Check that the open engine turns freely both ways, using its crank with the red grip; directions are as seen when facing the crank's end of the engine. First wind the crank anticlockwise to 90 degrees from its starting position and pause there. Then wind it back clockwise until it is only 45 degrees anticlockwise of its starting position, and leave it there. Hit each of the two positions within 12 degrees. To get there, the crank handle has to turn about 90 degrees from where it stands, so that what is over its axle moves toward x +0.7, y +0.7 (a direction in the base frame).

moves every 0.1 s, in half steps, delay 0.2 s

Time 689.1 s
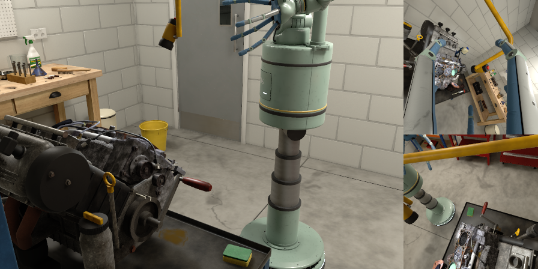C522 R525525554403524492492502600182t500400692i595469692m559581692r441581692l405469692e589462583

hold
Rt500511505i495502503m497495503r503495503l505502503
Rt500553514i474508510m484478510r516478510l526508510
Rt500598509i444518514m465452514r535452514l556518514
Rt500627483i429523509m458443510r542443510l571523509
Rt500614457i439520502m463450502r537450502l561520502
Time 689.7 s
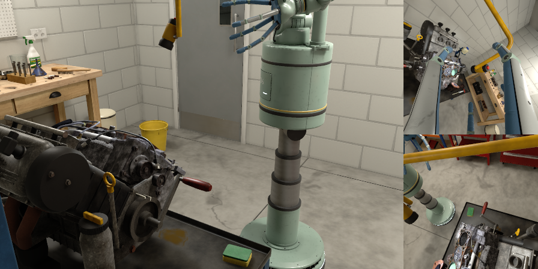C522 R525525554403524492492502600143t500435703i580474698m549568698r451568698l420474698e589462583

Rt500565465i467511499m479472499r521472499l533511499
Ri487504499
Ri494502499m495494499r505494499l506502499
hold
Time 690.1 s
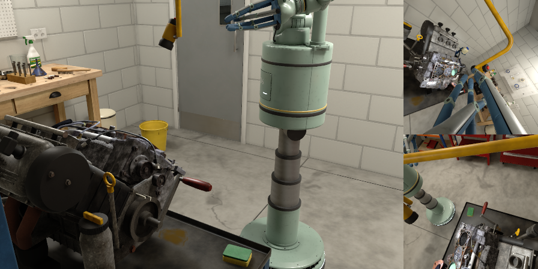C522 R525525554403524492492502600050t500565667i512496705m508511705r492511705l488496705e589462583

R488480493499498506500e510490503
R470448480498492515500e522476510
R458422473499490522500e520472514
R453412473501490526500e512476516
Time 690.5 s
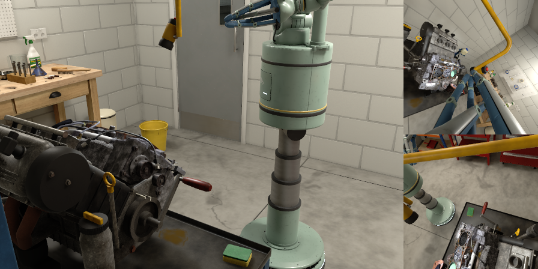C522 R523522553403522490491502600045t500567666i509497704m506508704r494508704l492497704e589461583

R453416473504490528500
R456420477510490531500
R463430476514490531500
R467444476519492532500
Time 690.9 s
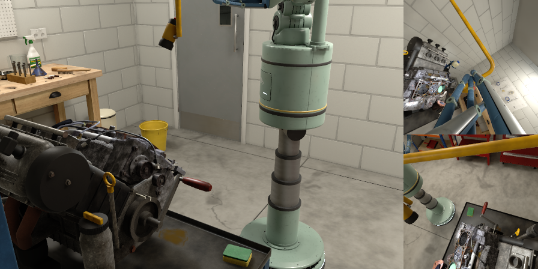C522 R514503546401504484483498599045t500567666i509497704m506508704r494508704l492497704e592457586

R474462473521492531500
R478478471524494530500
R482490471526494527500
R485500470527494525500
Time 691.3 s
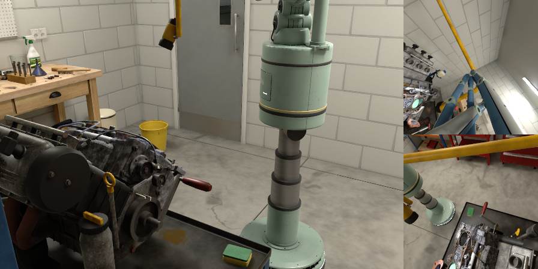C522 R507491541404484477480480596045t500567666i509497704m506508704r494508704l492497704e593458584

R486510469528494523500
R488518465530494524500
R491526464531496523500
R492534465532494521500
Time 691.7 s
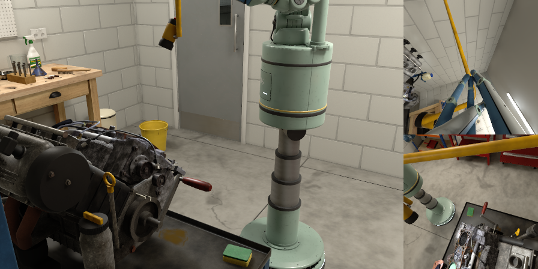C522 R505491535408474470482461590045t500567666i509497704m506508704r494508704l492497704e593466577

R492542465531494518500
R492548465531492518500e498560471
R493554464532492516500e501564470
R495558465532492516500
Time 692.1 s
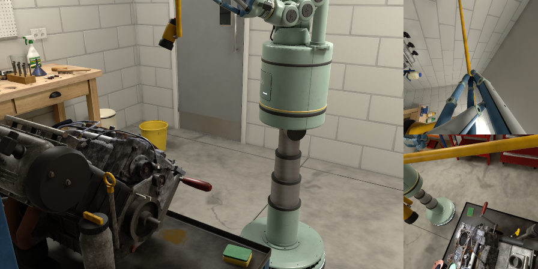C522 R503497527414468460487439578045t500567666i509497704m506508704r494508704l492497704e593477570

R497564466532490516500
R499566467532488516500
R500570468533488515500
R504572470533488515500
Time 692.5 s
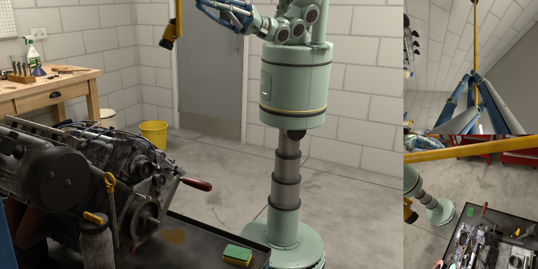C522 R503509518421468448492422562045t500567666i509497704m506508704r494508704l492497704e592491565

R506572469533486515500
R508574470531484514500
R512570472530482515500
R513568473529482514500
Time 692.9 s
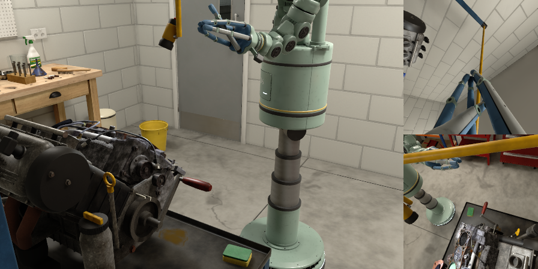C522 R504527510431474433498408538045t500567666i509497704m506508704r494508704l492497704e589503562

R518568473529480514500
R521566475529480514500
R519552483522484510500
R509526492511490504500
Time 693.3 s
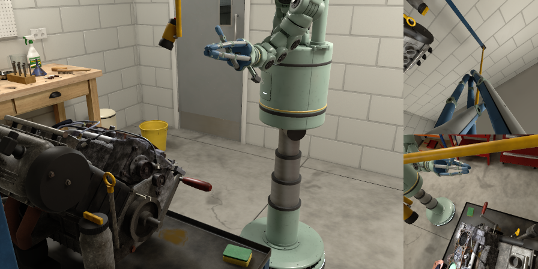C522 R508542503443482420505402519045t500567666i509497704m506508704r494508704l492497704e585514563

R501506498503496502500
R500500500
hold
hold
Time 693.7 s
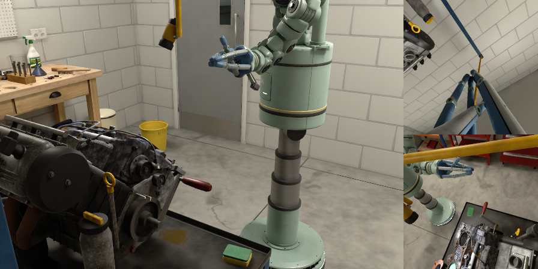C522 R510547501449486415508401512045t500567666i509497704m506508704r494508704l492497704e583518565

R500504500e508504502
R500510500e503514502
R500518500e503520502
R500524500e500526500
R500532500e501530498
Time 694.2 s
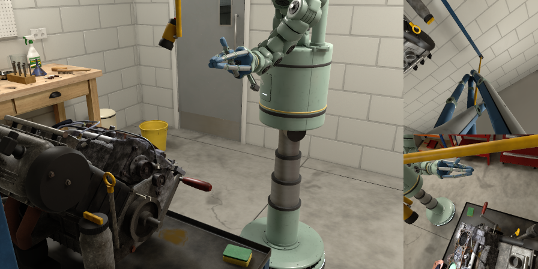C522 R511548501449486415508401511045t500567666i509497704m506508704r494508704l492497704e584519565

R500538500e500538500
R500544500e500544500
R500550500e498548499
R500554500e497552498
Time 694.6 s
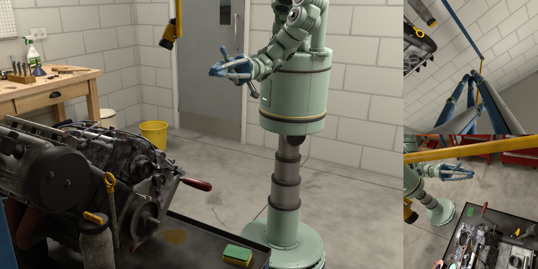C522 R511555501449486415508401512045t500567666i509497704m506508704r494508704l492497704e584526565

R499552502e498550499
R499548502e500546500
R500546500e502546501
R501546498e502546501
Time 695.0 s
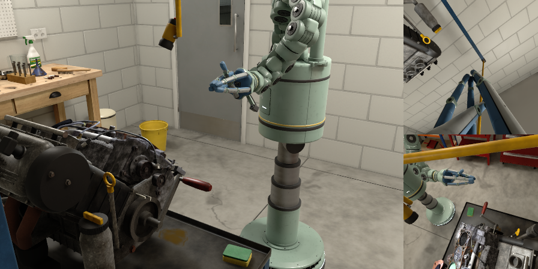C522 R511564501449486415508401512045t500567666i509497704m506508704r494508704l492497704e583536565

R500538500e502538501
R500532500e501530498
R500536500e500536500
R500540500e502540501
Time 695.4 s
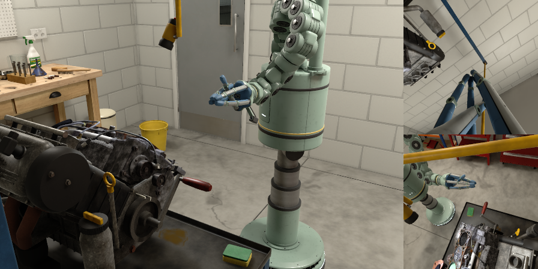C522 R511574501449486415508401512045t500567666i509497704m506508704r494508704l492497704e583546565

R500538500e500536500
R500534500e501532498
R500538500e500540500
R500544500e502544501
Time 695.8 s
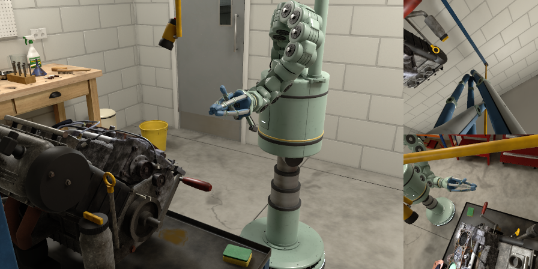C522 R511582501449486415508401512045t500567666i509497704m506508704r494508704l492497704e583553565

R498542499e500542500
R498544499e500542500
R500546500e500546500
R500546500e502544501
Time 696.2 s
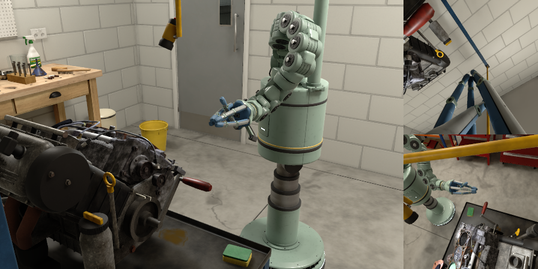C522 R511591501449486415508401512045t500567666i509497704m506508704r494508704l492497704e583562565

R500538500e502538501
R500536500e500534500
R500534500e500534500
R500532500e503532499
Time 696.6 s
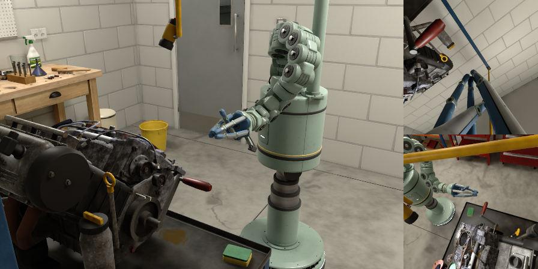C522 R510600501449486415508401512045t500567666i509497704m506508704r494508704l492497704e583571565

R500540500e500540500
R500544500e500542500
R500542500e500540500
R500536500e502536501
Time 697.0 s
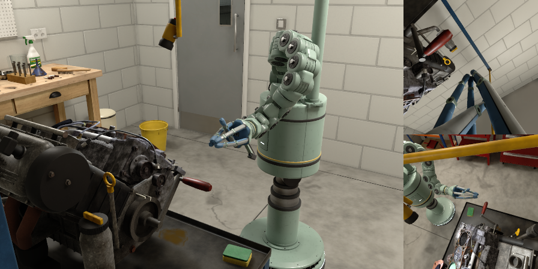C522 R510606501449486415508401512045t500567666i509497704m506508704r494508704l492497704e583578565

R500532500e503532499
R500536500e500538500
R500540500e502540501
R500540500e500538500
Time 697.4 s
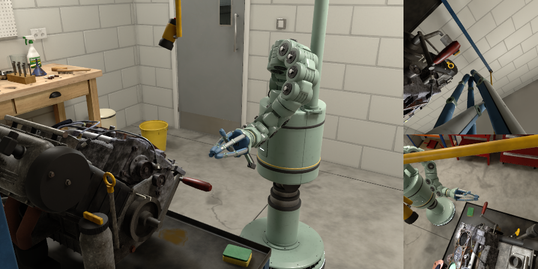C522 R510615501449486415508401512045t500567666i509497704m506508704r494508704l492497704e583586565

R500534500e500534500
R500536500e500534500
R500536500e500536500
R500536500e501534498
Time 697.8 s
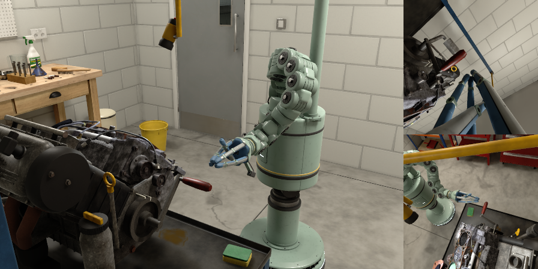C522 R511623501449486415508401512045t500567666i509497704m506508704r494508704l492497704e583594565

R500536500e503536499
R500536500e504538500
R500532500e506536501
R500526500e502528501
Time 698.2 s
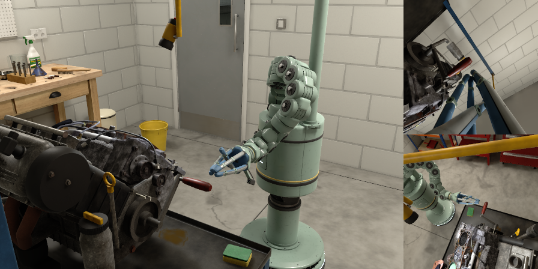C522 R510631501449486415508401512045t500567666i509497704m506508704r494508704l492497704e583602565

R500518500e502518501
R500510500e500510500
hold
hold
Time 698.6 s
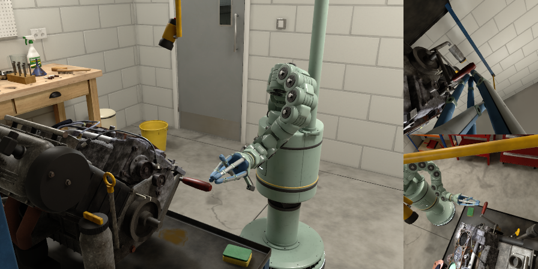C522 R511636501449486415508401512045t500567666i509497704m506508704r494508704l492497704e584608565

hold
hold
R481512496497502501500
R462522490496502502500
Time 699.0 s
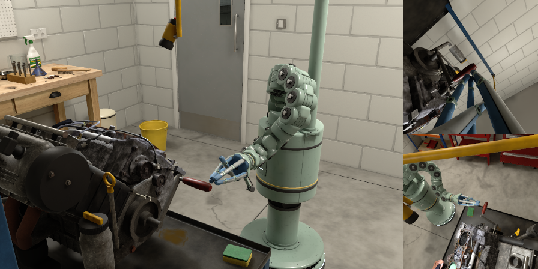C522 R510637501449486415508401512045t500567666i509497704m506508704r494508704l492497704e584608565

R452528486494502503500
R457524486495502504500
R466512483
R479502481500498500500
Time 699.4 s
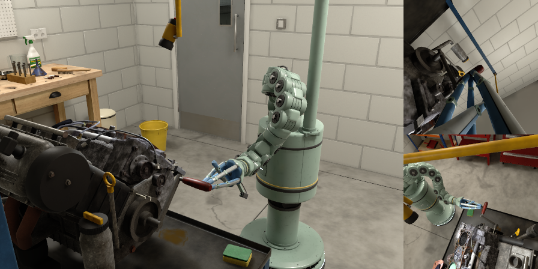C522 R503640499447482417510402516045t500567666i509497704m506508704r494508704l492497704e575612565

R489498487500498500500
hold
hold
hold
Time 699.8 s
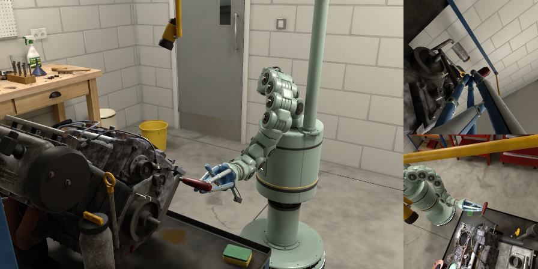C522 R499641496447481417510402516045t500567666i509497704m506508704r494508704l492497704e567612565

hold
hold
hold
R503502499
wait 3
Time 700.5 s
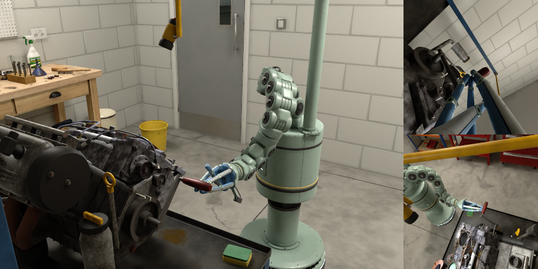C522 R499641496448481417510402516045t500567666i509497704m506508704r494508704l492497704e567612566

R498500496
R497498494
R496498495
hold
hold
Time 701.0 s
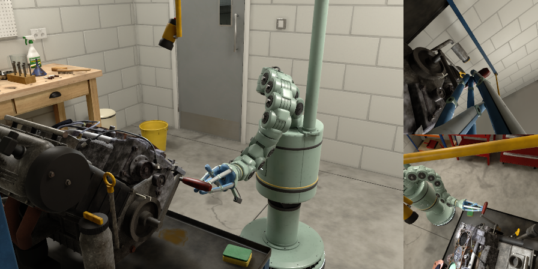C522 R499641495448481417510402516045t500567666i509497704m505507704r494508704l492497704e567612565

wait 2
Rm499498499
hold
R497498501
Rm499499500
hold
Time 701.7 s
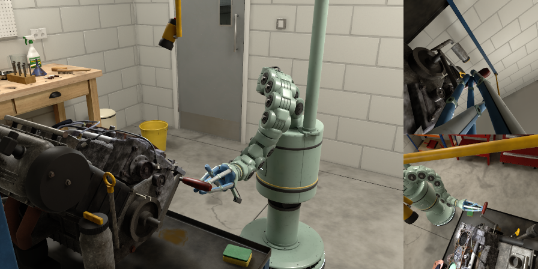C522 R499641495448481417510402516044t500567666i509497704m505507704r495507704l492497704e566612566

hold
R498498496
R497498494
R497498494
hold
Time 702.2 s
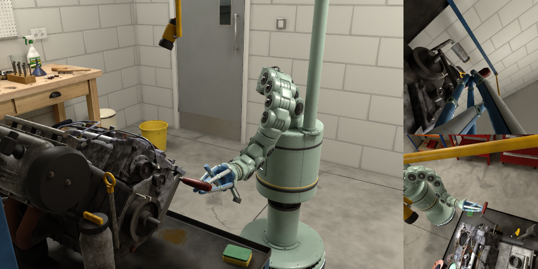C522 R498641495447481417510402516043t500567666i509497704m505506704r495507704l492497704e566612566

hold
hold
R499496495
R498496492
R497494494
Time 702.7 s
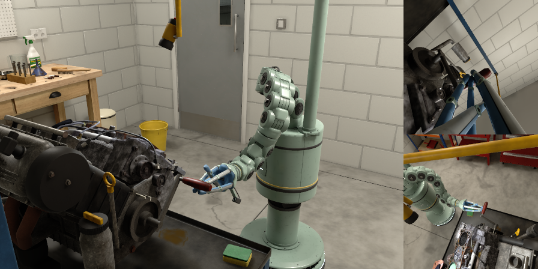C522 R498641495447481417510402516043t500567666i509497704m505506704r495507704l492497704e565612566

hold
hold
R510494511
R516492523
R513486514
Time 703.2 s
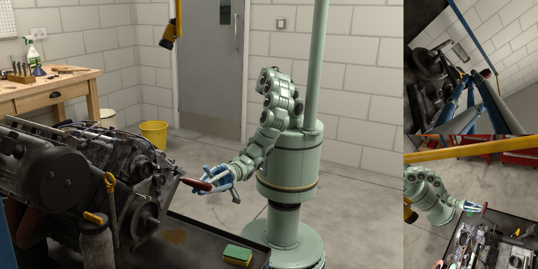C522 R497641494447481417510402516042t500567666i509497704m504506704r495506704l491497704e565612566

R498486496
R493486489
R488480481
R470458452e462458494
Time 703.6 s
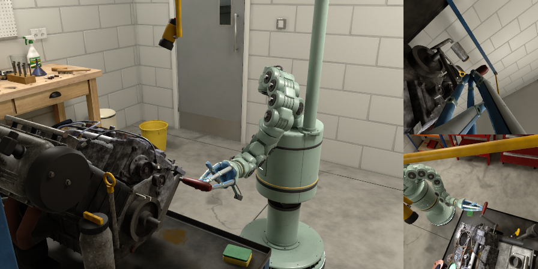C522 R499639497448481417510402516043t500567666i509497704m504506704r495507704l491497704e569611566

R450434420m502502500e432436490
R499504497500500500500r499501500
hold
hold
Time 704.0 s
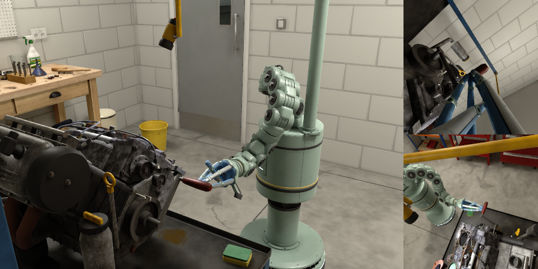C522 R499638497447482417510402515041t500567666i509497704m503505703r496506704l491497704e569610566

Rm499498500
hold
hold
R499504497
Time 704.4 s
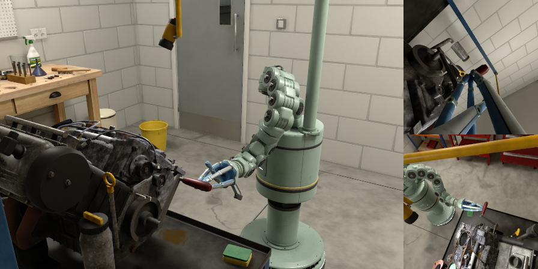C522 R499639497447481417510402516044t500567666i509497704m505507703r495507704l491497704e569611565

R499506495e489500496
R494500490e482492494
R492492486e482486494
R490488481r501499500
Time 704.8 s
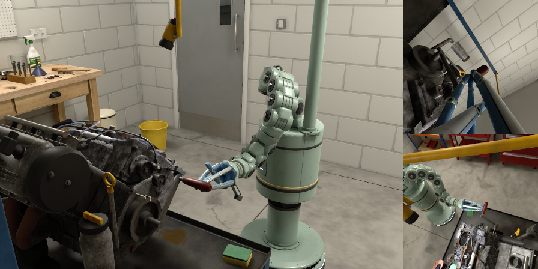C522 R499640497447481417510402516043t500567666i509497704m505506704r494508704l491497704e568611565

R481476466r501499500
R461454436m501501501
R499502497
Rm502502501r499501501
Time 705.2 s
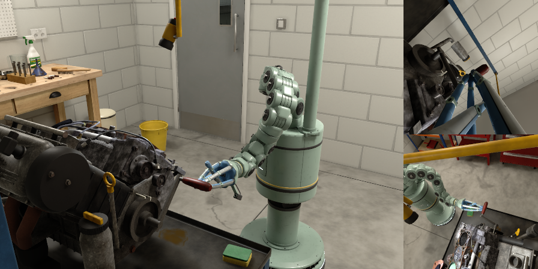C522 R499639497447481417510402515041t500567666i509497704m503505703r496506703l491497704e567610565

R498500496m502503501
Rm502503500r500499500
R498500496r499502500
R499500497m502503500
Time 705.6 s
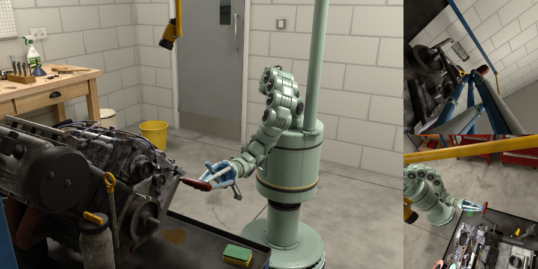C522 R499639497447481417510402516043t500567666i510497704m504506704r495507704l491497704e567610565

R499498495m501501500r500500499
R497496489
R494492483
R491486476m500500501r502498500
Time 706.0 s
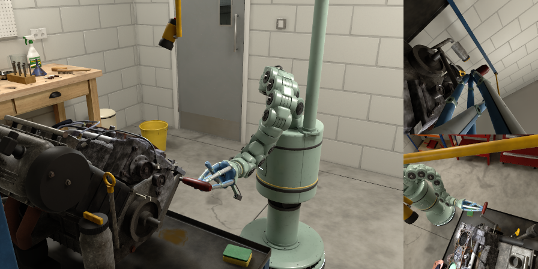C522 R499639497447481417510402516043t500567666i509497704m505506703r495507704l491497704e567610565

R481474461m500500501r502498500
R461454428m502502501r502498500
R498506496500500500500m503504501r500500501
hold
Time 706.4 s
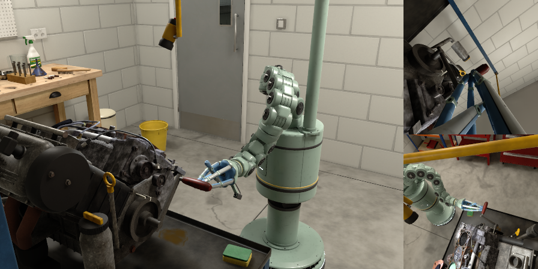C522 R499639497447482417510402515040t500567666i510497704m503504703r496506703l491497704e567609565

R498504496r499501500
Rm502503500r498503500
Rr498502500
R497498494r500501500
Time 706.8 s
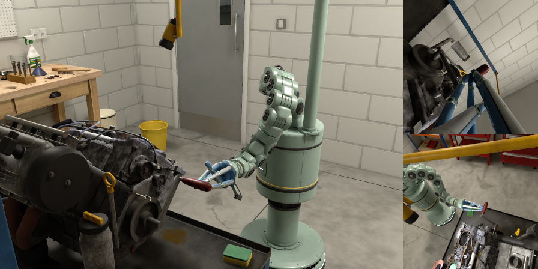C522 R499639497447481417510402516044t500567666i510497704m505507704r495507704l491497704e567610564

R497494489m500499500r500501500
R496490484500498500500
R493486480m499499500r501499500
R483470465r501498500
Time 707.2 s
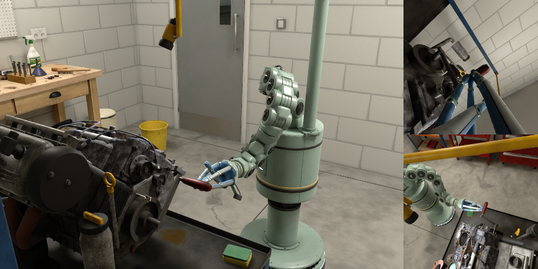C522 R499639497447482417510402515042t500567666i509497704m504506703r495507703l491497704e567610564

R466442436m500501500
R499502497500500500500r500501500
Rm501502500r499501501
Rr499501500
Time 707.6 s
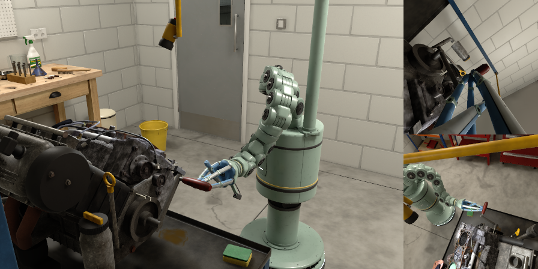C522 R498639497447481417510402515041t500567666i509497704m504505703r496505703l491497704e567609565

hold
Rr499502500
R498500499r500501500
R500502500m501501500r501499500
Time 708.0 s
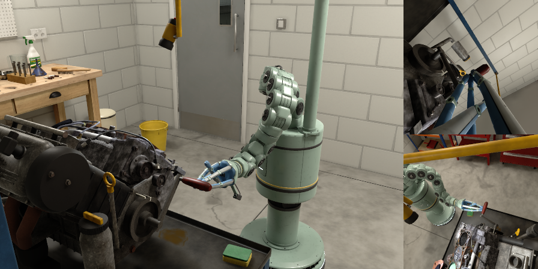C522 R498639497447481417510402516043t500567666i509497704m505507703r495507703l491497704e567609565

hold
R504508498
R506512494500498500500m499498500r501499500
R502506489r500501500
R495496488
R493490489m500499500r499501500
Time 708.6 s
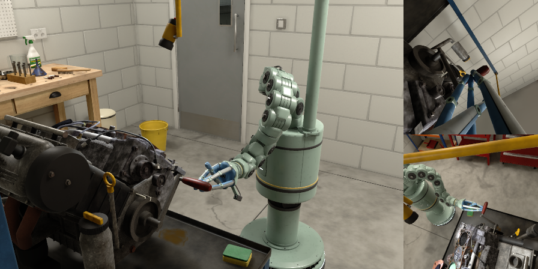C522 R499640496447481417510402516045t500567666i509497704m506508703r495507704l491497704e566610564

R486480480r499501500
R467460453m500499500r499501500
R451438425r498503501
R500500500500500500500r497504502
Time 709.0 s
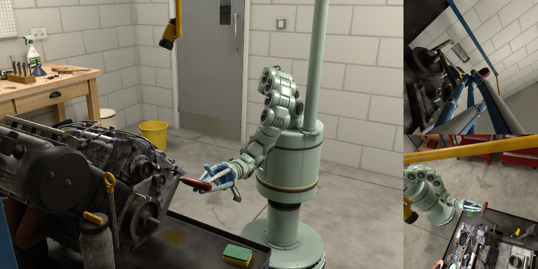C522 R498640494447483417509401514040t500567666i509497704m503505702r496505703l491497704e565609565

R509496512m502503500r497505501
R509496512m503504500
Rm502502500r497504500
R500494500500500500500m502503501r499502500
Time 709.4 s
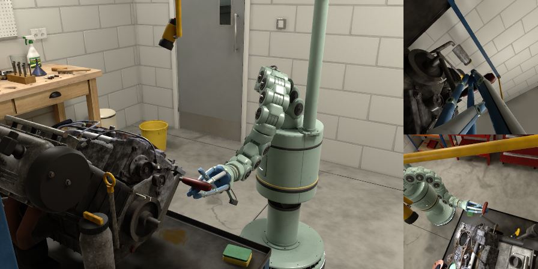C522 R494641489447485417508401513040t500567666i510497704m503504702r496506704l490497704e561608565

R500496500m503505501
hold
R500500500
Rm502503501
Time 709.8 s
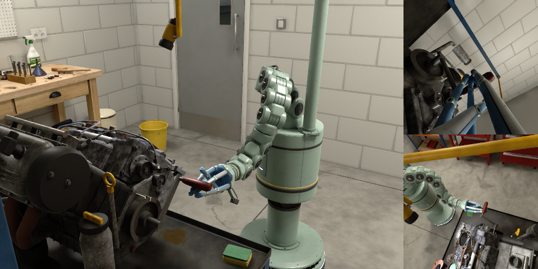C522 R495641491447485417508401513041t500567666i510497704m503505702r495506703l491497704e562608565

R502502504m503504502
R514502520496500502500r498502500
R527502537494500503500m502502501
R526488536495500504500m502503501r498503500
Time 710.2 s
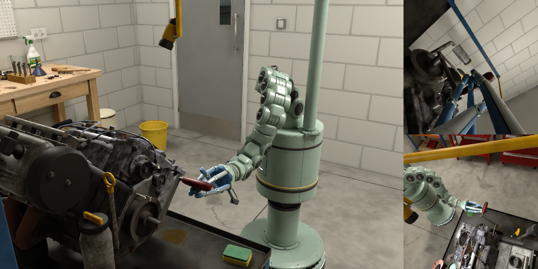C522 R495641491447485417508401513043t500567666i510497704m504506702r495507703l491497704e562609565

R516478521m499499499r500500501
R501482505
R495488493m499499499
R491494488m501501500r501498500
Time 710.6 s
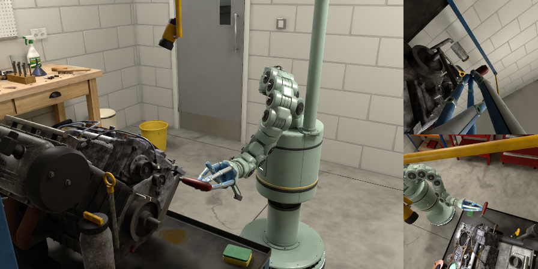C522 R500639497448481417511402516047t500567666i508497704m506508703r493510703l492497704e567610565

R489494480m501502501
R467480449r501499500
R445462412r501498500
R498504496m501501501r501498500
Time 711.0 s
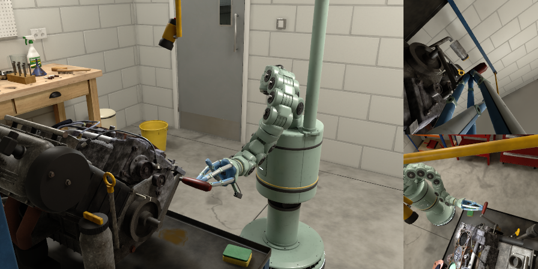C522 R499637497447481417511402516045t500567666i508497704m506508702r494508703l492497704e567609564

Ri498501500m500501501
hold
Ri499500500m499499500r501499499
Ri502499500m499498500r500500499
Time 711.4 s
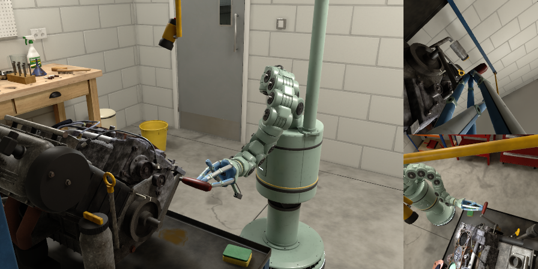C522 R499638497448481417511402516046t500567666i508497704m506509703r494508704l492497704e567609565

R496502495i500500499
R497510494
R496512491501502498500
R495508488m498497500
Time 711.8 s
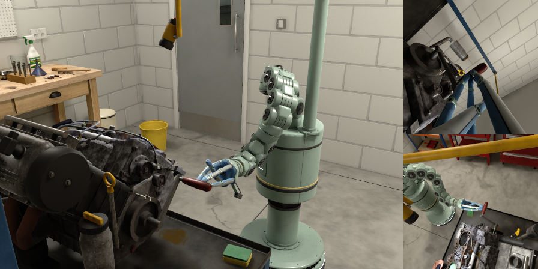C522 R499637497448481417511402516046t500567666i509497704m506508703r494508704l492497704e567609565

R494500487m497496500
R493498484m496495499
R483484469i498501500m496494498
R463456441m497496499
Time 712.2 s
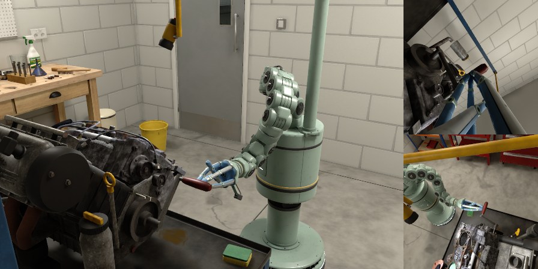C522 R499638497447480417511402517046t500567666i508497703m506508704r494508703l492497704e567610564

R498508496501500498500i498501500m498498500
R498502496500500500500r503496499
R498498496m500499500
Rm497496498r501499500
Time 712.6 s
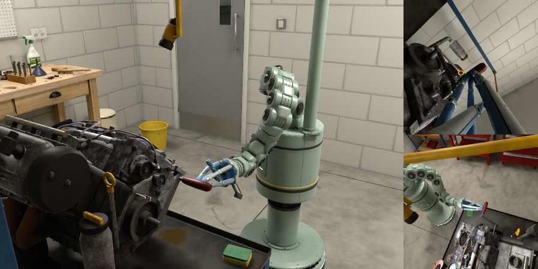C522 R500638497448480417511402517044t500567666i509497704m504505704r493509704l492497704e567610565

hold
Rm499499499
R496500495m502503501r501499500
R495498493
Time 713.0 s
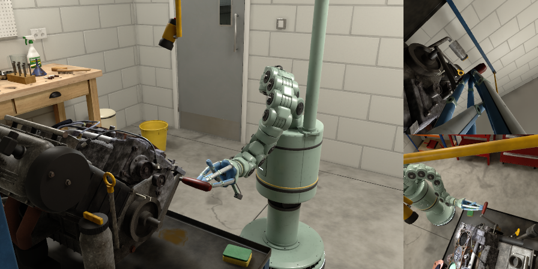C522 R500637497448479417511402517042t500567666i510497704m502503703r493509704l492497704e567610564

R493496489m503504501
R489494482r502498500
R469484454m503505501r502497500
R445474415m504505502r502497500
R498504496
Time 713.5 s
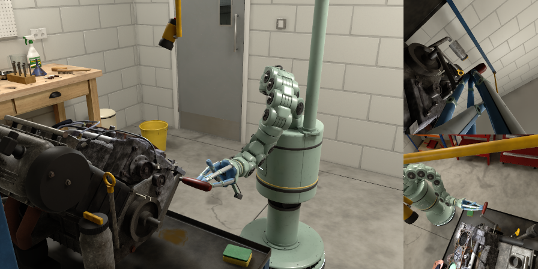C522 R500637497448479417511402517042t500567666i510497704m503503703r494508704l492497704e567609564

Ri496501499m504506502r501498499
Ri497501499r500501500
R499498495m503505501r500500499
Rr502497499
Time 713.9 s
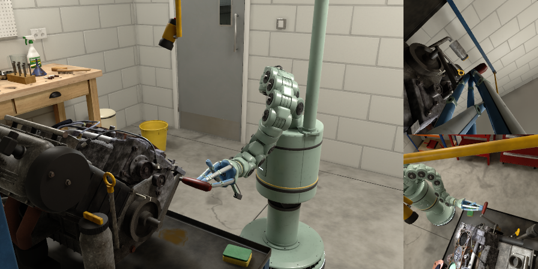C522 R499638497448480417511402517044t500567666i510497704m504506704r494508705l492497704e567610565

R500500493496500502500r502497499
R499510490488500509500
R497518489479500513500
R497524489475500515500
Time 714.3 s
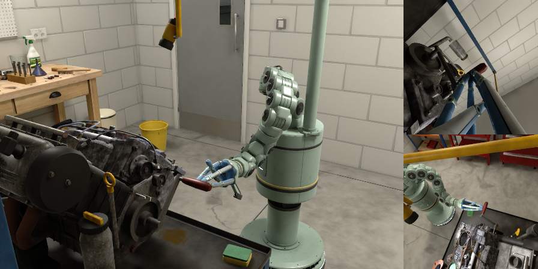C522 R499638497448478417512402518044t500567666i509497704m504506703r494509704l492497704e566610564

R497516489477500516500
R496506495485500510500
Rm501502500
R496494495m501501500e493496512
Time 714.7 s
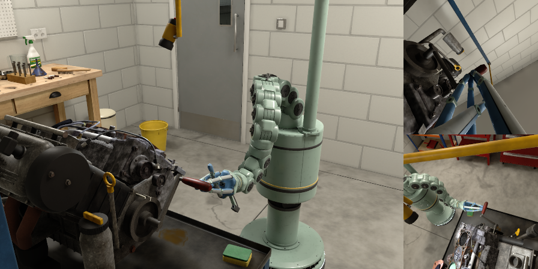C522 R499640496450460423522408533046t500567666i508497704m506508704r494508704l492497704e555624566

R493490492e493494512
R490488489m501501501
R483476478m501501501
R464450451
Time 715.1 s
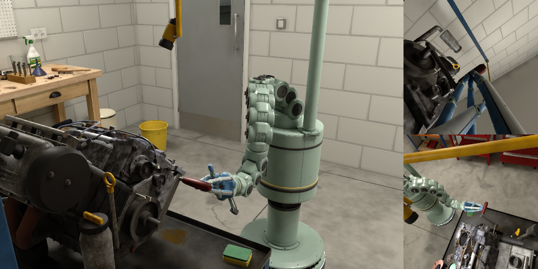C522 R499640495451457424523410536044t500567666i508497704m505507703r494508704l492497704e552626568

R498504496m503504501r501498500
hold
hold
Rr501498499
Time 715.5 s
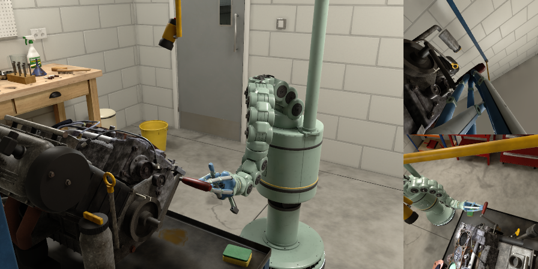C522 R500639496452457424523410536043t500567666i509497704m504505704r494509704l492497704e552626569

Rr501499499
Rr502498499
R496498495
R493494492
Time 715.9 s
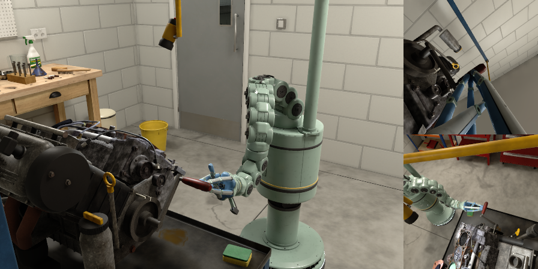C522 R500639495451457424523410536044t500567666i509497704m505506704r494508704l492497704e553626569

R491490488
R488486484
hold
R488486484500500500500r502497499
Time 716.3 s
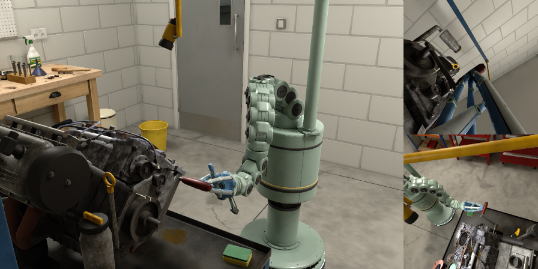C522 R500639495452457424523410536043t500567666i509497704m504506703r494508704l492497704e553626569

hold
Rm503504502
Rr503496499
R487486483
R483486481m503503501r502497500
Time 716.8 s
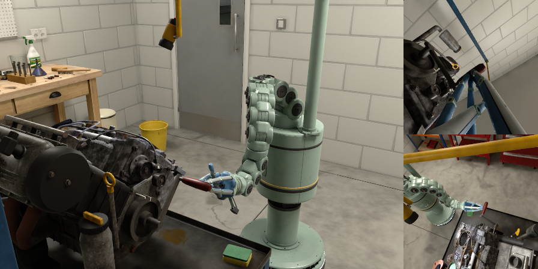C522 R500639495452457423523410536042t500567666i509497704m504505703r494508704l492497704e553626569

R483486478m506508502r502498500
hold
R499502497500500500500m507509502r502498499
Rm504506501
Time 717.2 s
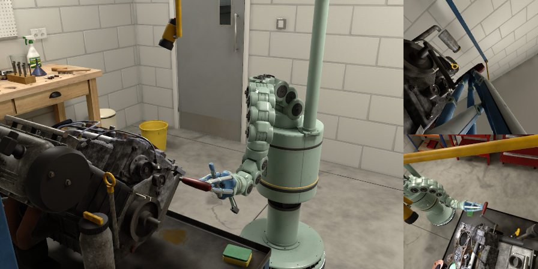C522 R500639495452457423523410536041t500567666i510497704m502503703r494508705l492497704e553626569

Rm506508502
R497500498m502502500r501499499
hold
Rm500501500r501499500
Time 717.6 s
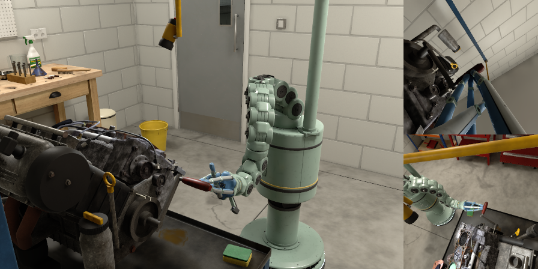C522 R500639495452456424524410537045t500567666i508497704m506508704r495507704l492497704e553626569

R496500495m500499500
R493494492
R491490488m499498500
R488486481r501499499
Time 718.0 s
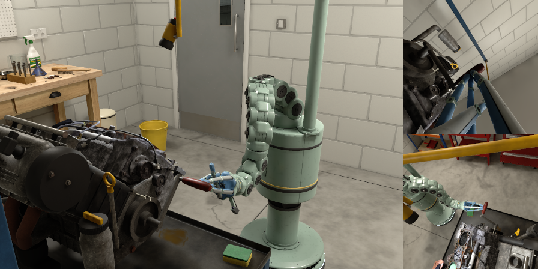C522 R500639495453457423523410537046t500567666i508497704m506509704r495508704l492497704e552626569

R473464459m498497499
R453436429
R498502499500500500500m497497499
hold
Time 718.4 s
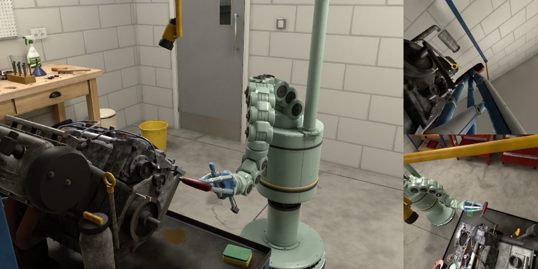C522 R500638495453457423523410536045t500567666i508498704m506508704r495507704l492497704e553626569

hold
R498500499
hold
R498502499
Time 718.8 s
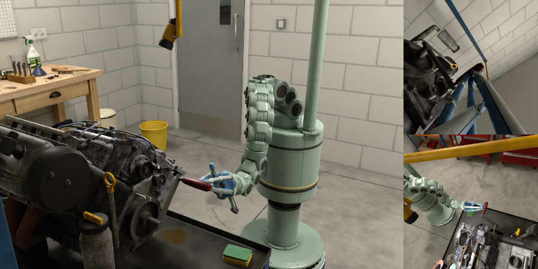C522 R500638495453456423524410537045t500567666i508497704m506508704r495508704l492497704e552626569

R495510501501502498500
R491516504504504498500
Rm497496499
R491500492
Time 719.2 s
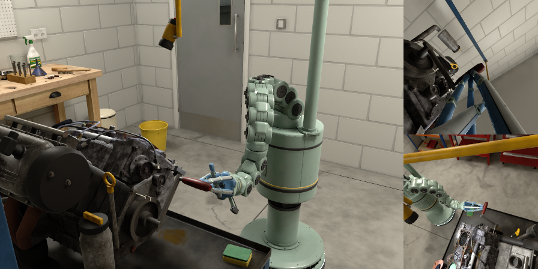C522 R500639496453457423523410537045t500567666i508497704m506509704r495508704l492497704e552626569

R476472463m499498499
R452446431
R499504497
hold
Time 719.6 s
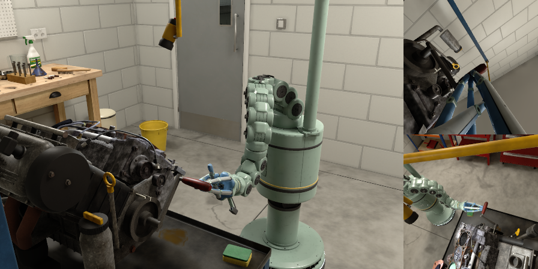C522 R499640496452458423523409535044t500567666i508497704m505507704r494508704l492497704e552626569

Rm499498500
hold
hold
R503506506
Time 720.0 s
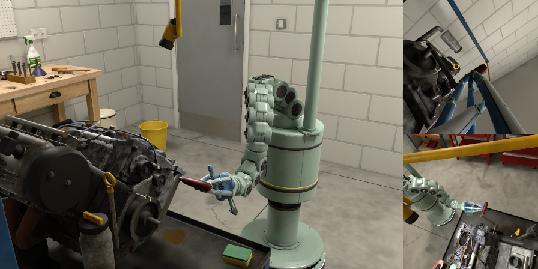C522 R499640495452458423523409535044t500567666i508497704m505507704r494508704l492497704e552626569

R506510513500498500500
R507510511
R500502500m499499500
R485478475
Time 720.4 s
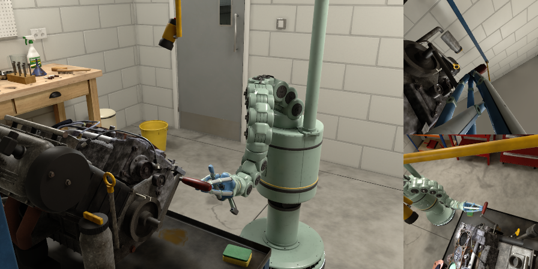C522 R500641497452458423523409535044t500567666i508497704m505507704r494508704l492497704e552627569

R468454451
R500500500m501501500
Rm501501500
hold
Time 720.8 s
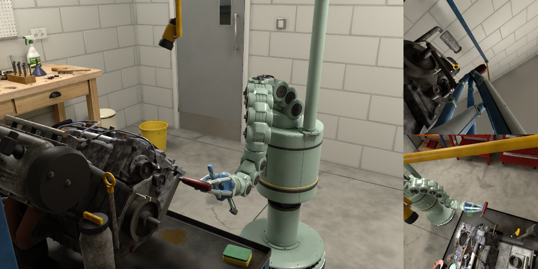C522 R499640495452458423523409536044t500567666i508497704m505507704r494508704l492497704e551627569

Rm499499499
hold
hold
R498498499
R495496497
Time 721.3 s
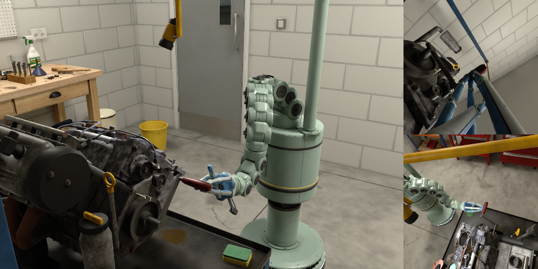C522 R499640495452458423523409535045t500567666i508497704m505507704r494508704l492497704e551626569

R494492494501500498500m498498500
R492488493505502496500
R489480487512502491500r502498500
R485466478521500487500e553420477
R477452468526502483500r501499500e551396472
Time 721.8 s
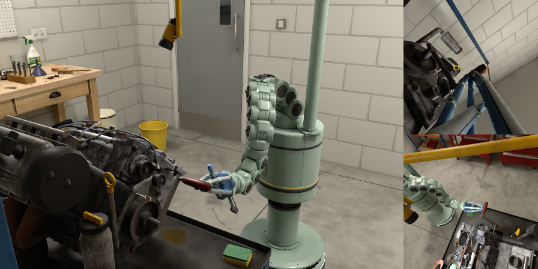C522 R499640495452461422521408533044t500567666i508497704m505507704r494508704l492497704e553625569

R497506498501500498500
Rm501501500r501498499
hold
hold
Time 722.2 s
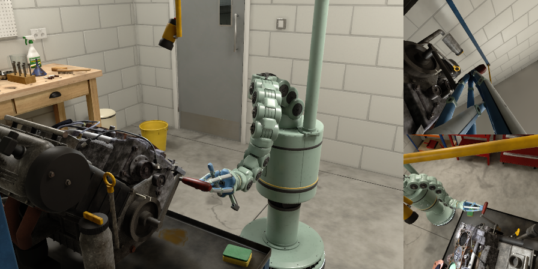C522 R500640496451464420520407530044t500567666i509497704m504506704r494508704l492497704e557622568

hold
R499498497
R498496496r502497500
R497494494
R494488487503500499500e499484490
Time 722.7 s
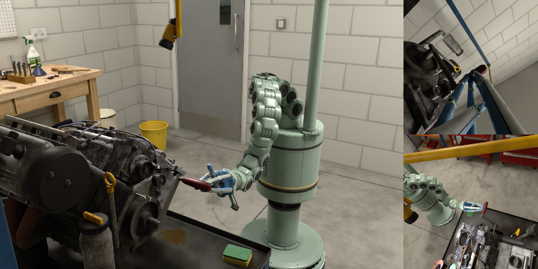C522 R499640496451464420520407530043t500567666i509497704m504506703r494508704l492497704e557622568

R481462466511500493500e515436479
R464430439522500485500r501500500
R497504498501500498500r501498499
hold
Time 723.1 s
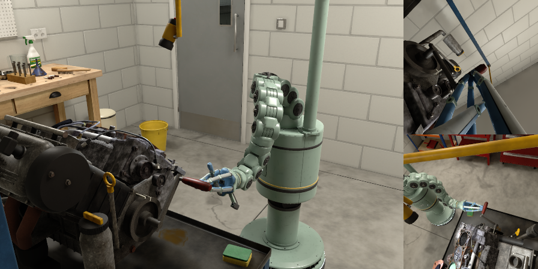C522 R499639496451465420519406529043t500567666i509497704m504506703r495507704l491497704e558621567

R497500498
Rr501499500
hold
R500498500
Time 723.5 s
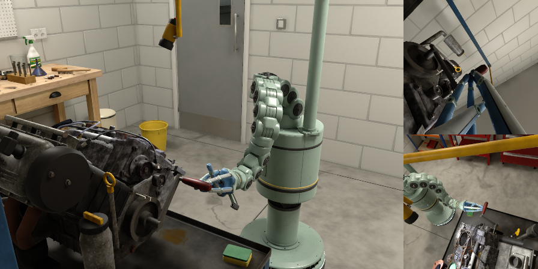C522 R499640496451465420519406529043t500567666i509497704m505507704r495507704l491497704e558621567

R503494502501500498500r500500499
R504490505504502498500r499501500
Rr501499499
R500494500
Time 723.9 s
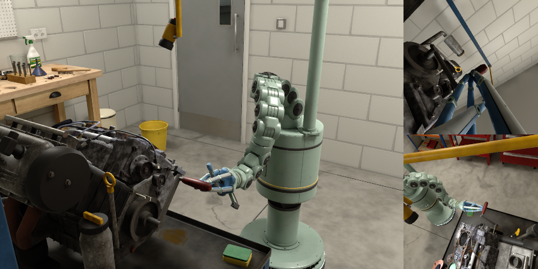C522 R499640496451466420518406528044t500567666i509497704m505507704r495507704l491497704e559620567

R495496493
R494492487
R491490483
R480486470501500498500
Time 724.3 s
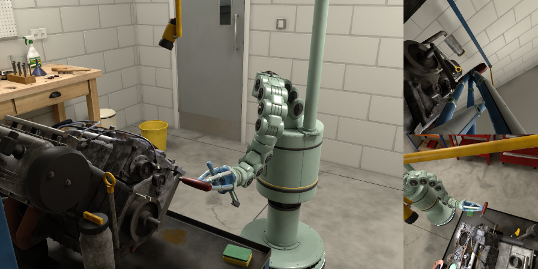C522 R499638496450467420518405527044t500567666i509497704m504506703r494508704l492497704e561619567

R458478436507500495500e457456491
R498504496500500500500
hold
Rm501502501
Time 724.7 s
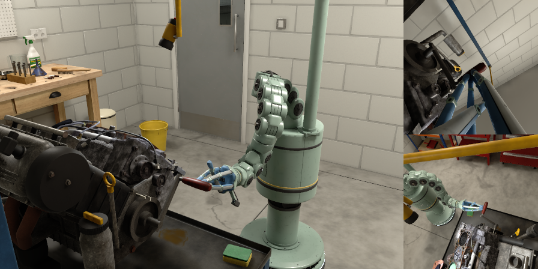C522 R499638496450467420518406528043t500567666i510497704m503504703r494508704l492497704e561618567

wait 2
Rm502502501
hold
Rm502503501
hold
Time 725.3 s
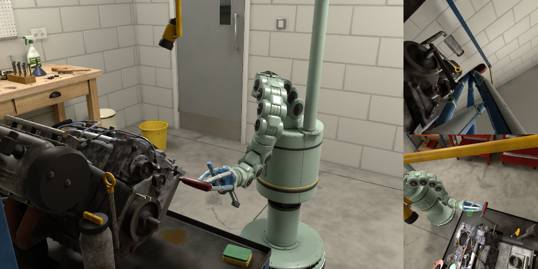C522 R500639496450467420518406527043t500567666i510497704m504505704r494508704l492497704e561619567

Rm503504501
R499498497
R510506503496500502500
R521518512492500507500
R528528519488498509500m500500499
R528530519488498509500m498498499e475556527
R523520516490498506500e477542535
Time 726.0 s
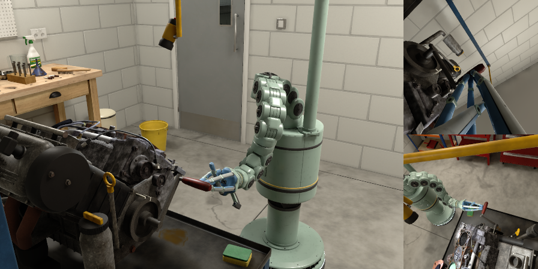C522 R502640497451464421520407530046t500567666i508497704m507509705r494508704l492497704e560622567

Re483520525
hold
R500500500
hold
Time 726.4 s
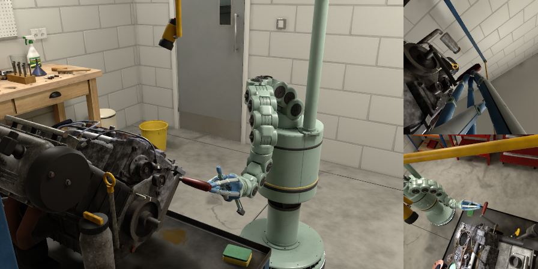C522 R506644500453457423523410536045t500567666i508497704m506508704r494508704l492497704e557630572

R499500502
hold
Rt500492507i504499501m502502501r498502501l496499501
Rt500457527i526492502m515521502r487518502l482494502
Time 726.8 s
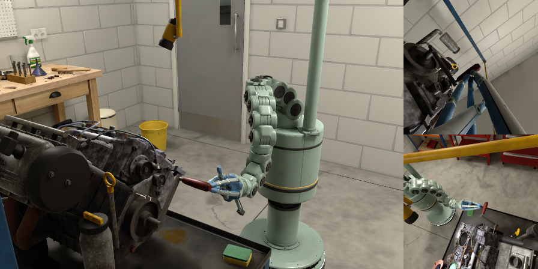C522 R506644500453457423523410536045t500567666i508497704m506508704r494508704l492497704e556630572

Rt500412538i555482499m534547498r469542500l452484500
Rt500377524i567478492m542558491r454563490l428477491
Rt500380499i557482488m537550486r466547489l433478486
Rt500429488l459487487
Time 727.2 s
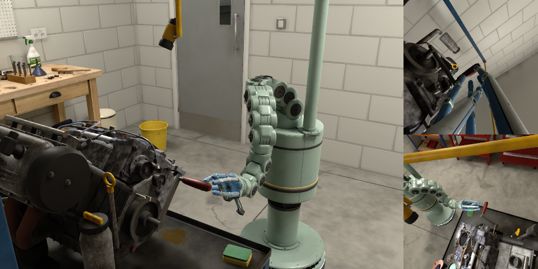C522 R506644500453457423523410536048t500522695i533489706m521529706r481526706l472491706e556630572

Rt500475492i519494493m510514493r490514493l483494493
Rt500490495i509497496
Rr495507497
Rt500503497i497501499m497496500r501498499l504501500
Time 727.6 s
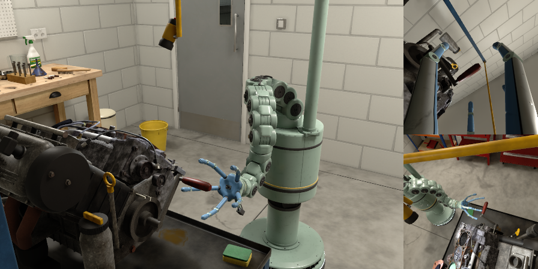C522 R506644500453457423523410536175t500407695i590471694m557579692r446574695l407470692e556630572

Rt500513499i490503500m494491500r506492500l510503500
Rt500513500i489504500m493490500r507491500l510503500
Rt500508500i489503500m494491500r506491500l510503500
Rt500504500i490503500m493491500r506492500l510503500
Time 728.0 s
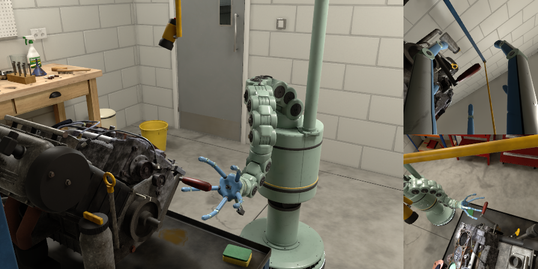C522 R506644500453457423523410536173t500409692i589471692m555575692r445576692l411471692e556630572

Rt500503500i489503500m493491500r506492500l509503500
Rt500504500i489503500m493491500r506492500l509503500
Rt500507500i489503500m493491500r506492500l510503500
Rt500508500i489503500m493491500r506492500l510503500
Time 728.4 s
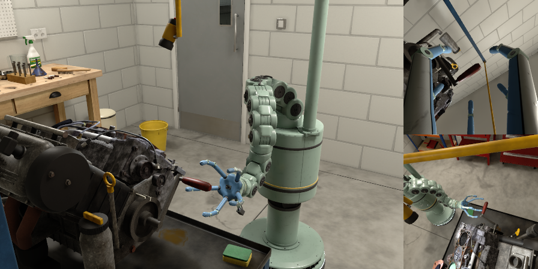C522 R506644500453457423523410536147t500418692i575476692m546563692r453564692l424475692e556630572

Rt500508500i489503500m493491500r506491500l510503500
Rt500508500i489504500m493491500r506491500l510503500
Rt500509500i489504500m493490500r506491500l510503500
Rt500509500i490503500m497496500r507491500l510503500
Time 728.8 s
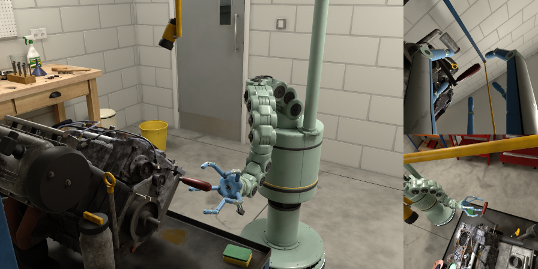C522 R506644500453457423523410536123t500427692i561480692m537552692r461554692l436479692e556630572

Rt500509500i495502500m497496500r503496500l510503500
Rt500509500i497501500m498497500r503496500l504501500
Rt500509500r502497500l504501500
Rt500502500i494502499m496495499r504495499l506502499
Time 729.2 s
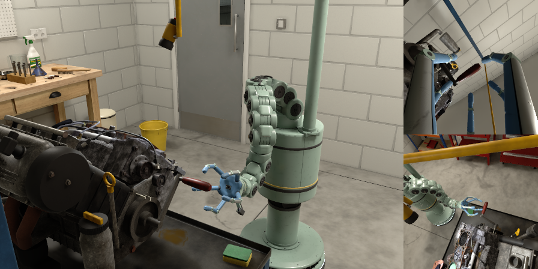C522 R506644500453457423523410536100t500439692i549484692m532544692r468544692l448483692e556630572

Rt500513498i479507496m487482496r514481496l522507496
Rt500501500i499500500m499499500r501499500l501500500
Rt500501500i507498501m504506501r496505501l493498501
hold
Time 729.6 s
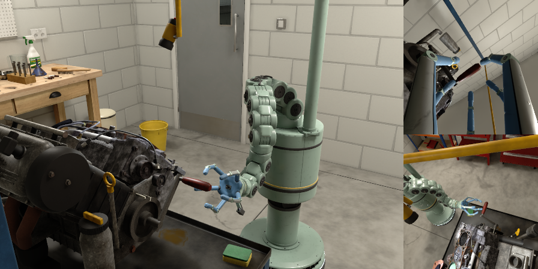C522 R506644500453457423523410536081t500448691i541487690m525535690r474536691l459487691e556630572

hold
hold
hold
R498498496499500502500
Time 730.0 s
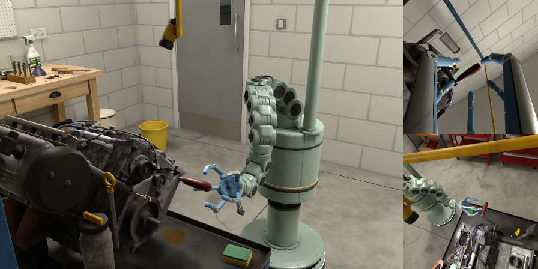C522 R506644500453457423523410536088t500449691i547485691m529540691r470541692l452484692e556630572

R496496491
R494494487499500502500
R493494484497500501500
R490496485
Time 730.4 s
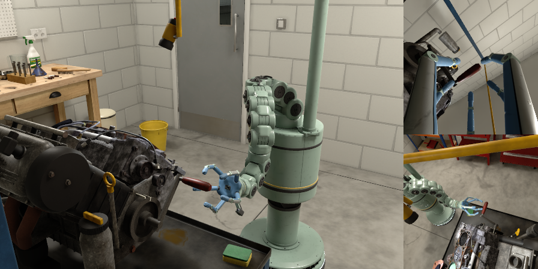C522 R506643499454456423524410537089t500449691i548485691m529541691r470541692l452484692e555630572

R492496486499500502500
R494494487499500502500
R492492486
R493492484497500501500
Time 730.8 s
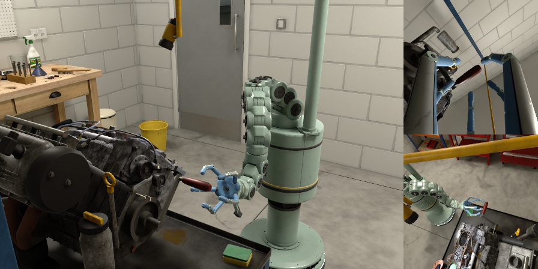C522 R504642496454454424525411538089t500449691i548485691m529541691r470541692l452484692e551631571

R493494484
R487490479
R480480467
R473474454
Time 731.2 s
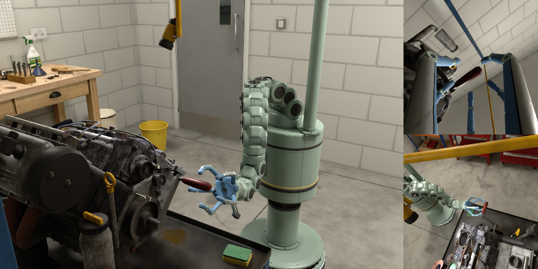C522 R502640494454453425526412540089t500449691i548485691m529541691r470541692l452484692e549631570

R470470452
R470470452
R470472452
R471468451
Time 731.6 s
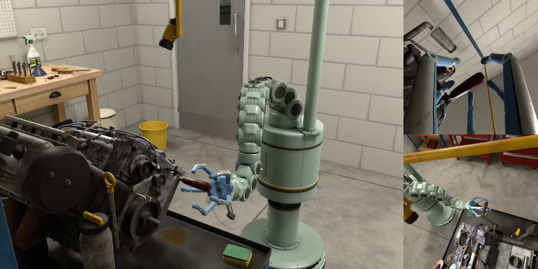C522 R497634484454452425526412540089t500449691i548485691m529541691r470541692l452484692e544628568

R471470451
R470468452
R471470451
R476474463
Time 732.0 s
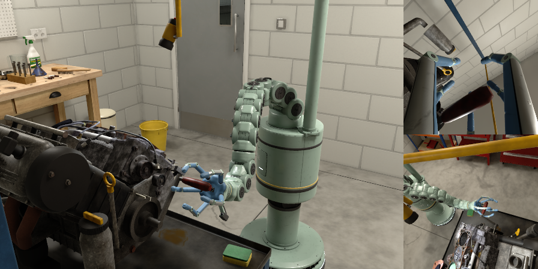C522 R490628474454452425526412540089t500449691i548485691m529541691r470541692l452484692e539627565

R485488482
R498496496
hold
hold
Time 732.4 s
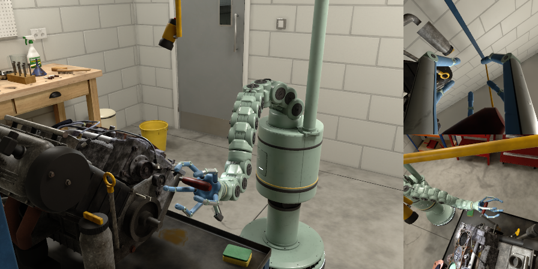C522 R486624467454453425526412540089t500449691i548485691m530541691r470541692l452484692e536627563

R493494492
R490488485
R489486482
R490488481
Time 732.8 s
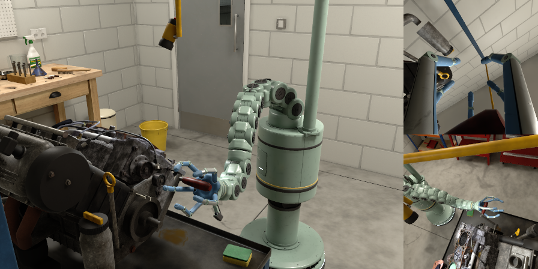C522 R486623466454453425526412540089t500449691i548485691m530541691r470541692l452484692e536627563

R492490486
R493488489
R478466466
R463440441
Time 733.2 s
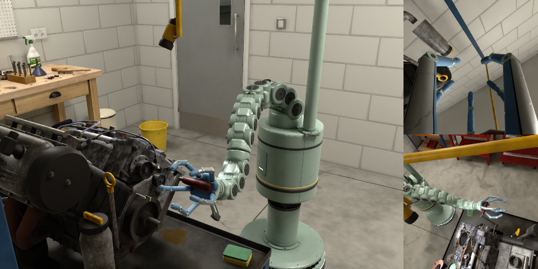C522 R484621463454453425526412539089t500449691i548485691m530541691r470541692l452484692e534627562

R498502496
R498502496500500500500
hold
hold
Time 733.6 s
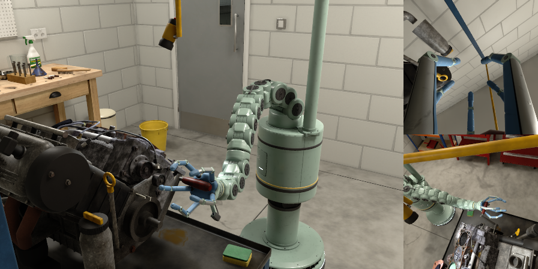C522 R484621463454453425526412539089t500449691i548485691m530541691r470541692l452484692e534627562

hold
R498498499
R500498500
R499498502
R498496499
R494494494
R493492492
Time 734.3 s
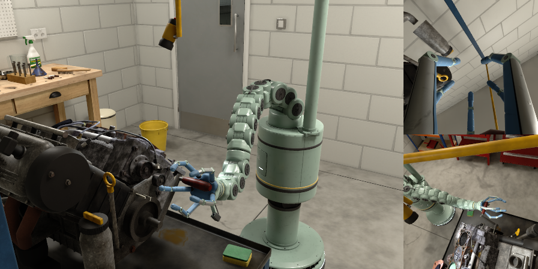C522 R484621463454453425526412539089t500449691i548485691m530541691r470541692l452484692e534627562

R491490488
R478478466506500497500
R458458434515500490500
R498502496500500500500
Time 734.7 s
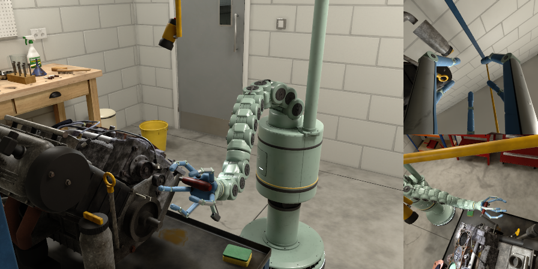C522 R484621463453454425525411539089t500449691i548485691m530541691r470541692l452484692e534628562

hold
hold
hold
hold
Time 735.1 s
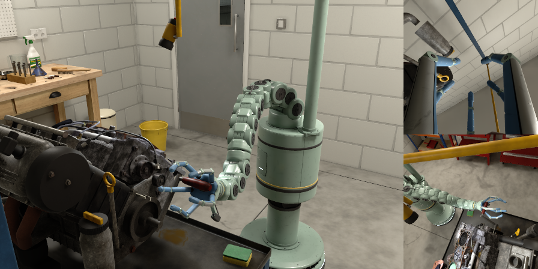C522 R484622463453454425525411539089t500449691i548485691m530541691r470541692l452484692e535627562

R493498489505500496500
R489500482511500493500
R485504475520500489500
R480506470529500482500
R476504465531500479500
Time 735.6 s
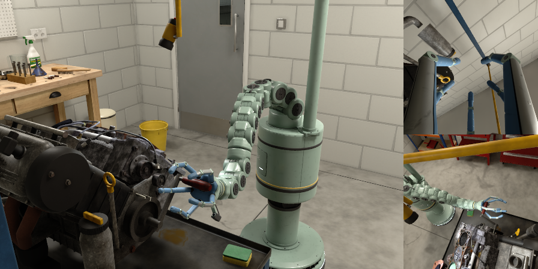C522 R483623462452458423523409535089t500449691i548485691m530541691r470541692l452484692e535625562

R498506496504500498500
hold
hold
hold
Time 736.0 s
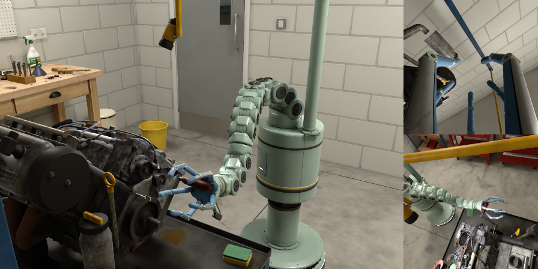C522 R483626462451464420520407530089t500449691i548485691m530541691r470541692l452484692e536621562

hold
R498504496508500493500
R497508498516500488500
R497510498521500487500
R497508498522500485500
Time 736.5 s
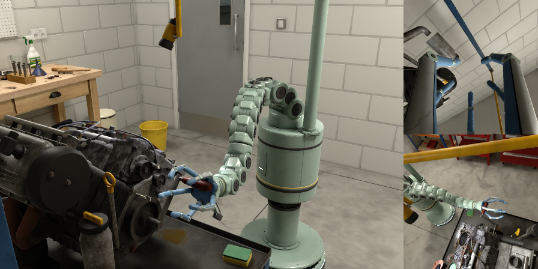C522 R483627461451467419518406528089t500449691i548485691m530541691r470541692l452484692e537619562

R497508501522500485500
R497510501522500485500
R498504499515500490500
hold
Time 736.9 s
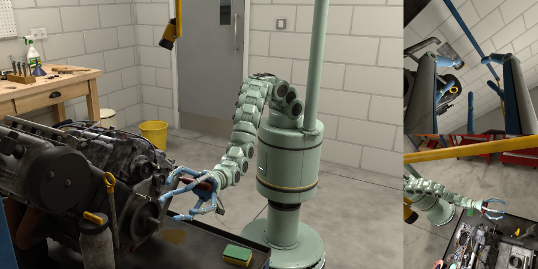C522 R483630461449483416509401514089t500449691i548485691m530541691r470541692l452484692e540608562

R498498499
hold
hold
R498492496
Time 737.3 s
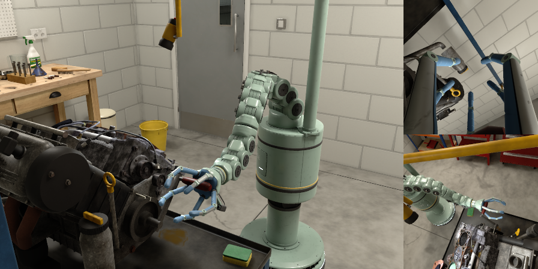C522 R483632461448491415505400508089t500449691i548485691m530541691r470541692l452484692e542604562

R494484494
R493478492
R493474492503500499500l500500499
R494476490
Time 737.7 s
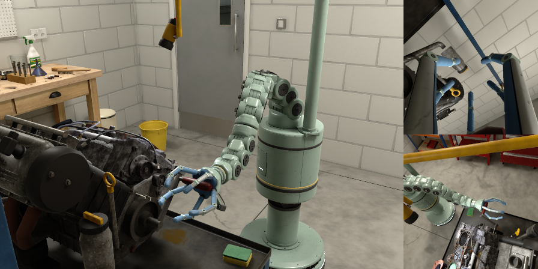C522 R482631461448490415505400509089t500449691i548485691m530541691r470541692l452484692e542604562

hold
Rl501500500
R494480490
hold
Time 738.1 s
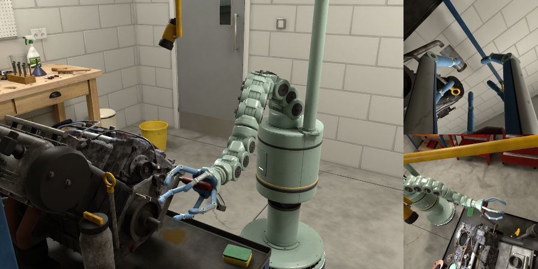C522 R482630461448488416505401511089t500449691i548485691m530541691r470541692l451484691e542605562

R493478489l501500501
R492472486
R492468486l502501501
hold
R493470484
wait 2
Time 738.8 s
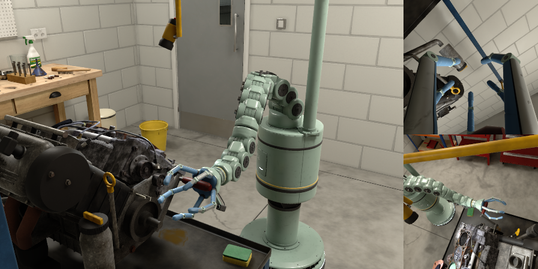C522 R482629461447486416505401513089t500449691i548485691m530541691r470541692l452484692e542605562

R490466481
R489462480l501500500
R489460480
hold
hold
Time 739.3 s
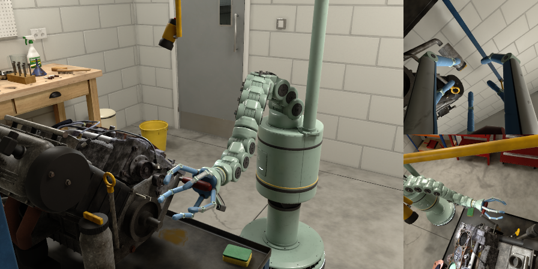C522 R482629461447485416505401514089t500449691i548485691m530541691r470541692l452484692e542606562

R500500500500500500500l501500499
hold
hold
Rl499500500
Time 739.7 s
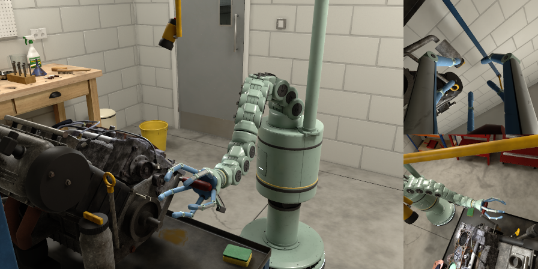C522 R482629462447479418507402521089t500449691i548485691m530541691r470541692l453485691e541609562

hold
hold
R499496497l499500501
R498494496
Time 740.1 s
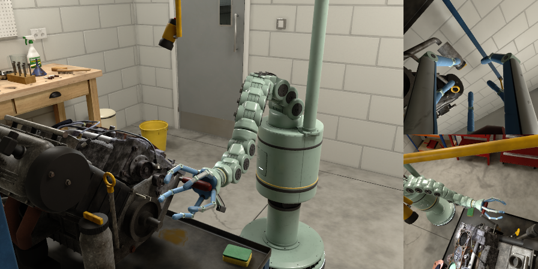C522 R482629462447483417506402516089t500449691i548485691m530541691r470541692l452485691e541607562

R497494494
R492490486
R474474457
R454454424
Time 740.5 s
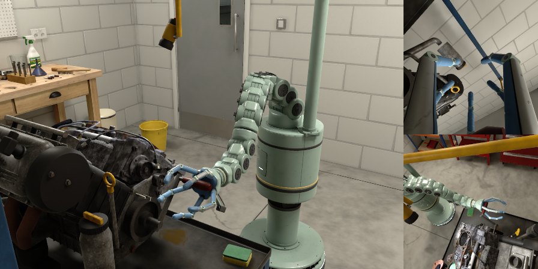C522 R482629461447483417506401516089t500449691i548485691m530541691r470541692l451484692e541607562

R498504496501500498500
hold
Rl501500499
hold
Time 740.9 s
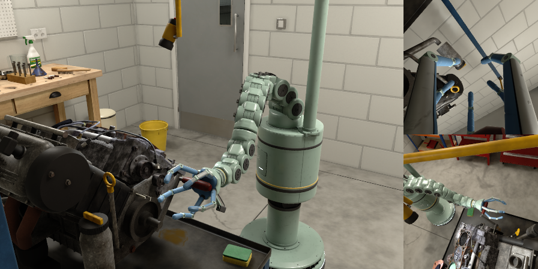C522 R482629461448483417506402517089t500449691i548485691m530541691r470541692l451484692e541608562

hold
R499500497
hold
R498498499l499500501
R498492496
R495482493
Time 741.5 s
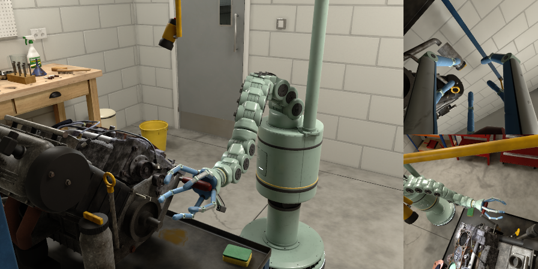C522 R482629461447483417505401516089t500449691i548485691m530541691r470541692l452485691e541607562

R495476493
R492464486
R482428471
R470390452
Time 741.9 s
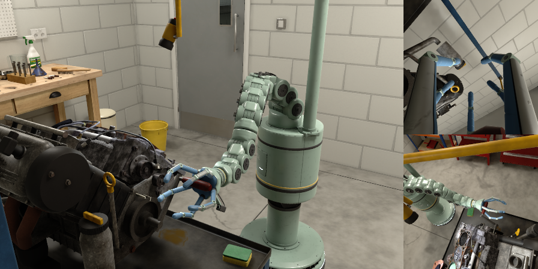C522 R482628461447482417506402518089t500449691i548485691m530541691r470541692l451484692e541607562

R500504500505500499500
R501504498505500499500l501500499
Rl502500499
Rl501500500
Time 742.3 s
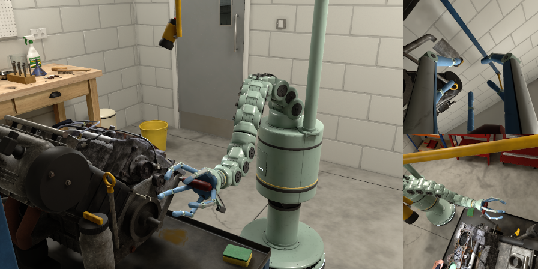C522 R482627462448477418507403523089t500449691i548485691m530541691r470541692l451484692e540610562

hold
R499500497
R496496495
R493494492
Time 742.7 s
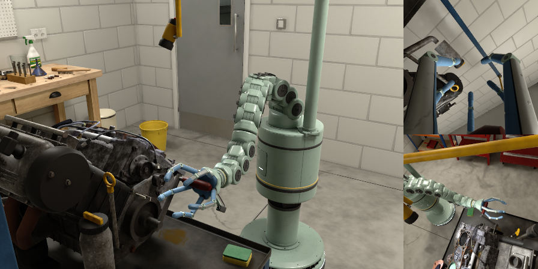C522 R482627462447479417506402521089t500449691i548485691m530541691r470541692l452484691e541609562

R493492489
R488486481
R476472458l499500500
R463460441
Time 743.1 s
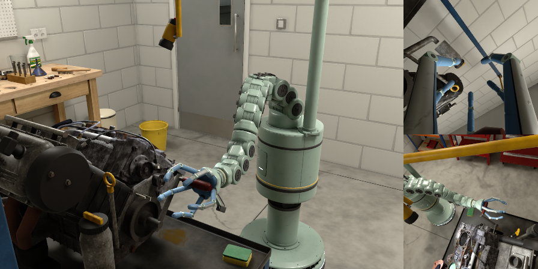C522 R482627461447480417505402520089t500449691i548485691m530541691r470541692l452484692e541609562

R499504497501500498500
hold
Rl501500500
hold
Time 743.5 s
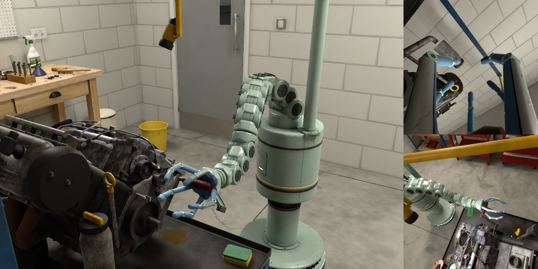C522 R482627462447479418505403522089t500449691i548485691m530541691r470541692l451484692e541609562

hold
R496500495
R493496489
R478482466
R463464441
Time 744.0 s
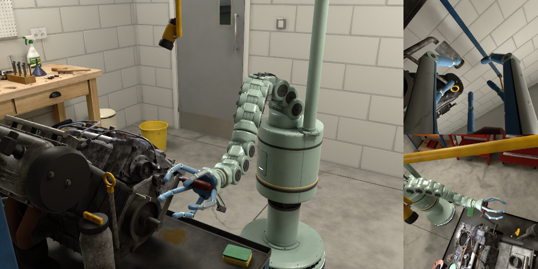C522 R482628461447480417505402521089t500449691i548485691m530541691r470541692l452484692e541609562

R498504496
hold
hold
hold
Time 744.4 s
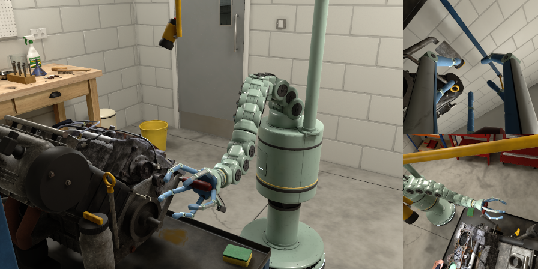C522 R482628461447480417505402521089t500449691i548485691m530541691r470541692l452484692e541609562

Rl501500499
R498500496
R498492496
R498484496
R498476496
R496472495l500500501
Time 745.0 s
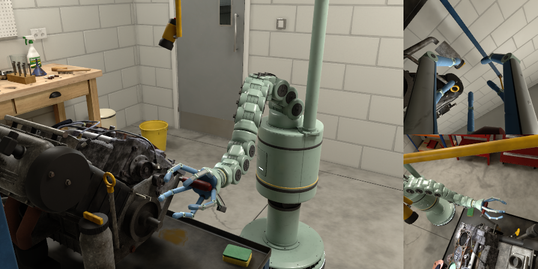C522 R482627461447480417505402521089t500449691i548485691m530541691r470541692l453485691e541609562

R496474495l500500501
hold
hold
hold
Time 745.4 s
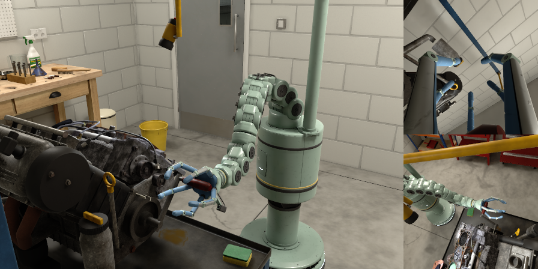C522 R482626462448476418505403525089t500449691i548485691m530541691r470541692l451484691e541610562

R496480491
R496476491
R496472491l502501500
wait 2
R496474491
hold
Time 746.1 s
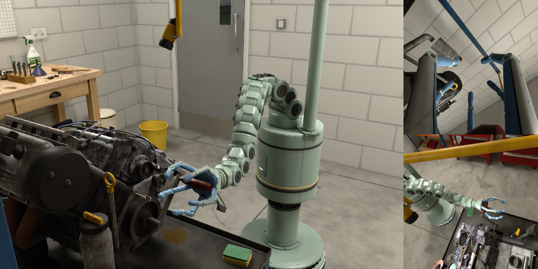C522 R482625462448475419506404527089t500449691i548485691m530541691r470541692l451484691e540611562

hold
R496470491
R496466491
hold
R494466490
hold
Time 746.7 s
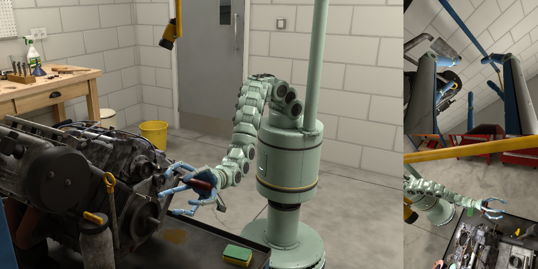C522 R482625462448474419506404528089t500449691i548485691m530541691r470541692l452484691e540611562

hold
R502498501500500500500
hold
hold
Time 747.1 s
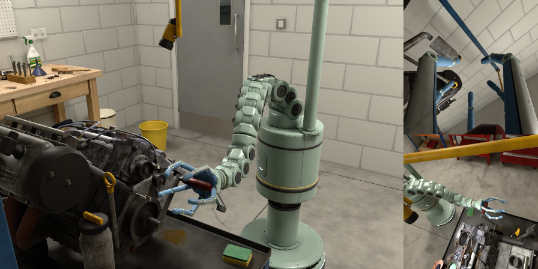C522 R482624462447472420506404529089t500449691i548485691m530541691r470541692l452484691e540612562

Rl499500500
hold
R498500496
R495498493
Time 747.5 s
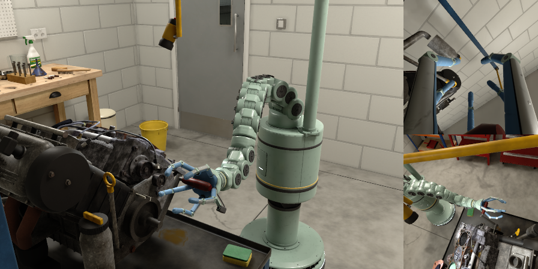C522 R483624463448470420507405531089t500449691i548485691m530541691r470541692l453485691e539614562

R492496491
R489494487
R488492484
hold
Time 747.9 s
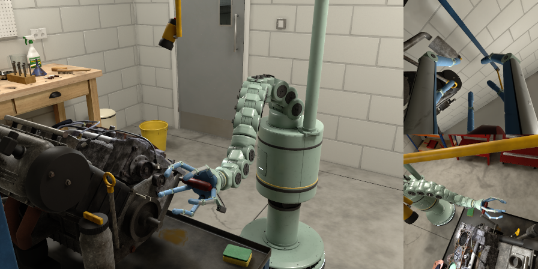C522 R482624462447471420506405530089t500449691i548485691m530541691r470541692l452484691e540613562

hold
hold
R488490484
hold
hold
R488490481
hold
R488488481
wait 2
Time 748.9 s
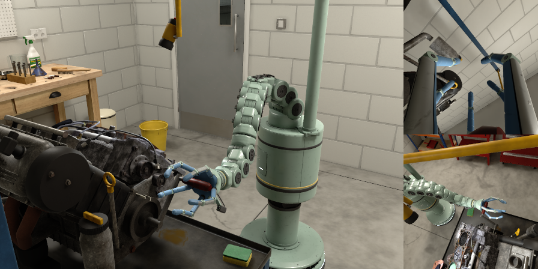C522 R482625462447473419506404529089t500449691i548485691m530541691r470541692l452484691e540613562

R486488480
R484488479
hold
hold
R485488478
R484486477
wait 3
R485484475
hold
hold
R498504496
hold
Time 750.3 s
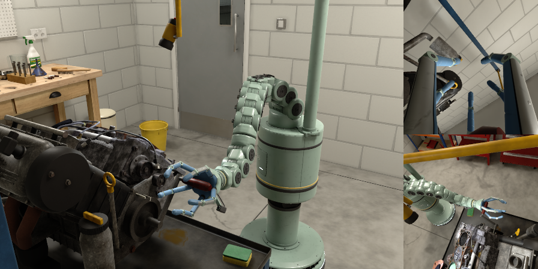C522 R482625462447473420506404529089t500449691i548485691m530541691r470541692l452484691e540613562

R496504495
hold
hold
R493498489
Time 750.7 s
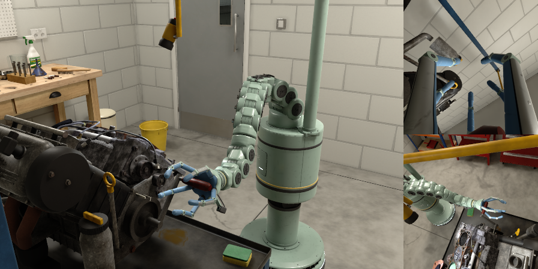C522 R482625462448472419506404529089t500449691i548485691m530541691r470541692l452484691e540613562

R488496484
R486492480
R482490476
hold
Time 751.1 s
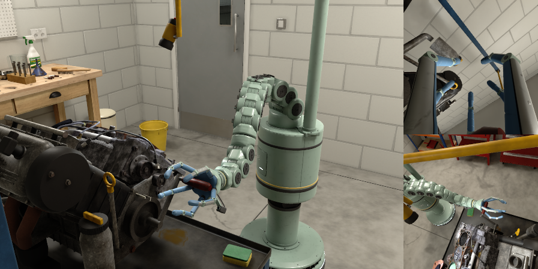C522 R482625462448473419506404528089t500449691i548485691m530541691r470541692l452484691e539613562

R498504496500500500500
R499502497
R498502496
hold
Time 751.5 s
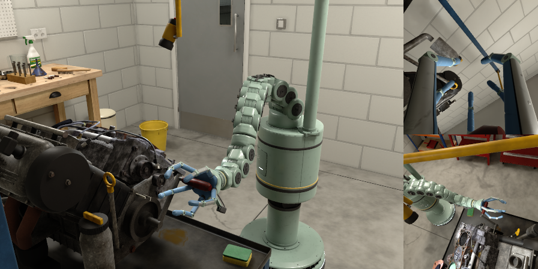C522 R482625462448473419506404528089t500449691i548485691m530541691r470541692l452484691e540612562

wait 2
R493500492
R489496487
R487494483
R484492479
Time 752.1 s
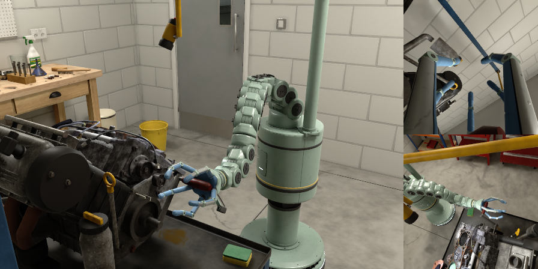C522 R482625462448473419506404528089t500449691i548485691m530541691r470541692l452484691e540612562

R484492477
hold
hold
hold
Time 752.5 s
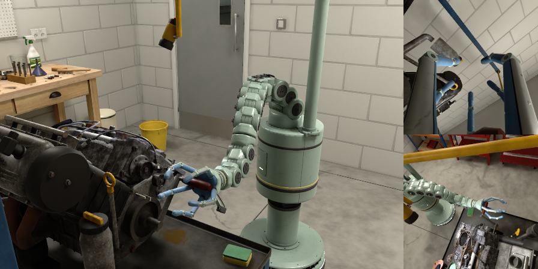C522 R482625462448474419506404527089t500449691i548485691m530541691r470541692l452484691e539613562

R479488469
R461474440
R498504496500500500500
hold
R508516509
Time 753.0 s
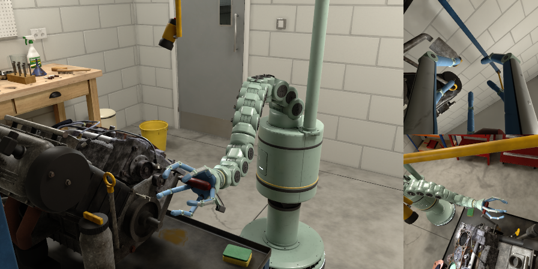C522 R482624460448474419505404527089t500449691i548485691m530541691r470541692l452484691e538613561

hold
hold
R497500498505500503500
R494498490512500507500
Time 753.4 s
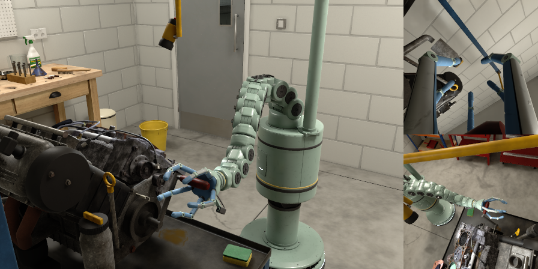C522 R482626461448474419505404527089t500449691i548485691m530541691r470541692l452484691e539613562

R493494489514500508500
R494492487514498508500
R491490488
R487488486
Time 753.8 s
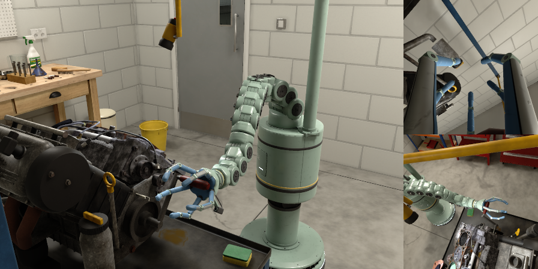C522 R481626459449478417510402520089t500449691i548485691m530541691r470541692l452484691e538611562

R487490483
hold
hold
hold
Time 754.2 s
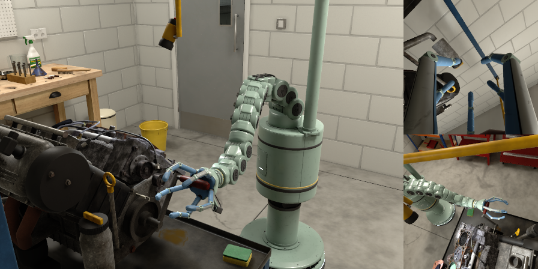C522 R481626459449479417511402518089t500449691i548485691m530541691r470541692l452484691e538610561

R485488478
R472480456e479510485
R456470433
R499502497500500500500
R498504496500500500500
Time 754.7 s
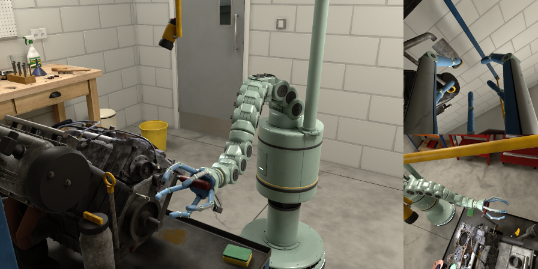C522 R481626459449479417511402517089t500449691i548485691m530541691r470541692l452484691e538610561

hold
hold
hold
R494492494
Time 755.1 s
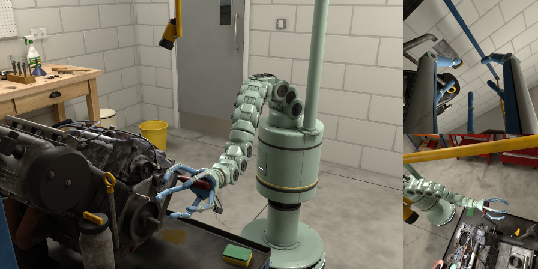C522 R481627459449480416511402517089t500449691i548485691m530541691r470541692l452484691e539610561

R491488492499498502500
R489486487
R484488484
R485488482
hold
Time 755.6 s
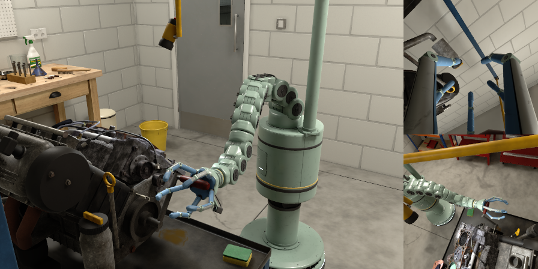C522 R481626459449479417512402518089t500449691i548485691m530541691r470541692l452484691e538610561

hold
R484488479
R479486472
R464474447
R498504496500500500500
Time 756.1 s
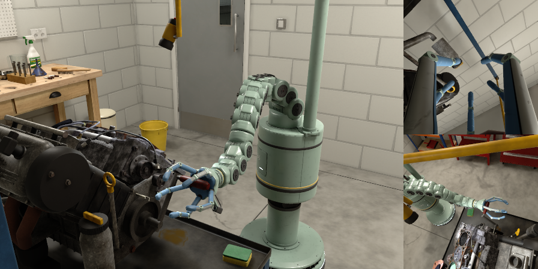C522 R481626459449479417512402518089t500449691i548485691m530541691r470541692l452484691e538610561

R498502499
hold
hold
hold
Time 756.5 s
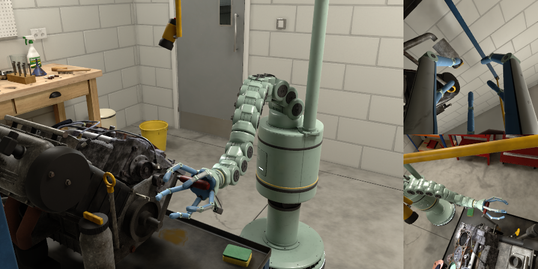C522 R481626459449479417512402517089t500449691i548485691m530541691r470541692l452484691e539610561

R494486494496498502500
R492476493494498503500
R488476488494498503500
R486478485
R484482484
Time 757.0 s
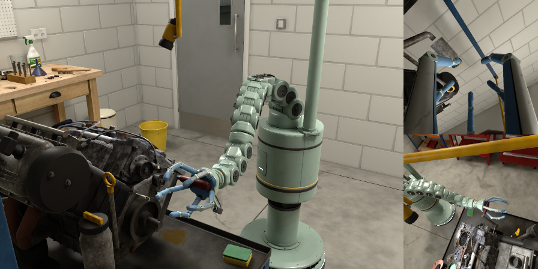C522 R481625459449477417513403520089t500449691i548485691m530541691r470541692l452484691e538611561

hold
hold
hold
R484484479
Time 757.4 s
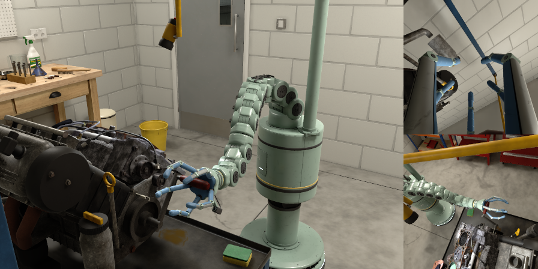C522 R481624459449474418514403522089t500449691i548485691m530541691r470541692l452484691e537612561

R481482473
R499502497500500500500
hold
R498502496
hold
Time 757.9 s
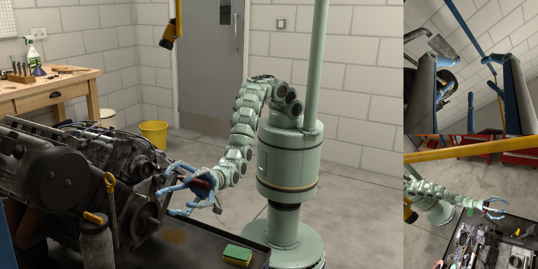C522 R482624459449473418514404523089t500449691i548485691m530541691r470541692l452484691e538613561

hold
hold
R494494494503498499500
R493490492505496499500
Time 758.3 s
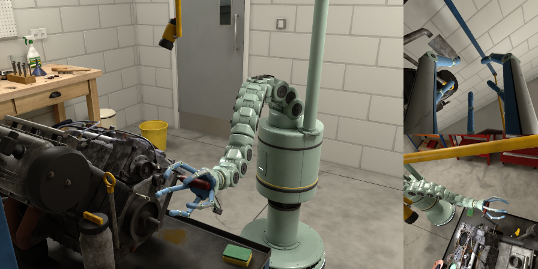C522 R481624459449473418514404523089t500449691i548485691m530541691r470541692l452484691e538613561

R489488487
R486484485
R484484484
hold
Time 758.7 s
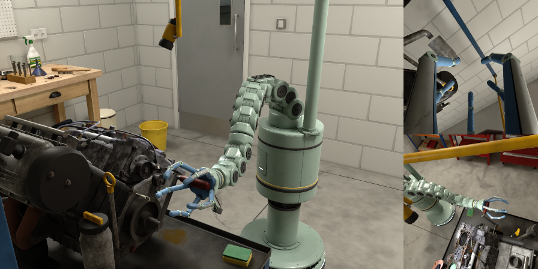C522 R482624459450475417513403521089t500449691i548485691m530541691r470541692l452484691e537612562

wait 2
R484484479
R481482473
R469472454
R498504496500500500500
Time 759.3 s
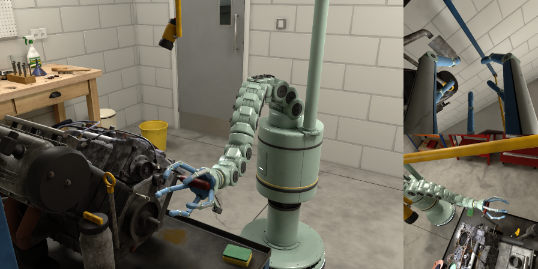C522 R481624459450475417513403522089t500449691i548485691m530541691r470541692l452484691e537612561

R499502497
hold
hold
hold
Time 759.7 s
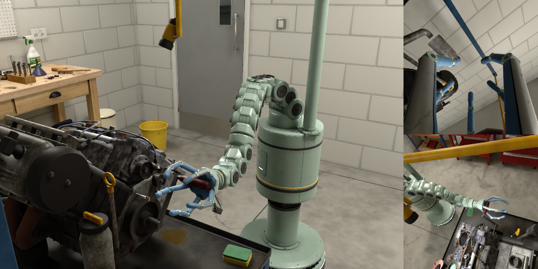C522 R481624459449474418514403522089t500449691i548485691m530541691r470541692l452484691e538612561

R492492493502498501500
R490486489
R486484487
R484484484
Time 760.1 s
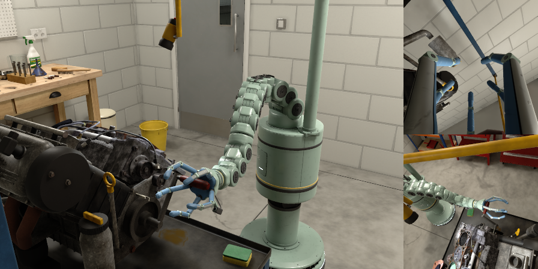C522 R482624459450475417514403521089t500449691i548485691m530541691r470541692l452484691e538612562

R485486482502498501500
R485486482
hold
hold
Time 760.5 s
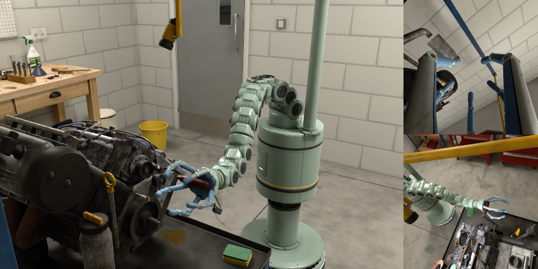C522 R481624459450473418514404522089t500449691i548485691m530541691r470541692l452484691e537613561

R483486481
R483486478
hold
hold
R471474455
R456462433
R498502499500500500500
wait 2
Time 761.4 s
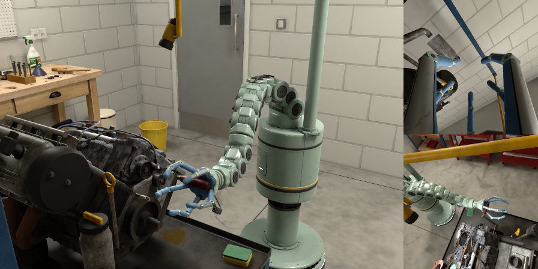C522 R481624459450474418514404522089t500449691i548485691m530541691r470541692l452484691e537613561

hold
R498500496
R495496493
R488482481
R484472477
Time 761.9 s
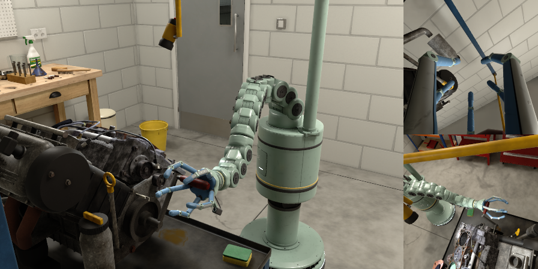C522 R481624459449473418515404523089t500449691i548485691m530541691r470541692l452484691e538613561

R482472476
R498504496501500498500
hold
hold
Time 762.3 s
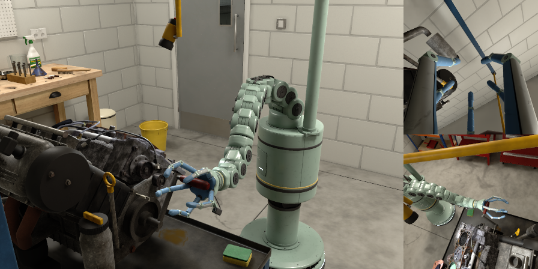C522 R482623459450471418515404524089t500449691i548485691m530541691r470541692l452484691e537614561

R498498496503500499500
hold
hold
Re502490492
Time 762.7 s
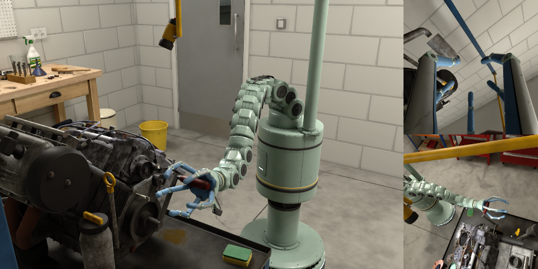C522 R482624459449472419515404524089t500449691i548485691m530541691r470541692l452484691e538614561

Re503486488
Re506484485
Re504484481
hold
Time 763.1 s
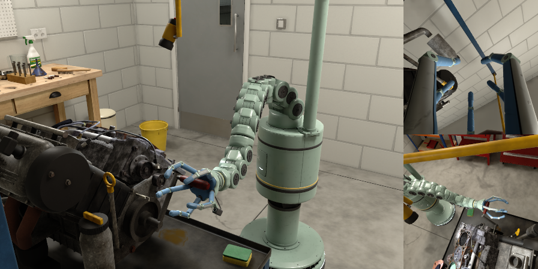C522 R482624459450472418515404523089t500449691i548485691m530541691r470541692l452484691e538613560

Re504488486
hold
R498496496e502492492
Re501492491
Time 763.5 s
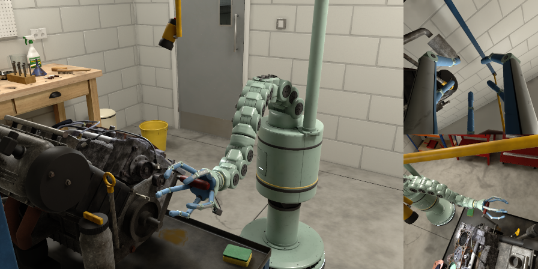C522 R482624459449472418515404523089t500449691i548485691m530541691r470541692l452484691e539610557

R498498496
hold
hold
hold
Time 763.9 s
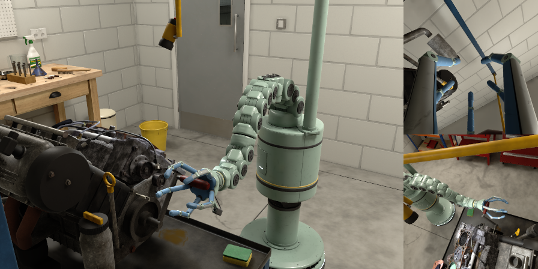C522 R482624459449472418515404523089t500449691i548485691m530541691r470541692l452484691e540609556

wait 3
R498512496512500491500t500502500i498501500m499498500r501498500l502501500
R498526496526500483500t500504500i495502500m497496500r503496500l505502500e510444503
R499532497534498478500t500515498i480507497m487483497r513483497l520507497e508432509
R499532497534500478500t500501500i498501500m499499500r501498500l502501500
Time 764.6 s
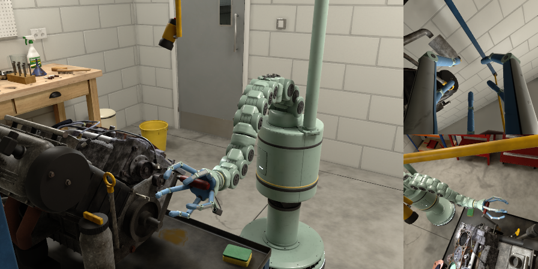C522 R481625459448476418513403520088t500449691i547485691m529540691r470541692l452484691e540607556

R500530500534500478500t500498501i504499501
R503534499535500476500t500494501
R501530505535500476500i504499500
R501530505535500476500r499501500
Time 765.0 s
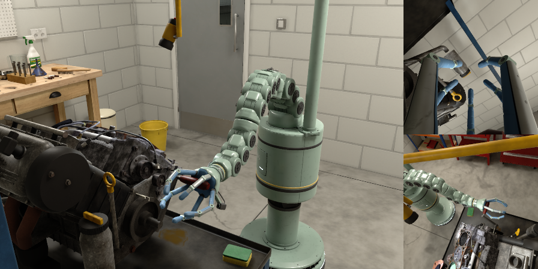C522 R481634459447503415499400498076t500454691i541487691m525535691r475535691l459487691e542595557

R502532508536500477500
R505530507536500477500
R507526508535500476500
R508526509535500476500
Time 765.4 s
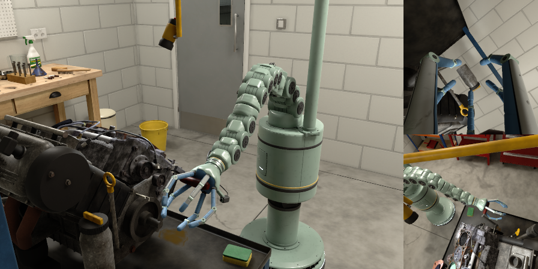C522 R482642460450530419483405475081t500453691i544486691m527538691r473537692l456486691e543585558

R511528513535498476500e509500496
R509526517534500478500e516512488
R500526523531502486500
R482526531531506483500
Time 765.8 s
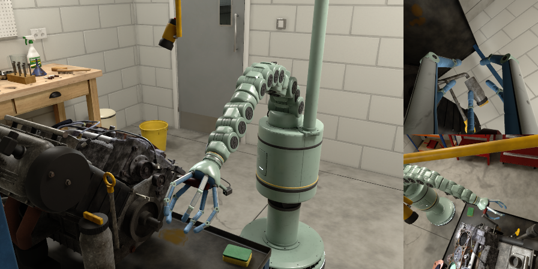C522 R485648461457552427470415457081t500453691i544486691m527538691r473538692l455485691e542579557

hold
hold
hold
R488490488
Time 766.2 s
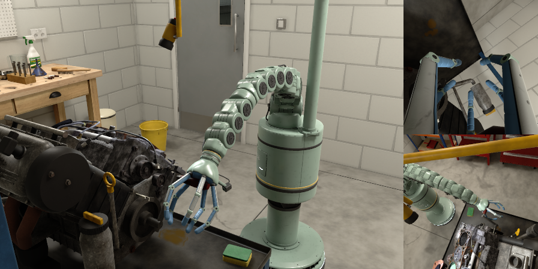C522 R485652466460563434465423447081t500453691i544486691m527538691r473538692l456486691e543581558

R480480483
R477476480
R480472475
R479474476
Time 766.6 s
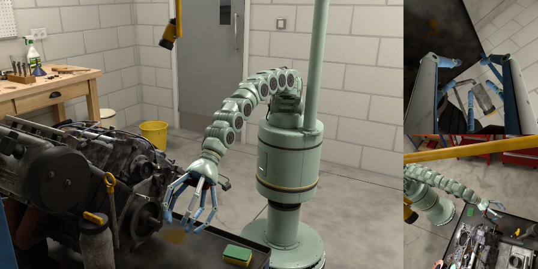C522 R484651465459563435464423447081t500453691i544486691m527538691r473538692l456486691e544582557

hold
R498502499502500501500
R498504499
R498508499
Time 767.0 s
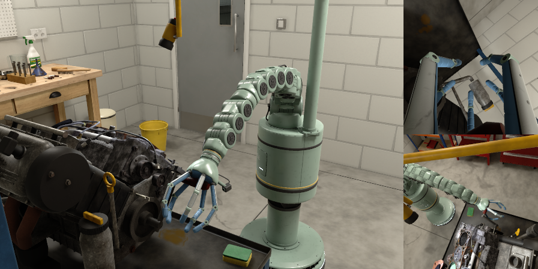C522 R484649464458559431465419453081t500453691i544486691m527538691r473538692l454485691e543581558

hold
hold
R503500499
hold
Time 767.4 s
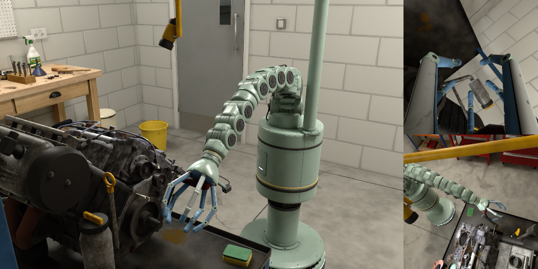C522 R483650464457558430466418453081t500453691i544486691m527538691r473538692l456486691e543581558

R503500499505500496500
R501502498508500493500
R502504497515498490500
R500504496520498486500l499500500
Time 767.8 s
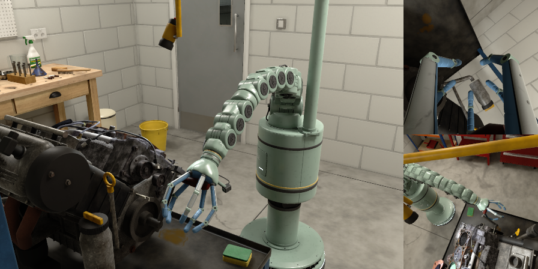C522 R484650464458559431465419452081t500453691i544486691m527538691r473538692l456486691e544581558

R498500492521498487500
R494498490522498485500
R495496488524496486500
R492494486525496489500l501500500
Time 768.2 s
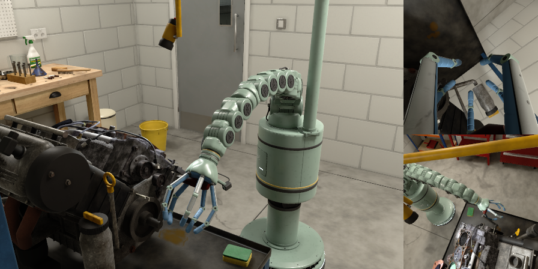C522 R484652466461567436460426446081t500453691i544486691m527538691r473538692l455485691e544582556

R490494485525498489500
hold
Rl502501500
hold
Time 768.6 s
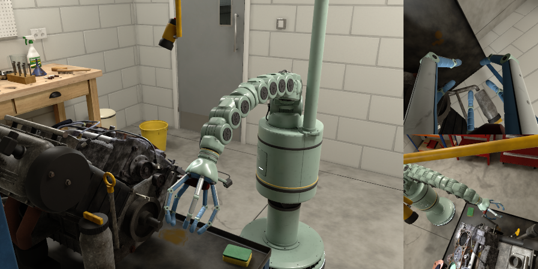C522 R487654466467573440455432442081t500453691i544486691m527538691r473538692l454485691e543584554

hold
hold
R470482480l502501501
R467478476512500507500
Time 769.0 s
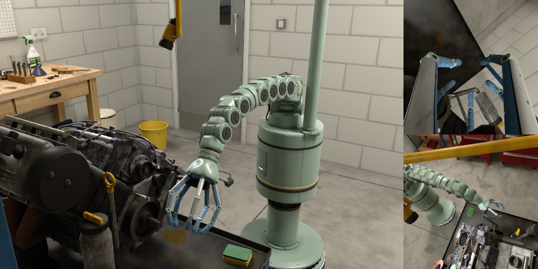C522 R488654466469574441454434441081t500453691i544486691m527538691r473538692l455485691e543585553

hold
hold
hold
Rl502501499
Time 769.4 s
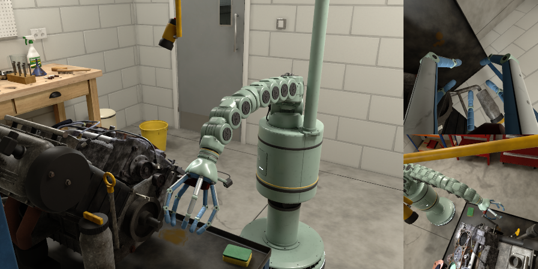C522 R486654466466573440454432443081t500453691i544486691m527538691r473538692l456486692e544586553

hold
R466480478l501500499
R465476477517500507500
R466474475
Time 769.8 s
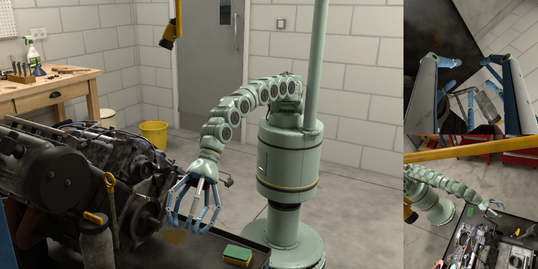C522 R488654466469573439454432443081t500453691i544486691m527538691r473538692l456486691e543585554

R483476465515492506500
R498510499502496489500
R479508513l501500501
hold
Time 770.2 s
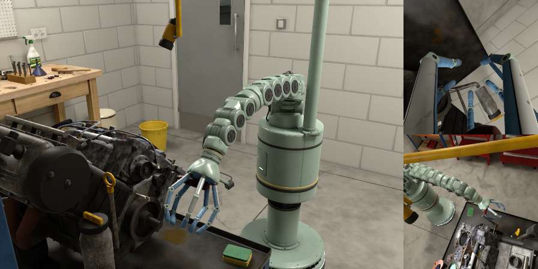C522 R486653465462570439456429445081t500453691i545485691m527538691r473538692l455485691e547585553

R486506504
hold
R490502497497500501500t500498500i502499500m501501500r499502500l498499500
R489494491485500510500
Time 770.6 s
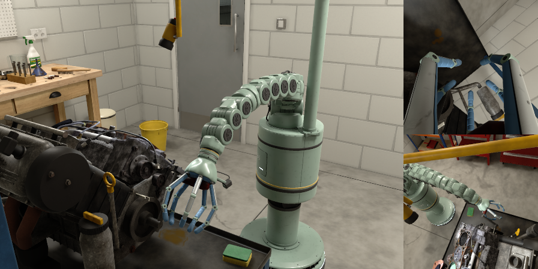C522 R484653467463571440454430446081t500453691i545485691m527538691r473538692l456486692e544584555

R490490489480498514500l497499499
R493492492482498511500
R497494494486498508500
R499496495487498506500i500500501
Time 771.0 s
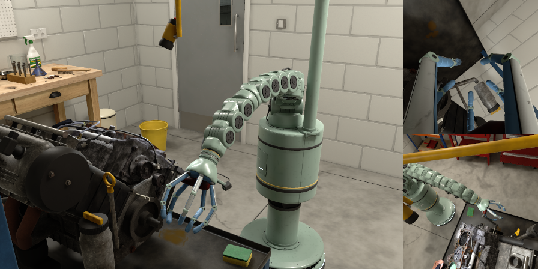C522 R483651466458563434459422452084t500452691i547485691m528539691r472539692l454485692e545583557

R501492491487498506500l499500501
R497490494485498510500e473478507
R495484493479496516500l496499501
R490478497474498522500
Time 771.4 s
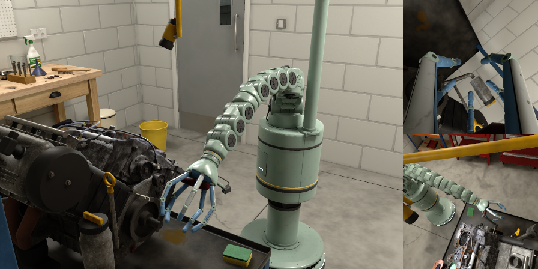C522 R482648464454554429464416459084t500452691i547485692m528539691r471539692l456486691e545583559

R498466487469494529500l489496500
R497462489467492529500i499500499l490497499
R491460492466492527500l491497499
R489458498467492525500
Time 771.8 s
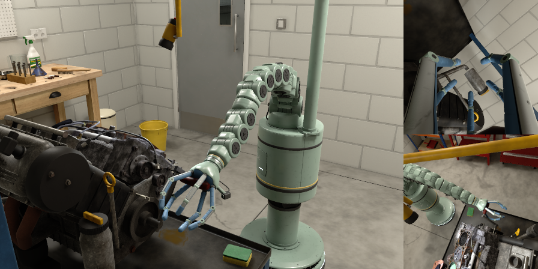C522 R481644462448535422475407474084t500451691i547485692m528539691r471539692l457486692e543584559

R492462502467494525500
R498468503467496525500
R504470505467496525500
R506468506466496527500l503501500
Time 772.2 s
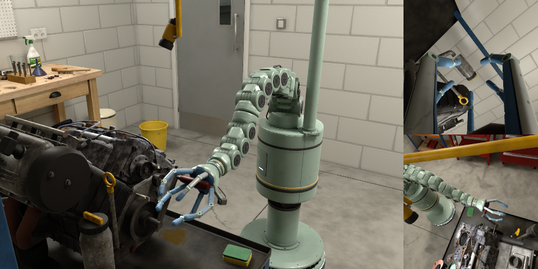C522 R479634460445507417492400497084t500451691i546485691m528539691r471539692l450484691e541592559

R505466507466498527500l505502500
R507470508466500527500
R507466511464500526500
R510470515466500527500
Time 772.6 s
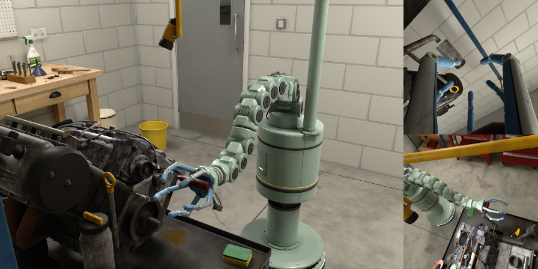C522 R480626460448480417509402518084t500451691i546485691m528539691r471539692l451484691e540605557

R510468515467500525500
R510470515468500523500
R507482511479500516500
hold
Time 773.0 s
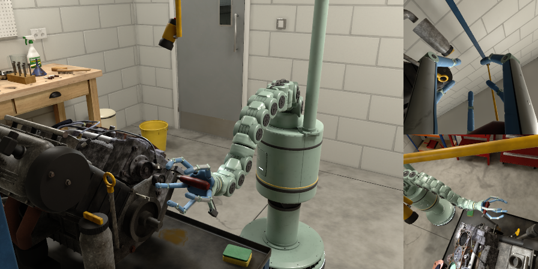C522 R482618463454453425526412539084t500451691i546485691m528539691r471539692l453485691e540620554

R501498503497500501500
hold
hold
R498494496l501500501
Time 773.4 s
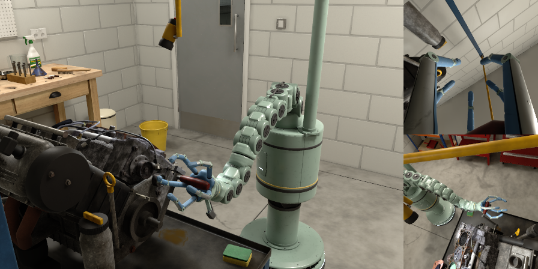C522 R483615464457443430531418548084t500451691i546485691m528539691r471539692l453485691e540628553

R493484489
R489480487
R489478487
R490476485
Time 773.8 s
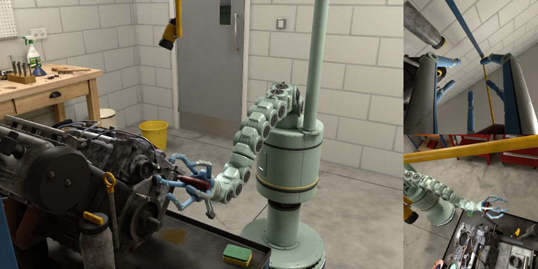C522 R482614464457443430531418548084t500451691i546485691m528539691r471539692l454485692e540628553

hold
Rl500500499
hold
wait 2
R491474483l499500500
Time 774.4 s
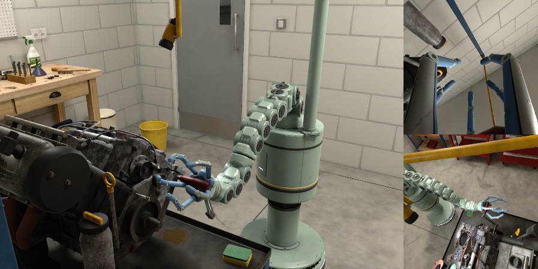C522 R482614463456444430531417547084t500451691i546485691m528539691r471539692l454485691e541628553

hold
hold
R489472482
R489470482
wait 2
R489468480
hold
R498502499500500500500l500500501
R498502499500500500500
R499500495
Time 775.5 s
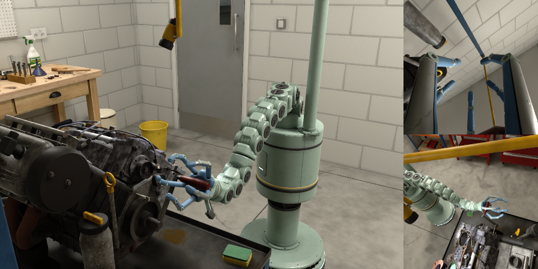C522 R482614464456443430531418547084t500451691i546485691m528539691r471539692l454485691e541628553

hold
Rl500500499
R499494497
R493488492
R488482484
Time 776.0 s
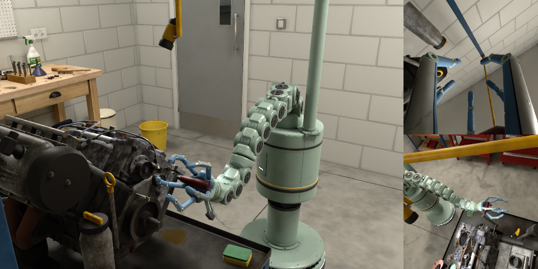C522 R482615463456443430531418547084t500451691i546485691m528539691r471539692l454485692e541629553

R488478481
R486476480
R489474480
R498502499500500500500
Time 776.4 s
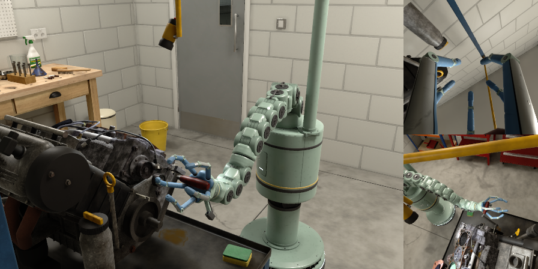C522 R482615463456444430530417547084t500451691i546485691m528539691r471539692l454485691e541629553

hold
hold
hold
hold
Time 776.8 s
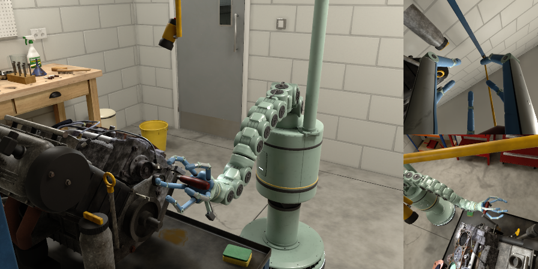C522 R481616463455445430530417546084t500451691i546485691m528539691r471539692l454485691e541629553

R499496497
R504492498500498500500
R508488498499498502500
R504482493499498502500
R498480487
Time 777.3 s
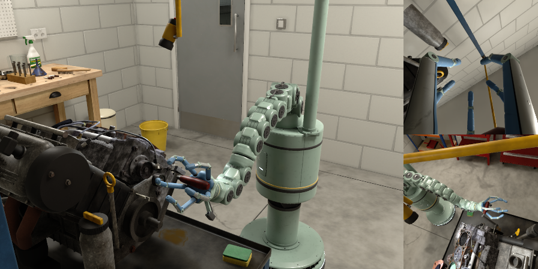C522 R482615463456444429530417547084t500451691i546485691m528539691r471539692l454485691e541629553

R495478485
R494476483
hold
R494476483
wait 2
R494472483
R494462483e499476495
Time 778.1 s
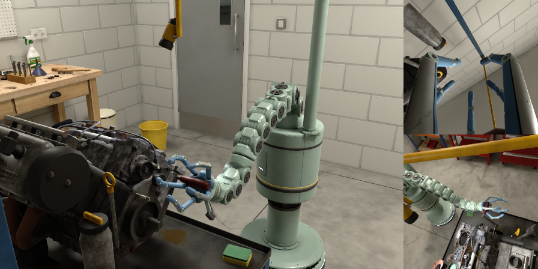C522 R482615463457444429530417547084t500451691i546485691m528539691r471539692l454485691e540629553

R494452483e499468495
R500500500e500500500
hold
hold
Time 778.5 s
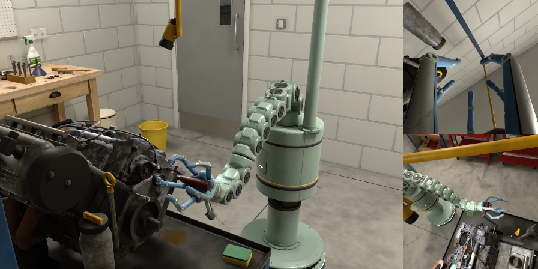C522 R482614463457442430531418549084t500451691i546485691m528539691r471539692l454485691e540629553

hold
hold
R502492504507508508500
R506488506510516519500
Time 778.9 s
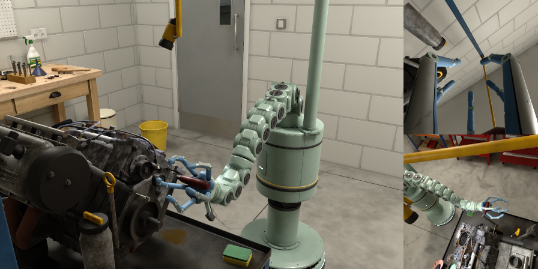C522 R482615463457443430531418548084t500451691i546485691m528539691r471539692l454485691e540630553

R506488506509518524500
R504490505510518522500
R503490506508512514500
hold
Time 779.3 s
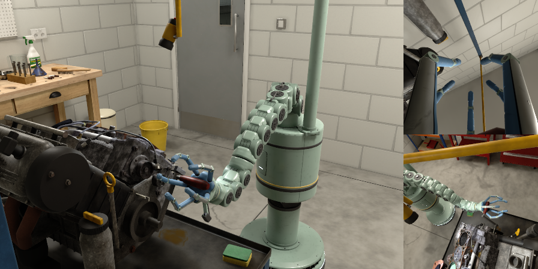C522 R483615464458440431545421541084t500451691i546485691m528539691r471539692l453485691e541632553

Rl501500501
hold
hold
R497490498511508502500
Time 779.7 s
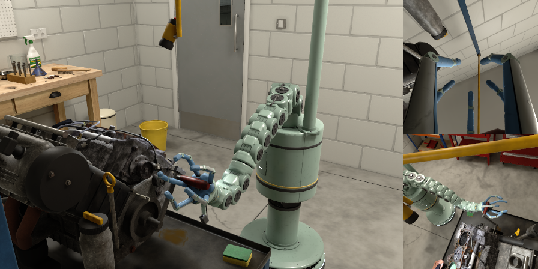C522 R483614464460438433550424541084t500451691i546485691m528539691r471539692l453485691e541636553

R492488493514510504500
R491488492517510503500
R491486492519508499500
R492484491519506499500l501500499
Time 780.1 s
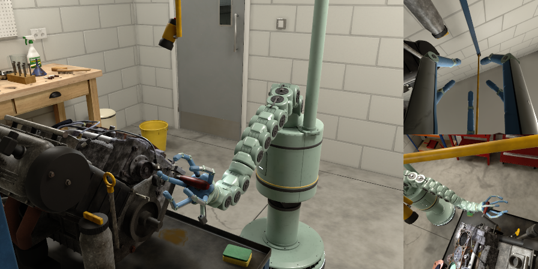C522 R483614463459438433553424538084t500451691i546485691m528539691r471539692l454485692e542638553

R492480491517506498500m501501500
hold
R493476492
hold
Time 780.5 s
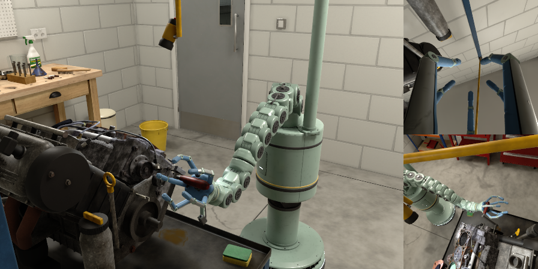C522 R482616463457442431552422534085t500451691i546485691m529539691r471539692l454485691e542634552

hold
R490480489518508501500
R486486487523510504500
R485484486523510504500m500499501
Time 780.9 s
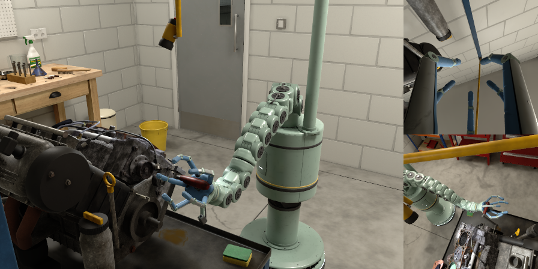C522 R482616463457442431552422533085t500451691i546485691m529540691r471539692l454485691e542634552

R484484488523512504500l500500501
hold
R485478489518510508500m498497500
hold
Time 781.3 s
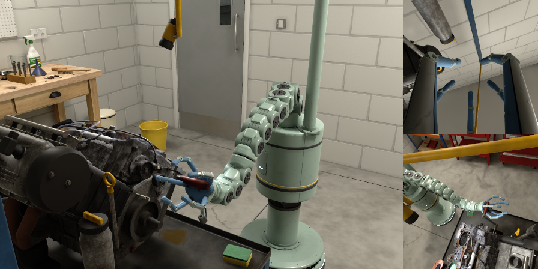C522 R481618462456447428552419527086t500451691i546485691m530541692r471539692l454485692e542630553

hold
Rm498497500
hold
R485476489518510508500l500500499
R484476488519510507500
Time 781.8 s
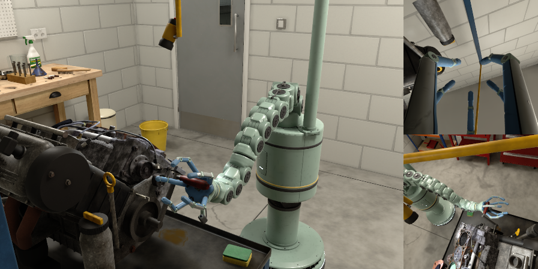C522 R481618462456448427552419527085t500451691i546485691m529540692r471539692l454485692e541629553

R482476487519512507500
hold
R484474488518510508500
R484474488
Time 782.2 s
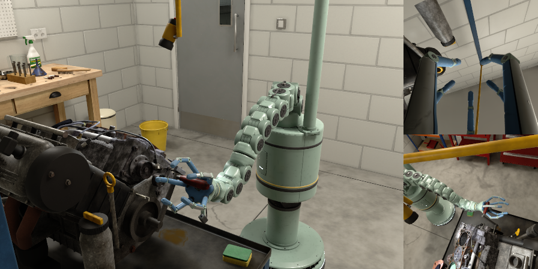C522 R481618461455449426551418526085t500451691i546485691m529539692r471539692l454485691e541627553

hold
hold
R482474487519510507500
R482476487m498497499l500500501
R481474484522510506500
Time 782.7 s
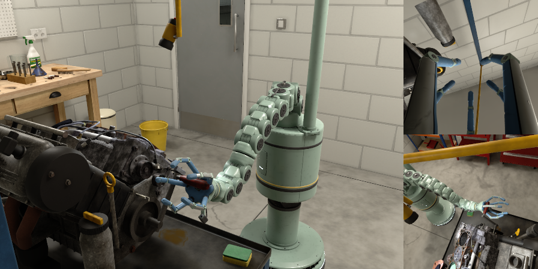C522 R481618461455450426550418525085t500451691i546485691m529539692r471539692l454485691e541627553

R481474484522510506500
Rm499499500
hold
Rl501500500
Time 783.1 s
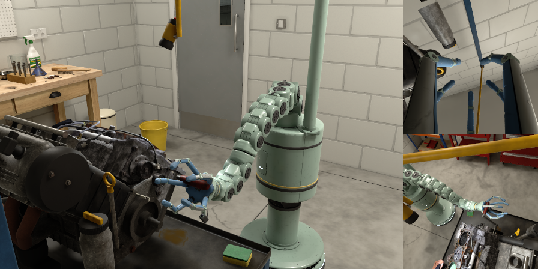C522 R481619461454452425549416523084t500451691i546485691m528539691r471539692l453485692e541625553

Rm500500501
hold
R481472484519510507500
Rl501500499
R480472483522510506500
hold
R480470483519510507500l501500500
R480470483519510507500
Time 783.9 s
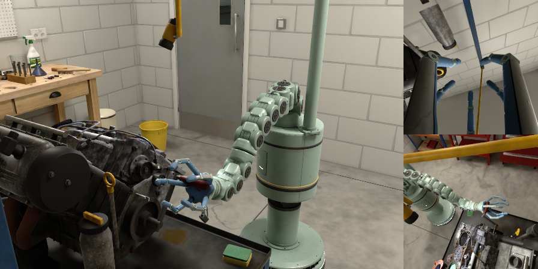C522 R481620461454454424548415522085t500451691i546485691m529540691r471539692l454485691e541623553

hold
hold
R478468482519510507500
R478470482520510505500l500500501
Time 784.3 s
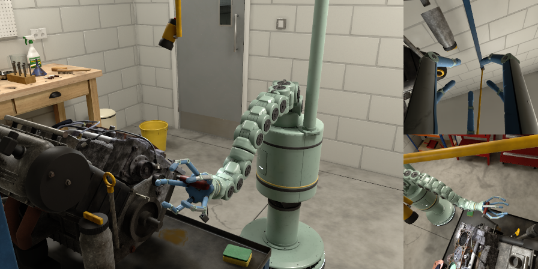C522 R481620460454455423548415521085t500451691i546485691m529540691r471539692l454485691e541623554

R476470481522510506500m498498500
R476470481523510504500
R476468481
hold
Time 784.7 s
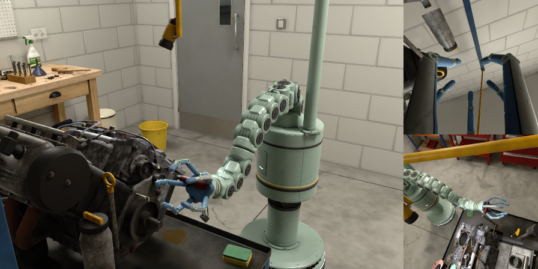C522 R481621460454457422547414520085t500451691i546485691m529540691r471539692l454485692e541622554

hold
R478468482
Rl500500499
hold
R476470481523510504500
hold
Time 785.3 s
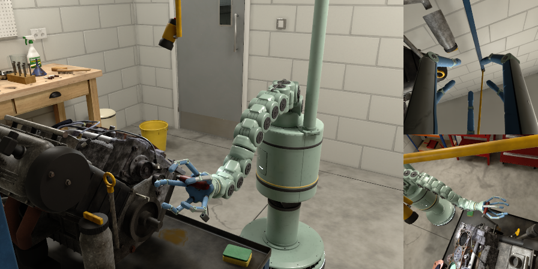C522 R481621460454458422547414519085t500451691i546485691m529539691r471539692l454485691e541621554

R475470479523510504500
R475470479523510504500
R476470481523510504500
hold
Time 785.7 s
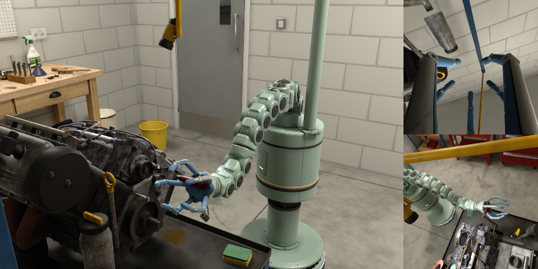C522 R480621459453460421546413518085t500451691i546485691m529539691r471539692l454485691e540620554

Rl500500501
hold
R478468482
R476468481523510504500
R475470479
R474470478526510503500
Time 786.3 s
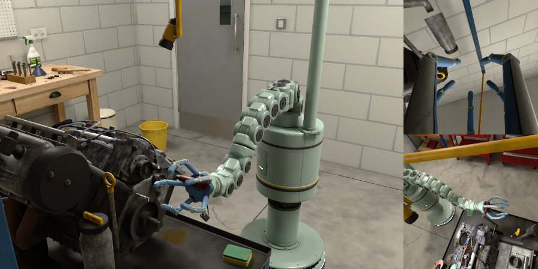C522 R480621459453460421545413517085t500451691i546485691m529539691r471539692l453485692e540619554

R472470477
R472470477526510503500
R470470476527510504500
R471470474527510504500l501500499
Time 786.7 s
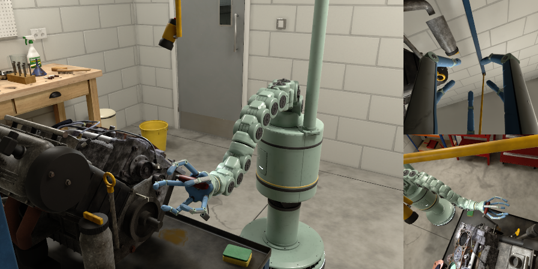C522 R480622459453463420544411515085t500451691i546485691m529539691r471539692l453485692e540617554

R471470474526510503500
R471472474527510504500
R471472474529510503500
R471472474529510503500
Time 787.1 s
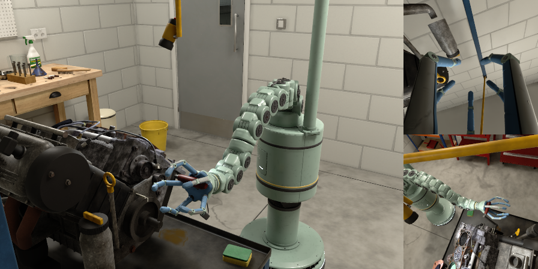C522 R479622457452468419542410511085t500451691i546485691m529539691r471539692l454485691e540615554

R471472474527508504500
R471474474529508503500
R469476473530510504500l500500501
R470476471530508504500
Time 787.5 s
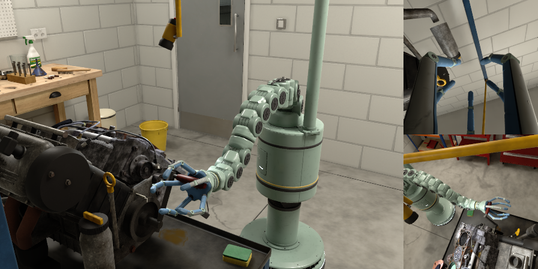C522 R478623456451472417540408507085t500451691i546485691m529539691r471539692l454485691e539612554

R470478471531508502500
R469478473531508502500
R498502499500500500500
Rm498497501
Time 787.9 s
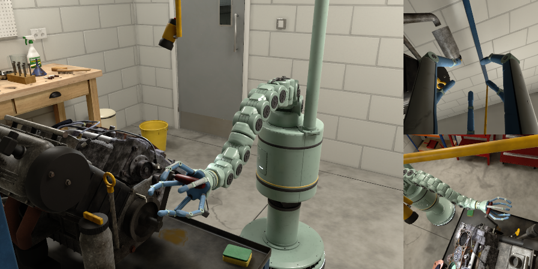C522 R477624454450478416537407503085t500451691i546485691m529539691r471539692l454485692e539609554

hold
hold
Rm500499500
Rm500500499l500500499
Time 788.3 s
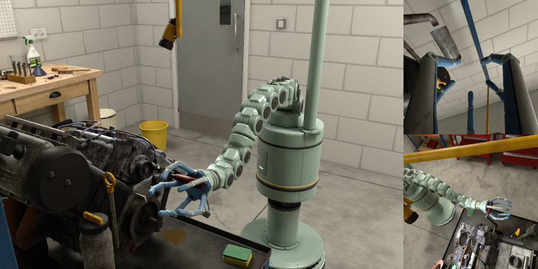C522 R477623454450475417535407507084t500451691i546485691m528538692r471539692l454485692e540610554

R492490502490500506500m501501499
R488478509473500510500
R488472512469500517500m501501500
R493472512474500522500
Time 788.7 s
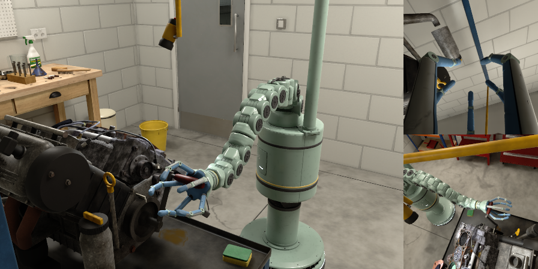C522 R477623454450474417536407507083t500451691i546485691m527538691r471539692l454485691e540611554

R493474508480502526500
R491476504490506524500
R487482499501508522500l500500501
R484484495510508519500
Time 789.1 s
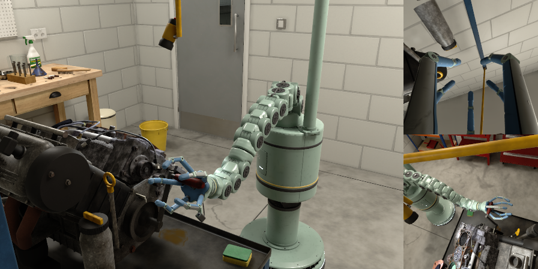C522 R477615456453453426547415524085t500451691i546485691m528539691r471539692l454485691e541626551

R482486492516508516500
R481486489519508516500
R479486488520510514500
R478484487522510513500l502501500
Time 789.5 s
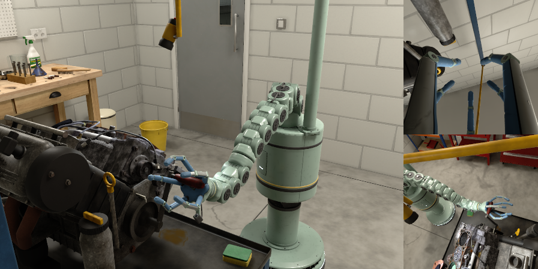C522 R477615457454450427551418524086t500451691i546485691m530541691r471539692l452484692e541630551

R479484485522508513500l503501500
R476482486522510513500m498497500
R474482485522510513500
R473480482522508513500m497496501
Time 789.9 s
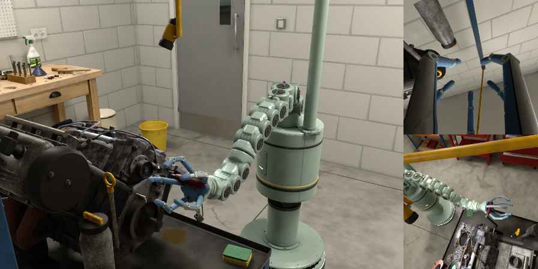C522 R477616456453454425550416521086t500451691i546485691m530541691r471539692l452484692e541626551

R472480481522510513500l502501500
R470480480522510513500
R471480478522510513500m497496500
R469480477523510511500
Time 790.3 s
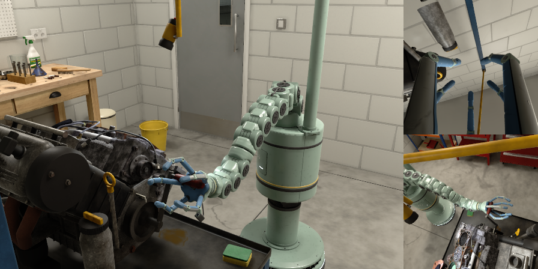C522 R477617455452458423548414518086t500451691i546485691m530541692r471539692l453485692e540623552

R469480477523508511500m497495500
R498502499500500500500
hold
hold
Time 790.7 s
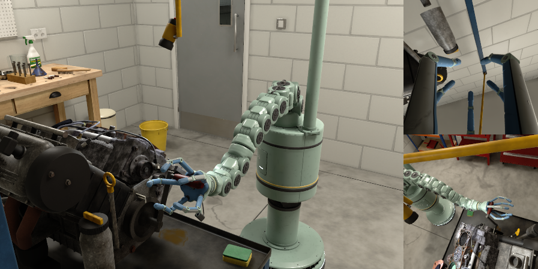C522 R476618454452461421545412515085t500451691i546485691m529540692r471539692l454485692e540620552

Rl499500500
Rm500500499
R496500500m501501500
R496492502495500509500
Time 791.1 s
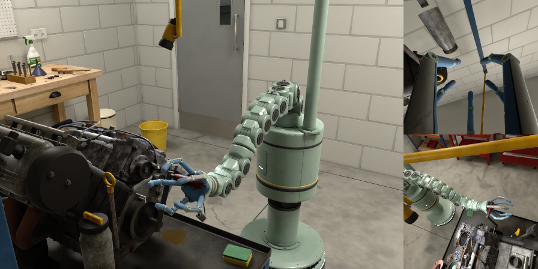C522 R477618455451460422544412517083t500451691i546485691m527537692r471539692l455485692e540621552

R497482505486498515500m501501500
R495480504491504520500m501501500l499500499
R491484499502508520500
R489486496511510520500
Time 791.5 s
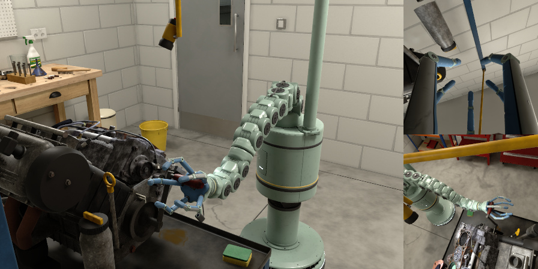C522 R477616455454454424548415522084t500451691i546485691m528538692r471539692l454485692e540626551

R483486493518512520500
R483486490522512518500
R479486488525514517500l501500501
R479486488527514518500m497496500l502501501
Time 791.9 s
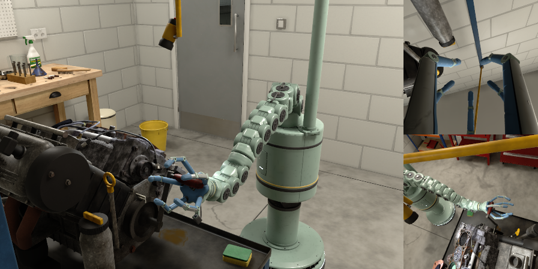C522 R477615455455451425553418521087t500451691i546485691m530542691r471539692l452484691e540629551

R479484488527514518500
R478482490m496495500
Rm496494500l502501500
Rm496494501
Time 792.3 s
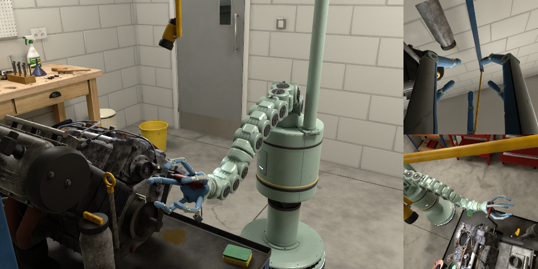C522 R477617454454456423552416517087t500451691i546485691m531542691r471539692l453485691e540625552

hold
Rm496494501
R483482493515508511500l502501500
R488488497506502501500m495494500
R495490501497496494500
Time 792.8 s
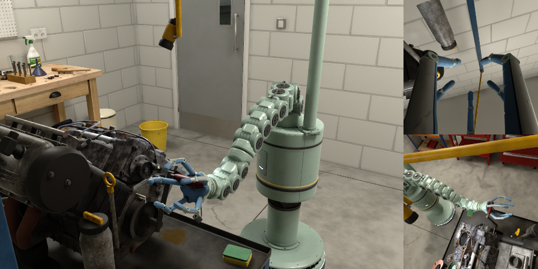C522 R477617454454456423552416516086t500451691i546485691m530541691r471539692l453485691e540625552

R498490508490492489500m497496500
R498490511485490486500m499498500
R495490513485490486500m500500501
R492492514489492491500m502503500
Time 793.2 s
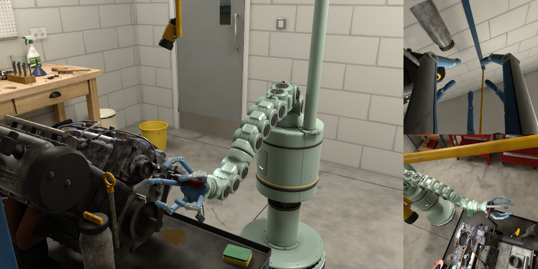C522 R477615455454454424545414525082t500451691i546485691m526535692r471539692l455485691e540625552

R487494514494498499500m503504500l499500500
R487498506500504507500
R489498498507510516500
R492498493512514519500
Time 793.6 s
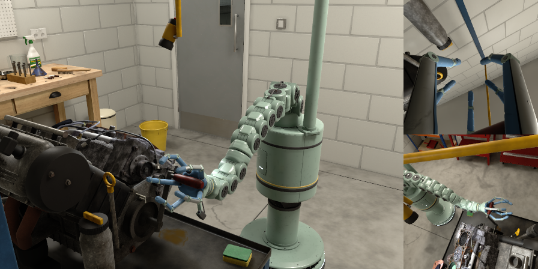C522 R476613458455450426537414536083t500451691i546485691m527537692r471539692l455485691e538627553

R492498493516514516500l499500500
R492496491516510512500
R493492489517510510500
R491492488517512510500
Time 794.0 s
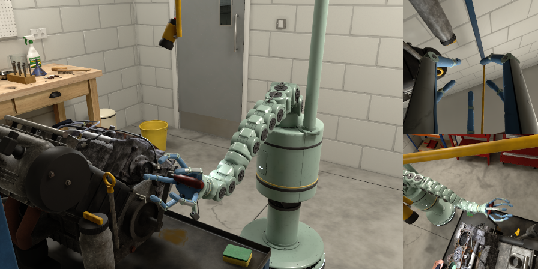C522 R474613458454449427548417528085t500451691i546485691m528539692r471539692l454485691e538629552

R489490487517512510500m499499500
R489488487516512512500
hold
Rm498498500
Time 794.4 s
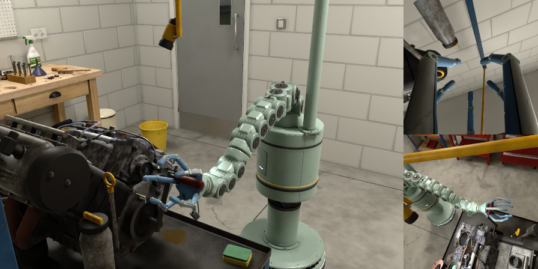C522 R474615457454454424547415523086t500451691i546485691m530541692r471539692l454485691e537625553

Rm498497500
hold
R490484489514512515500m498497500
R488484488516514516500
R486486487519516518500m498497500
R485486486523516520500
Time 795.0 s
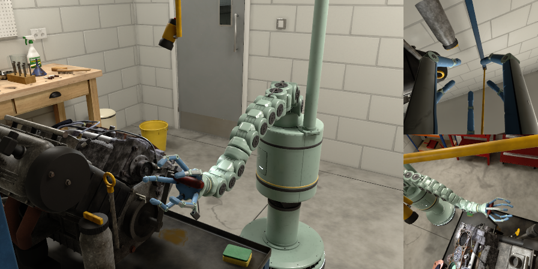C522 R474615457454455423546414522086t500451691i546485691m529540691r471539692l454485691e537624553

R483486485523518520500m497496500
R483484485523518520500
R481484484523518520500
hold
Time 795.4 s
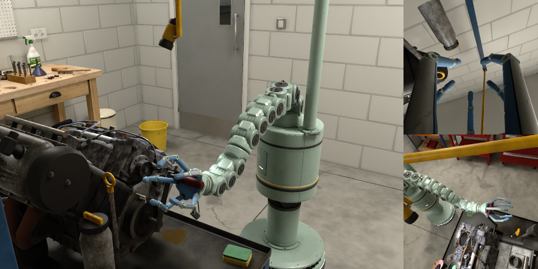C522 R474616456453457422546413520086t500451691i546485691m529540691r471539692l454485691e537623553

R483482485522518522500
Rm497496501
hold
hold
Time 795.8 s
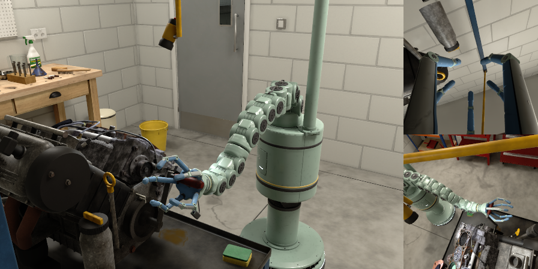C522 R474616456453459422545413519086t500451691i546485691m529540691r471539692l454485691e537621553

R481480484522518522500m497495500
R480482483
R480482483523518520500
hold
R480480483522518522500
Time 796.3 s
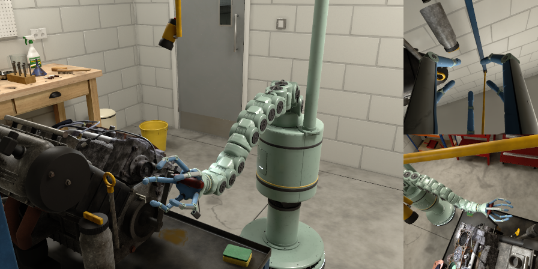C522 R474617456453460421545412518085t500451691i546485691m529540691r471539692l454485691e537621553

hold
hold
R478480482522518522500
R479480481523518520500
R477480480523518520500
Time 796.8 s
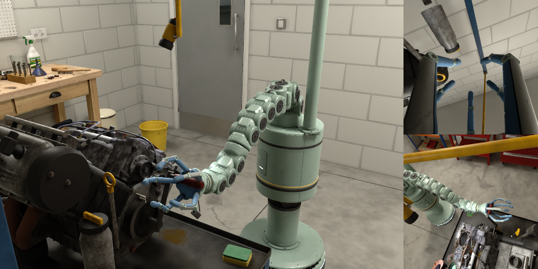C522 R474617456453461421544412517085t500451691i546485691m529539691r471539692l454485691e537620554

R499502497500500500500l500500501
hold
hold
hold
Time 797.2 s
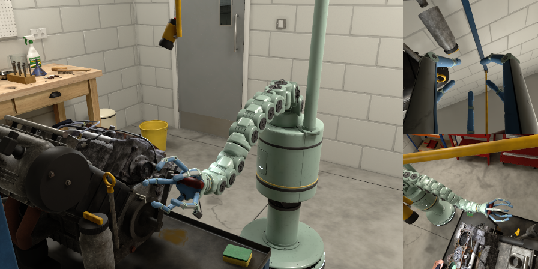C522 R474617456453460421538410523083t500451691i546485691m527537691r471539692l453485692e536620554

Rm500500501l500500499
R499498497501504510500
R498490499494506518500m501501500l500500499
R499482502490508524500
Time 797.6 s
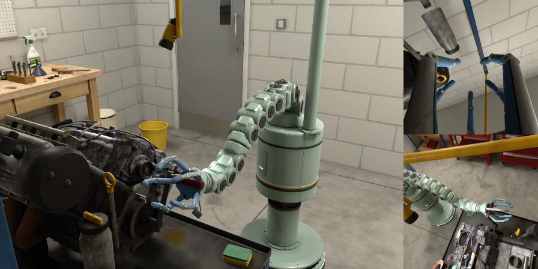C522 R474617456453462420541411518083t500451691i546485691m527537692r471539692l453485692e536618554

R501478503487510530500m501501499
R502482504488510528500
hold
hold
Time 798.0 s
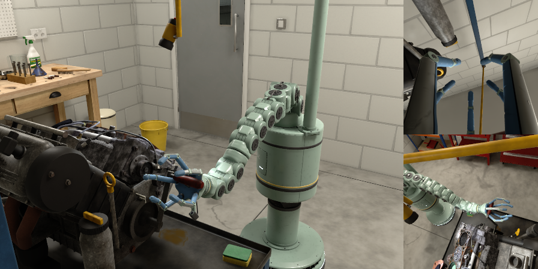C522 R474613458455450426550417526085t500451691i546485691m529540691r471539692l454485691e537627553

R499496497
hold
hold
R497502494511508513500
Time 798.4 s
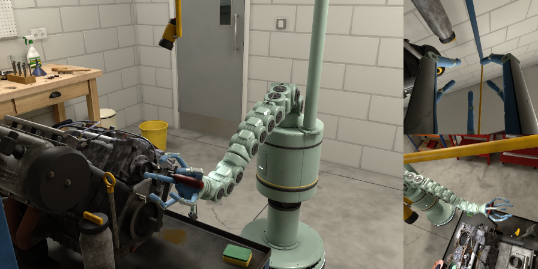C522 R474613458457447427551419528086t500451691i546485691m529540691r471539692l454485691e537631553

R495506493516508509500m498498501l499500500
R495508493519510507500
R495510493519508507500l498499500
Rm498497500
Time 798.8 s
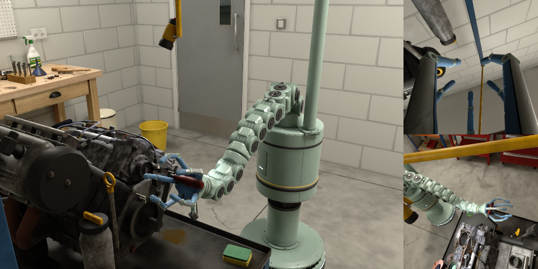C522 R474614458456451425550417525086t500451691i546485691m529540692r471539692l454485691e537629553

R496502495510510511500
hold
hold
R494496494511510513500
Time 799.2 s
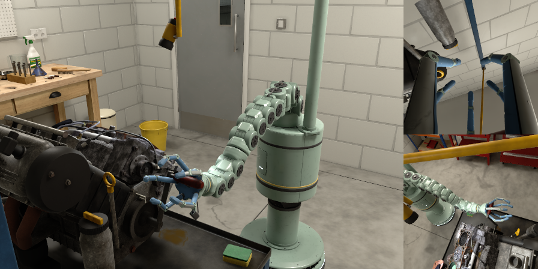C522 R474615457455455423547415522085t500451691i546485691m529540692r471539692l454485691e536624554

R492492491514512515500m498497500
R490488489514512515500
R490484489515512518500
R489482487516514516500l497499500
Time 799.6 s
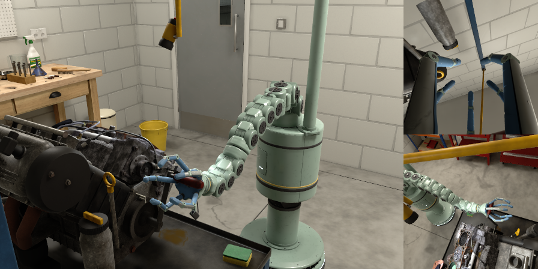C522 R474616457455456422547414521085t500451691i546485691m529540692r471539692l454485691e536623554

R487480486
R489480487516512516500
hold
hold
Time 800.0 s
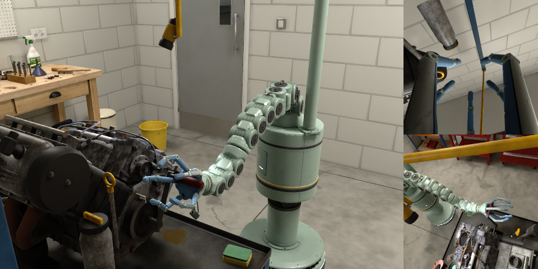C522 R474616457455457422547414521085t500451691i546485691m529540692r471539692l453485691e536623554

R488482484519512516500
Rl498500500
R488482484519512516500
R489482482519512516500
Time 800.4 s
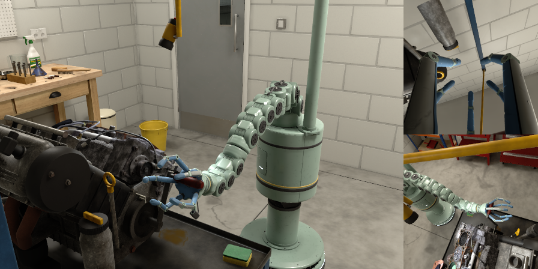C522 R474616457455457422547414520085t500451691i546485691m529540692r471539692l453485691e536623554

Rl499500500
hold
hold
R488480484517514515500
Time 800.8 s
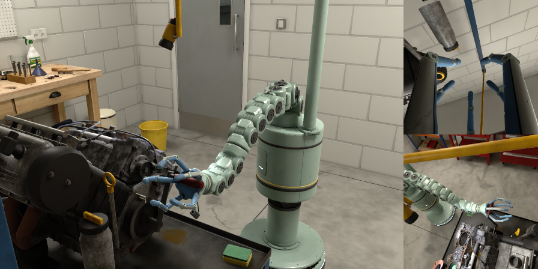C522 R474616456455459421546413519085t500451691i546485691m529540692r471539692l453485692e536621554

R488480481519514516500l499500500
R488480481519512516500
hold
R488478481519514516500m497496500
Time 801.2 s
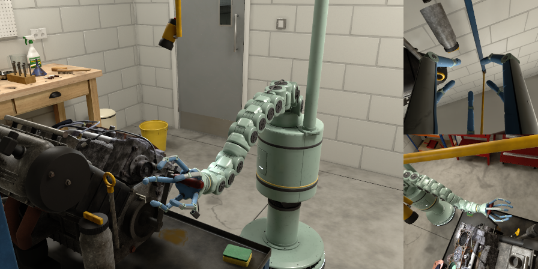C522 R474617456455460421546413518085t500451691i546485691m529540692r471539692l454485692e536620554

hold
hold
hold
R488478481
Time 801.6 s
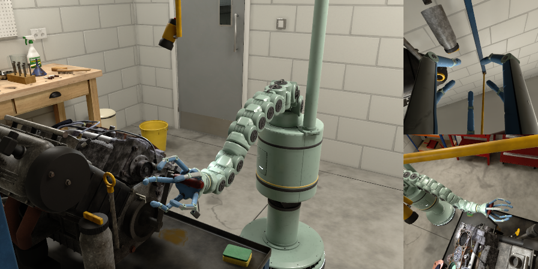C522 R474617456454461420545412517085t500451691i546485691m529539691r471539692l454485692e536620554

R488478481520514514500
R487480479
R487478479520512514500
hold
R486478480
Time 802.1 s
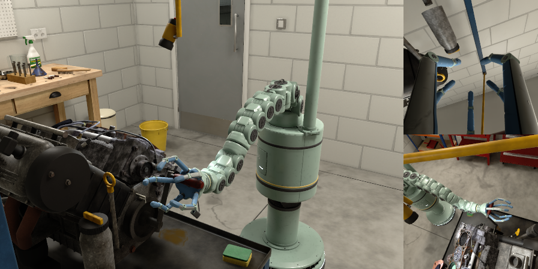C522 R474617456454462420545412517085t500451691i546485691m529539691r471539692l454485692e536619554

hold
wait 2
R487478479520514514500
R487478479522514513500
R487476479
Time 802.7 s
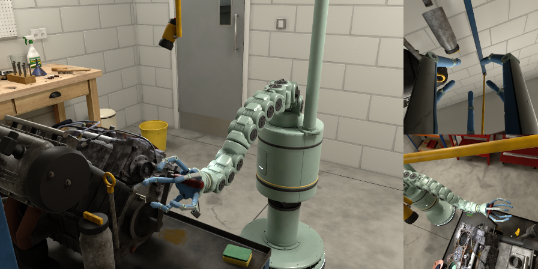C522 R474618456454463419544412516085t500451691i546485691m529539691r471539692l454485692e536618554

hold
hold
hold
R485476478522514513500
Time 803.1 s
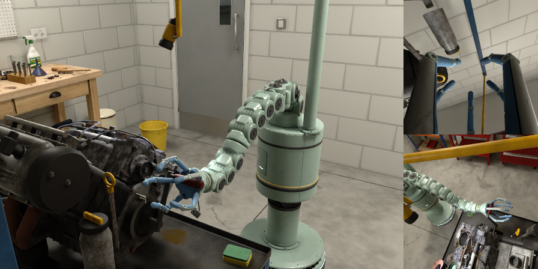C522 R474618456454463419544411515085t500451691i546485691m529539691r471539692l454485692e535618555

R485476478523514511500
Rm498497500
R485474478523514511500
hold
R501500498500500500500
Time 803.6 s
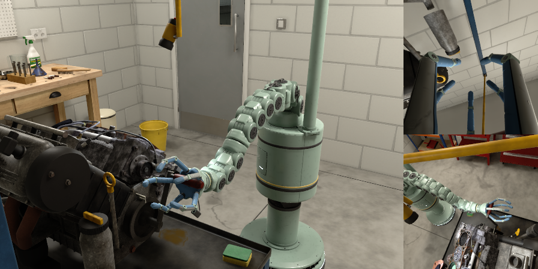C522 R474618456454464419543411514085t500451691i546485691m529539691r471539692l454485692e535617555

hold
R495506497
hold
R497502498
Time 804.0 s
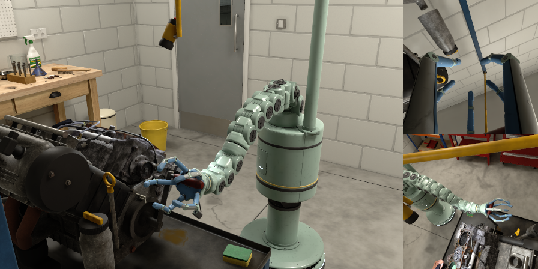C522 R475618456456461419540411521084t500451691i546485691m528538691r471539692l454485692e535618555

Rm500500501l499500499
R496496500500506507500
R496490502494508510500
R495486504488510512500m500500499
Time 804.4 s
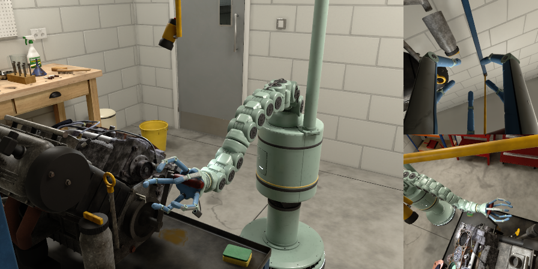C522 R474618456455464418541410516083t500451691i546485691m527538692r471539692l454485691e535617555

R495484504487512514500l498499500
R495482501490514517500
R492480498497514521500l498499501
R491484492508514518500
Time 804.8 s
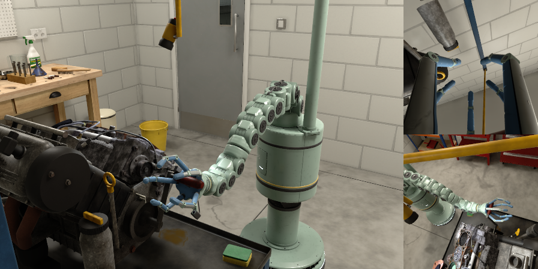C522 R474615457454456423545414523084t500451691i546485691m528539691r471539692l454485691e537623553

R487490486515516514500
R485494482524516510500m499499501
R484496479528514507500
R482494480528514507500
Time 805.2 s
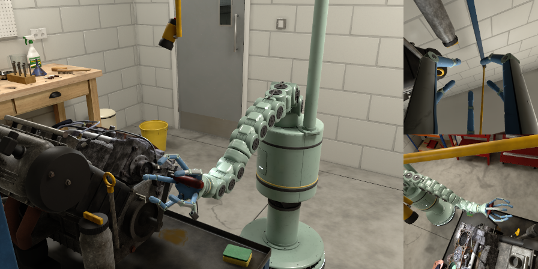C522 R474615457454453425548416523086t500451691i546485691m529540691r471539692l454485692e537626553

R482494480529516505500m497496500
R482490483525516508500l497499499
hold
Rm497496500
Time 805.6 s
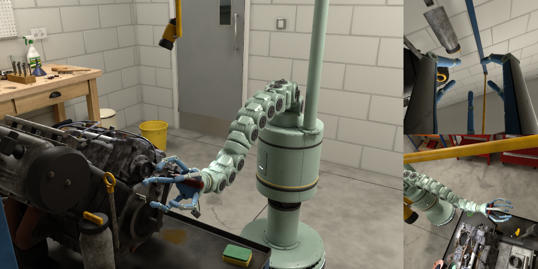C522 R473618456452464420543411515087t500451691i546485691m530542692r471539692l455485692e536618554

Rm497495501l496499500
Rl495498500
R484482484
R488476481521516512500m497496500
R488472472524516510500
R473468452531516506500
R501500498500500500500m497496500
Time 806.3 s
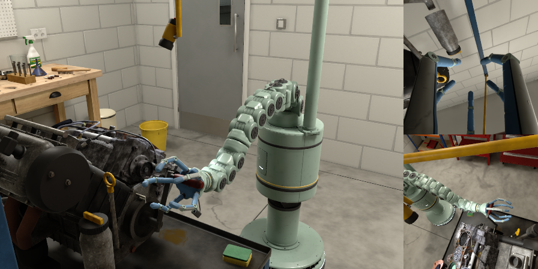C522 R473618456452465419542410514085t500451691i546485691m529540692r471539692l454485691e536616554

R507502508
Rl499500500
Rm500500499
Rl499500500
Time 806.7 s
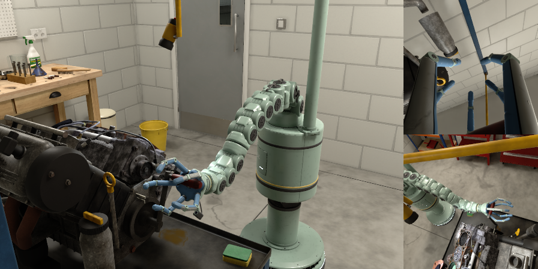C522 R474618455455463419539410520083t500451691i546485691m527537692r471539692l453485691e536618554

Rm501502500
R491500504510506503500m502502500
R489496503515508506500
R489492503518510508500m501502500
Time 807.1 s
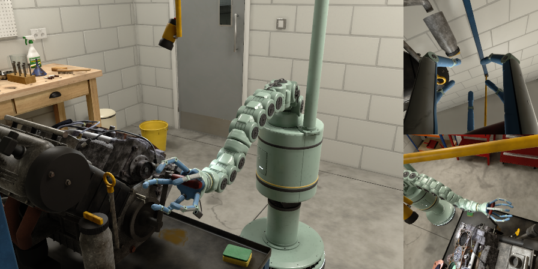C522 R474618455452465419541410515083t500451691i546485691m527537691r471539692l453485691e536616554

R484486500520512509500
R470474476524512507500
R451460448530510501500
R497502498502500501500m497496501l494498499
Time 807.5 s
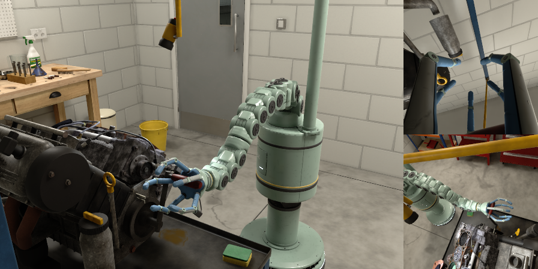C522 R473620455450470419541409508087t500451691i546485691m530542691r471539692l456486692e537613554

R499504497m497496501
Rm497496501
hold
hold
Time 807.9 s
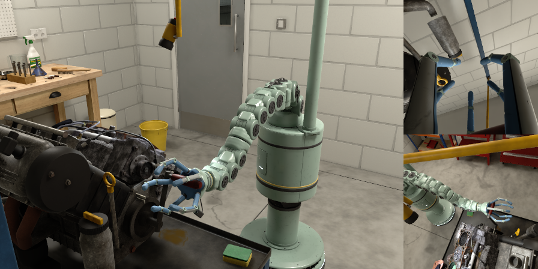C522 R473620454450470419538408510086t500451691i546485691m529540692r471539692l452485691e537614554

R495488504488504509500
R493476508473504514500l499500500
R497470510469504521500
R499472509475506527500l500500501
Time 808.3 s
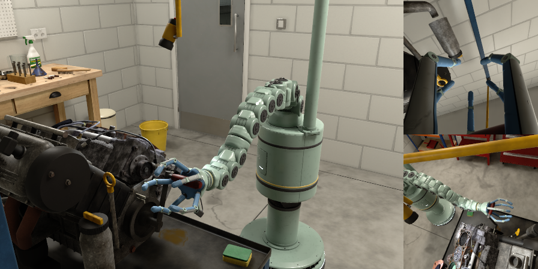C522 R473619455450469419539409512084t500451691i546485691m528539692r471539692l452484691e537614553

R497478505492508525500m500500499l501500501e490560501
R494484499509510521500e489508503
R488486493519512518500l502501500e489472503
R488486488527514518500
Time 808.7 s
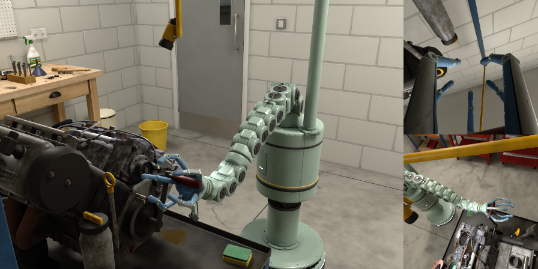C522 R473613457453450428550417525085t500451691i546485691m528539692r471539692l451484692e538630552

R486484487529514517500l502500500
R486484485532514516500m497496501
R485482486531516518500m496495501
R485480486529514517500m496494501
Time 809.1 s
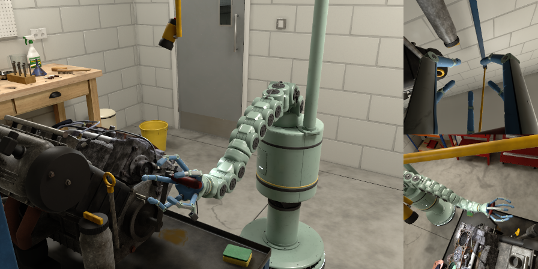C522 R473614456452454425550416521087t500451691i546485691m531542691r471539692l454485692e537625553

Rm495493501
Rm495493501l498499499
Rm495492501
hold
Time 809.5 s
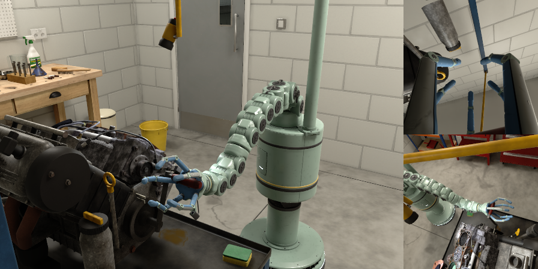C522 R473616455451459423547413516087t500451691i546485691m531542691r471539692l455485692e537621553

Rm494492500l497499500
R486476487525516521500
R486480485527516521500
R487482483528516519500l497499500
R487484483528516519500
R488484481527516521500
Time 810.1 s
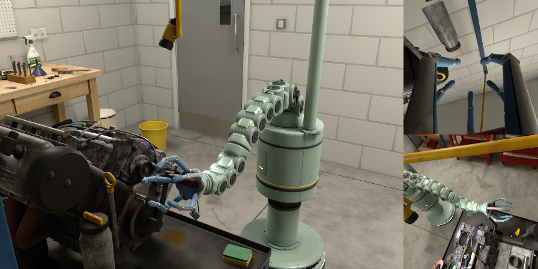C522 R473617455451461422546413515085t500451691i546485691m529540691r471539692l454485691e536620553

hold
hold
Rm495493500
hold
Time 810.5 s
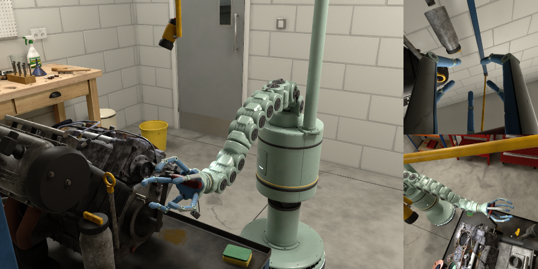C522 R473617455452463421545412513085t500451691i546485691m529540691r471539692l453485691e536618553

hold
R487482483525516521500l499500500
R488482481526516520500m495494501
R486482480527516521500
R488484481527516521500
R486482480
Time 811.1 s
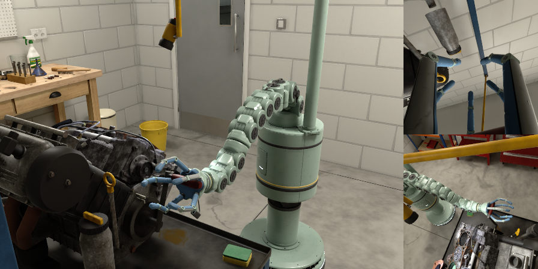C522 R473618455452465420544411512085t500451691i546485691m529539691r471539692l453485691e536617554

hold
hold
R486480480526516520500
R486482480528516519500l500500501
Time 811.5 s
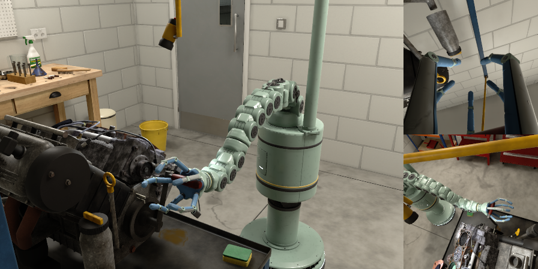C522 R473618454452466419544411511085t500451691i546485691m529540692r471539692l453485691e536616554

R486482480528516519500
R487480479m495493500
R487478479526518520500
Rl500500499
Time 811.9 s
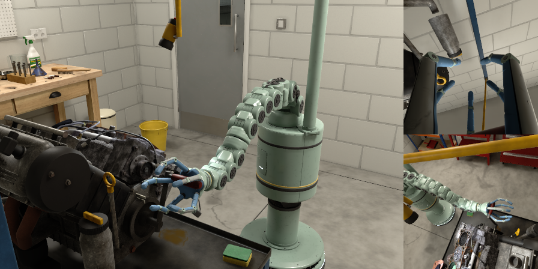C522 R473619454452469418543410508085t500451691i546485691m529540692r471539692l453485692e535614554

hold
hold
R486476480524518519500m494491500
R485478478525518517500
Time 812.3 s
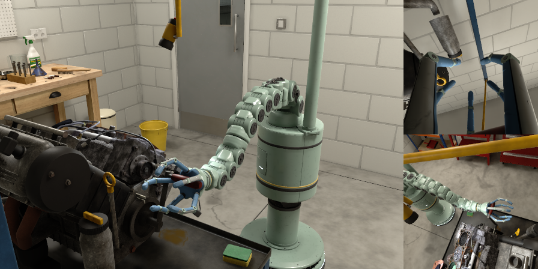C522 R473620454452471417543410507086t500451691i546485691m530541691r471539692l455485692e535613555

R485480478525518517500l498499500
R485480478527518518500m494491501
R485480478525518517500l497499500
Rm493491501
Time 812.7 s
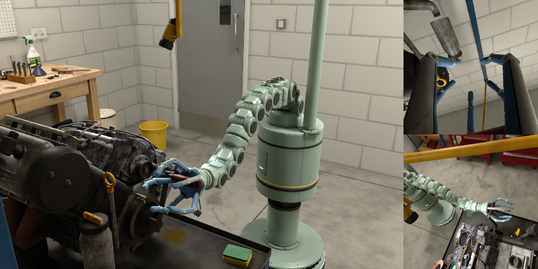C522 R473620454452472417542409506086t500451691i546485691m529540691r471539692l455485691e535612555

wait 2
R481474473525518517500m492489500
R476470465529518514500l497499499
R472464461530518515500
R473460459530516515500
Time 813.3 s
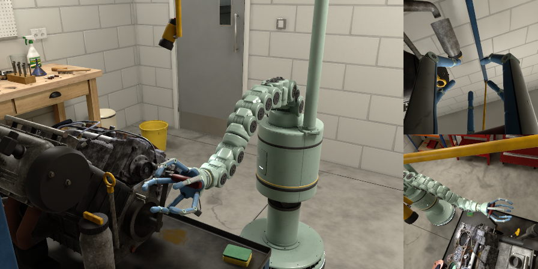C522 R473621454452474416541409505086t500451691i546485691m530541691r471539692l454485692e535611555

R472456461530516515500m492489501
R473452459531516514500l498499500
R503502502499500502500m494492500
Rl500500501
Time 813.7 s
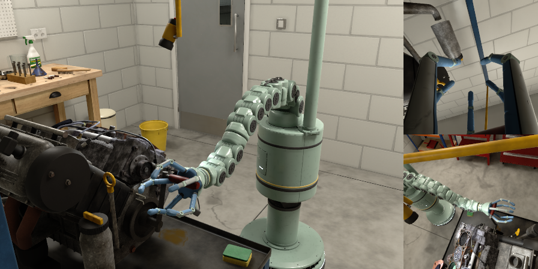C522 R471621451451477416538408502083t500451691i546485691m527538691r471539692l452484691e535611554

Rm499499500
R496502500m501502500
R497504501514504508500m503504500
R490498501509506508500m504505500
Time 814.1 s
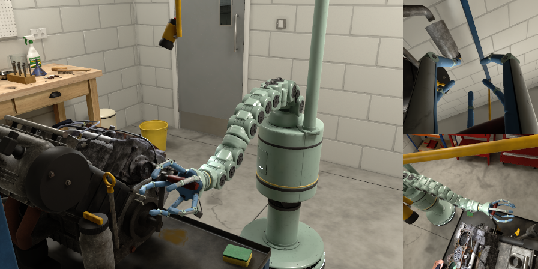C522 R472620451452474416536407508078t500451691i546485691m522531692r471539692l453485692e535613554

R483488502508510509500m503504500
R478484501511512509500m502503500
R479484497517510507500m501501500
R478484494519508507500
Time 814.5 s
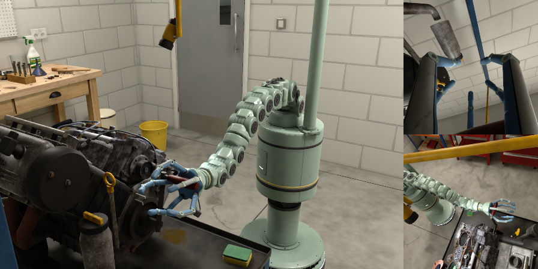C522 R471621451450476417539408503084t500451691i546485691m527538692r471539692l454485692e536612553

R478482494520506505500l496499499
R478482494520506505500
R476480493m497496500l495498499
R473476487520506505500m497495500
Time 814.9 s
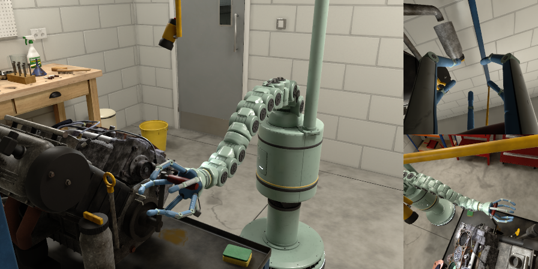C522 R471621451448479417538408500087t500451691i546485691m531542691r471539692l455486692e536610553

R467470476524506502500m496495500
R461462468527504502500l496499500
R500502500499500502500i501500500m496494501l498499500
hold
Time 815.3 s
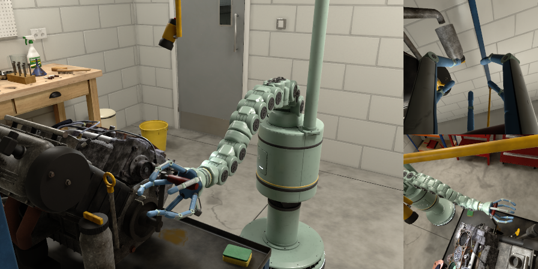C522 R470622450447482417536407497087t500451691i546485691m531542691r471539692l452484691e537609553

R503510506512498503500m497496501
Rl498499500
Rm499499500
R494498503503498499500l499500500
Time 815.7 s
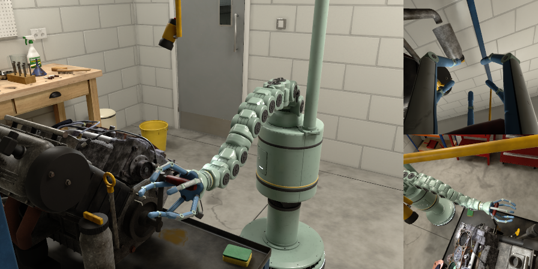C522 R471622450447479418536407501083t500451691i546485691m527537692r471539692l452484691e537611552

R497492505495496497500m500500499
R500488504487494495500m501501499
R504486505482494494500m501502500l499500500
R504484505480494495500m502502500
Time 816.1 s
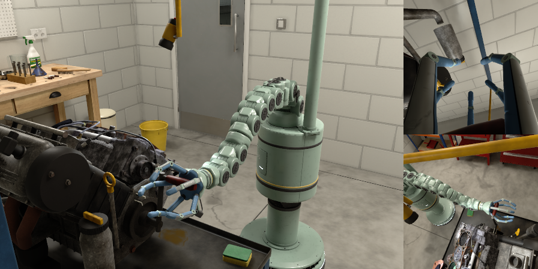C522 R471622450447479418535406501082t500451691i547485691m526536692r471539692l453485691e537610552

R500482507479494500500l500500501
R494482510479496504500l501500500
R494480510480500511500m501501500
R494480510483504518500
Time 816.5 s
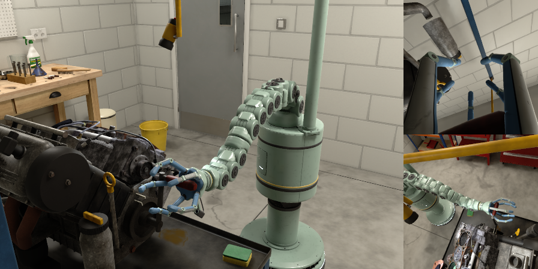C522 R472618451449470419532406515084t500451691i547485691m528538691r471539692l452484692e536615552

R491484504495506520500
R486488496509508521500
R484490495517510519500
R488488497522510518500
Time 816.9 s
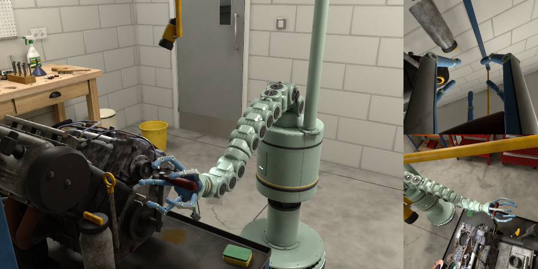C522 R471614452451456425541412524085t500451691i547485691m529539691r471539692l455485692e536627551

R489488498525508512500
R488488497528508512500l497499500
R486488496529510510500m497496501
R484486495528510512500m496495501l496499500
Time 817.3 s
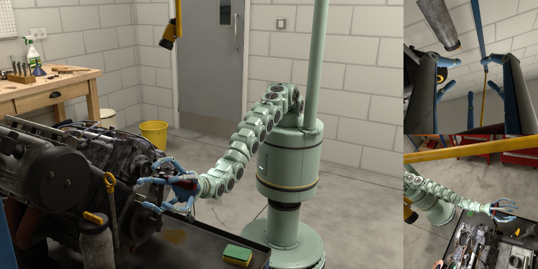C522 R470615451451457424549414516087t500451691i547485691m530542691r471539692l455486692e536628551

R486484496525508512500m495494501
R486482496522510513500m495492500
Rm494492500l496499499
Rm494492500
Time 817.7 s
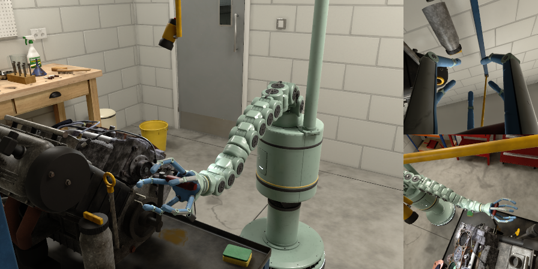C522 R470616450450463421547412511088t500451691i547485691m531543691r471539692l455485692e536623552

Rl496499499
R484482495m495493501
R484486491525512517500m495493501l496499500
R485492486528512516500
R484494484528512516500
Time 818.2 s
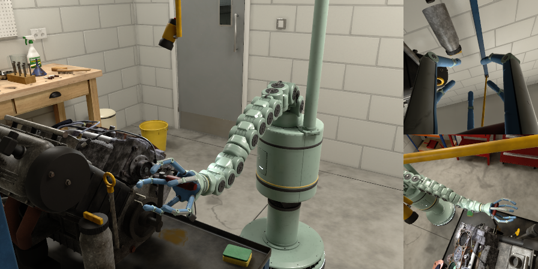C522 R470616450450464421546412511086t500451691i547485691m529540691r471539692l454485691e536623552

R483494481528512516500m494492500
R483496481527512518500
Rm494491500
R482492483522514518500l500500501
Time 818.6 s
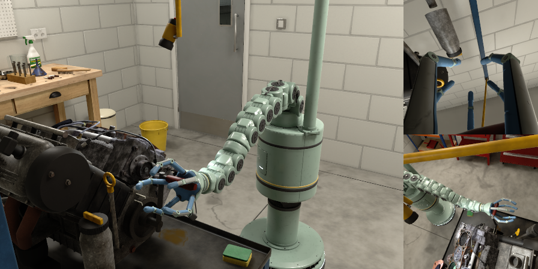C522 R470618450450468419545411508086t500451691i547485691m530541691r471539692l452484691e536620552

Rl501500501
hold
R482488483517514522500m494491501l502501500
Rl503501500
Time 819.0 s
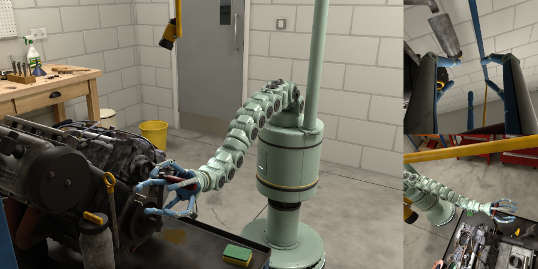C522 R470619450450472418543410505086t500451691i547485691m529540691r471539692l451484692e535617552

R481488482518514520500
R482488480520514521500
R482488480521514519500m493490500l503501499
Rl504501499
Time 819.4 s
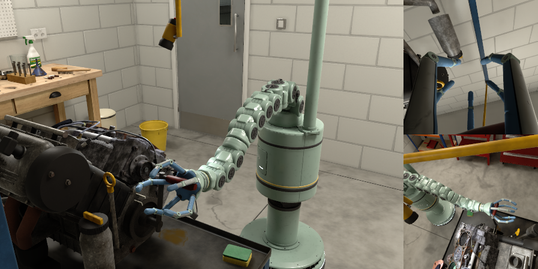C522 R470619450450472418543410504086t500451691i547485691m529540692r471539692l452484692e535617552

hold
Rl503501500
hold
Rm493490500l502501501
hold
R482486480521514519500
Rm493490501
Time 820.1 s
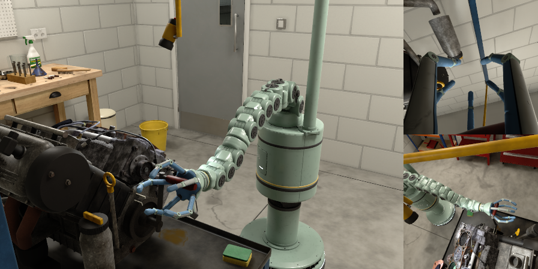C522 R470619449450473418542410504085t500451691i547485691m529540691r471539692l454485691e535616552

R480486479521514519500
R480486479524514519500l503501500
Rl504501500
R499502497500500500500m493490500
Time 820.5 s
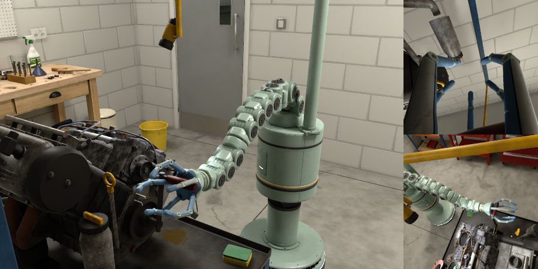C522 R470620449450474417542409503085t500451691i547485691m529540692r471539692l453485692e535615553

hold
hold
R495506497m499499500l499500500
Rm501501500
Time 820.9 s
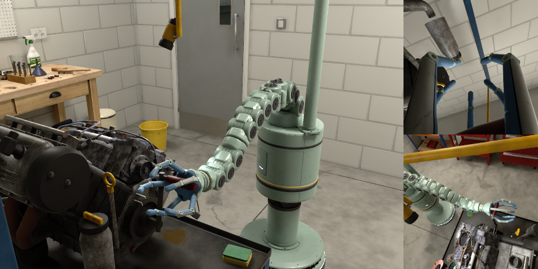C522 R471619450451473417538408508079t500451691i547485691m524533692r471539692l456486692e535615553

Rm501502500l498499500
R498502496503502499500m501502500
R499500495501500491500m501502500l498499500
R501498494499500486500m501502500
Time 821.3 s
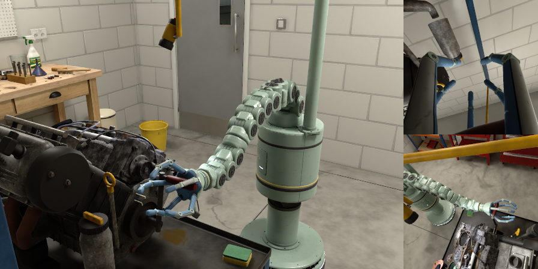C522 R471620450450475417539408505081t500451691i547485691m525535692r471539692l456486692e535614553

R503496495496498484500m502502500
R503496488496496479500m502503500l499500500
R494496483496496475500
R492496482497496477500
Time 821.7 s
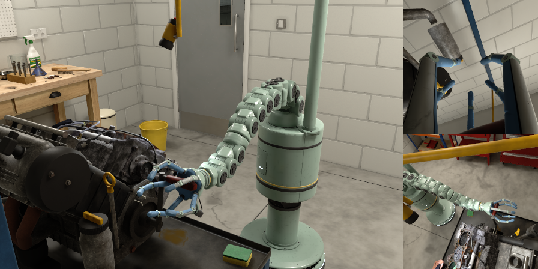C522 R471620449449478417529405507083t500451691i547485691m527537692r471539692l454485691e536611553

R491496488499498486500
R491496488503500490500
R492494486
R490492485
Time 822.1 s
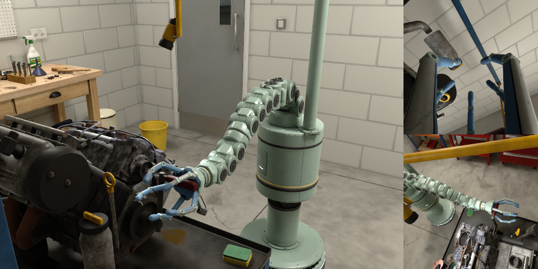C522 R470620446448483416515402511085t500451691i547485691m528539692r471539692l453485691e536610552

hold
hold
R489492482506500497500
R485492478507500495500
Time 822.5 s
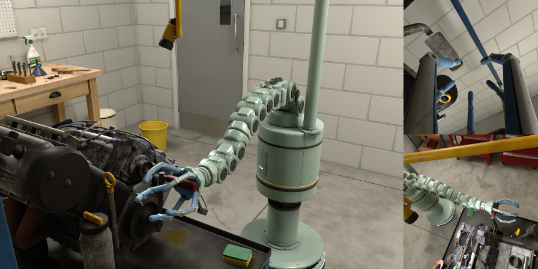C522 R470620446448484416514402511085t500451691i547485691m528539692r471539692l453485691e536610552

R479488469507500495500
R473484459508500493500
R498504496500500500500l501500500
hold
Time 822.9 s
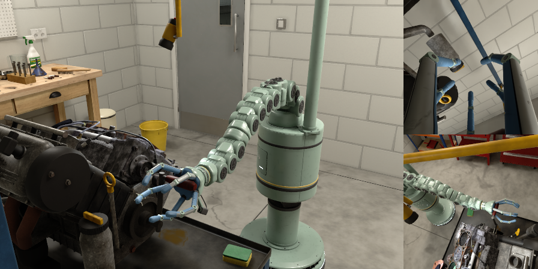C522 R470621445448486416512401508085t500451691i547485691m528539692r471539692l453485691e536610552

hold
hold
R500500500
R502502504
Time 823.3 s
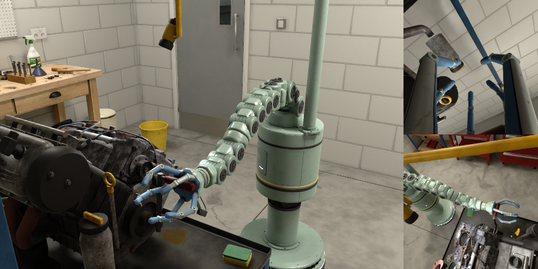C522 R469622445448485416513401510085t500451691i547485691m528539692r471539692l454485691e535611552

R515506522500500496500
R528510544497500494500
R536510558495500493500
R541516565
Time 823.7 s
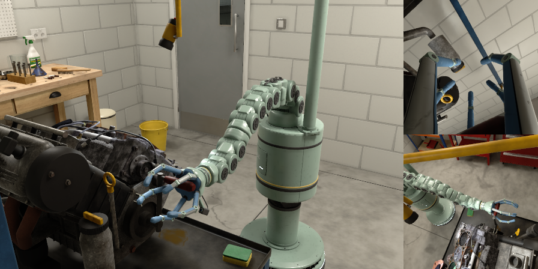C522 R471622448448486416511401510085t500451691i547485691m528539692r471539692l454485691e536608552

R540514581l495498500
R541516596l490497499
R549516591l490497499
R552514590l491497500
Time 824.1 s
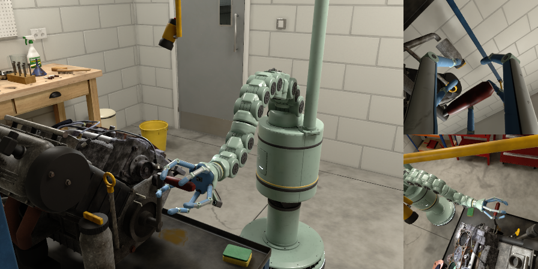C522 R481625462447486416508401512085t500451691i547485691m528539692r471539692l460487692e540598557

R554518587l498499500
R539510564l502501500
R518506529l503501500
hold
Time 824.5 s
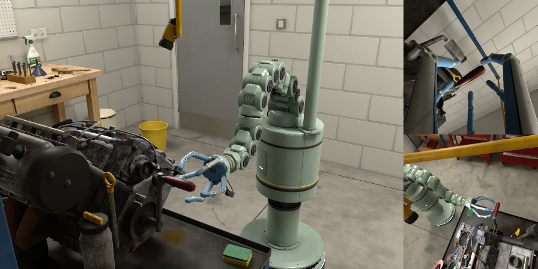C522 R491628481447487416508401511085t500451691i547485691m528539692r471539692l451484691e545592564

hold
hold
Rt500502501i499500501r500499500l501500501
Rt500518505i492503505m498497505r502497505l508503505
Rt500552504i484505510m487483510r513482510l516505510
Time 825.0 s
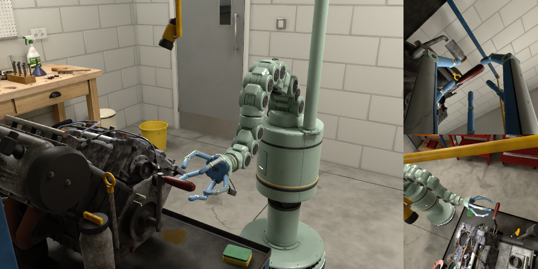C522 R492628482447486416508401511085t500451691i547485691m528539692r471539692l453485691e545592566

Rt500580493i468510511m481474511r519474511l532510511
Rt500592470i468510507m481473506r519473507l532510507
Rt500558474m488483502
Rt500525484i490503499m495493500r505493500l510503499
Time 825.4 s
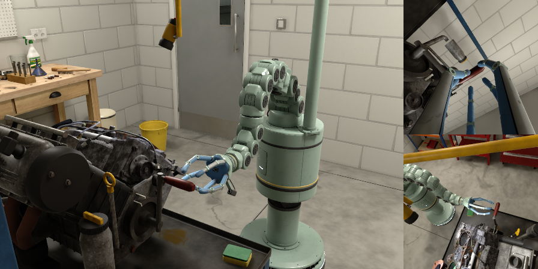C522 R492628482447486416508401511047t500488698i537488700m523531700r478531700l463488700e545592566

Rt500508493i495502499m496495500r504494499l505502499
hold
R498496496
R491484488502498497500
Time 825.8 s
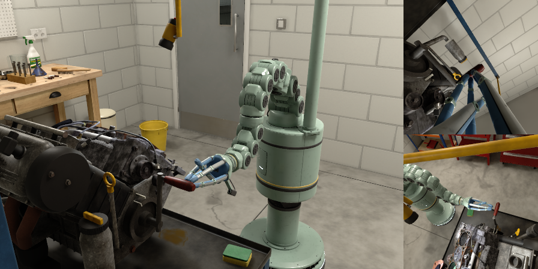C522 R492628482447486416508401511045t500563670i509497704m507510704r493509704l491497704e545592566

R484478479m500499500
R484482477502498497500
R489490480m500500499
R492492486m501501500
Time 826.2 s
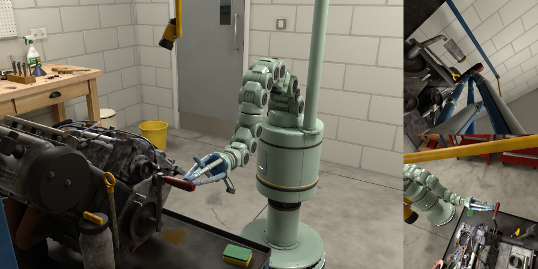C522 R491626480448487416507401511045t500566666i508497704m506508705r494508704l492497704e545590566

R488492484m499499499
Rm498497499
Rm498497499r502498499
hold
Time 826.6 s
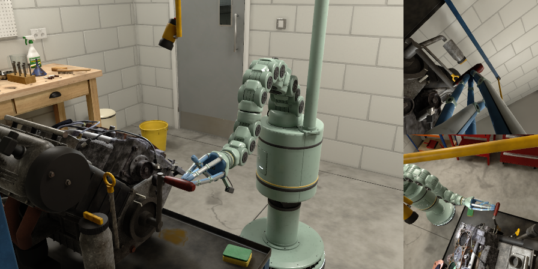C522 R490625478448489415506401510045t500566666i508497704m506509704r494508704l492497704e544589566

Rr502497499
R489492482l502501500
R488490481r503496499
R485490478
R468488451
R445484415m498497500r503496499
R498506496500500500500i499500500
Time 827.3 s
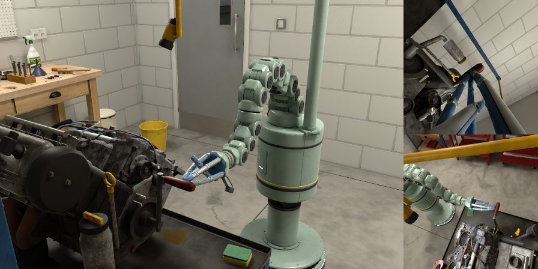C522 R490625478448489415506401510045t500566666i508497704m506508704r494508704l493498704e544589566

Rm498497499r502497499
Rm500501500r501498499l499500500
R500506500
R499500497500500500500m499498499r501499500
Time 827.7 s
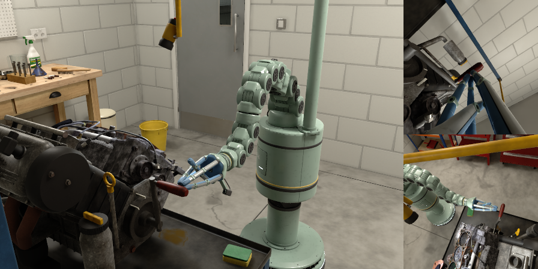C522 R489625477448489415506401509044t500566666i508497704m506508705r495507704l493498704e544589565

R498498499504500498500
R494492490511500493500
R489480482521500487500
R487478479526500483500
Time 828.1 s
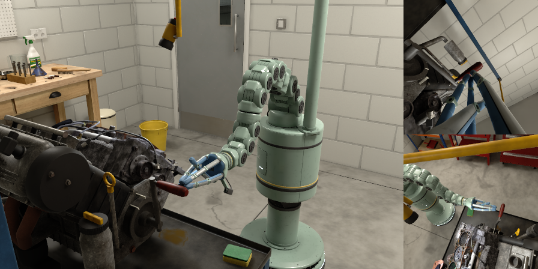C522 R488626477448490415505400508045t500566666i508498704m506508704r494508704l492497704e544588565

R486482480526500483500
R486488480518500489500
R488492481
R489500482
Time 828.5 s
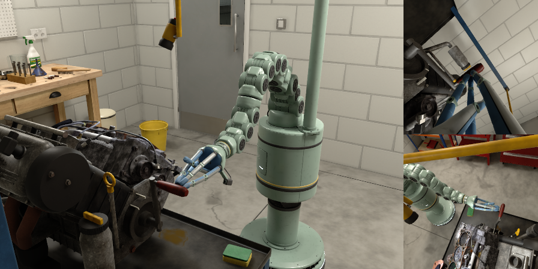C522 R486624473448509415495400493045t500566666i508498704m506508704r494508704l492497704e545576567

R483504474
R463512441l501500500
R440520407i501500500
R427524388
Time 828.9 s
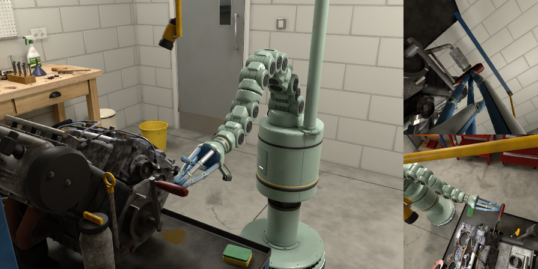C522 R485623472448513416493401489045t500566666i507498704m506508704r494508704l492497704e545574567

R449518417
R474504457
R488494477496500502500
R488494477l498499500
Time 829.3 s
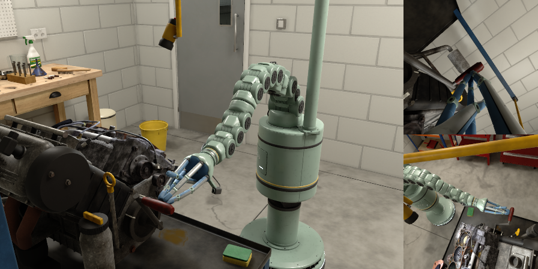C522 R476627458448514416492401488046t500566666i506498703m506508704r494508705l495498703e539585559

Rl497499500
R488498477500500500500
R489508480504500498500
R487516479507500495500l499500500
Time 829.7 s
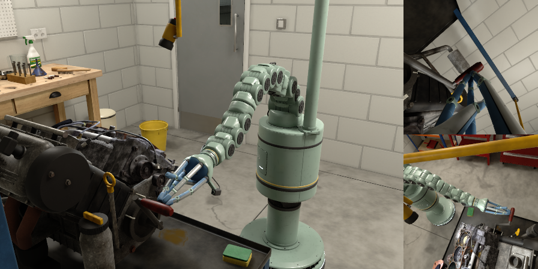C522 R476627458447514416492401488046t500566666i506498703m506508704r494508705l494498703e539585559

R486518476507500495500i502499501l501500500
R482522471507500495500l498499501
R480526467507500495500
R497508494500500500500i504499502l499500501
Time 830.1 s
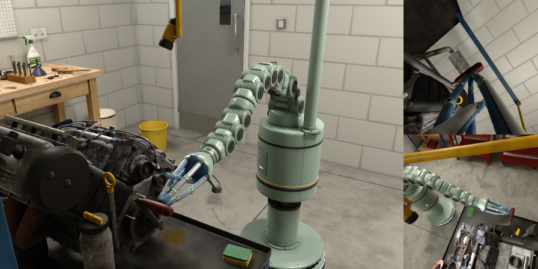C522 R476627458448519417490402484046t500566666i505498703m506508704r494508705l493498703e540583559

Ri505498502l500500501
Rl500500501
Ri495502498l501500500
Ri492503498l502501499
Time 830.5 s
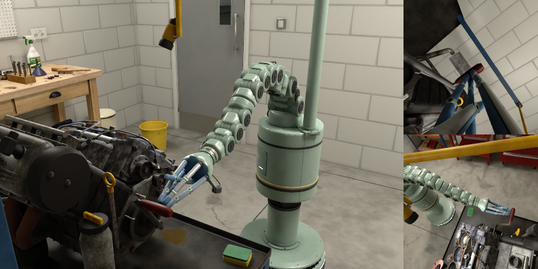C522 R476628457448520417489402483045t500566666i508497705m506508704r494508704l491497704e540582559

R498500496501500498500i503499500l505502498
R497500494505500496500i507498501l501500499
R495502493508500493500i506498501
R493504489510500494500
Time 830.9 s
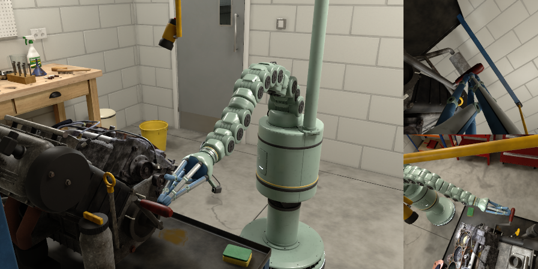C522 R476628457448521417489402483046t500566666i501500703m506509704r494508704l492497704e540582559

R491510483507500495500m498497500
R482526471507500495500r502498499
R475542460507500495500
R473544459m498497499l503501500
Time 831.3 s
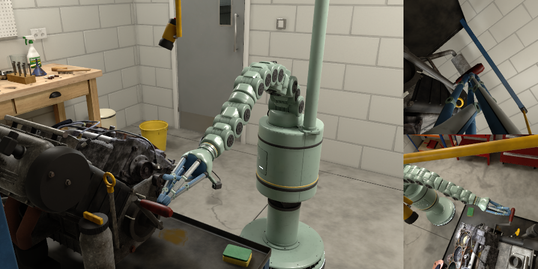C522 R476628457449527419485404478045t500566666i501500703m506508704r494508704l491497704e540579559

Rm499498499l503501500
Rl503501500
Rm496495498l503501499
Rm495494498l501500500
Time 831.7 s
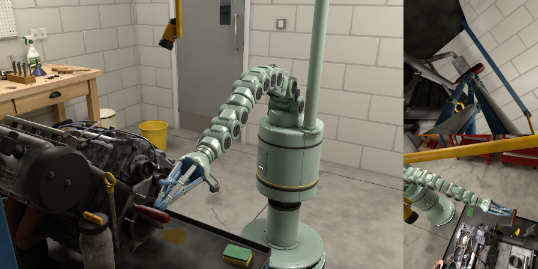C522 R474630454449529419484404476046t500566666i501500703m507509705r494508704l492497704e538583557

R498520487500498500500m495493498
R511508504495498504500r502497499l503501499
R520510517488498509500m494492498r503496499
R523512525479498513500m496495499r502497499l502501499
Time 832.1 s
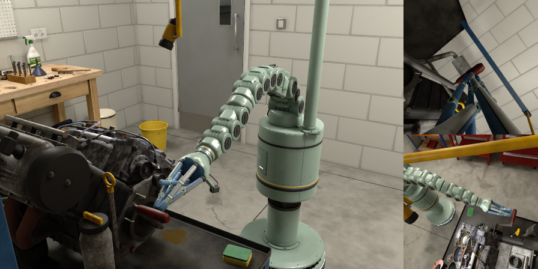C522 R474630455449528419484404477047t500566666i501500703m507510704r494508704l491497704e538583557

R518526529475498515500m498497499r501498500
R517526526474500517500m499498499
R511518520480500514500
R507512511491500508500r501499499
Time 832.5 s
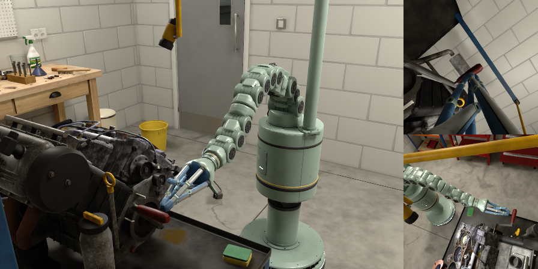C522 R478632458448513416492401489045t500566666i501500703m506508704r494508704l491497704e540587559

hold
Rr501498499
hold
Rt500498501i508498501m499499500r501499500l501500500
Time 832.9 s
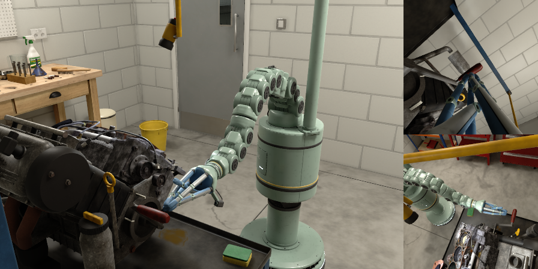C522 R479634461447503415499400498046t500566666i501500703m506509704r494508704l491497704e540594559

Rt500474519i523493503m508511502r491512502l486495502
Rt500430536i546485503m526536501r474536501l460487501
Rt500390534i573476497m543559493r457559493l432478494
Rt500368505i576475486m541556487r459556487l438480489
Rt500410491i550484486m528539486r472539486l452484486
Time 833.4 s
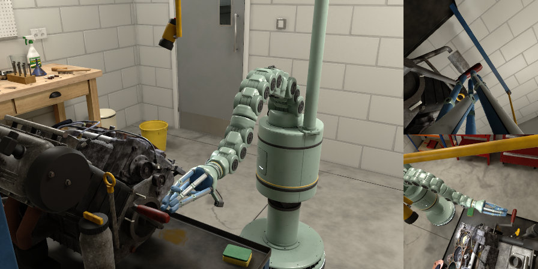C522 R479634461447502415499400498046t500535688i518494706m516521706r484522706l476492706e540594559

Ri526492489
Rt500486494i509497496
Rt500492496
Rt500494498
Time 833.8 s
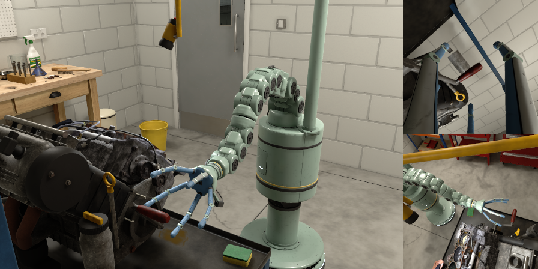C522 R479634461447502415499400498181t500406695i592470693m558579692r443579692l408470693e540594559

Rt500501500i499500500r500499500l501500500
Rt500515500i494502500m496495500r504495500l506502500
Rt500513500i489504500m493491500r507490500l511504500
Rt500510500i489503500m493491500r507490500l510503500
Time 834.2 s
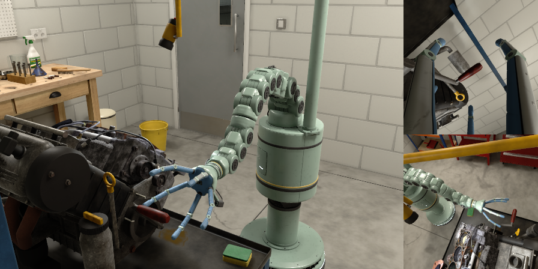C522 R479634461447502415499400498182t500398691i595469692m559581692r441581691l405469692e540594559

Rt500505500i490503500m494491500r507491500l510503500
Rt500505500i490503500m493491500r507491500l510503500
Rt500505500i490503500m494491500r507491500l510503500
Rt500506500i490503500m494491500r507491500l510503500
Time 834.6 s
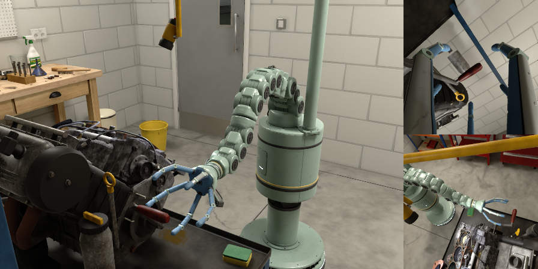C522 R479634461447502415499400498159t500414692i582473692m551570692r450569692l418473692e540594559

Rt500507500i490503500m493491500r507491500l510503500
Rt500508500i490503500m493491500r507491500l510503500
Rt500508500i490503500m493491500r507490500l510503500
Rt500509500i490503500m493491500r507490500l510503500
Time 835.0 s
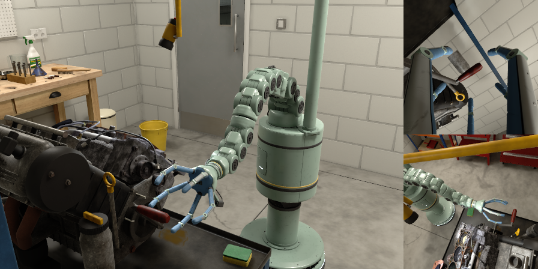C522 R479634461447502415499400498134t500422692i569478692m542558692r459557692l431478692e540594559

Rt500509500i489503500m493491500r507490500l510503500
Rt500509500i489504500m493491500r507490500l511503500
Rt500509500i489504500m493491500r503496500l511504500
Rt500510500i495502500m497496500r503496500l510503500
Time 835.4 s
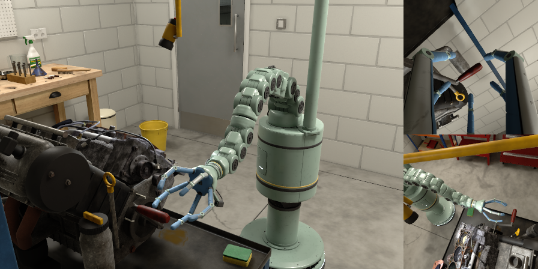C522 R479634461447502415499400498106t500434692i556482692m534546692r468544692l444482692e540594559

Rt500509500i495502500m497497500l505502500
Rt500511500l503501500
Rt500504499i491503499m494492499r505493499l508503499
Rt500515497i475508495m485480495r515480495l524508495
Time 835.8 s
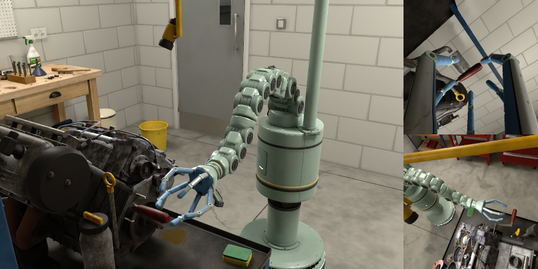C522 R479634461447502415499400498088t500445692i547485692m528539692r472539692l455485692e540594559

Rt500502500i499500500m500499500r500499500l501500500
Rt500500501i508497501m506508501r495507501l491497501
hold
hold
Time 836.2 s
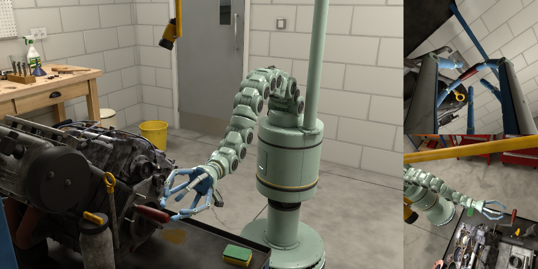C522 R479634461447502415499400498056t500459690i529490689m518525689r482525689l471491689e540594559

Rm501501500
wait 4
R498500496
R494500490
R494502487
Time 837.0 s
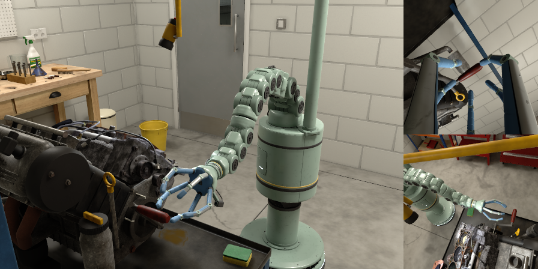C522 R479634461447502415499400498079t500454692i543486691m527537691r474536691l457486691e540594559

R491502488
R491500488
R491500488
R494500487
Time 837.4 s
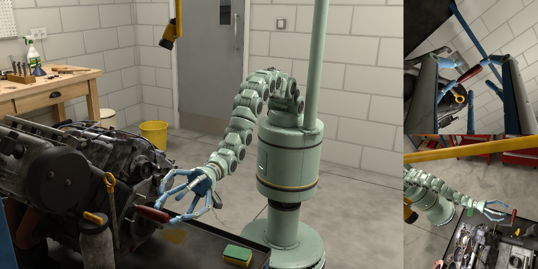C522 R478634459447502415499400498079t500454692i543486691m527537691r474536691l457486691e539596558

R492502486
R492504486
R492502486
R494498490
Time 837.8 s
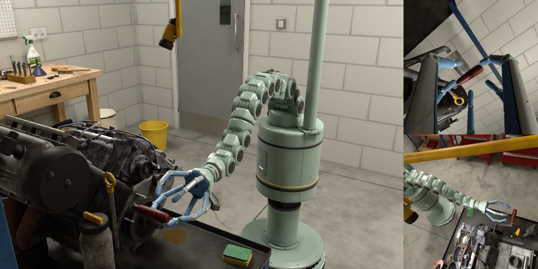C522 R476634456447502415499400498079t500454692i543486691m527537691r474536691l457486691e538597556

hold
hold
R500500500
hold
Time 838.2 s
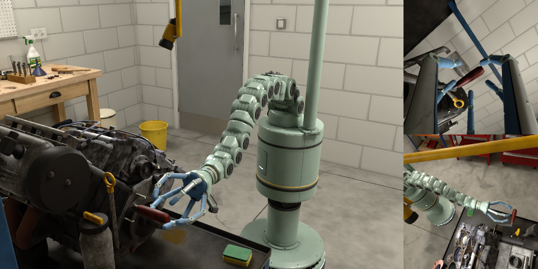C522 R475634454447502415499400498079t500454692i543486691m527537691r474536691l457486691e538599556

R498500496
R488500481
R477502464
R472502456
R474502457
R478500462
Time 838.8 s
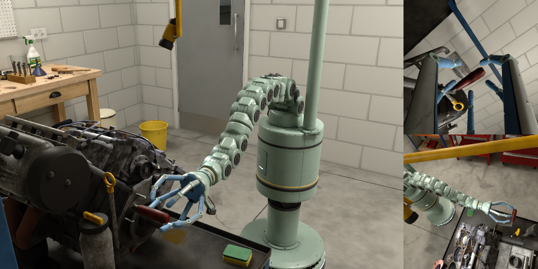C522 R472634450447502415499400498079t500454692i543486691m527537691r474536691l457486691e536603554

R478502466
R482502476
hold
R493502500l496499500
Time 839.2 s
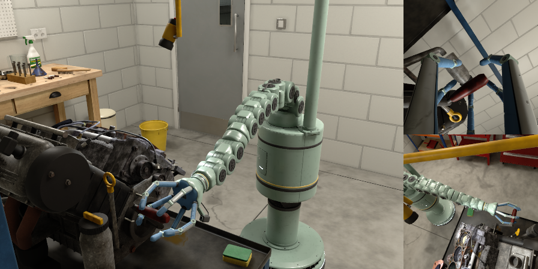C522 R468634441447503415499400498079t500454692i543486691m527537691r474536691l458486691e535614551

hold
Rt500505500i495502500m497496500r503496500l504501500
hold
Rt500505500m497496500l505501500
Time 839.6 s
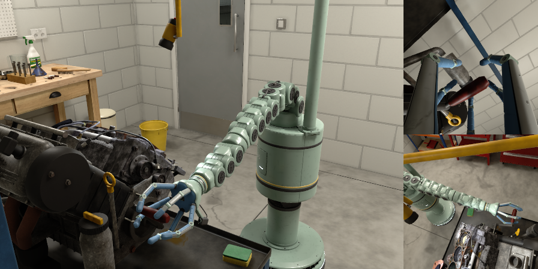C522 R467634440447503415499400498079t500454692i543486691m527537691r474536691l459487691e535618550

Rt500506500i495502500m497496500r503496500l505502500
Rt500506500i495502500m497496500l505502500
Rt500506500m497496500r503496500l505502500
Rt500506500i495502500m497496500r503496500l505501500
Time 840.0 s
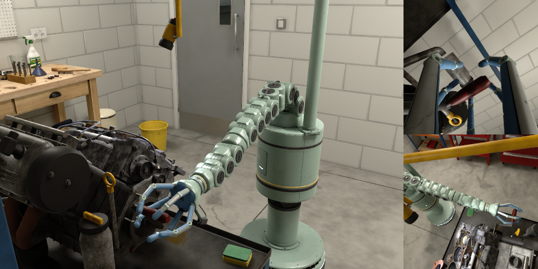C522 R467634440447502415499400498067t500461692i538488691m524532691r477532691l465489691e535618550

Rt500506500i495502500m497496500l505501500
Rt500506500m497496500r502497500l505501500
Rt500506500i495502500m497496500r502497500l505501500
Rt500506500i495502500m497496500r502497500l505501500
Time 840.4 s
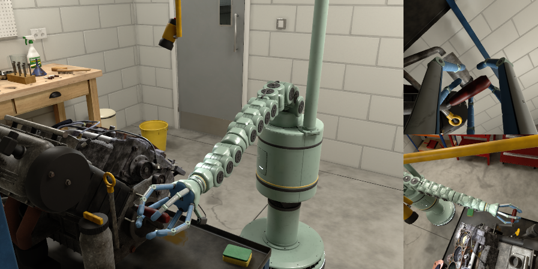C522 R466634440447502415499400498053t500469692i531490691m520527691r480527691l472491691e534618550

Rt500506500m497496500r502497500l505501500
Rt500506500i495502500m497496500r502497500l505501500
Rt500506500i495501500m497496500r502497500l505501500
Rt500506500i495501500m497496500r502497500l505501500
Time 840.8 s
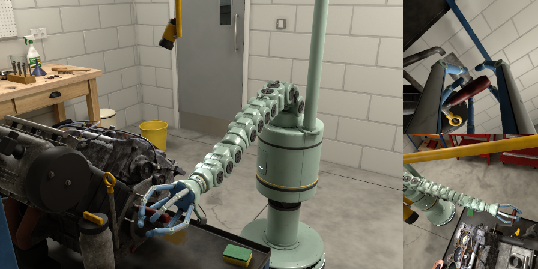C522 R466634440447502415499400498041t500477692i525492691m516522691r483524691l478493691e534618550

Rt500506500i495502500m497496500r502497500l505501500
Rt500506500i495501500m497496500r502497500l505501500
Rt500506500i495502500m497496500r502497500l505501500
Rt500506499i495502500m497496500r502497500l505501500
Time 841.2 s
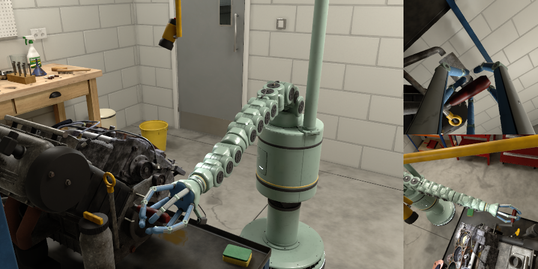C522 R466634440447502415499400498028t500485692i520494691m512517691r485520691l484495691e534618550

Rt500506499i495502500m497496500r502497500l505502500
Rt500505500i495502500m497496500r502497500l505502500
Rt500504500i495502500m497496500r502497500l505502500
Rt500504500i495502500m497496500r502497500l506502499
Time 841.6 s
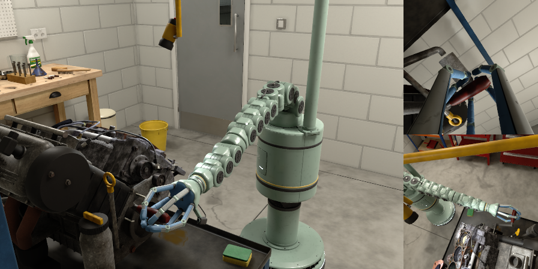C522 R466634440447502415499400498016t500493691i513496691m509512691r488517691l489497692e534618550

Ri495502499m497496500r502497500l507502499
Ri494502499m497496500r502497500
Ri493502499m497496500r502497500
Rm497496500r502497500
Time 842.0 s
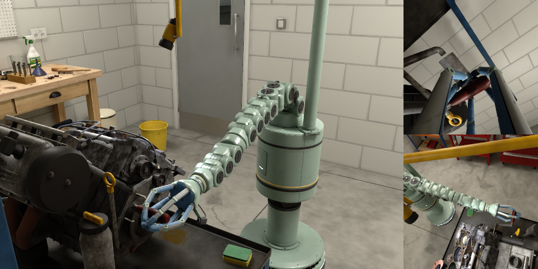C522 R466634440447502415499400498008t500495692i510497692m505507691r491513691l491497693e534618550

Rm497495499r502497500
Ri493502498m499499499r502497500
Rr502497500
Rr503496500
Rr503496500l505502498
Rt500502499r503495500
Rr504495499
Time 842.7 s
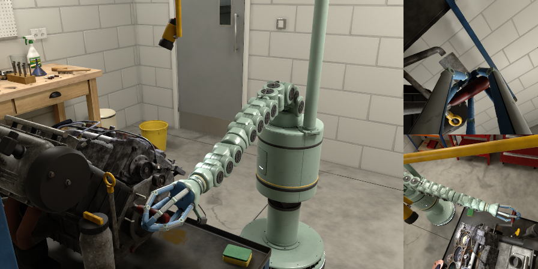C522 R466634440447502415499400498003t500495692i509497694m505507692r494508692l492497693e534618550

Rt500504498i492503497m496495498r503495498l507502497
Rt500506497i489504495m495493496r505494496l510503495
hold
Rl509503496
hold
Ri490503496
hold
R501496503
R507490508498500499500i491503496l508503496
R509484512
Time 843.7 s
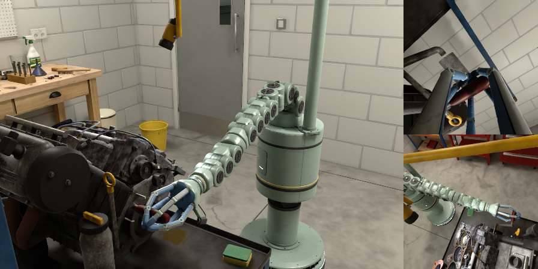C522 R466634440447502415499400498000t500496692i508497693m504506692r495506692l492497693e534618550

R507484511l508503497
R504482509499500502500
R506478510
R512470519t500504497
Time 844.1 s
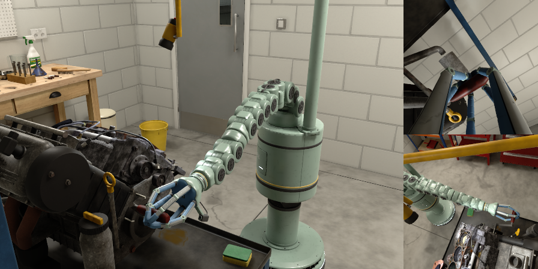C522 R468633442447503415498400498001t500496691i509497693m504506692r495506692l491497693e534613551

R523456536496500502500
R528448544t500508496i484505493m492489494r508490494l515505493
R505492507499500502500t500520490i465511481m481474483r518475484l533511482
R504494505t500531483i450516468m472462471r527463472l548516469
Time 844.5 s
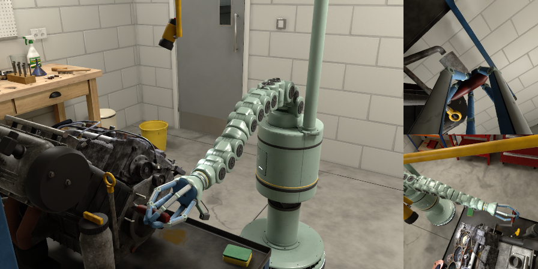C522 R468633443447503415498400498003t500496690i512496694m506508693r495507692l489496694e535609552

R503492506500500500500t500531482i451516468m471461470r528462471l548516469
hold
hold
R505492507
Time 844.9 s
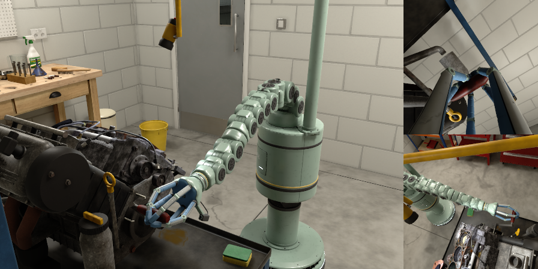C522 R468633442447503415498400498000t500500689i507498692m504506691r496506691l493498692e535611551

Rr527463472
R504490505m473462471
R502490504t500528483r526464472l545515470
R502490501i454515470
Rt500527483m473463472
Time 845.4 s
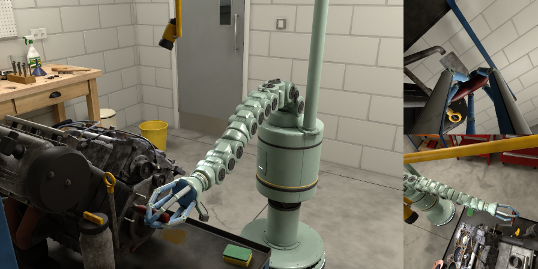C522 R468633442447503415499400497000t500500689i507498692m504506691r496506691l493498692e535612551

R502492501
R501490503499502502500t500528483i454515469l546515470
R504486505501508503500
R507482508501508503500m473463471r526464472
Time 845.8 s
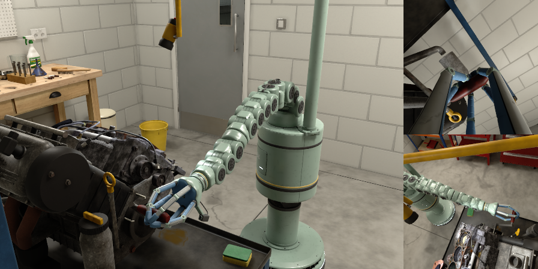C522 R468633442447503415498400498000t500500688i507498692m504505691r496505691l493498692e535612551

R507476511t500529484i453515469
R513468526
R527454546r527463472l547515469
R503492506500500500500t500530483
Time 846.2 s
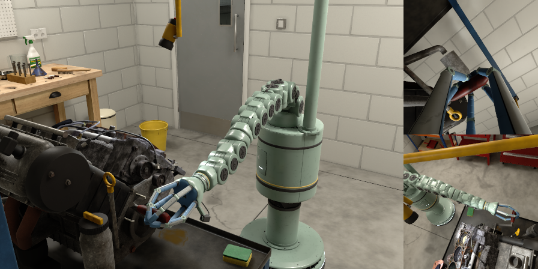C522 R468633442444503417498400498000t500500689i507498692m504505691r496505691l493498692e537611549

R502496501
hold
hold
hold
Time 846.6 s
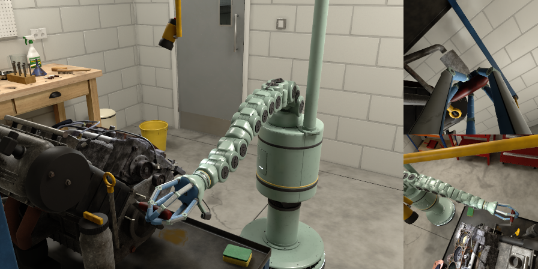C522 R468632443444503417498400498000t500500689i507498692m504505691r496505691l493498692e537610550

R503492506499496502500
R505484512497492505500
R507480516494494506500
R512472519491496508500
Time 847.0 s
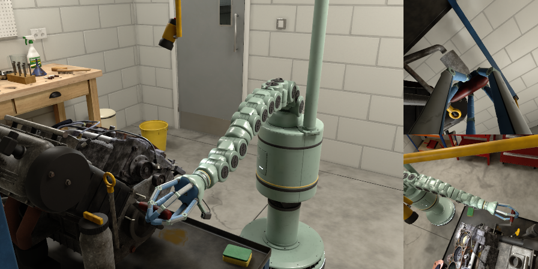C522 R468632443445503417498400498000t500500689i507498692m504505691r496505691l493498692e537608550

R528452539484498512500
R543428565475500515500e512448530
R503492506500500500500
R504494505
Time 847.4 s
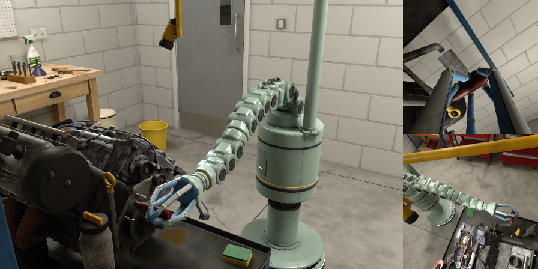C522 R469631443447499415501400500000t500500689i507498692m504506691r496505691l493498692e535610552

hold
hold
hold
R502494504
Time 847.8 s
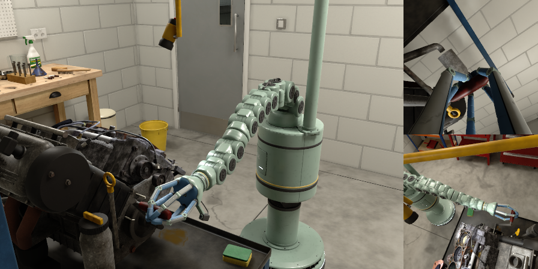C522 R468632443447499415501400500000t500500689i507498692m504506691r496505691l493498692e535611551

Rt500528483r526464471
R501496503
R500498500m473463472r526465472l546515470
R500500500t500527483i454515469m474464472
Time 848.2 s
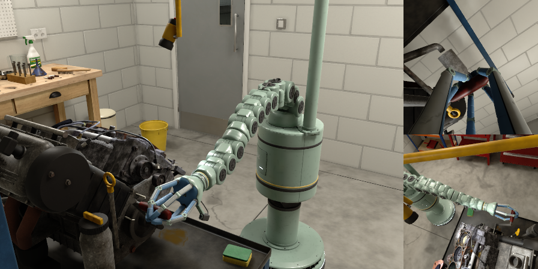C522 R468632443447499415501400500000t500500689i507498692m504506691r496505691l493498692e535611551

hold
R502496504m473463472
R503490506498498499500t500528484r526464472
R504486509
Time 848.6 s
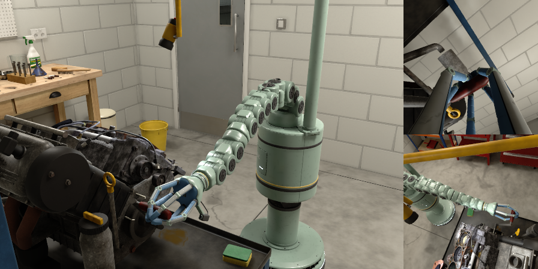C522 R468632443447499415501400500000t500501688i507498692m504505691r496505691l493498692e535612551

R506482513
R519470527i453515469m473463471l547515469
R535454548m472462471r527463471
R503494506497500501500
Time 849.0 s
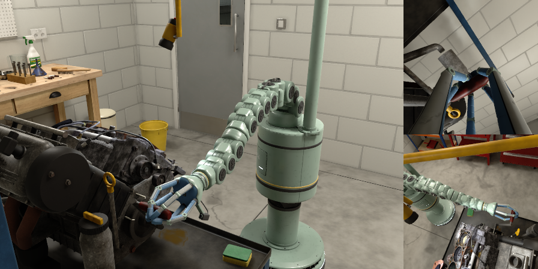C522 R468632443447500415501400500000t500500689i507498692m504506691r496505691l493498692e535610552

hold
Rt500529484
hold
hold
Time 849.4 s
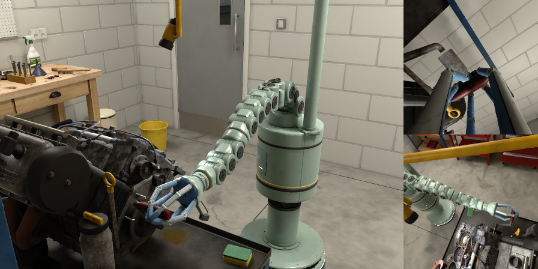C522 R468632443447499415501400500000t500500689i507498692m504506691r496505691l493498692e535611551

hold
R502494504t500528483m473463471r526464471
hold
R501496503t500527483l546515469
R502498501m474464471r525465472
R500500500t500526483
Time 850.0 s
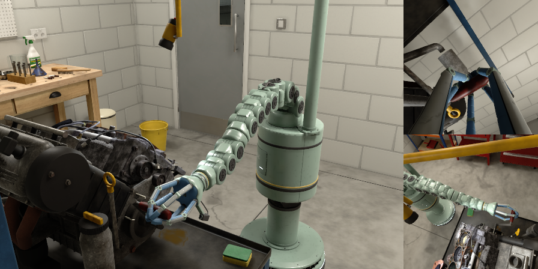C522 R468632443447499415501400500000t500501689i507498692m504506691r496505691l493498692e535611551

R502496501l546515470
R503490506t500527484
R506484510r526465472
R508478514498498499500m473463471
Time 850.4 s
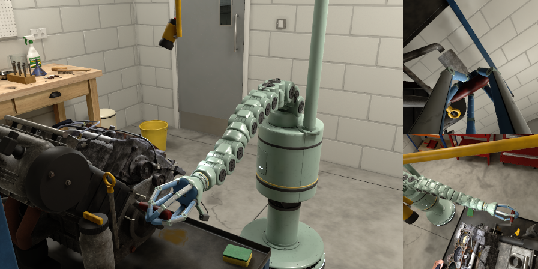C522 R468632443447499415501400500000t500501688i507498692m504505691r496505691l493498692e535611551

R510476515t500528484r526464472
R510474515
R502494504500500500500
Rt500529484m473462471l547515469
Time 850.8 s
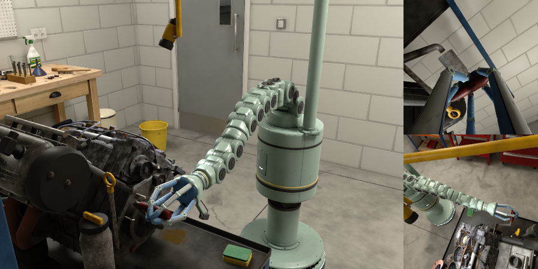C522 R468632443447501415501400499000t500500688i507498692m504505691r496505691l493498692e535609552

hold
hold
Rr527463472
R502496504r526464471
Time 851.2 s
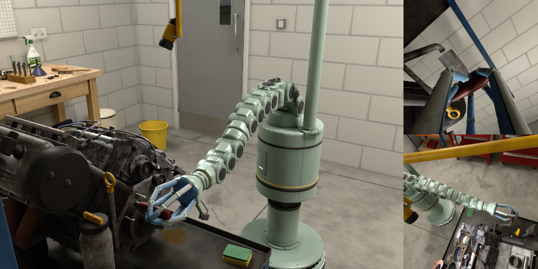C522 R468632443447501415501400499000t500501688i507498692m504505691r496505691l493498692e535610552

Rt500527484m473463472r526464472
R502498501m473463471
R502494504498502499500
R504490505498506496500t500528484
R507484508
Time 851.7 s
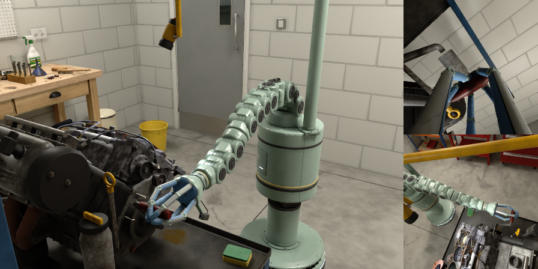C522 R468632443447501415501400499000t500501688i507498692m504505691r496505691l493498692e535610552

R509478512t500529484m473462471
R517462526498502499500r527463471
R531438546
R505492507499500502500
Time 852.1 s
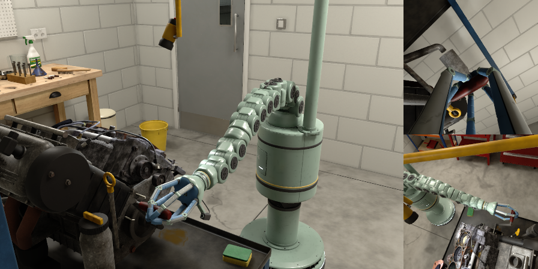C522 R468632443445501417499400499000t500501689i507498692m504505691r496505691l493498692e537608551

hold
R505492507
hold
hold
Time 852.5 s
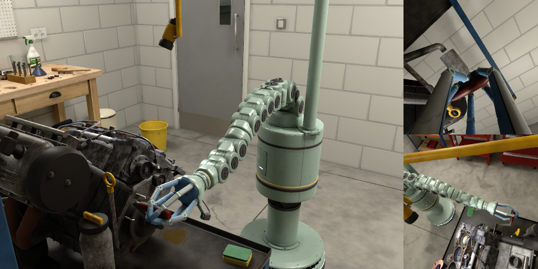C522 R468632443444502417500400498000t500501689i507498692m504506691r496505691l493498692e537609550

R503494506
R502494504498500499500t500528483r526464471
Rm473463471
R502494504498498499500
R501494503498494499500
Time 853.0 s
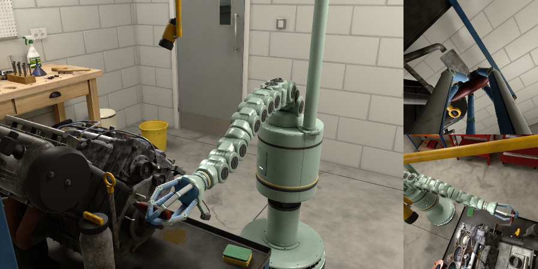C522 R468632443444502417500400498000t500501689i507498692m504506691r496505691l493498692e537609550

R501492505499492497500
R504488509m472462471r527463471
R506484510498498499500
R509480512
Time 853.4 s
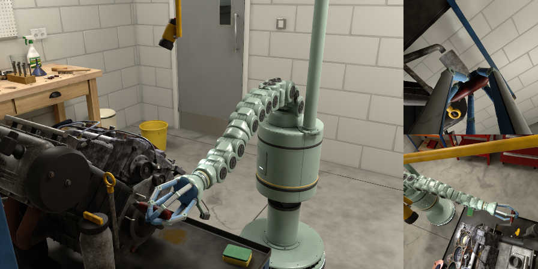C522 R468632443447502415499400498000t500501688i507498692m504506691r496505691l493498692e535609551

R516472521
R530458543497498498500
R503492506500500500500
hold
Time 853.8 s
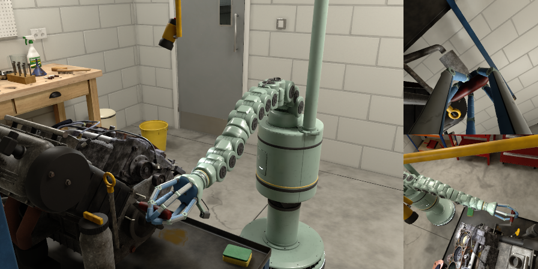C522 R469632443447503415499400497000t500501689i507498692m504506691r496505691l493498692e535607552

Rt500529484
R500500500t500528484
hold
R502500501
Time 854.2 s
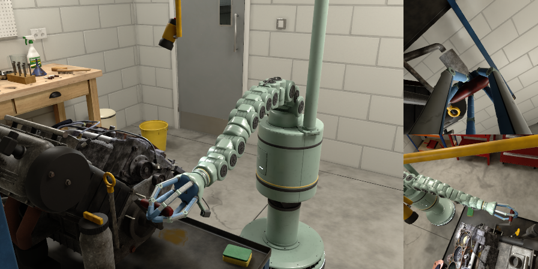C522 R469631444446503416499400497000t500501688i507498692m504505691r496505691l493498692e535606552

R505494507497498501500
R509488512
R510484515497498501500
R516476521
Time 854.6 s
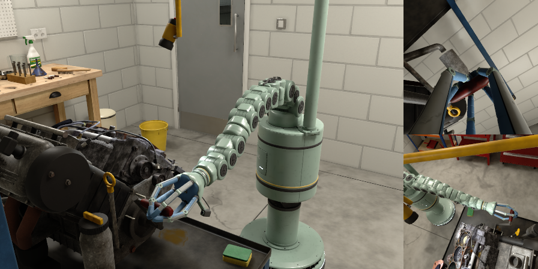C522 R469631444447503415499400498000t500501688i507498692m504505691r496505691l493498692e535606552

R532464544496498500500
R504494505500500500500
hold
R502492504500500500500
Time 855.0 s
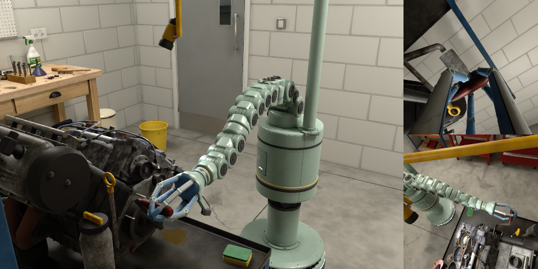C522 R469631445447503415499400497000t500501689i507498692m504506692r496505691l493498692e535604553

hold
R503492506498498499500
R504494505
R502494504
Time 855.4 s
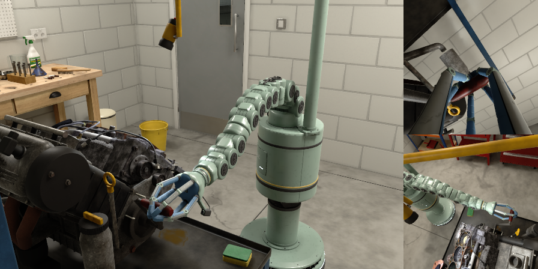C522 R469631445446503416499400497000t500501689i507498692m504506692r496505691l493498692e536605552

R503496502t500527483m473463470r526464471
R502496501
R500498500t500526484m474464471r525465472l546515470
Rm473463471r526465472l546515469
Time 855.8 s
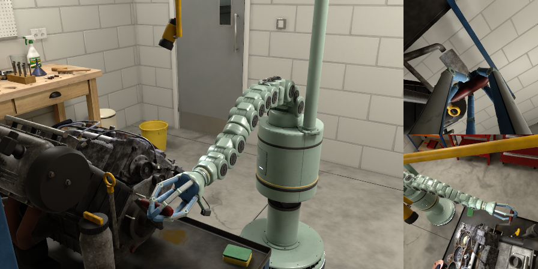C522 R469631445447503415499400497000t500501688i507498692m504506692r496505691l493498692e535605552

R504492505t500526484
R509484512497498501500t500527484
R509482512r526464471
R509482512
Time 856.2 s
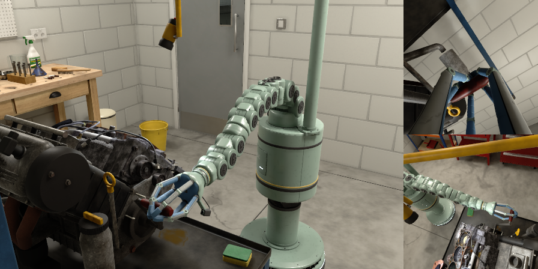C522 R469631445447503415499400497000t500501688i507498692m504505691r496505691l493498692e535605552

hold
Rt500528484m472462470r527463471l547515469
hold
R516478521
R532466544
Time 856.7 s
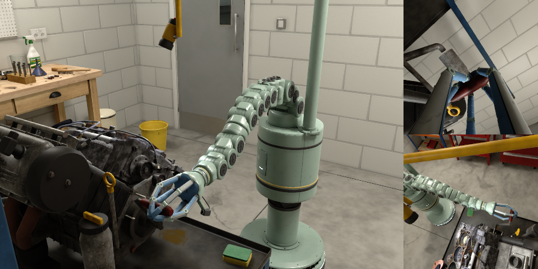C522 R469630445447503415499400498000t500501688i507498692m504505691r496505691l493498692e535605553

R504492505500500500500
R503492506
hold
R505492507
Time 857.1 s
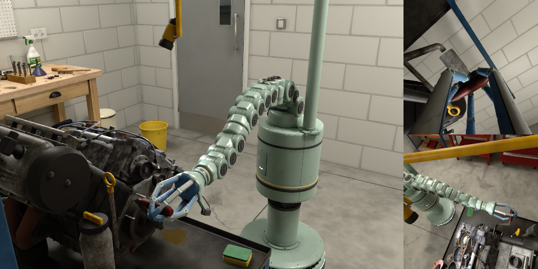C522 R469630445447503415499400497000t500501688i507498692m504506692r496505691l493498692e535604553

hold
hold
R507490508
R508486509497498498500
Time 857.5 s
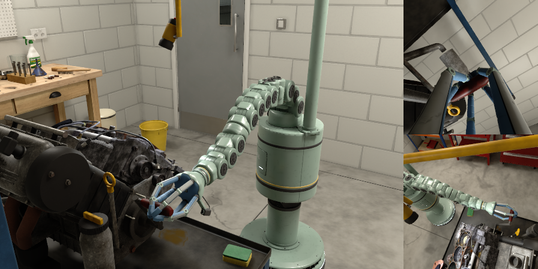C522 R469631445447503415499400497000t500501688i507498692m504506692r496505691l493498692e535605553

R509484512
R512480516
R527466534497498501500
R545452561
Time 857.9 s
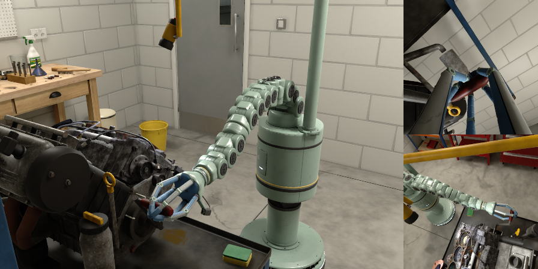C522 R469631445447503415498400497000t500501688i507498692m504506692r496505691l493498692e535604553

R505492507500500500500
R502494504
hold
R503494506
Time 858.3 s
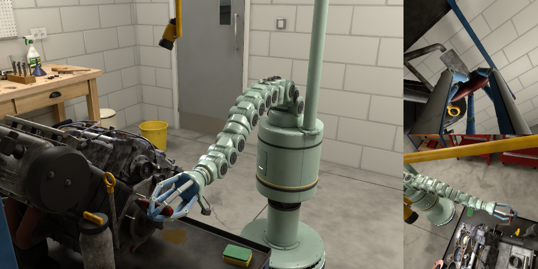C522 R469631445447504415499400496000t500501688i507498692m504506692r496505691l493498692e535604553

hold
R504494505496500500500
R502496504488498505500
R502496501483498509500
R502496501480498511500
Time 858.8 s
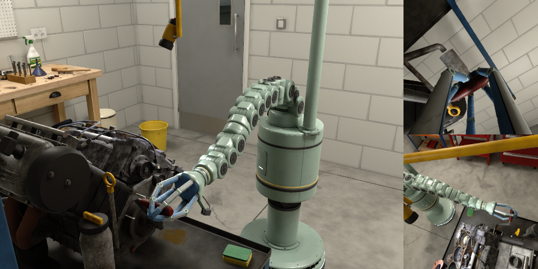C522 R469631445447503415499400497000t500501688i507498692m504506692r496505691l493498692e535605552

R502496501479498513500
R502496501479498513500
R503494502481500512500
R506492506487500506500
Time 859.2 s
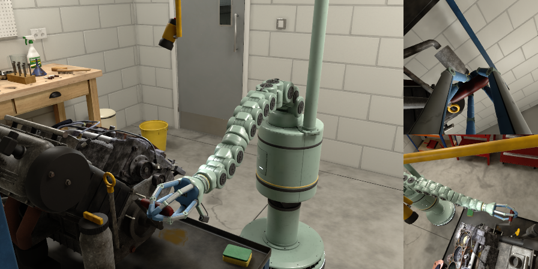C522 R469630445448489415506401510000t500502688i507498692m504506692r496505691l493498692e534616552

R507488508
R507484511
R512478519
R524464535
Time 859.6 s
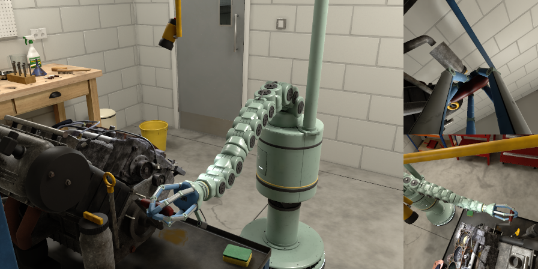C522 R469629444449480417511402517000t500502688i507498692m504505692r496505691l493498692e534624552

R502494504500500500500
R505492507
hold
hold
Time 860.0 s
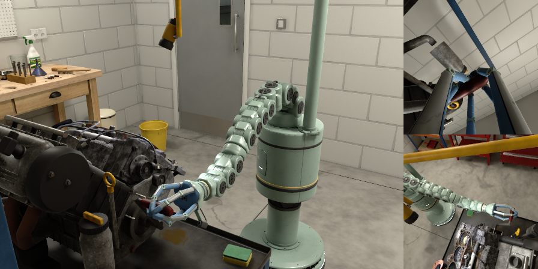C522 R469629445448480417511402517000t500501688i507498692m504505692r496505691l493498692e534623552

hold
R505492507
R503492506
R502494504t500527484m473463470r526464471l546515469
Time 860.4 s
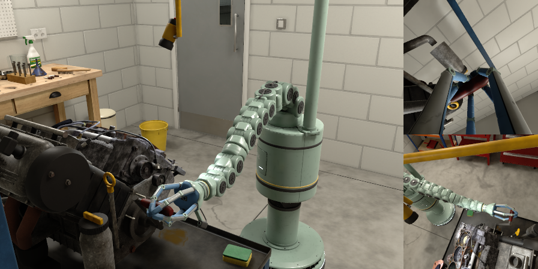C522 R469629445448481417511402516000t500502688i507498692m504505692r496505691l493498692e534623552

hold
R503488506506498494500
R507484508509498492500
R507480511507498495500m472462470r527463471
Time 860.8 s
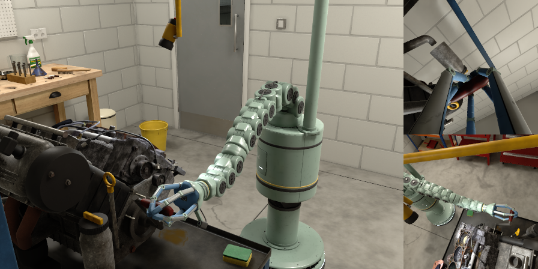C522 R469629444448481417510402516000t500502688i507498692m504506692r496505691l493498692e534624552

R512466519l547515469
R524434535
R504494505500500500500t500528484
R505492507
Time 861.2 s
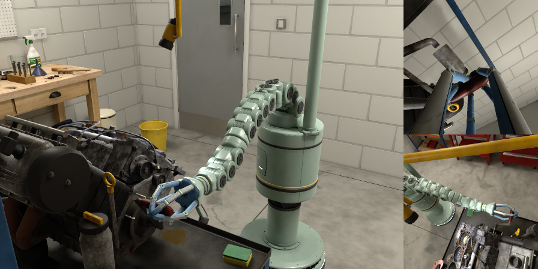C522 R469629445448488416507401510000t500501688i507498692m504505692r496505691l493498692e534615553

hold
hold
hold
hold
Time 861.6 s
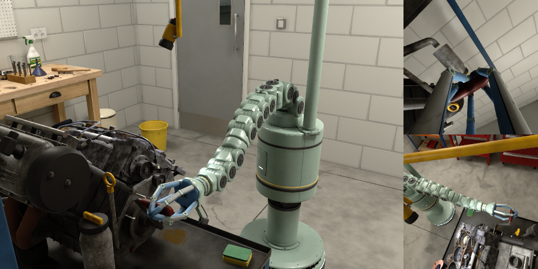C522 R469630445447487416507401510000t500502688i507498692m504505692r496505691l493498692e534617552

R504494505512498491500
R502496504523498484500
R501496505528498479500
R503496506531498479500
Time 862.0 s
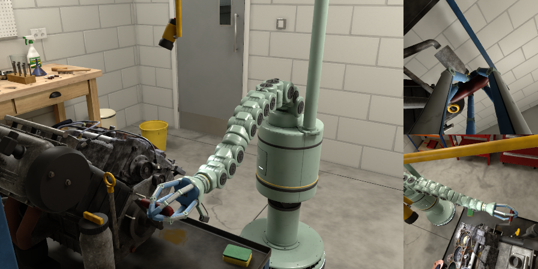C522 R469630444447494415503400505000t500502688i507498692m504505692r496505691l493498692e534614552

R503496506531500479500
R505496507527500481500
R508492509512500491500
R510492515496500502500t500527485
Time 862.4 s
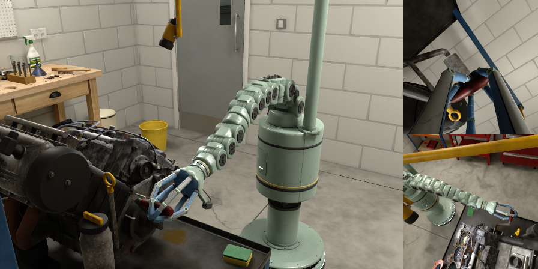C522 R469632445448519416490402484000t500502688i507498692m504506692r496506691l493498692e535599553

R512490516481498512500
R514488520474498517500
R502496504505500496500
R504494505500500500500
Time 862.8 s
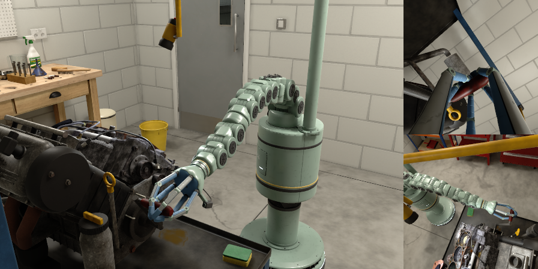C522 R470631445448514416493401488000t500502688i507498692m504506692r496506691l493498692e535597553

hold
hold
R503494506
R501496503495498501500
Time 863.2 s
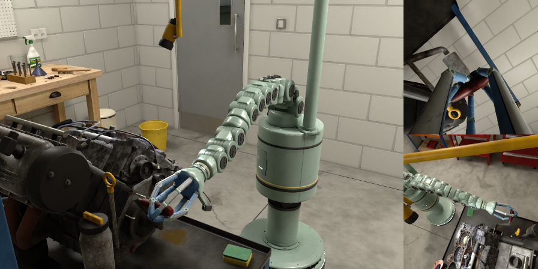C522 R469631445447512416494401490000t500502688i507498692m504506692r496506691l493498692e535600553

R494504490487498506500
R491510483483498509500
R494510487
R502498504
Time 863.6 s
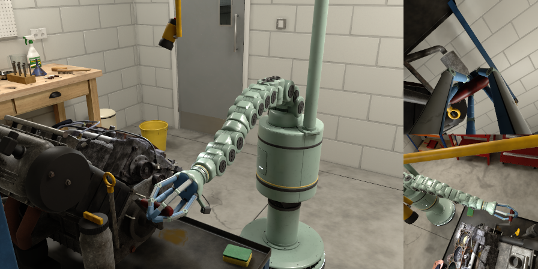C522 R469631444448506415497400495000t500503688i507498692m504506692r496506691l493498692e534604553

R518478524496500502500
R527466541
R530462548493500505500
R505492507500500500500
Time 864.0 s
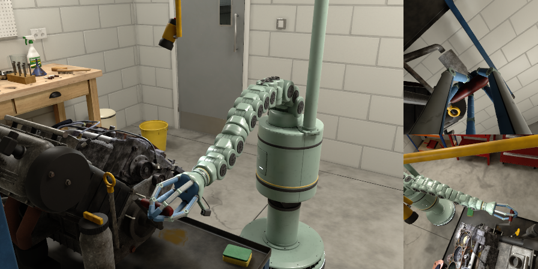C522 R470631445448502415499400498000t500502688i507498692m504506692r496506691l493498692e534606553

hold
hold
hold
Ri453515469
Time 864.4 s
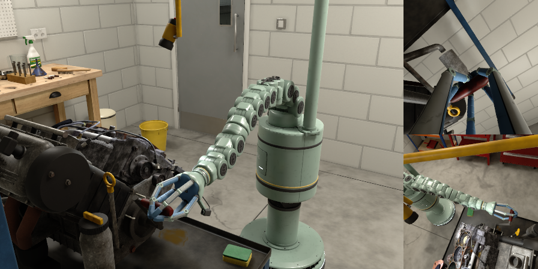C522 R469631445448503415499400497000t500503688i507498692m504506692r496506691l493498692e535605553

hold
R506490510
R506490513497500501500
R508488514
R510486515
R523480532
R540472558
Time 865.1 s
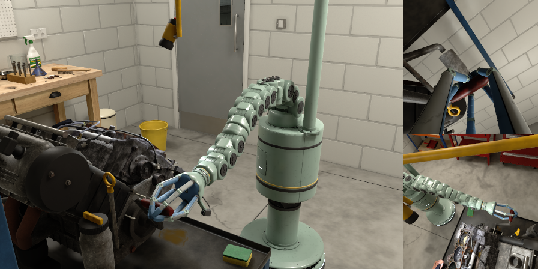C522 R470631445447502415499400498000t500502688i507498692m504506692r496506691l493498692e535605553

R503494506500500500500
hold
hold
R505492507
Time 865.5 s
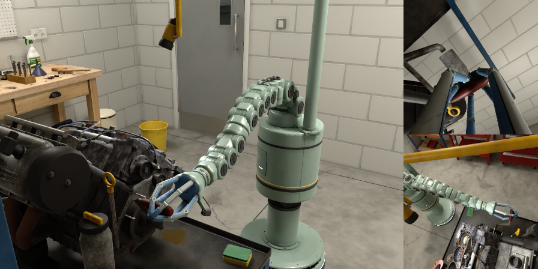C522 R469631445447503415499400497000t500503688i507498692m504506692r496506691l494498692e535605553

hold
hold
R505490507497498501500
R506486510
R508482514
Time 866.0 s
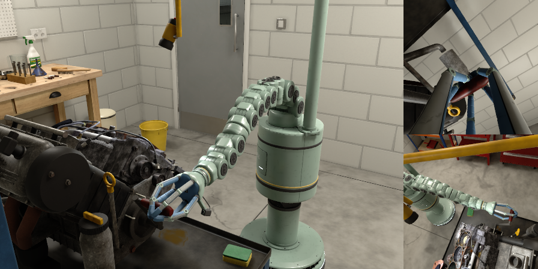C522 R469631445447503415499400497000t500503688i507498692m504506692r496506691l493498692e535605553

R512476519
R529464542
R548448569e530406536
R503492506500500500500
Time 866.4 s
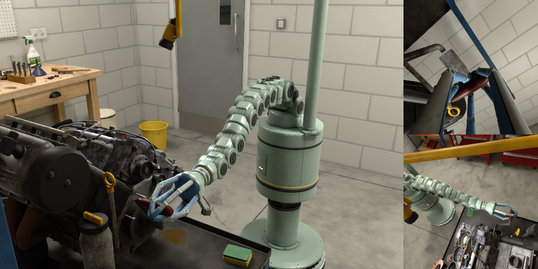C522 R470631445447503415499400497000t500502688i507498692m504506692r496506691l493498692e535604553

R502494504
hold
hold
R503494506
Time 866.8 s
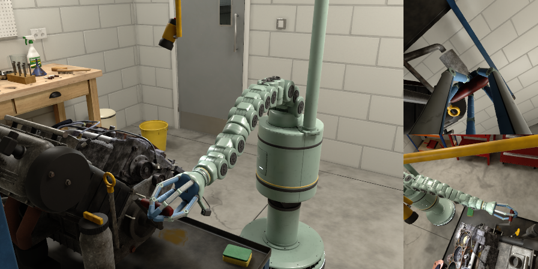C522 R469631445447503415499400497000t500503688i507498692m504506692r496506691l494498692e535605553

R505494507
R508492514497500501500
R512490519
R512490519498498499500
hold
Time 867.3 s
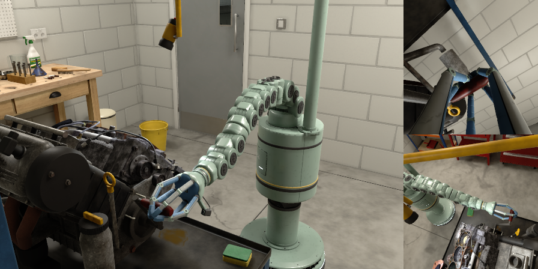C522 R470631445447503415499400498000t500503688i507498692m504506692r496506691l493498692e535605553

hold
R512490519
R512488519
R513488521
hold
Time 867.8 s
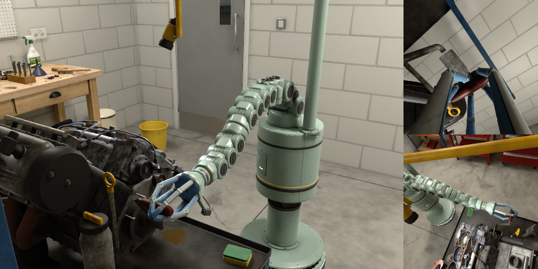C522 R470631445447503415498400497000t500502688i507498692m504506692r496506691l493498692e535604553

R502494504500500500500
hold
R505494507
hold
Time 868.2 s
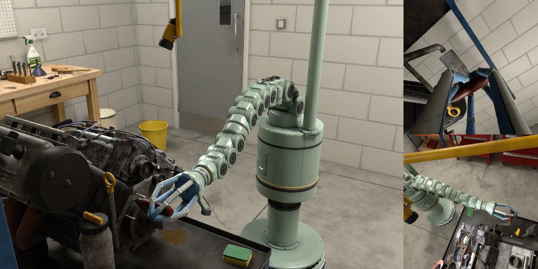C522 R469631445447503415498400497000t500503688i507498692m504506692r496506691l494498692e535605553

hold
hold
R504494505496500502500
R502496504493502505500
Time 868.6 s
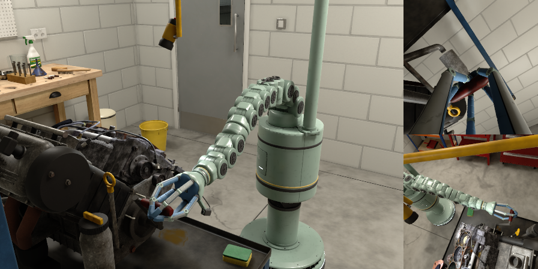C522 R469631445447503415498400497000t500503688i507498692m504506692r496506691l494498692e535605553

hold
R502494504
hold
hold
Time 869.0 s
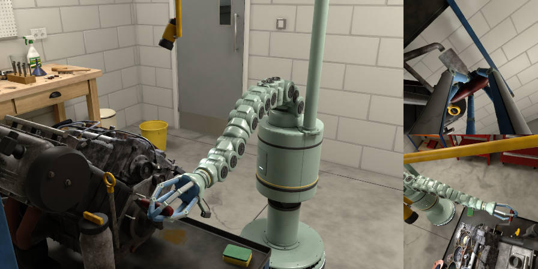C522 R469631445447500416500400500000t500503687i506498692m504506692r496506691l494498692e535608552

hold
R503492506
R507490508
R507486511
R508482514
R514478520
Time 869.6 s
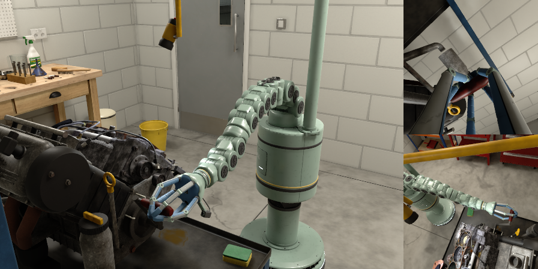C522 R469631445446500416500400500000t500503688i506498692m504506692r496506691l494498692e535607552

R530466543
R502494504500500500500
R503492506
hold
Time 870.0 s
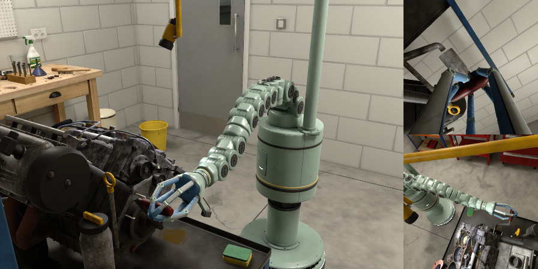C522 R469630445446501416500400499000t500502688i507498692m504506692r496506691l493498692e535606553

R505492507
hold
R503492506
Rm472462470r527463471l546515469
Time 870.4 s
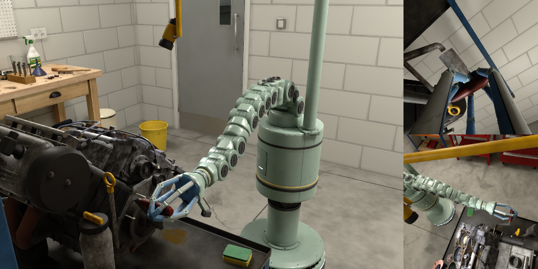C522 R469631445446501416500400499000t500503688i506498692m504506692r496506691l494498692e535606552

R502492504t500525485i454515469
R502492501m473463470r526464471
R506488506
R521474528m473462470
R535460551r527463471e515424530
R504494505499500502500
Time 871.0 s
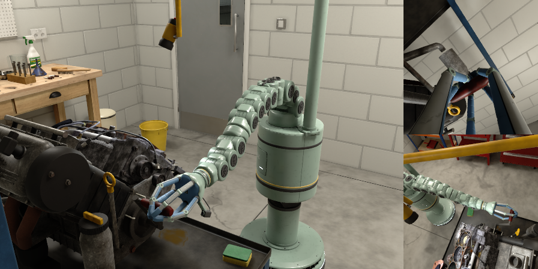C522 R469631445446501416500400499000t500503687i506498692m504506692r496506691l494498692e535606552

Rt500526485
Ri453515469m472462470
hold
hold
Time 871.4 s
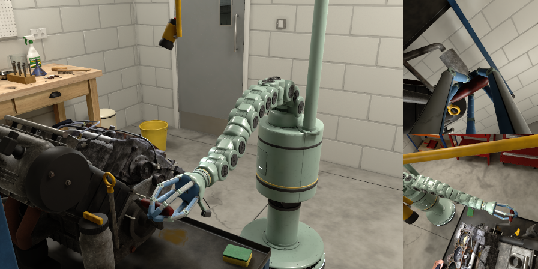C522 R469631445446502416500400498000t500503687i506498692m504506692r496506691l494498692e536606552

R503492506507498492500
R503492506512496488500
R505490507506498494500
R506488510495498504500
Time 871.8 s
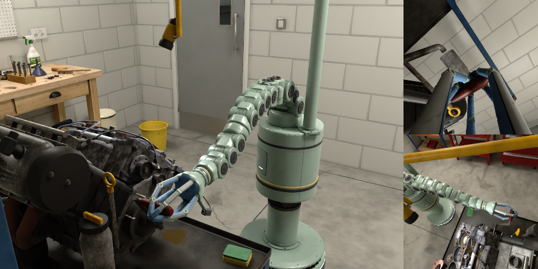C522 R469631445447506415497400495000t500503687i506498692m504506692r496506691l494498692e535605552

R507484511489498507500
R511480518483500509500
R528468539472500516500
R545452566460500525500e510518527
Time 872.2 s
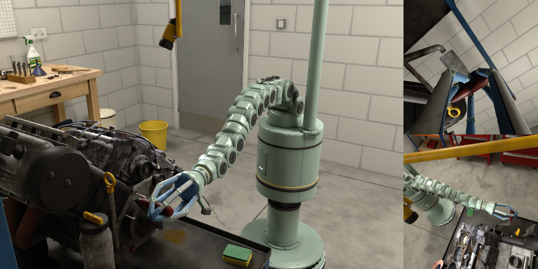C522 R469631445448503415498400498000t500503687i506498692m504506692r496506691l494498692e534604553

R503494506500500500500
R502494504
hold
R503494506
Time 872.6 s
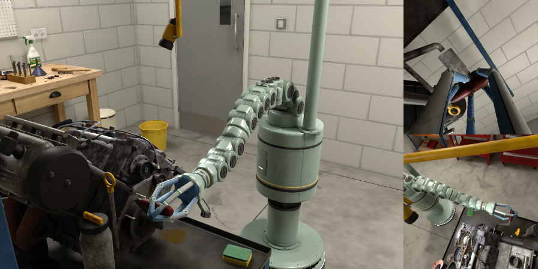C522 R469631445447500415500400500000t500503687i506498692m504506692r496506691l494498692e535607553

hold
R505492507
R506488510
R507484511499498502500
R511478518
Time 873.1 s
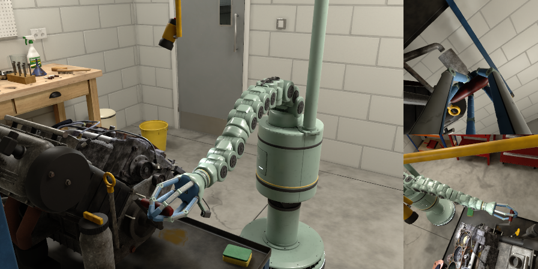C522 R469631445447500415500400500000t500503687i506498692m504506692r496506691l494498692e535607553

R521468528496500502500
R539452553495500501500
R505492507500500500500
R505492507500500500500
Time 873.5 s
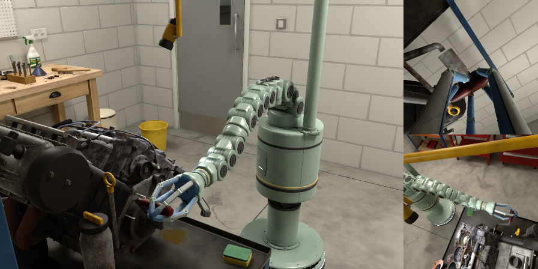C522 R470630445447500415500400499000t500503688i507498692m504506692r496506691l493498692e535606553

hold
hold
hold
R503490506
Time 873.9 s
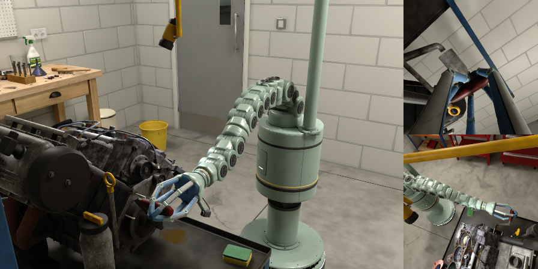C522 R469631445447501415500400499000t500503687i506498692m504506692r496506691l494498692e535606553

Rt500525485i454515468
R503490506
R506486510496498502500
R510482515494498503500i454515469
R510482515494500503500
hold
R502494504500500500500
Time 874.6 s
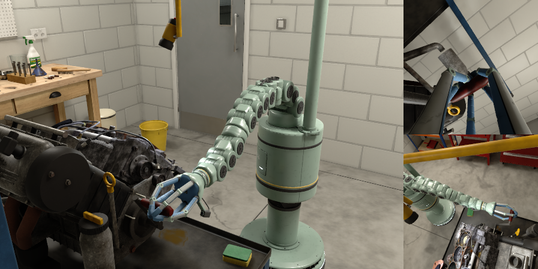C522 R469630445448499415501400500000t500503687i506498692m504506692r496506691l494498692e534607553

hold
hold
hold
hold
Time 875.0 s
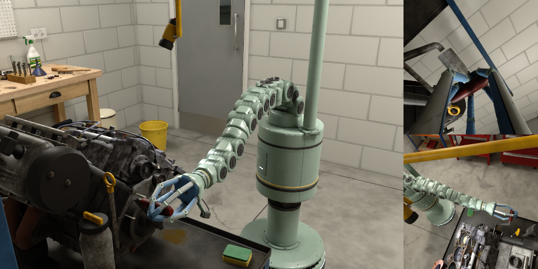C522 R469631445447499415501400501000t500504687i506498692m504506692r496506691l494498692e534608553

R502496501489498507500
R500496500479498513500
R500498500474500517500t500525486
R502496501475500515500
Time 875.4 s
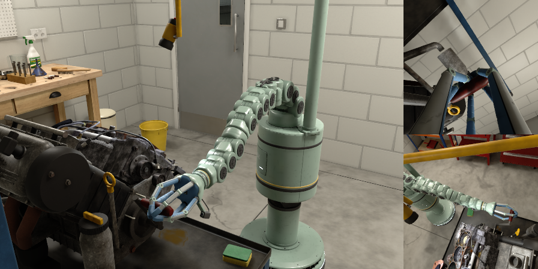C522 R469630445448496415502400503000t500504687i506498692m504506692r496506691l494498692e534611553

R504490505
R506482510
R507478511500500500500
R509474512500500500500
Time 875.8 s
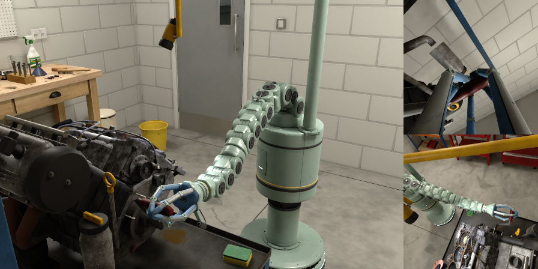C522 R469629444449479417511402517000t500504687i506498692m504506692r496506691l494498692e533626553

R508474514
hold
hold
R510472515
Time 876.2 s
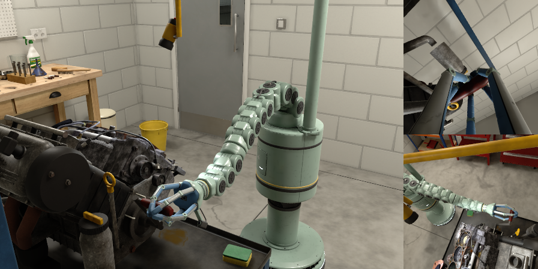C522 R469629444449481416510402516000t500503687i506498692m504506692r496506691l494498692e533623553

R510472515500500500500
R502494504t500526485
hold
hold
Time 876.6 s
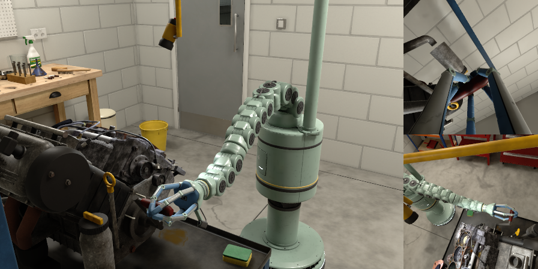C522 R469629445448482416510402515000t500503687i506498692m504506692r496506691l494498692e533622553

hold
hold
R503492506501500498500t500524487i456514471m473463472r526464473l544514472
R501494503509500492500t500512494i477507488m486481489r513482489l523507489
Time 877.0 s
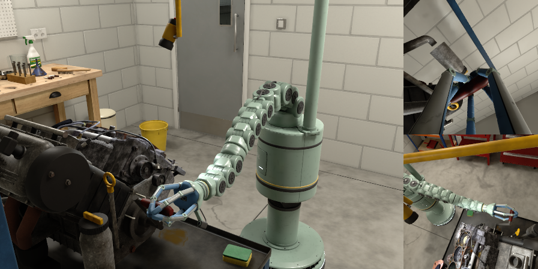C522 R469629444448481416511402516000t500504687i506498692m504506692r496506691l494498692e533624553

R498496499520500486500t500499500i500500501m500500501r500500501l500500501
R500498500526498483500i501500500m500501500r500501500l499500500
R502498501529500482500t500498500i501500499m501501499r500501499l499500499
R501498503530500480500t500498500i501500499r500500499l499500499
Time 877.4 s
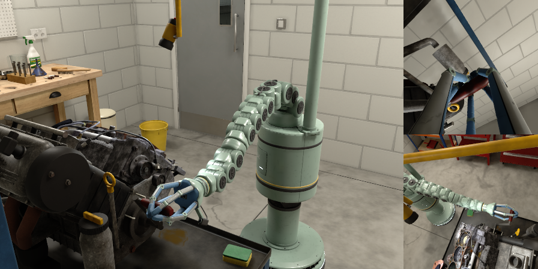C522 R469630444448489416506401509001t500503687i507498693m505507693r495507692l493498693e534617553

R503500502530500480500t500496500i502499499m501501499r499501499l498499499
R498498503527500481500t500487502i507498499m504505499r496505499l493498499
R502500501527500481500t500480503i512496498m506509499r494509499l489497499
R502498501530500480500t500483504i510497499r495507500
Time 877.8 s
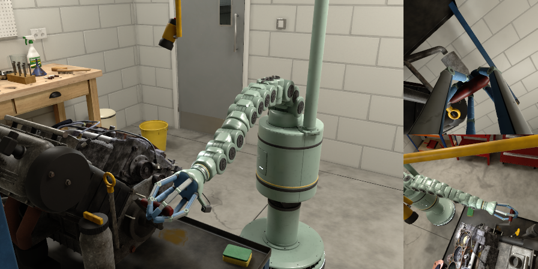C522 R469631445448513416493401489003t500501687i510497693m506509692r493509692l490497692e534601553

R503498502529500482500i505498500m503504500
R500496504518500489500t500497501l499500500
Ri499500500
R503504499t500499500
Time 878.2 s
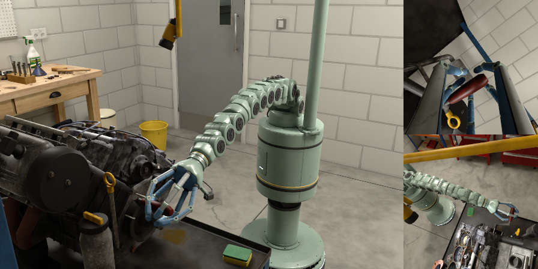C522 R470632445451535420481406470028t500481691i521493691m512517691r488517691l480493691e536594551

Rt500502500i498501500m498498500r502498500l502501500
Rt500504500i496501500m497496500r503496500l505501500
R500500500t500504500i496501500m497496500r503496500
Rt500504500i495501500m497496500r503496500l505502500
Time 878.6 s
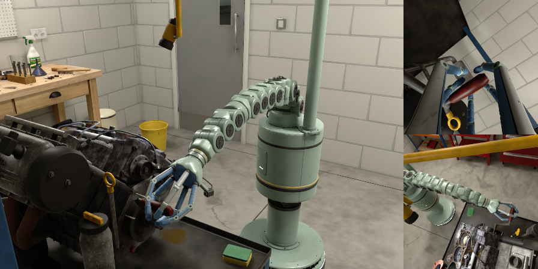C522 R470633445452538421479408468028t500480691i520494691m512517691r488517691l480494691e536594551

Rt500504500i496501500m497496500r503496500l505502500
Rt500504500i496501500m497496500r503496500
Rt500504500i495501500m497496500r503496500l505502500
Rt500504500i495501500m497496500r503496500l505502500
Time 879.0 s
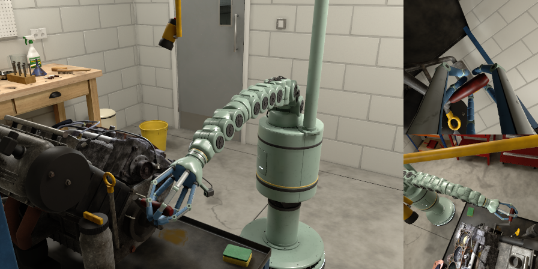C522 R470633445452538421479408468016t500486691i514495691m508512692r492511692l487496691e536594551

Rt500504500i495501500m497496500r503496500l505502500
Rt500504500i495502500m497496500r503495500l505502500
Rt500505500i495502499m496495499r504495499l506502499
Rt500505500i494502499m499498499l506502499
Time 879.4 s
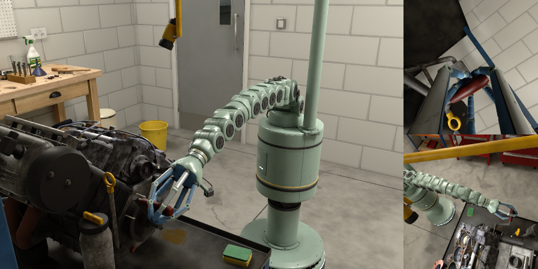C522 R470633445452538421479408468006t500491691i510497692m505507692r495507692l491497692e536594551

Rt500503499i496501498m498497498r502497498l504501498
Rt500505497i492503496m494492496r506492496l509503496
R500500500
Rt500506498i492503497l509503496
Rt500505498
hold
R501496503
R503492506497500501500
R507486511
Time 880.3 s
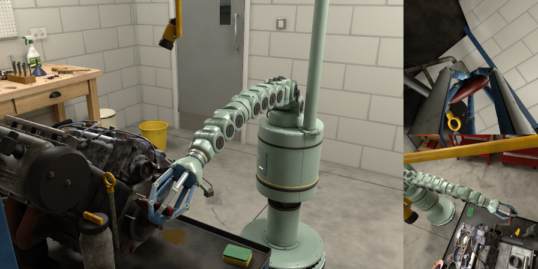C522 R470633445452539421479408468002t500493692i508497692m505506692r496506692l493498692e536594551

R510482515497500501500r506492497
R510478515496500502500r506491496
hold
R502496504500500500500
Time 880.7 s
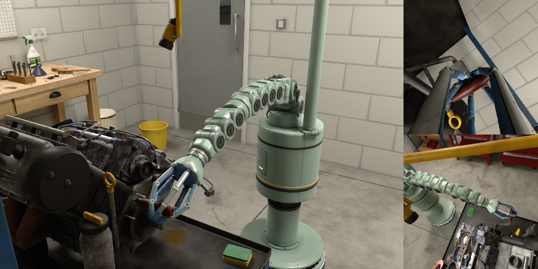C522 R470632446452538421479407468005t500493692i509497693m506508693r495507693l493498692e537591552

Rt500504498m494492496r506492496l507502497
Rt500502499i494502498m496495497r504495497l503501498
Rt500500499i497501499m498497498r502497498l501500499
Rr502498498l500500499
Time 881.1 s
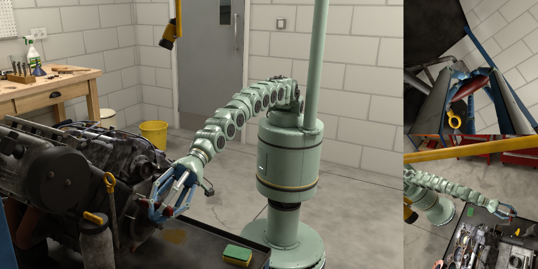C522 R470632446451538421479408468005t500493691i509497692m506508693r495507693l493498692e537592551

R502494504t500501500m497496498r502497498
R502494501i495502498m496495497r503496497
R500494500m496494497
R498494499i494502497m495494497r503496497l502501500
R502494501i493502497m495494497r503495497
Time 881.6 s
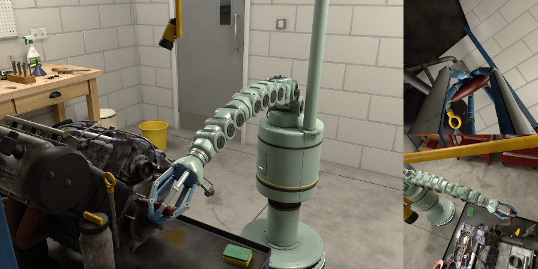C522 R470632446451538421479408468006t500492692i509497693m506508693r495508693l491497692e537592551

R504490505497500501500
R507488508496500502500i492502497m495493497r503496498l503501499
R507486508
Ri491503497m494492496r504495498
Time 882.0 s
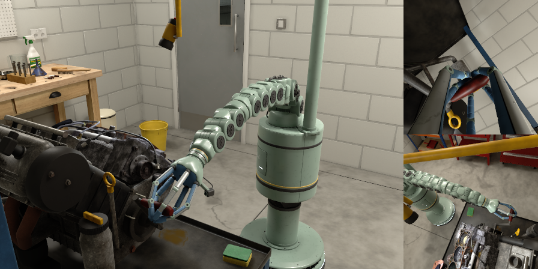C522 R470632446451538421479408468005t500492692i509497692m505508692r495507692l491497693e537592551

Rt500502500m494491496l504501499
Ri490503496r504494498l504501498
Rt500502499i489504495m493490495l505502498
R507486508t500502499r505493497
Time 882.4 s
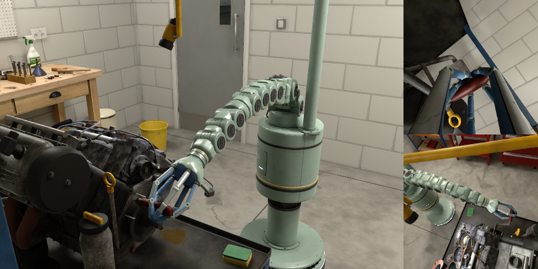C522 R470632446451537421480407469006t500492692i509497693m506508693r495507692l491497693e537591551

R507482511i488504495m492489495l506502498
R509482512i487504495m492489494r506492496
Rm491488494l507502498
R502496504500500500500i486504494m491488493l507502497
Rm491487493
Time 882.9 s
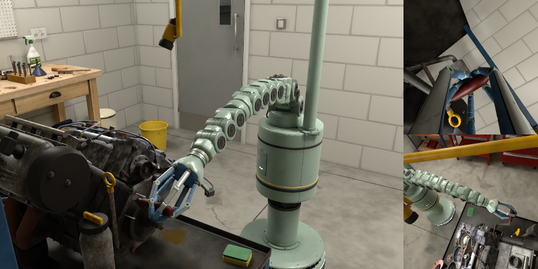C522 R470632446451537421480407468006t500492692i509497693m506508693r495507693l491497693e537590551

Ri486505494r506491496l508502497
Ri486505494m490487493l508503497
Rr507491495l508503496
Ri485505493m490486492
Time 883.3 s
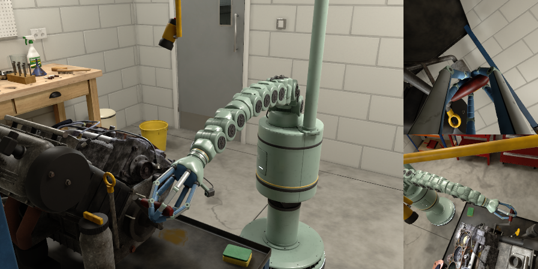C522 R470632446450538422480407468005t500492692i508497692m505507692r495507692l492497692e538592551

R503492506r507490495
R507488508496498500500m489485492l509503496
Ri484505493
hold
R507486508m489485491r508489494
Ri483505493m489484491l510503496
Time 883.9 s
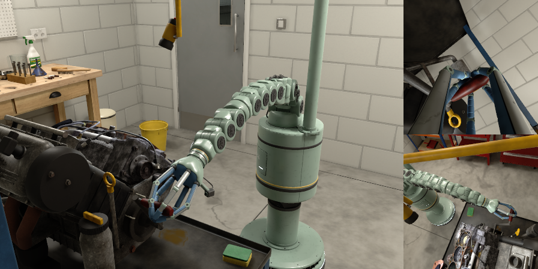C522 R470632446451537421480407469004t500492692i508497692m505507692r495507692l492498692e537591551

hold
Rm488484491
Ri482506492m488483491l511503496
R507486511r509488494
hold
Ri481506491m487482490l511504495
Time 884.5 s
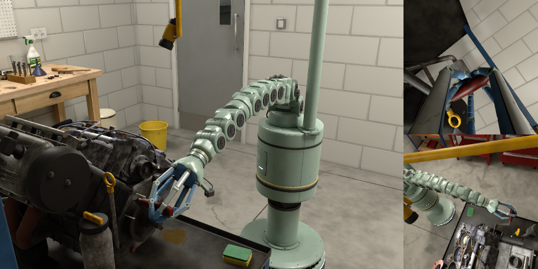C522 R470632446451537421480407469004t500492692i508497692m505507692r495507692l492498692e537591551

hold
Ri480506491r509487493l512504495
R502496504500500500500m487481489
hold
Rt500501499
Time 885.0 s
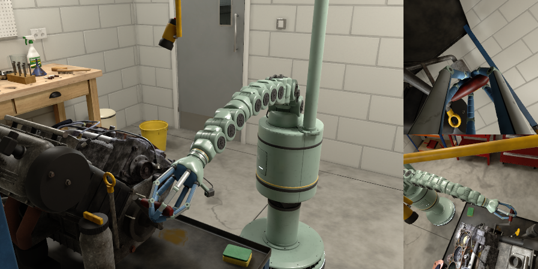C522 R470632446451537421481407468004t500492692i508497692m505507692r495506692l493498692e537591551

Rm486481489
Ri480506491l512504495
Rr510487493l511504495
R500498500491498504500
R497500494481498510500m486480489r510486493
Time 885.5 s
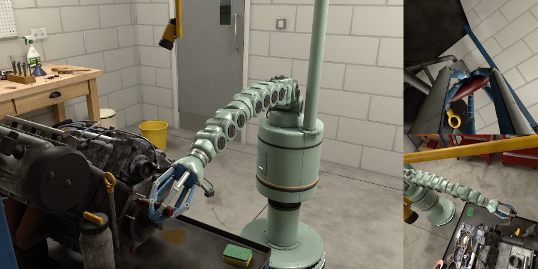C522 R470632446450538422480407468004t500491692i507498692m505507692r495506692l493498692e538592551

R494502494473498514500i481506491r504494498l511504495
R498500496470498515500i486505494m492489495r501498500
R498498499469498517500i487504494m498497499r501499500l504501498
R499498497471498518500i487504493m499499500r501499499l500500499
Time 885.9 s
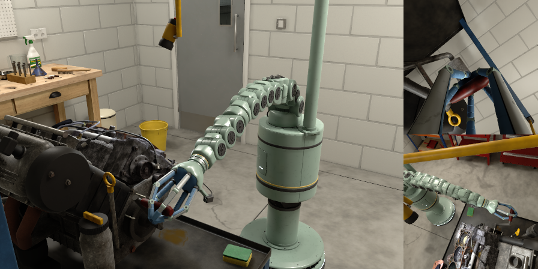C522 R469632445449526418486403478003t500491692i506498691m504505691r496506692l493498692e535596552

R510488511478498515500l499500500
R522472534
R524464537i489504494
R502496501500500500500t500501500i487504493l500500499
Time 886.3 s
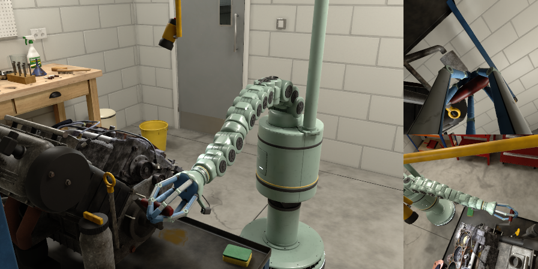C522 R470631445448505415497400496006t500491692i505498691m506508693r494508693l492497692e533605554

R502492504i484505492m493490495r506492496l502501499
Ri485505493m492490495r506492496l503501499
Rm492489495r506492496
R506492510498500499500i485505493m491488493r507491495
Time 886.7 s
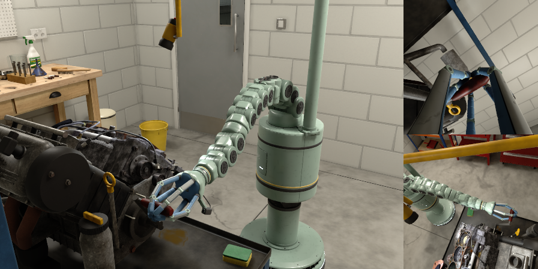C522 R470631446447504415499400496012t500491692i508497691m509512694r492511694l490497692e534604555

R506492510i484505493m491487493r507490495l503501499
R505494507m490487492l504501498
R505494507m490486492r508489494
R503494506i484505493m489485492r508489494l505502498
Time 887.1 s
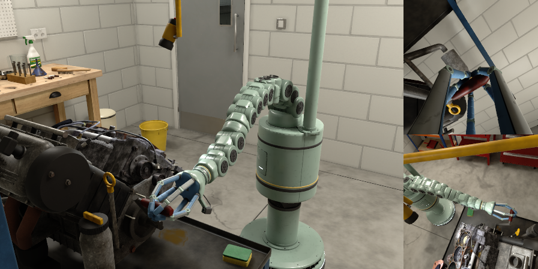C522 R470631446447505415499400495011t500491692i508497691m508512694r493510693l490497692e534603555

R501496505m489485492r509488494
R502496504i483505494m488484492
R502498504t500495499i489503494m492489492r505493494l499500499
R501498498498498496500t500489499i496501495m496494492r501498494l492497499
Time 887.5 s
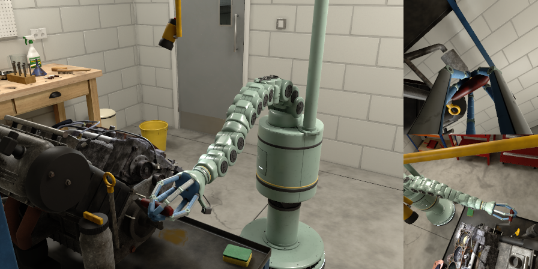C522 R470631446447504415499400495010t500491692i508497691m508510692r493509692l491497692e534604554

R499498497499498495500t500485500i504499496m500500493r497505495l485495499
Rt500484500i514496498m505507495r491512497l480493500
R507494504503500495500t500486501i521493501m509512499r488516500l484495501
R515490514509500492500t500492500i521493501m509513500r490514503
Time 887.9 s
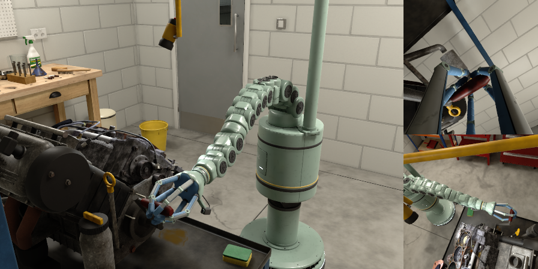C522 R469631445448505415498400496017t500481691i507498688m508510688r493510688l484495690e533605555

R515490518513500489500i516495502m508510504r495507504
R506494513i507498502m504506504
R502498501504500498500i501500503m502502504
Ri498501502
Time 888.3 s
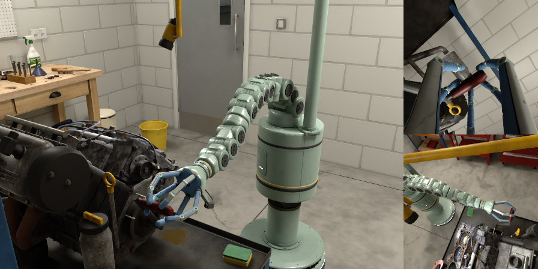C522 R471630448448512415493401491051t500467692i532490689m518524687r481527690l469490691e535597556

Rt500505500m499499501r502497501l505502500
Ri495502500m498497500
Rt500505500i495502500m497496500r503496500
Rt500505500i495502500r503495500l506502500
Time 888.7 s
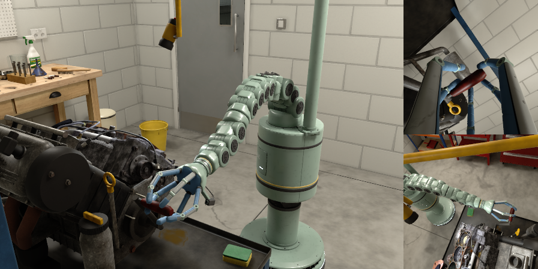C522 R471630448448513416492401489052t500469691i533489692m519527691r481526691l468490692e535596556

Rt500505500i500500499m497497500r503495499
Rt500505500i500500499m497497500r503496500l506502499
Rt500505500m497497500r503496500l507502499
Rt500505500m498497500r503496500l507502499
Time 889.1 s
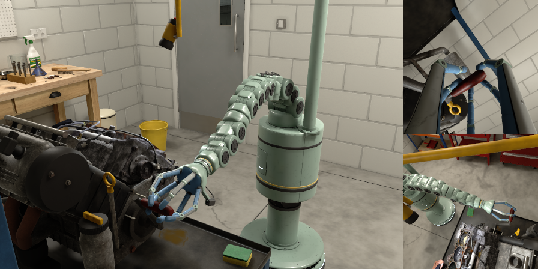C522 R472630448448514416492401489039t500476691i530490692m516523691r485521692l473491692e535596556

Rt500505500i500500501m498497500r503496500
Rt500505500i500500501m498497500r503496500l507502499
Rt500505500i500500501m497497500r500500499l507502499
Rt500505500i500500499m497496500r500501499l508503499
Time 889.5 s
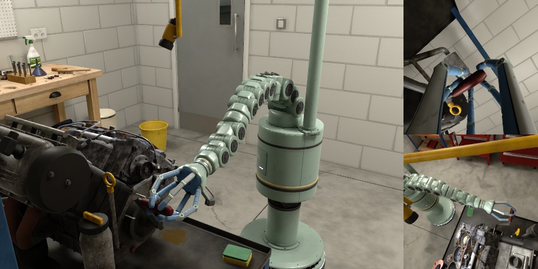C522 R471630448448514416492401489028t500483691i531490691m514519691r488517692l475492693e535596556

Rt500505500m500501500
Rt500505500l509503498
R502498501t500505500l509503498
Rt500500499l509503498
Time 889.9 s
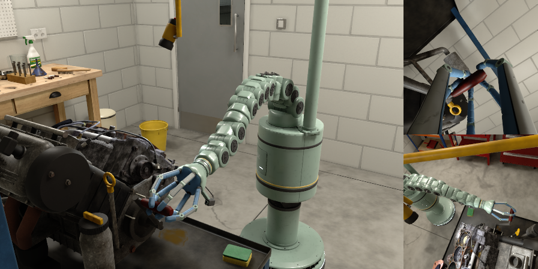C522 R471630448448514416492401489023t500489692i531490691m512517692r488517691l476492693e535596556

Rt500499499l509503498
hold
Rl509503498
hold
Rl510503498
hold
Rl510503498
Rl511504498
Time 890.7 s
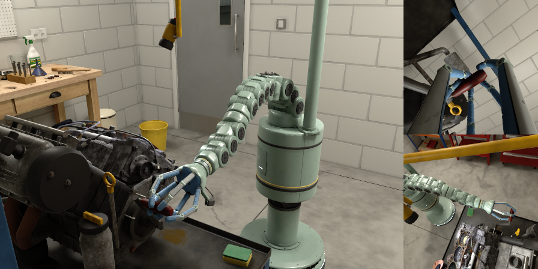C522 R471630448448514416491401489025t500489691i531490691m513519692r487518691l479493694e535596556

hold
Rl512504497
Rl512504497
Rl512504497
Rt500499500r500500501l513504497
Rr500500501
Rr500499500l513504497
Rl514504496
hold
Rl514505496
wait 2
Rt500503499i495502499m496495498r504494498l515505494
Rt500516493i477507493m485480490r515479490l532510484
Rt500527486i462512484m476467481r524466480l547515472
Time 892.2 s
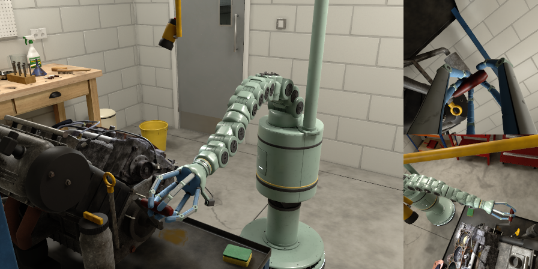C522 R471630448448514416491401489026t500489691i531490691m514519692r487518692l484495695e535596556

Rt500528484i459513480m472462475r528462474l552517467
Ri467511483m474464477r526464476l545515471
Ri472509486
Rt500522488r524467478
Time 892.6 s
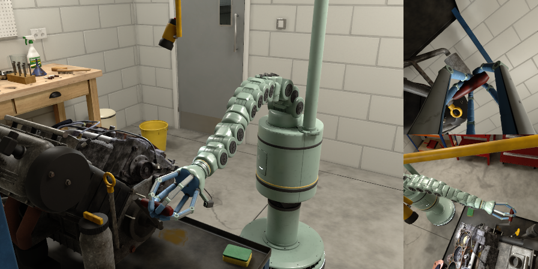C522 R470631447448514416491401489011t500498687i515495686m510514690r491513690l494498690e534597555

hold
hold
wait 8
R511486513496500500500
R514484520494500503500
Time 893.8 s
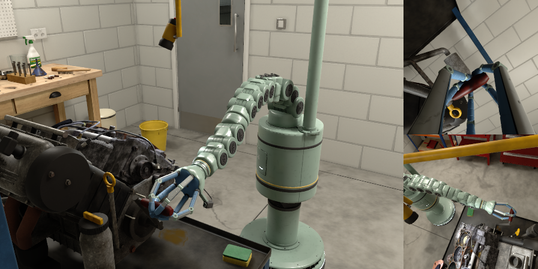C522 R470631447448514416492401488008t500498687i513496685m509512689r492511689l494498690e534597555

R533474547488498505500
R502494504500500500500
R505492507500500500500
R502494504
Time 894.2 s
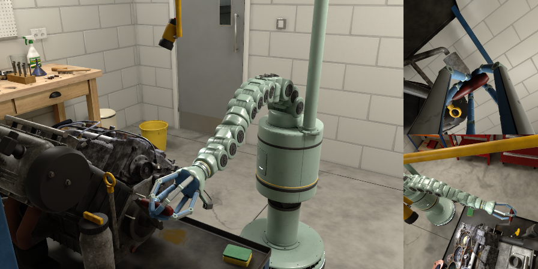C522 R470631446448512416493401490007t500498687i512496686m509512689r492510689l494498690e534598555

Rm478470480
Ri478507489m481473482r520473481
Rt500519489i480506490m482476484r518475483l539513476
R503498506503500495500t500509496i491503496m492488494r509488494l519506491
R499500497509500489500t500499500i500500501m500500501r500500501l500500501
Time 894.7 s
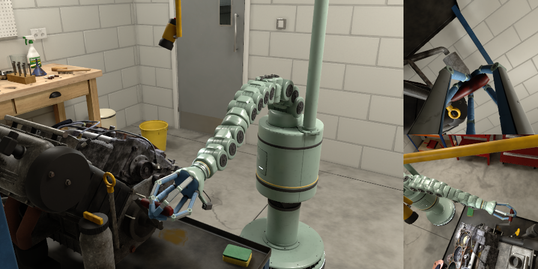C522 R470631445448513416494401489000t500499687i510497684m506508687r495507688l494498690e534599554

R499502495509500489500i501500500m501501500r499501500l499500500
R499500497t500498500i502499500m501502500l499500499
Rt500498500i502499500m502502500r499502500l499500499
Rt500493504i510497506m504506504r496505503l502501500
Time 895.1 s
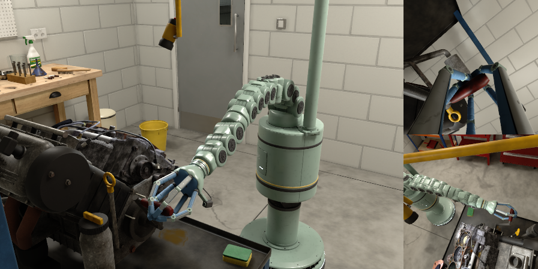C522 R469632445448519416489402484002t500497687i511496685m506508688r495508689l491497692e534598553

Rt500496504i507498506m502502503r499502503l504501500
Rm501501503l505502500
Rt500502501i498501501m498497501r502498501l507502499
Rt500503501i496501500m497497500r502497500l507502499
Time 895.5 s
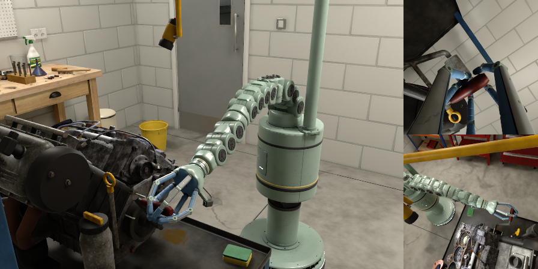C522 R469632445449520417488402484013t500492690i519494690m510513691r492512691l490497692e534598553

Rt500504500i496501500m497495499r503496500
Rt500504500i496501500m497496500r503496500
Ri496501500m497496500r503496500
Ri496501501m497496501r503495500
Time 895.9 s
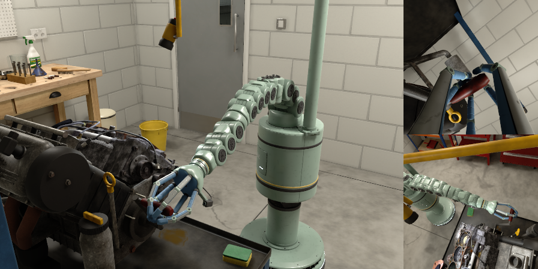C522 R469632445449520417488402484006t500495692i516495691m507509691r494508691l492497694e534598553

Ri496501500m497495499r504495499
Ri495502500m496495499
Ri494502500l506502498
Rt500502499m498498499
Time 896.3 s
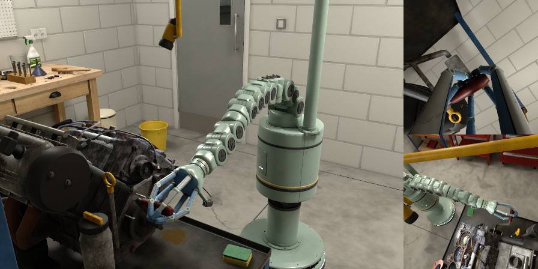C522 R469632445449520417488402484002t500495692i512496692m505507693r495506693l491497694e534598553

Ri493502499
Rt500503499i495502498m497495498l507502497
Rt500506497i491503496m494491496r506492496l512504495
R502498504496500502500
R507494511492500507500l511504495
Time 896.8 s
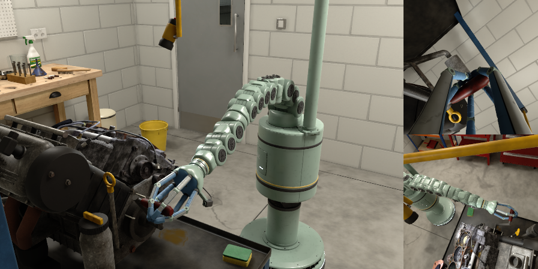C522 R469632445449520417488402484001t500495692i509497693m505507693r495506693l491497694e534598553

R510492515489500507500t500502498i494502497m496495497r504495497l508502496
R510490515486500508500t500494499i501500498m501501498r499502498l499500497
R512488519486500508500t500486500i507498499m505507498r495508498l490497498
R516486521485498510500t500486501i508498499m505507498r494508499l489496499
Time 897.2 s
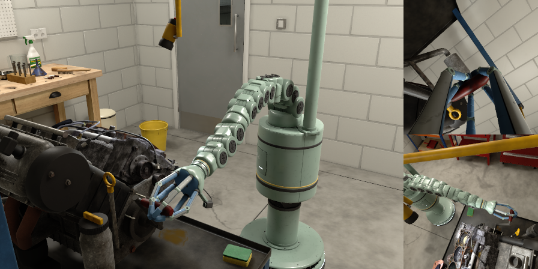C522 R470631446448516416491401487001t500496691i509497693m505507693r495506693l492497694e534598554

R514484520485498510500i504499498m504505498r496506499l490497500
R512486516485498510500t500497500i499500497m501501498l496499499
R510484515485500510500i495502497r500500498
R511484518486500508500i492503496m498497498r502498498l503501498
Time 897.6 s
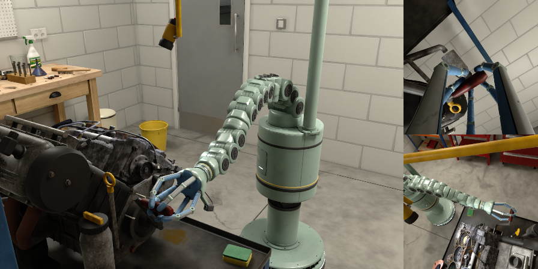C522 R471630448448504415497400497029t500481692i523492694m513518693r487517693l479493693e535601556

R523480536483500509500i489504496m497495498r503496498l506502497
R542472566482500511500t500501500i491503496m498497498r501499498l506502497
R552468586484500512500t500504500i492503497m498497499r502497499l512504497
R548476584488500509500i499500499l509503498
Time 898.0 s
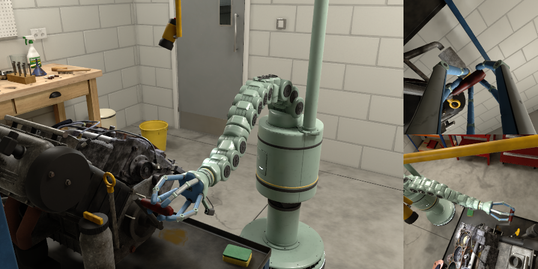C522 R473630450448494415502400505037t500481691i531490694m516522693r484522693l471491694e535605556

R533504551493500505500t500504500r499501501l504501500
R515500525t500504500l504501500
Rt500504500
Rt500504500l504501500
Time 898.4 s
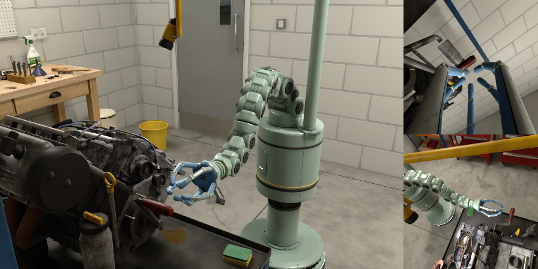C522 R483625466449484416508401514029t500485691i523493691m514519691r486519692l481494691e543598560

Rt500504500i501500500l504501500
Rt500504500l504501500
Rt500504500l504501500
R501502498t500504500l504501500
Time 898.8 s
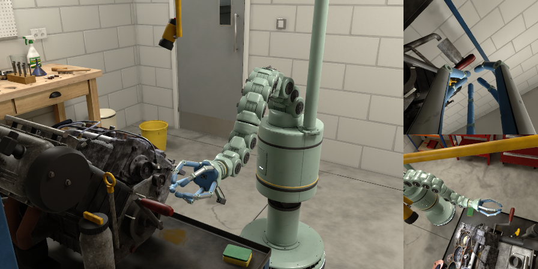C522 R483625467449483416508401515026t500490691i523492691m514519692r486519692l486496691e543598560

Rt500504500l504501500
Rt500504500l504501500
Rl505502500
Rl506502500
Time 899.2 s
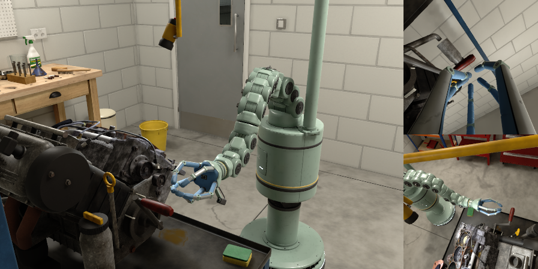C522 R484626467449483416508401515023t500495692i524492691m514519692r486519692l490497692e543599560

Rl507502499
Rt500505498i496501499m497496499r503496499l507502497
Rt500506497i494502498m496494498r504494498l509503495
Rt500501499i497501500m497496500r503496500l506502498
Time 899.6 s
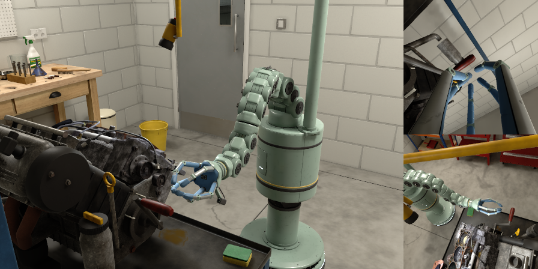C522 R484626467449483416508401515022t500496692i524492691m514519692r486519692l491497693e543599560

Ri498501501m498498501r502498501l506502499
Rm499498501r501498501
Rt500501500i497501501m497496500r503496500l506502498
Ri496501500m497496500r503496500
R498500496504500498500t500491500i494502500m499498500r502498500l495498498
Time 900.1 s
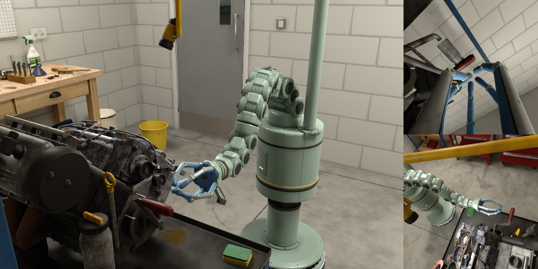C522 R484626467449483416508401515013t500496691i519494691m510514691r490514691l492497694e543599560

R490504485511500493500t500485499i501500500m503504500r497504500l490497498
R485506475519500488500t500481499i508498500m507510500r493509500l486495498
R479508472522500485500t500482500i514496500m510513500r491513500l483495500
R479506472523500484500t500483500i516495500m510514500r490514500l483495500
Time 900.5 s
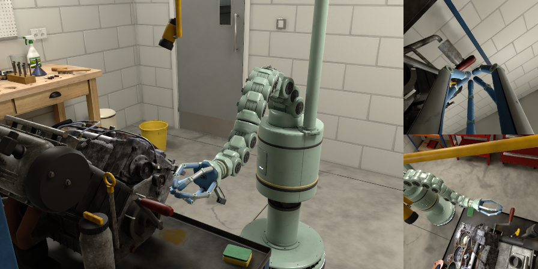C522 R483626465448487415506401511014t500488691i515495691m508511691r492511691l487496692e543597560

R479506469525500485500t500483500i517495500m510514500r490514500l483495500
R483508474522500485500t500484500i516495500m510513500r490514500l485495500
R490504485
R494504490506500497500
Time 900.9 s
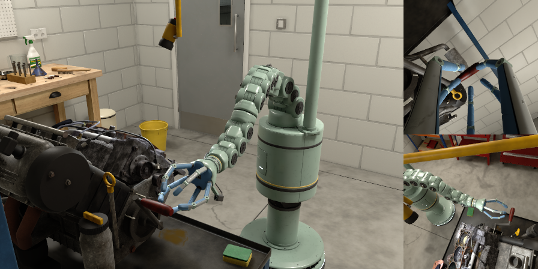C522 R478629459448506415496400495057t500464691i533489691m520528691r480528691l467489692e541590559

R484504472
R473506454
R471506455
R480498467
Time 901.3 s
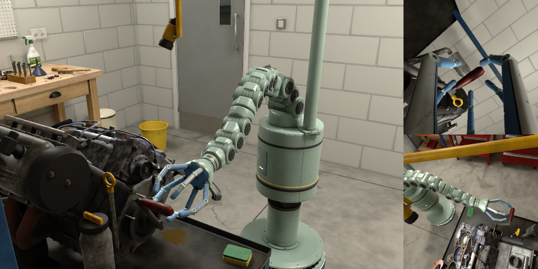C522 R476630455448513416492401489079t500454691i543486691m526536691r473537691l457486692e539590558

R489494482
hold
hold
R500500500t500504500i496501500m498497500r502497500l504501500
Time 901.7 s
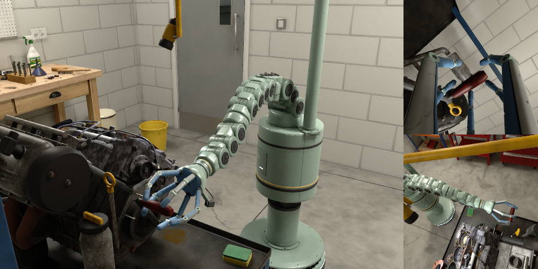C522 R471631448448513416492401489079t500454691i543486691m527537691r473537691l457486692e535597555

Rt500505500m497496500r503496500l505502500
Ri495501500
Rt500504500i495501500m497496500r503496500l505502500
Rt500504500i495501500m497496500r503496500l505502500
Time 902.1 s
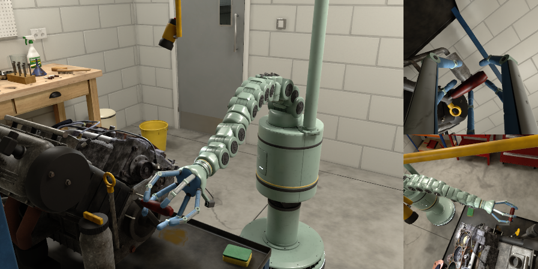C522 R471631447448513416492401489073t500457691i541487691m525534691r475535691l460487692e535597555

Rt500504500i495501500m497496500r503496500l505502500
Rt500504500i495501500m497496500r503496500l505502500
Rt500504500i495501500m497496500r503496500l505502500
Rt500504500i495501500m497496500r503496500l505502500
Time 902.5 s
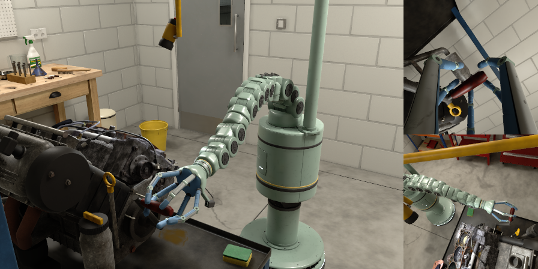C522 R471631447448513416492401489063t500462691i536488691m522530691r478531691l465489692e535597555

Rt500504500i496501500m497496500r503496500l505502500
Rt500504500i496501500m497496500r503496500l505502500
Rt500504500i496501500m497496500r503496500l505502500
Rt500504500i496501500m497496500r503496500l505502500
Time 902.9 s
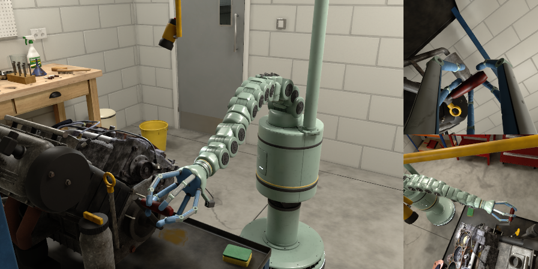C522 R471631447448513416492401489050t500468691i529490691m518525691r482525691l472491692e535597555

Rt500504500i496501500m497496500r503496500l505502500
Rt500504500i496501500m497496500r503496500l505502500
Rt500504500i496501500m497496500r503496500l505502500
Rt500504500i495502500m500499500r503496500l505502500
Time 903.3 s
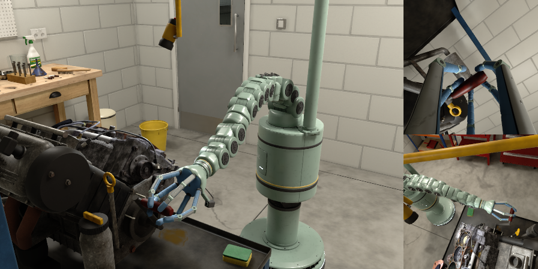C522 R471631447448513416492401489040t500472691i525492691m515520691r485521691l478493692e535597555

Rt500504501i501500500r503496500l506502500
Rt500504501i501500500r500500499l506502500
Rt500505500r500500499l507502499
Rt500506500l508502499
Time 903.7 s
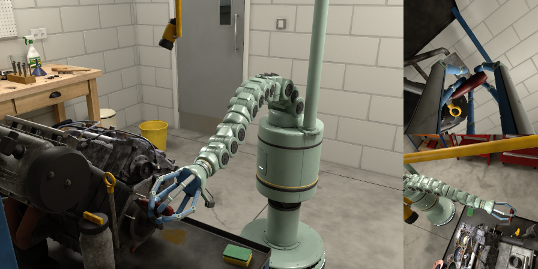C522 R471631447448513416492401489032t500478691i522493692m513518692r488517692l482494692e535597555

Rt500506500l508503499
Rt500505500r500500501
Rt500506499r500500501l509503498
Rt500506500r500499500l509503498
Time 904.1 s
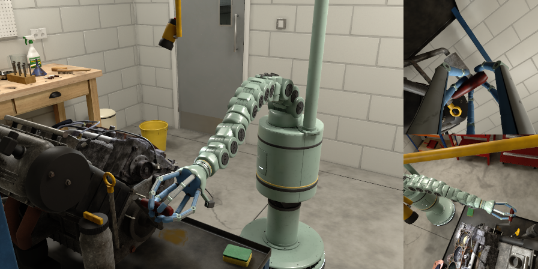C522 R471631447448513416492401489028t500485692i523492692m514519692r487518691l487496693e535597555

Rt500505500l509503498
Rt500504500l509503498
Rt500505500
Rt500506498i490503497m494492497r506491497l514505494
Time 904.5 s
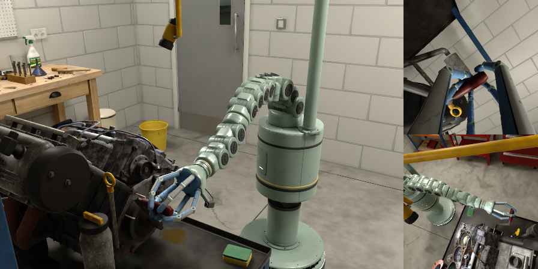C522 R471631447448513416492401489023t500492692i523492692m514519692r487518692l489497694e535597555

Rt500516492i475508490m485479490r515479490l528509485
Rt500526484i462512481m476467480r524466480l543514473
Rt500529482i463512480m473463476r527462475l548516468
Rt500526484i470510484m474465477l546515470
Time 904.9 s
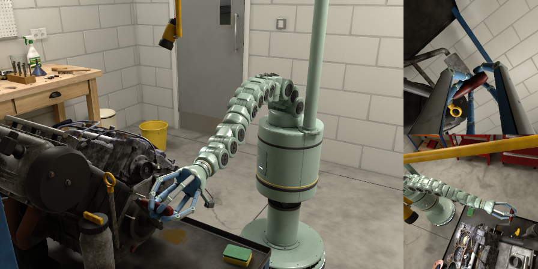C522 R471631447448513416492401489016t500497691i517495690m512517691r489515691l492497693e535598555

Ri469510483m477468479r524468478
hold
hold
R508496514493500500500
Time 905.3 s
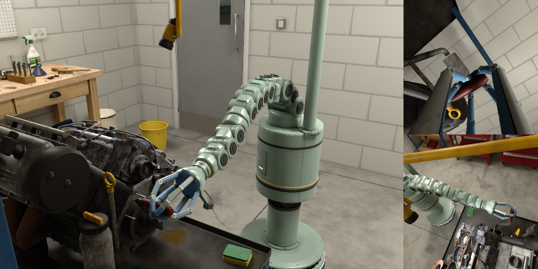C522 R470631446448514416493401488004t500501688i508497686m508510688r493509689l494498692e535599555

R510496515488500505500
R512496516485500505500
R512494519485500505500
R514494520484500507500
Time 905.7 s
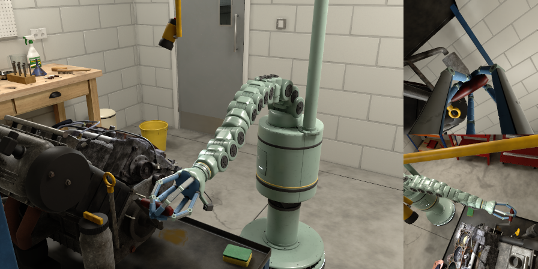C522 R470631446448510415495400492004t500501688i508497686m508510688r493509689l494498692e534601554

R514492520484500507500
R502494504501500498500
R504494505503500499500
Ri472509484m480473481r520472480
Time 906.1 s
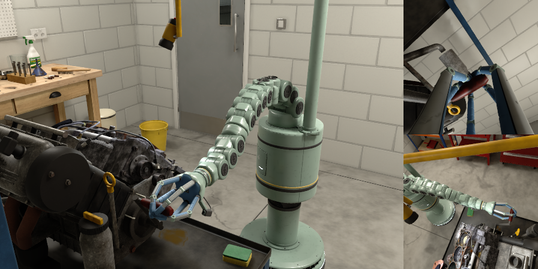C522 R470631445447501415499400499004t500501688i508497686m507510688r493509689l494498692e534607555

hold
R506496510
hold
R507496511497500498500
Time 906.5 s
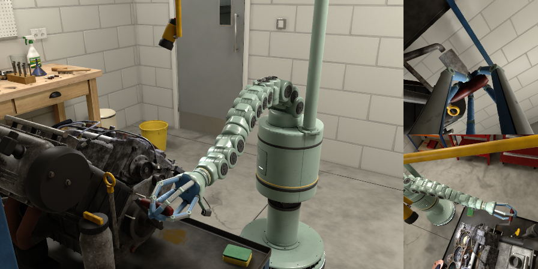C522 R470631445447502415500400498001t500502687i507498686m506508687r495507688l494498692e534607554

R512494516
R529484538498498496500e512452523
R549470568e531422541
R504494505498500499500
hold
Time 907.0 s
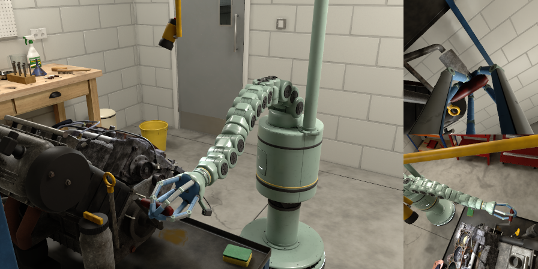C522 R470631445447502415499400498001t500502687i507498686m506508687r495507688l494498692e534606554

Rt500525486i470510483m480472481r521471480l547515470
R505494507l547515469
hold
R504496505
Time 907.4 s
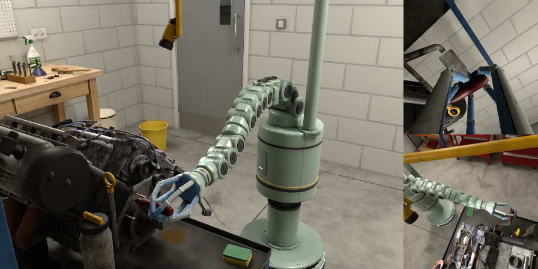C522 R470631445447502415499400498000t500502688i507498686m505507687r495507688l494498692e534607554

R501500498
R497502494
hold
R497504501500500500500t500526485
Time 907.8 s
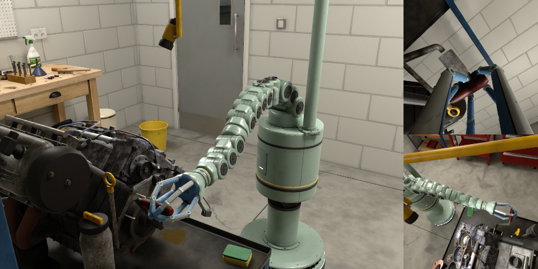C522 R470631444447502415499400499000t500502688i507498686m505507687r495506688l494498692e534608554

Rt500523487i474508486m483476484r518475483l543514473
Rt500526485i470510483m480473481r521471480l547515469
hold
Rt500495504i508498506m505507505r497504504l504501500
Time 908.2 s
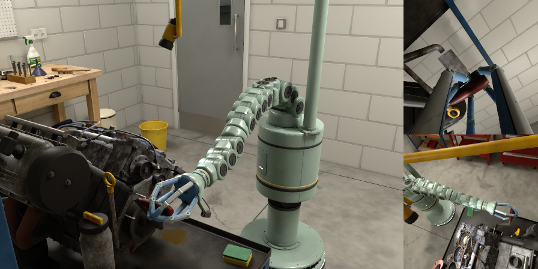C522 R469631444447502415499400499000t500502688i507498686m505507687r495506688l494498692e533609554

Rt500496504i505498506r498502504
R499502502i503499504r499501503
Rt500498501i497501501r502497501
Ri495502500m501501500r503496500
Ri494502500r503495500
Ri493502499r504494499
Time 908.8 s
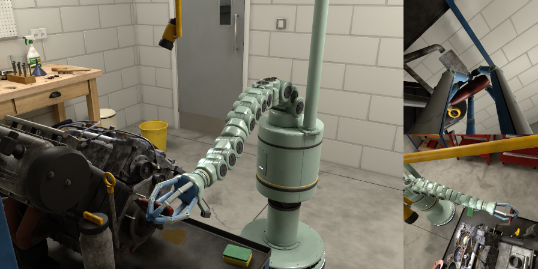C522 R469631444447502415499400499006t500500691i511496692m510513692r494509692l491497694e533609554

Ri492502499r504494499
R513492517t500503499i491503496m495494498r505492496l513504495
R530480540l513504494e515440525
R540472558t500503499i491503495e524430537
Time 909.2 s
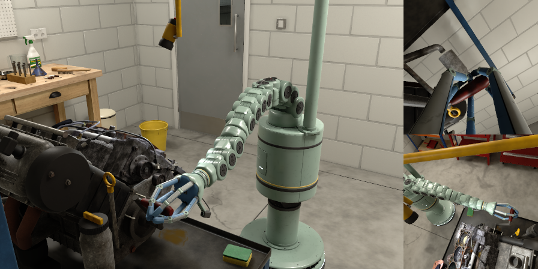C522 R469631444447502415499400499005t500499691i509497694m510514692r495507693l491497694e533609554

R502494504500500500500t500515492i473509486m486480489r518475485l529509485e500500500
R497492494t500529484i456514474m472462476r532456471l545515473
Rt500533480i452516469m469457470r535452465l551517466
R506494510i453515469m476466477r528461471
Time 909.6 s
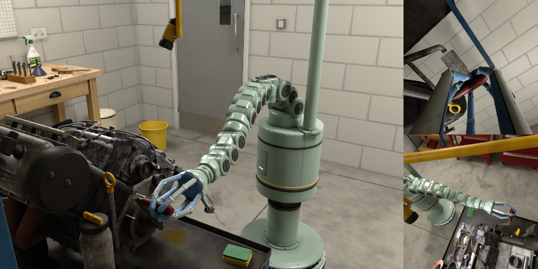C522 R471631446447503415498400497008t500500690i508497692m510513692r492511694l493498693e534604556

Ri455515471m475466476r529460470l549516467
R506496510
R499500502
R491506495497498498500
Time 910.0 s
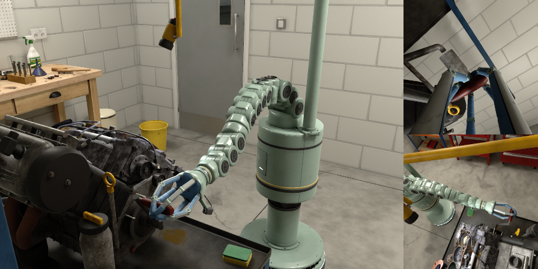C522 R471630446447504415498400497001t500501690i507498691m506508689r495507692l493498693e534605555

R491506495
hold
hold
R520488525t500530482e507466520
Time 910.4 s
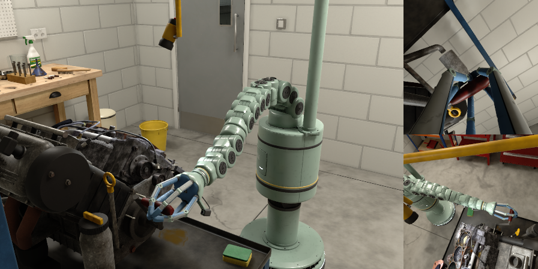C522 R469631444448503415497400498000t500501690i507498691m504506689r496505692l493498693e532609555

R539476553e523434539
R549468575499500502500e542420543
R503494502499500502500e497508494
R489506480500498500500
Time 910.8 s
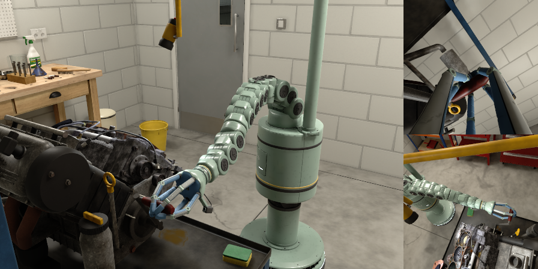C522 R471629447447504415498400497000t500501690i507498691m505507690r496506692l493498693e533604557

hold
hold
R502498501
R500502500t500529482
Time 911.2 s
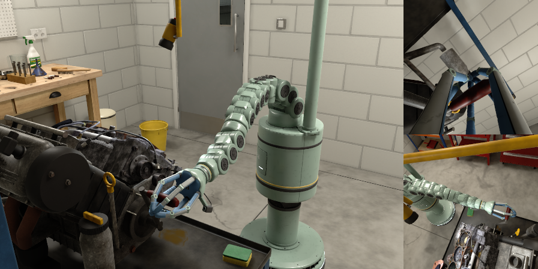C522 R471629447447503415498400497000t500501690i507498692m504506689r496505692l493498693e533605557

R501498505t500523487i463512478m483476484r523469477l541513475
R502500504t500514492i474509486m490486491r516478485l530510483
Rt500506497i485505493m497495497r508488493l519506491
Rt500499499i494502497m502503500r503496497l510503495
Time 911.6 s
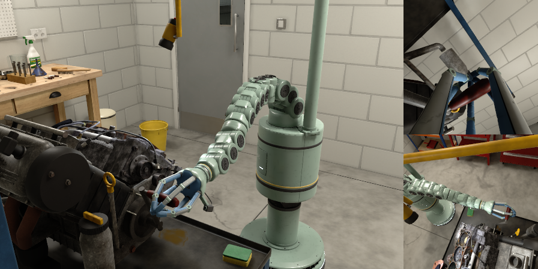C522 R471629447447503415498400497000t500501690i507498692m504506689r496506692l493498693e533604557

hold
R502500501i493502497
R502498504l511504496
R519488527
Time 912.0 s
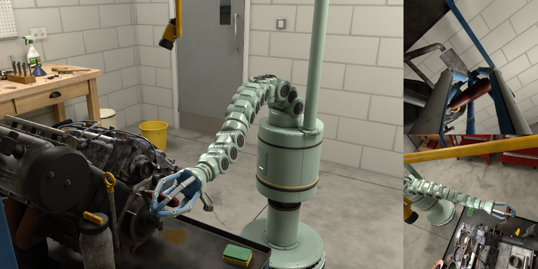C522 R471629447447503415498400497001t500500689i509497692m507509689r495507692l492497693e533604557

R541480556500498500500t500493502i499500500m503504503r500501500l504501499e536438533
R550472578t500495502i496501500m504505502r499501500l505502498
R502496501500500500500t500495501i491503498l506502498
R506492506t500504498i486505494m489485494r514481492l515505494
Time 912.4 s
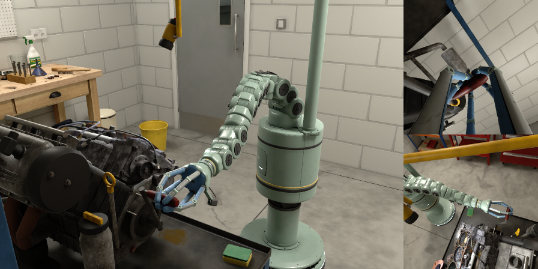C522 R475628453448504415497400497022t500495691i513496694m514520694r487517696l490497694e536598560

hold
Rl512504494
R508490514i488504494r513482492
Rt500503499
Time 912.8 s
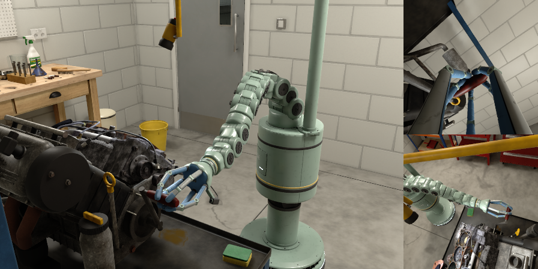C522 R476628454448505415497400495027t500494691i513496694m516522695r486520697l490497694e537597561

R508490514
R507490511
R506490510t500504499m490486494r514481492
R504490509l512504495
R505490507
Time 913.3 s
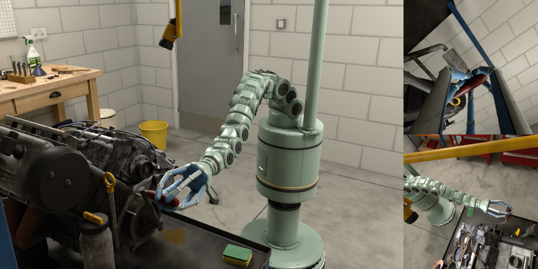C522 R475628453448505415497400496026t500494691i512496694m516522695r486520696l490497694e537597561

R503490506
R502490504
Rm490487495
R501490503r513482493
R500492500t500511495i478507490m484478490r520473487l523507489
R497494498489500507500t500522488i462512479m474464480r530459476l539512478
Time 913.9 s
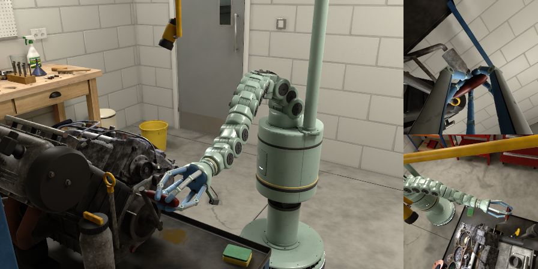C522 R475628453448505415497400496025t500495691i512496693m516522694r486519696l491497694e537597561

R495496497481500512500t500531482i451516469m467454470r537449465l550516467
R497496501t500529483i455515471m468457472r535452466l547515468
R502498508494500503500r532456468
Rm474464475r530459470l546515469
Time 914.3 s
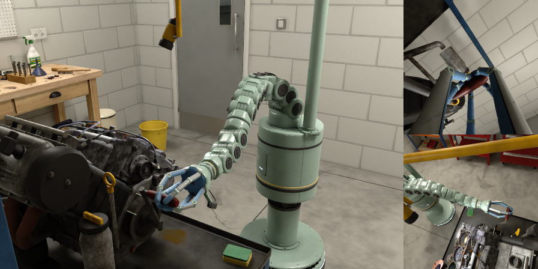C522 R474628452448498415502400502011t500499689i507498691m511515691r491512694l494498692e535603561

hold
hold
R501502498
R494502487
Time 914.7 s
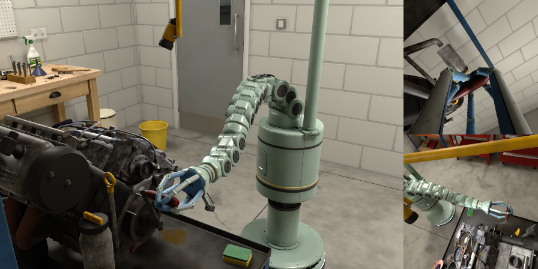C522 R473627451448495415504400504004t500499689i507498691m508511690r494508692l494498692e534606560

R496504491m478469479r526464472
Ri457514472m479471479
hold
R497504501
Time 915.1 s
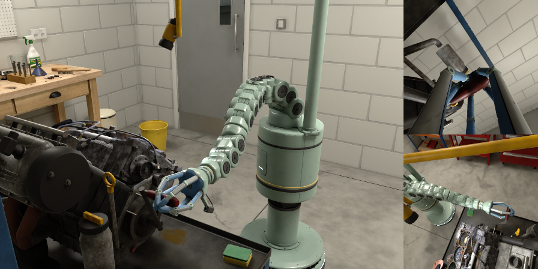C522 R472627449448495415503400504000t500499689i506498691m504506688r497505691l494498692e533608559

hold
hold
R524490530
R544480563t500520489i465511480m484479486r520472480l538512477
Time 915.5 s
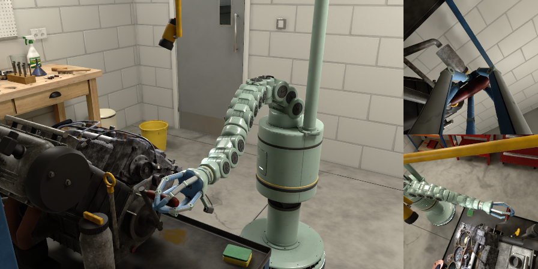C522 R472627449448495415503400505000t500499689i506498691m504506687r497505691l494498692e532609559

R502496504500500500500t500511494i476508488m491487493r514481488l527509486
Rt500503499i488504495m498497499r506491495l515505494
Rt500498500i495502498m502503501r502498498l508502497
Ri495502498m502503501
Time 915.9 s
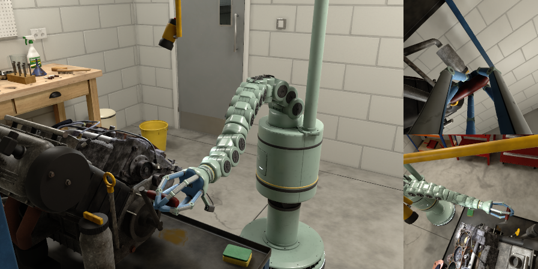C522 R473627450448495415502400504000t500499689i507498691m505506688r496505691l493498692e533607560

Rt500499500
Rl508503496
R499498497
R495504493500500500500m499499500
R493506492l508503497
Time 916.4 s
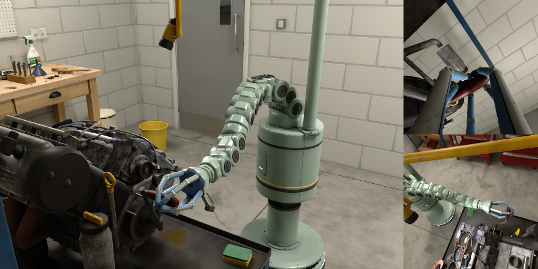C522 R473627450448495415502400504003t500497689i509497692m507510690r495507691l492497693e533606560

hold
Rt500499500
hold
hold
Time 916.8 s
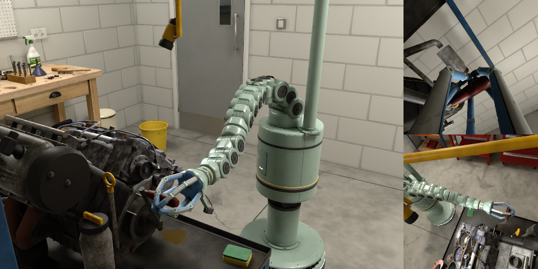C522 R472628449448495415502400504003t500497689i509497692m507509690r495507691l492497693e532609559

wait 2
R500498500
hold
R501498498
Rl508502497
Rt500499500
R500500500501500498500
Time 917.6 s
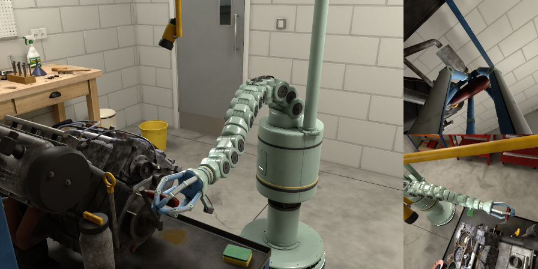C522 R472627449448495415503400504003t500497689i509497692m507509690r495506691l492497693e533609559

hold
hold
Rl507502497
hold
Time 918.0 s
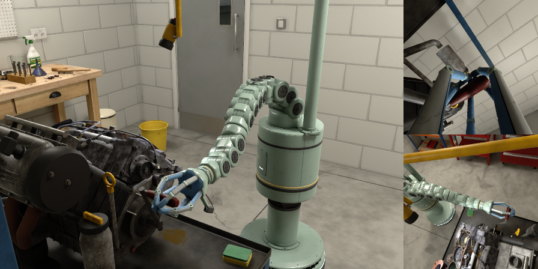C522 R472628448448496415502400503003t500497688i509497692m507509690r495506691l492497693e533608559

hold
hold
hold
hold
Rt500499500
hold
hold
hold
hold
hold
hold
hold
hold
Rl507502498
hold
hold
hold
hold
hold
hold
hold
hold
Rl507502497
hold
hold
hold
hold
hold
hold
hold
hold
hold
hold
hold
hold
hold
hold
hold
hold
hold
hold
hold
hold
hold
hold
hold
Ri494502498
hold
hold
hold
hold
Rt500499500
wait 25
Ri494502497
hold
hold
hold
Ri494502498
hold
hold
hold
hold
hold
hold
Rt500496500i497501498m500501500r501499499l503501498
Rt500490501i504499499m502503501r497504500l495498499
Rt500485502i508497500m503504502r494508501l489496500
Ri508497501l489497501
Rl493498501
Rt500497501i498501500m499498500r501499500l503501500
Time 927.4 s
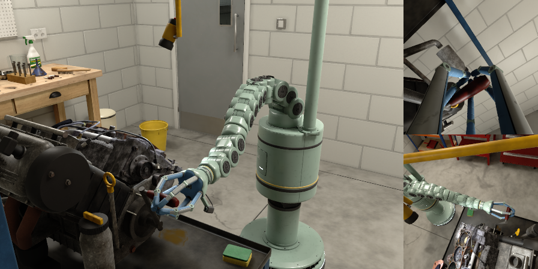C522 R472628448448496415502400503014t500487689i512496691m508512691r493510691l487496692e533608559

Rt500500501i495502500m497496500r503496500l507502499
Rt500500501i494502500m497496500l507502499
Rt500502501i495502500m497496500r503496500l506502499
Rt500502501i494502500m497496500r503496500l506502500
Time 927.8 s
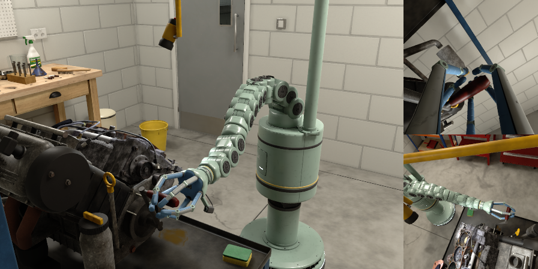C522 R472628448448496415502400503020t500480690i514495692m508511691r491512692l485495693e533608559

Rt500503500i494502499m497496500r503496500l505502500
Rt500504500i494502500m497496500r503496500l505502500
Rt500504500i494502499m496495499r504495499l506502499
Rt500504500r504494499
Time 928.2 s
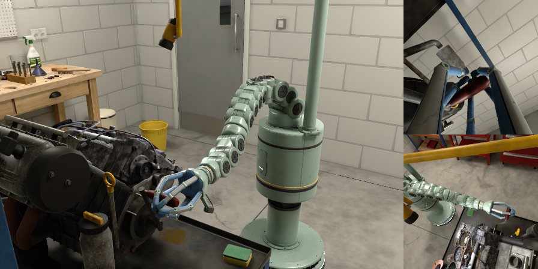C522 R472628448448496415502400503012t500482691i509497692m505507692r494508692l491497692e533608559

Rt500505500
Rt500505500
Rt500505500
Rt500506500
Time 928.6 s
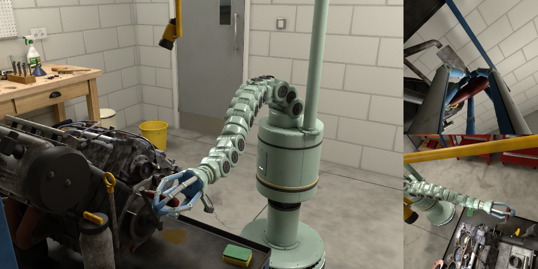C522 R472628448448496415502400503007t500488691i507498693m505506693r495507693l493498693e533608559

Rt500506499
Rt500507499
Rt500506497i491503496m494492496r506492496l508503496
Rt500507497m494491496r507491496l509503496
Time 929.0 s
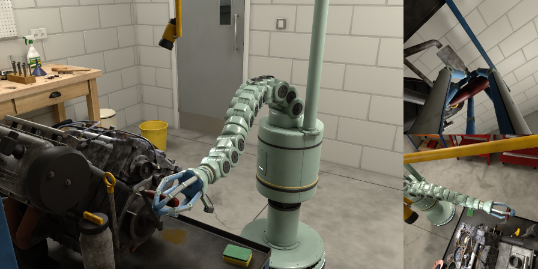C522 R472628448448496415502400503004t500491693i507498693m505506693r495507693l493498693e533608559

Ri490503496m493491496r507490496l510503496
R508494514t500507497
R529484542r507490495e523454525
R547476567i491503496r507490495l508503496e550432534
R501496503e498502496
R508492507t500504498i491503495m491488494r508489494l509503495
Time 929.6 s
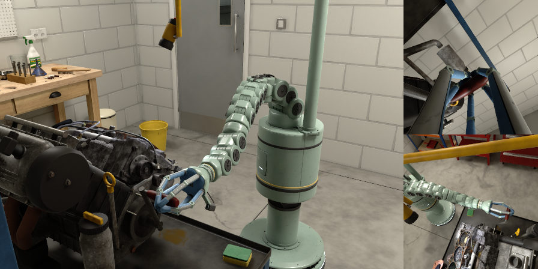C522 R473627450448496415501400503004t500492692i508497693m505507693r495507694l494498693e534604561

R505492507499500502500t500502499i495502497m494491495r506492495l505502497
Rt500501500i498501498m496494496r503495496l501500498
Rt500501500i499500499m496495497r503496497l501500499
Rt500501500i498501498m495493496r504495497
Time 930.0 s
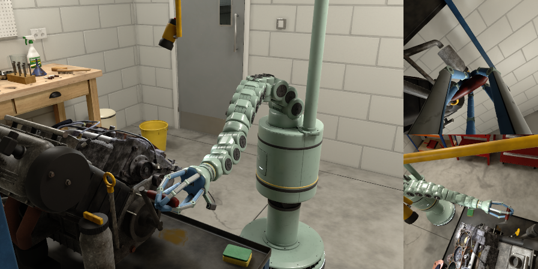C522 R474627451448497415501400503008t500493691i508497693m507510695r493509694l492497693e534605561

R506492506i496501498m494492496r505493497l503501499
Ri495502497m493490495r506492496l504501498
R505492503i494502497m492490494r506491495
R503494502i493502497m492489494r507490495l505502498
R503494502i492503497m491488494r507490495
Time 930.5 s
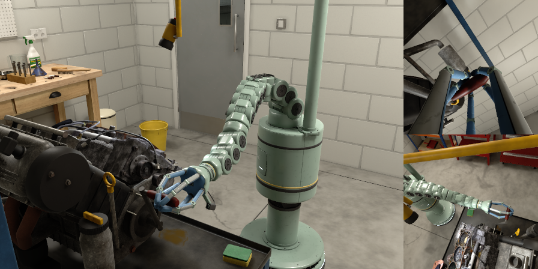C522 R474627451447497415502400502010t500493692i510497693m508511694r493510694l491497693e534605561

R502496501i491503497m491487494r507490495l506502498
Rm490487493r508489495
R500498500i490503497m490486493r508489495l507502498
R500500500m489485492r509488494l507502497
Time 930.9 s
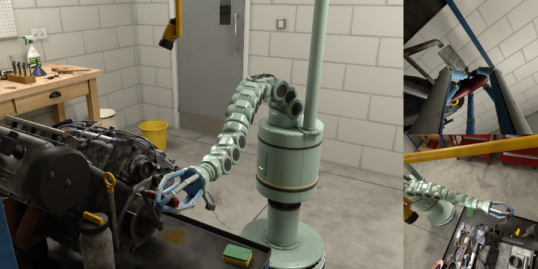C522 R473627451448497415502400502008t500493692i509497692m507510693r494509693l492497692e534606561

R502500501499500497500i489504496r509488494l507502497
R504498505504500493500m489484493l508502497
R507496508507502492500i488504496m488484493r509487494
R507496511506502494500m488483492l508503497
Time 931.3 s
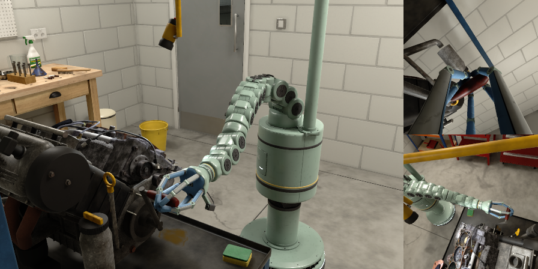C522 R473627451448497415502400502006t500492692i509497692m506509692r494508692l492497692e533606561

R509496512503500495500i487504495m487482491r510486493l509503496
Ri486505494r511485493
R507496511499500497500i485505493m486481490r511485492
Rm486480490r512484492
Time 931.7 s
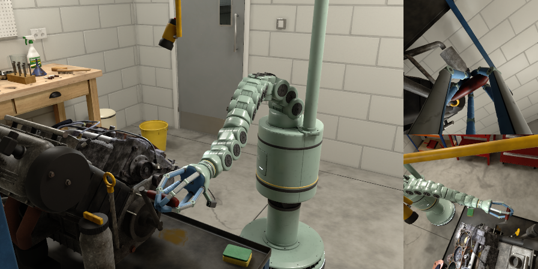C522 R473627451447503415499400498007t500492692i510497693m507509693r494508693l492497692e535601560

Ri484505492m485479489l510503495
Rr512483491
Ri483505492m484478488r513483491l510503495
Ri483506492r513482490l511503495
R503498502493500500500i482506492m483477487
R496502491488500505500r514481490
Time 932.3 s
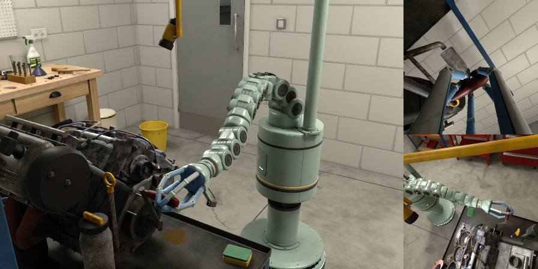C522 R473627451447503415498400497006t500492692i509497692m506509693r494508693l492498692e535600560

R494504490488498505500i482506492m483477487r514481490l511504495
Ri482506492m488483491r510486493
Ri494502498m497496498r502497499l507502497
Rt500501499i499500499m500499499r500499499l501500499
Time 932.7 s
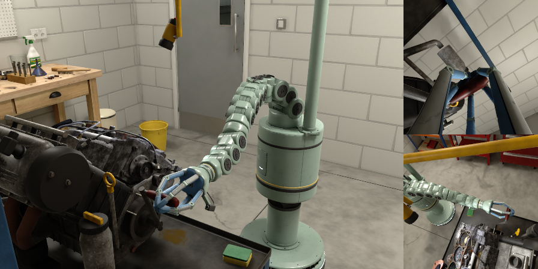C522 R473627449447497415501400503001t500492692i507498692m504505691r496505691l493498692e533607560

Ri500500499m500500499r500500499l499500500
R507498508i499500499m499499499r501499499
R527488534
R544478560
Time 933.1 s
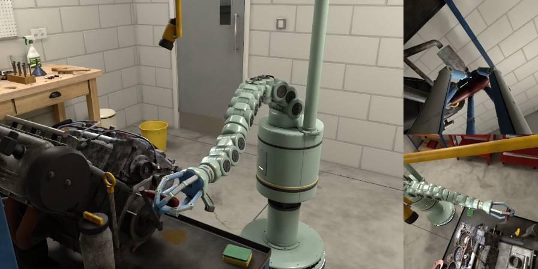C522 R473627449447497415501400503005t500492692i509497692m505507692r495507692l491497692e533608560

R553472580i495502499m495494498r504495498l505502499
R502492504499500502500t500500499i491503496m490487494r509488494l509503496
Rt500502499i481506492m483477490r516478490l515505493
Ri478507491m481474488r518475489l518506492
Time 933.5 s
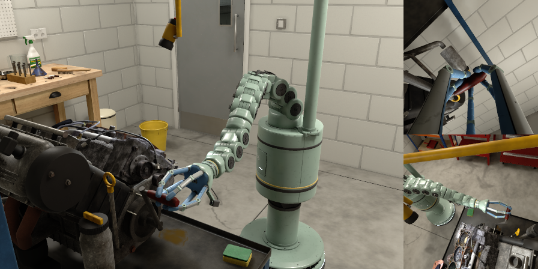C522 R476628455447498415500400502028t500491692i519494696m515521698r485520697l482494695e539598564

Ri480506492m483476488r516478489l515505494
Ri481506492m483477489r516479490l514505495
R502496504498500499500i479507492m482476488r516477489l515505495
Ri478507491m481474487r517476488l516505494
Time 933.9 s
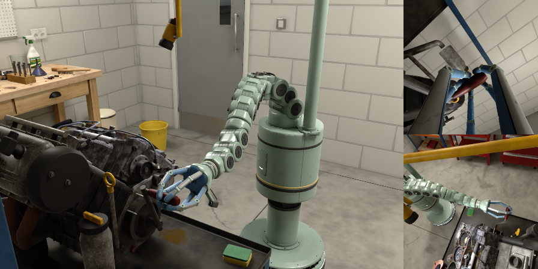C522 R475627453447498415501400502018t500492691i516495694m511516694r489515694l487496692e536602562

R502498501i477508491m480473486r518475487l516505494
R500498500i475508490m480472485r519474487l517505494
Ri475508490m479471484r520473486l517505494
R501500503i475508490m479471484r520473486l516505494
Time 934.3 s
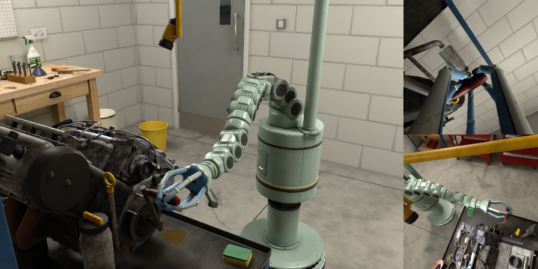C522 R475627453447498415501400502015t500492691i513496693m510513694r491513693l490497692e535603562

R500500500m478470483r520472485l516505494
R500500500i475508489
Rm479471482r520473484
R501498503t500498500r518475484l512504494
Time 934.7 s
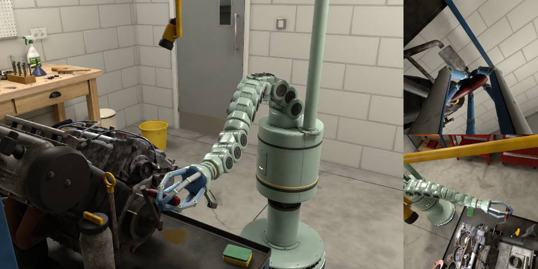C522 R474627452447498415501400502009t500492691i510497692m507510693r493509692l493498691e535604561

Rt500493501i484505491m483477484r515480486l506502495
R502500504t500487500i491503492m488483485r510486487l499500495
Rt500488500i495502492m490487487r508489488l494498496
Ri498501495m492489490r507491490l491497499
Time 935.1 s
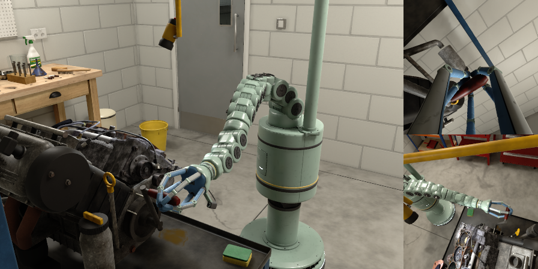C522 R474627451447498415501400502010t500487692i508497690m506508691r494508691l494498690e534604561

Ri500500498m493491492r505493493l490497501
Ri502499500m494492494r504495495l492497503
R507500511i504499502m495494496r503496497l494498504
R508502514t500501500i505498503m498497499r500499500l494498503
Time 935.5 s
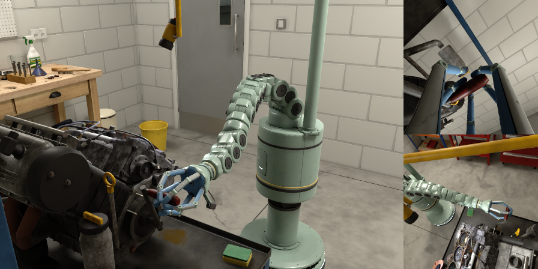C522 R474627451447498415501400502017t500478691i509497686m507509687r494508686l484495688e534604561

R508502514t500505500i503499504m504505504r495506504l501500502
Rm505507504r495507504l504501501
R507502508t500505500i503499501r496505503
Rt500505500l506502499
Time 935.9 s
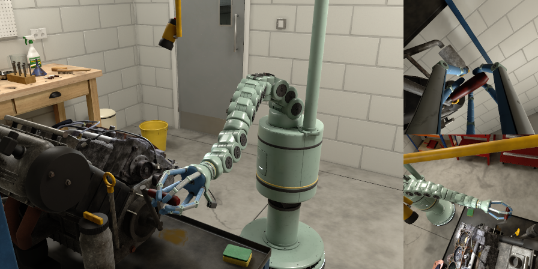C522 R474627452447498415500400502023t500481691i516495690m510514690r490514689l479493692e534604561

Ri503499500l506502499
Rt500505500l505502500
Rt500504500l504501500
Rt500504500l505502500
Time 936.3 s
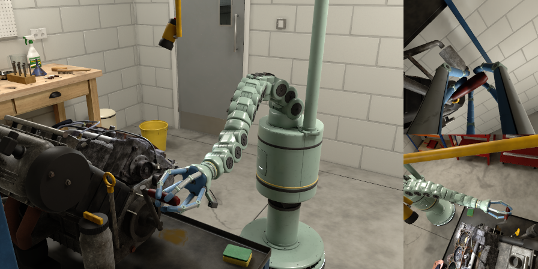C522 R475627453447498415500400502025t500487691i520494691m513518692r487517692l486496691e535603562

Rt500504500l506502500
Rt500504500
Rt500505500l507502499
R500498500t500505500l508503499
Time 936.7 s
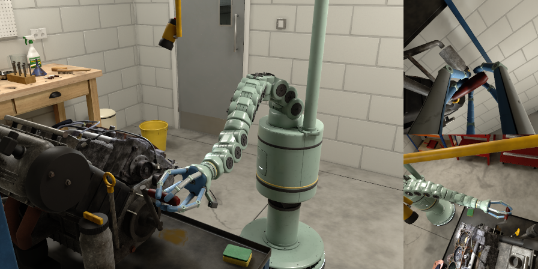C522 R475627453447498415500400502022t500492691i520494691m513518692r487517692l489497693e535603562

Rt500502499i497501499m498497499r502497499l506502497
Rt500503498i494502498m496494498r504494498l509503496
Rt500504498i493502499m495493498r505493498l510503496
Ri494502499l510503496
Rt500505498i493502498m495493497r505493497l512504495
Rt500517491i476508489m484478489r515479489l528509485
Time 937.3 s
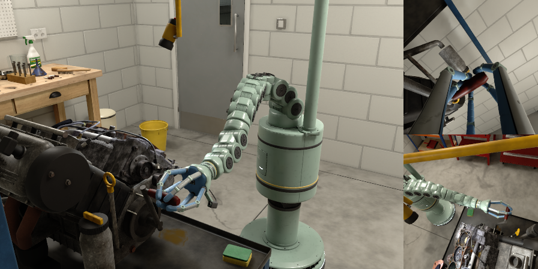C522 R475627453447498415500400503016t500496691i517494691m512516691r489515691l491497693e535604562

Rt500528484i462512479m475466478r524466479l543514473
Rt500530483i461513478m473463475r527463476l546515470
Ri467511481m474465476
Ri467511481m476467478r523468478
hold
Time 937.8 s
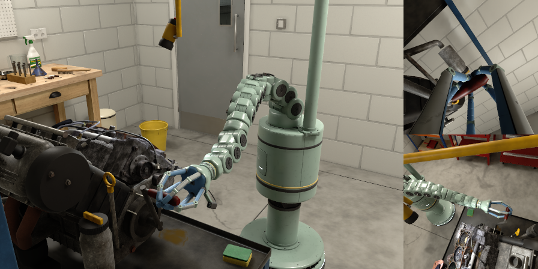C522 R474627452447498415501400502005t500501689i508497687m508511689r493510689l494498691e534604561

Rt500526484
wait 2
R498502496
R490504485
R493504489t500527484i468511481l546515470
Rm480472480
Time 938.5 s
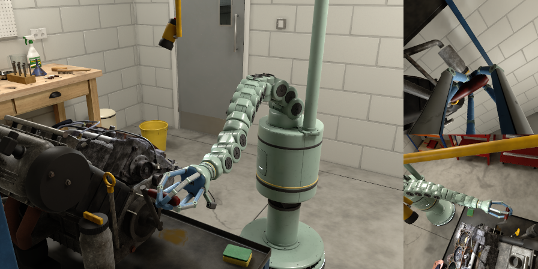C522 R473627451447498415501400502000t500501688i507498687m505507688r495506688l494498691e534605561

hold
Rt500496503i507498505m504505504r497505504l502501500
Rt500497503i504499505m502503504r498502504l504501500
hold
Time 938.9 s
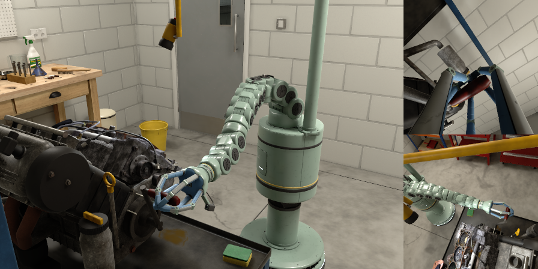C522 R472627449447498415500400502000t500501689i507498687m504506687r496506688l494498691e533607560

Ri497501501m499498501r502498501
R499500497i495502500m497496500r503496500
R498502496i495502500r503495500
Ri494502499m497496500r504495499
Ri493502499m496495499r504494499
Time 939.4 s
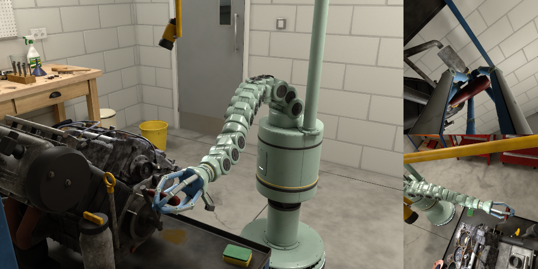C522 R472627449447498415500400503002t500499691i510497692m506508692r494508692l491497694e533607560

R500498500i493502499m496494499
R504498505t500504498i491503496m495493496r506492496l512504495
R510496515503500499500t500504498
R513494521504500500500t500503498
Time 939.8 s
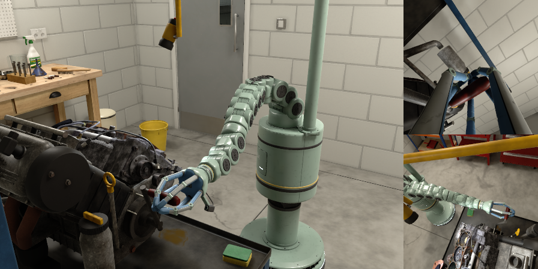C522 R472627449447498415500400503000t500498692i509497694m505507693r495507693l491497694e532608560

R511496520504500500500t500505498i491503496m495493496r506492496
R509496517503500499500
R508496514t500516493i475508488m484478488r516478487l527509487
R502498501t500527485i459513476m475465476r525465475l543514474
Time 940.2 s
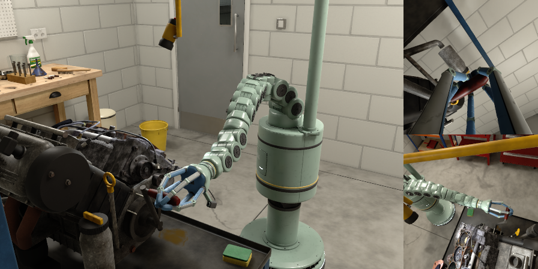C522 R474627451448499415500400501000t500499691i509497693m506508692r495507693l492497694e534603561

R502498501497500501500t500532481i452515469m470459469r530459468l550516467
Rm471461470
Ri454515470
R501496505
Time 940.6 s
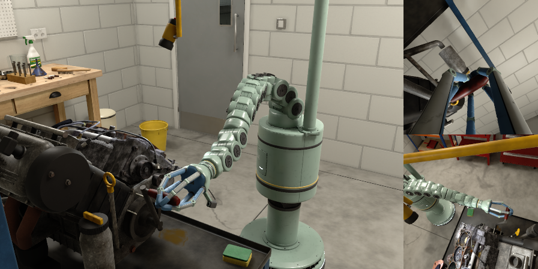C522 R474627451447500415500400500000t500501690i507498692m505507692r496506692l493498693e535603561

R501496503i455515470r528461469l548516467
Rt500530481m472462470
R500498500t500529481r528462469l547515468
R498498499m473463470
R498498499m473463471
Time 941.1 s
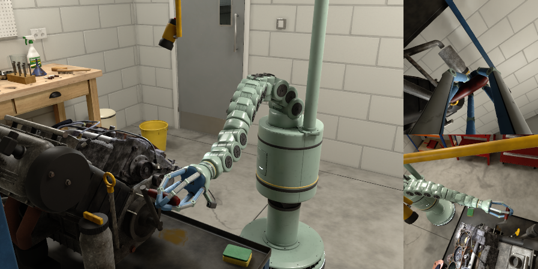C522 R474627451447499415500400500000t500501690i507498692m504506692r496506692l493498693e534603561

R497500498503498499500
R496502495505498499500
R495502497
R498502499m473463471l548515468
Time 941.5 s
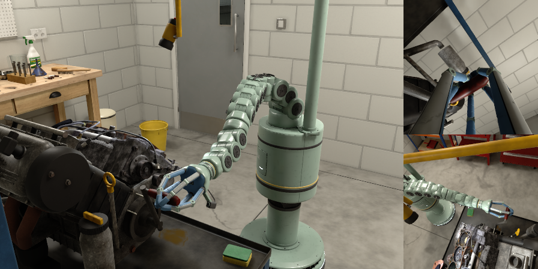C522 R474627450448500415500400500000t500501689i507498692m504506691r496505692l493498693e534604561

Rt500528483r528462470
Rt500529483i455515470m472462471r528461469
Rt500530483
R513494517
R534484545
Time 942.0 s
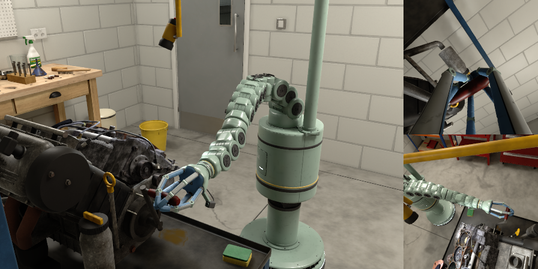C522 R473627450448502415499400498000t500501689i507498692m504506691r496505692l493498693e533603561

R548476569m473462470
R505494507t500530482
R502496504500500500500
hold
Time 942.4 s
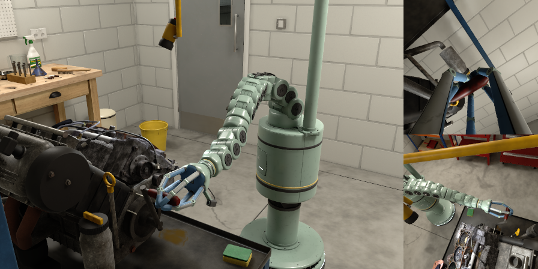C522 R474627451448502415499400498000t500501690i507498692m504506692r496506692l493498693e535601561

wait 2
R502496504
R501496503
R500496500t500529482r528462470
R498496499
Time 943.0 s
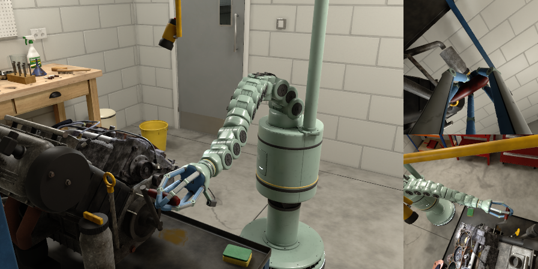C522 R474627451447503415499400497000t500501689i507498692m504506692r496506692l493498693e535601561

R496498495497500501500
R493502489495500501500
R493504489495500501500r528461469
Rt500528483
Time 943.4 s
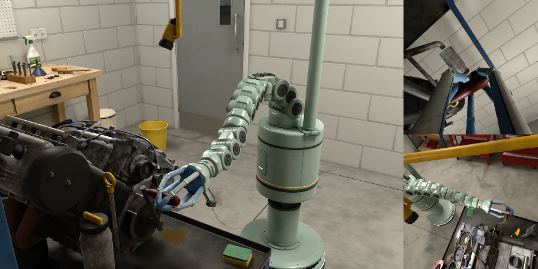C522 R473627451448503415499400497000t500502689i507498692m504506692r496505692l493498693e534602560

hold
hold
R502500504
R521490528
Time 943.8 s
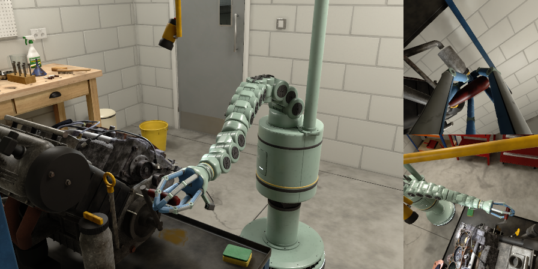C522 R472627449447500415500400500000t500502689i507498692m504506692r496505692l493498693e533606560

R539480555
R548474572t500523488i463512479m478470479r523469478l539513477
R505496507t500530482i455515470m473462470r528461469l548516467
hold
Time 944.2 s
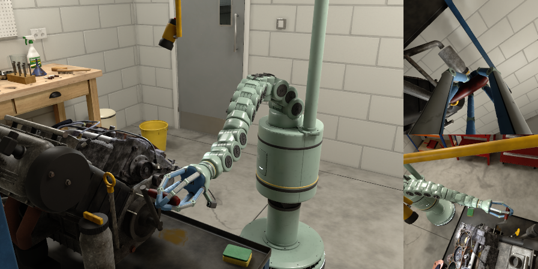C522 R474627451447500415499400501000t500501689i507498692m504506692r496506692l493498693e534603561

Rl548516468
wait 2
R502496504
R502496501t500529482
Rr528462469
R499498497
R493502489
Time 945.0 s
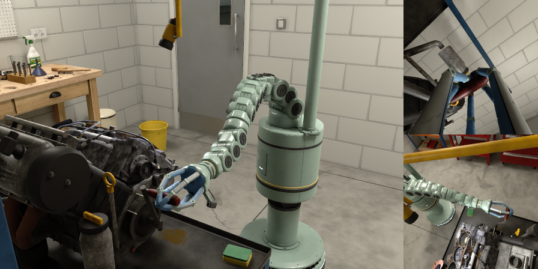C522 R474627451447500415500400501000t500502689i507498692m504506692r496506692l493498693e534603561

R487506483t500529483
R489506487502500501500
Rt500528483r528461469
hold
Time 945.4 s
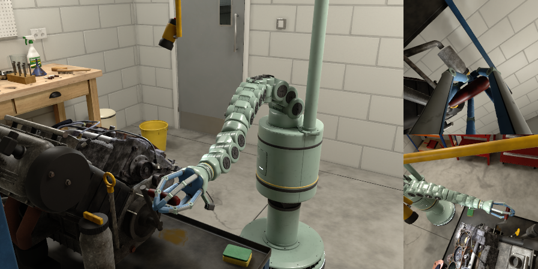C522 R472628448447500415500400500000t500502689i507498692m504506692r496506692l494498693e533606560

hold
R502498504
R521488528
R538478557t500524486i459513474m475466474r526465473l544514472
R549472575t500518491i469510483m482475483r519474482l534511481
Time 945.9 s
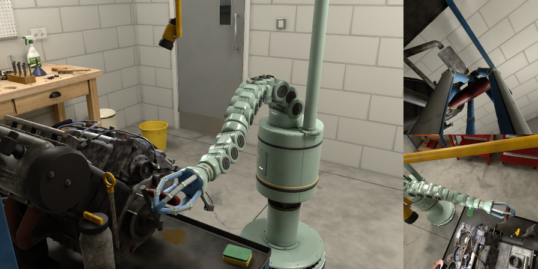C522 R472627448447500415500400500000t500502689i507498692m504506692r496506692l494498693e533606559

R505496507t500527484i457514472m474464473r527463472l545515470
Rt500529483i455515470m473462470r528461469l548515468
hold
hold
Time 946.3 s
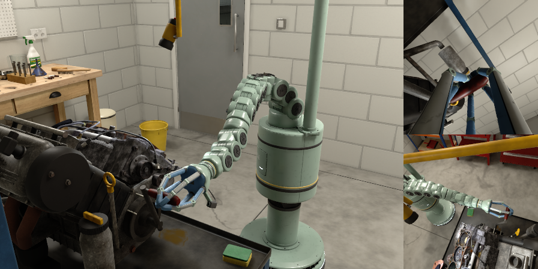C522 R474627451447500415500400500000t500502689i507498692m504506692r496506692l493498693e534603561

Rt500529483m472462470
R502496504
Rm473463470
R502496501t500528483r528462470
R500496500r527463470l547515468
R500496500r527462470
R498498499496500502500
R495500497489500507500
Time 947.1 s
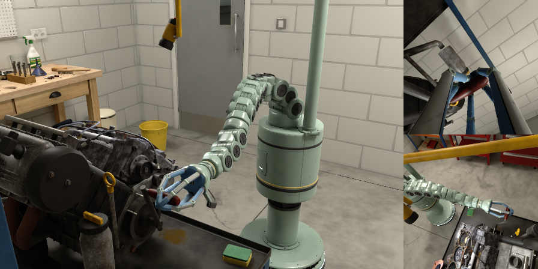C522 R474627451447500415500400500000t500502689i507498692m504506692r496506692l493498693e534603561

R495502497489500507500t500528483r528462469
R497502501
Rt500528484l547515468
Rm472462470r528461469l548515468
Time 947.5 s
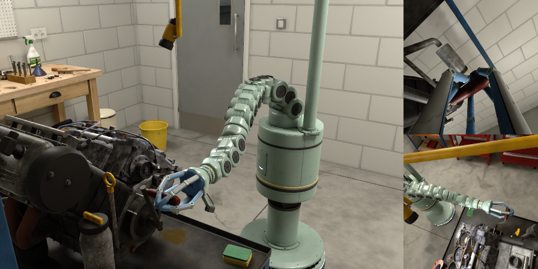C522 R473627450447493415503400506000t500503688i507498691m504506692r496506692l494498693e533609560

hold
R507498508
R525494533
R542490559
R502496504t500529483
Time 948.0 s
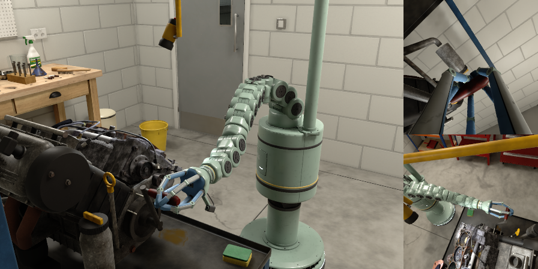C522 R474626451447493415503400506000t500503688i507498692m504506692r496506692l494498693e533609561

hold
hold
hold
hold
hold
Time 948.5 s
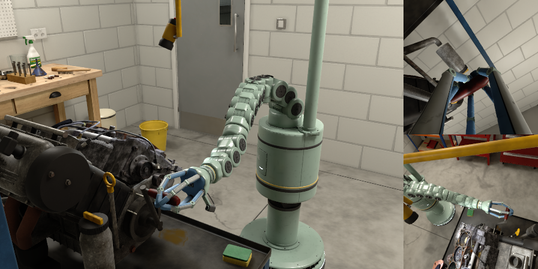C522 R473626451447493415504400506000t500503688i507498692m504506692r496506692l494498693e533608561

R502496504
R502498504t500527483m473463470
R502498501r527462469l547515467
R500498500r527463470l547515468
Rt500520489i465511480m479472480r521471480l537512478
R502498501t500506497i488504495m493490495r507490495l513504494
Rt500498500i501500500m501501500r499501500l499500500
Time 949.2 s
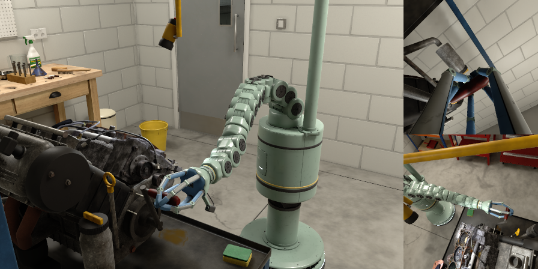C522 R473627451447493415504400506000t500503688i507498691m504506692r496506692l494498693e533609561

Rt500498500i501500500m501501500r499501500l499500500
Rt500497500i501500500m501501500r499501500l499500500
Rt500497500i501500499m501501499r499501499l499500499
Rt500493501i504499499m502503499r498503499l495498499
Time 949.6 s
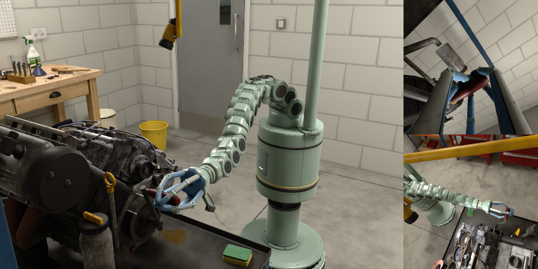C522 R473626451447493415504400506002t500501688i510497692m506509693r494509693l491497694e533609561

Rt500486502i510497499m505507499r495506499l490497498
Rt500482503i515495499m507509500r494509500l487496499
Rt500486502i510497500m505506500r495507500l492497499
Ri503499500l497499500
Rt500497501i498501501
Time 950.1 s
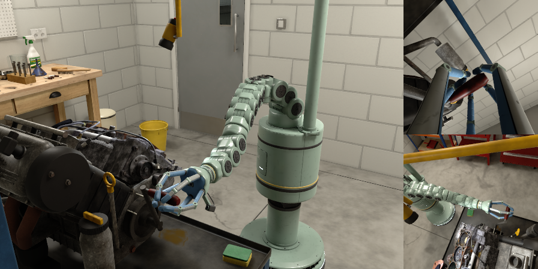C522 R474626451447493415504400506021t500486690i519494691m511515691r490514692l482494692e533608561

R502500501
R507500508505500496500
R509502517508500493500i499500500
R507502516507500495500
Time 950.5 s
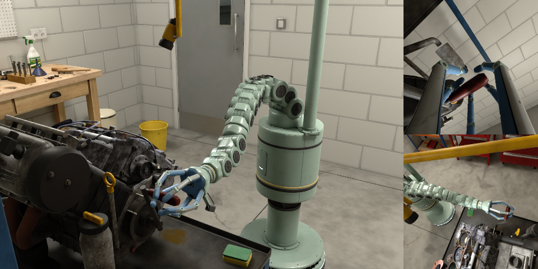C522 R474626451447493415504400506032t500478692i522493692m513518691r487518692l478493692e533608561

hold
hold
Rt500503500i499500500m498498500r502497500l503501500
R500500500t500506500m497496500r504495500l505502500
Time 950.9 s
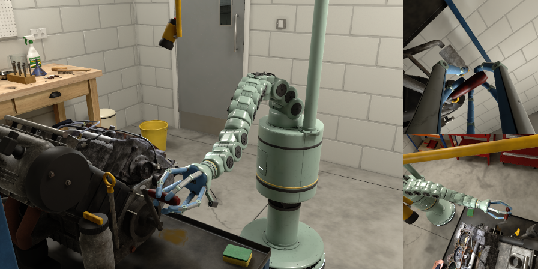C522 R475627453447498415501400502032t500478692i521493692m513518692r487518692l478493692e535602562

Rm497496500
Rt500506500m500500499r501499500l505502500
Rt500506500r500500499l506502500
Rt500506500
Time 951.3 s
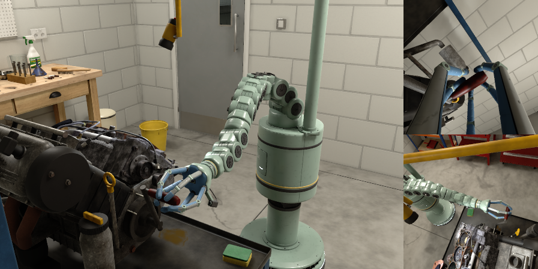C522 R475627453447498415501400502025t500483692i521493692m512516692r489515692l482494692e535602562

Rt500506500i499500499l507502499
Rt500506500l507502499
Rt500506500l507502499
Rt500505500m500500501l507502499
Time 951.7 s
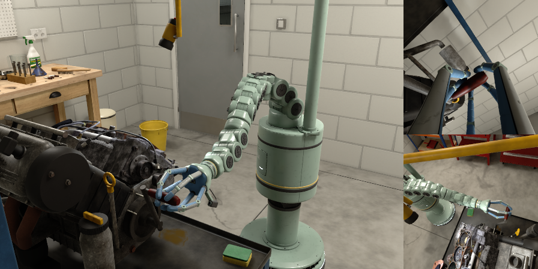C522 R475627453447498415500400502022t500490692i521493692m513518691r488516692l485495692e535603562

Rm500500501l508503499
Rt500501500
Rt500501499m500500499l509503498
Rt500509496i490503497m493490496r507491496l513504494
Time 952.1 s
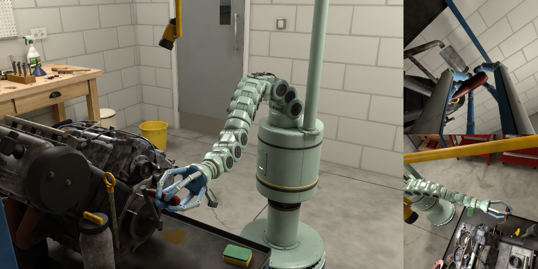C522 R475627453447498415500400502019t500496692i521493691m513518692r488516692l489496693e535603562

Rt500521490i473509489m482476488r517476488l530510484
Rt500531482i460513479m474464478r526464477l544514472
Rt500532480i464512480m473463475r528462474l546515469
Rt500530482i471510484m474465476l544514471
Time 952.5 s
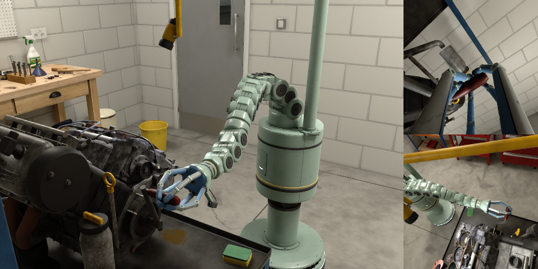C522 R474627453447499415500400501011t500500691i512496688m511515691r490514691l493498692e535603562

Ri469510482m476467478r524467477
hold
hold
R499500495
R491500483
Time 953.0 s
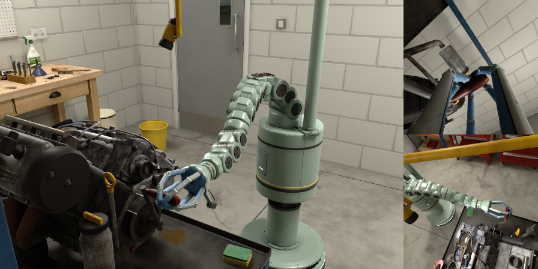C522 R474627452447499415501400501005t500502689i508497686m508511689r493509689l493498691e535603561

R494502487i469510482r521471479l545515470
R500502500t500528483m480473481l545514471
R522490526
R539478555
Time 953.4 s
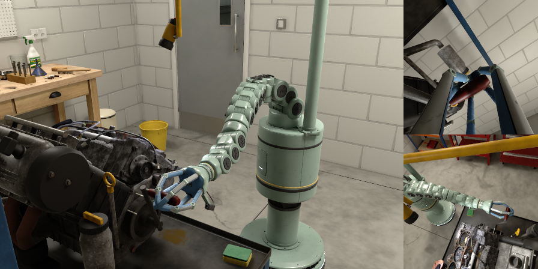C522 R473627449447498415501400501000t500502689i507498686m505506687r496506687l493498691e533606560

R550468573t500496502i504499505m505506504r495506504l504501500
R502494501i503499504
R485502475i500500502
Rt500503499i495502498m498497499r502497499l510503496
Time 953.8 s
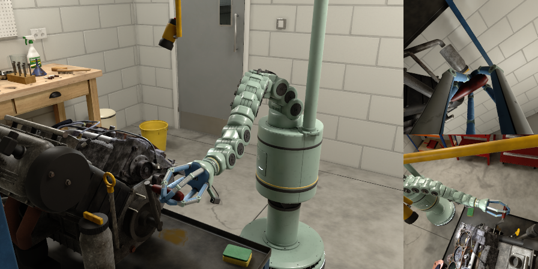C522 R477625456447499415500400500003t500500691i511497691m507509690r494509690l492497693e539598563

R488504497502500501500t500514492i478507489m486481490r514481490l526509486
Rt500525485i464512479m477468480r523468480l542513474
R501500505498500503500t500520488i469510483m482475484r518475484l536512478
R507496516491500508500t500503495i486504492m492489493r508489493l517506489
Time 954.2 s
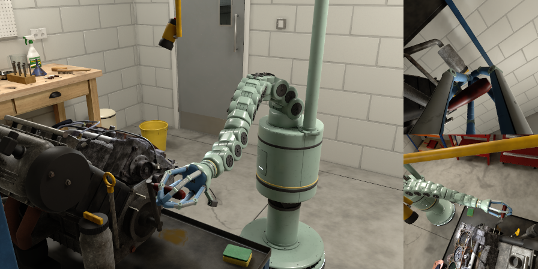C522 R475626452447499415501400501001t500502690i508497690m505507689r495507689l492498692e535603561

R509496517488498509500t500483501i506498500m504505501r496505501l495498498
R506500510t500476503i513496502m508511503r492512503l487496500
R506498510496500502500t500478504m508511503
R512500519495500504500
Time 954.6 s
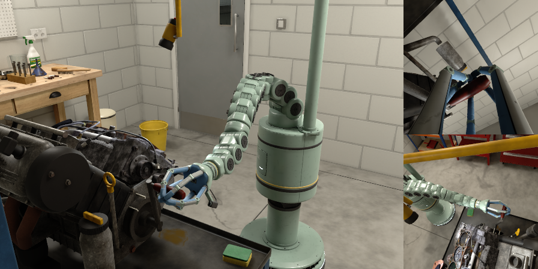C522 R476625454448492415505400506000t500500687i509497689m505507688r495507688l491497691e535605563

R513504521495500504500
R509504512
Rt500501500r500499500
Ri498501499m499499500
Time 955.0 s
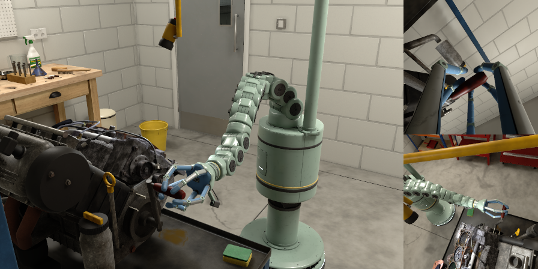C522 R478625458448488415507401509032t500478691i521493692m513518691r487518692l480493692e536605565

Rt500504500i499500499m497496500r503495499l506502499
Rt500504501r503495500l506502500
Rt500504501i499500500m500499500r503496500
Rt500505500i499500500r500501500l506502500
Rt500506499l507502499
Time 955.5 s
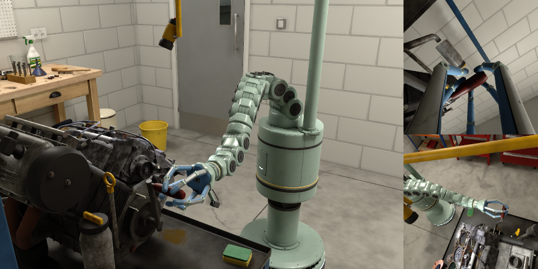C522 R478625458448488415507401510025t500482692i522493692m512516692r489515692l482494692e537605565

Rt500506500l508502499
Rt500505500l508503499
Rt500505501l508503499
Rt500505500l509503499
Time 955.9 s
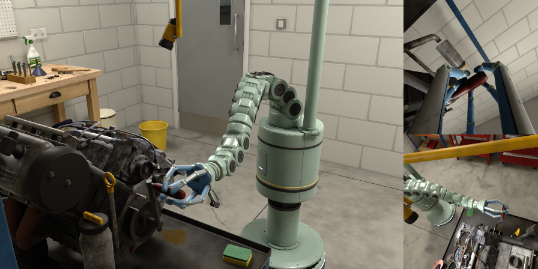C522 R478625458448488415507401510023t500489692i522493692m513517692r488516692l486495693e537605565

Rt500506500l510503498
Rl510503498
Rt500507497i488504496m493490496r507490496l516505493
Rt500518490i472509488m482475488r517476488l532510483
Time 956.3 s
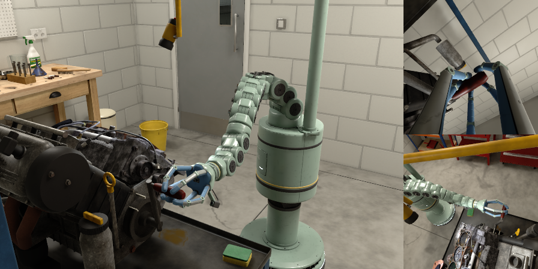C522 R478625458448488415507401510019t500495692i521493692m513518692r488516692l489496694e536605565

Rt500529482i460513479m473463477r526464477l545515470
Rt500529482m473463475r527463475l546515469
Ri466511480r525466476
Ri469510482m477468478l544514471
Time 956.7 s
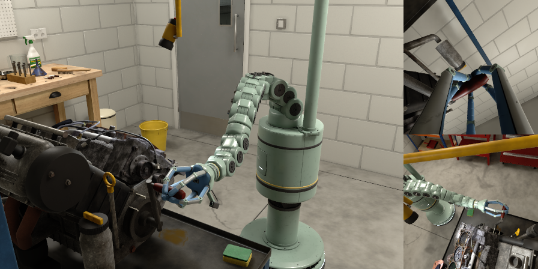C522 R477625457448488415507401509006t500501689i509497687m508512690r493510690l493498691e536606564

Rr522470478
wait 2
R499498497
R490498485
R493500489i469510482r521471479l545515470
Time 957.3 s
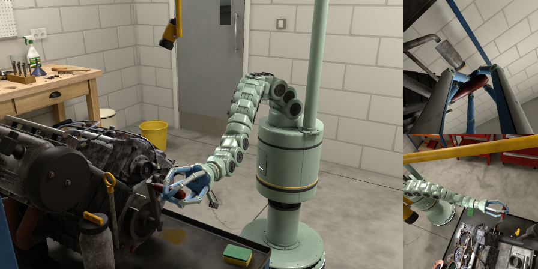C522 R477625456448488415508401509003t500501688i508497686m507510689r494508689l493498691e536606564

R500500500r521471480
R523494532
R544486563l545515471
R560480588t500527484
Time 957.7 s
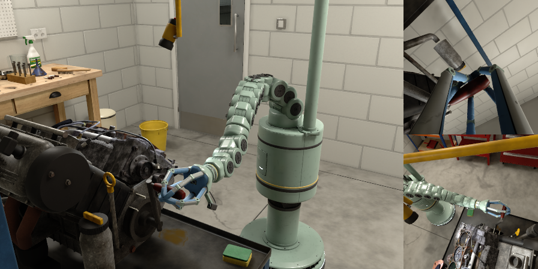C522 R476624454448488415507401510000t500501688i507498686m505506687r496506687l493498691e534608563

R500494500499500502500m479471479
hold
Rt500528484i468510480r521471479l546515470
hold
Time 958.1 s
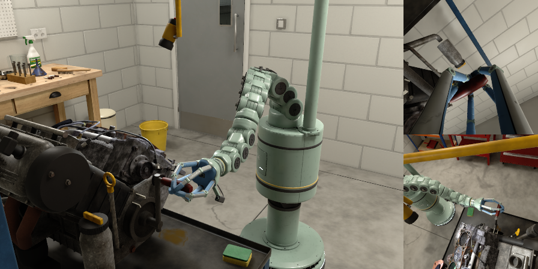C522 R482624462448489415507401509000t500501689i507498687m504506687r496506688l493498691e542601566

hold
R500502500t500527484i468510481l545515470
R502500504t500517489i478507487m485480486r515479485l535511478
R502500504t500487499i505499499m502503499r498503498l503501494
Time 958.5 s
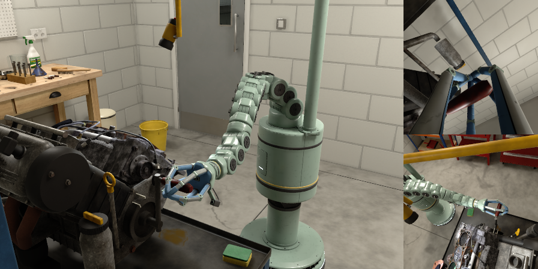C522 R478624457448488416508401509000t500501689i507498687m504506687r496506688l493498691e537605565

R501500505t500463502i531490504m519527504r480527503l470490500
R503502506499498497500t500454504i537488505m523532505r476533505l463488501
R503502506t500464503r481527504
R501500505t500486501
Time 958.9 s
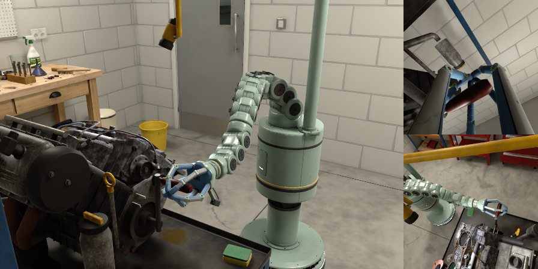C522 R478624458448488415508401509015t500488688i515495688m509512688r491512687l488496689e537604565

R501500505t500497500i503499500
R500500507l496499500
R500502507m500499500r500499500
R500502507l495498500
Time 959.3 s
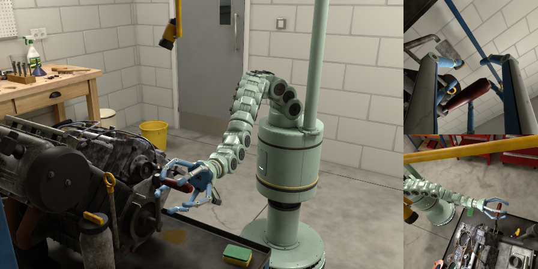C522 R479624459449489415507401509082t500453691i544486692m528538692r472538691l459487692e538604566

R502502508t500501500i499500500r501499500
R502502508503500499500
R500502507
R501502505l496499500
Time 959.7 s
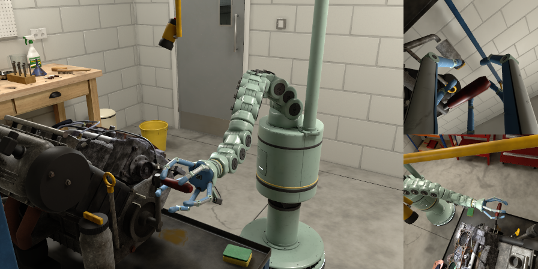C522 R480624460449488415506401510081t500453691i544486692m527538692r472538691l458486692e539603566

R502502508e508492498
R511504520e524482495
R519504534l496499500e541474494
R526504543l496499500e548476493
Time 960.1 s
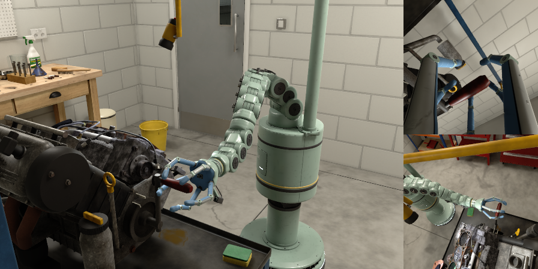C522 R481624462448490415506401508080t500454691i544486692m527538692r473538691l457486692e540601566

R527504541l499500500e551478492
R528502539498500499500l502501500e548484493
R528500539501500498500t500497500i503499500m502502499r498502500l499500500e550482497
R531478541507500495500t500491500i508497500m505507499r495507500l494498500e566452499
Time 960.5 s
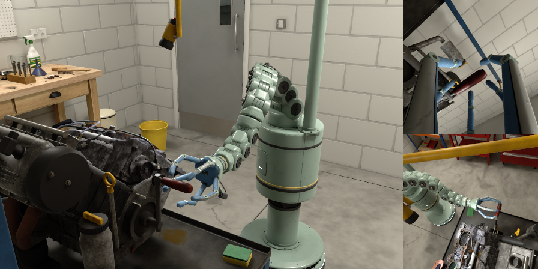C522 R485625470449490415506401508080t500454691i544486692m527538692r473538691l453485691e549597566

R533452542515502490500t500486500i513496500m508511500r492511500l488496500
R535438543520502486500t500486500i514496500m508511500r492511500l487496500
R532436544522502485500
R531438546522502485500
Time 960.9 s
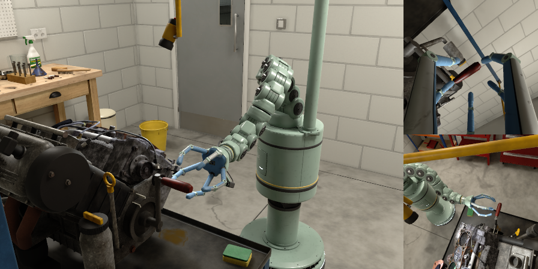C522 R491622479449496414502400503097t500445691i551483692m532544691r468544691l448483692e562587566

R529442542520502486500e540394539
R520464525514502492500e516422528
R509488508e506466513
Re503496502
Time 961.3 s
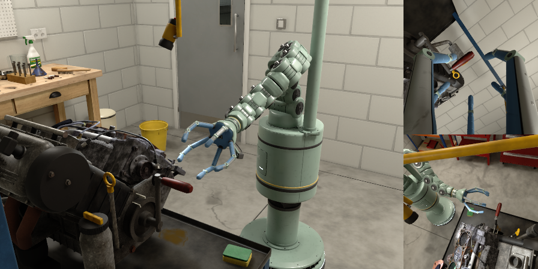C522 R497610489449514415492401488113t500437691i560480692m537551691r463551691l440480692e574567573

hold
hold
hold
hold
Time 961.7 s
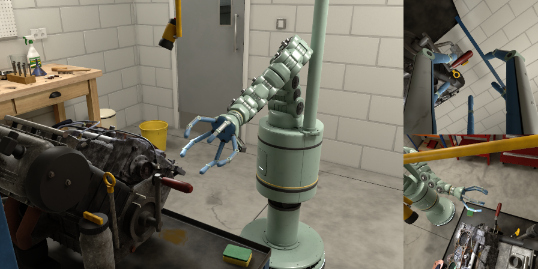C522 R498609490449517416491402485114t500437691i560480692m537551691r463551691l440480692e575563575

hold
hold
hold
hold
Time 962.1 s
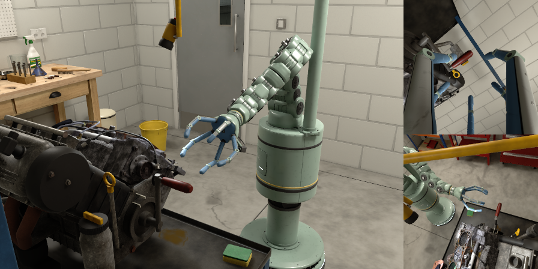C522 R498609490449517416491401485114t500437691i560480692m537551691r463551691l440480692e575563575

hold
hold
hold
hold
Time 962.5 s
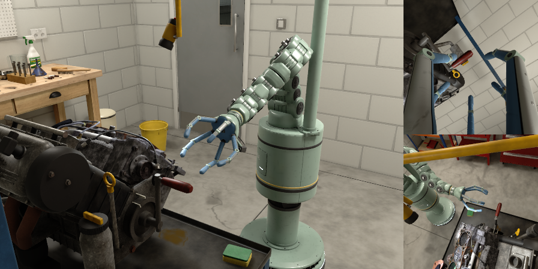C522 R498609490449517416491401485114t500437691i560480692m537551691r463551691l440480692e575563575

done
